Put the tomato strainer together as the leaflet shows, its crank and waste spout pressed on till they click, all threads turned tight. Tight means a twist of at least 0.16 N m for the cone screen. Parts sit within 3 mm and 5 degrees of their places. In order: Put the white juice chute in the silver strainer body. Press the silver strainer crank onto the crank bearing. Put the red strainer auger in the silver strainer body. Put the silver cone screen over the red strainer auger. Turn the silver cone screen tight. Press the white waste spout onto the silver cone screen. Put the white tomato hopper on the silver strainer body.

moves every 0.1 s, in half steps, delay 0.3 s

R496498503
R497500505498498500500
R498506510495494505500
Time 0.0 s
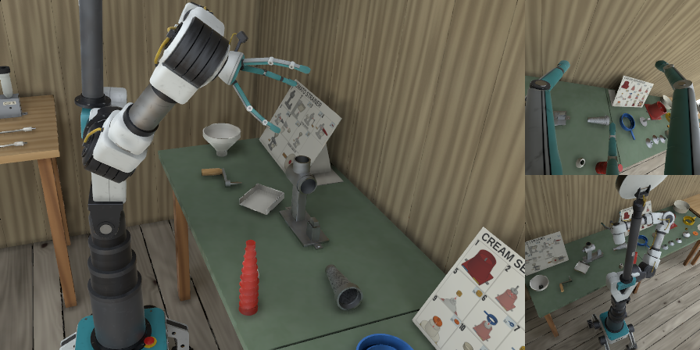C529 R523615565593536489490496401175t500404700i583548700m417548700e472567489

R496520525487488510500
R496536541478478517500e530520510
R493552560467468525500e543528516
R487566575460456530500e551536518
R481576586456446533500e558544522
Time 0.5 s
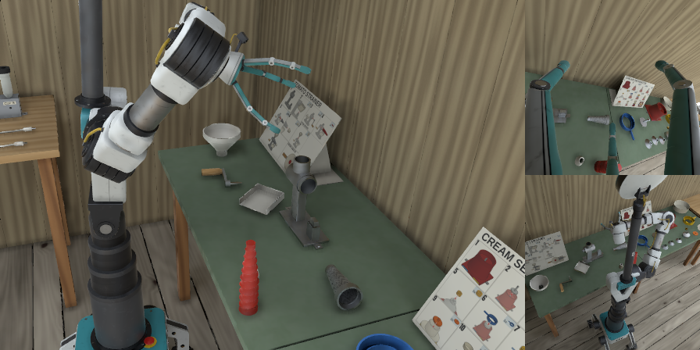C529 R523617567591539492495491401175t500404700i583548700m417548700e474568490

R470582596457436535500e562550523
R463584603459428535500e564558525
R455582604461424534500e564562525
R449574601466420529500e562570525
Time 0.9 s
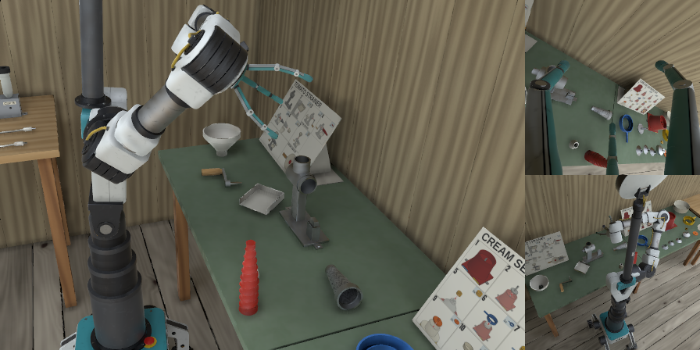C529 R521631582583556504526469409175t500404700i583548700m417548700e484574496

R442566596474420526500e558574524
R443554588481424521500e553574518
R445544579487432518500
R451532566492442513500
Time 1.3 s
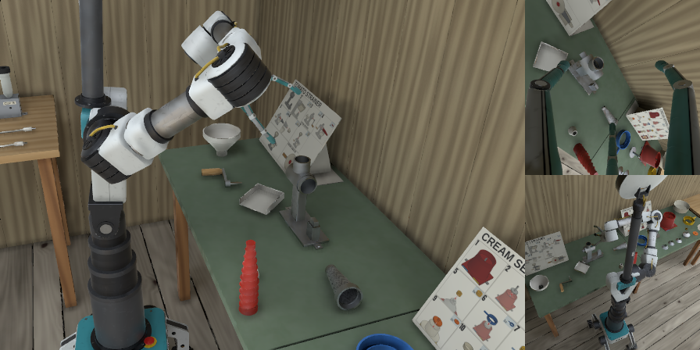C529 R512647601562575523570460440175t500404700i583548700m417548700e495585502

R459522553496454511500
R471514537499468506500
R483508521501482504500
hold
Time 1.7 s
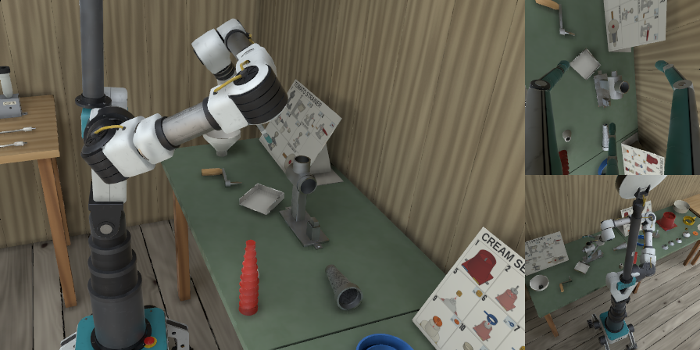C529 R502656616541583537591465477175t500404700i583548700m417548700e502595506

hold
R496498503
hold
hold
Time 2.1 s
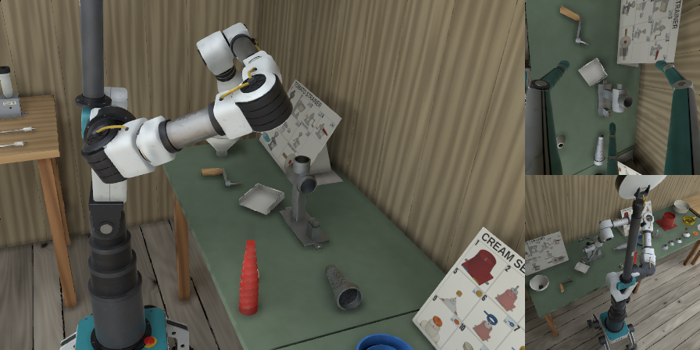C529 R499657620535584542594467487175t500404700i583548700m417548700e503597507

hold
hold
R496498503
R494496503
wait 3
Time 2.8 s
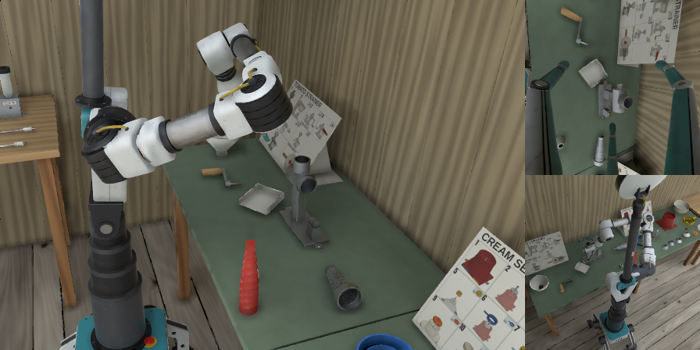C529 R498657620535584542594468487175t500404700i583548700m417548700e503597507

R503518508498498502500t500502500i499499500m501499500
R508540515494498503500t500507500i494497500m506497500
R516572524491500507500t500509500i493496500m507496500
R521590531487500510500t500510503i487493504m513493504
R524604537484500513500t500501500i500500499m500500499
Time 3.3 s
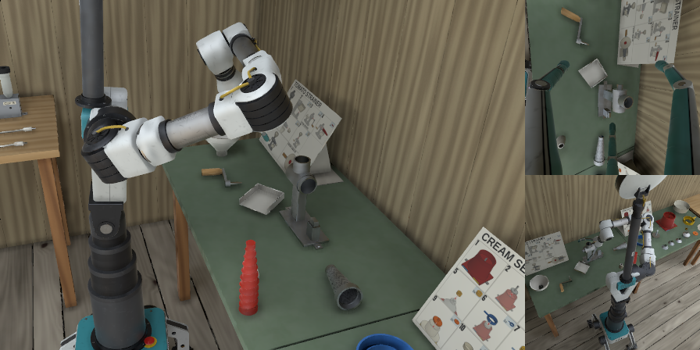C529 R499659620534584542594468488175t500405700i582547700m418547700e504599508

R524608537482500515500t500502499i498499499m502499499
R522604535482500515500t500512501i485491502m515491502
R519596530482500515500t500499499i501500499m499500499
R516582526482500515500t500503500i496498500m504498500e512546551
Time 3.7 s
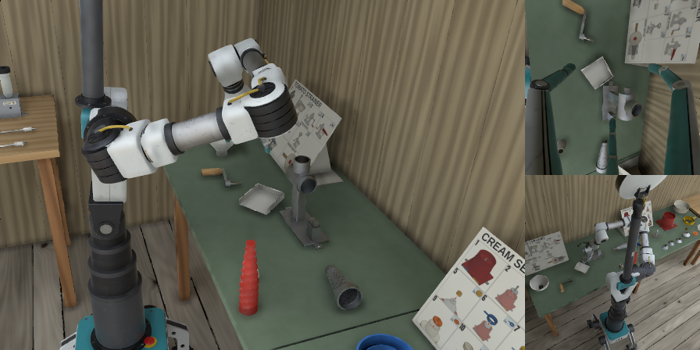C529 R502676625528590534596474490158t500414701i574543701m426543701e509608518

R514576524480500515500t500494498i508505497m492505497e508542553
R516580524478498517500e507550558
R516590524475498520500e504558568
R515590522476500518500
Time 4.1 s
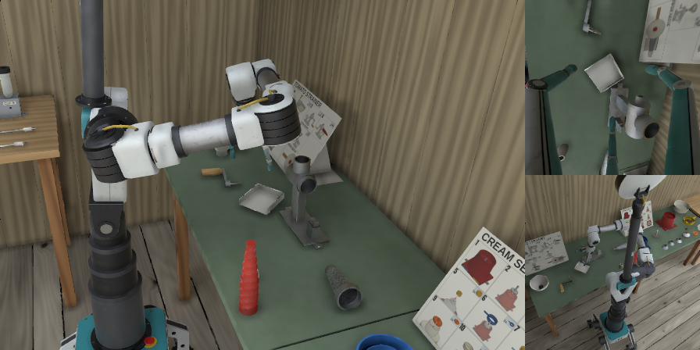C529 R506693630518596523598483493148t500418700i569540701m431540701e512616528

R511578517482500513500
R505556509491500507500
R501538504
R498520502
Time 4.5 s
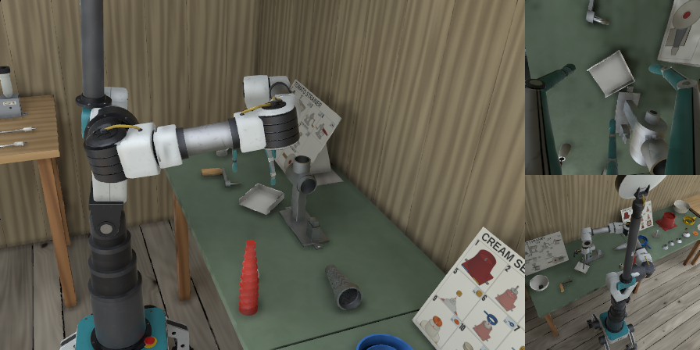C529 R508709633506599509600494495155t500416699i573542699m427542699e512626540

hold
hold
hold
R500518502
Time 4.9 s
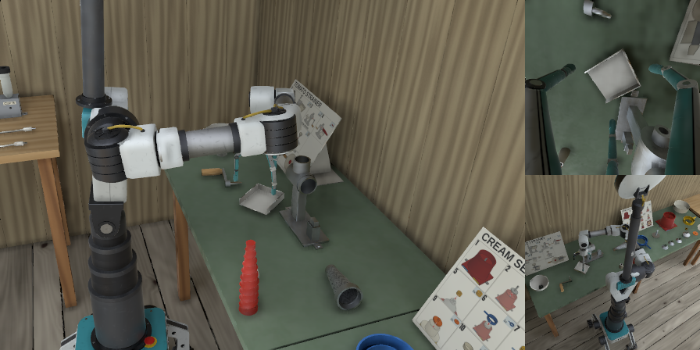C529 R509716633504600506600496496155t500416699i573542699m427542699e512630541

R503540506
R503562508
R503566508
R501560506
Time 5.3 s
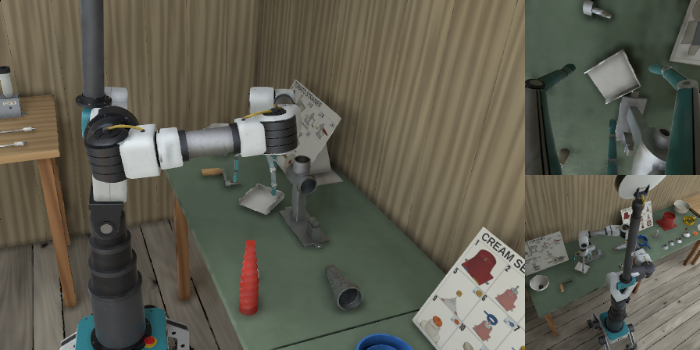C529 R509718633504600506600496496155t500415699i573542699m427542699e513631541

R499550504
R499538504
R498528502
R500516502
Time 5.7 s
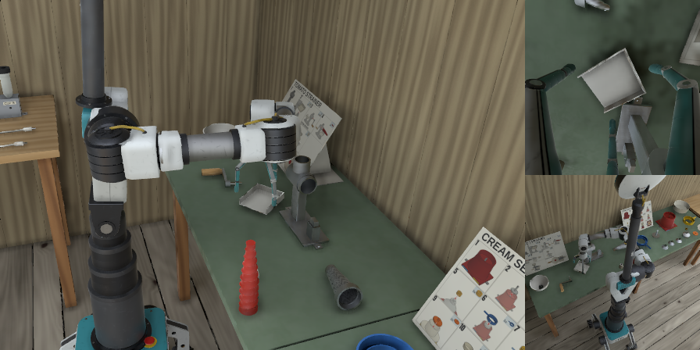C529 R510730634504600506600496496155t500415699i573542699m427542699e512638543

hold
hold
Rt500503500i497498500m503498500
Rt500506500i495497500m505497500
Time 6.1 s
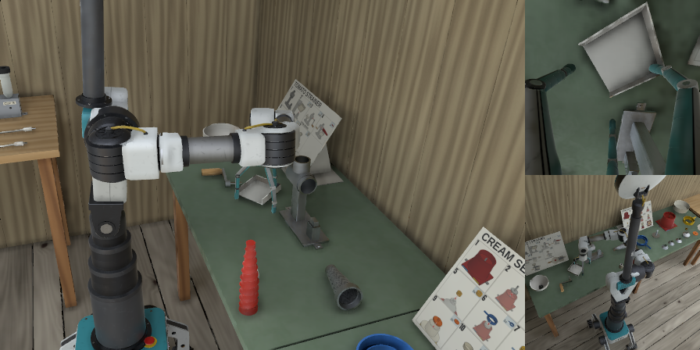C529 R510735635504600506600496496156t500415699i573542699m427542699e512640544

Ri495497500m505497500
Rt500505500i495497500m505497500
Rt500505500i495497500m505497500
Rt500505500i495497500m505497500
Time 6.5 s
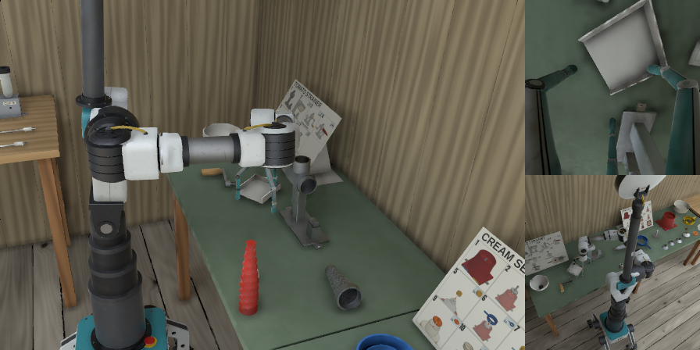C529 R510735635504600507600496496145t500421699i568540699m432539699e512640544

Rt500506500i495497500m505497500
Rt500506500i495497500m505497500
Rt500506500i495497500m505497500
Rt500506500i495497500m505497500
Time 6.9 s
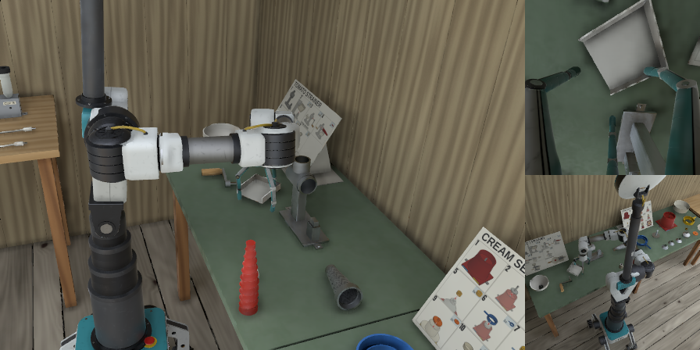C529 R510735635504600507600496496131t500427699i562536699m438536699e512640544

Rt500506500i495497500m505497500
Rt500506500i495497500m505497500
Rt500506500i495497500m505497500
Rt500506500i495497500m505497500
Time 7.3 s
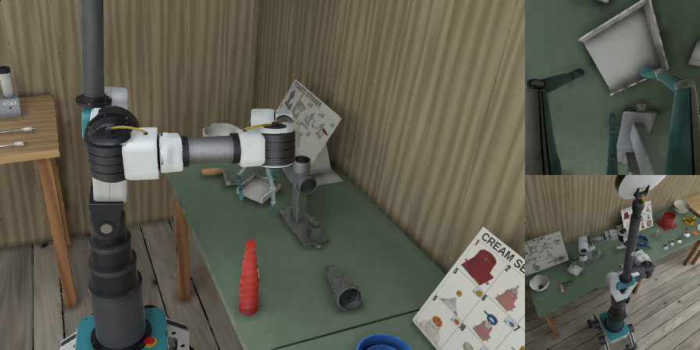C529 R510735635504600507600496496116t500435699i556532699m444532699e512640544

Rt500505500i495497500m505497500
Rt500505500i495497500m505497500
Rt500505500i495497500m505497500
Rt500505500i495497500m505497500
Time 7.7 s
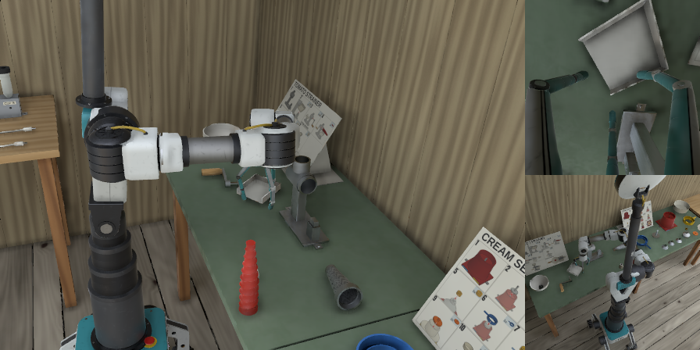C529 R510735635504600507600496496102t500443699i550529699m450529699e512640544

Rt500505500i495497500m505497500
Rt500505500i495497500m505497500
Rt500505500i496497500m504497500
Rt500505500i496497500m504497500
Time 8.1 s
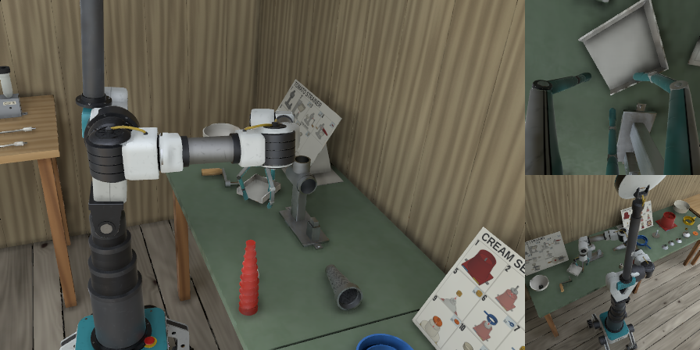C529 R510735635504600507600496496088t500449699i544525699m457525699e512640544

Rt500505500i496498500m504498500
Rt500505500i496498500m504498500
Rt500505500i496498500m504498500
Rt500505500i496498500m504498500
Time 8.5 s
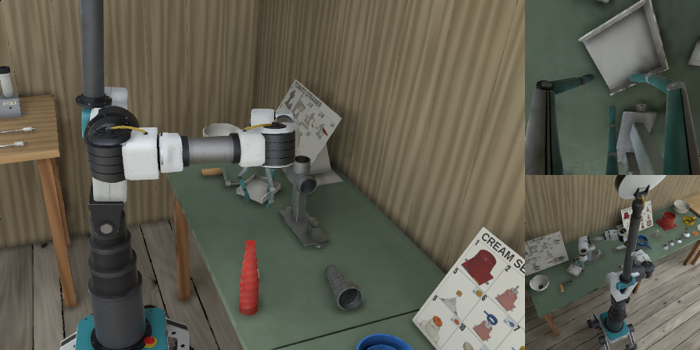C529 R510735635504600507600496496076t500456699i538522699m462522699e512640544

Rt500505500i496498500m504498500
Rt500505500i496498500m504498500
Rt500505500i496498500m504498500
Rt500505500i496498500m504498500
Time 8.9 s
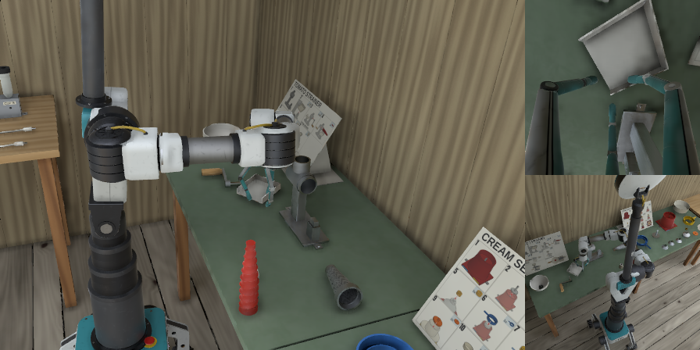C529 R510735635504600507600496496064t500462699i534520699m466519699e512640544

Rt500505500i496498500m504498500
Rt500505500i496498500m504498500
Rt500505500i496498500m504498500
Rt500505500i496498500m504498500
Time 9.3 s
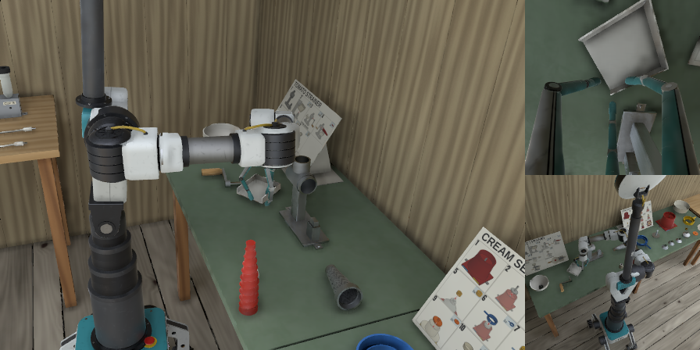C529 R510735635504600507600496496053t500469699i529517699m471517699e512640544

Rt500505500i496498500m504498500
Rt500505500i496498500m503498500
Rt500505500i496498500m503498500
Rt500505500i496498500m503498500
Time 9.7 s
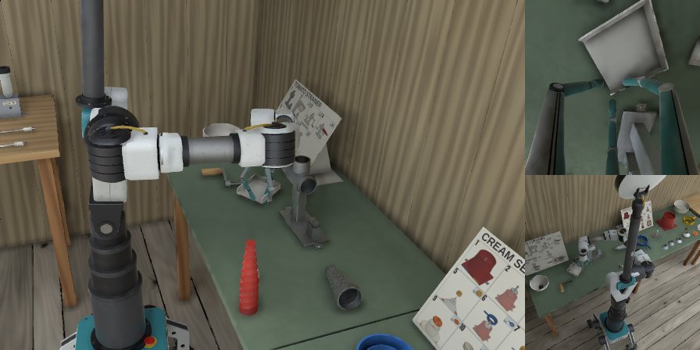C529 R510735635504600507600496496042t500475699i525514699m476514699e512640544

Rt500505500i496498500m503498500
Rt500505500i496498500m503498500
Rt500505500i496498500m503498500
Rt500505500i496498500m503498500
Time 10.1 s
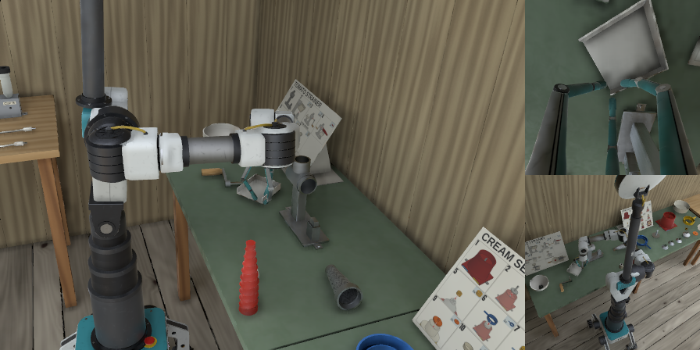C529 R510735635504600507600496496031t500482699i520512699m480512699e512640544

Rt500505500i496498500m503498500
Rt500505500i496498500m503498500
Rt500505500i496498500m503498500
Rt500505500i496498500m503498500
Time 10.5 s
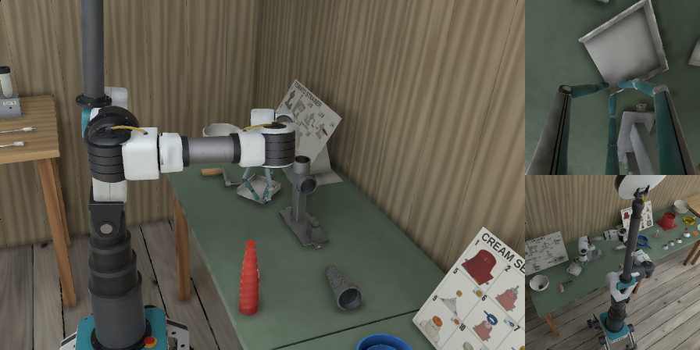C529 R510735635504600507600496496020t500488699i516509699m483510699e512640544

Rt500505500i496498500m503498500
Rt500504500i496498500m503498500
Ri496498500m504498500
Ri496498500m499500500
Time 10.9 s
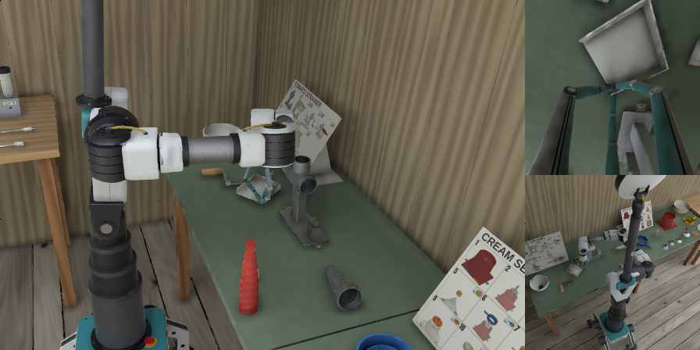C529 R510735635504600507600496496010t500495699i512507699m486508699e512640544

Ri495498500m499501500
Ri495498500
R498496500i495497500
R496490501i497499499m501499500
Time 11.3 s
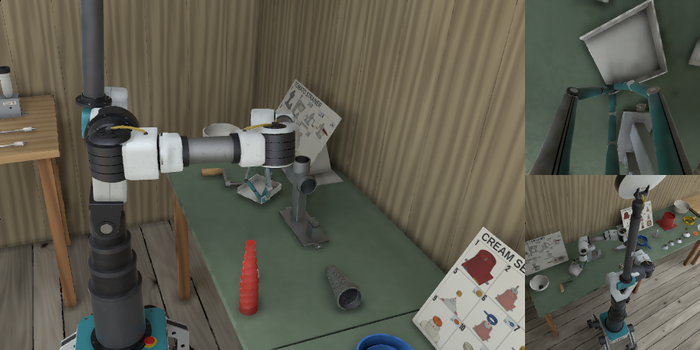C529 R510735635504600507600496496006t500497699i509504700m487507699e512640544

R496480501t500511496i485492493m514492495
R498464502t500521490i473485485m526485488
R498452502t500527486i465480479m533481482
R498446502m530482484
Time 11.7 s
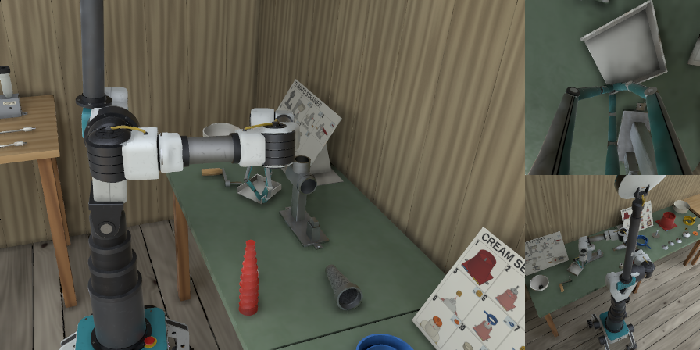C529 R510733634504600506600496496003t500498699i507503700m489507699e512639544

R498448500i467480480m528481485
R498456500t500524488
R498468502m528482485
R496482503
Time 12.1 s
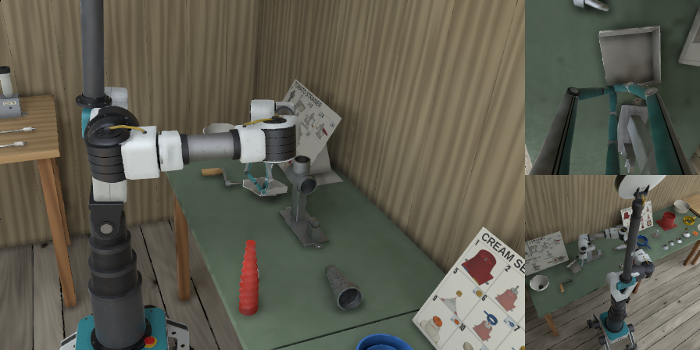C529 R510725635504600507600496495000t500500698i505504699m492506697e512635543

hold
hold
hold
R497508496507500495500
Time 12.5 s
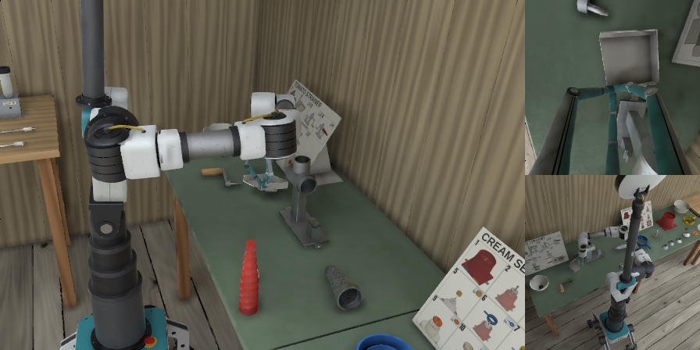C529 R510721635504600506600496496000t500500698i505504699m492506697e512633543

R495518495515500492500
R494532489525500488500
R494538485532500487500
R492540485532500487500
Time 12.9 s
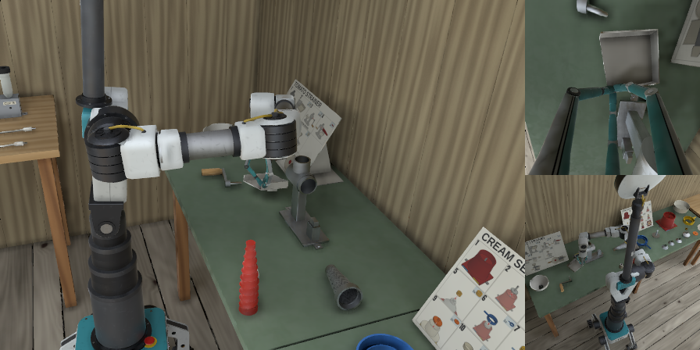C529 R510722634506599510600494495000t500500698i505504699m492506697e513633540

R490536487531500489500e506522434
R493528493523500492500
R493524495515500494500
R496520499510500497500
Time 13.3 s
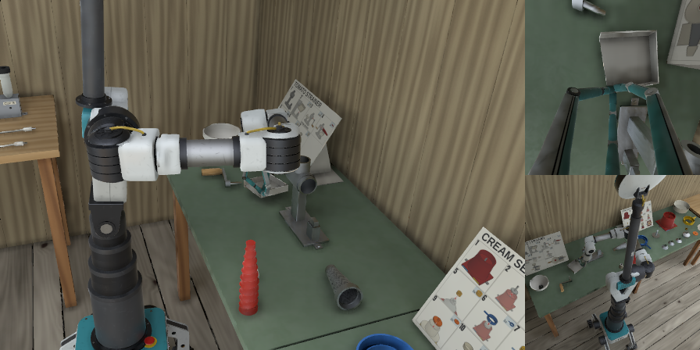C529 R509729633514595528599487494000t500500698i505504699m492506697e514637528

R496518501t500519491i475484486m521486490
R498512500t500506497i491495496m507495497
Rt500499500i501500500m499500500
Rt500499500i501501500m499501500
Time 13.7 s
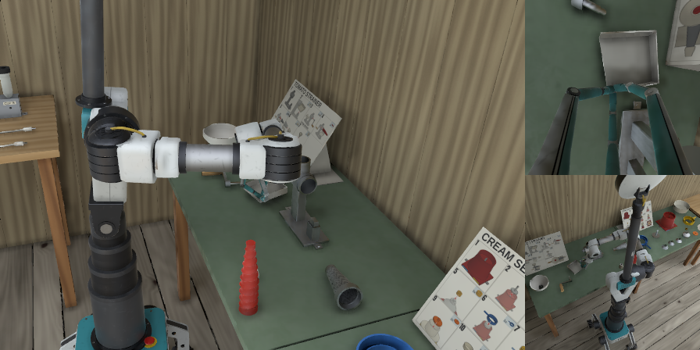C529 R509734633517592536599485492000t500500698i505504699m492506697e515640524

Rt500499500i501501500m499501500
Rt500498500i501501500m499501500
Rt500492500i504503499m496503500
Rt500482500i509505499m488507501
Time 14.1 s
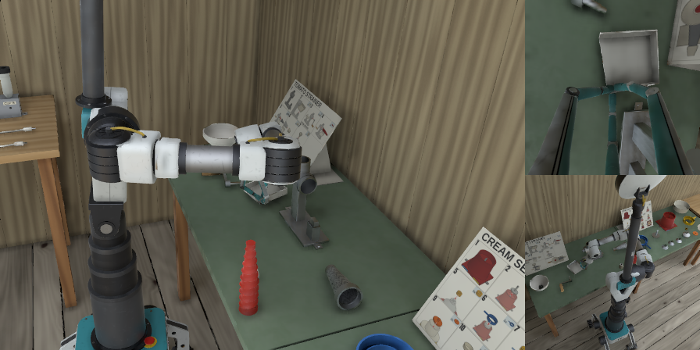C529 R509734633517592536599485492004t500497698i508505700m489507698e515640524

Rt500481501i511506500m487507501
Rt500488501m491504501
Rm498501501
Ri502500500m502499501
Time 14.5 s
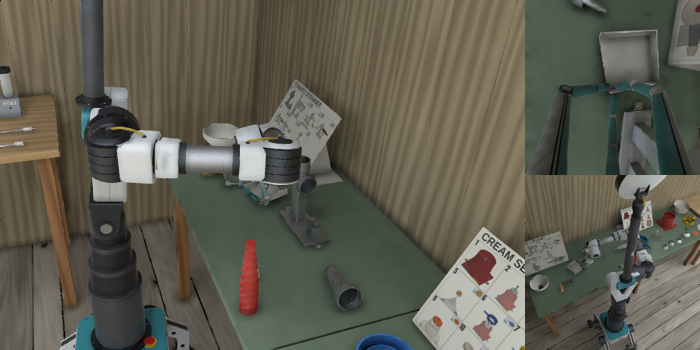C529 R509734633517592536599485492029t500480699i516510699m479513699e515640524

R498496500t500499500i502500500
R495480495m502499500
R492464489500502500500
R492460489500510500500
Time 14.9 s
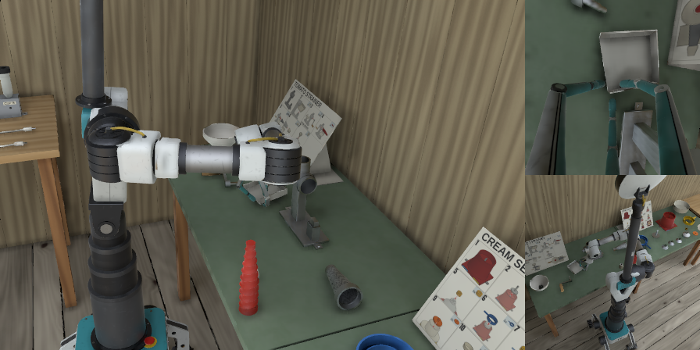C529 R509734633517592536599485492036t500476699i520512700m478513700e514640524

R497466492502518502500
R502478502507530503500
R509488509509538503500
R510496511509542503500
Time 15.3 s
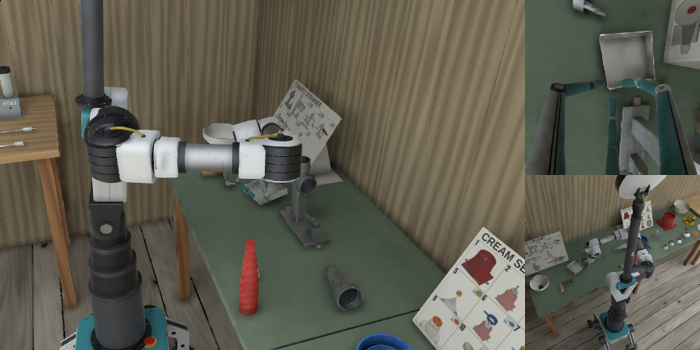C529 R508728631518592535598485487036t500475699i521512700m479513700e514637522

R510498513509544503500
R510498513509544503500
R510496515509544503500
R512496514509544503500
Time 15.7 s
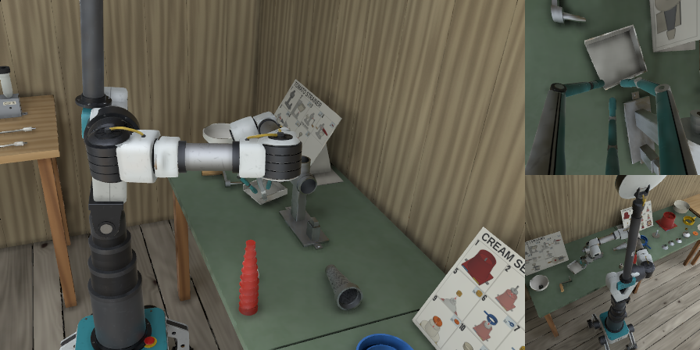C529 R511727632525590535592489463036t500475699i521512700m479513700e515638524

R512496514509544503500
R510496515509544503500
R510496515509544503500e498506527
R508498511509538503500e498504525
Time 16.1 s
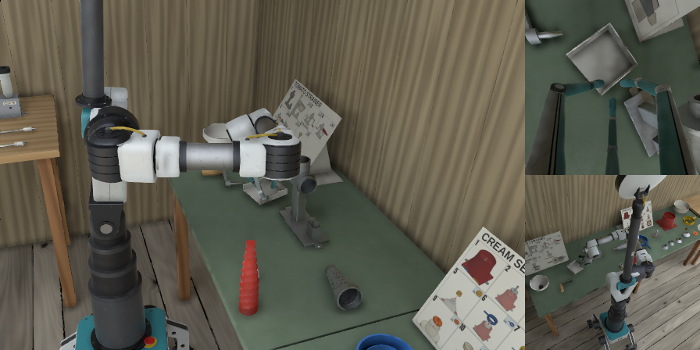C529 R514727634532589532579494438036t500475699i521512700m479513700e514639529

R508498511506532501500e497504523
R505498507504524501500
R503498506504518499500
hold
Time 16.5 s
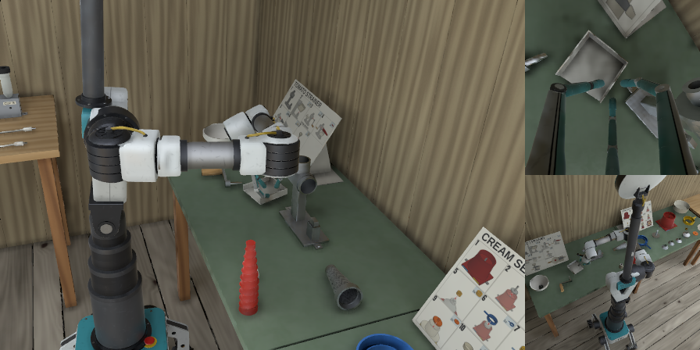C529 R516726636538588528561498421036t500475699i521512700m479513700e514640533

hold
hold
hold
R507510505
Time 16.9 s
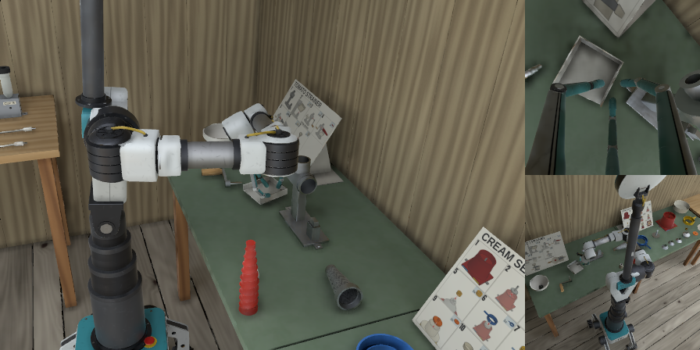C529 R517726636540588526555500416036t500475699i521512700m479513700e514641535

R514522510498498502500
R516530512
R514530512
R509526509
R507520507
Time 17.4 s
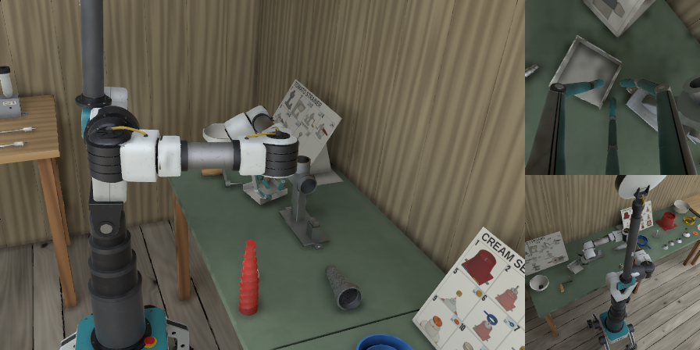C529 R519730638539588526555500417036t500475699i521512700m479513700e514643536

R505510505
hold
R498500502
Rt500502500i497498500m503498500
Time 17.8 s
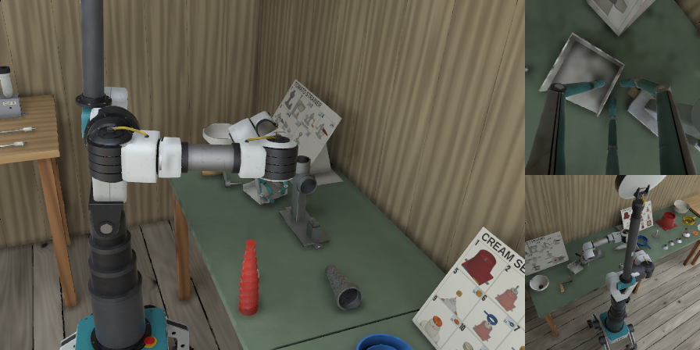C529 R521734639539588526556500417036t500475699i521512700m479513700e513645537

Rt500505500i495497500m504497500
Rm504497500
Rt500504500i495497500m504497500
Rt500504500i495497500m505498500
Rt500504500i495497500m505498500
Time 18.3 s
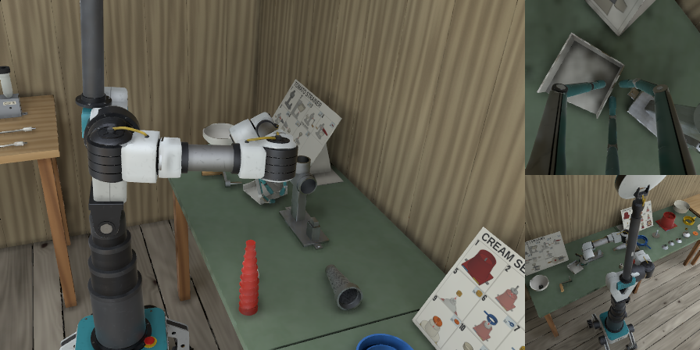C529 R521734639539588526556500417027t500480699i517510700m482510700e513646537

Rt500504500i495497500m505498500
Rt500504500i495497500m504497500
Rt500504500i495497500m504497500
Rt500504500i495497500m504497500
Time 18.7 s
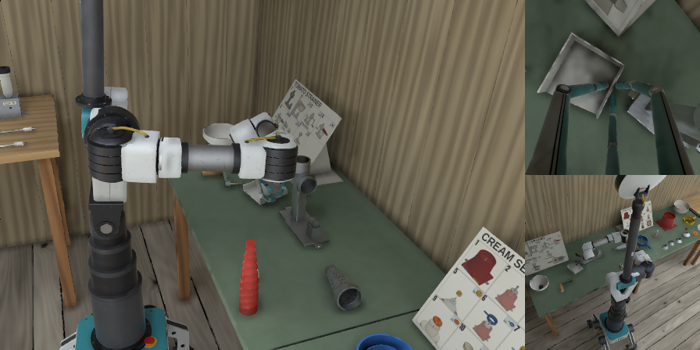C529 R521734639539588526556500417015t500485699i511506700m488507700e513646537

Rt500504500i495497500m505497500
Rt500504500i495497500m505498500
Rt500499500m505497500
Rt500512495i483490491m516491492
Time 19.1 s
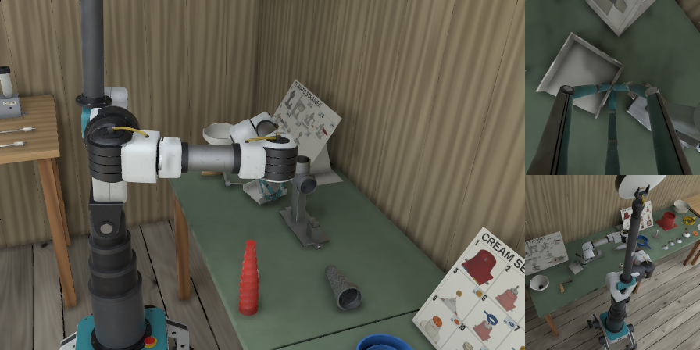C529 R521734639539588526556500417004t500489699i506503700m493504700e513646537

Rt500526488i468481480m531482481
Rt500536482i456475469m542476470
Rm541477472
hold
R498496500t500533484
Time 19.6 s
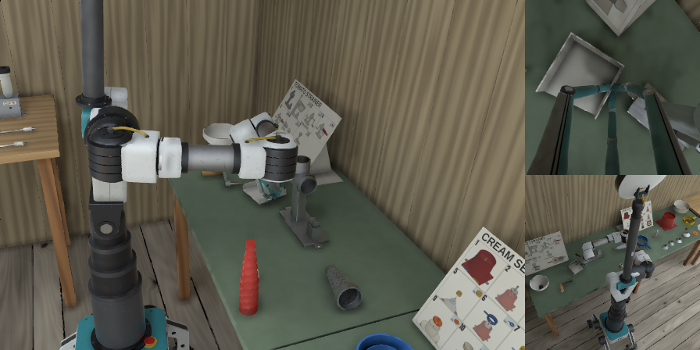C529 R521734639539588526556500417000t500492698i503502699m496502699e513646537

R498488500
R498478500
R498464502
R498454502
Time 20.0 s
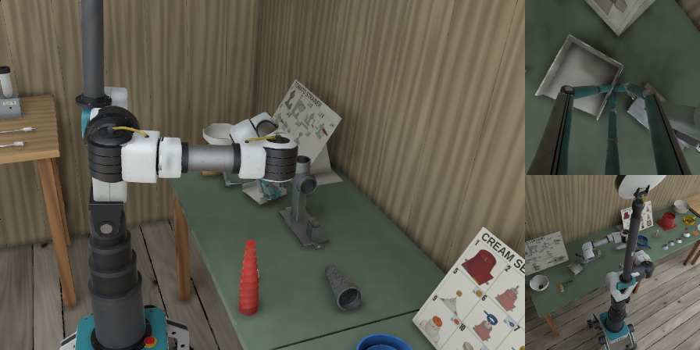C529 R521734639539588526556500417000t500492698i503502699m497502698e513645537

R498446502
R496446501
R496456501
R498468500
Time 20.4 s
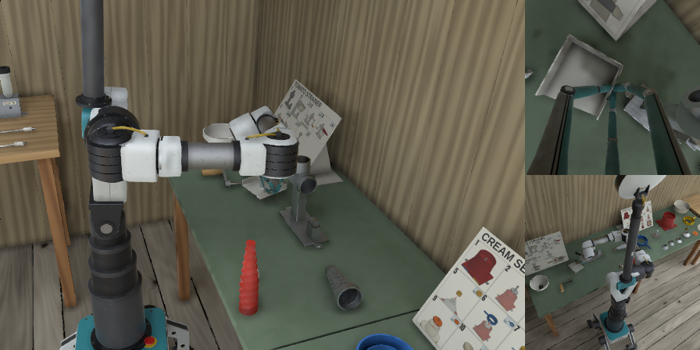C529 R522727639539588526556500417000t500492698i503502699m497502698e514642536

R498482500
hold
hold
R498498502
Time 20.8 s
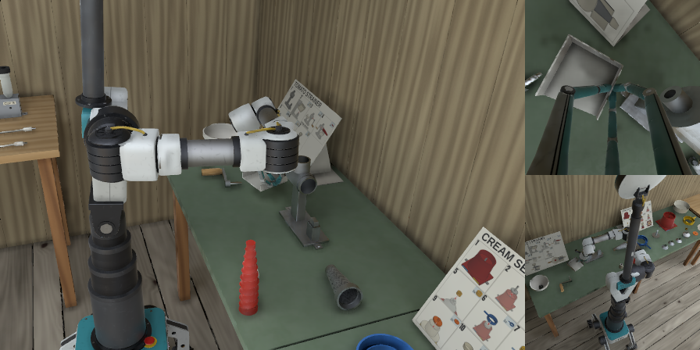C529 R521721639539588526556500417000t500492698i503502699m497502698e514638535

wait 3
R493474497502500500500
R489450492502502500500
R486424486502504498500
R485416480502504498500
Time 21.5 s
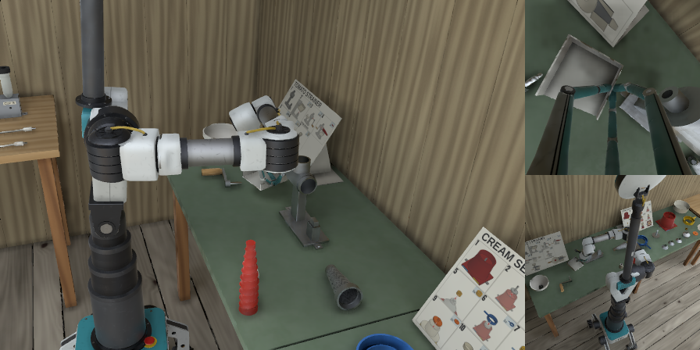C529 R521720639539588526556500417000t500492698i503502699m497502698e514638535

R488414474502504498500
R493414467502504500500
R499408456502506500500
R504402447502506498500
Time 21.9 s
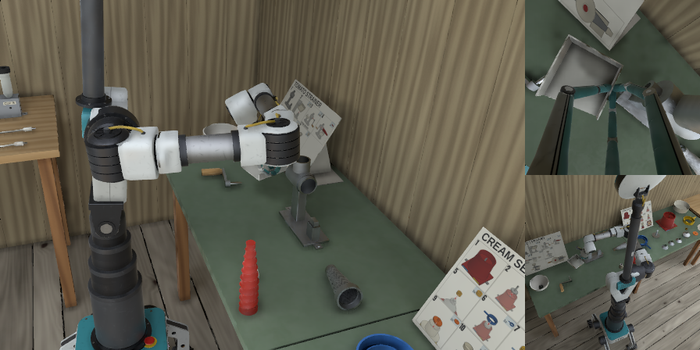C529 R519706635541587527554500416000t500492698i503502699m497502698e514630531

R508400436502506498500
R514402429502506498500e488450421
R521408422502506498500e485458413
R524414415502506498500e482466406
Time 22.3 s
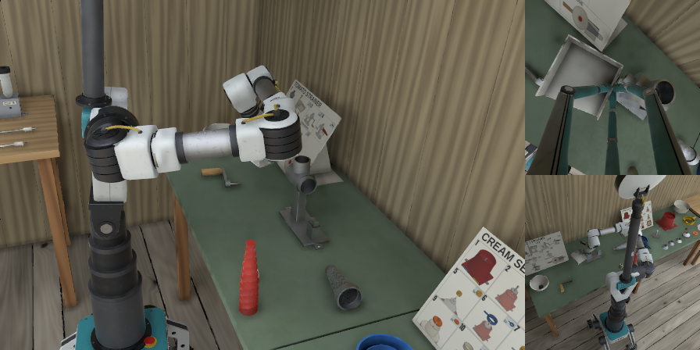C529 R520689626543586526551501414000t500492698i503502699m497502698e513621521

R529422409502506498500e479478400
R532432406504508497500e474486393
R538444401504508497500e469496391
R541462399504508497500e465506390
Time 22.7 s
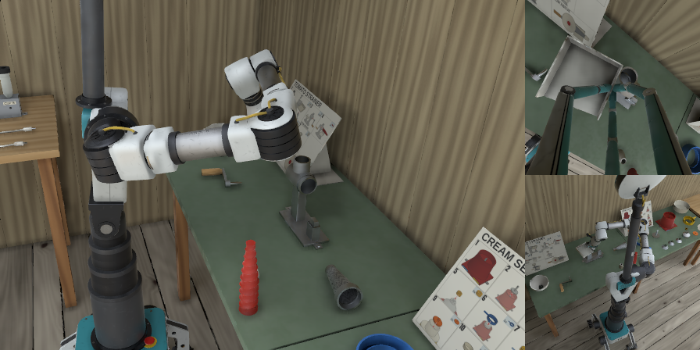C529 R525673610545585526548502412000t500492698i503502699m497502698e509614505

R546480402504508497500
R543496411504508497500
R539516421502508498500
R538532433502508498500
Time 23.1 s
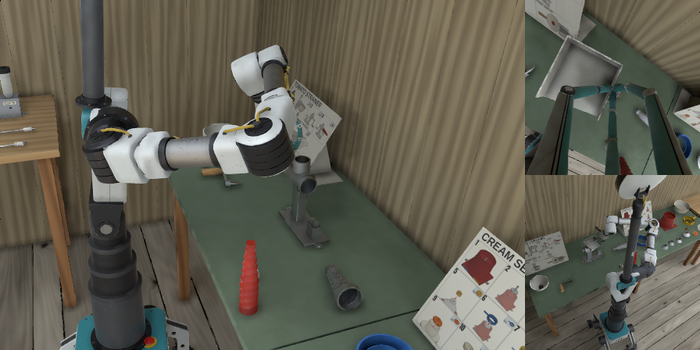C529 R532666592548584526544503410000t500492698i503502699m497502698e503614485

R539556439502508498500
R542576443504508497500
R537596450504508497500
R532604459503506495500
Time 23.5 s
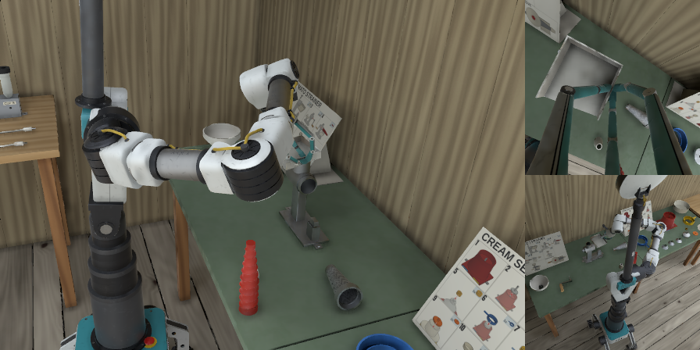C529 R540671578550583525539504408000t500492698i503502699m497502698e498621472

R524606472503506495500e480548463
R519604481504506497500
R515598492504504497500
R514592498502504498500
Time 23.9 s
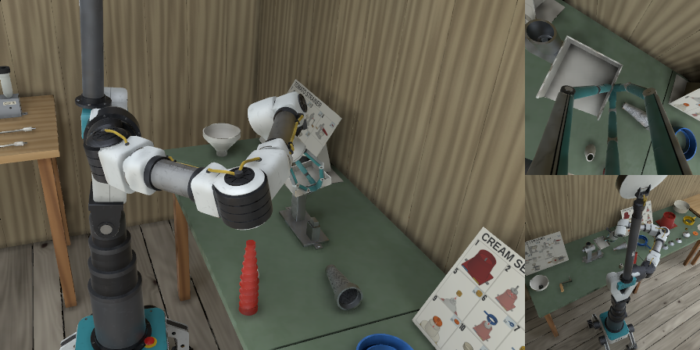C529 R547689570553581525535506407000t500492698i503502699m497502698e494631465

R511576508
R509564517
R507548519
R504534516502500500500
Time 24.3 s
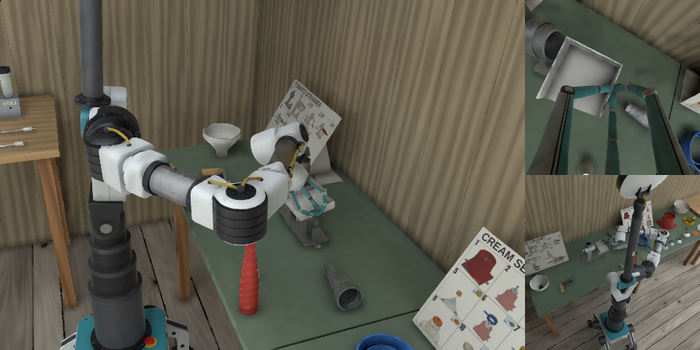C529 R550706569554580525533507406000t500492698i503502699m497502698e494638464

R502518510
hold
hold
hold
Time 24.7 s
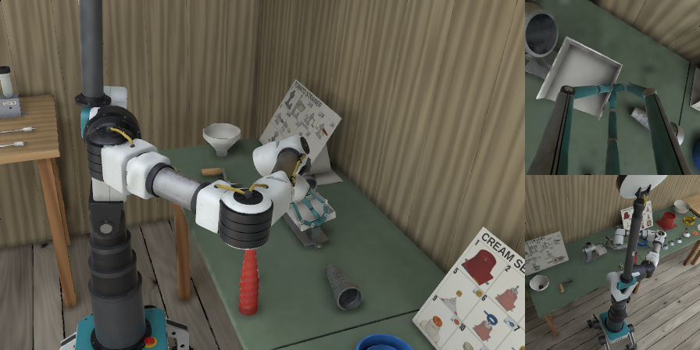C529 R551714571554580525533507406000t500492698i503502699m497502698e496642467

R496500501502504502500
R496504501504508501500
R498510502502508502500
R498512502
R499508504500502500500
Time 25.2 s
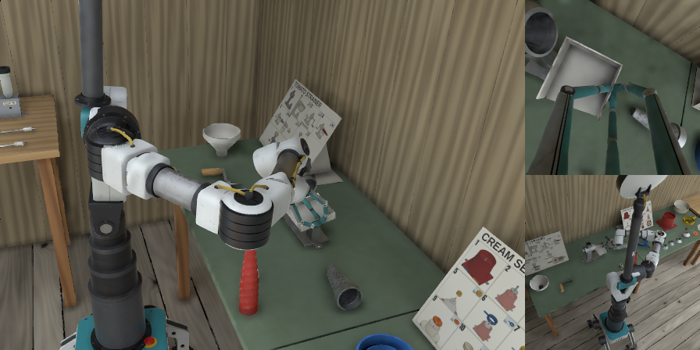C529 R551714572554580525531508405000t500492698i503502699m497502698e496642467

R499504506e502498502
R501500508500500500500
R503498510496500503500
R503496510493500507500
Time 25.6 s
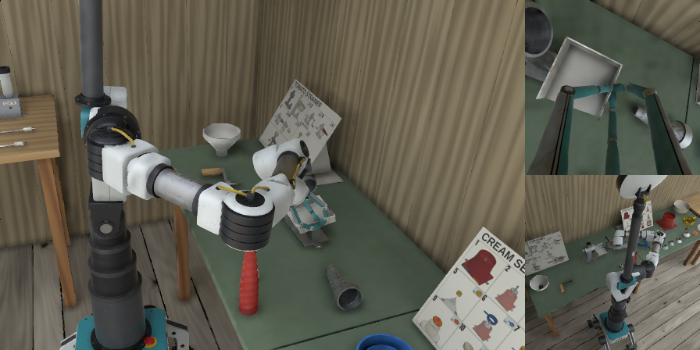C529 R551717572555580524529509405000t500492698i503502699m497502698e497643468

R501494508489500510500
R501496508486500512500
R501502506485500510500
R501508504489500508500
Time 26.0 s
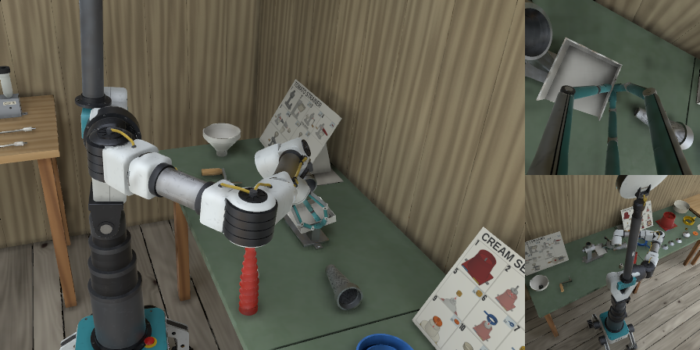C529 R552717573552582522528507404000t500492698i503502699m497502698e499642472

R498512500
hold
hold
hold
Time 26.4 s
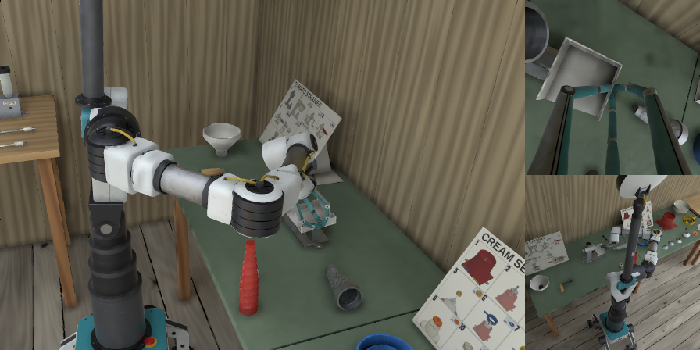C529 R553718573547587515528501404000t500492698i503502699m497502698e502641476

Rt500525489i467481480m531482481
R498498502t500509497i488493495m511493495
Rt500499500i501500500m499500500
Rt500499500i501501500m499501500
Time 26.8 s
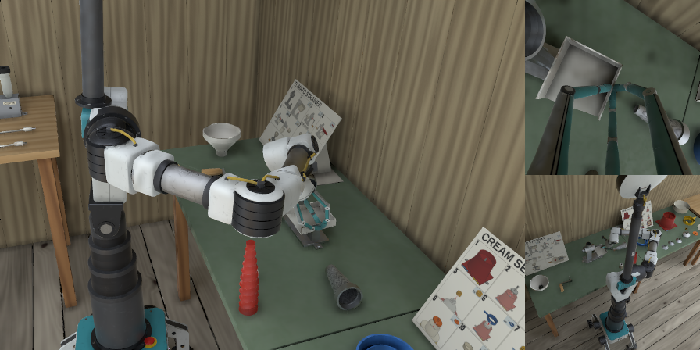C529 R552719573547587515528501404000t500492698i503502699m497502698e502641476

Rt500499500i501500500m499500500
Rt500499499i501500499m499500499
Rt500494500i505503500m494503500
R496498501t500486500i512507499m487507500
Rt500486502i512507500m486507501
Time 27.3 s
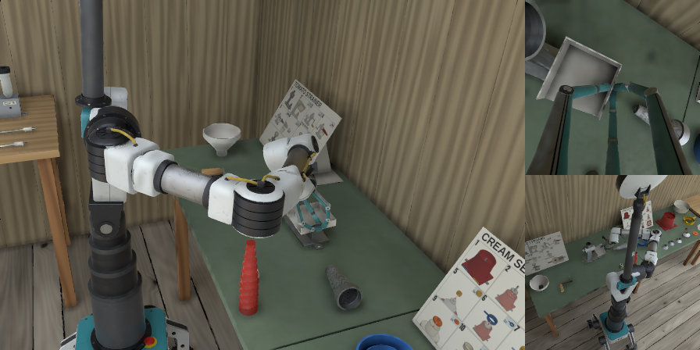C529 R552719573547587515528501404004t500489698i506503700m494504699e502641476

Rt500493501m491504500
R496494501t500501501m497501500
R488480500
R479462495
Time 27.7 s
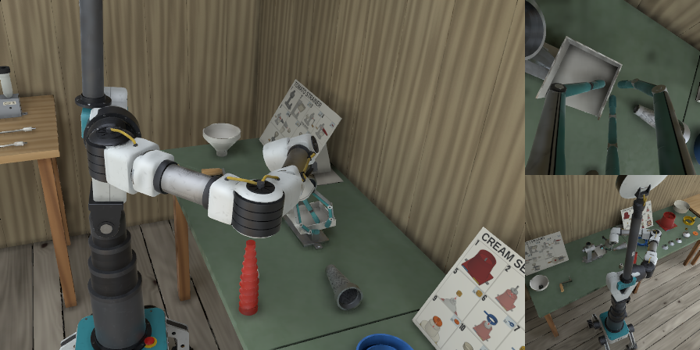C529 R552719573547587515528501404033t500475699i518510699m481511699e502641476

R474446490
R475434484
R482418474
R487408466t500498500i502502500m499501500
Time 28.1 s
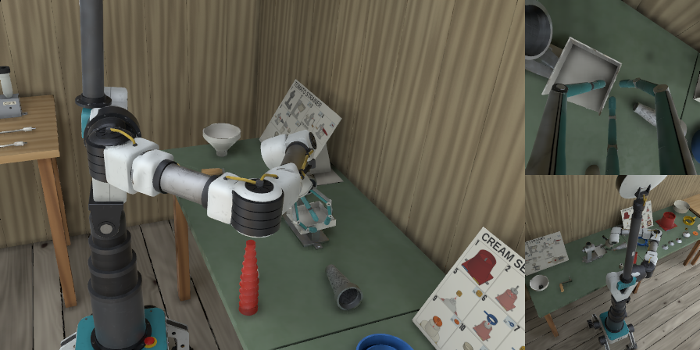C529 R550714572547587515528501404032t500477700i519511699m480511699e501639474

R487408468500502502500e475460465
R481420483501504504500t500498500i503502500m498502500
R468440515503508508500t500496500i504502500m496503500
R453460548505512509500t500497500i502501500m497502500
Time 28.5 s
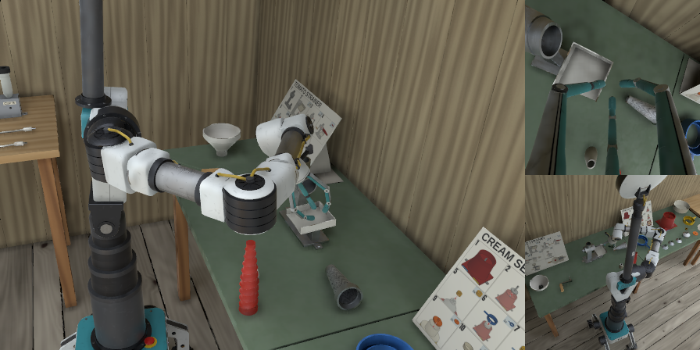C529 R547699566547587515528502404035t500476700i520512700m480512699e497633468

R439476576510518513500t500495500i504502500m496502500
R427482592512520512500t500498500i502501500
R422488601514522514500t500497500i504502500m497502500e541488581
R420492601516522514500t500498500i502501500m498501500
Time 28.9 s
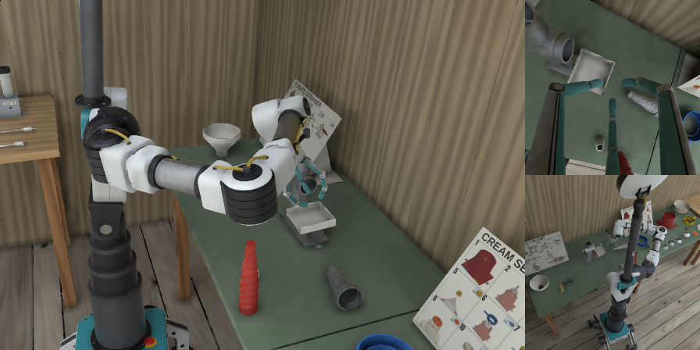C529 R540691572543589515521507402043t500472700i524514700m476514699e500629473

R423498603517522516500
R425502603515522516500
R425508604513522518500
R425510604513524518500
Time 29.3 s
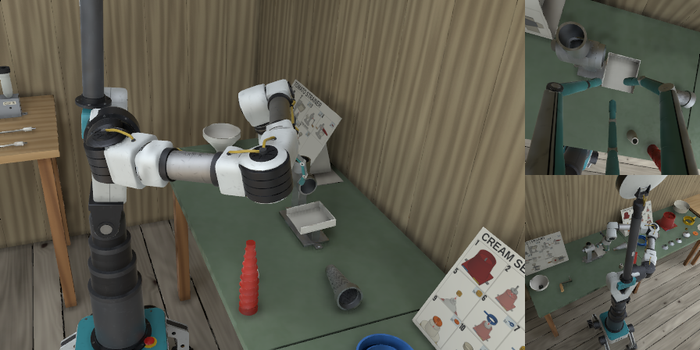C529 R526690591538591518506517402050t500469700i527516700m473516699e508627490

R425516604513524518500
R427518604511522517500e514512603
R427522604511522517500
R429524604509522517500
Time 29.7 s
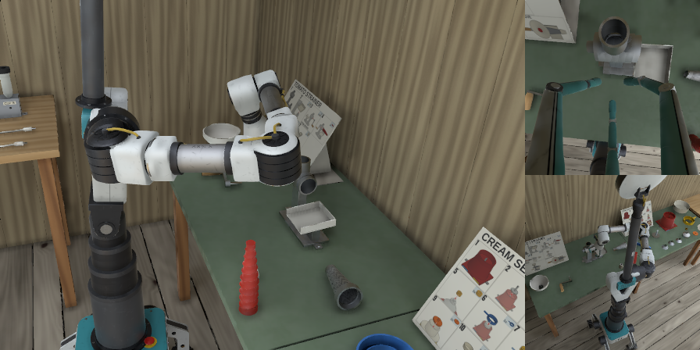C529 R513692610531593521489525404050t500469700i527516700m473516699e513628510

R429528604507524519500
R433530605503524520500
R433534605495524523500
R435540605487524524500
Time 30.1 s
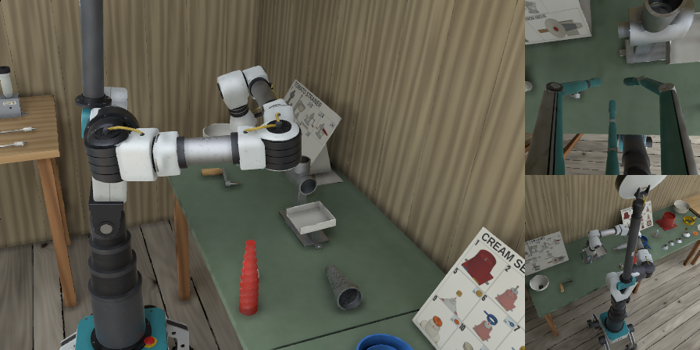C529 R500697629524595522473528408050t500469700i527516700m473516699e514631530

R437544607481522523500
R439546604479522521500
R447544593481518519500
R455542578486516514500
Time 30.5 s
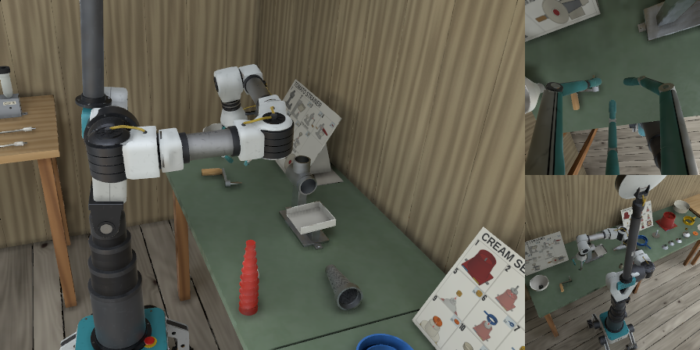C529 R488704647512599513455516412050t500469700i527516700m473516699e509637555

R466544558491512509500
R474544542495510507500
R484540527
R492532513
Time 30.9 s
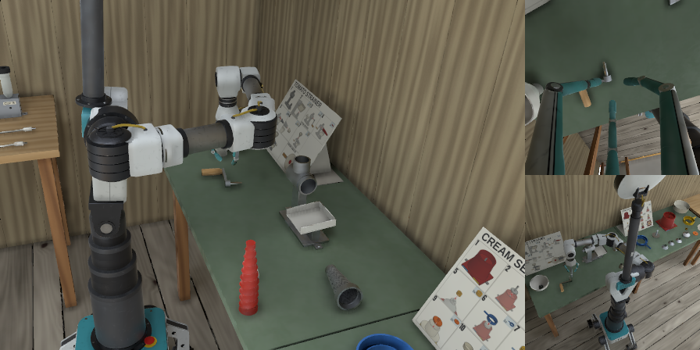C529 R480713662502600501445502416050t500469700i527516700m473516699e500642574

R496520503
hold
hold
hold
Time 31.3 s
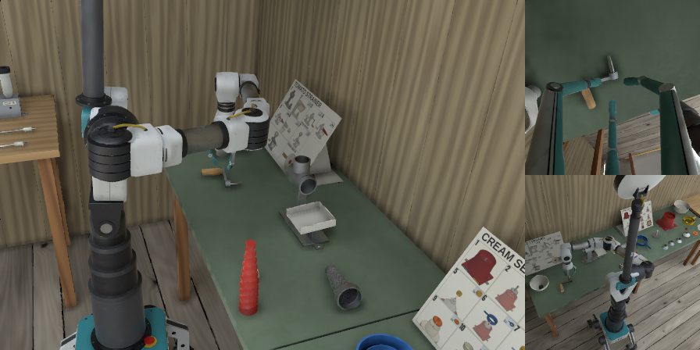C529 R477719665500600500443500418050t500469700i527516700m473516699e497646578

hold
hold
hold
R500496498
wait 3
R500520500
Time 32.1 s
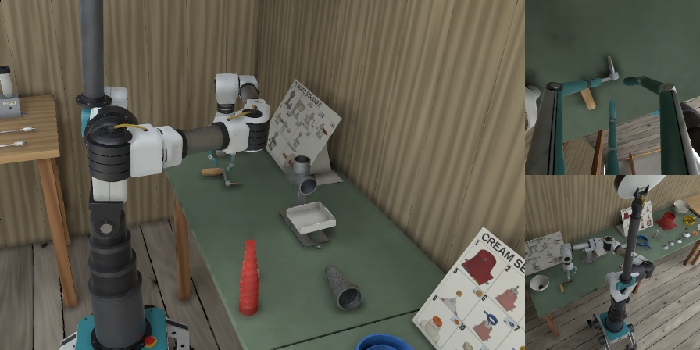C529 R478719665500600500443500418050t500469700i527516700m473516699e497646578

R500542500
R500564500498502500500
R498570500
R498564500
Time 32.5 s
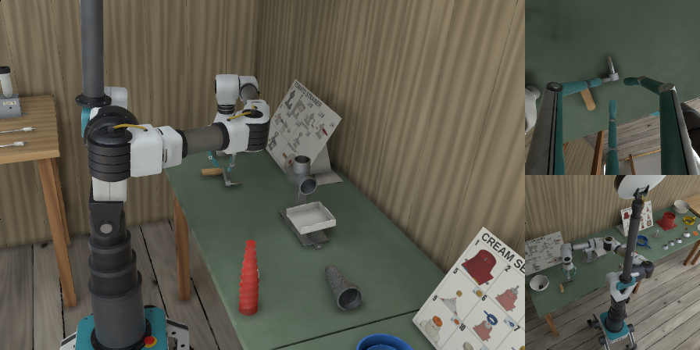C529 R478722665500600500443500418050t500469700i527516700m473516699e497647578

R498552498
R498538500
R498530500
R498518500
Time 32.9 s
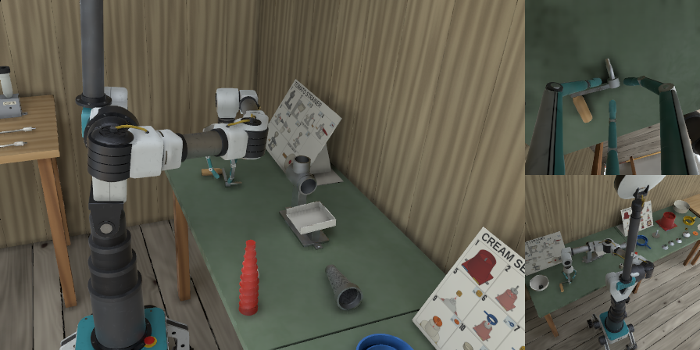C529 R478734665500600499443499418050t500469700i527516700m473516699e496653578

hold
hold
Rt500503500i497498500m502499500
Rt500505500i495497500m504498500
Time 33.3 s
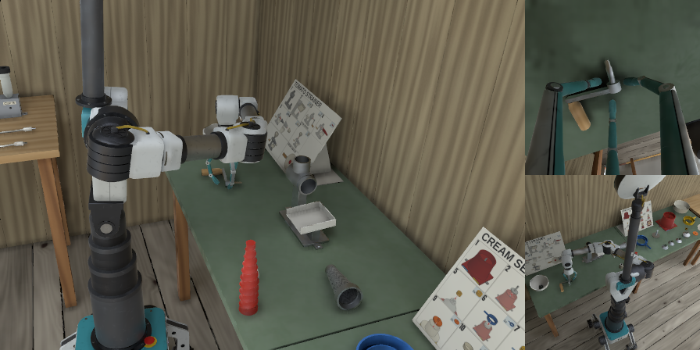C529 R478738665500600499443500418050t500469700i527516700m473516699e496656579

Rt500505500
Rt500505500i495497500m504498500
Rt500505500i495497500m504498500
Rt500505500m504498500
Rt500505500i499500500m504498500
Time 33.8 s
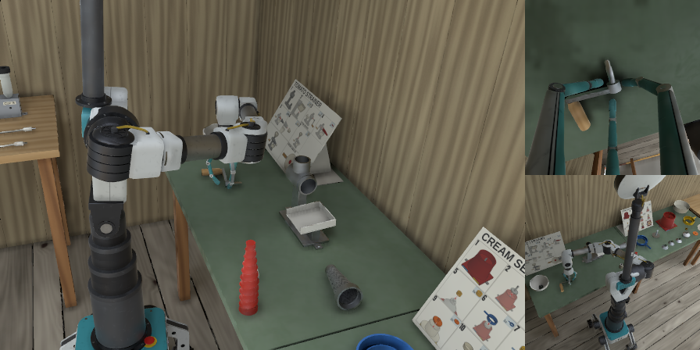C529 R478738665500600500443500418040t500474700i522513700m477514699e496656578

Rt500505500i501500500m504498500
Rt500500499m504498501
Rm503497500
Rt500498500m504497500
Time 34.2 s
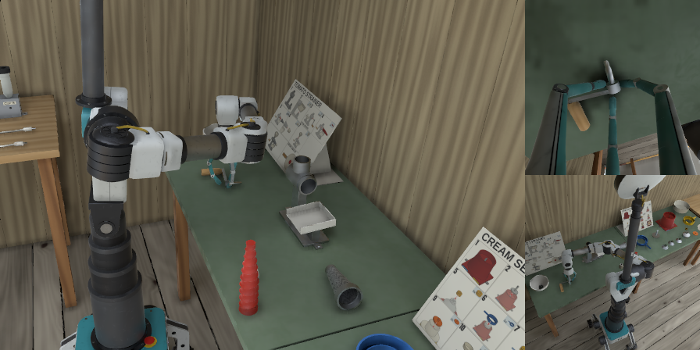C529 R478738665500600500443500418031t500479700i519512700m481511699e496656578

Rm505497500
hold
Rt500499500m504498500
Rm505497500
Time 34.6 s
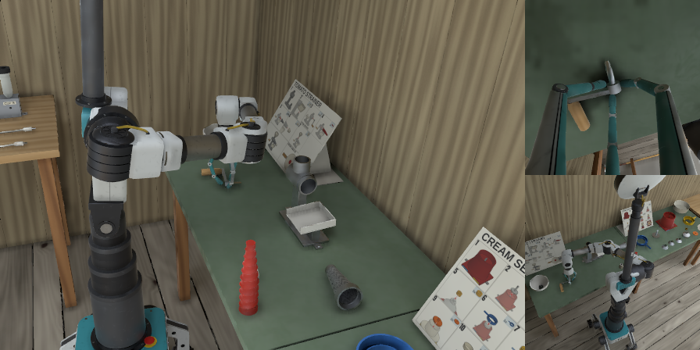C529 R478738665500600499443500418028t500478699i521512700m486508699e496656578

Rm505497500
Rm505497500
Rm505497500
Rt500504499i494497498m505497498
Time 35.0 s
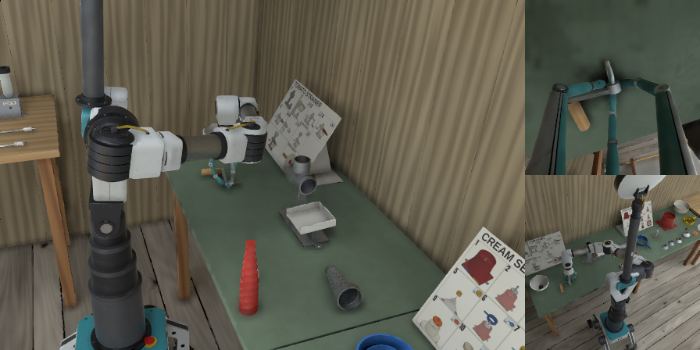C529 R478738665500600500443500418025t500477700i521512700m491505700e496656578

Rt500510497i486493495m511493494
Rt500512497i484491495m513493493
Rt500513496i483490494m515491492
R500496500t500515495i480488493m517490491
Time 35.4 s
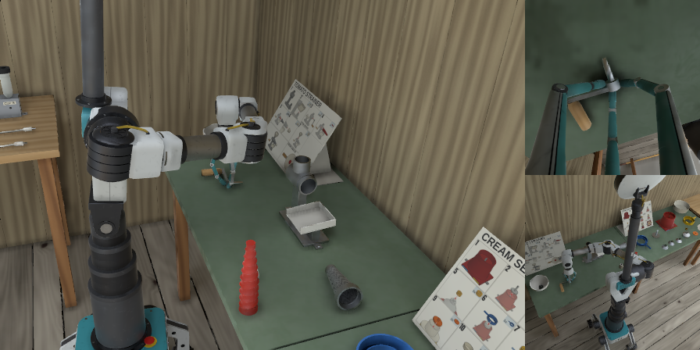C529 R478738665500600500443500418020t500478699i519511699m496502700e496656578

R500484500t500516495i479487492m519489490
R500470500t500516495i478487492m519488490
R498452500t500517495
R498440500t500517494i478486491m520488489
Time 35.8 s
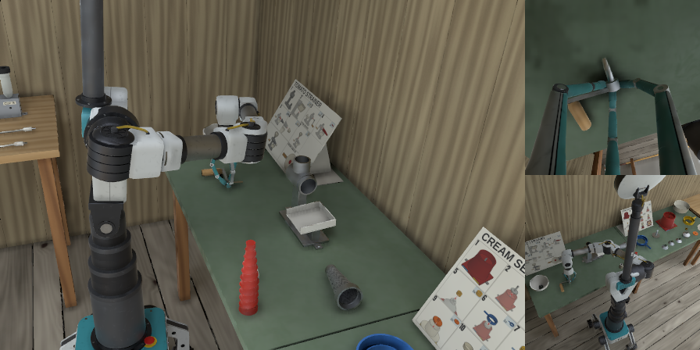C529 R478738665500600499443500418017t500480698i518511699m497502698e496655578

R498442498t500520493i476484490m524486487
R498454498t500522492i473482488m527484485
R498474498t500523492i473481488m528484484
hold
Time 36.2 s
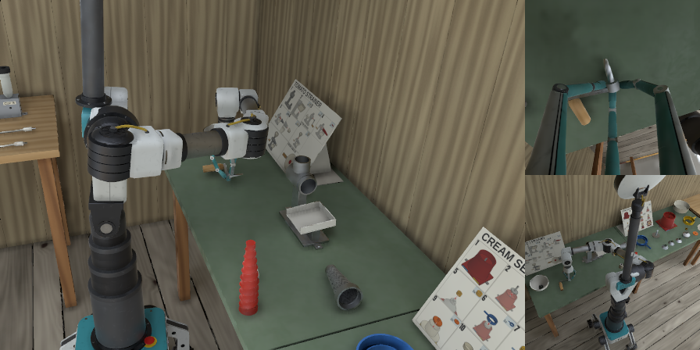C529 R478729665500600499443500418016t500480698i516511698m497502699e497650578

Rm527484484
R498496500
hold
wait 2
R512488488502508502500
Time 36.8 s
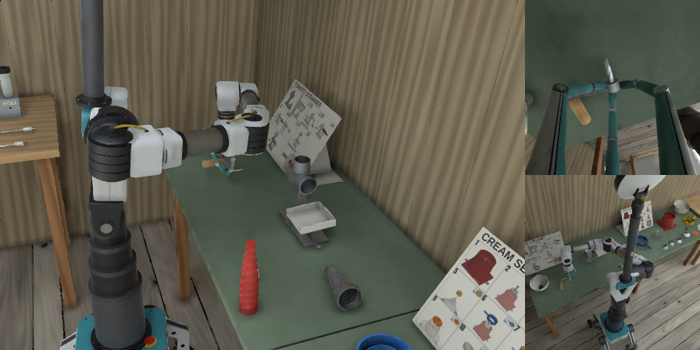C529 R478726665500600499443499418016t500481698i516511698m497502698e497649578

R530478473502516502500
R554464455504530501500
R569456445504538501500i473480488
R576450442502544502500
R577448446502544502500
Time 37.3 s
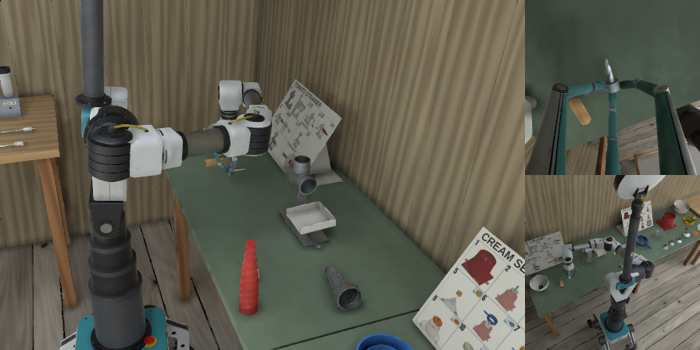C529 R483723661500600500436500423016t500481698i516511698m497502698e500648573

R576448454502544502500
R575448460502546502500
R572448469502546502500
R569450477502546502500
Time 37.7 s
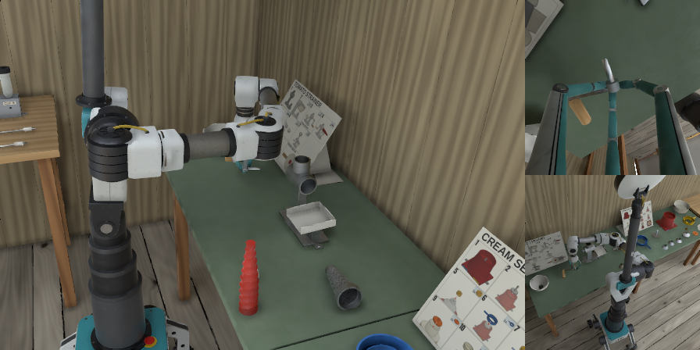C529 R497714651499600503417501444016t500481698i517511698m497502698e507643561

R565452488503544504500
R562454497503546504500
R558456509502546502500i474479488m527484485
R551458518502546502500
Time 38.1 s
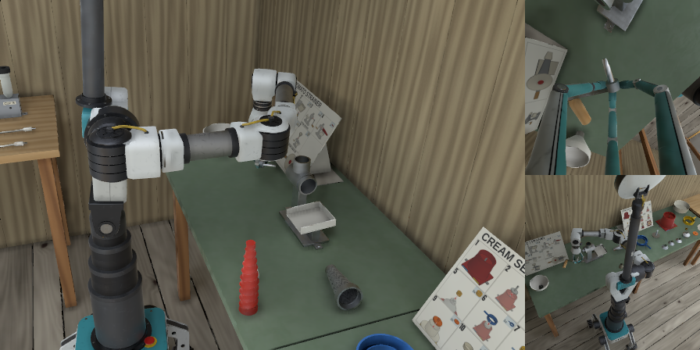C529 R510706646498600504405500470016t500481698i517511698m497502698e509639554

R541464528502544502500
R533468531502542502500
R525476531502538502500
R516484526502534502500
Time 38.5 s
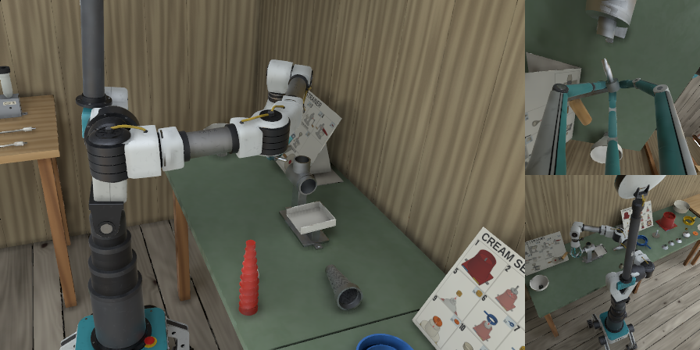C529 R520698649498600506400498498016t500480698i517510698m497502698e509636557

R511490521502532502500
R509492517502534502500
R506496511502536502500
R504504501502534502500
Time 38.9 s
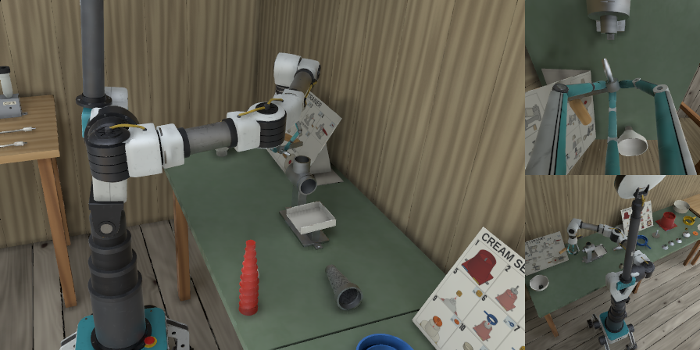C529 R524695654497600508402496521016t500480698i517510698m497502698e507634561

R506518485502524502500
R510530470502514502500
R511532466i473480487m525484485
R508526471
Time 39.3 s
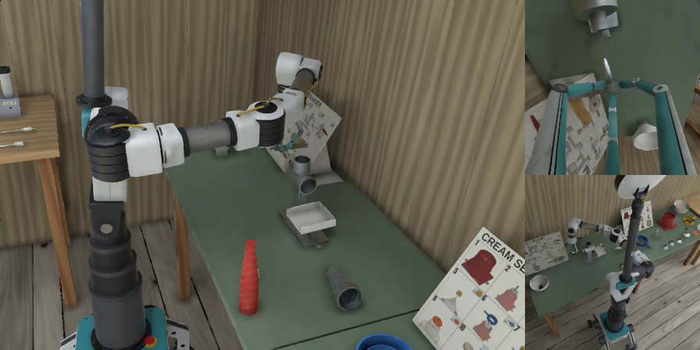C529 R525696654498600509408494540016t500480698i517510698m497502698e507635561

R504514483
hold
hold
hold
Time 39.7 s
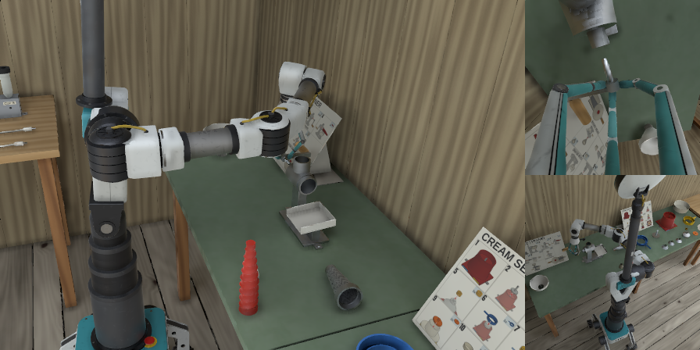C529 R527702649497599510410493542016t500480698i517510698m497501698e509638555

hold
hold
R496496503
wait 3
R503496491500502498500
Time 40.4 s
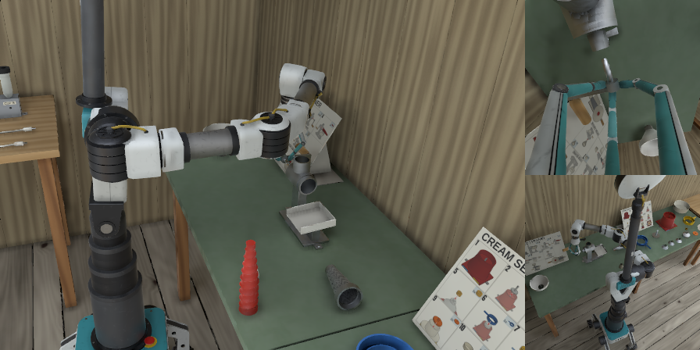C529 R527702649497599510409493542016t500480698i517510698m497501698e509638555

R506496483500504498500
R509496478
R507496479500502500500
R507498477
R506498475
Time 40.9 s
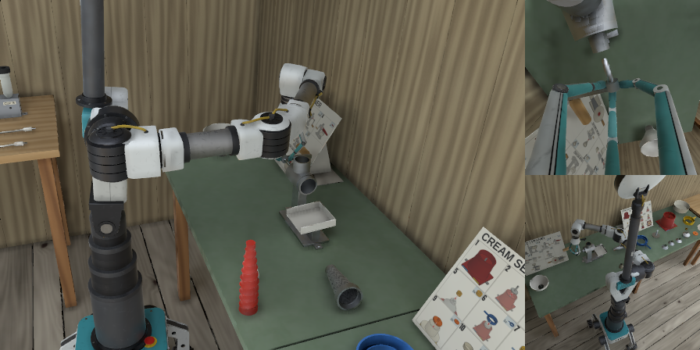C529 R528702647498599510410494543016t500480698i517510698m497501698e510638553

R510498470
R511496466
R511496468
R510496472
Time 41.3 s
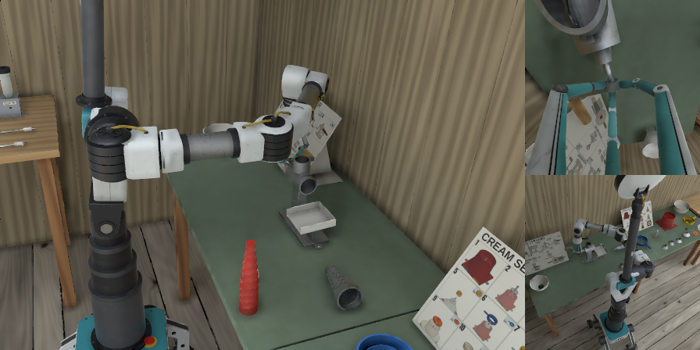C529 R530702642498599510410494544016t500480698i517510698m497501698e511638548

R504496483t499524491i474479488m525484486
hold
hold
hold
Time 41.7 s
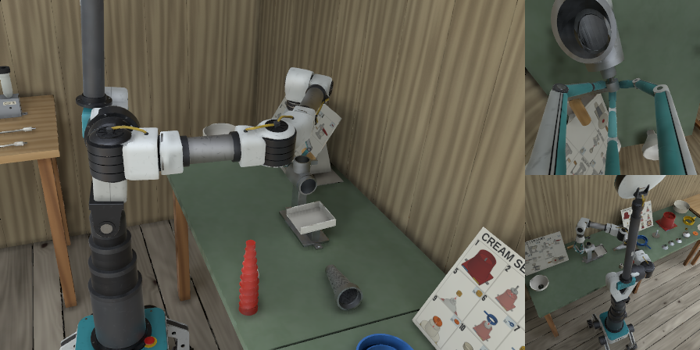C529 R532702637498599510410493544016t500480698i517510698m497501698e513638543

Rt499518494i481484492m517489491
Rt499513496i487487495m512492494
Rt499510497i492490497m509495496
Rt499508498i494492498m506496497
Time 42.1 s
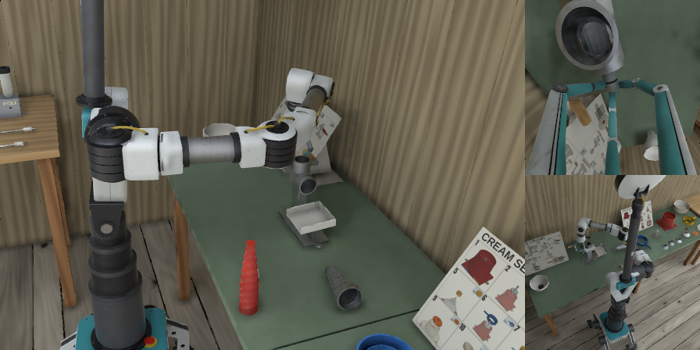C529 R532702636497599510410493544016t500480698i517510698m497501698e513638543

Rt499506498i496493498m504497498
Rt500505499i497495499m503498499
Rt500505499i497496499m502499499
Rt500504499i498497499
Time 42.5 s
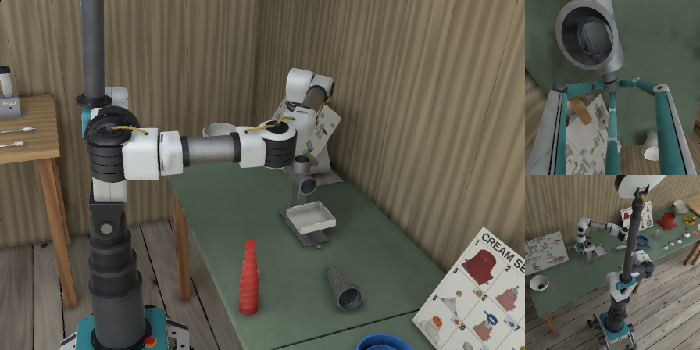C529 R532701636497599510410493544018t500479699i518510699m496502699e513638543

Rm501499499
Rt500504499i499498500
hold
Rt500502500
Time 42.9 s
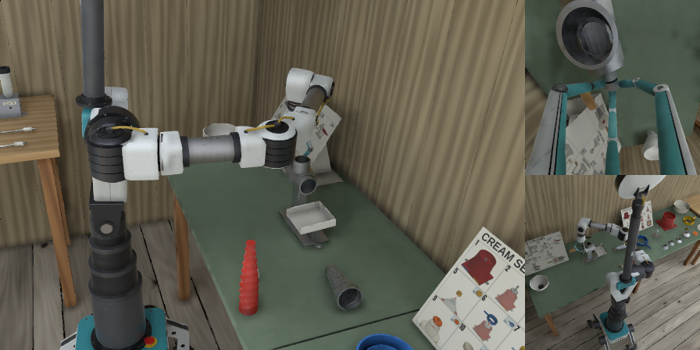C529 R532701636498599510410493544018t500479699i518509698m496502699e513638543

Rm501500500
Ri497498499
hold
hold
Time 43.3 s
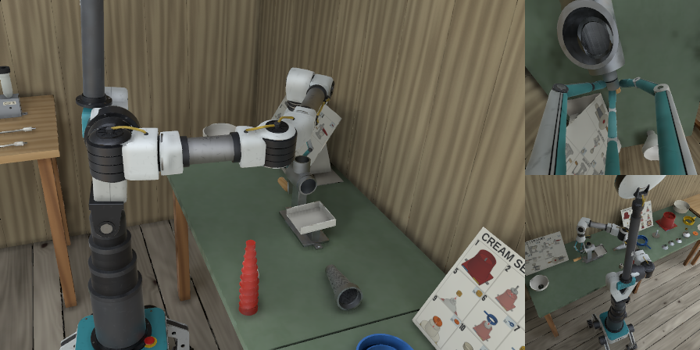C529 R532701636498599510410494544018t500479699i519510699m496502699e513638543

Rt500510497i487493496m509494495
Rt500522492i473485489m523486487
Rt500533486i459477479m536479477
Rt500533486i458476478m536479477
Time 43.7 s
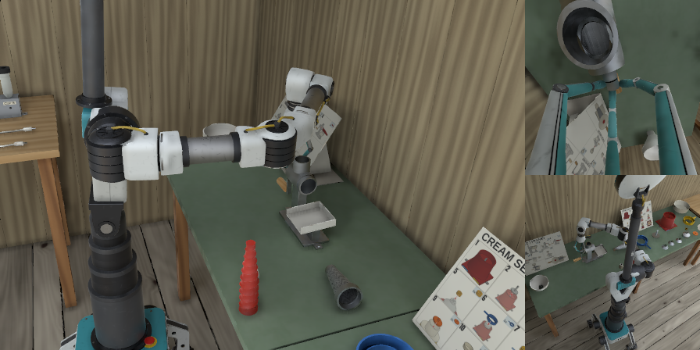C529 R532701636498599510410494544017t500480699i519510699m497501698e513638543

Rt500531487i458475477m534479477
Ri457475477m532479478
hold
hold
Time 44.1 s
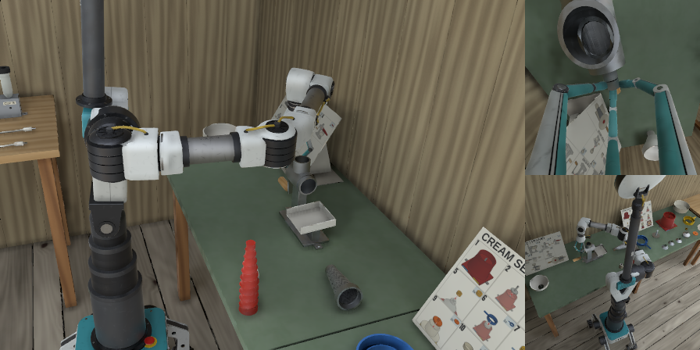C529 R532701636498599510410494543012t500483697i518509699m501501697e513638543

R498498498497502505500
R500498498495502509500
R500500498495500509500
R499500496497500509500
R500498490
R504498483
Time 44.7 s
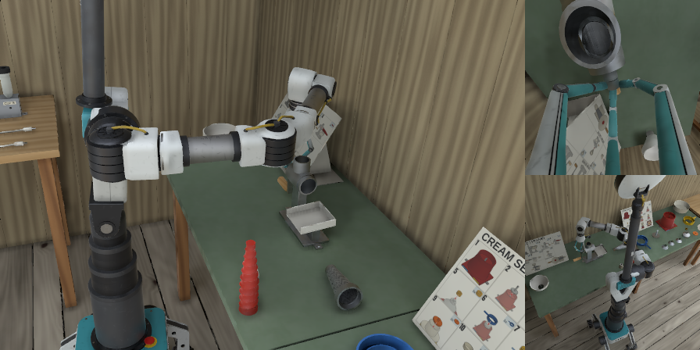C529 R533701636494600508410491544012t500483697i518510699m501501697e512638545

R505498477
R508498471t500528489i457474476m533478478
R509498466
R509498464t500528489i459474478m536477475
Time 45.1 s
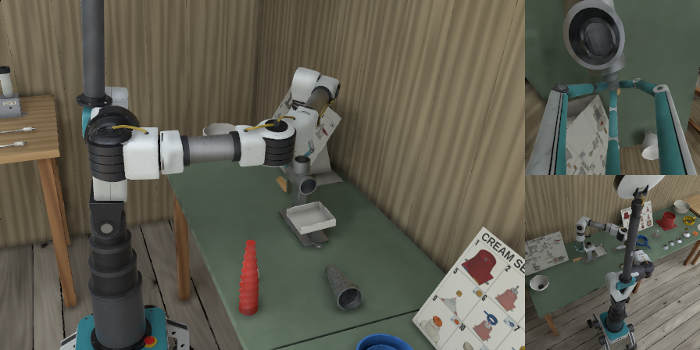C529 R533701636492599508410489543013t500484696i517511699m500502697e512639544

R507500467
R505500469
R499500482
R495500493
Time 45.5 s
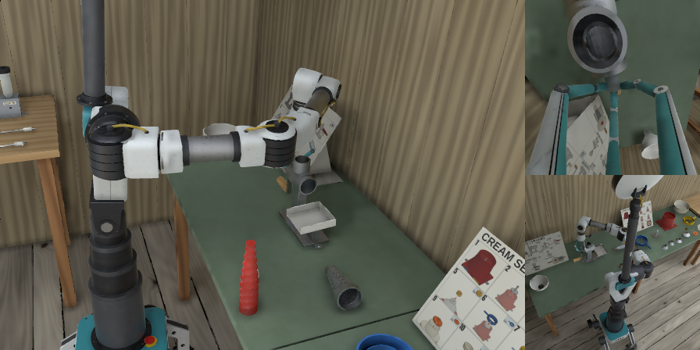C529 R533701635492599509410489542014t500486696i516514699m499505698e513639542

R492500503
R489500508
R491500505
Rt500528488i458476478m534478477
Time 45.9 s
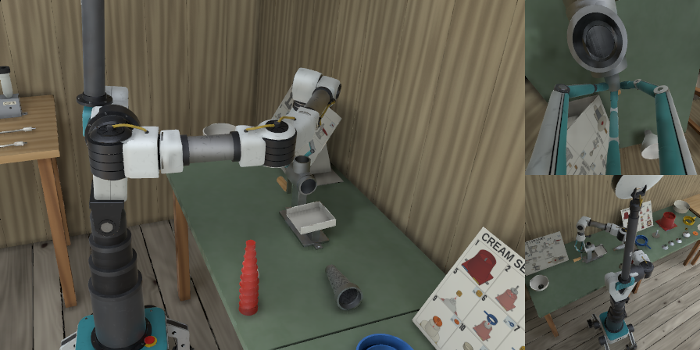C529 R533701635492599508410489543013t500486696i517512699m500503697e512639543

hold
Rt500530488i457477478m533480478
hold
hold
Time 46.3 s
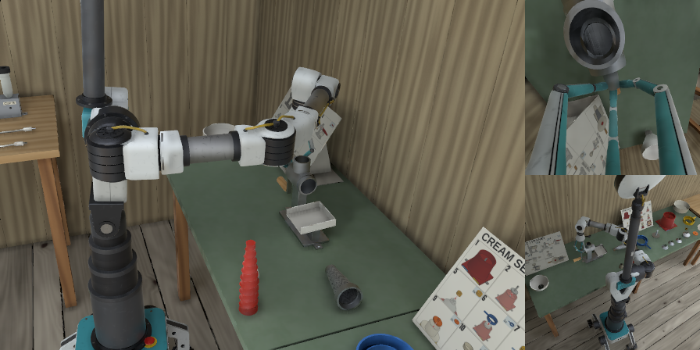C529 R533701636492599508410489543013t500484696i518510699m501501697e512639546

hold
hold
hold
Ri456478478m532480479
Rt500524491i464482484m526484484
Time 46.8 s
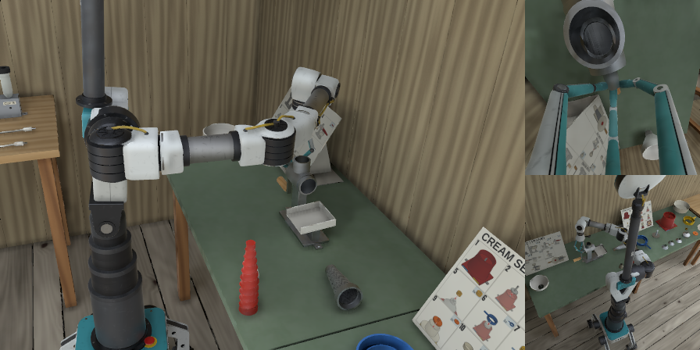C529 R533701636492599507410490543013t500484696i518510699m501501697e512638546

Rt500509497i486493496m510494495
Rt500499500i500500501m499500500
Rt500499500i501501500m499501500
Rt500499500i501501500m499501500
Rt500499500i501501500m499501500
Rt500496500i504503499m494503500
Rt500487502i508505500m483509502
Rt500485502i506504500m479511502
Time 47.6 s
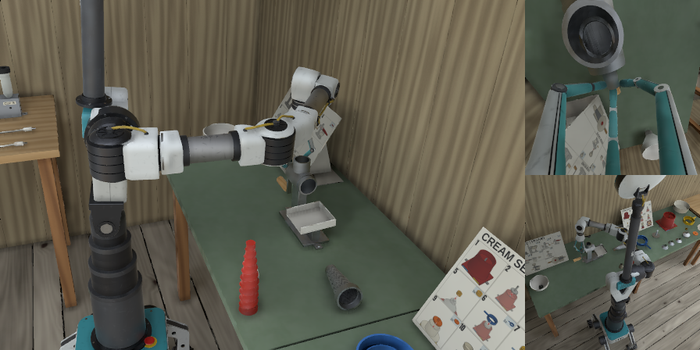C529 R533701636492599507411489543017t500480697i521511699m500502697e512639546

Rt500489502i502502501m482509502
R498496502t500499500i499500500
R498480500t500504500i498499500
R500460500t500506500
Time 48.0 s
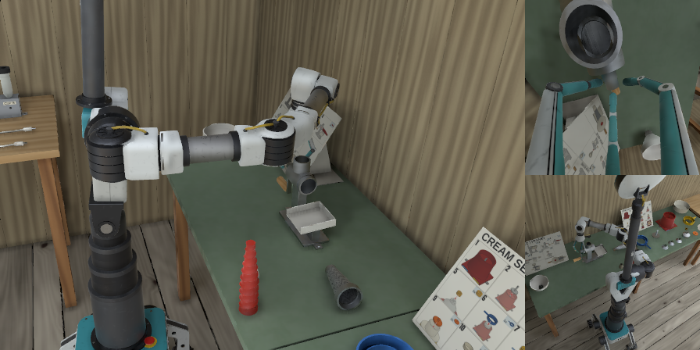C529 R532702636492599507411489544045t500466699i527515699m481512699e512639546

R502440498m499500500
R503430495t500500501i502501500m497501500
R506424487500500498500t500498500i502501500
R511422476502498498500t500498500
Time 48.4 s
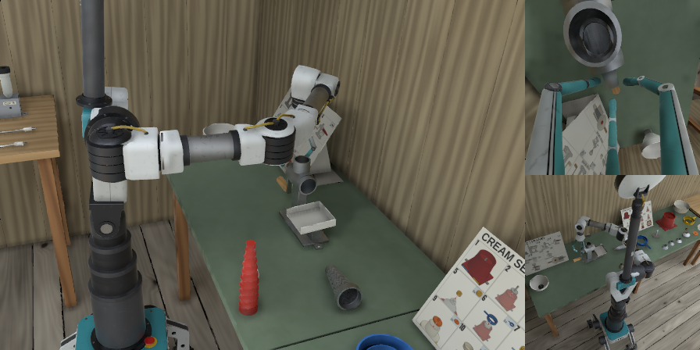C529 R533697636492599507411489544046t500470699i525515699m475515700e512636546

R520424448503494493500t500497500i503502500m497502500
R531428423504490489500i502501500m498501500
R536430404507488483500t500496500i503502500m497502500
R535434396509486480500t500498500
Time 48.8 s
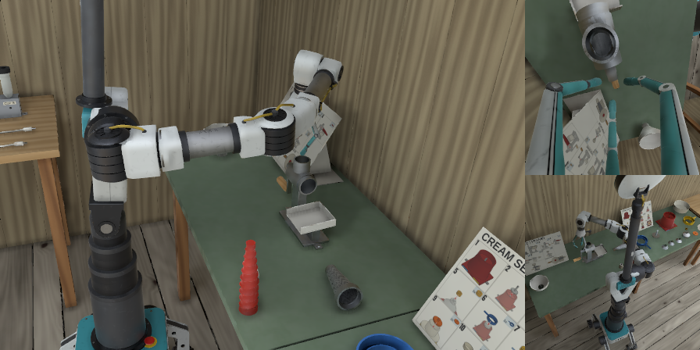C529 R534684633493599508410490543050t500468699i527516699m473516700e512629542

R532440392508486474500t500496500i504502500m496502500
R528448389508484471500t500498500i502501500m498501500
R523456385507484467500t500495500i504502500m496502500
R520464382505482465500t500498500i502501500m498501500
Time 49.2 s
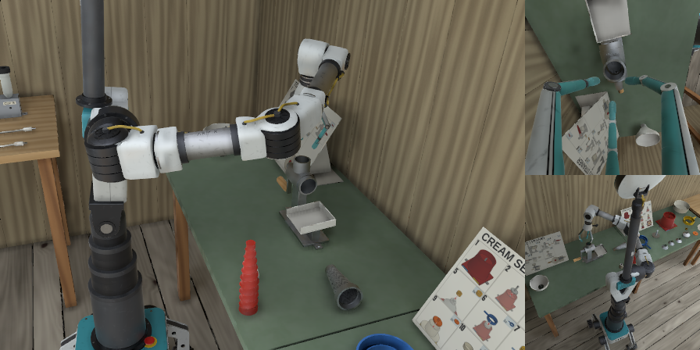C529 R542672616503599513407498536058t500465700i530518699m470518700e513624522

R518474380502482463500t500495500i505503500m495503500
R514482381496482462500t500498500i502501500m498501500
R510492379492482463500t500493500i506504500m494504500
R504500380486480464500t500498500i502501500m498501500
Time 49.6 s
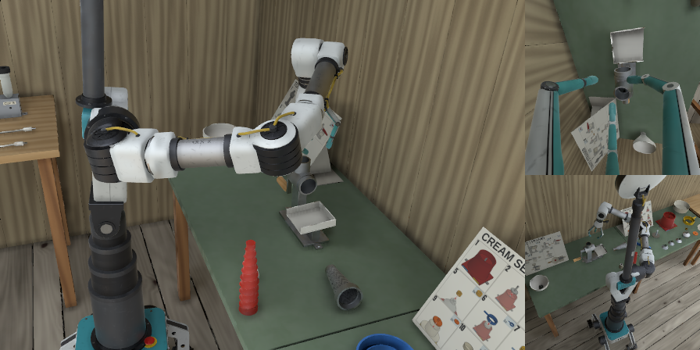C529 R547665595522596518405517526066t500460700i534519699m466519700e509622497

R502510378481480468500t500494500i506504500m494504500
R498518379476478475500t500498500i502501500m498501500
R494528382473478484500t500494500i506503500m495503500
R489534388472478488500
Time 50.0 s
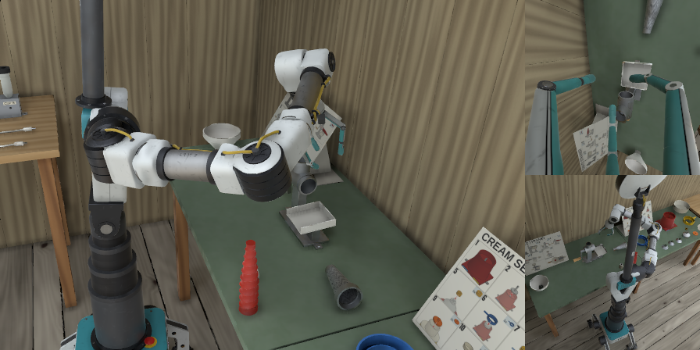C529 R551663572542589518409540513077t500455700i539522699m461522700e500624475

R490526423479484493500i503502500m497502500
R494512460e482526476
R497502492e502534498
R496506488494496501500t500498500i502501500m498501500e497532492
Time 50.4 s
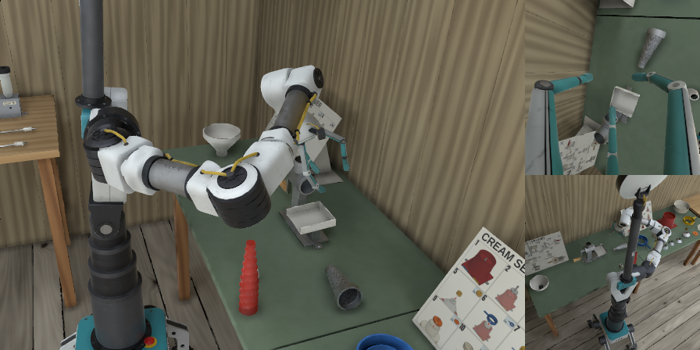C529 R550668550550586510414550494089t500449700i544525699m457525700e490628460

R491522453486488500500e470528464
R485540417477480497500
R488556397471474498500
R496562395469472499500
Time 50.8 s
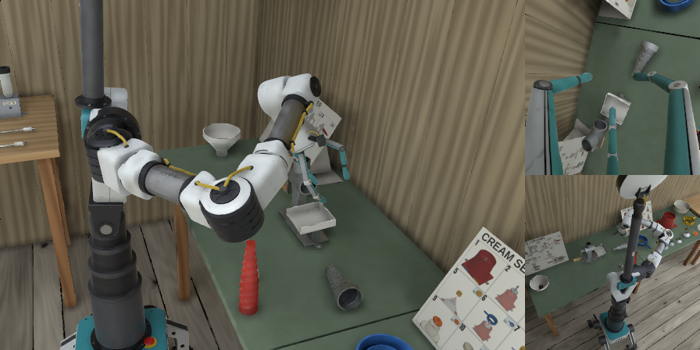C529 R550670546550586508414550488091t500448700i545526699m455526700e489633458

R503564402472472500500
R505560414474474502500
R503552429478478501500
R500548435478478503500
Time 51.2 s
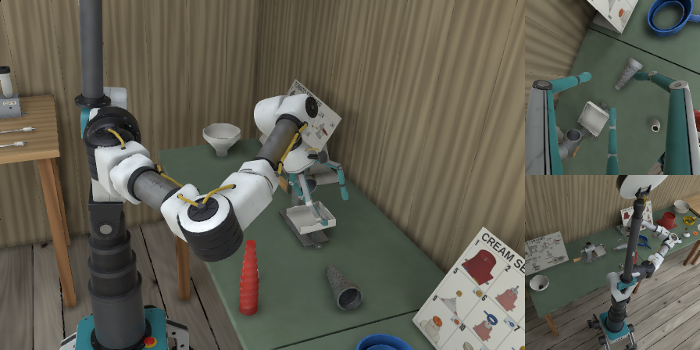C529 R548681528550587501418547466093t500447700i546527699m454526700e476637446

R498554432476476504500
R492560422474472504500
R487566417472470504500
R481566416472468504500
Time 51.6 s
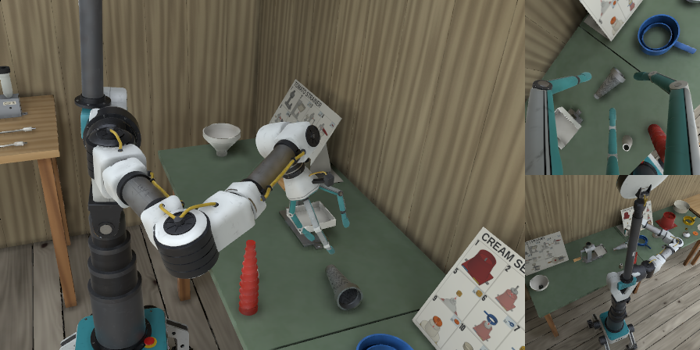C529 R549691514548588496424539448093t500447700i546527699m454526700e468639441

R477564418473466506500
R470558420477464506500
R458554421480462503500
R446546423487460496500
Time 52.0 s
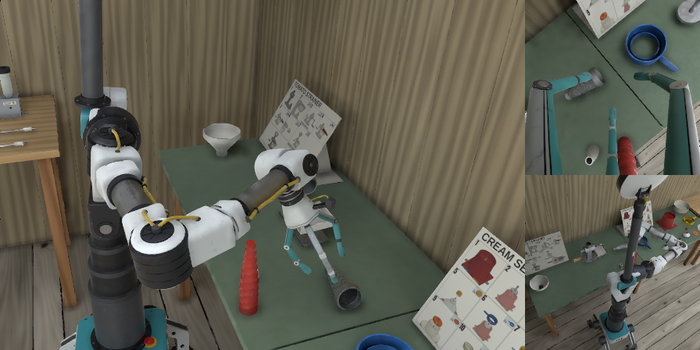C529 R547703498547588490435527429093t500447700i546527699m454526700e456640435

R432538427492458489500e351478464
R420530437500460484500
R408522451503462479500
R402518464504464475500
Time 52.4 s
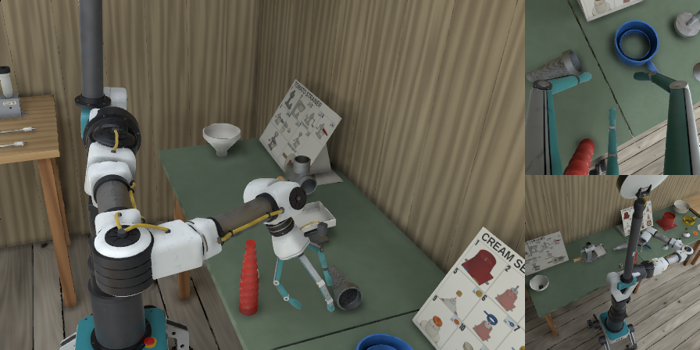C529 R539713484548587492454517413093t500447700i546527699m454526700e436637429

R398514479506464473500
R398510491506466471500e345448530
R402506505507470469500
R411504516507472469500
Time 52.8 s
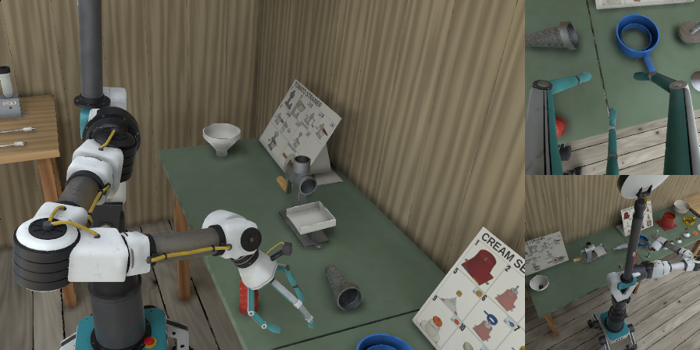C529 R524717476560580505479522405093t500447700i546527699m454526700e404630428

R430500519506478471500
R448500516502484475500e549386517
R457502521503486477500
R450502530502482473500
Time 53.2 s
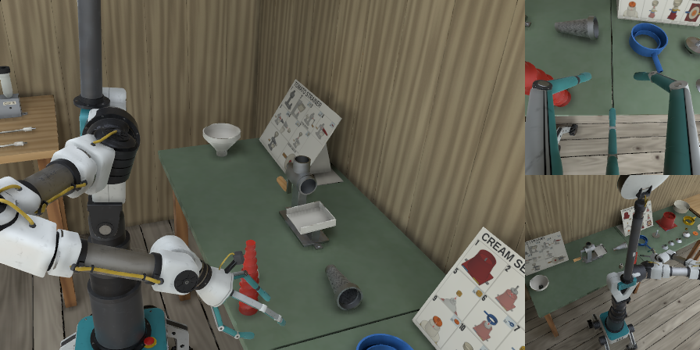C529 R507718478571567521502528404093t500447700i546526699m454526700e387616435

R443500535503478467500
R439496538502478461500
R443494535500478460500
R447490534498480460500
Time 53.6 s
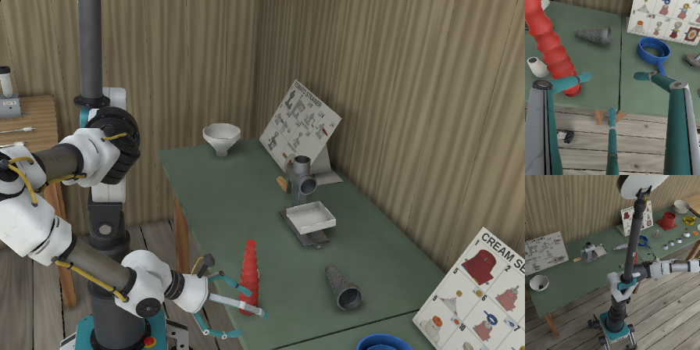C529 R499718481579555528515527405093t500447700i546527699m454526700e392607436

R448486532496480460500
R450482530494484460500
R452476530492486459500
R458474529490490463500
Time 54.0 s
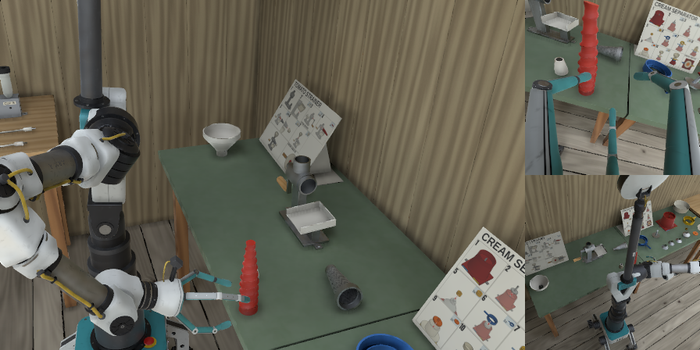C529 R489715488586535538533520408093t500447700i546527699m454526700e389613435

R468474527491492467500
R488480526492494477500
R510490523
R517496518
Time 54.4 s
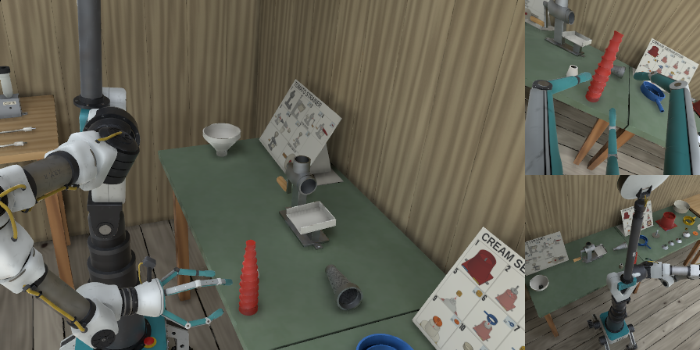C529 R481710493589516544543506410093t500447700i546527699m454526700e384619435

hold
hold
hold
hold
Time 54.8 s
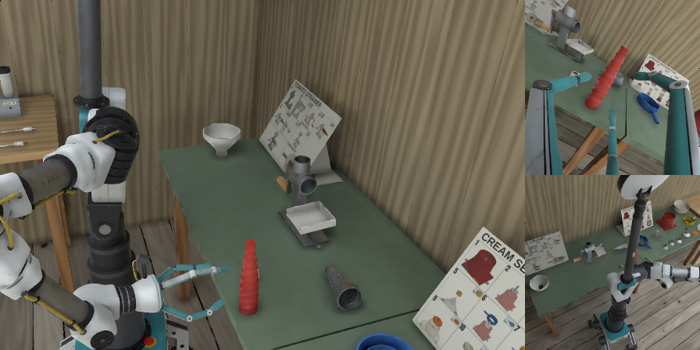C529 R482708497589510545545500411093t500447700i546527699m454526700e384623435

hold
hold
R503500504
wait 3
R514500510
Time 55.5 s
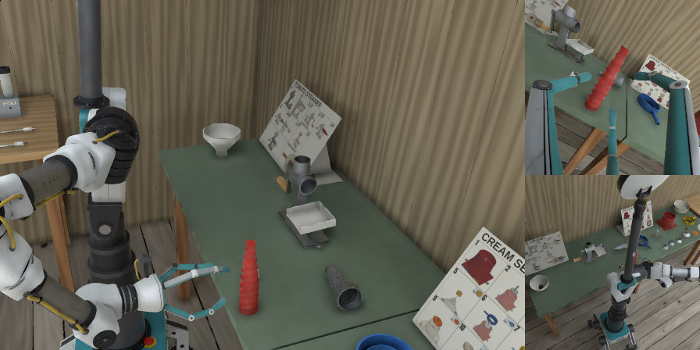C529 R482708497589510545546500411093t500447700i546527699m454526700e384623435

R531504520e509530493
R549508529
R555508532
R555508532
R553506530
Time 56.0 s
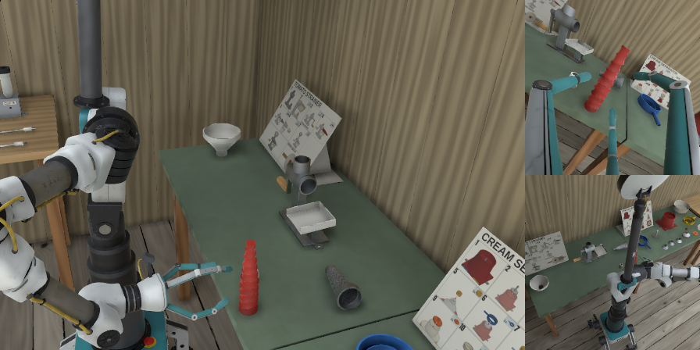C529 R486709499589510545545500411093t500447700i546527699m454526700e385627433

R544504526
R536502521
R527502518
R522502515
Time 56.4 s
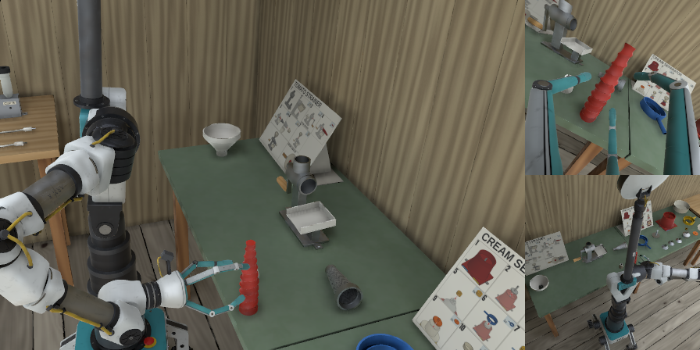C529 R496710504589510545546500411093t500447700i546527699m454526700e390635431

R514500510
hold
hold
Rt500503500i497499500m502499500
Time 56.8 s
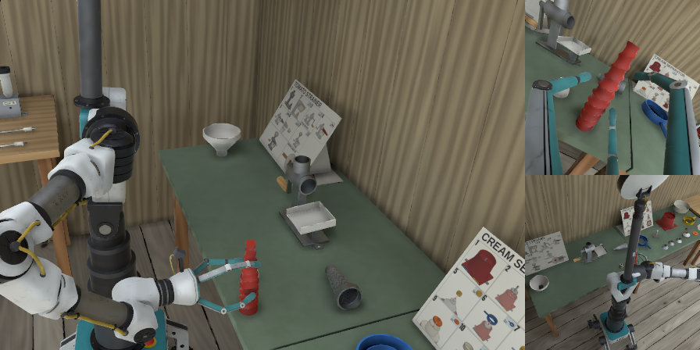C529 R501711507589510545546500411093t500447700i546527699m454526700e393639430

Rt500505500i496497500m504498500
Rt500505500i496497500
Rt500505500i496497500m504497500
Rt500505500i495498500m504497500
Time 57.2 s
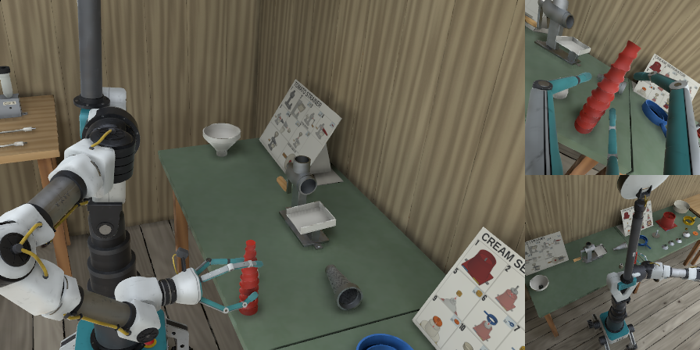C529 R501711507589511545545500411089t500450700i544525699m456526700e393639430

Rt500505500i495498500m504497500
Rt500505500i496498500m504498500
Rt500505500i496497500m505498500
Rt500505500i496497500m505498500
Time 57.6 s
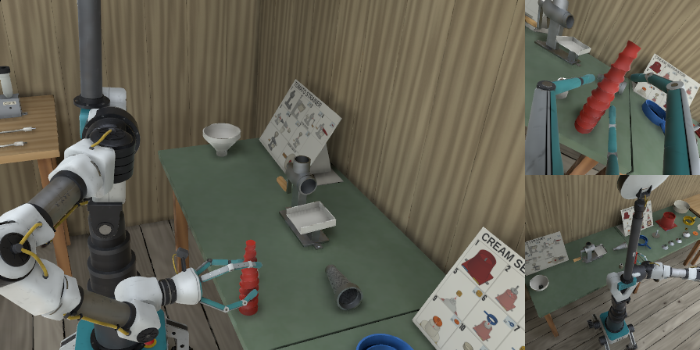C529 R501711507589511545545500411076t500456700i538522699m461522700e393639430

Rt500505500i496498500m505497500
Rt500505500i496498500m504497500
Rt500505500i496498500m504497500
Rt500500499i496498500m500499500
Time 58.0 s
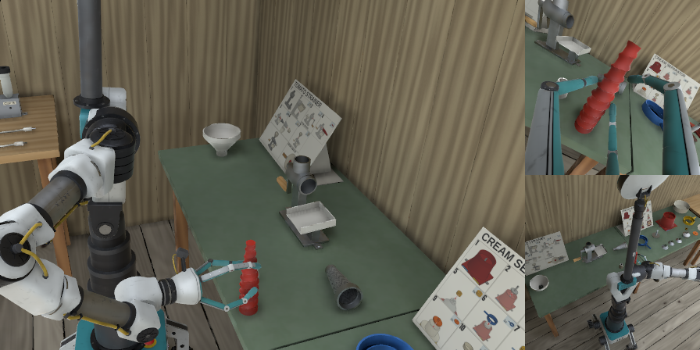C529 R501711507589511545545500411064t500462700i534519699m466520700e393639430

Rt500499500i496498500
Ri496497500
Ri496497500
Ri496497500
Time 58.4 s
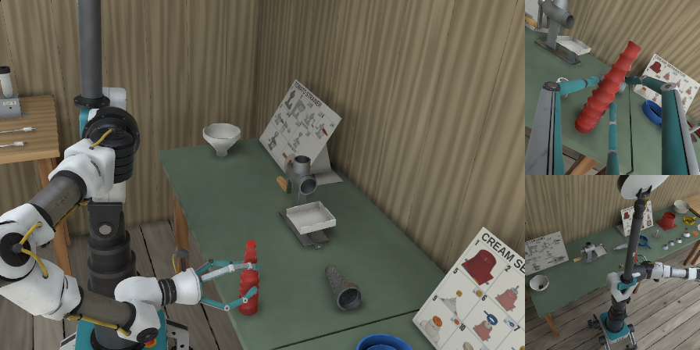C529 R501711507589511545545500411060t500463699i529517700m467520700e393639430

Ri495498500
Ri495498500
Ri495498500
Ri500499500
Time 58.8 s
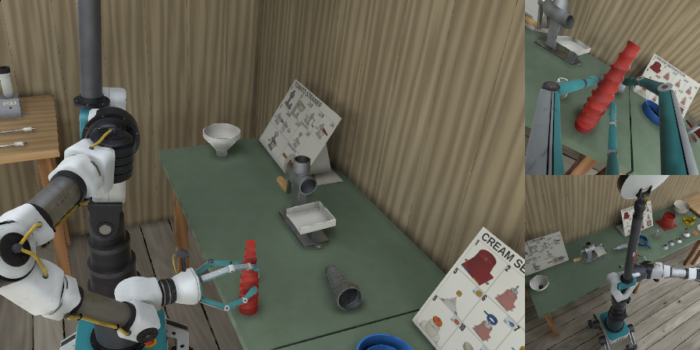C529 R501711507589511545545500411057t500462700i524514700m467520700e393639430

Rt500515497i485490495m518489496
Rt500529492i469481486m535479488
Rt500540487i456474477m545473481
Rt500540486i465473479m529475486
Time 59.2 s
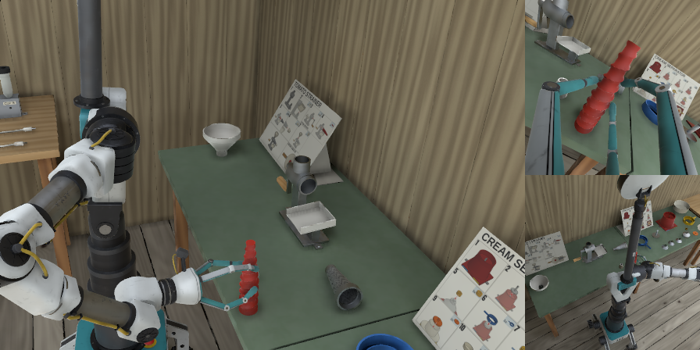C529 R501711507589511545545500411051t500463700i520513699m469518700e393639430

Rt500544484i474469483m513475492
R498498502t500540487i480468486m507476495
R498490502i481467486m507475495
R498478502i482466485m506474494
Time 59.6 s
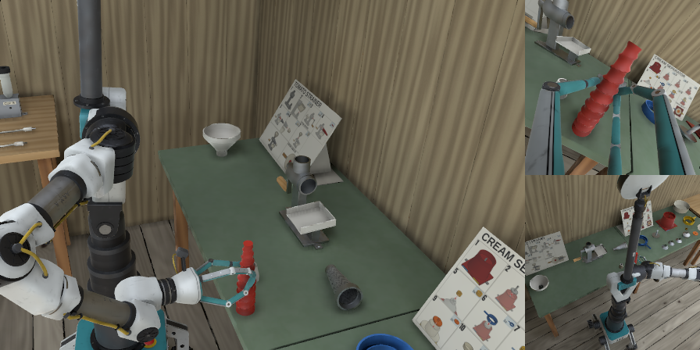C529 R501711507589510545546500411028t500466698i503512694m494513693e393639430

R500462502t500541486i485465485
R500450502i489465487m508476493
R498454502i492465488
R498464502i494464488m507478494
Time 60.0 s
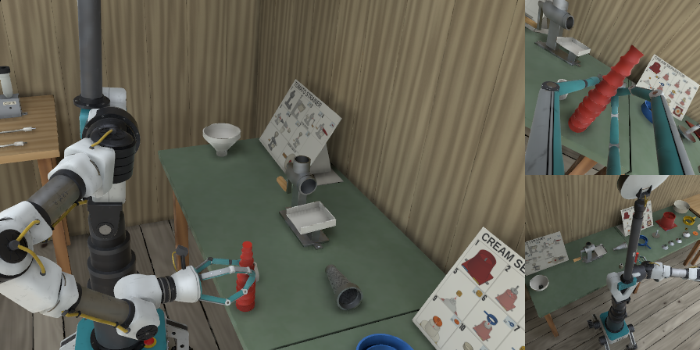C529 R501708507589511545545500411027t500464699i499510694m489510695e391636431

hold
Rt500543487i476476483m527481486
hold
hold
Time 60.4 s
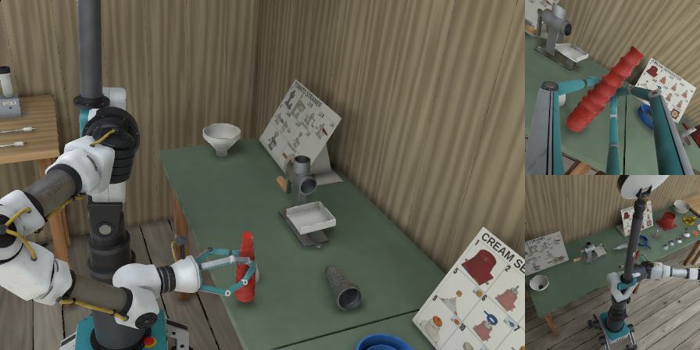C529 R501701507589511545545500411028t500464698i499509694m489510695e388631432

hold
R521500503505500505500e514506496
R545502501512500510500
R577506500519500519500
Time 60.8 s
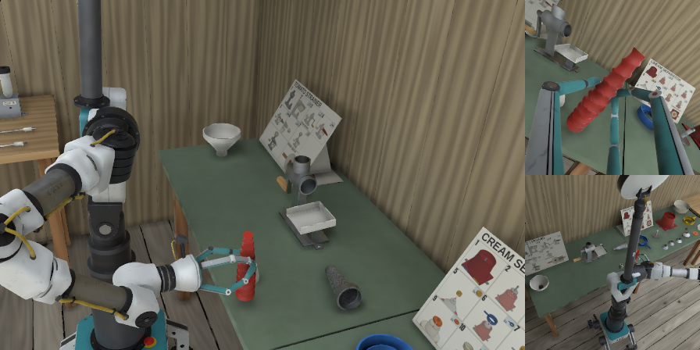C529 R501701507589511545545500411028t500466698i498512694m490512695e388631432

R597508499522500527500
R611510501525502531500
R616508503527502532500
R612506507527504534500
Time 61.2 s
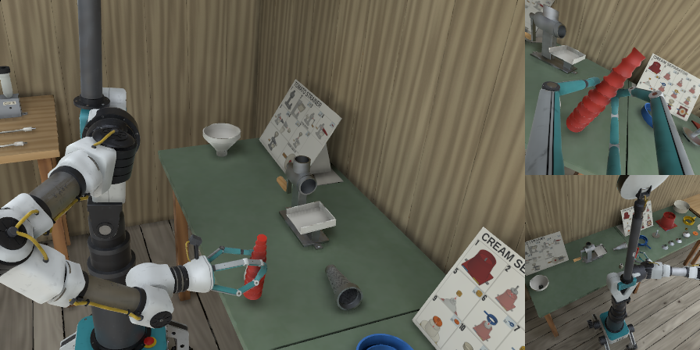C529 R513703506587515547545513412028t500466698i498512694m490512695e398633429

R607504514527504534500t500540487i478473483m526478485
R597502524527506534500
R584502532527506534500
R569498540525508535500
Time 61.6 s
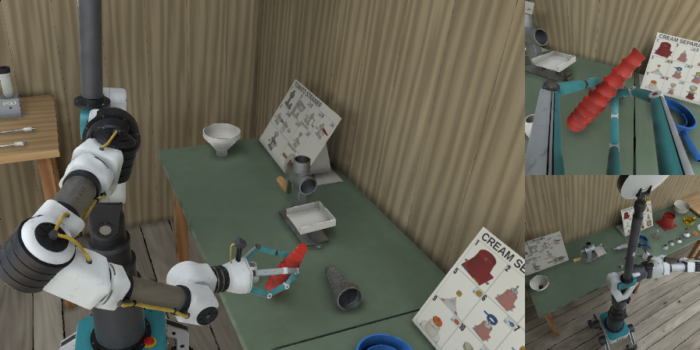C529 R533705507583524550539537416028t500466698i498512694m490512695e415635427

R558496546525508535500
R552494549525508535500
R552492549524510535500
R548490551524510535500
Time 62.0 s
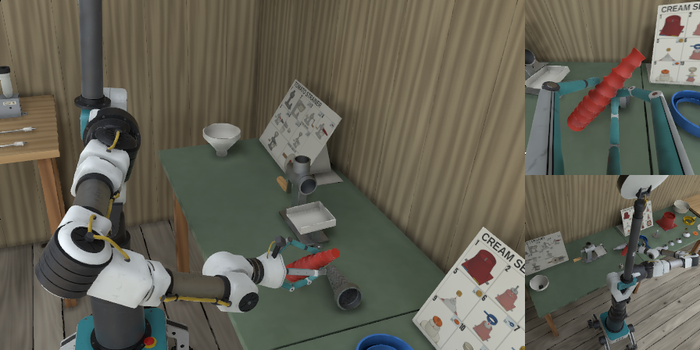C529 R547707513579533551526558423028t500466698i498512694m490512695e429638428

R543486556524510535500
R531486560524510535500
R521484561521512533500
R511484557519512530500
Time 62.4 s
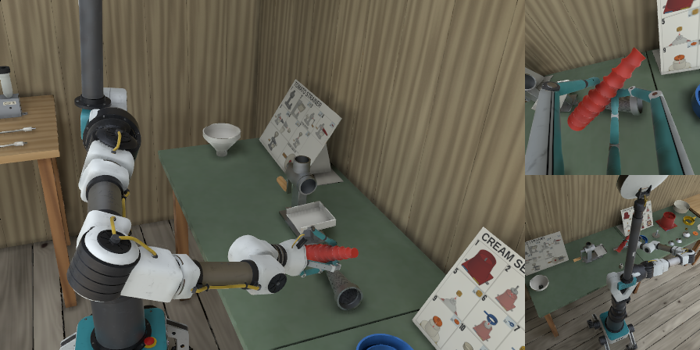C529 R557706521574542553507573432028t500466698i498512694m490512695e440641430

R504484554516512526500
R498488553514510526500
R495486557514512528500e535516515
R493488562517514532500
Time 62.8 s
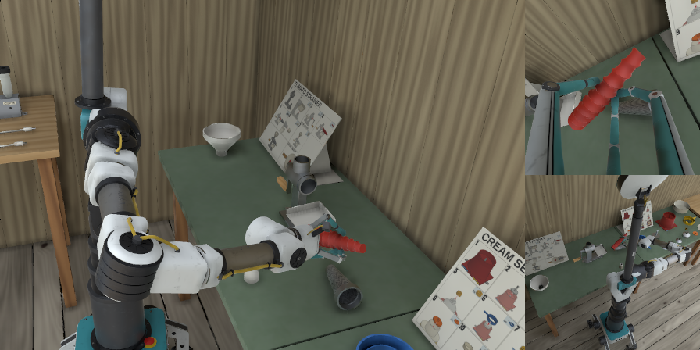C529 R560704530569549554488581442028t500466698i498512694m490512695e449643432

R490490566519516533500
R490492568520516535500
R490494568518516536500
R492498564518518536500
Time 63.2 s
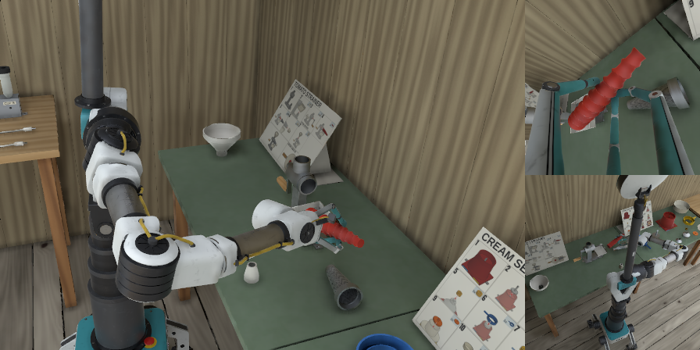C529 R560703541564555554468582453028t500466698i498512694m490512695e457646435

R495500561518518536500
R498504555515518534500
R500508551513516530500
R494514552512512523500e536512527
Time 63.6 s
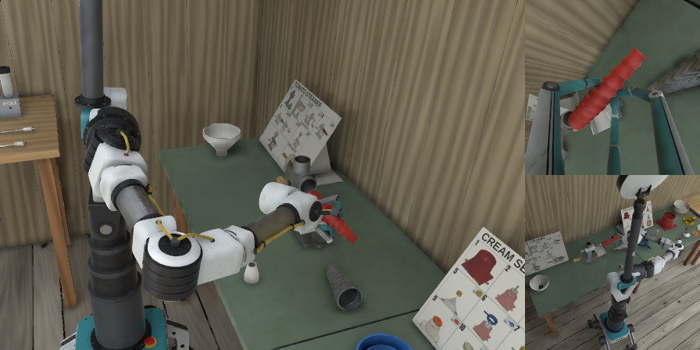C529 R558704552556562554446577467028t500466698i498512694m490512695e466650441

R487520550510508515500e530512524
R484520543507504507500
R485518533505502503500
R491508520
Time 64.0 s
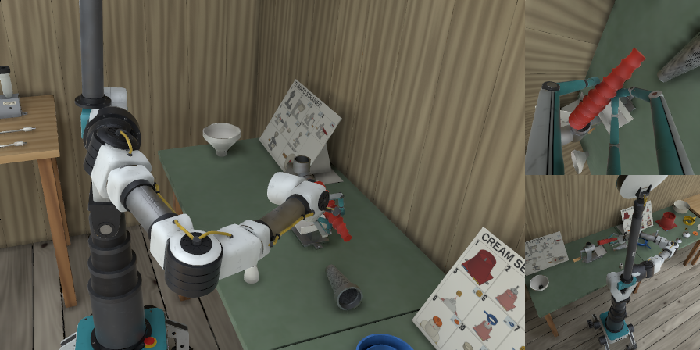C529 R558707561551566555432570478028t500466698i498512694m490512695e474652446

hold
hold
hold
hold
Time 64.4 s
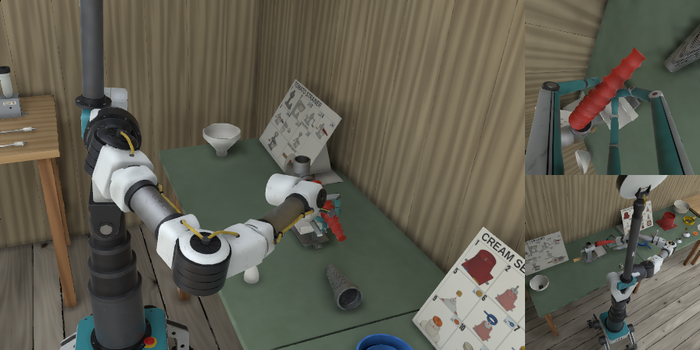C529 R556710565550566556431569480028t500466698i498512694m490512695e476654448

hold
R496496501
R494496501
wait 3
R494502513500496500500
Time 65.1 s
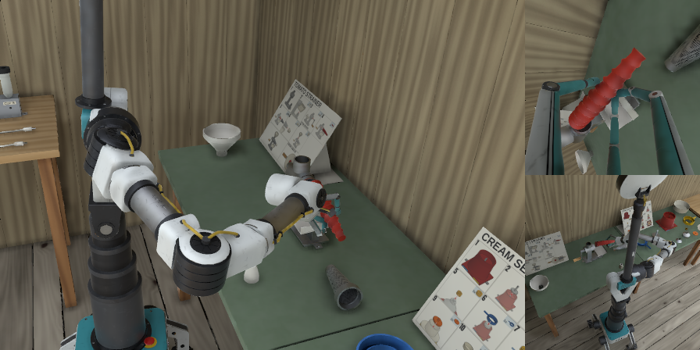C529 R556709565550566556431569480028t500466698i498512694m490512695e476654448

R491508522500494500500
R490510528500492498500
R491508524500494498500
R491504520
R492502515
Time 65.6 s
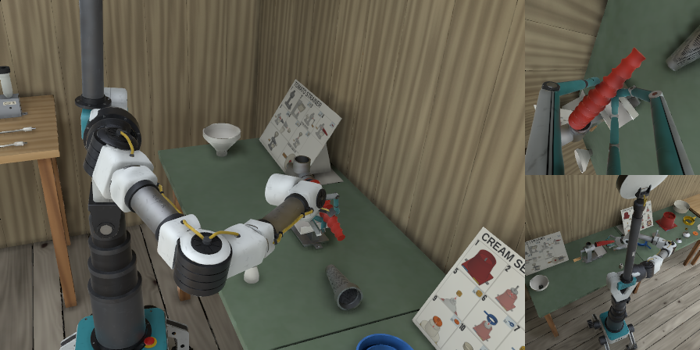C529 R555711567549566557431569478028t500466698i498512694m490512695e478655449

R494504513
R497506509
R497508507
R497506505
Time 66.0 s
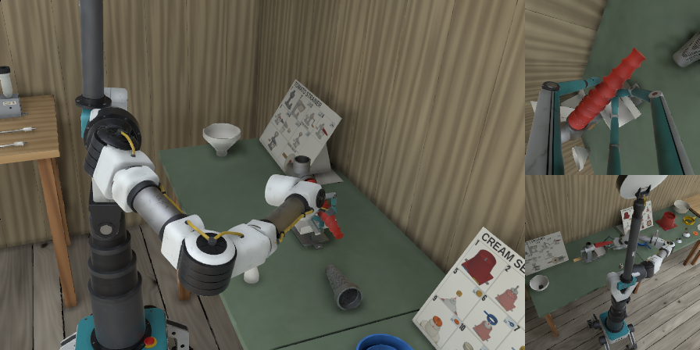C529 R555712571548566558432570477028t500466698i498512694m490512695e479656450

R497502507
R501498506
R503494508498500498500
R503492506496500499500
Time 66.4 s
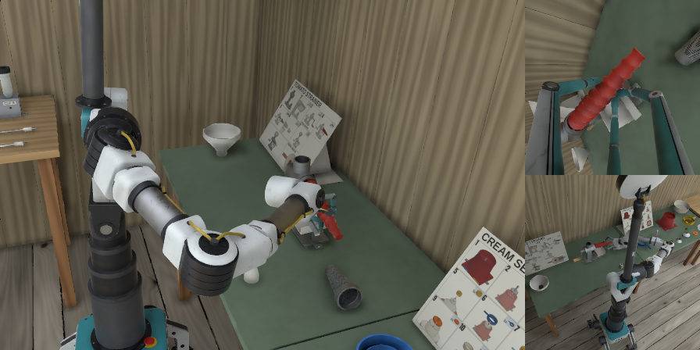C529 R555714571548566558432570477028t500466698i498512694m490512695e480657451

R499488504493500497500
R492486503493500497500
R490482503489500496500
R488478504487500496500
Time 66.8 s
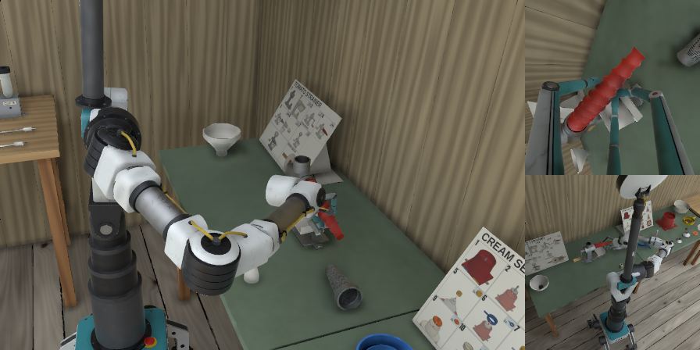C529 R556713572548567557433570475028t500466698i498512694m490512695e481657452

R493476507485500494500
R493478507487500496500
R497484507491500497500
hold
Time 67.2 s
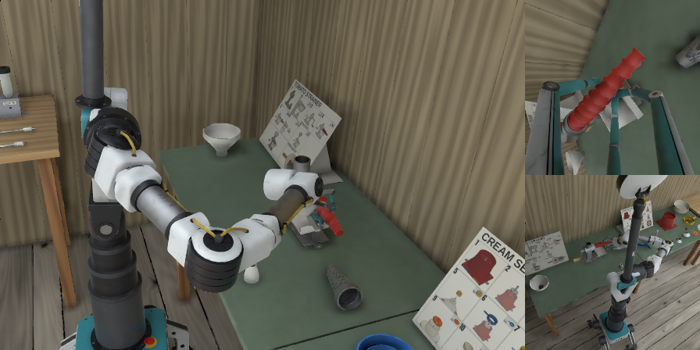C529 R555711572550569552434570471028t500466698i498512694m490512695e483655454

hold
hold
R493492509493500497500
R489486518489502496500
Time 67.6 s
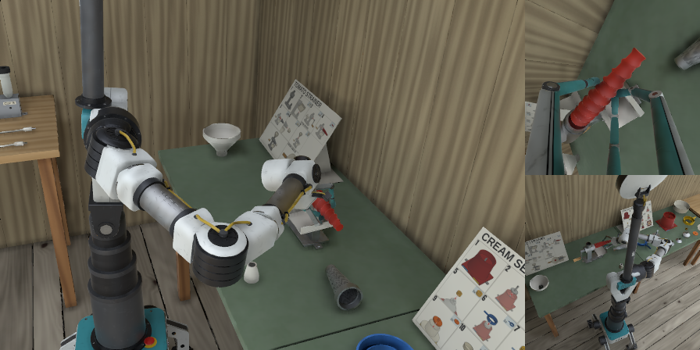C529 R554709573551571549435569467028t500466698i498512694m490512695e484654455

R484482529487502494500
R481484535489502494500e529490532
R477486548491500495500
R471488561493498497500
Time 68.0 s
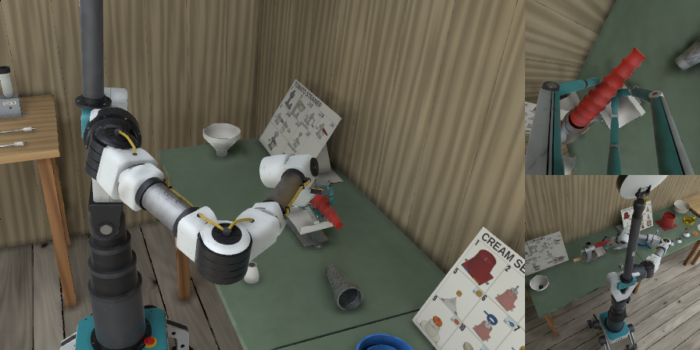C529 R554707574553572544437569464028t500466698i498512694m491512695e487654458

R468494570t500541487i475474483m523479487
R479496550496498499500i478475484m526479486
R483496537
R484496531i477474483m525479486
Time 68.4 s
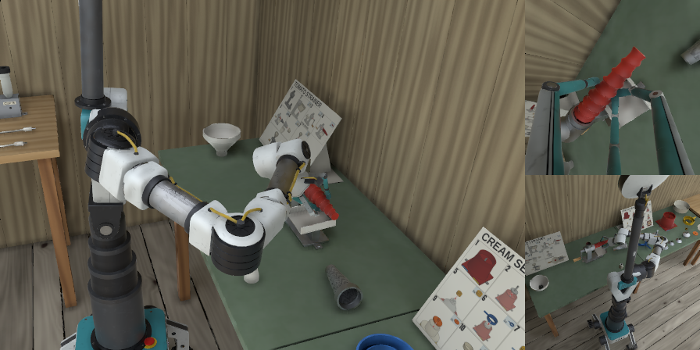C529 R551706582555573541438568462028t500466698i498512694m491512695e494653466

R488498526502500502500
R487500524
R489500520
R489498520502498500500
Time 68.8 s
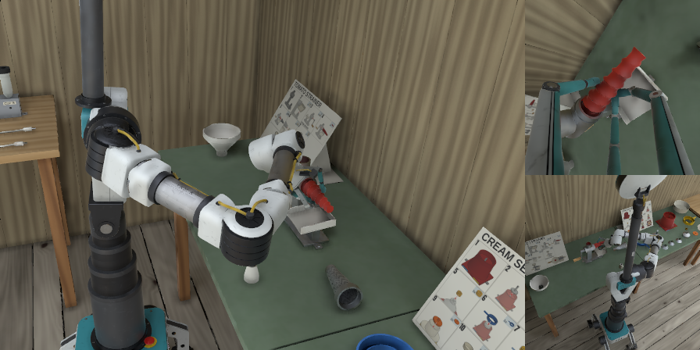C529 R548706589555573541438568461028t500466698i498512694m491512695e497654471

hold
hold
R496498503
hold
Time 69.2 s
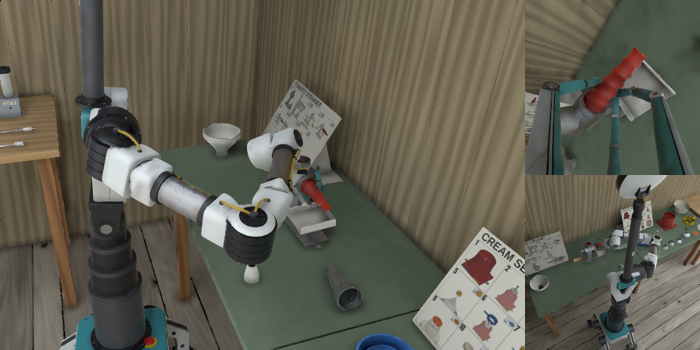C529 R547706592554573542438568462028t500466698i498512694m491512695e499655473

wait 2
Rt500540487i477476484m525480486
Rt500529492i489483492m514486493
Rt500509498i514498502m492499501
Rt500494501i534509505m476508504
Rt500492501i538511505m473509504
Rt500491501i534511503m474508503
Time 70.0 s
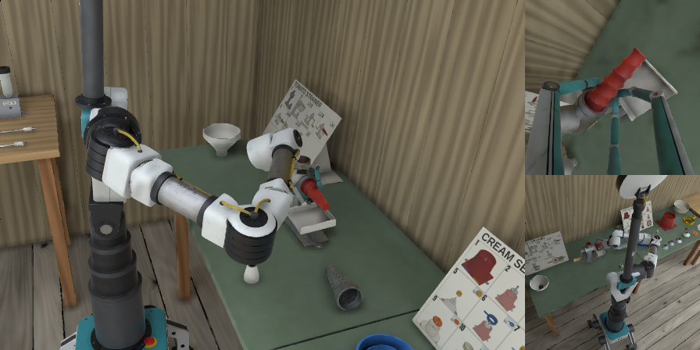C529 R547706592554573542438568462030t500466698i499513694m490513695e499655473

Rt500496501i511502501m491503501
Ri501498500m500500501
Rt500501500i496497500m504499500
Ri497499500m503499500
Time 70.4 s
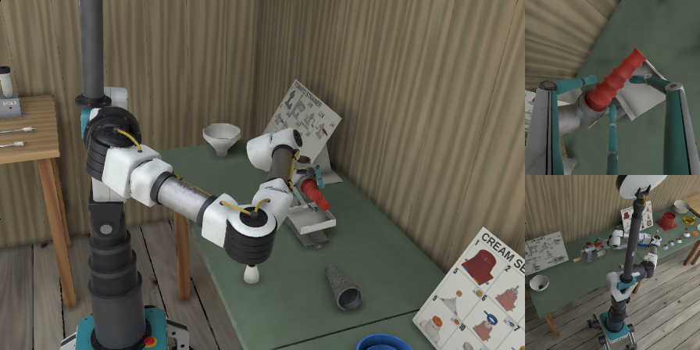C529 R547706592554573542438568462078t500457700i541524699m460522699e499655473

R496496501
R487484492
R478468485
R468454479
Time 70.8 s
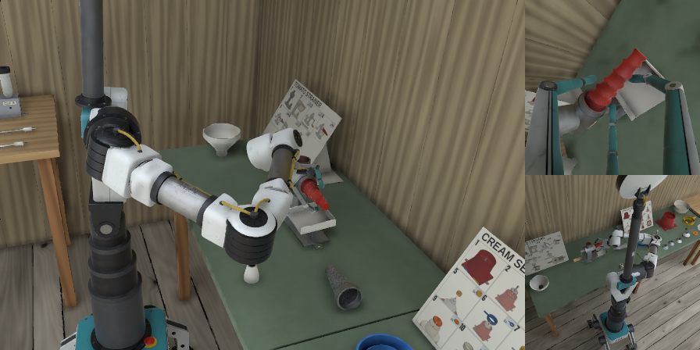C529 R547706592554573542438568462071t500458700i536521699m464521700e499655473

R464448475e486470472
R466446473
R471444470498502502500t500497500i502501500m497501500
R490458449493510509500i503501500
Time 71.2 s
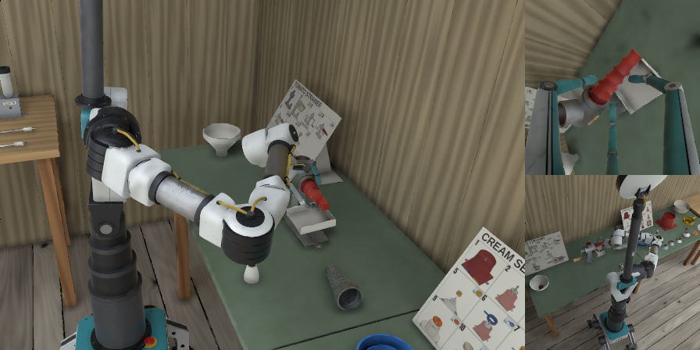C529 R542699588554573542438569462071t500458700i536521699m464521700e497652469

R513476427488518514500
R535494408483524519500t500497500i503502500m497502500
R544504400481528519500
R539512395483530519500t500495500i505503500m495503500e475484469
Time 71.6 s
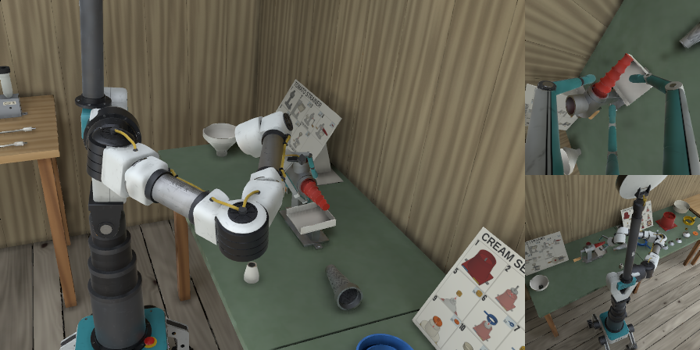C529 R540692579553576537433565463076t500455700i538522699m461522700e494647464

R526518393484530515500t500498500i502501500m498501500e468486460
R514522395488528512500t500493500i506503500m494504500
R508524404491524507500t500497500i502501500m498501500
R504526419493518505500t500493500i507504500m494504500
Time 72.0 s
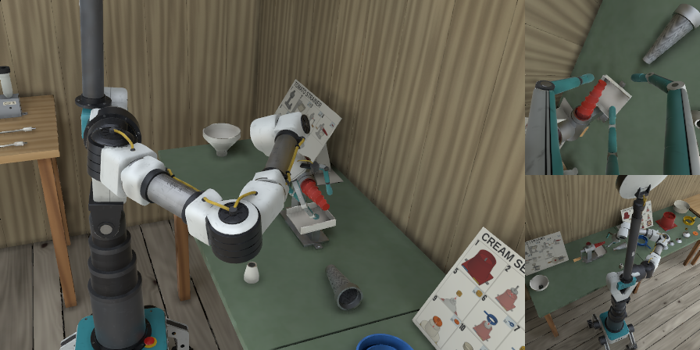C529 R547695559549585520420553470085t500451700i542525699m457524700e490644459

R501528425495514505500t500498500i502502500m498501500
R500536421497510507500t500495500i505503500m495503500
R499546413499506508500
R502550421
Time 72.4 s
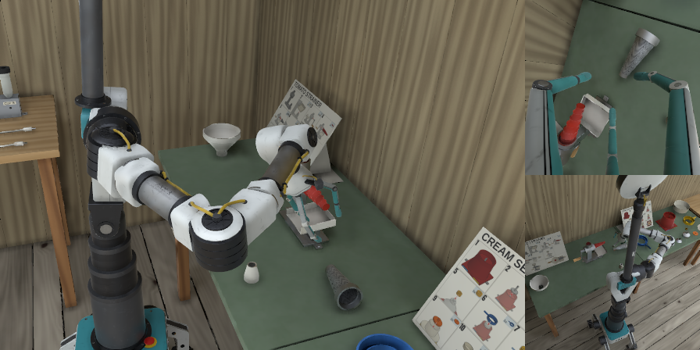C529 R548700542547588510415548478098t500445700i548528699m452527700e483644452

R503548439501502504500
R507540469
R508530489
R506518501
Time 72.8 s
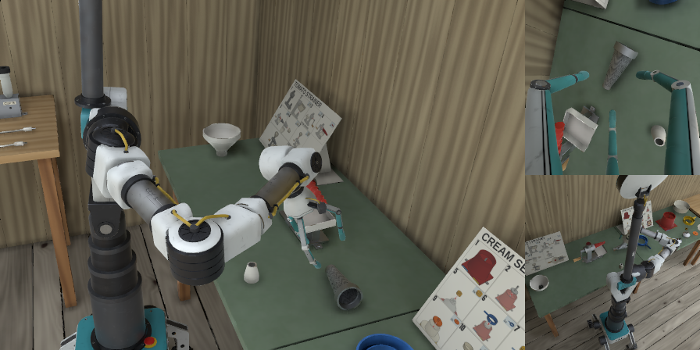C529 R548709528543590509413544481103t500442700i550529699m450529700e472645444

hold
hold
hold
R507516505
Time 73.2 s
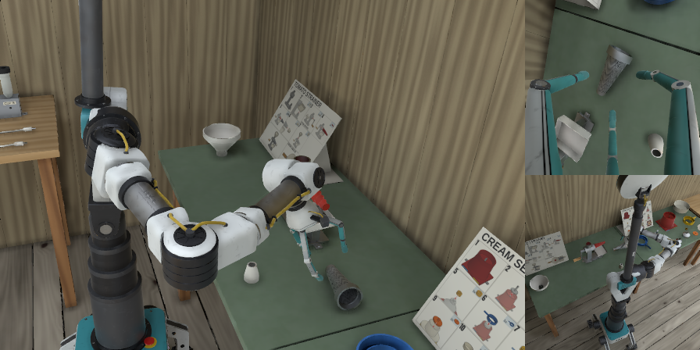C529 R549714526543590509412544481103t500442700i550529699m450529700e472647444

R515536506
R524556509
R528562508500498500500
R530564510e516518514
R528562508
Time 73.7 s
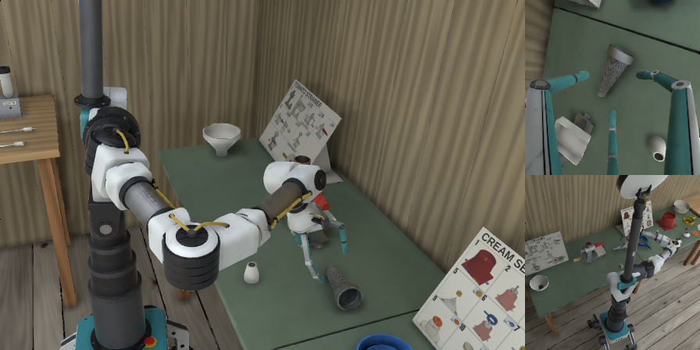C529 R551718526543590509412544481103t500442700i550529699m450529700e474649445

R525552506
R519542505
R513532506
R509524505
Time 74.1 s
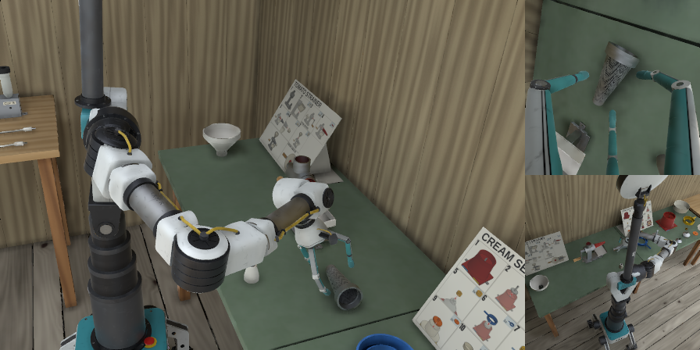C529 R557730528543590509412544480103t500442700i550529699m450529700e477652448

R507514503
R502504502
hold
Rt500503500i497498500m502499500
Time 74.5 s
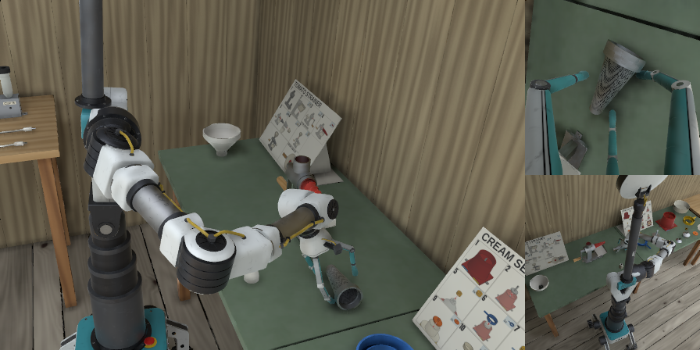C529 R560736528543590509412544480103t500442700i550529699m450529700e479654450

Rt500505500i496497500m504498500
Rt500505500i496497500
Rt500505500i495497500m504498500
Rt500505500i495498500m504498500
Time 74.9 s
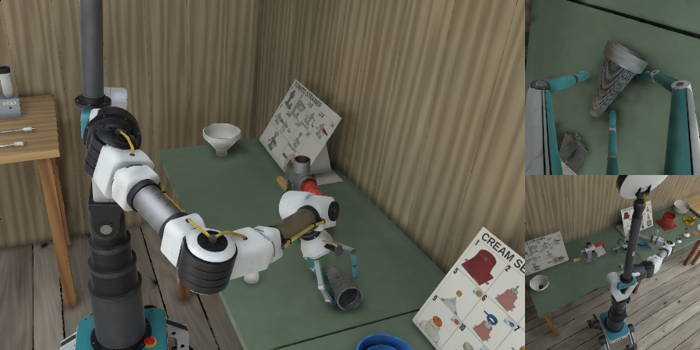C529 R560736528543590509412544480099t500445700i548528699m451528700e479654450

Rt500505500i495498500m504497500
Rt500505500i496498500m504497500
Rt500505500i496497500m504497500
Rt500505500i496497500m504498500
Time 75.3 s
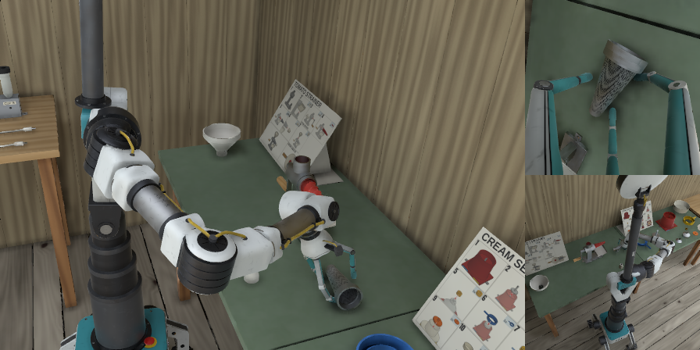C529 R560736528543590509412544480086t500451700i542525699m456525700e479654450

Rt500505500i496497500m505498500
Rt500505500i496498500m505498500
Rt500505500i496498500m504498500
Rt500505500i496498500m504497500
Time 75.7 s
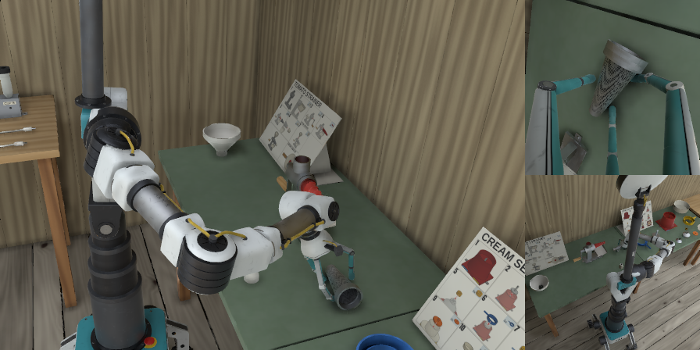C529 R560736528543590509412544480075t500457700i538521699m461522700e479654450

Rt500501500i496498500m504497500
Ri496497500m504497500
Rt500499500i496497500m505497500
Ri496497500m505498500
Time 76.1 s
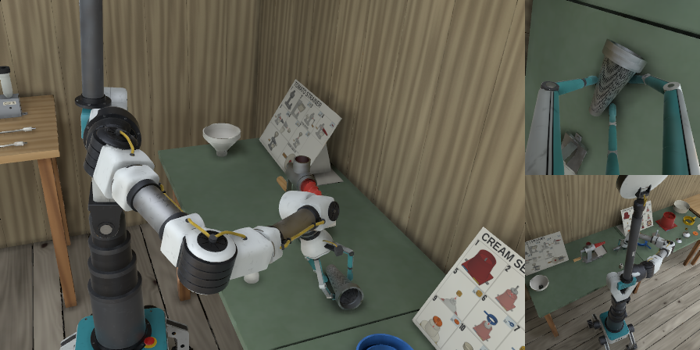C529 R560736528543590509412544480065t500461700i534520700m466519700e479654450

Ri496497500m505497500
Ri496497500m505497500
Ri496497500m505497500
Ri495497500m500499500
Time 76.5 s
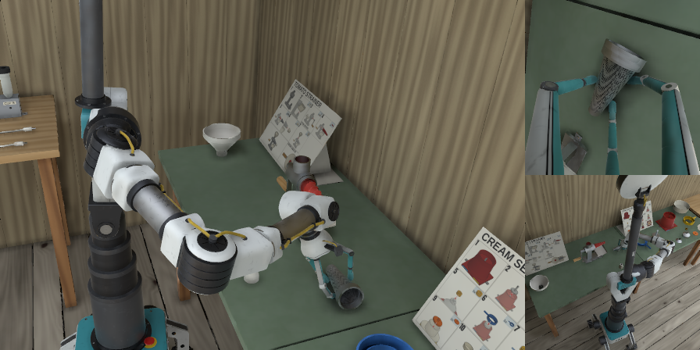C529 R560736528543590509412544480060t500459700i530518700m472517700e479654450

Ri495496500
Ri495496500
Ri495496499
Rt500501499i494495499
hold
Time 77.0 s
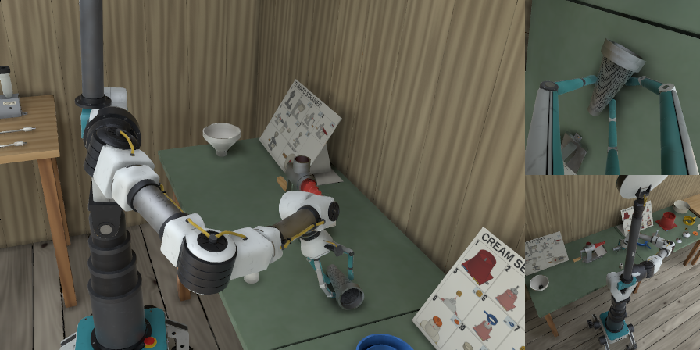C529 R560736528543590509412544480056t500459700i527517700m473515700e479654450

Ri495495499
Rt500501500i495495499
Rt500500501
Ri495495499
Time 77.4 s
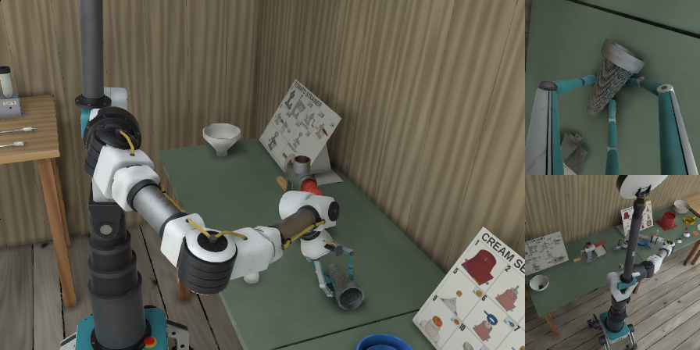C529 R560736528543590509412544480055t500457699i524516700m473515700e479654450

hold
Rt500501499i495495499
hold
Rt500501499i495495499
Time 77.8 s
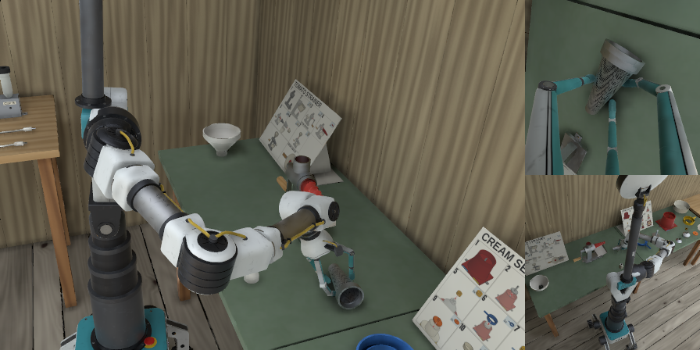C529 R560736528543590509412544480055t500455700i521515700m473515700e479654450

Rt500501500
Rt500501500i495495500
Rt500501500
Rt500501500i495494499
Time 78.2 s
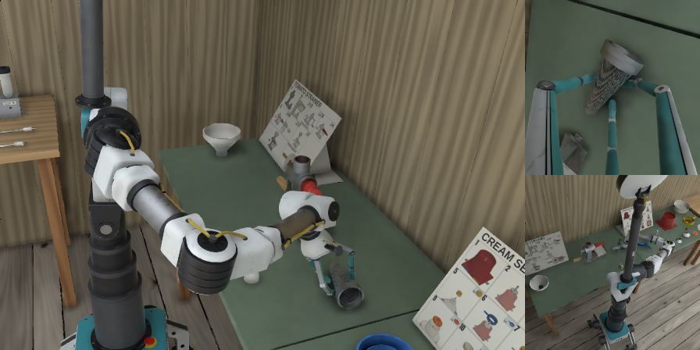C529 R560736528543590509412544480054t500454700i519513700m473515700e479654450

Rt500501500i494494499
Rt500501500i494494499
Rt500501500i494494499
Rt500500499i493493499
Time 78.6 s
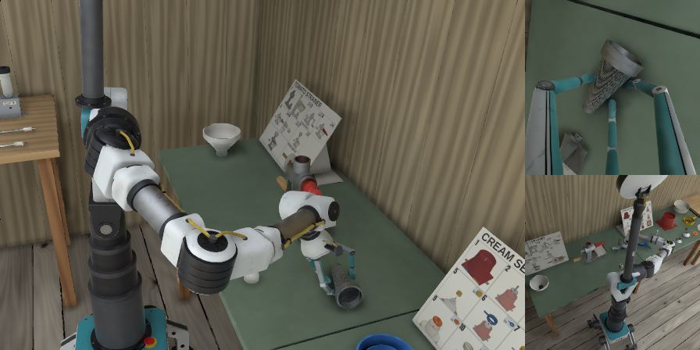C529 R560736528543590509412544480054t500452700i517512701m473515700e479654450

hold
Rt500500499i493493499
Rt500501500i493493498
Rt500501500i493493498
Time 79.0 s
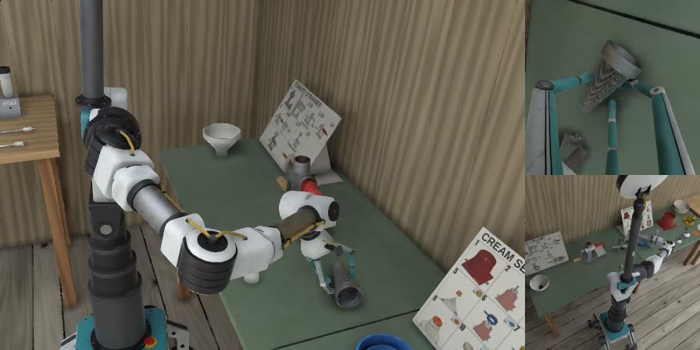C529 R560736528543590509412544480052t500449699i512510701m473515700e479654450

Rt500501500i493493498
Rt500508500i490491495m510495498
Rt500523498i476482487m526486492
Rt500537494i464475476m539478483
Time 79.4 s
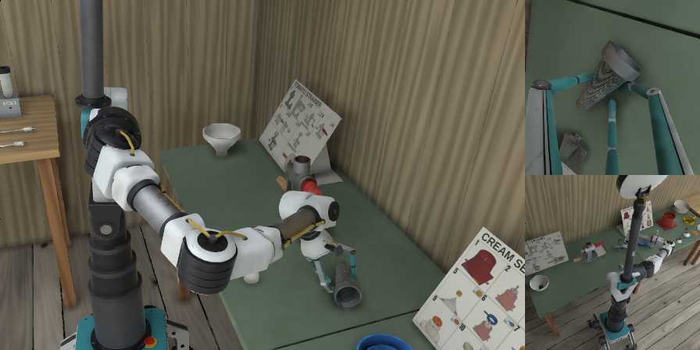C529 R560736528543590509412544480051t500446699i507508701m473515700e479654450

Rt500537492i467474476m533481483
Rt500539491i467471476m532483484
hold
R496488501
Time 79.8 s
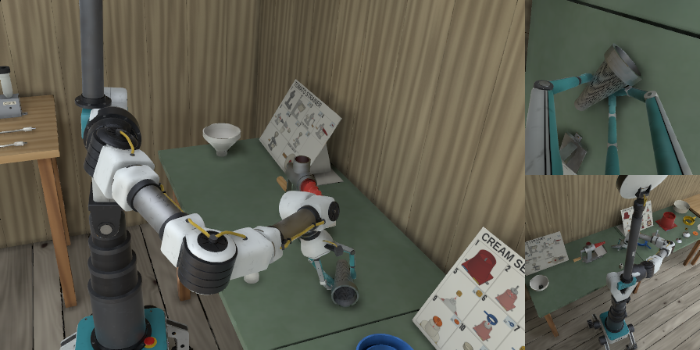C529 R560736528543590509412544480034t500452699i495508696m488505695e479654450

R496478501
R498462502
R498450502
R498444502
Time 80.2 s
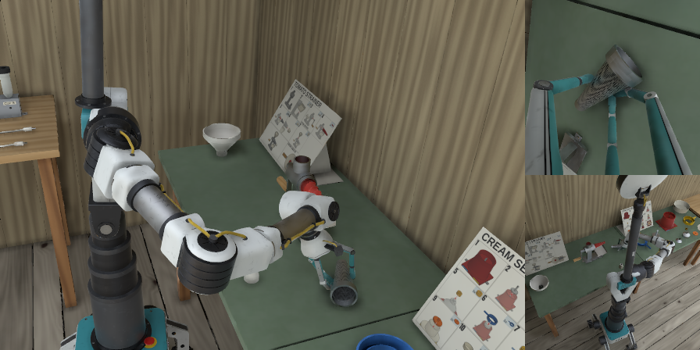C529 R560736528543590509412544480034t500453698i494508697m488506696e478654450

R498444502
R498454502
R498466502
R496480503
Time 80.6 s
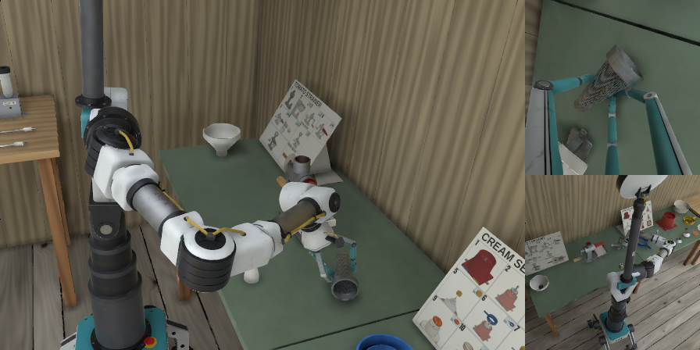C529 R560728528543590509412544480034t500453698i494508697m488506696e478652449

hold
hold
hold
R498496502496494499500
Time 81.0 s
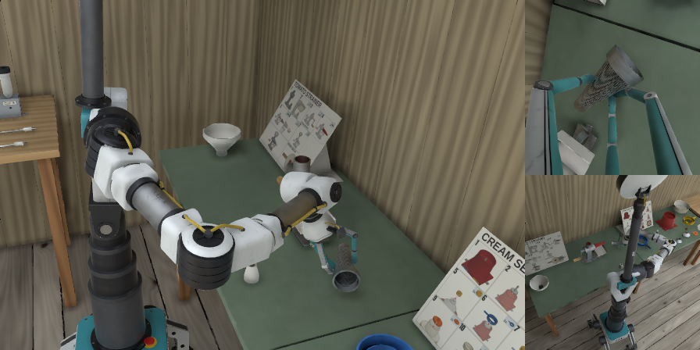C529 R560723529543590509412544480034t500453698i494508697m488506696e478650449

R499494506491486497500
R500492510487474494500
R500490512483466493500
R500488512480462491500e505492503
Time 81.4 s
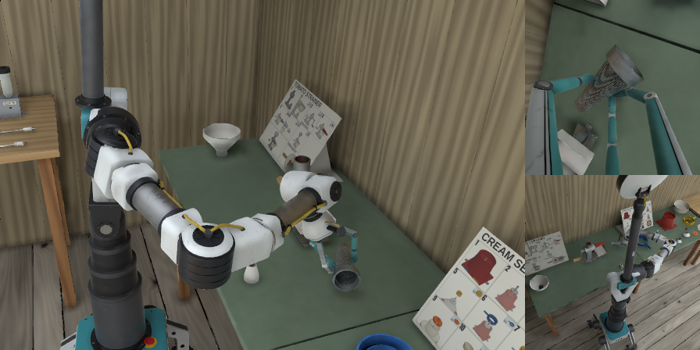C529 R560722529543590509413544476034t500453698i494508697m488506696e479650449

R500486512480460491500e505490503
R500488514478460491500e504490501
R500488514478460491500
R500488514478462491500
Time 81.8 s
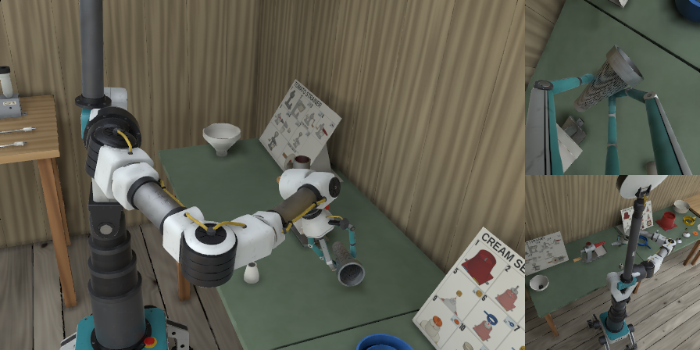C529 R561721531545589509423544453034t500453698i494508697m488506696e480649450

R502486512478462491500
R500486512479462493500
R500488512479460493500
R500488512478460491500
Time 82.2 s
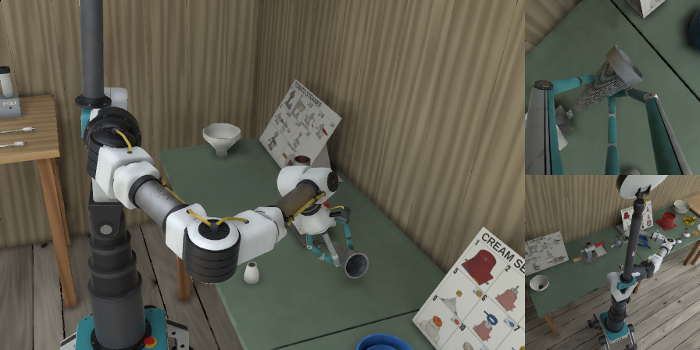C529 R562719533548588508440539430034t500453698i494508697m488506696e481648451

R502486512478460491500
R502484512478462491500
R502486514476462491500
R502486512476462491500
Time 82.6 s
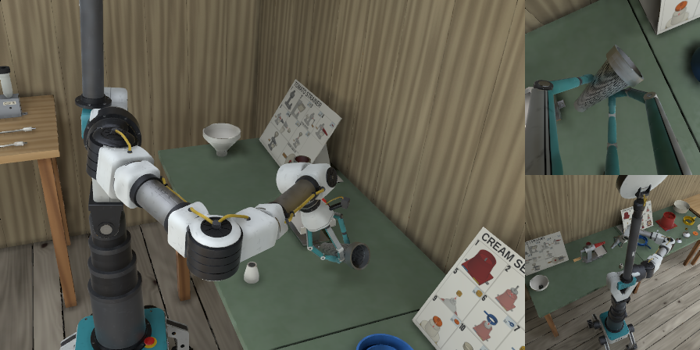C529 R562718535550586508461531413034t500453698i494508697m488506696e482647452

R502486512476462491500
R502484512476462491500
R502484512476462491500
R502484512477462493500
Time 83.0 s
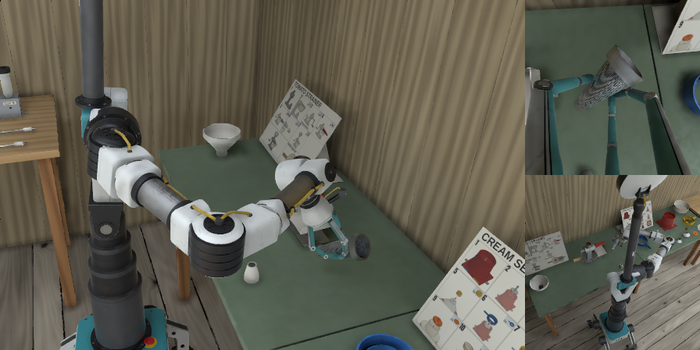C529 R563716536552585508485518403034t500453698i494508697m488506696e483646453

R502486512477462493500e505486503
R502486512476462491500
R504484512476464491500
R502484512474464492500
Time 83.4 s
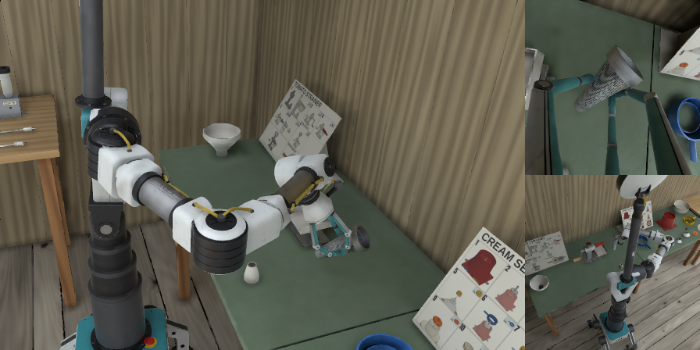C529 R564713538553584508509504400034t500453698i494508697m488506696e485645454

R502482512474464492500
R502484512474462492500
R502484510474462492500
R502484510474464492500
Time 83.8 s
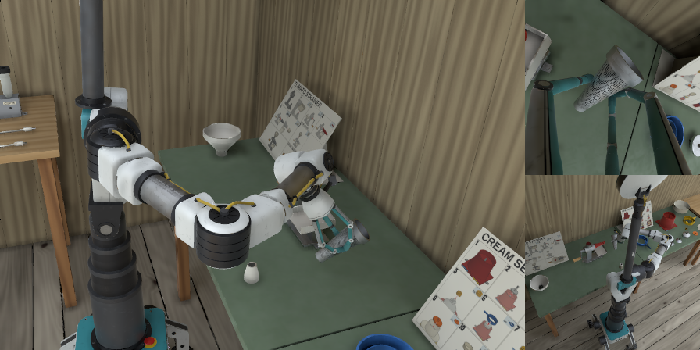C529 R565711540556583507532487406034t500453698i494508697m488506696e486643455

R502484510474464492500
R504482512474464492500
R504482512475464494500
R502482512475464494500
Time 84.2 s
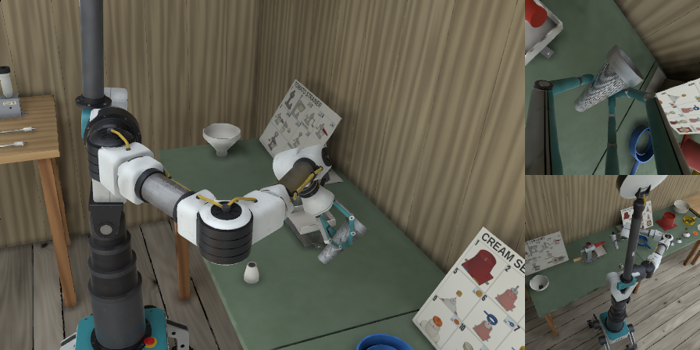C529 R566709542558581507551471419034t500453698i494508697m488506696e487641456

R500484510472464492500
R500484510472464492500
R500484512472466492500
R500484512472466492500e505484507
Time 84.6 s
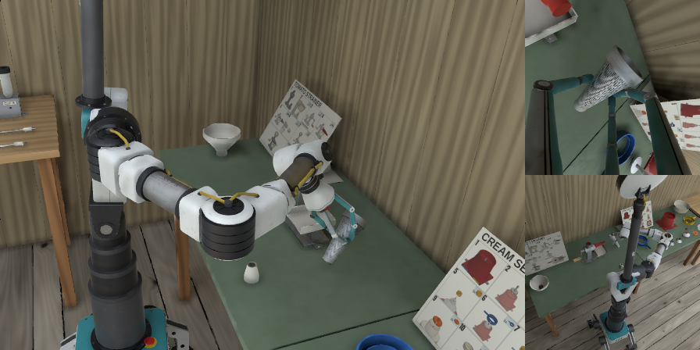C529 R567706543559580508566457439034t500453698i494508697m488506696e488639457

R498484512472466492500
R498484512475466494500
R498488510475468494500
R498490510479474495500
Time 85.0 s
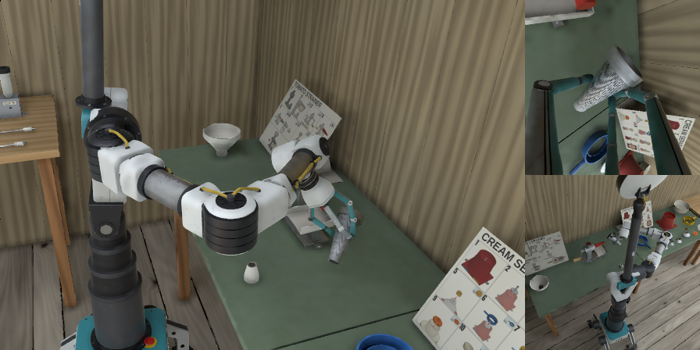C529 R568704545562578507574445463034t500453698i494508697m488506696e489637459

R498490510481476495500
R496488511479474495500
R496488511475470494500
R494488513472468492500
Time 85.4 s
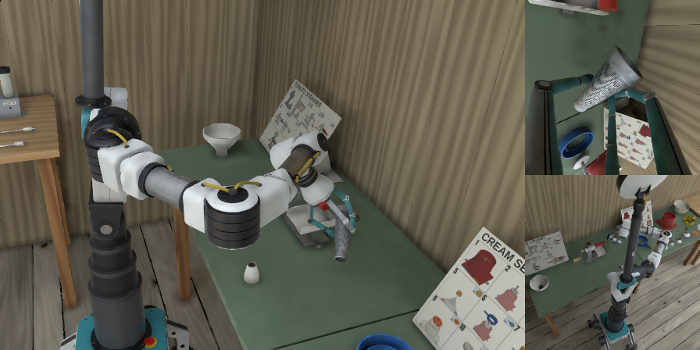C529 R568702547563577507577439485034t500453698i494508697m488506696e490635460

R492490515472468492500
R491490518471468492500
R491492518471466492500
R490492516471466492500
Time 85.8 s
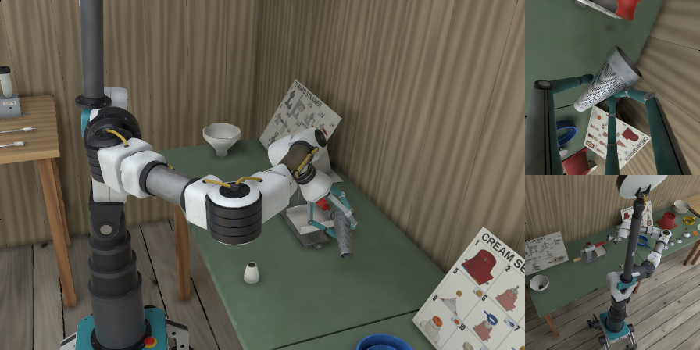C529 R568701549565576507575435510034t500453698i494508697m488506696e491633461

R489494518471468492500
R486494524473472494500
R481494537477476495500
R476496552e526488540
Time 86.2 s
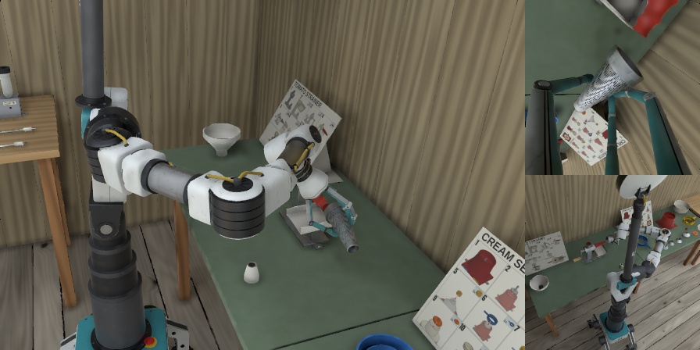C529 R567700551567574507567436537034t500453698i494508697m488506696e493632463

R472496567494492499500e532488550
R469498576e536488561
R468496580e536494565
R465498578
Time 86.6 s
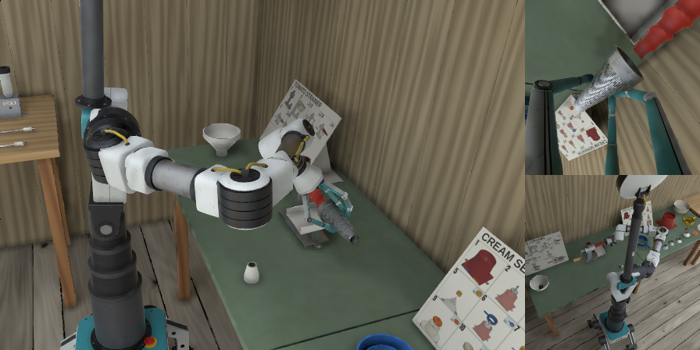C529 R563700560567574507561440551034t500453698i494508697m488506696e498629470

R467498578
R469496577
R469496574
R475496558
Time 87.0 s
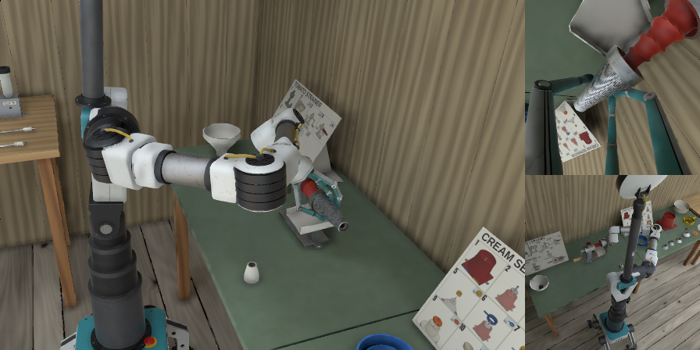C529 R558700574567574507561440551034t500453698i494508697m488506696e505628482

R480498543
R489496524
R494496511
R496496503
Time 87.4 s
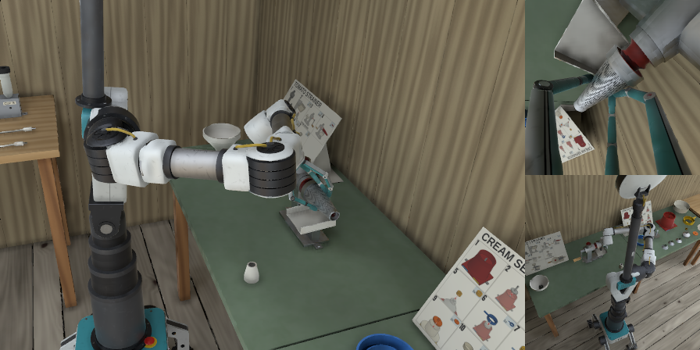C529 R554700585567574506561440551034t500453698i494508697m488506696e509628493

hold
hold
R493496507
R490494514498502498500
R488494516
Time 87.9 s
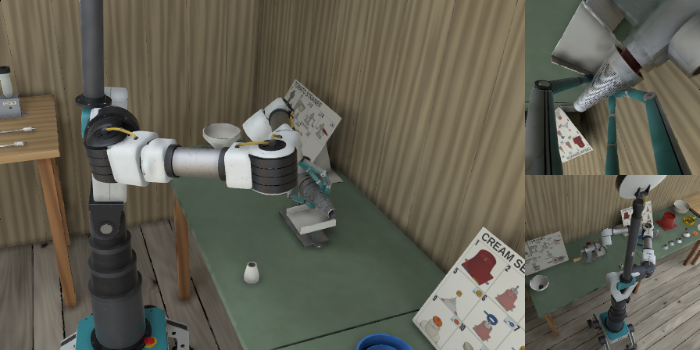C529 R554700586567574507561440551034t500453698i494508697m488506696e509628494

R490494514
R491498509502502500500
R493500505
R497502505504500501500
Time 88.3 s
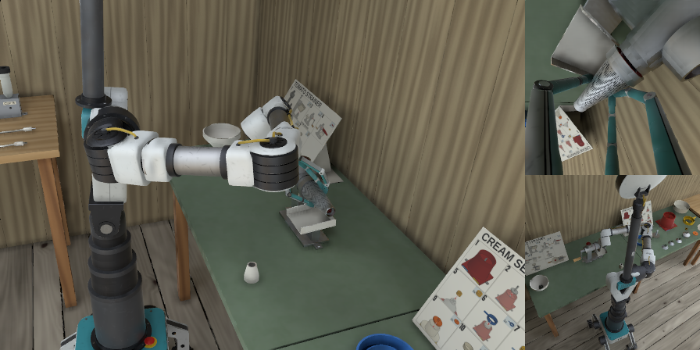C529 R552699588568573505561440551034t500453698i494508697m488506696e510627498

R501502504502496502500
R503498506500496500500
R503492506496496499500
R497490505498500498500
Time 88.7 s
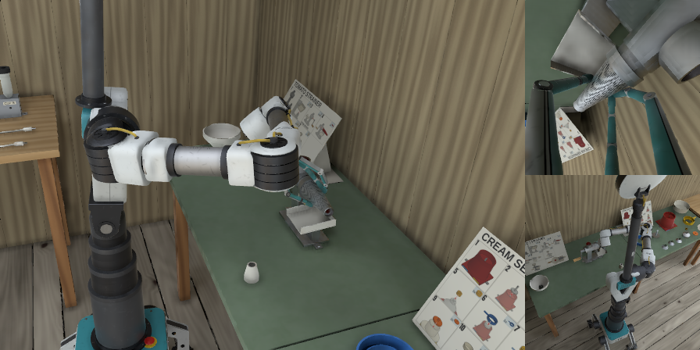C529 R552700589567574507561439550035t500453698i494508697m487505696e510628497

R492492503498502500500
R491496505
R493500509
R496500511502500500500
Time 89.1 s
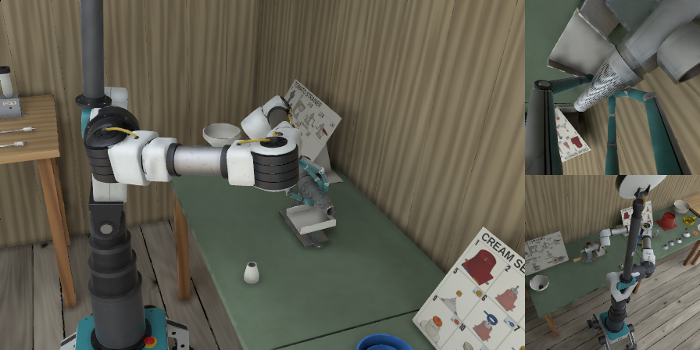C529 R552699589568573507561439551035t500453698i494508697m488506696e510627498

R495498509500500500500
R497496507497500509500
R499496508494500515500
R503498508491500524500
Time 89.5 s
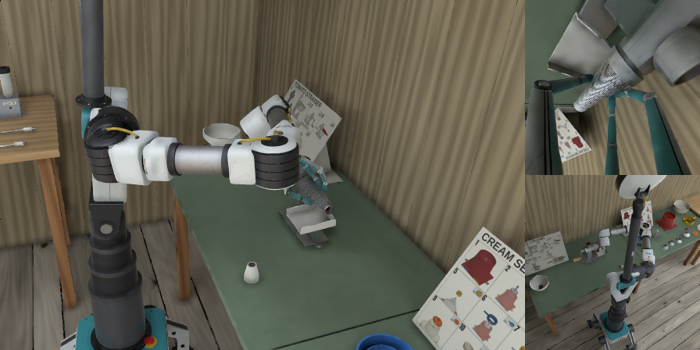C529 R552699591567574506561439551035t500453698i494508697m488506696e511628499

R503498508490500530500
R505498509487500534500
R505498509487500534500
R505500509487500534500
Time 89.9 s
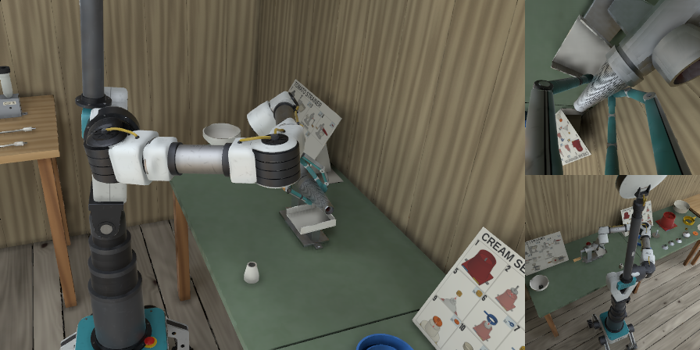C529 R552700591558582503568450554035t500453698i494508697m487506696e511627501

R505500509489500534500
R503500508488500530500
R501500508492500526500
R499498506494500517500
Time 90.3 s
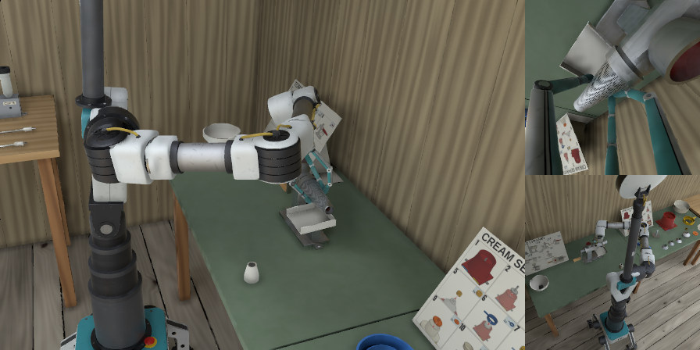C529 R553701591539592496577470557035t500453698i494508697m487505696e512627507

hold
R495498505
hold
hold
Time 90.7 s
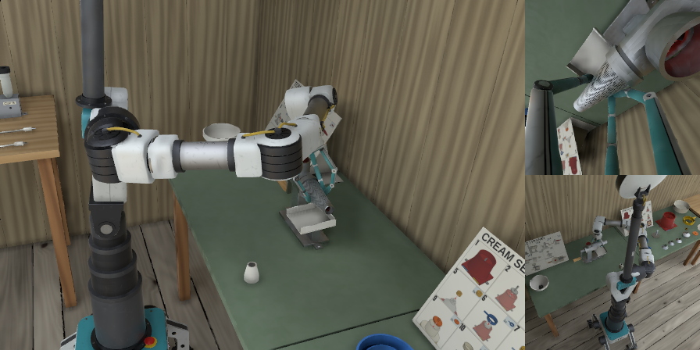C529 R553701591528596492579482558035t500453698i494508697m487506696e513628511

Rt500519497i483484490m517491493
Rt500501500i500500501m500500501
Rt500499500i501500500m499500500
Rt500499500i501500500m499500500
Rt500499500i502500499m500500499
Rt500498500i503500500m499501500
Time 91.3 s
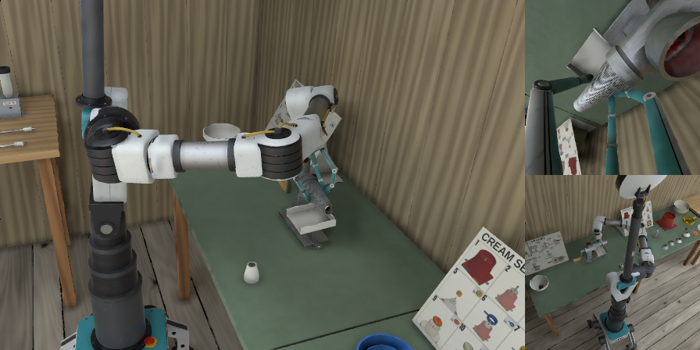C529 R553701591528596492579482558038t500451698i494510698m486507697e513628511

Rt500492500i517503501m489508501
Rt500487500i531510501m476516502
Rt500487501i543515500m476515502
Rt500494501i546515499m485509501
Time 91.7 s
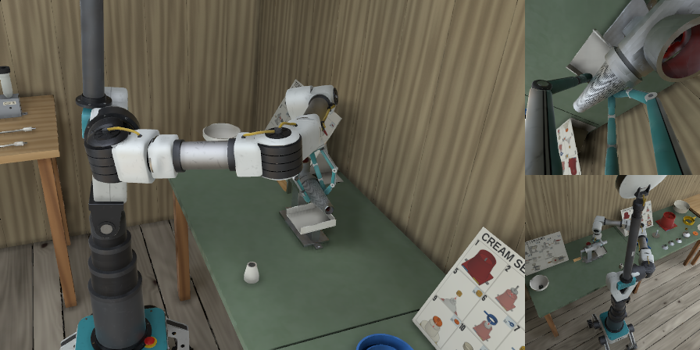C529 R553701592528596492580482558042t500449698i495512697m483508697e513628511

Rt500500501i547514498
Rt500504500i540508497
Rt500504500i525498498
Rt500505500i513492500
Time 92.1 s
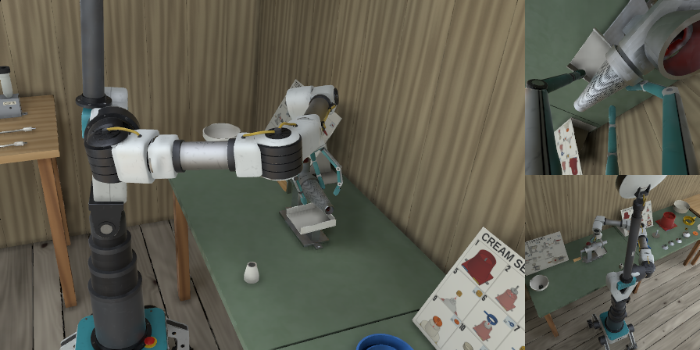C529 R553701591528596492580482557092t500435699i534530697m459523699e513628511

Rt500504500i505490501
Rt500504500i498489502
Rt500504500i494488502
Rt500505500i491487502
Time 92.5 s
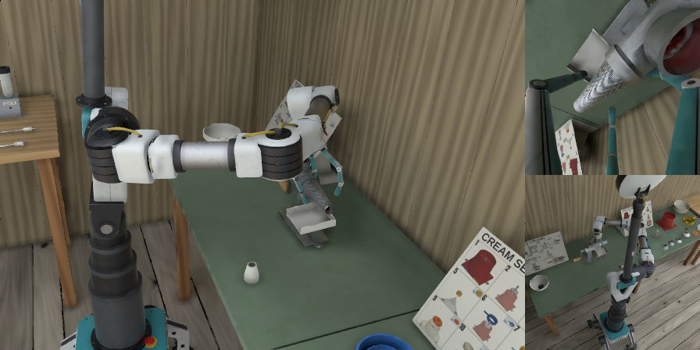C529 R553701591527596492581482556106t500441699i563534696m458524699e513628511

Rt500505500i489486501
Rt500504500i487485501
Rt500504500i486485501
Rt500511499i484489501m514492499
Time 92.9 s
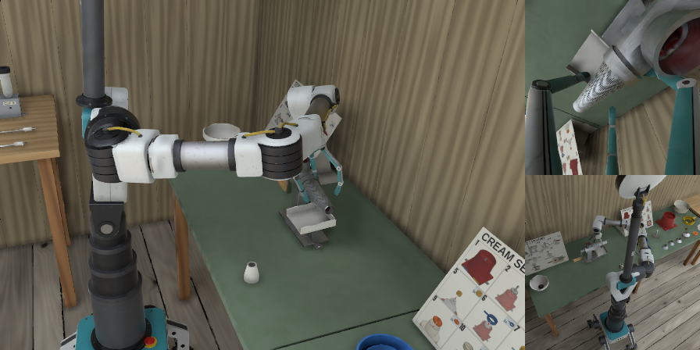C529 R553701592527596492581482556098t500447699i557531698m458524699e513628511

Rt500525496i468481497m531482494
Rt500537493i453472491m543476487
R495488497t500528495i463472493m524486492
R492468501t500524497i483478497m505496499
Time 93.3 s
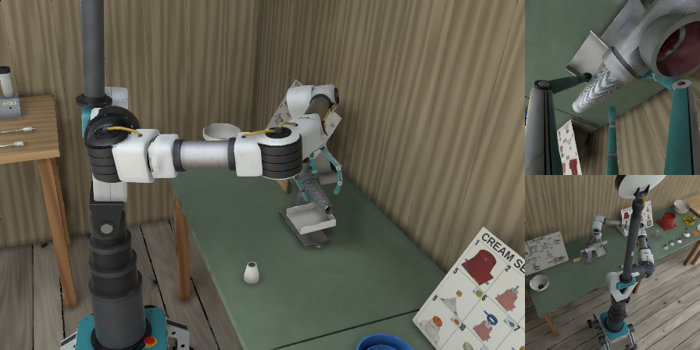C529 R553701592527596493581482556087t500450699i552531699m466519699e513628511

R484446504t500518498i519493503m495497502
R481428507t499513499i528502504m487497503
R477416510500498498500t500512499i510496501m493504503
R474414514502498500500t500508500i499496499
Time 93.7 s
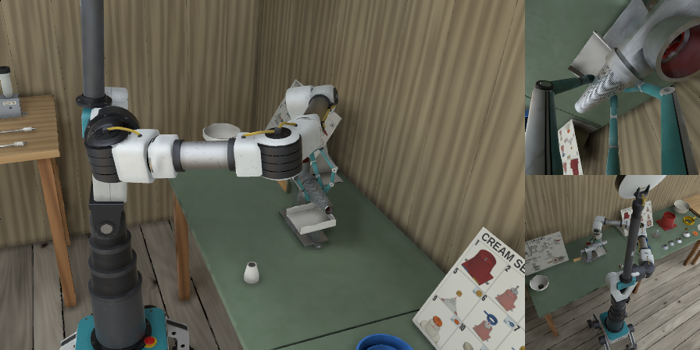C529 R552700591527596492581482556044t500455699i517521696m489509694e513626510

R474414504509504503500t500497502i498499501m491510503
R480432487521510507500
R485454470532514511500
R490472459539516514500
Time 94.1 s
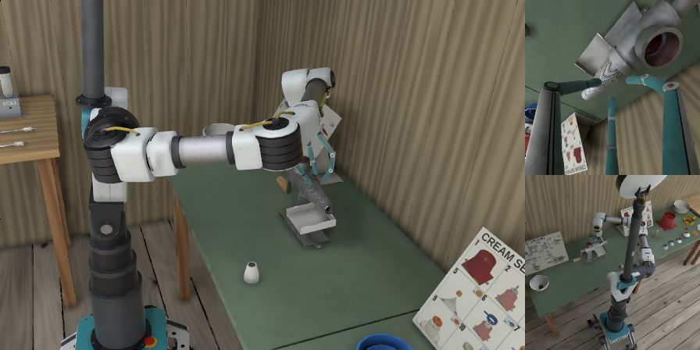C529 R548685593528596493580481557042t500473697i528515698m481511697e512619510

R493484453539516516500
R494492446539518516500
R496500444535516517500
R498506446531514518500
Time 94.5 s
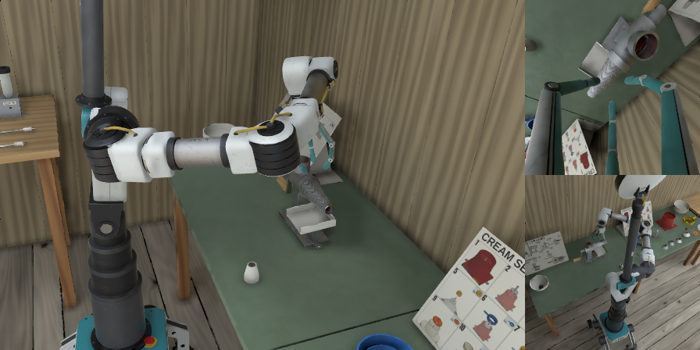C529 R545677589522597510586476546055t500466699i530517700m471517699e508623494

R498510450527512516500
R501512453524512514500
R502518449527512516500
R505524441529514520500e450544421
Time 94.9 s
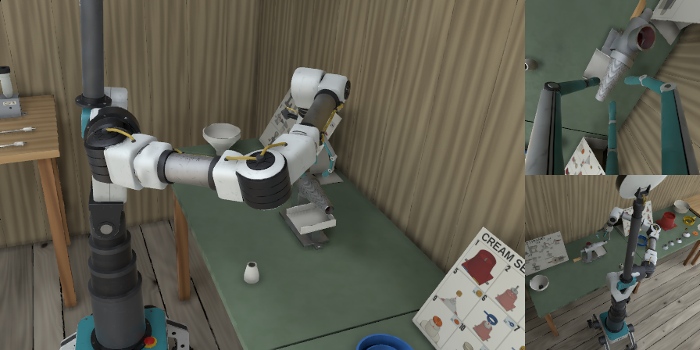C529 R545677580514595529592477532055t500466699i530517700m471517699e502631477

R508532432532514523500
R510534432534514525500
R512536435534514525500
R515538441532514527500
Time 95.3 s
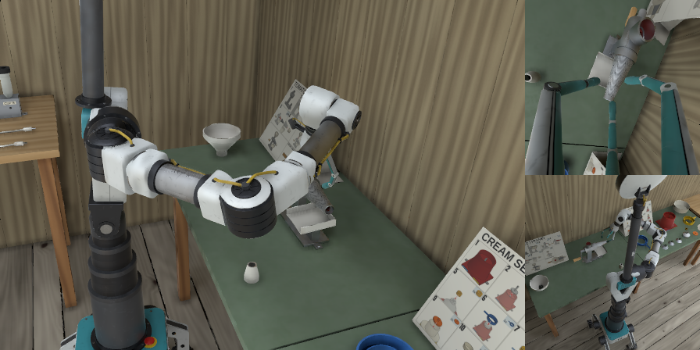C529 R545681571507590544596483520055t500466699i530517700m471517699e494639464

R517540449531512530500
R515540455531512530500
R517540463531510530500
R518536469529510532500
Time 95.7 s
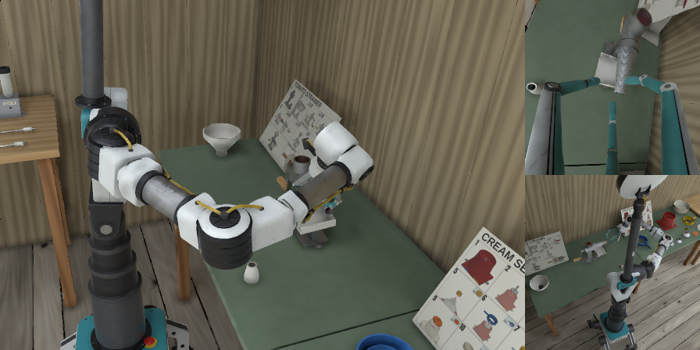C529 R547687560498579562599496509056t500466699i530517700m471517699e485648454

R518534475529508532500
R518532483529508532500
R517532489527508534500
R516530496527506534500
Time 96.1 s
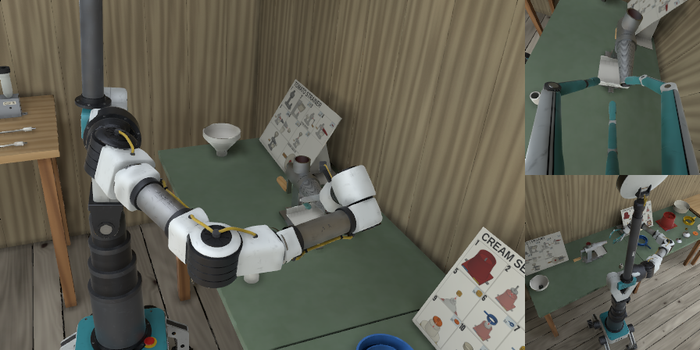C529 R550693554488564576599514504056t500466699i530517700m471517699e482655453

R518526501525504535500
R517524507525502535500e525544545
R518522511526502537500e530544552
R517520516526500537500
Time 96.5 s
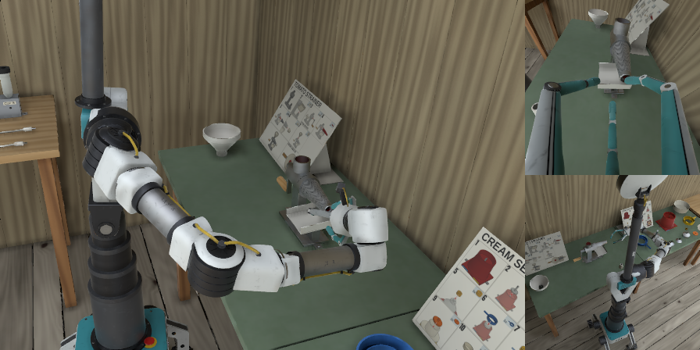C529 R553698552480546587594534504056t500466699i530517700m471517699e484663457

R515518522526500537500
R516516526524498537500
R513514532522496535500
R508510541521494533500
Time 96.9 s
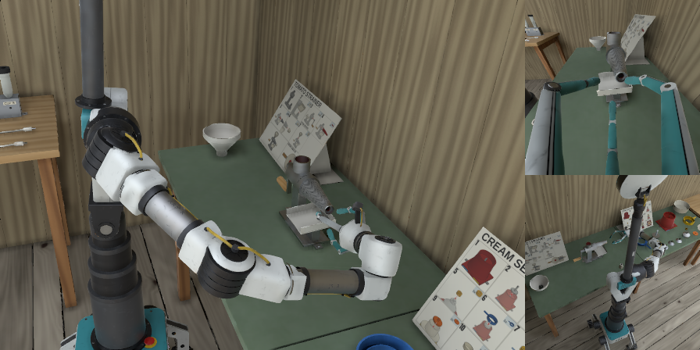C529 R556701554472525593584553511056t500466699i530517700m471517699e489671467

R498508551516496526500
R487504561511498517500
R481498560
R479496550
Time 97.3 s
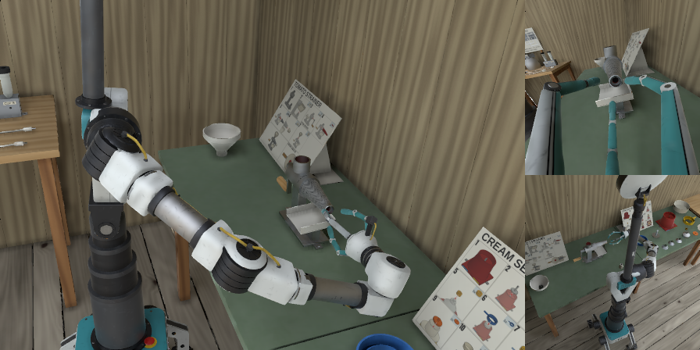C529 R558703560466505594570568522056t500466699i530517700m471517699e495680481

R485498533500500500500
hold
hold
R496496503
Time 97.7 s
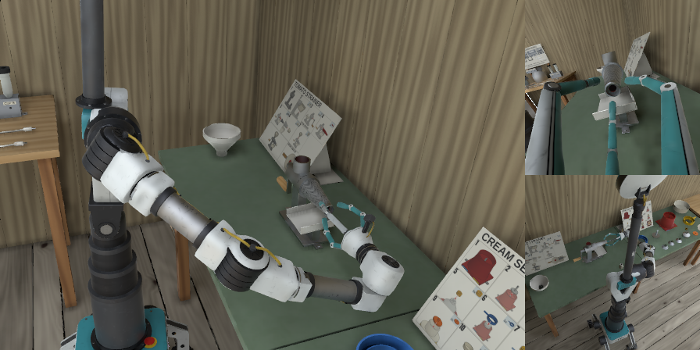C529 R556703570465500594567570524056t500466699i530517700m471517699e494682482

hold
hold
Rt500505500i495498500m504498500
R498496500
Rt500505500i495498500m504498500
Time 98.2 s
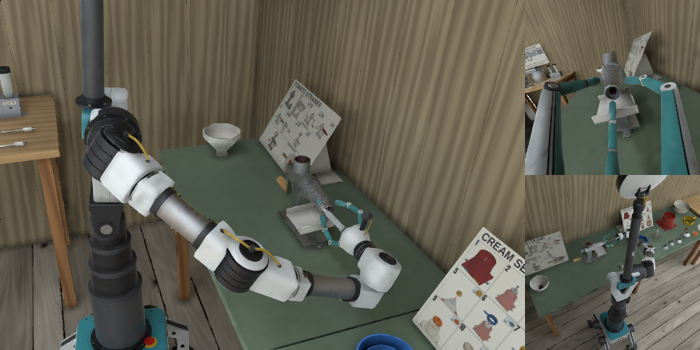C529 R555703571465500594567570525056t500466699i530517700m471517699e494682482

Rt500505500i496497500m504498500
R496496503t500505500i496497500m504498500
Rt500505500i496497500m504498500
Rt500505500i495498500m504498500
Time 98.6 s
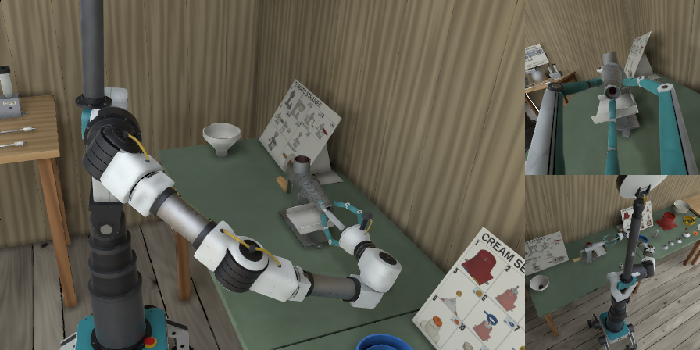C529 R556703571465500594567570525044t500472699i524514700m475515699e494682482

Rt500504500i495498500m504497500
Rt500504500i496498500
Rt500499500i500499500m504497500
Rt500507498i490494497m508495498
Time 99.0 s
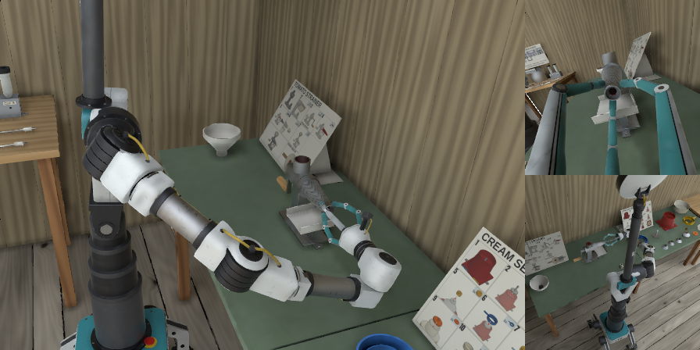C529 R556703571465500594567570525032t500479699i519511700m480512699e494682482

Rt500515495i481489492m518490493
Ri480489492
R496498503499500504500
R496498501490500526500
R496498501480500554500
R496496503466500584500m516490494e509484503
R496496503459500605500
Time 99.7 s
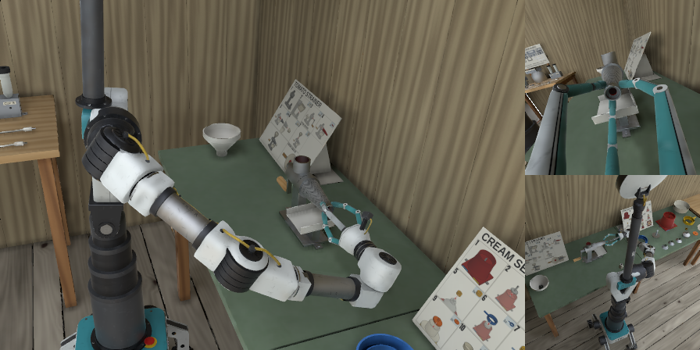C529 R555703571465500594565572524028t500480699i518510699m482511699e494682482

R496496503455500616500
R496498503454500620500
R496498503452500623500i480491493e510480498
R496498501452500623500
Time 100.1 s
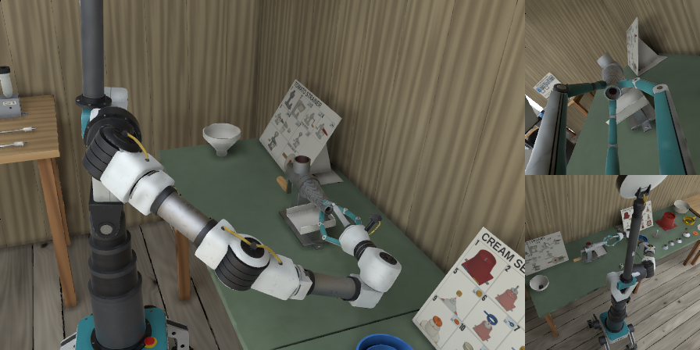C529 R555703571465500594519598507028t500480699i518510699m482511699e495679481

R496496501452500623500
R496498503452500623500t500514496i479491493m517489494
R496496501452500623500t500517495i476489491m520488492e510480502
R496496501452500623500t500514496i479491493m517489494
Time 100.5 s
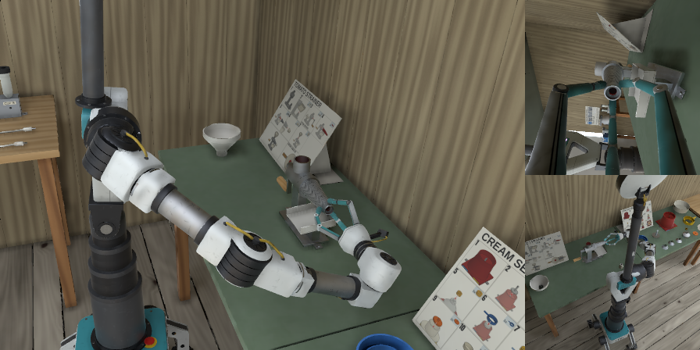C529 R556703572465500594446582480028t500480699i518510699m482511699e496676480

R494496501452500623500
R494496501452500623500t500516495i476489491m520488492
R494496503452500623500t500519494i474488490m522486491e511482504
R496496503454500622500t500520493i473488489m524486490
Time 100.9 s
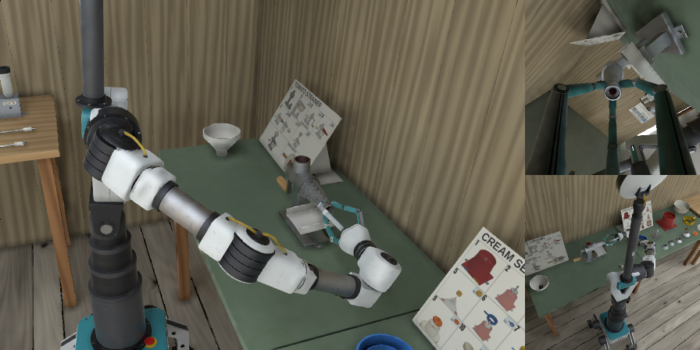C529 R556703572466500594407514466028t500480699i518510699m482510699e497672479

R496496503454500622500e514478510
R496496503454500622500
R496494501452498623500t500516495i477489492m521488492
R496494501452498623500t500513496i481492493m517491494
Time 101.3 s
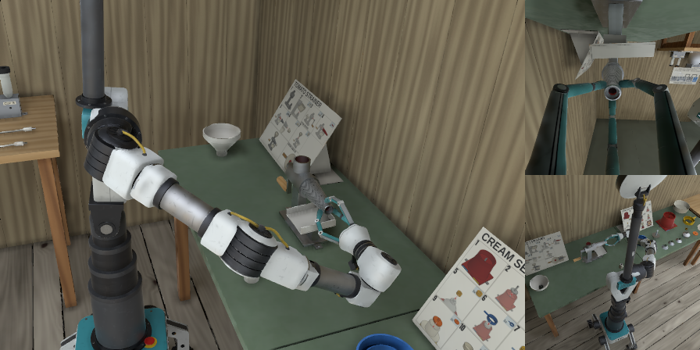C529 R555703572466500594427437473027t500481699i518510699m482510699e499668479

R496494503452500623500e512480510
R496496503452500623500
R496496501452500623500
R496496503454500622500
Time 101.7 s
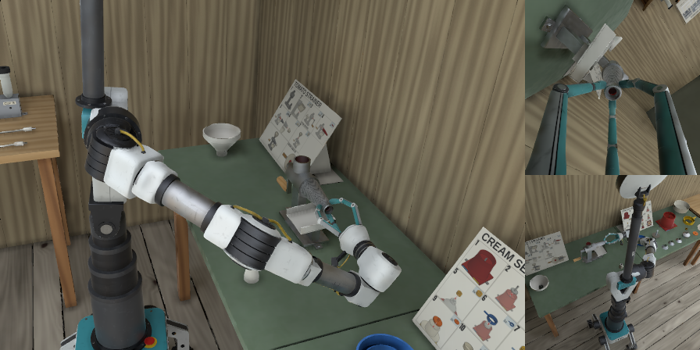C529 R555703572465500594494400498028t500480699i518510699m482510699e500664480

R496496503452500621500
R496496503452500621500e503502506
R496496503452500623500
R496496501452500623500
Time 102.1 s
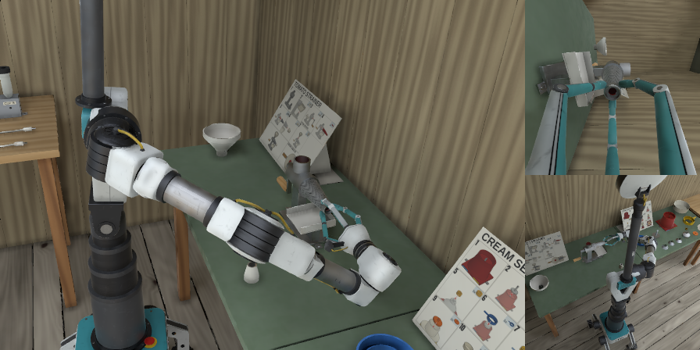C529 R555703572465500594564427524028t500480699i518510699m482510699e502660481

R496496503452500623500
R496496503455500616500t500510498i486493496m513493496
R496498503470500579500t500503499i495498499m505497499
R496498503486500541500t500499500i501500500m499500500
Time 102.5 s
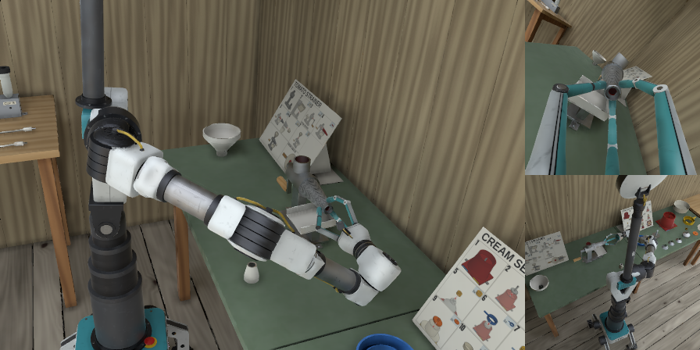C529 R555703572465500594594500535028t500481698i517510699m482511699e503658481

R496498503496500511500t500498500i501500500m499500500
Rt500498500i501501500m498501500
Rt500498500i501501500m498501500
Rt500496500i503503500m497502500
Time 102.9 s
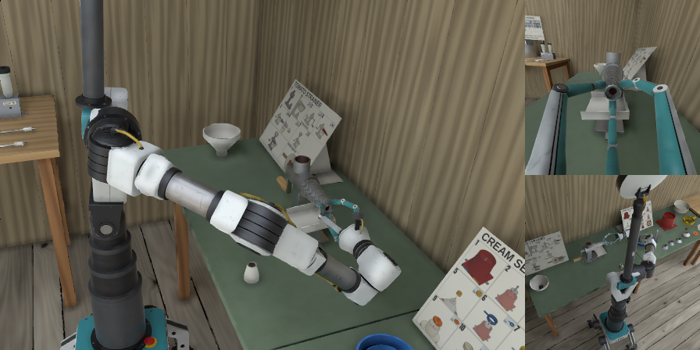C529 R555703572465499594583547531031t500479699i519511699m481511699e503657482

R498496500t500497500
Rt500498500i503502500
Rt500498500m499500500
R496498503501500496500m499500500
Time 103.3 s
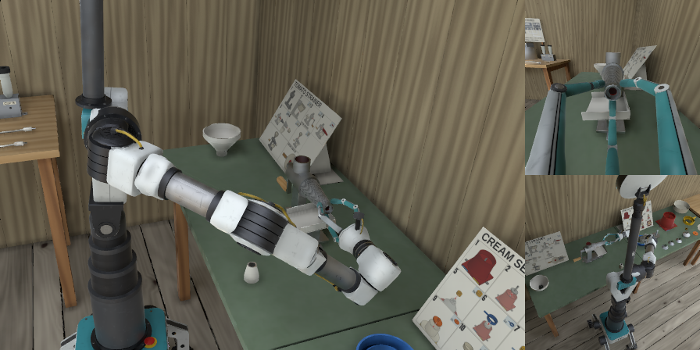C529 R555703572465500594583547531038t500475699i522513700m478513699e503657482

R496498503510500474500
R496498503520500446500t500499501
R496496501532500416500e496518499
R496498501541500395500
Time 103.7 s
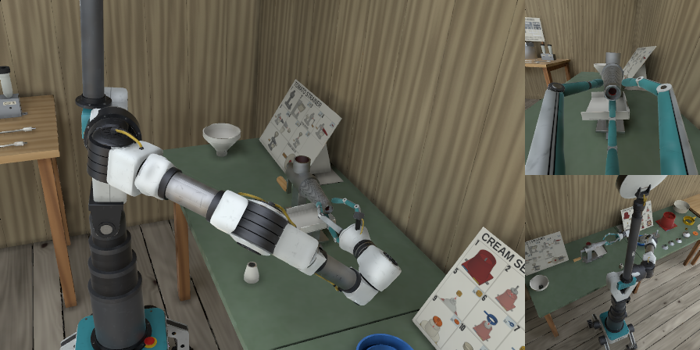C529 R555703572465500594585542532042t500473699i524514700m476513699e503657482

R496496501545500382500
R498498500548500379500
R498498500548500377500e492526503
R496498503548500377500
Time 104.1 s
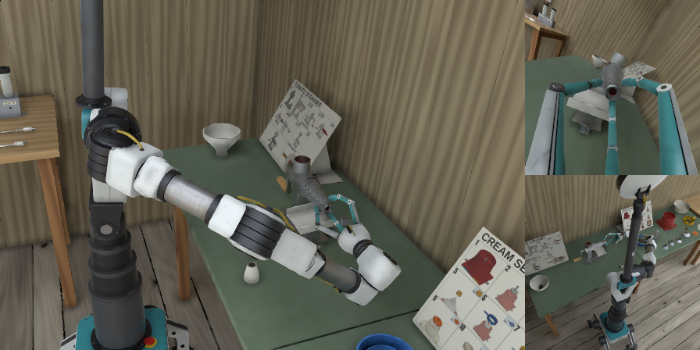C529 R555703572465500594592480534043t500472700i524514700m476513699e502660480

R496496503548500377500
R496498501546500378500
R498496500548500377500
R498496500548500377500e495524505
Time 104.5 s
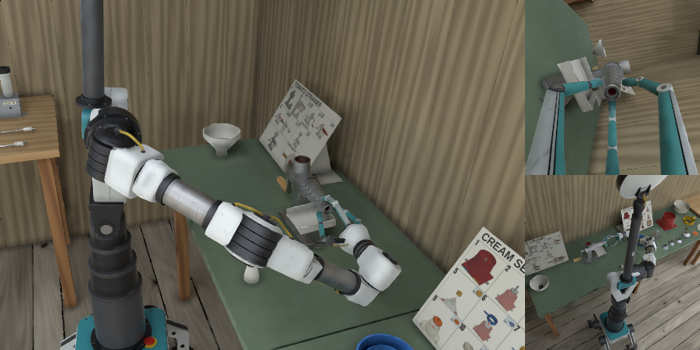C529 R555703572465500594549415518043t500472700i524514700m476513699e500665480

R496498503548500377500
R496496503548500377500
R496498503546500378500
R496496501548500377500
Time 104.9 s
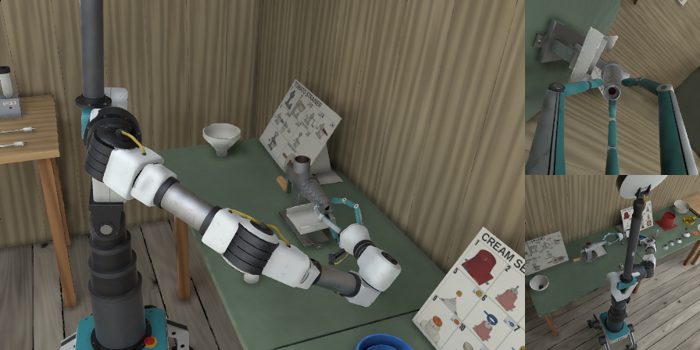C529 R555703572465500594475404490043t500472700i524514700m476513699e499669479

R496498501548500379500e493522509
R496498501548500379500
R496496503548502377500
R496496503548502377500
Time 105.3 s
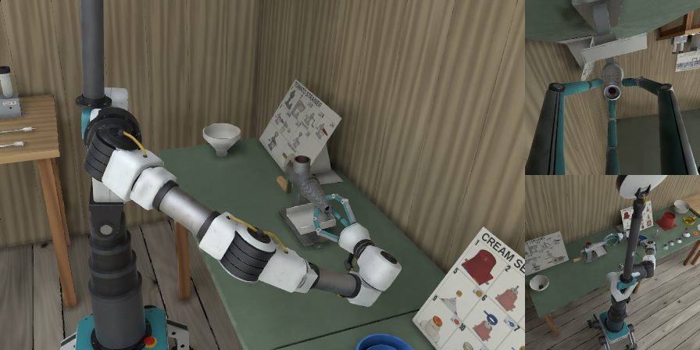C529 R555703572465500594417454469043t500472700i524514700m476513699e497673480

R498496500548500377500
R498498500546500378500e498518514
R498498502546500378500
R496498503548500377500
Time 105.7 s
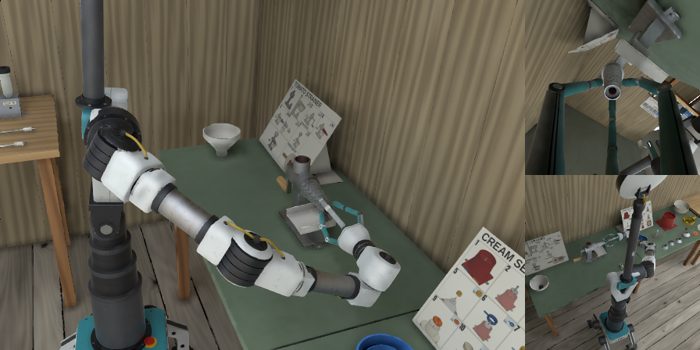C529 R555703572465500594412533467043t500472700i524514700m476513699e496677480

R496496503548500377500
R496498503547500384500
R496496501535500410500
R496498501523500440500
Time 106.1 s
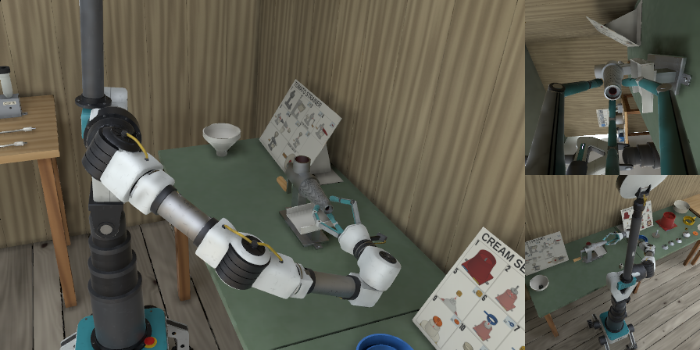C529 R555703572465500594463592486043t500472700i524514700m476513699e495680482

R496496501512500470500
R496498503504500487500
hold
hold
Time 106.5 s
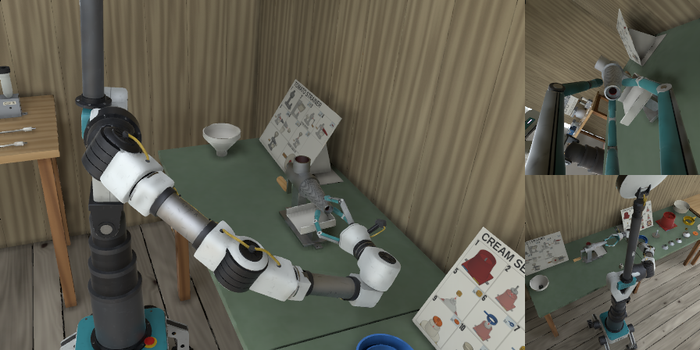C529 R555703572465500594506600502043t500472700i524514700m476513699e494683483

hold
Rt500506500i495497500m504498500
hold
Rt500506500m504498500
Rt500506500i495497500m504498500
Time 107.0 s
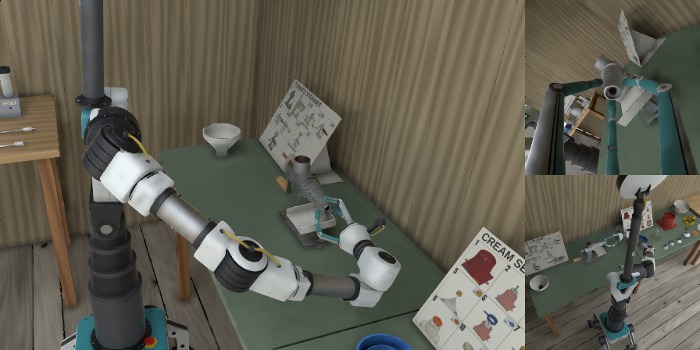C529 R555703572465500594508600503040t500473700i523513700m477513699e494683483

Rt500501500m504498500
Rt500502499i499499499m501500500
Rt500510497i490494496m510494497
Rt500518494i480489492m519489493
Rt500523492i473484489m526485489
hold
R496498501496500513500t500518494i478487491m521487491
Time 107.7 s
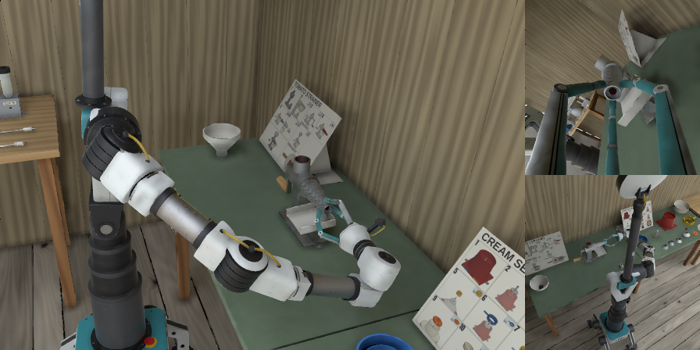C529 R555703572465500594508600503028t500480699i517511699m482511699e494683483

R496498501486500539500t500515495i482489493m517489493e506490501
R496498501474500569500
R496496503462500597500
R496496503456500612500t500516495i480490493m517487493
R496496503454500620500
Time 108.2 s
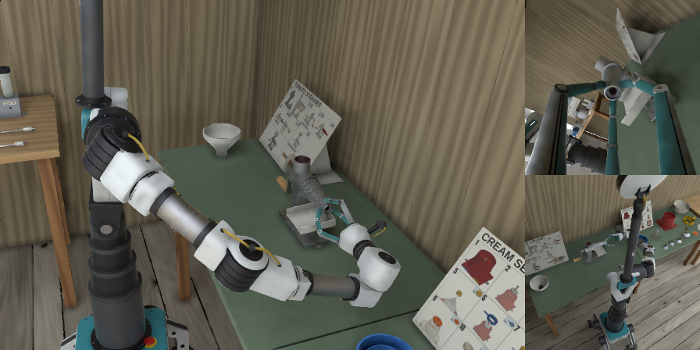C529 R555703572465500594487599496028t500480699i518510699m483511699e494681482

R496496501452500623500
R496496501452500623500e510478498
R496496501452500623500
R496496501452500623500t500518494i477488491m520486491
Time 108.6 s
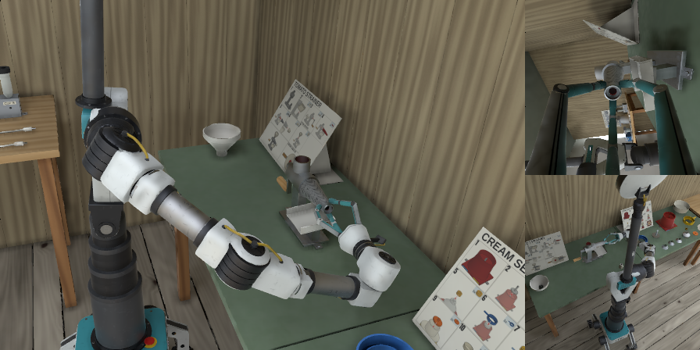C529 R555703572466500594426561473028t500480699i518510699m483511699e495679481

R494496501452500623500
R494496503454500622500t500519494i476488491m521485491
R496496503454500622500t500520493i475487490m522484490e513480506
R496496503454498622500t500522493i473487490m523484490
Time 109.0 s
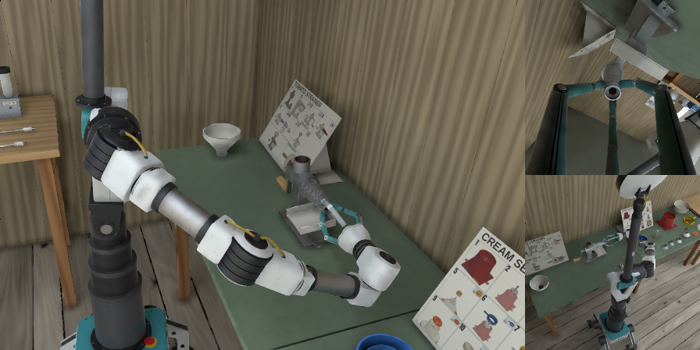C529 R555703572466500594407483466028t500480699i518510699m483511699e496674480

R496496503452498623500t500518494i477489492m520486492
R496496501452500623500t500515496i480492494m515487494
R494496501453500618500t500517495i476493492m516484493
R494496501457500614500t500519494i471495491m517481492e511480506
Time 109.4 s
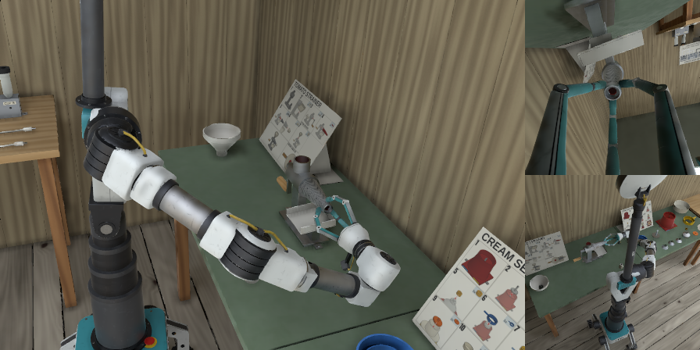C529 R555703573465499594448417480028t500480699i519508699m484512699e498671480

R494496501465500588500t500521493i468496489m518477490
R496496503480500552500t500521493i469501490m517473489
Ri469504490m516470489
Ri468507490m513467489
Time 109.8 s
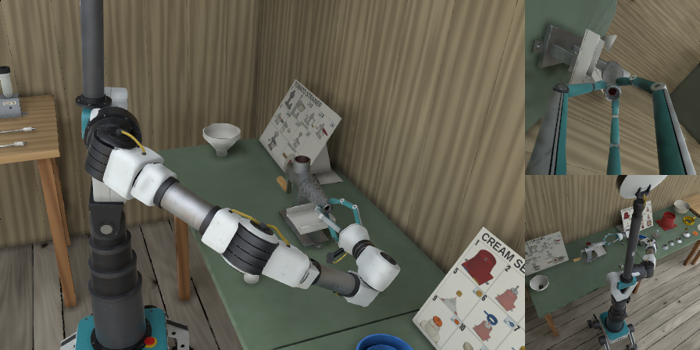C529 R555703573466500594514401505027t500480699i519501699m487516699e499666479

Ri469509491m514466489
hold
Rt500511497i486501496m510486495
R501496504t500500501i500499500m501500500
Rt500499500i501500500m499500500
Rt500499500i501502500m498500500
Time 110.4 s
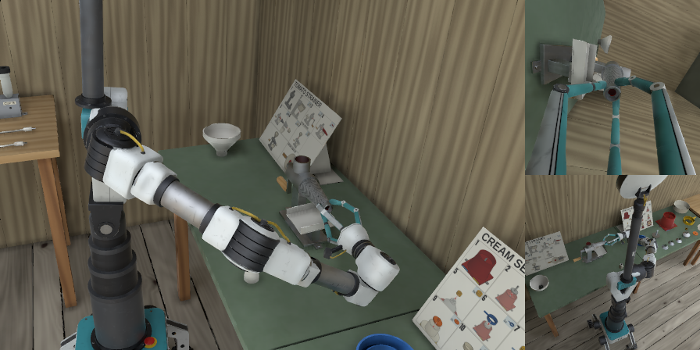C529 R555703572465500594522403508027t500481699i518500698m486517699e499666479

Rt500499499i500503500m497500500
Rt500498500i501503500m497501500
Rt500491500i507511501m491501501
Rt500489500i509513500m490499500
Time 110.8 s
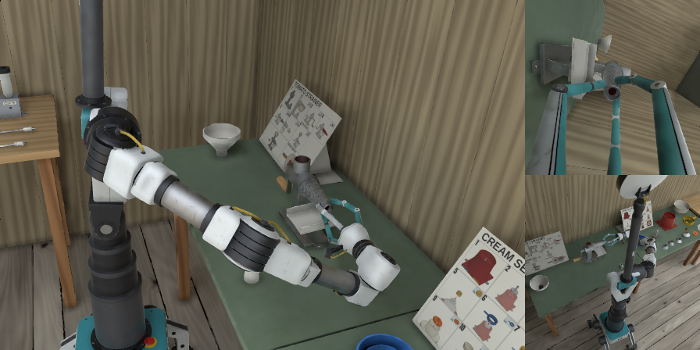C529 R555703573466500594523403508032t500478699i522500698m485518699e500666479

Rt500493500i505512500m492498500
R496498501t500499500i501505500m496498500
R500498490
R508498471
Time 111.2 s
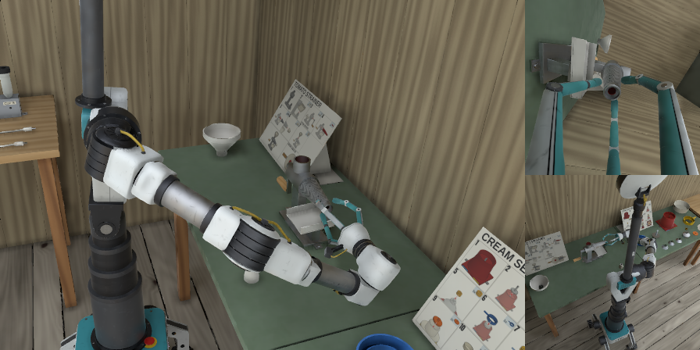C529 R555703573466500594523403508051t500467699i529514699m475517699e500666479

R515492453i499500500
R519480440
R520454442498500500500t500498500i501502500m498500500
R515424451496500499500
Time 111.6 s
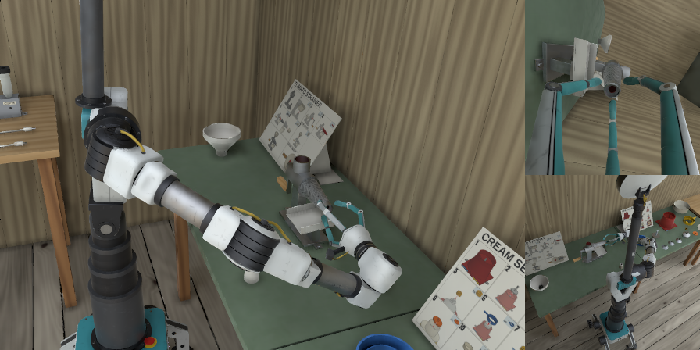C529 R557703568466500594523403508050t500468699i528515699m473516699e500666479

R509416464491502491500t500497500i503502500m496502500
R500432476483504480500
R494454485474504474500t500495500i505503500m495503500
R489466492469504470500t500495500m495502500
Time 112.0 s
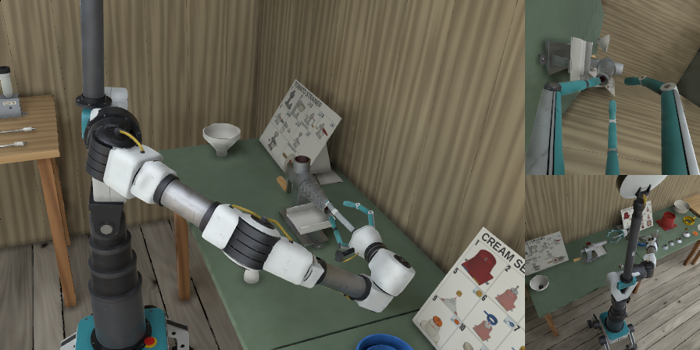C529 R560692559466503594521403511054t500466699i529517699m471517699e499660475

R485470496469504468500t500495500i504502500m496502500
R482472499469504468500e475436455
R476474502469504472500
R474478502472502476500
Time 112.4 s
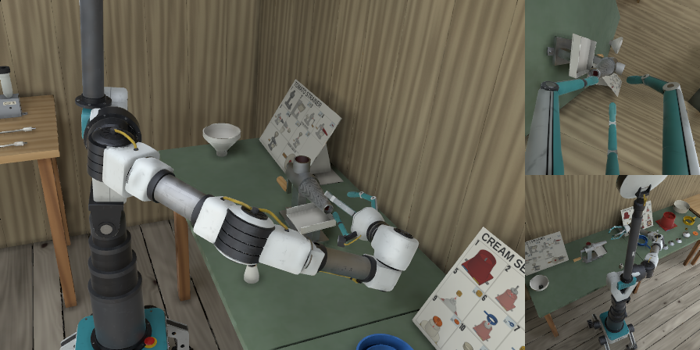C529 R559687556471524593505404527066t500461699i534520699m466519699e494649465

R470482505474500478500
R468486505477500479500
R462488506475500480500
R452492505472498476500
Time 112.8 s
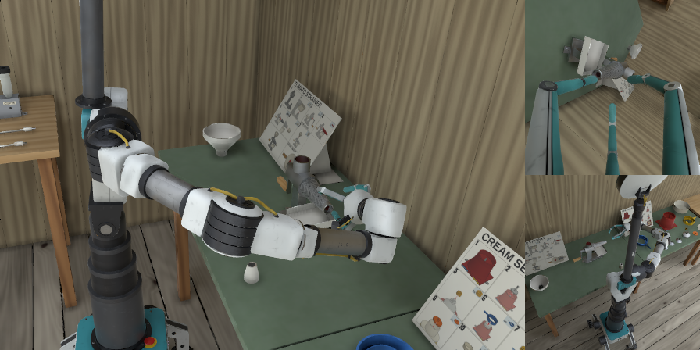C529 R556685556478545587491410544067t500460699i535520699m465520699e489639458

R442496507468496475500
R436502508466496473500
R434506508466496473500
R434510506464496473500
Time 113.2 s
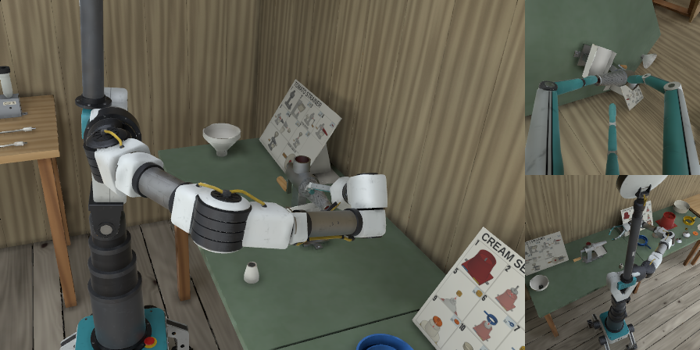C529 R549685556485561578478421558067t500460699i535520699m465520699e483632452

R434514504464494475500
R434516504464494477500e485464496
R434520502464494477500e488462498
R436522502462492477500
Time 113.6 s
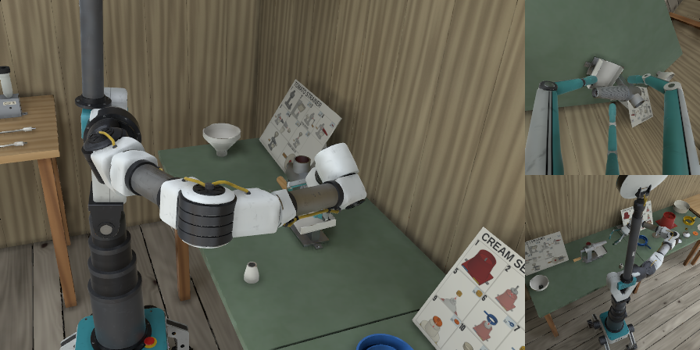C529 R538688556495579562465441573067t500460699i535520699m465520699e478626449

R438524501460492478500
R442526503461492480500
R448526504461492482500
R452526503461492482500
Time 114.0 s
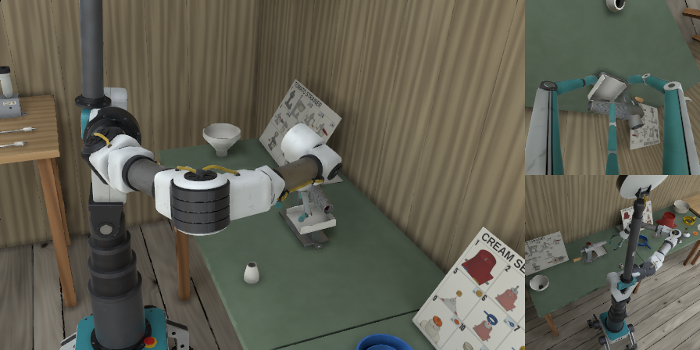C529 R527694555505591542455464582067t500460699i535520699m465520699e477619450

R454528503461492482500e538466551
R452530503459490484500e546470560
R446532502459490484500e547462572
R439530501459492486500
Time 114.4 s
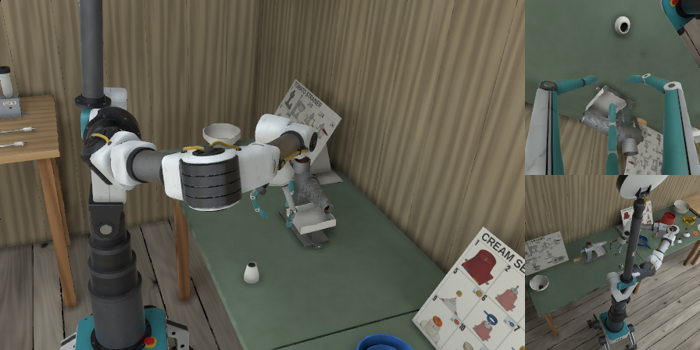C529 R519699554515597520449490585067t500460699i535520699m465520699e482611457

R433530498459492486500
R430532494459492486500
R432534492458492488500
R436534492458492488500
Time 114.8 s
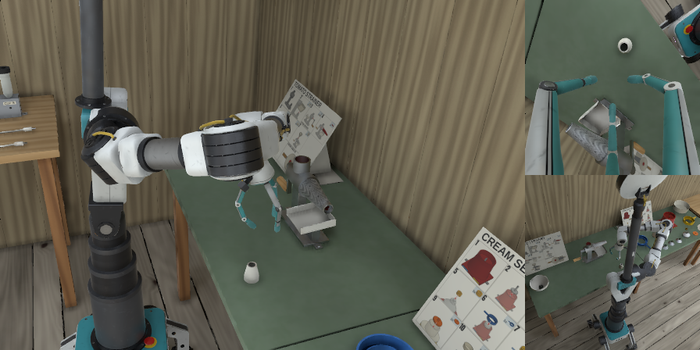C529 R510705553523597496444516581067t500460699i535520699m465520699e492603473

R442534493460492490500
R452538491467494493500e534502632
R468538489475496496500e526514593
R486536486486498498500e519528546
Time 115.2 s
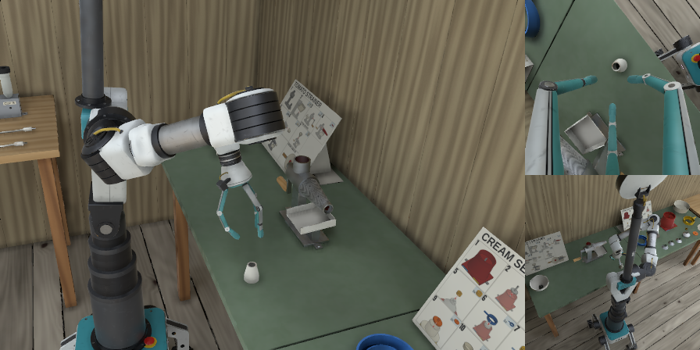C529 R499711550531591473442541571067t500460699i535520699m465520699e502598499

R498526488e515536504
R501514492498500500500e509528491
R500504498
hold
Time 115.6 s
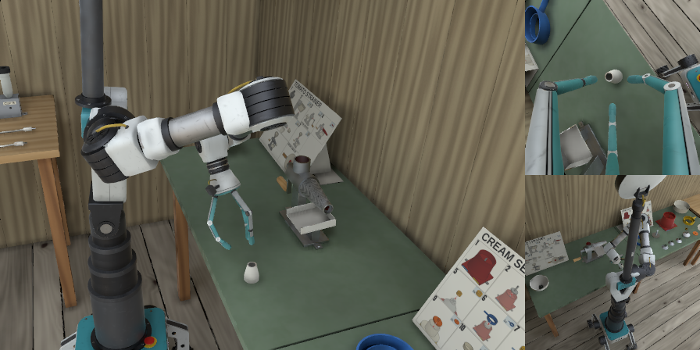C529 R495718547533587463442550565067t500460699i535520699m465520699e506602511

hold
hold
R505516495e507530483
R512536488500500498500e517562467
R519554479
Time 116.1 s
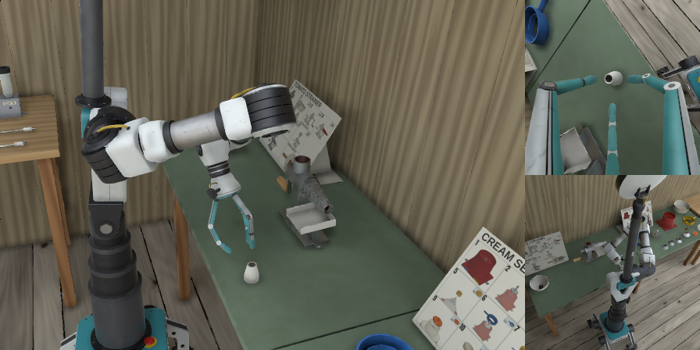C529 R496719546533587463442549565067t500460699i535520699m465520699e507603511

R523560476e516598443
R519552479e509596442
R515544481e504578449
R512532484e499546468
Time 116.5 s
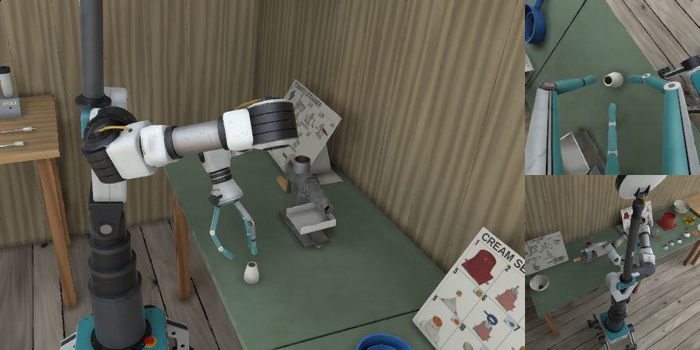C529 R498725544533587463442550565067t500460699i535520699m465520699e510615505

R509524491e498530474
R503514495e498520484
Re498510488
hold
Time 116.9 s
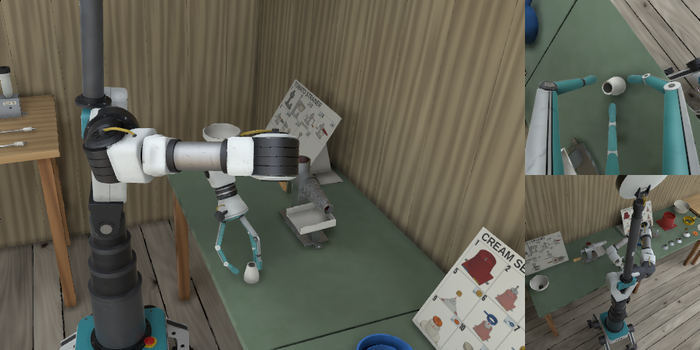C529 R502734540533587463442550565067t500460699i535520699m465520699e510626498

Rt500502500i498499500m502499500
Rt500505500i496498500m504498500
hold
Rt500504500i496498500m504498500
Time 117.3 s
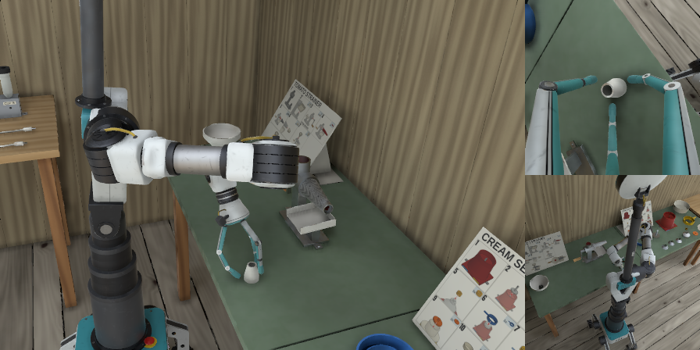C529 R502735540533587463442550565067t500460699i535520699m465520699e510627497

Rt500504500i496498500m504498500
Rt500504500m504498500
Rt500504500i496498500m504498500
Rt500504500i496498500m504498500
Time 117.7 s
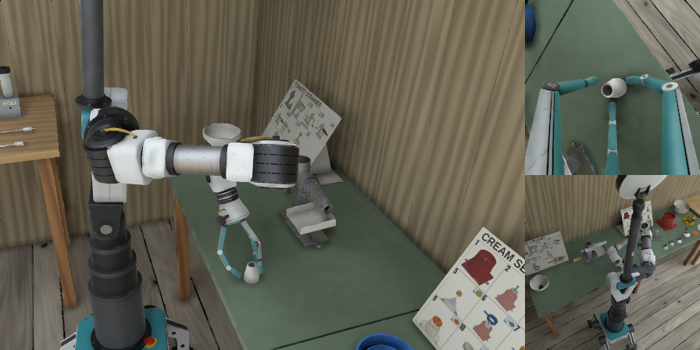C529 R502735540534587463442550565057t500465699i530517699m470518699e510627497

Rt500504500i496498500m504498500
Rt500504500i497498500m504498500
Rt500504500i497498500m504498500
Rt500504500i497498500m504497500
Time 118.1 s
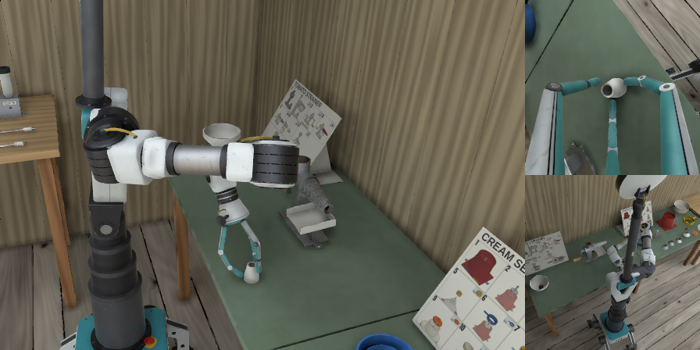C529 R502735540534587463442550565046t500470699i525515699m475515699e510627497

Rt500504500i497498500m504497500
Rt500504500i496498500m499500500
Rt500504499i495497499m505497499
Rt500511497i485492496m516491495
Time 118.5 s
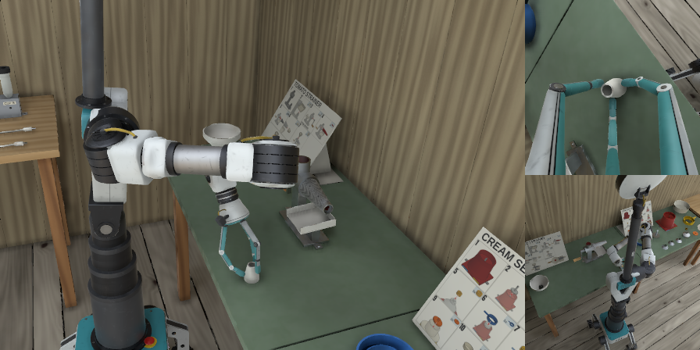C529 R502735540534587463442550565037t500476699i522513699m479512700e510627497

Rt500514496i482490494m520489493
Rt500513496
Ri482490494
Rt500513496m519490494
R498496500i481490493m519490493
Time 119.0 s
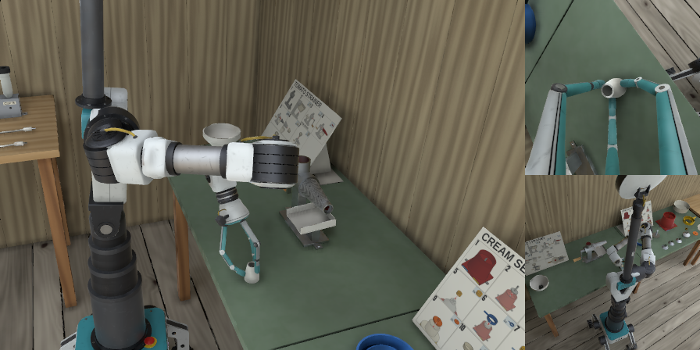C529 R502735540533587463442550565033t500478699i521512699m480511699e510627497

R498486500t500514496i479489493m521489493
R498472500t500515495i478488492m523488492
R496452503t500515495i477488491
R496440503t500515495m523487491
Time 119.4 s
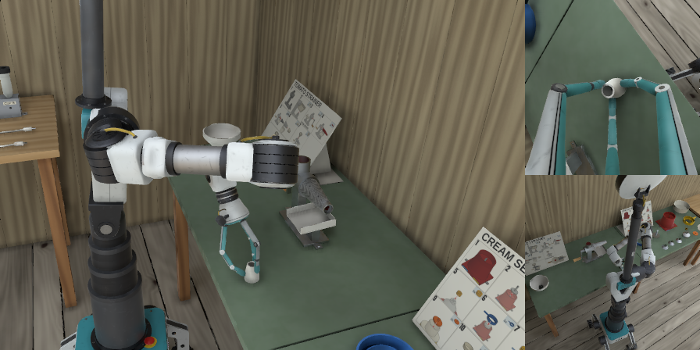C529 R502735540533587463442550565032t500478698i521512699m481511699e510627497

R496444503i476487491m524486491
R498456500t500515495i475487490
Rm525486490
R498488502t500516495i474486490
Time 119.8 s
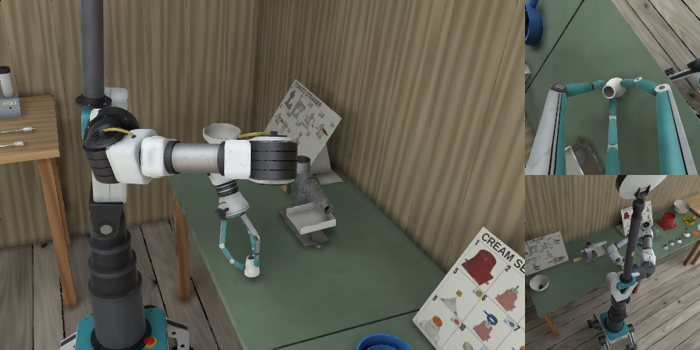C529 R502727540534587463442550565032t500479698i520512699m481512699e508622494

hold
hold
hold
R519492505506498501500
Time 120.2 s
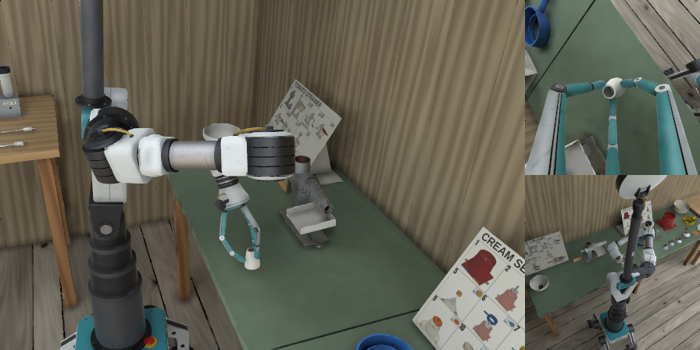C529 R502723540533587463442550565032t500479698i520512699m481512699e508620493

R544488511515498504500e475488439
R575480517527498506500e457486403
R596476522536498509500
R606474520542496510500t500515496i473487490m526486490
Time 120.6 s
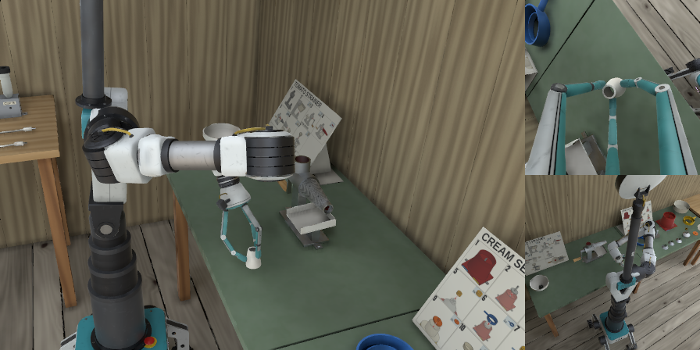C529 R505722541533588466441547566032t500479698i520512699m481512699e506619489

R608472520544496510500
R601470515544496510500
R595470514544496510500
R593472512544496511500e456532436
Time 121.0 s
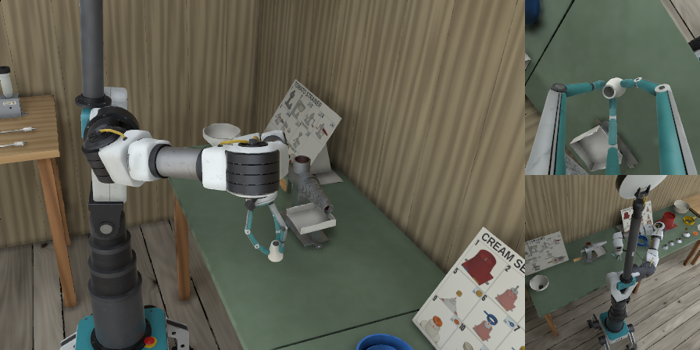C529 R523718545527595489438527574032t500479698i520512699m481512699e496620470

R591474510544498511500
R590472509542498512500
R586474507542498512500
R581474504542496512500
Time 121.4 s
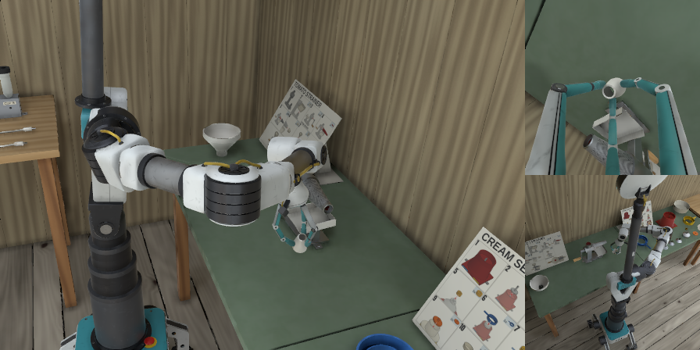C529 R540714549520597515435501576032t500479698i520512699m481512699e489626459

R575476501545496513500
R566476496543496514500
R560478495543498514500
R550478494543496514500
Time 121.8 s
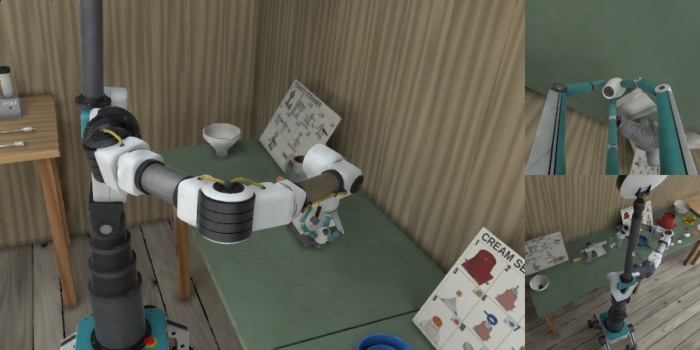C529 R555709551511591540435476572032t500479698i520512699m481512699e487633456

R541482492543496514500
R531484491541496514500
R523488490537496515500i473488489m527487490
R513492494532496513500
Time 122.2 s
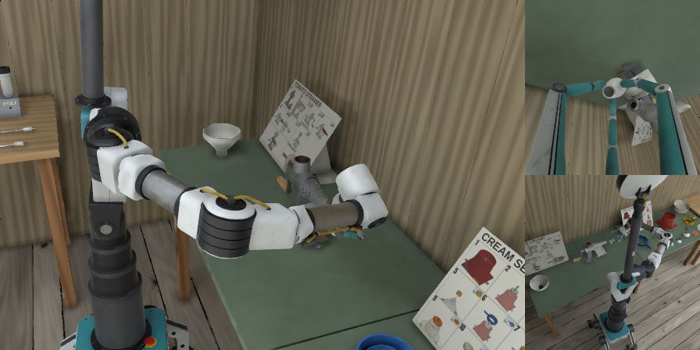C529 R564705551502578563437452561032t500479698i520512699m481512699e488641457

R507494495528498512500
R502496498530496514500
R499498496533496515500
R498504498535494517500
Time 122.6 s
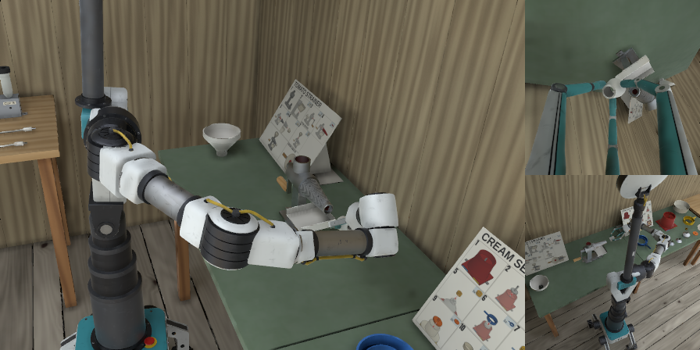C529 R568703550494563578440435548032t500479698i520512699m481512699e489648458

R497506505535494515500
R489504520528496512500e514536524
R483502535520498509500
R482498539
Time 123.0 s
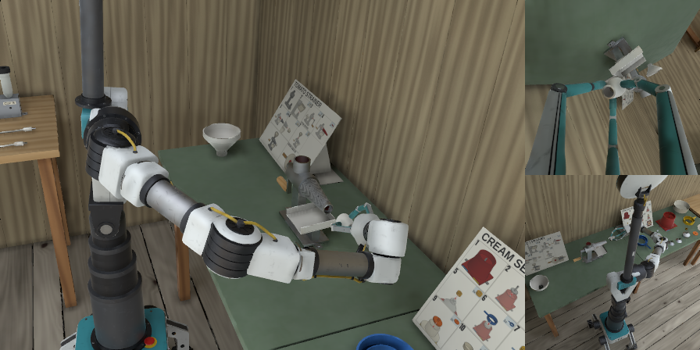C529 R567702550486544589446422531031t500479698i519513699m481512699e491656462

R483498535
hold
R493498509
hold
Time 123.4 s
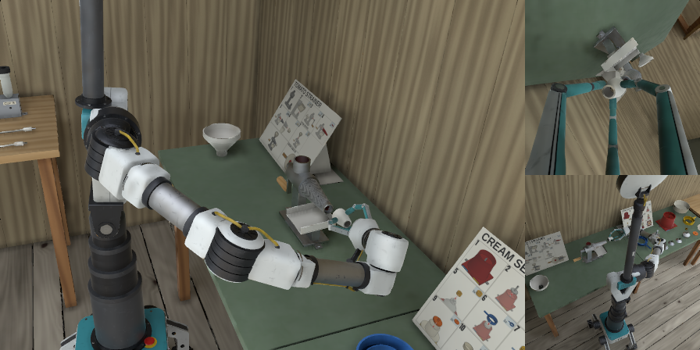C529 R565702557484536592449417523031t500479698i519513699m481512699e491659463

hold
R483498507502500500500
R470500513504502501500
R466500517
R472498518502502502500
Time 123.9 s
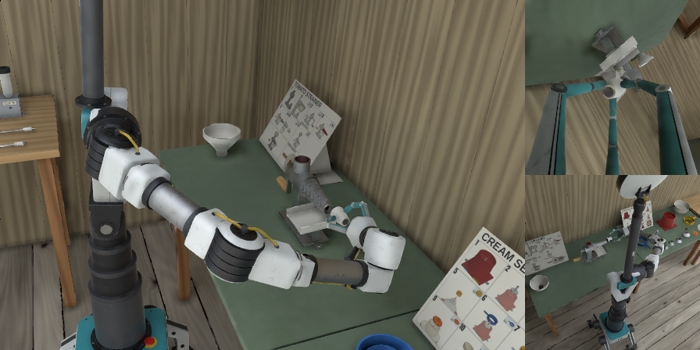C529 R564702558484535592449417523031t500479698i519513699m481512699e491659463

R481498519
R485500521
R489498520
R489498520
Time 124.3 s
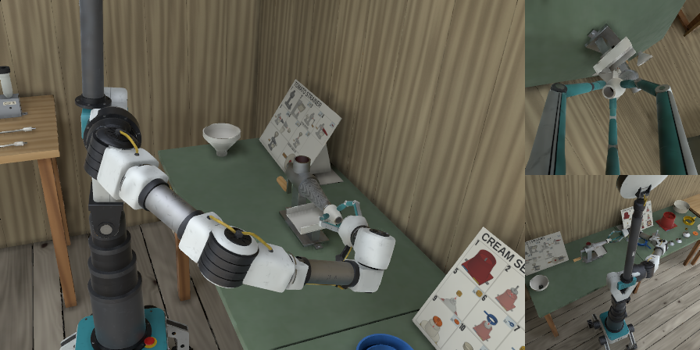C529 R559702561485534593450416522031t500479698i519513699m481512699e488659460

R489496522
R487496524
R488496526
R486498530
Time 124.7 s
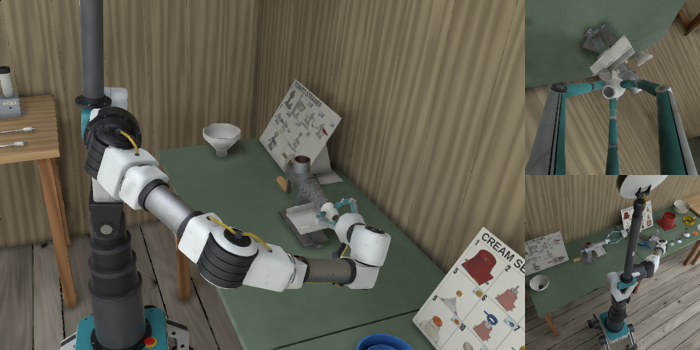C529 R558703564485534593450416522031t500479698i519513699m481512699e488660460

R483498535
R482498539
R481498537t500518494i477487492m525486490
R485500535
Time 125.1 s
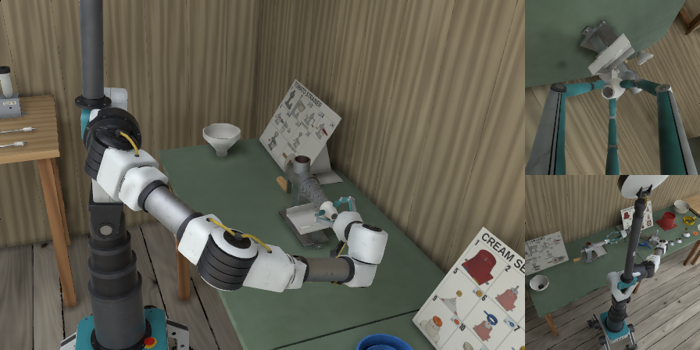C529 R557702566486533593450416522032t500478698i519511697m480511699e488660460

R488500526
R492502515
R497502507
R500500498
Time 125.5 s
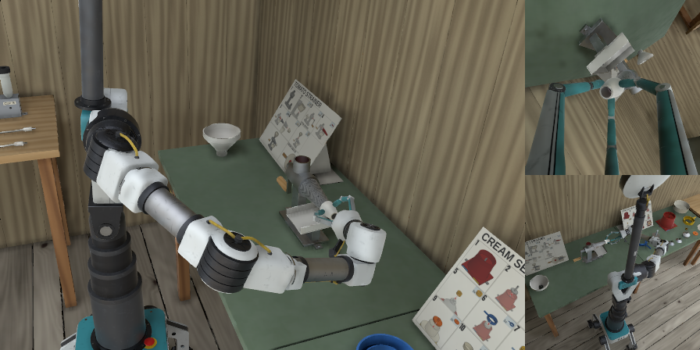C529 R557702566486533593450416522032t500476698i519509697m480509698e488660460

R501500494
R501500492
R501500492
Rt500518495i476486491
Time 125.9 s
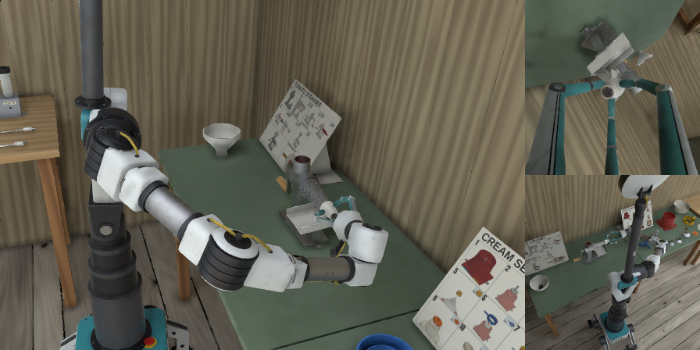C529 R557702566484533593450416522032t500477698i519510697m480509698e488660461

hold
hold
Rt500517495i477485491m526485490
hold
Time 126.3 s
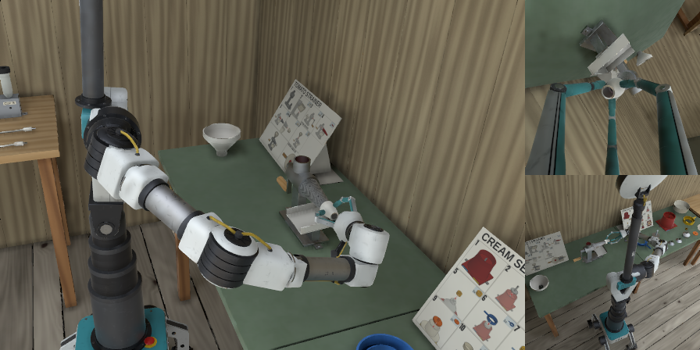C529 R558702565484533593450416522031t500478698i519511698m480511698e488660460

hold
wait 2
Rt500509498i487492496m514491496
Rt500501500i499499500m501499500
Rt500499500i501500500m499500500
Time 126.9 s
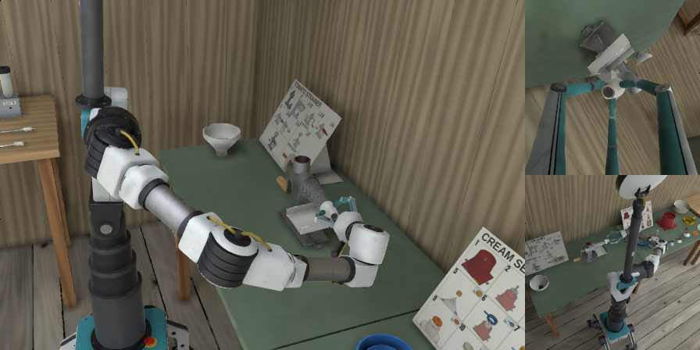C529 R558702565484533593450416521032t500478698i519511698m480511699e488660460

Rt500498500i501500500m499501500
Rt500498499i502501499m499501499
Rt500497500
Rt500492501i507504501m493504500
Rt500492501i507504501
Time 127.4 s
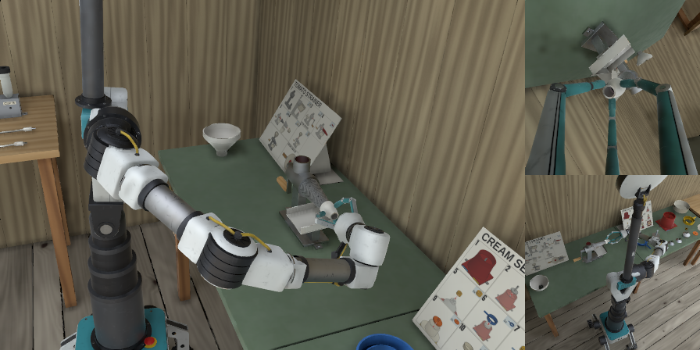C529 R558703564485533593450416522036t500476698i520512698m478512699e488660460

Rt500493501i506504502m494504501
Ri503502501
R499496496
R505496479t500499500i501500500
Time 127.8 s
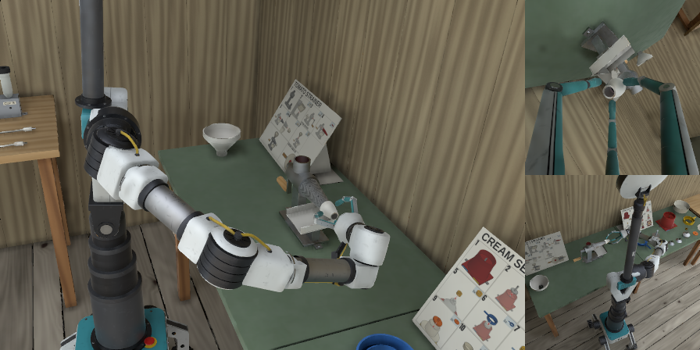C529 R558703564485534593450416522052t500468699i528516699m471516699e488660460

R512496462
R519492451
R517478451
R515454455
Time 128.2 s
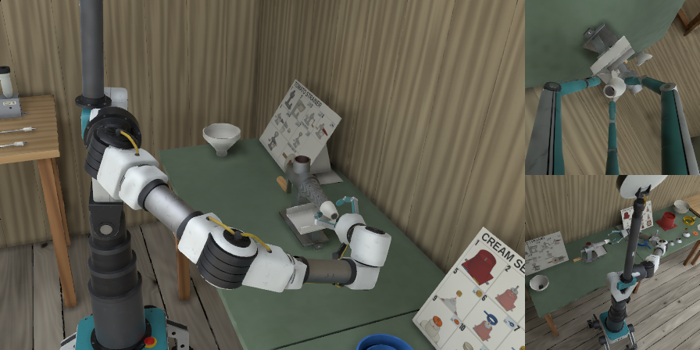C529 R559702561485534593450416522055t500466699i529517700m470517700e488660460

R500438460
R472436464
R449450469
R436470477e450474449
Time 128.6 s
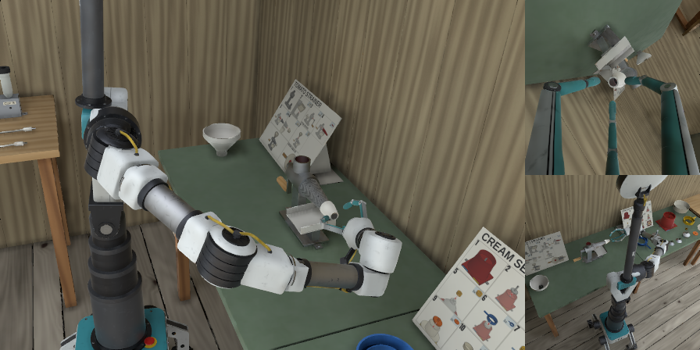C529 R562696552485533593450416522056t500466699i529517700m470517700e487657458

R439486485e455484458
R452496491
R469498495
R484498498500500500500
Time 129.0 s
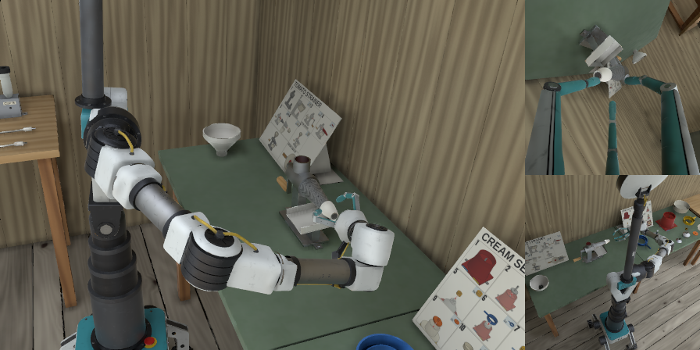C529 R552690547485534593450416522056t500466699i529517700m470517700e478652449

hold
hold
hold
B499502500
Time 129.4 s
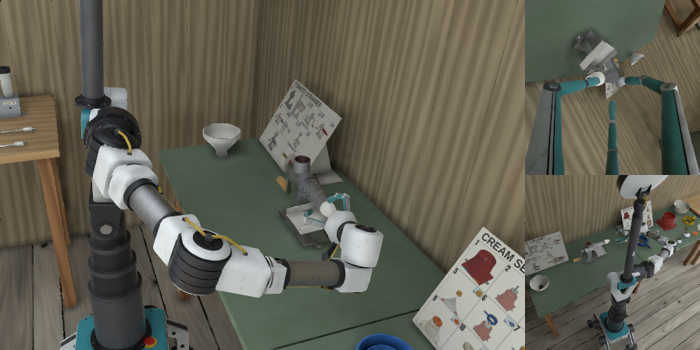C529 R549690546485534593450416522056t500466699i529517700m470517700e475652447

B495509500
B489521500
B482533500
B477542501
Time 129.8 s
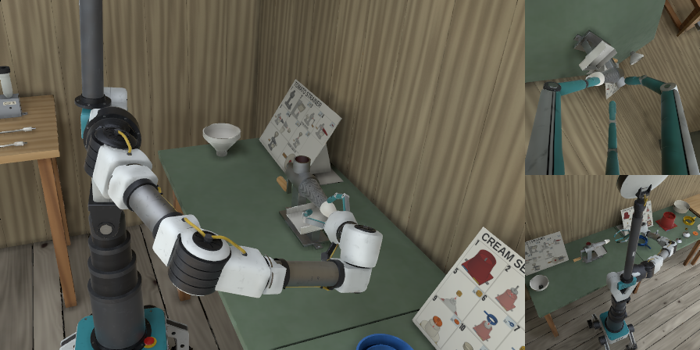C529 R548690547485533593450416522056t500466699i529517700m470517700e474652448

B474549501
B471553500
B469555500
B469555501
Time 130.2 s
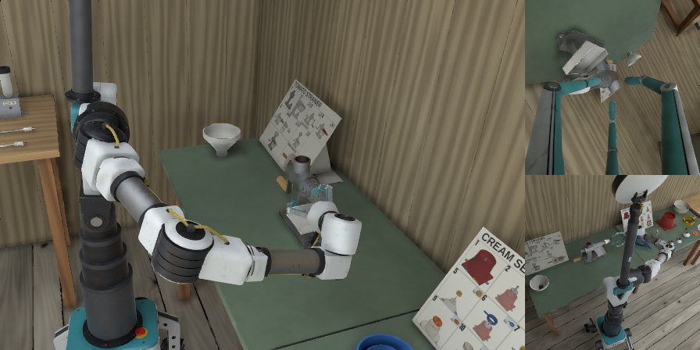C529 R535690563485534593450416522056t500466699i529517700m470517700e462652463

B471552500
B474546500
B479539500
B484530501
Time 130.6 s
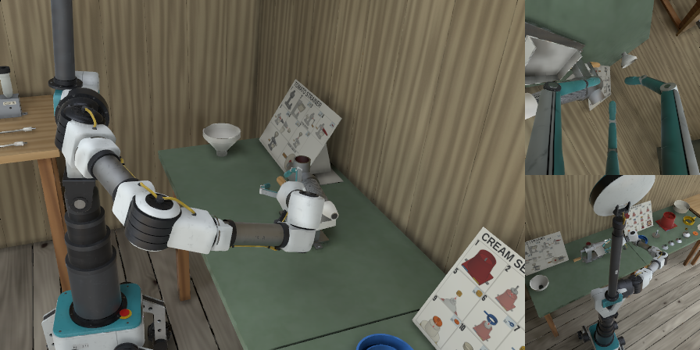C529 R517690584485534593450416522056t500466699i529517700m470517700e444652483

B489519500
hold
hold
R501500496
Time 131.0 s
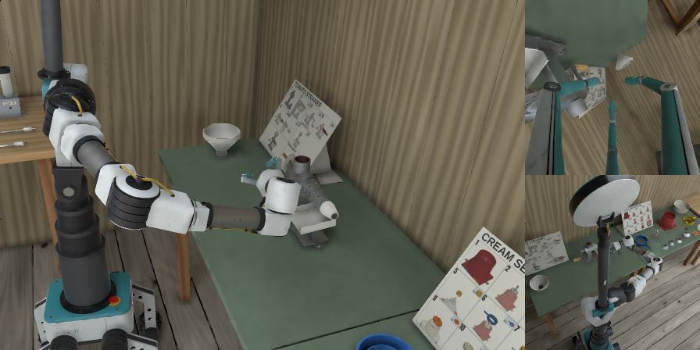C529 R507690596485534593450416522056t500466699i529517700m470517700e434652495

hold
hold
hold
hold
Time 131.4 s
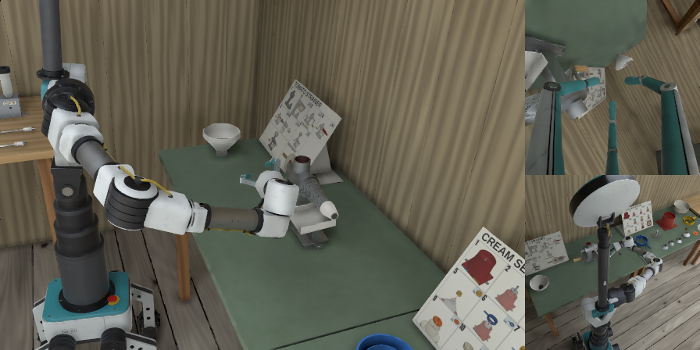C529 R508690593485533593450416522056t500466699i529517700m470517700e434652495

hold
hold
hold
R493498523497500494500t500497500i503502500m497502500
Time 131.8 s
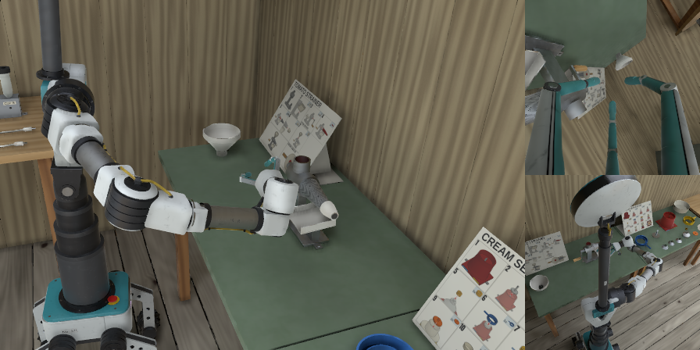C529 R507690595485534593450416522056t500466699i529517700m470517700e434652495

R487498548494498487500
R480498580488496477500t500492500i507504500m493504500
R475498601483496470500t500498500i502501500m498501500
R471498616480496465500t500494500i506503500m494503500
R468496620478494463500t500498500i502502500m498501500
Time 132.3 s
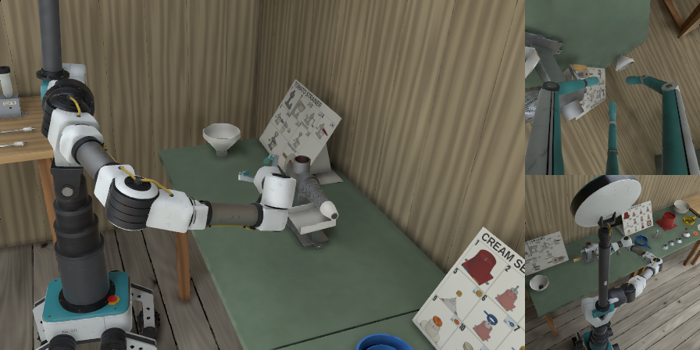C529 R506691602486538592444421524064t500462699i533519699m467519700e435652496

R466496621478494463500t500492500i507504500m493504500
R464494621476492465500t500498500i502501500m498501500e549470543
R462494621478490465500t500493500i506503500m494504500e554466552
R460494623479488467500t500498500i502501500m498501500e560458562
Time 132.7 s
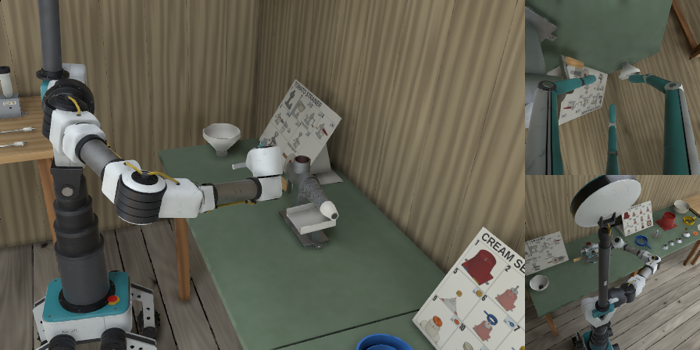C529 R502692622493552585428438531075t500456699i538522699m462522700e441649500

R458496624479486467500t500493500i507504500m493504500
R458496622479484469500t500498500i502502500m498501500
R456494620481482468500t500493500i506504500m494504500
R454494620481480468500t500498500i502501500m498501500
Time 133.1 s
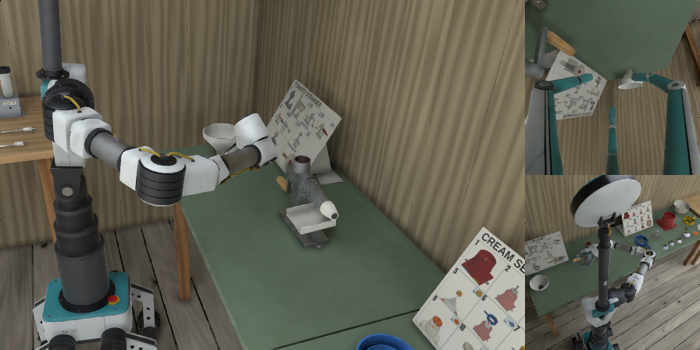C529 R496692644499564577415459533087t500450699i543525700m457525700e452642511

R452496621479480471500t500493500i507504500m494504500
R452496621479480471500t500498500i502501500m498501500
R451498619477478471500t500493500i506504500m494504500e539432638
R449498617477478471500t500498500i502501500m498501500
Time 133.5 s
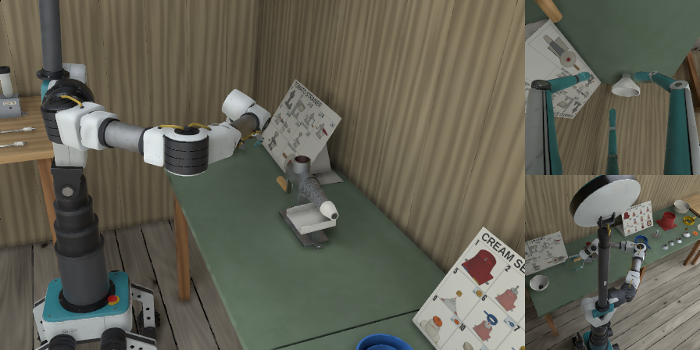C529 R489692665503572569405480525098t500444699i548528700m452528700e463632530

R450500613478478475500t500493500i507504500m493504500
R453504604480478477500t500498500i502501500m497501500
R461504591483480480500t500493500i506504500m493504500
R466504580485484484500t500489500i509505500m491505500
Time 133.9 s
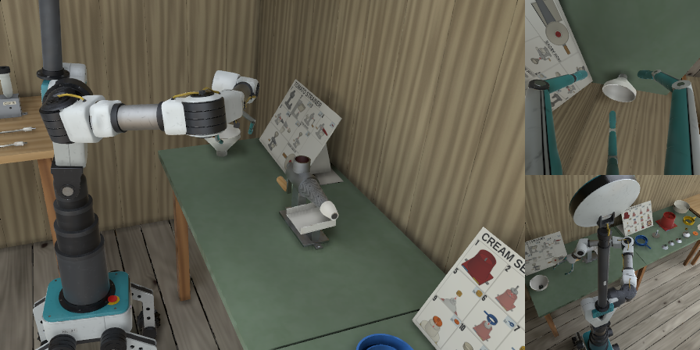C529 R481693686507581559401499513110t500438700i553531700m447531700e470620556

R464506582485482484500t500484500i514508500m487508500
R460510593483480482500t500483500i515508500m486508500
R456514600479478481500t500484500i515508500m485509500e474488635
R458516597479480483500t500484500i514508500m486508500e468494632
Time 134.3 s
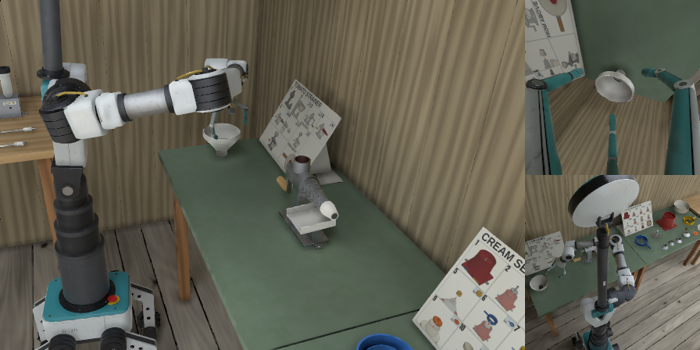C529 R475695701510585551401511501136t500425700i564537700m436537700e470616577

R469522577484484486500t500490500e471504602
R482526555491490491500e480516570
R493526531e490518540
R498522516e497518521
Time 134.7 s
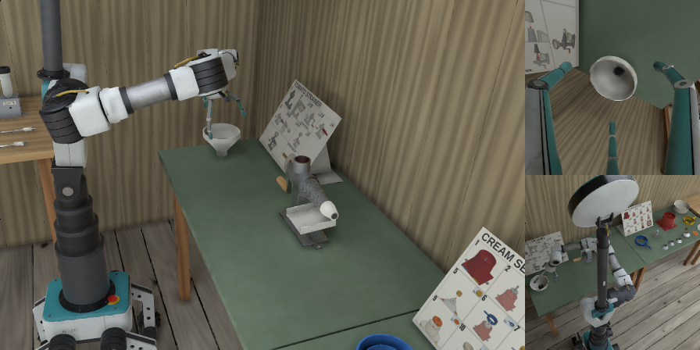C529 R469698718512590541403519486175t500404700i583548700m417548700e465614600

Re500510510
hold
R498498500
hold
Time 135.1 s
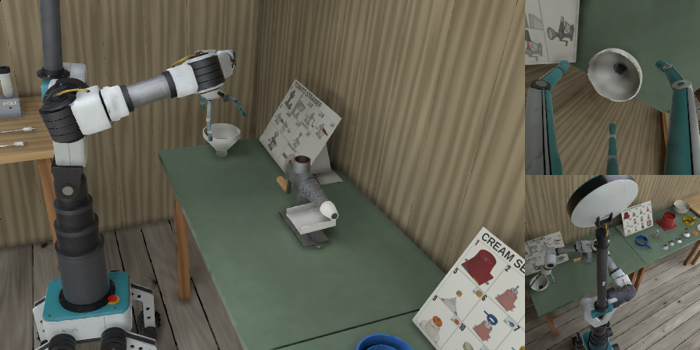C529 R468703722513591540404521484175t500403700i584548700m417548700e464617606

hold
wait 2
R499514508
R502532514
R503550522
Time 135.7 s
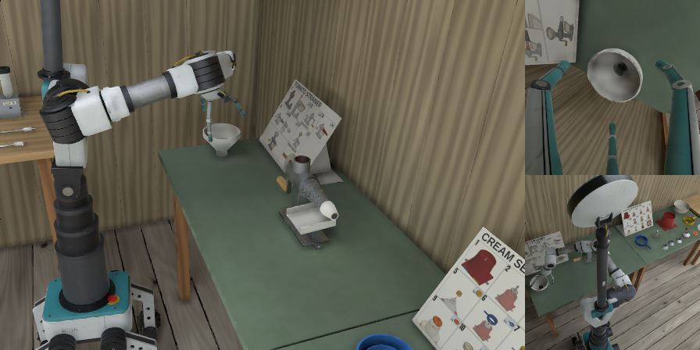C529 R468703722513591540404521484175t500403700i584548700m417548700e464617606

R506556525
R506554527
R506552525
R503544522
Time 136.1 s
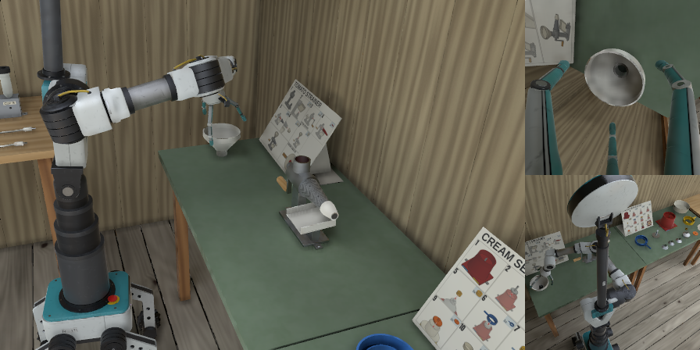C529 R469710725513591540403521484175t500403700i584548700m417548700e464622610

R503536518
R500526514
R500520510
R501512506
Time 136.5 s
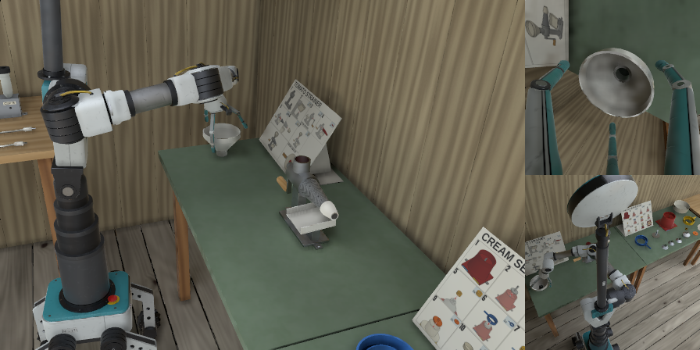C529 R471719729513591540403521484175t500403700i584548700m417548700e463628614

hold
hold
Rt500503500i497499500m502499500
Rt500505500i496498500m504498500
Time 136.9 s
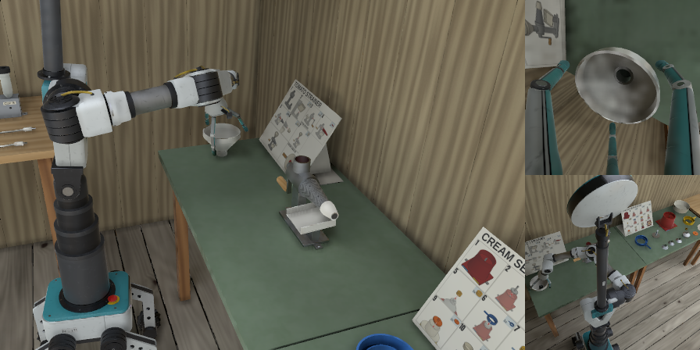C529 R471722730513591540404521484175t500403700i584548700m417548700e462631615

hold
Rt500504500i497498500m503498500
Rt500505500i497498500m503498500
hold
Rt500504499i497498499m503498499
Rt500504499i497498499m503498499
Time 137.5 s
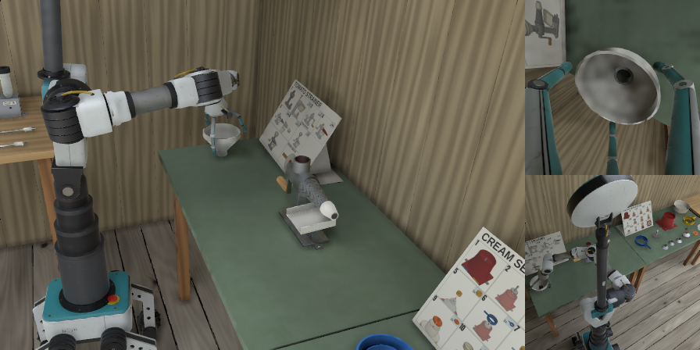C529 R471722730513591540404521484168t500410700i578545700m422545700e462631615

Rt500505500i497498500m503498500
Rt500506501i496498500m504498500
Rt500507500i495497500m504498500
Rt500505500m504498500
Rt500499500i496498500m504498500
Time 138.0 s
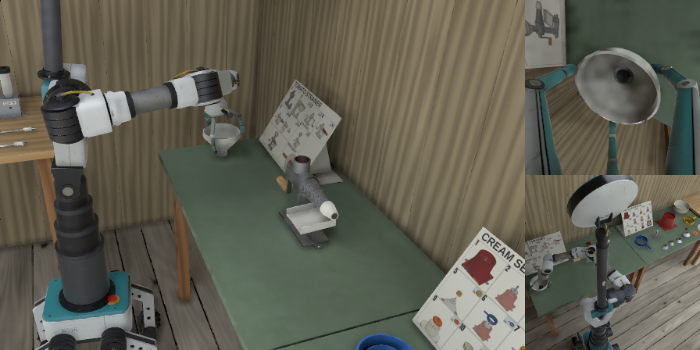C529 R471722730513591540404521484155t500418699i573542700m427542700e462631615

Ri496498500m504498500
Ri496497500m504498500
Ri496497500m504497500
Ri496497500m504497500
Ri495498500m505497500
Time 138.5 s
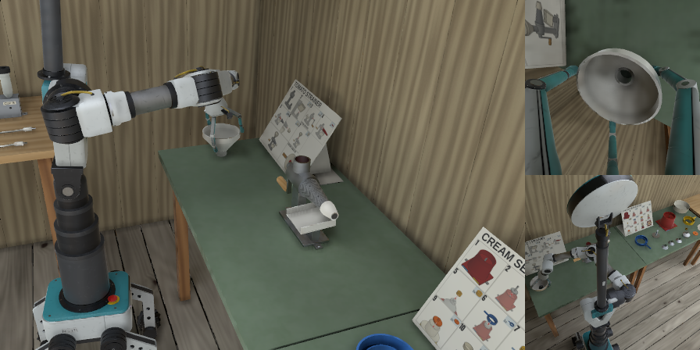C529 R471722730513591540404521484143t500420700i566538700m433539700e462631615

Ri495498500m501500500
Rt500501500i498499500m502499500
Rt500507501i491495501m509495501
Rt500514502i483490502m519490502
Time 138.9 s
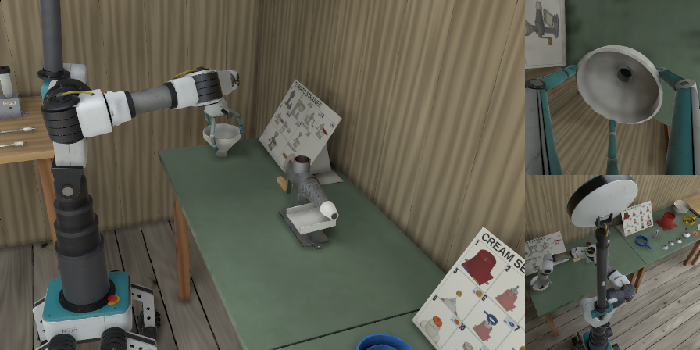C529 R471722730513591540404521484137t500420700i562535699m436536699e462631615

Rt500519502i476486501m525486501
hold
R498496500
R498484500
R496470501
R496450501
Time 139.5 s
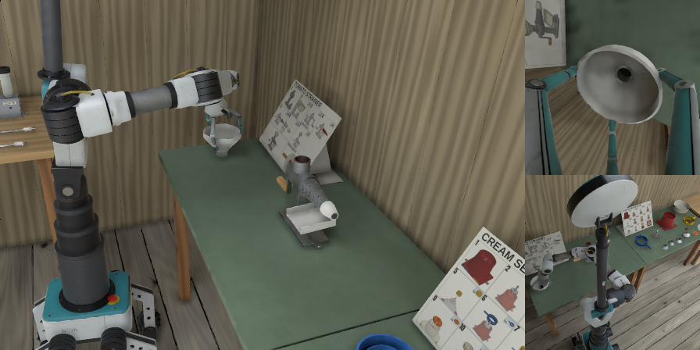C529 R471722730513591540404521484132t500423700i559534700m438535700e462631615

R496440501
R498442500
R498456498
R498474500
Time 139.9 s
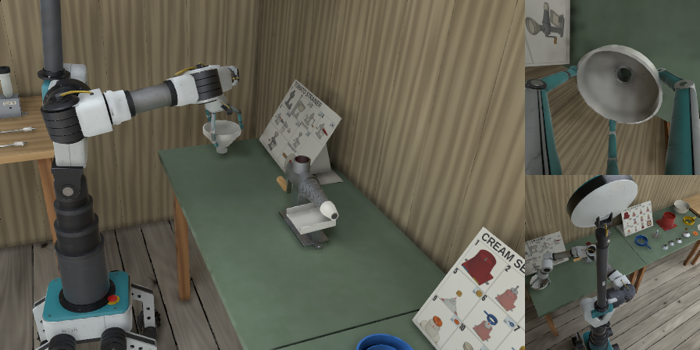C529 R471715730513591540404521484132t500423700i559535700m438535700e462627614

hold
hold
R498498500
hold
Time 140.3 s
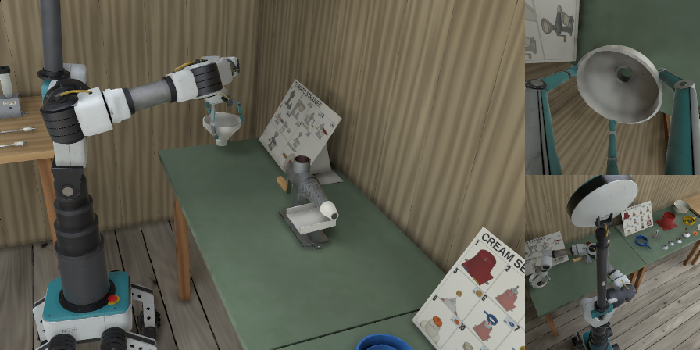C529 R471709730513591540404521484132t500423700i559535700m438535700e462624614

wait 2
R507488483
R519476463500502500500
R535458438500506500500
R543450421500508500500
R549442412500512498500m524488501
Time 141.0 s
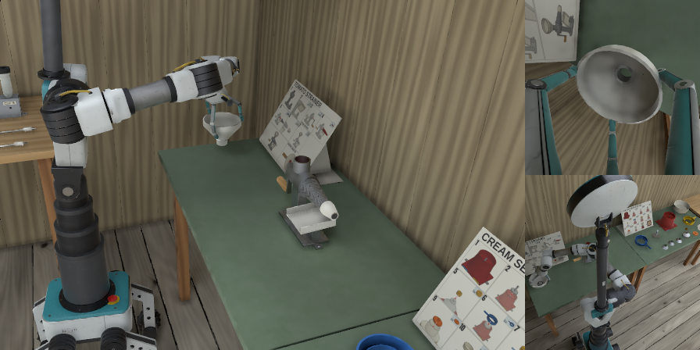C529 R472709729513591540404521484132t500423700i559535700m438535700e463623611

R549442408498514498500e515456415
R549440408498516498500e511454415
R547442408498518498500e506456418
R547444408500520498500e503462417
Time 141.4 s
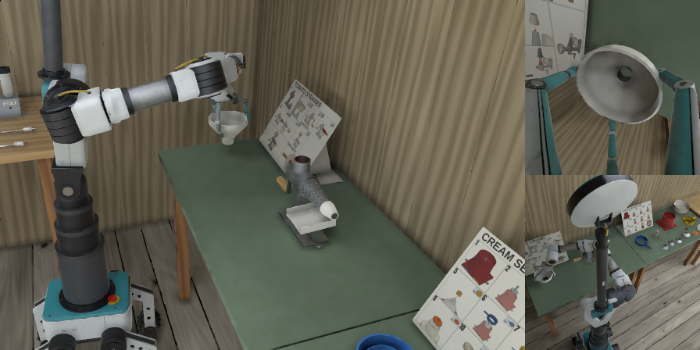C529 R480700714516590540403522490132t500424700i560535700m438536700e467615596

R547442410500522498500e498460421
R545440410500524498500
R543440411500526498500
R545442408500528498500
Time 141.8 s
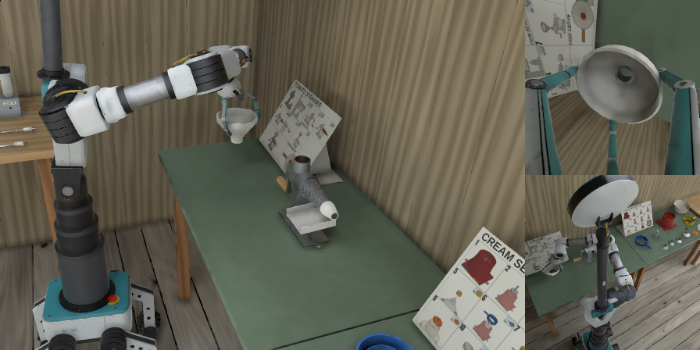C529 R489690697522590537403523501132t500424700i560535700m438536700e467607581

R545442408499530496500
R545444408501532496500
R543444409501532496500i477488501m524487501
R545446408503534495500
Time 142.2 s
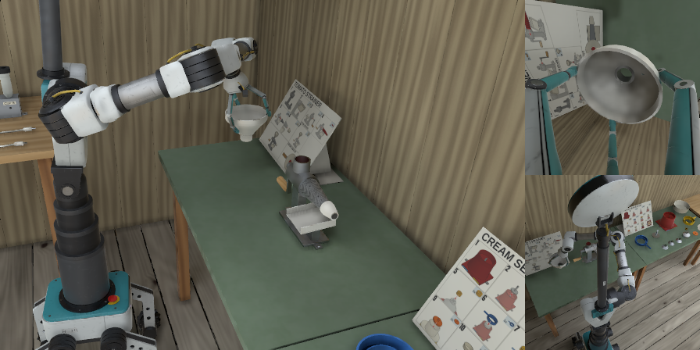C529 R498680680529590534405524517132t500424700i560535700m438536700e465600567

R545446408503534493500e474470433
R545448408505536493500e470470436
R547448408507536493500
R548452406507536493500
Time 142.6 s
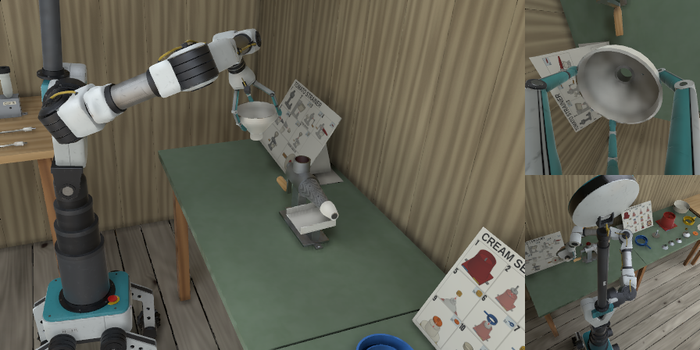C529 R507670662538588529411526537132t500424700i559535700m438536700e460595554

R551454407507534493500
R553458407507534491500
R555460407507534491500
R557466406509530491500e475500445
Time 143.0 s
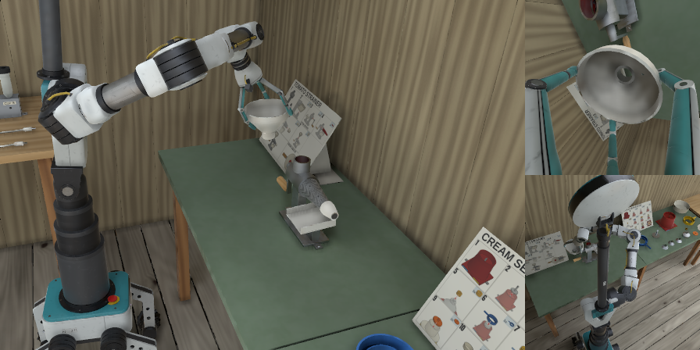C529 R516661645547585523423528557132t500424700i559535700m438536700e455591542

R557470410509528493500
R553476421507522493500
R547484436503518495500
R540504457500512500500
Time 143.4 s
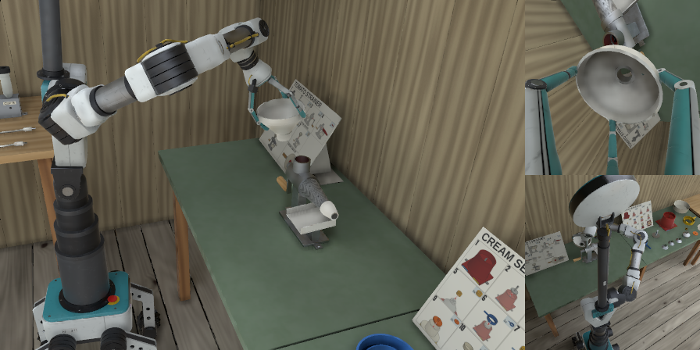C529 R527655627556581517437528572132t500424700i559535700m438536700e450591532

R535522478499506504500
R527530494499502506500
R519526503499502504500
R507516505
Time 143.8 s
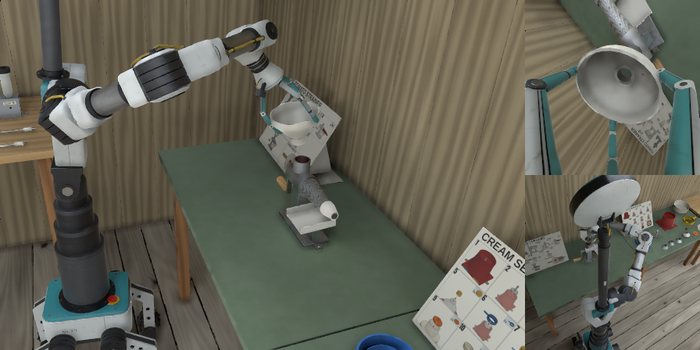C529 R536653615559580513445527579132t500424700i559535700m438536700e450593529

R501504504498500500500
hold
hold
hold
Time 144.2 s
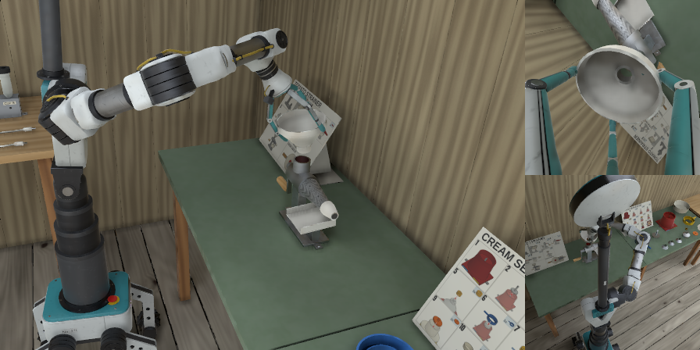C529 R540658615556582512445526580132t500424700i559535700m438536700e452595530

hold
hold
R495496505
hold
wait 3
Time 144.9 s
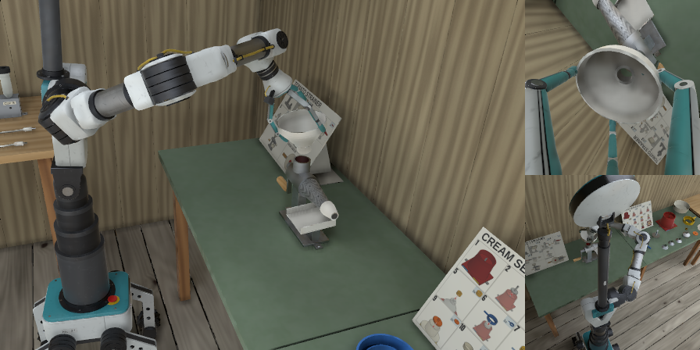C529 R539658615556582512445526579132t500424700i559535700m438536700e452595531

R496512501
R496526499
R496532499
R498526498
R496518501
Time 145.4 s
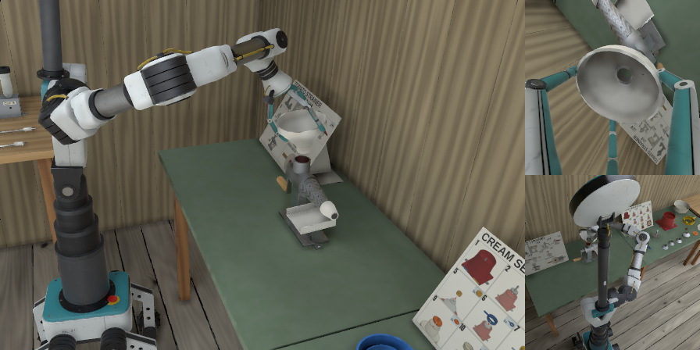C529 R539659615556582512445526579132t500424700i559535700m438536700e452595530

R496514501
R494510499
R491506497
R490500498
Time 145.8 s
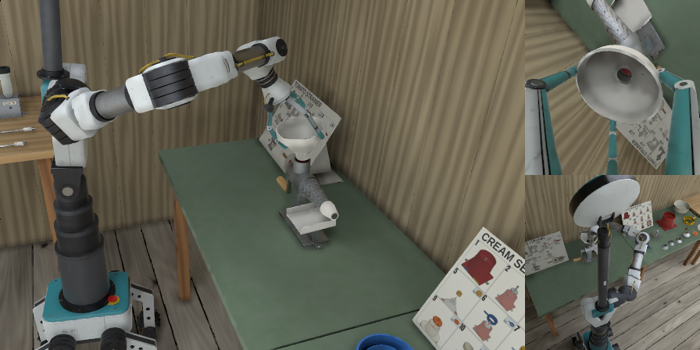C529 R539665615556582512445526579132t500424700i559535700m438536700e453597530

R492498499499500504500
R500498502496500511500
R507500507493500517500i478486501
R512502510493500519500e520502539
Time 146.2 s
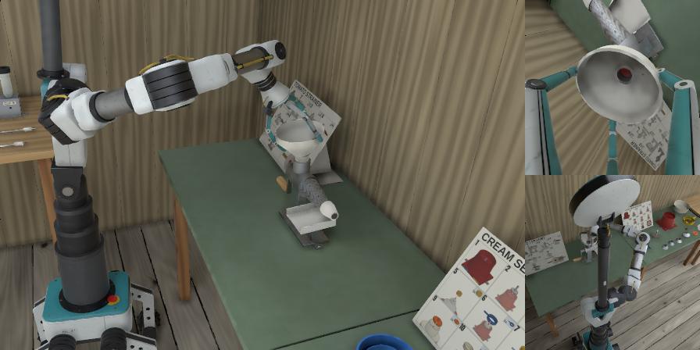C529 R538666614556582512445526579132t500424700i559535700m438536700e453598529

R514506510493500517500
R514512510494500515500i479486500m526488500
R509520509496500513500
R505522507
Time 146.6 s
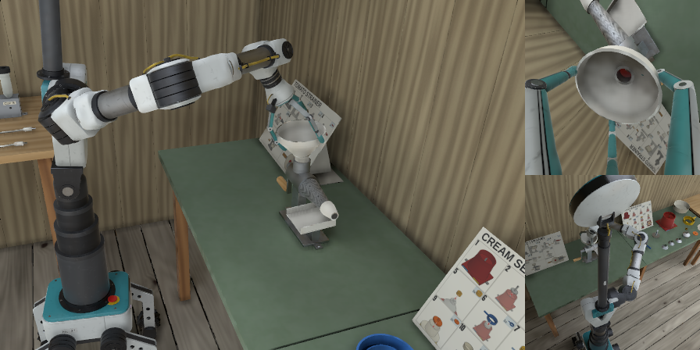C529 R540667615549587509443524578132t500424700i559535700m438535700e456597535

R500520502
R498510500
R496504501m523487501
hold
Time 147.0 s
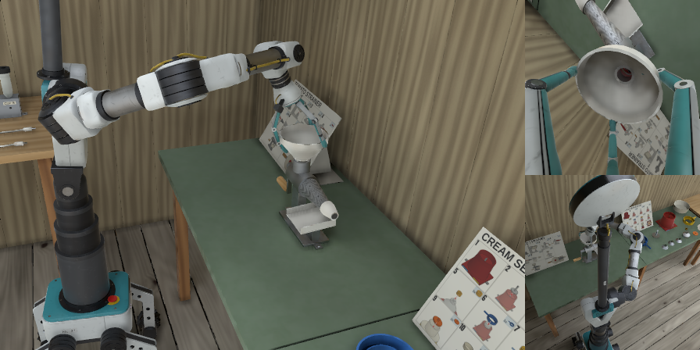C529 R542671616542590507441521578132t500424700i560534700m439536700e458600539

hold
Rt500508501i488494501m512494501
Rt500501500i500500501m500501500
Rt500499500i501500500m499501500
Rt500499500i501501500m499501500
Rt500498500i501501500m499501500
Rt500498500i502501500m498501500
Rt500492500i511506500m491505500
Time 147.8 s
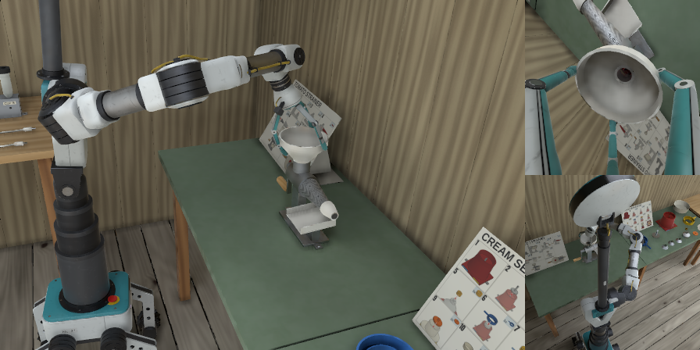C529 R542672616542590507441521578136t500421699i562536700m437537700e458600539

Rt500487500i515508500m487507500
Rt500486500i516509500m486508500
Rt500493500
Rt500499500
Rt500502500m499500500
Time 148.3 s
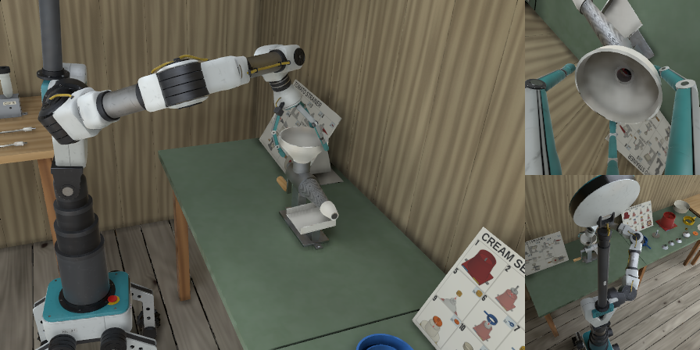C529 R542672616542590507441521578163t500409699i575543700m425544700e458600539

R494488501
R488474500
R480458499
R473448498
R467442497
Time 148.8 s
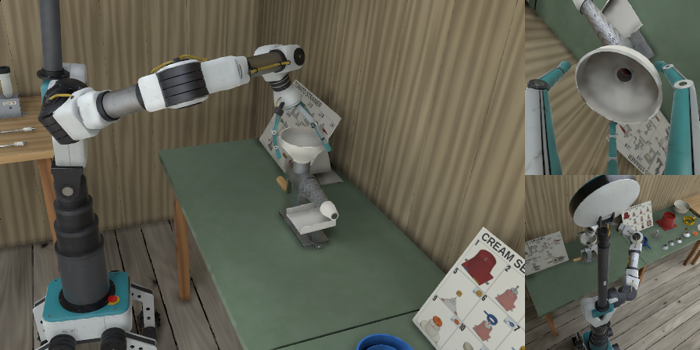C529 R541672616542590507441521578174t500406699i581547700m419547700e458599538

R463440494500500502500
R454440489501498504500
R443438484501498508500
R441440483501498508500
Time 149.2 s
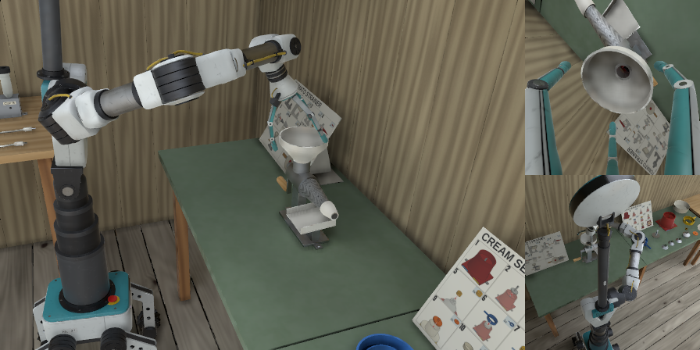C529 R537663615543590508441521578174t500407699i581547700m419547700e455595536

R443444486503498508500e476482473
R454454489503498506500
R467468493501498506500
R479480497
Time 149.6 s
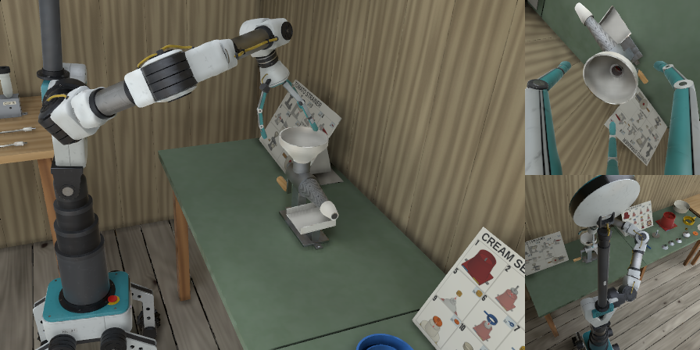C529 R527652612539592509439518577174t500407699i581547700m419547700e450592531

R490490500
hold
hold
hold
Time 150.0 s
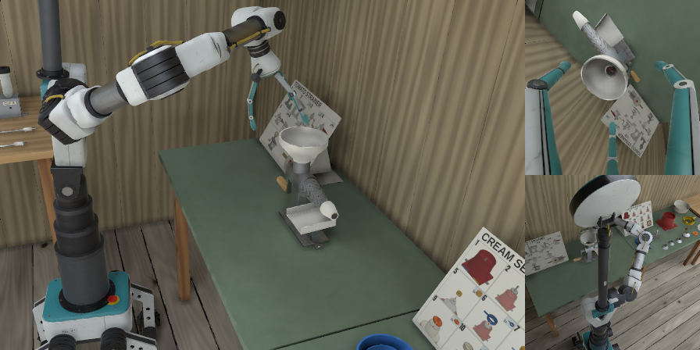C529 R522647611536593510438516577174t500407699i581547700m419547700e448590529

hold
hold
hold
hold
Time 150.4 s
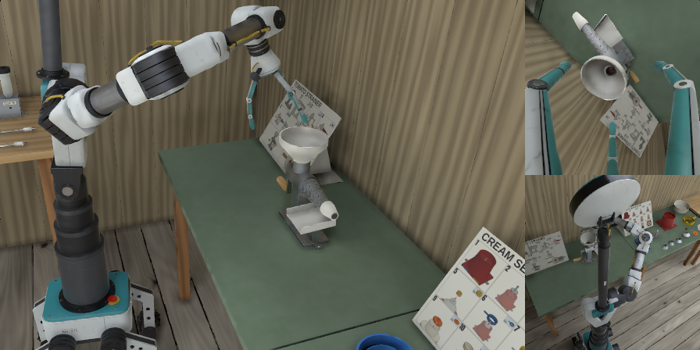C529 R522647611536593510438516577174t500407699i581547700m419547700e448590529

hold
hold
hold
hold
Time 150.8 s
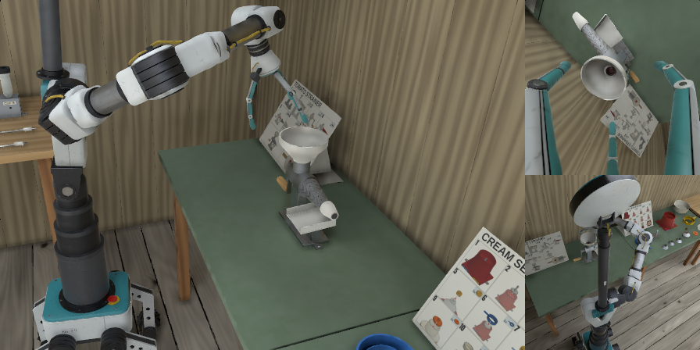C529 R522647611536593510438516577174t500407699i581547700m419547700e448590529

hold
hold
hold
hold
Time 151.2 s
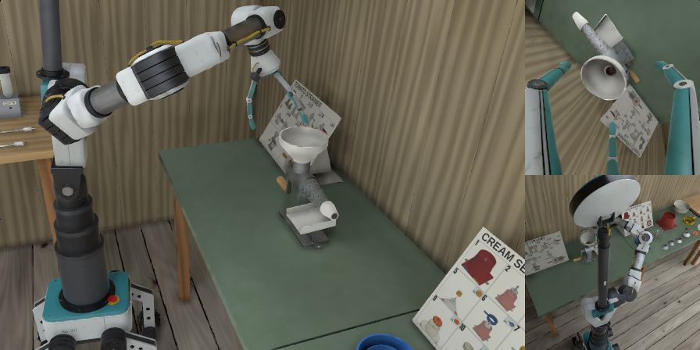C529 R522647611536593510438516577174t500407699i581547700m419547700e448590529

done
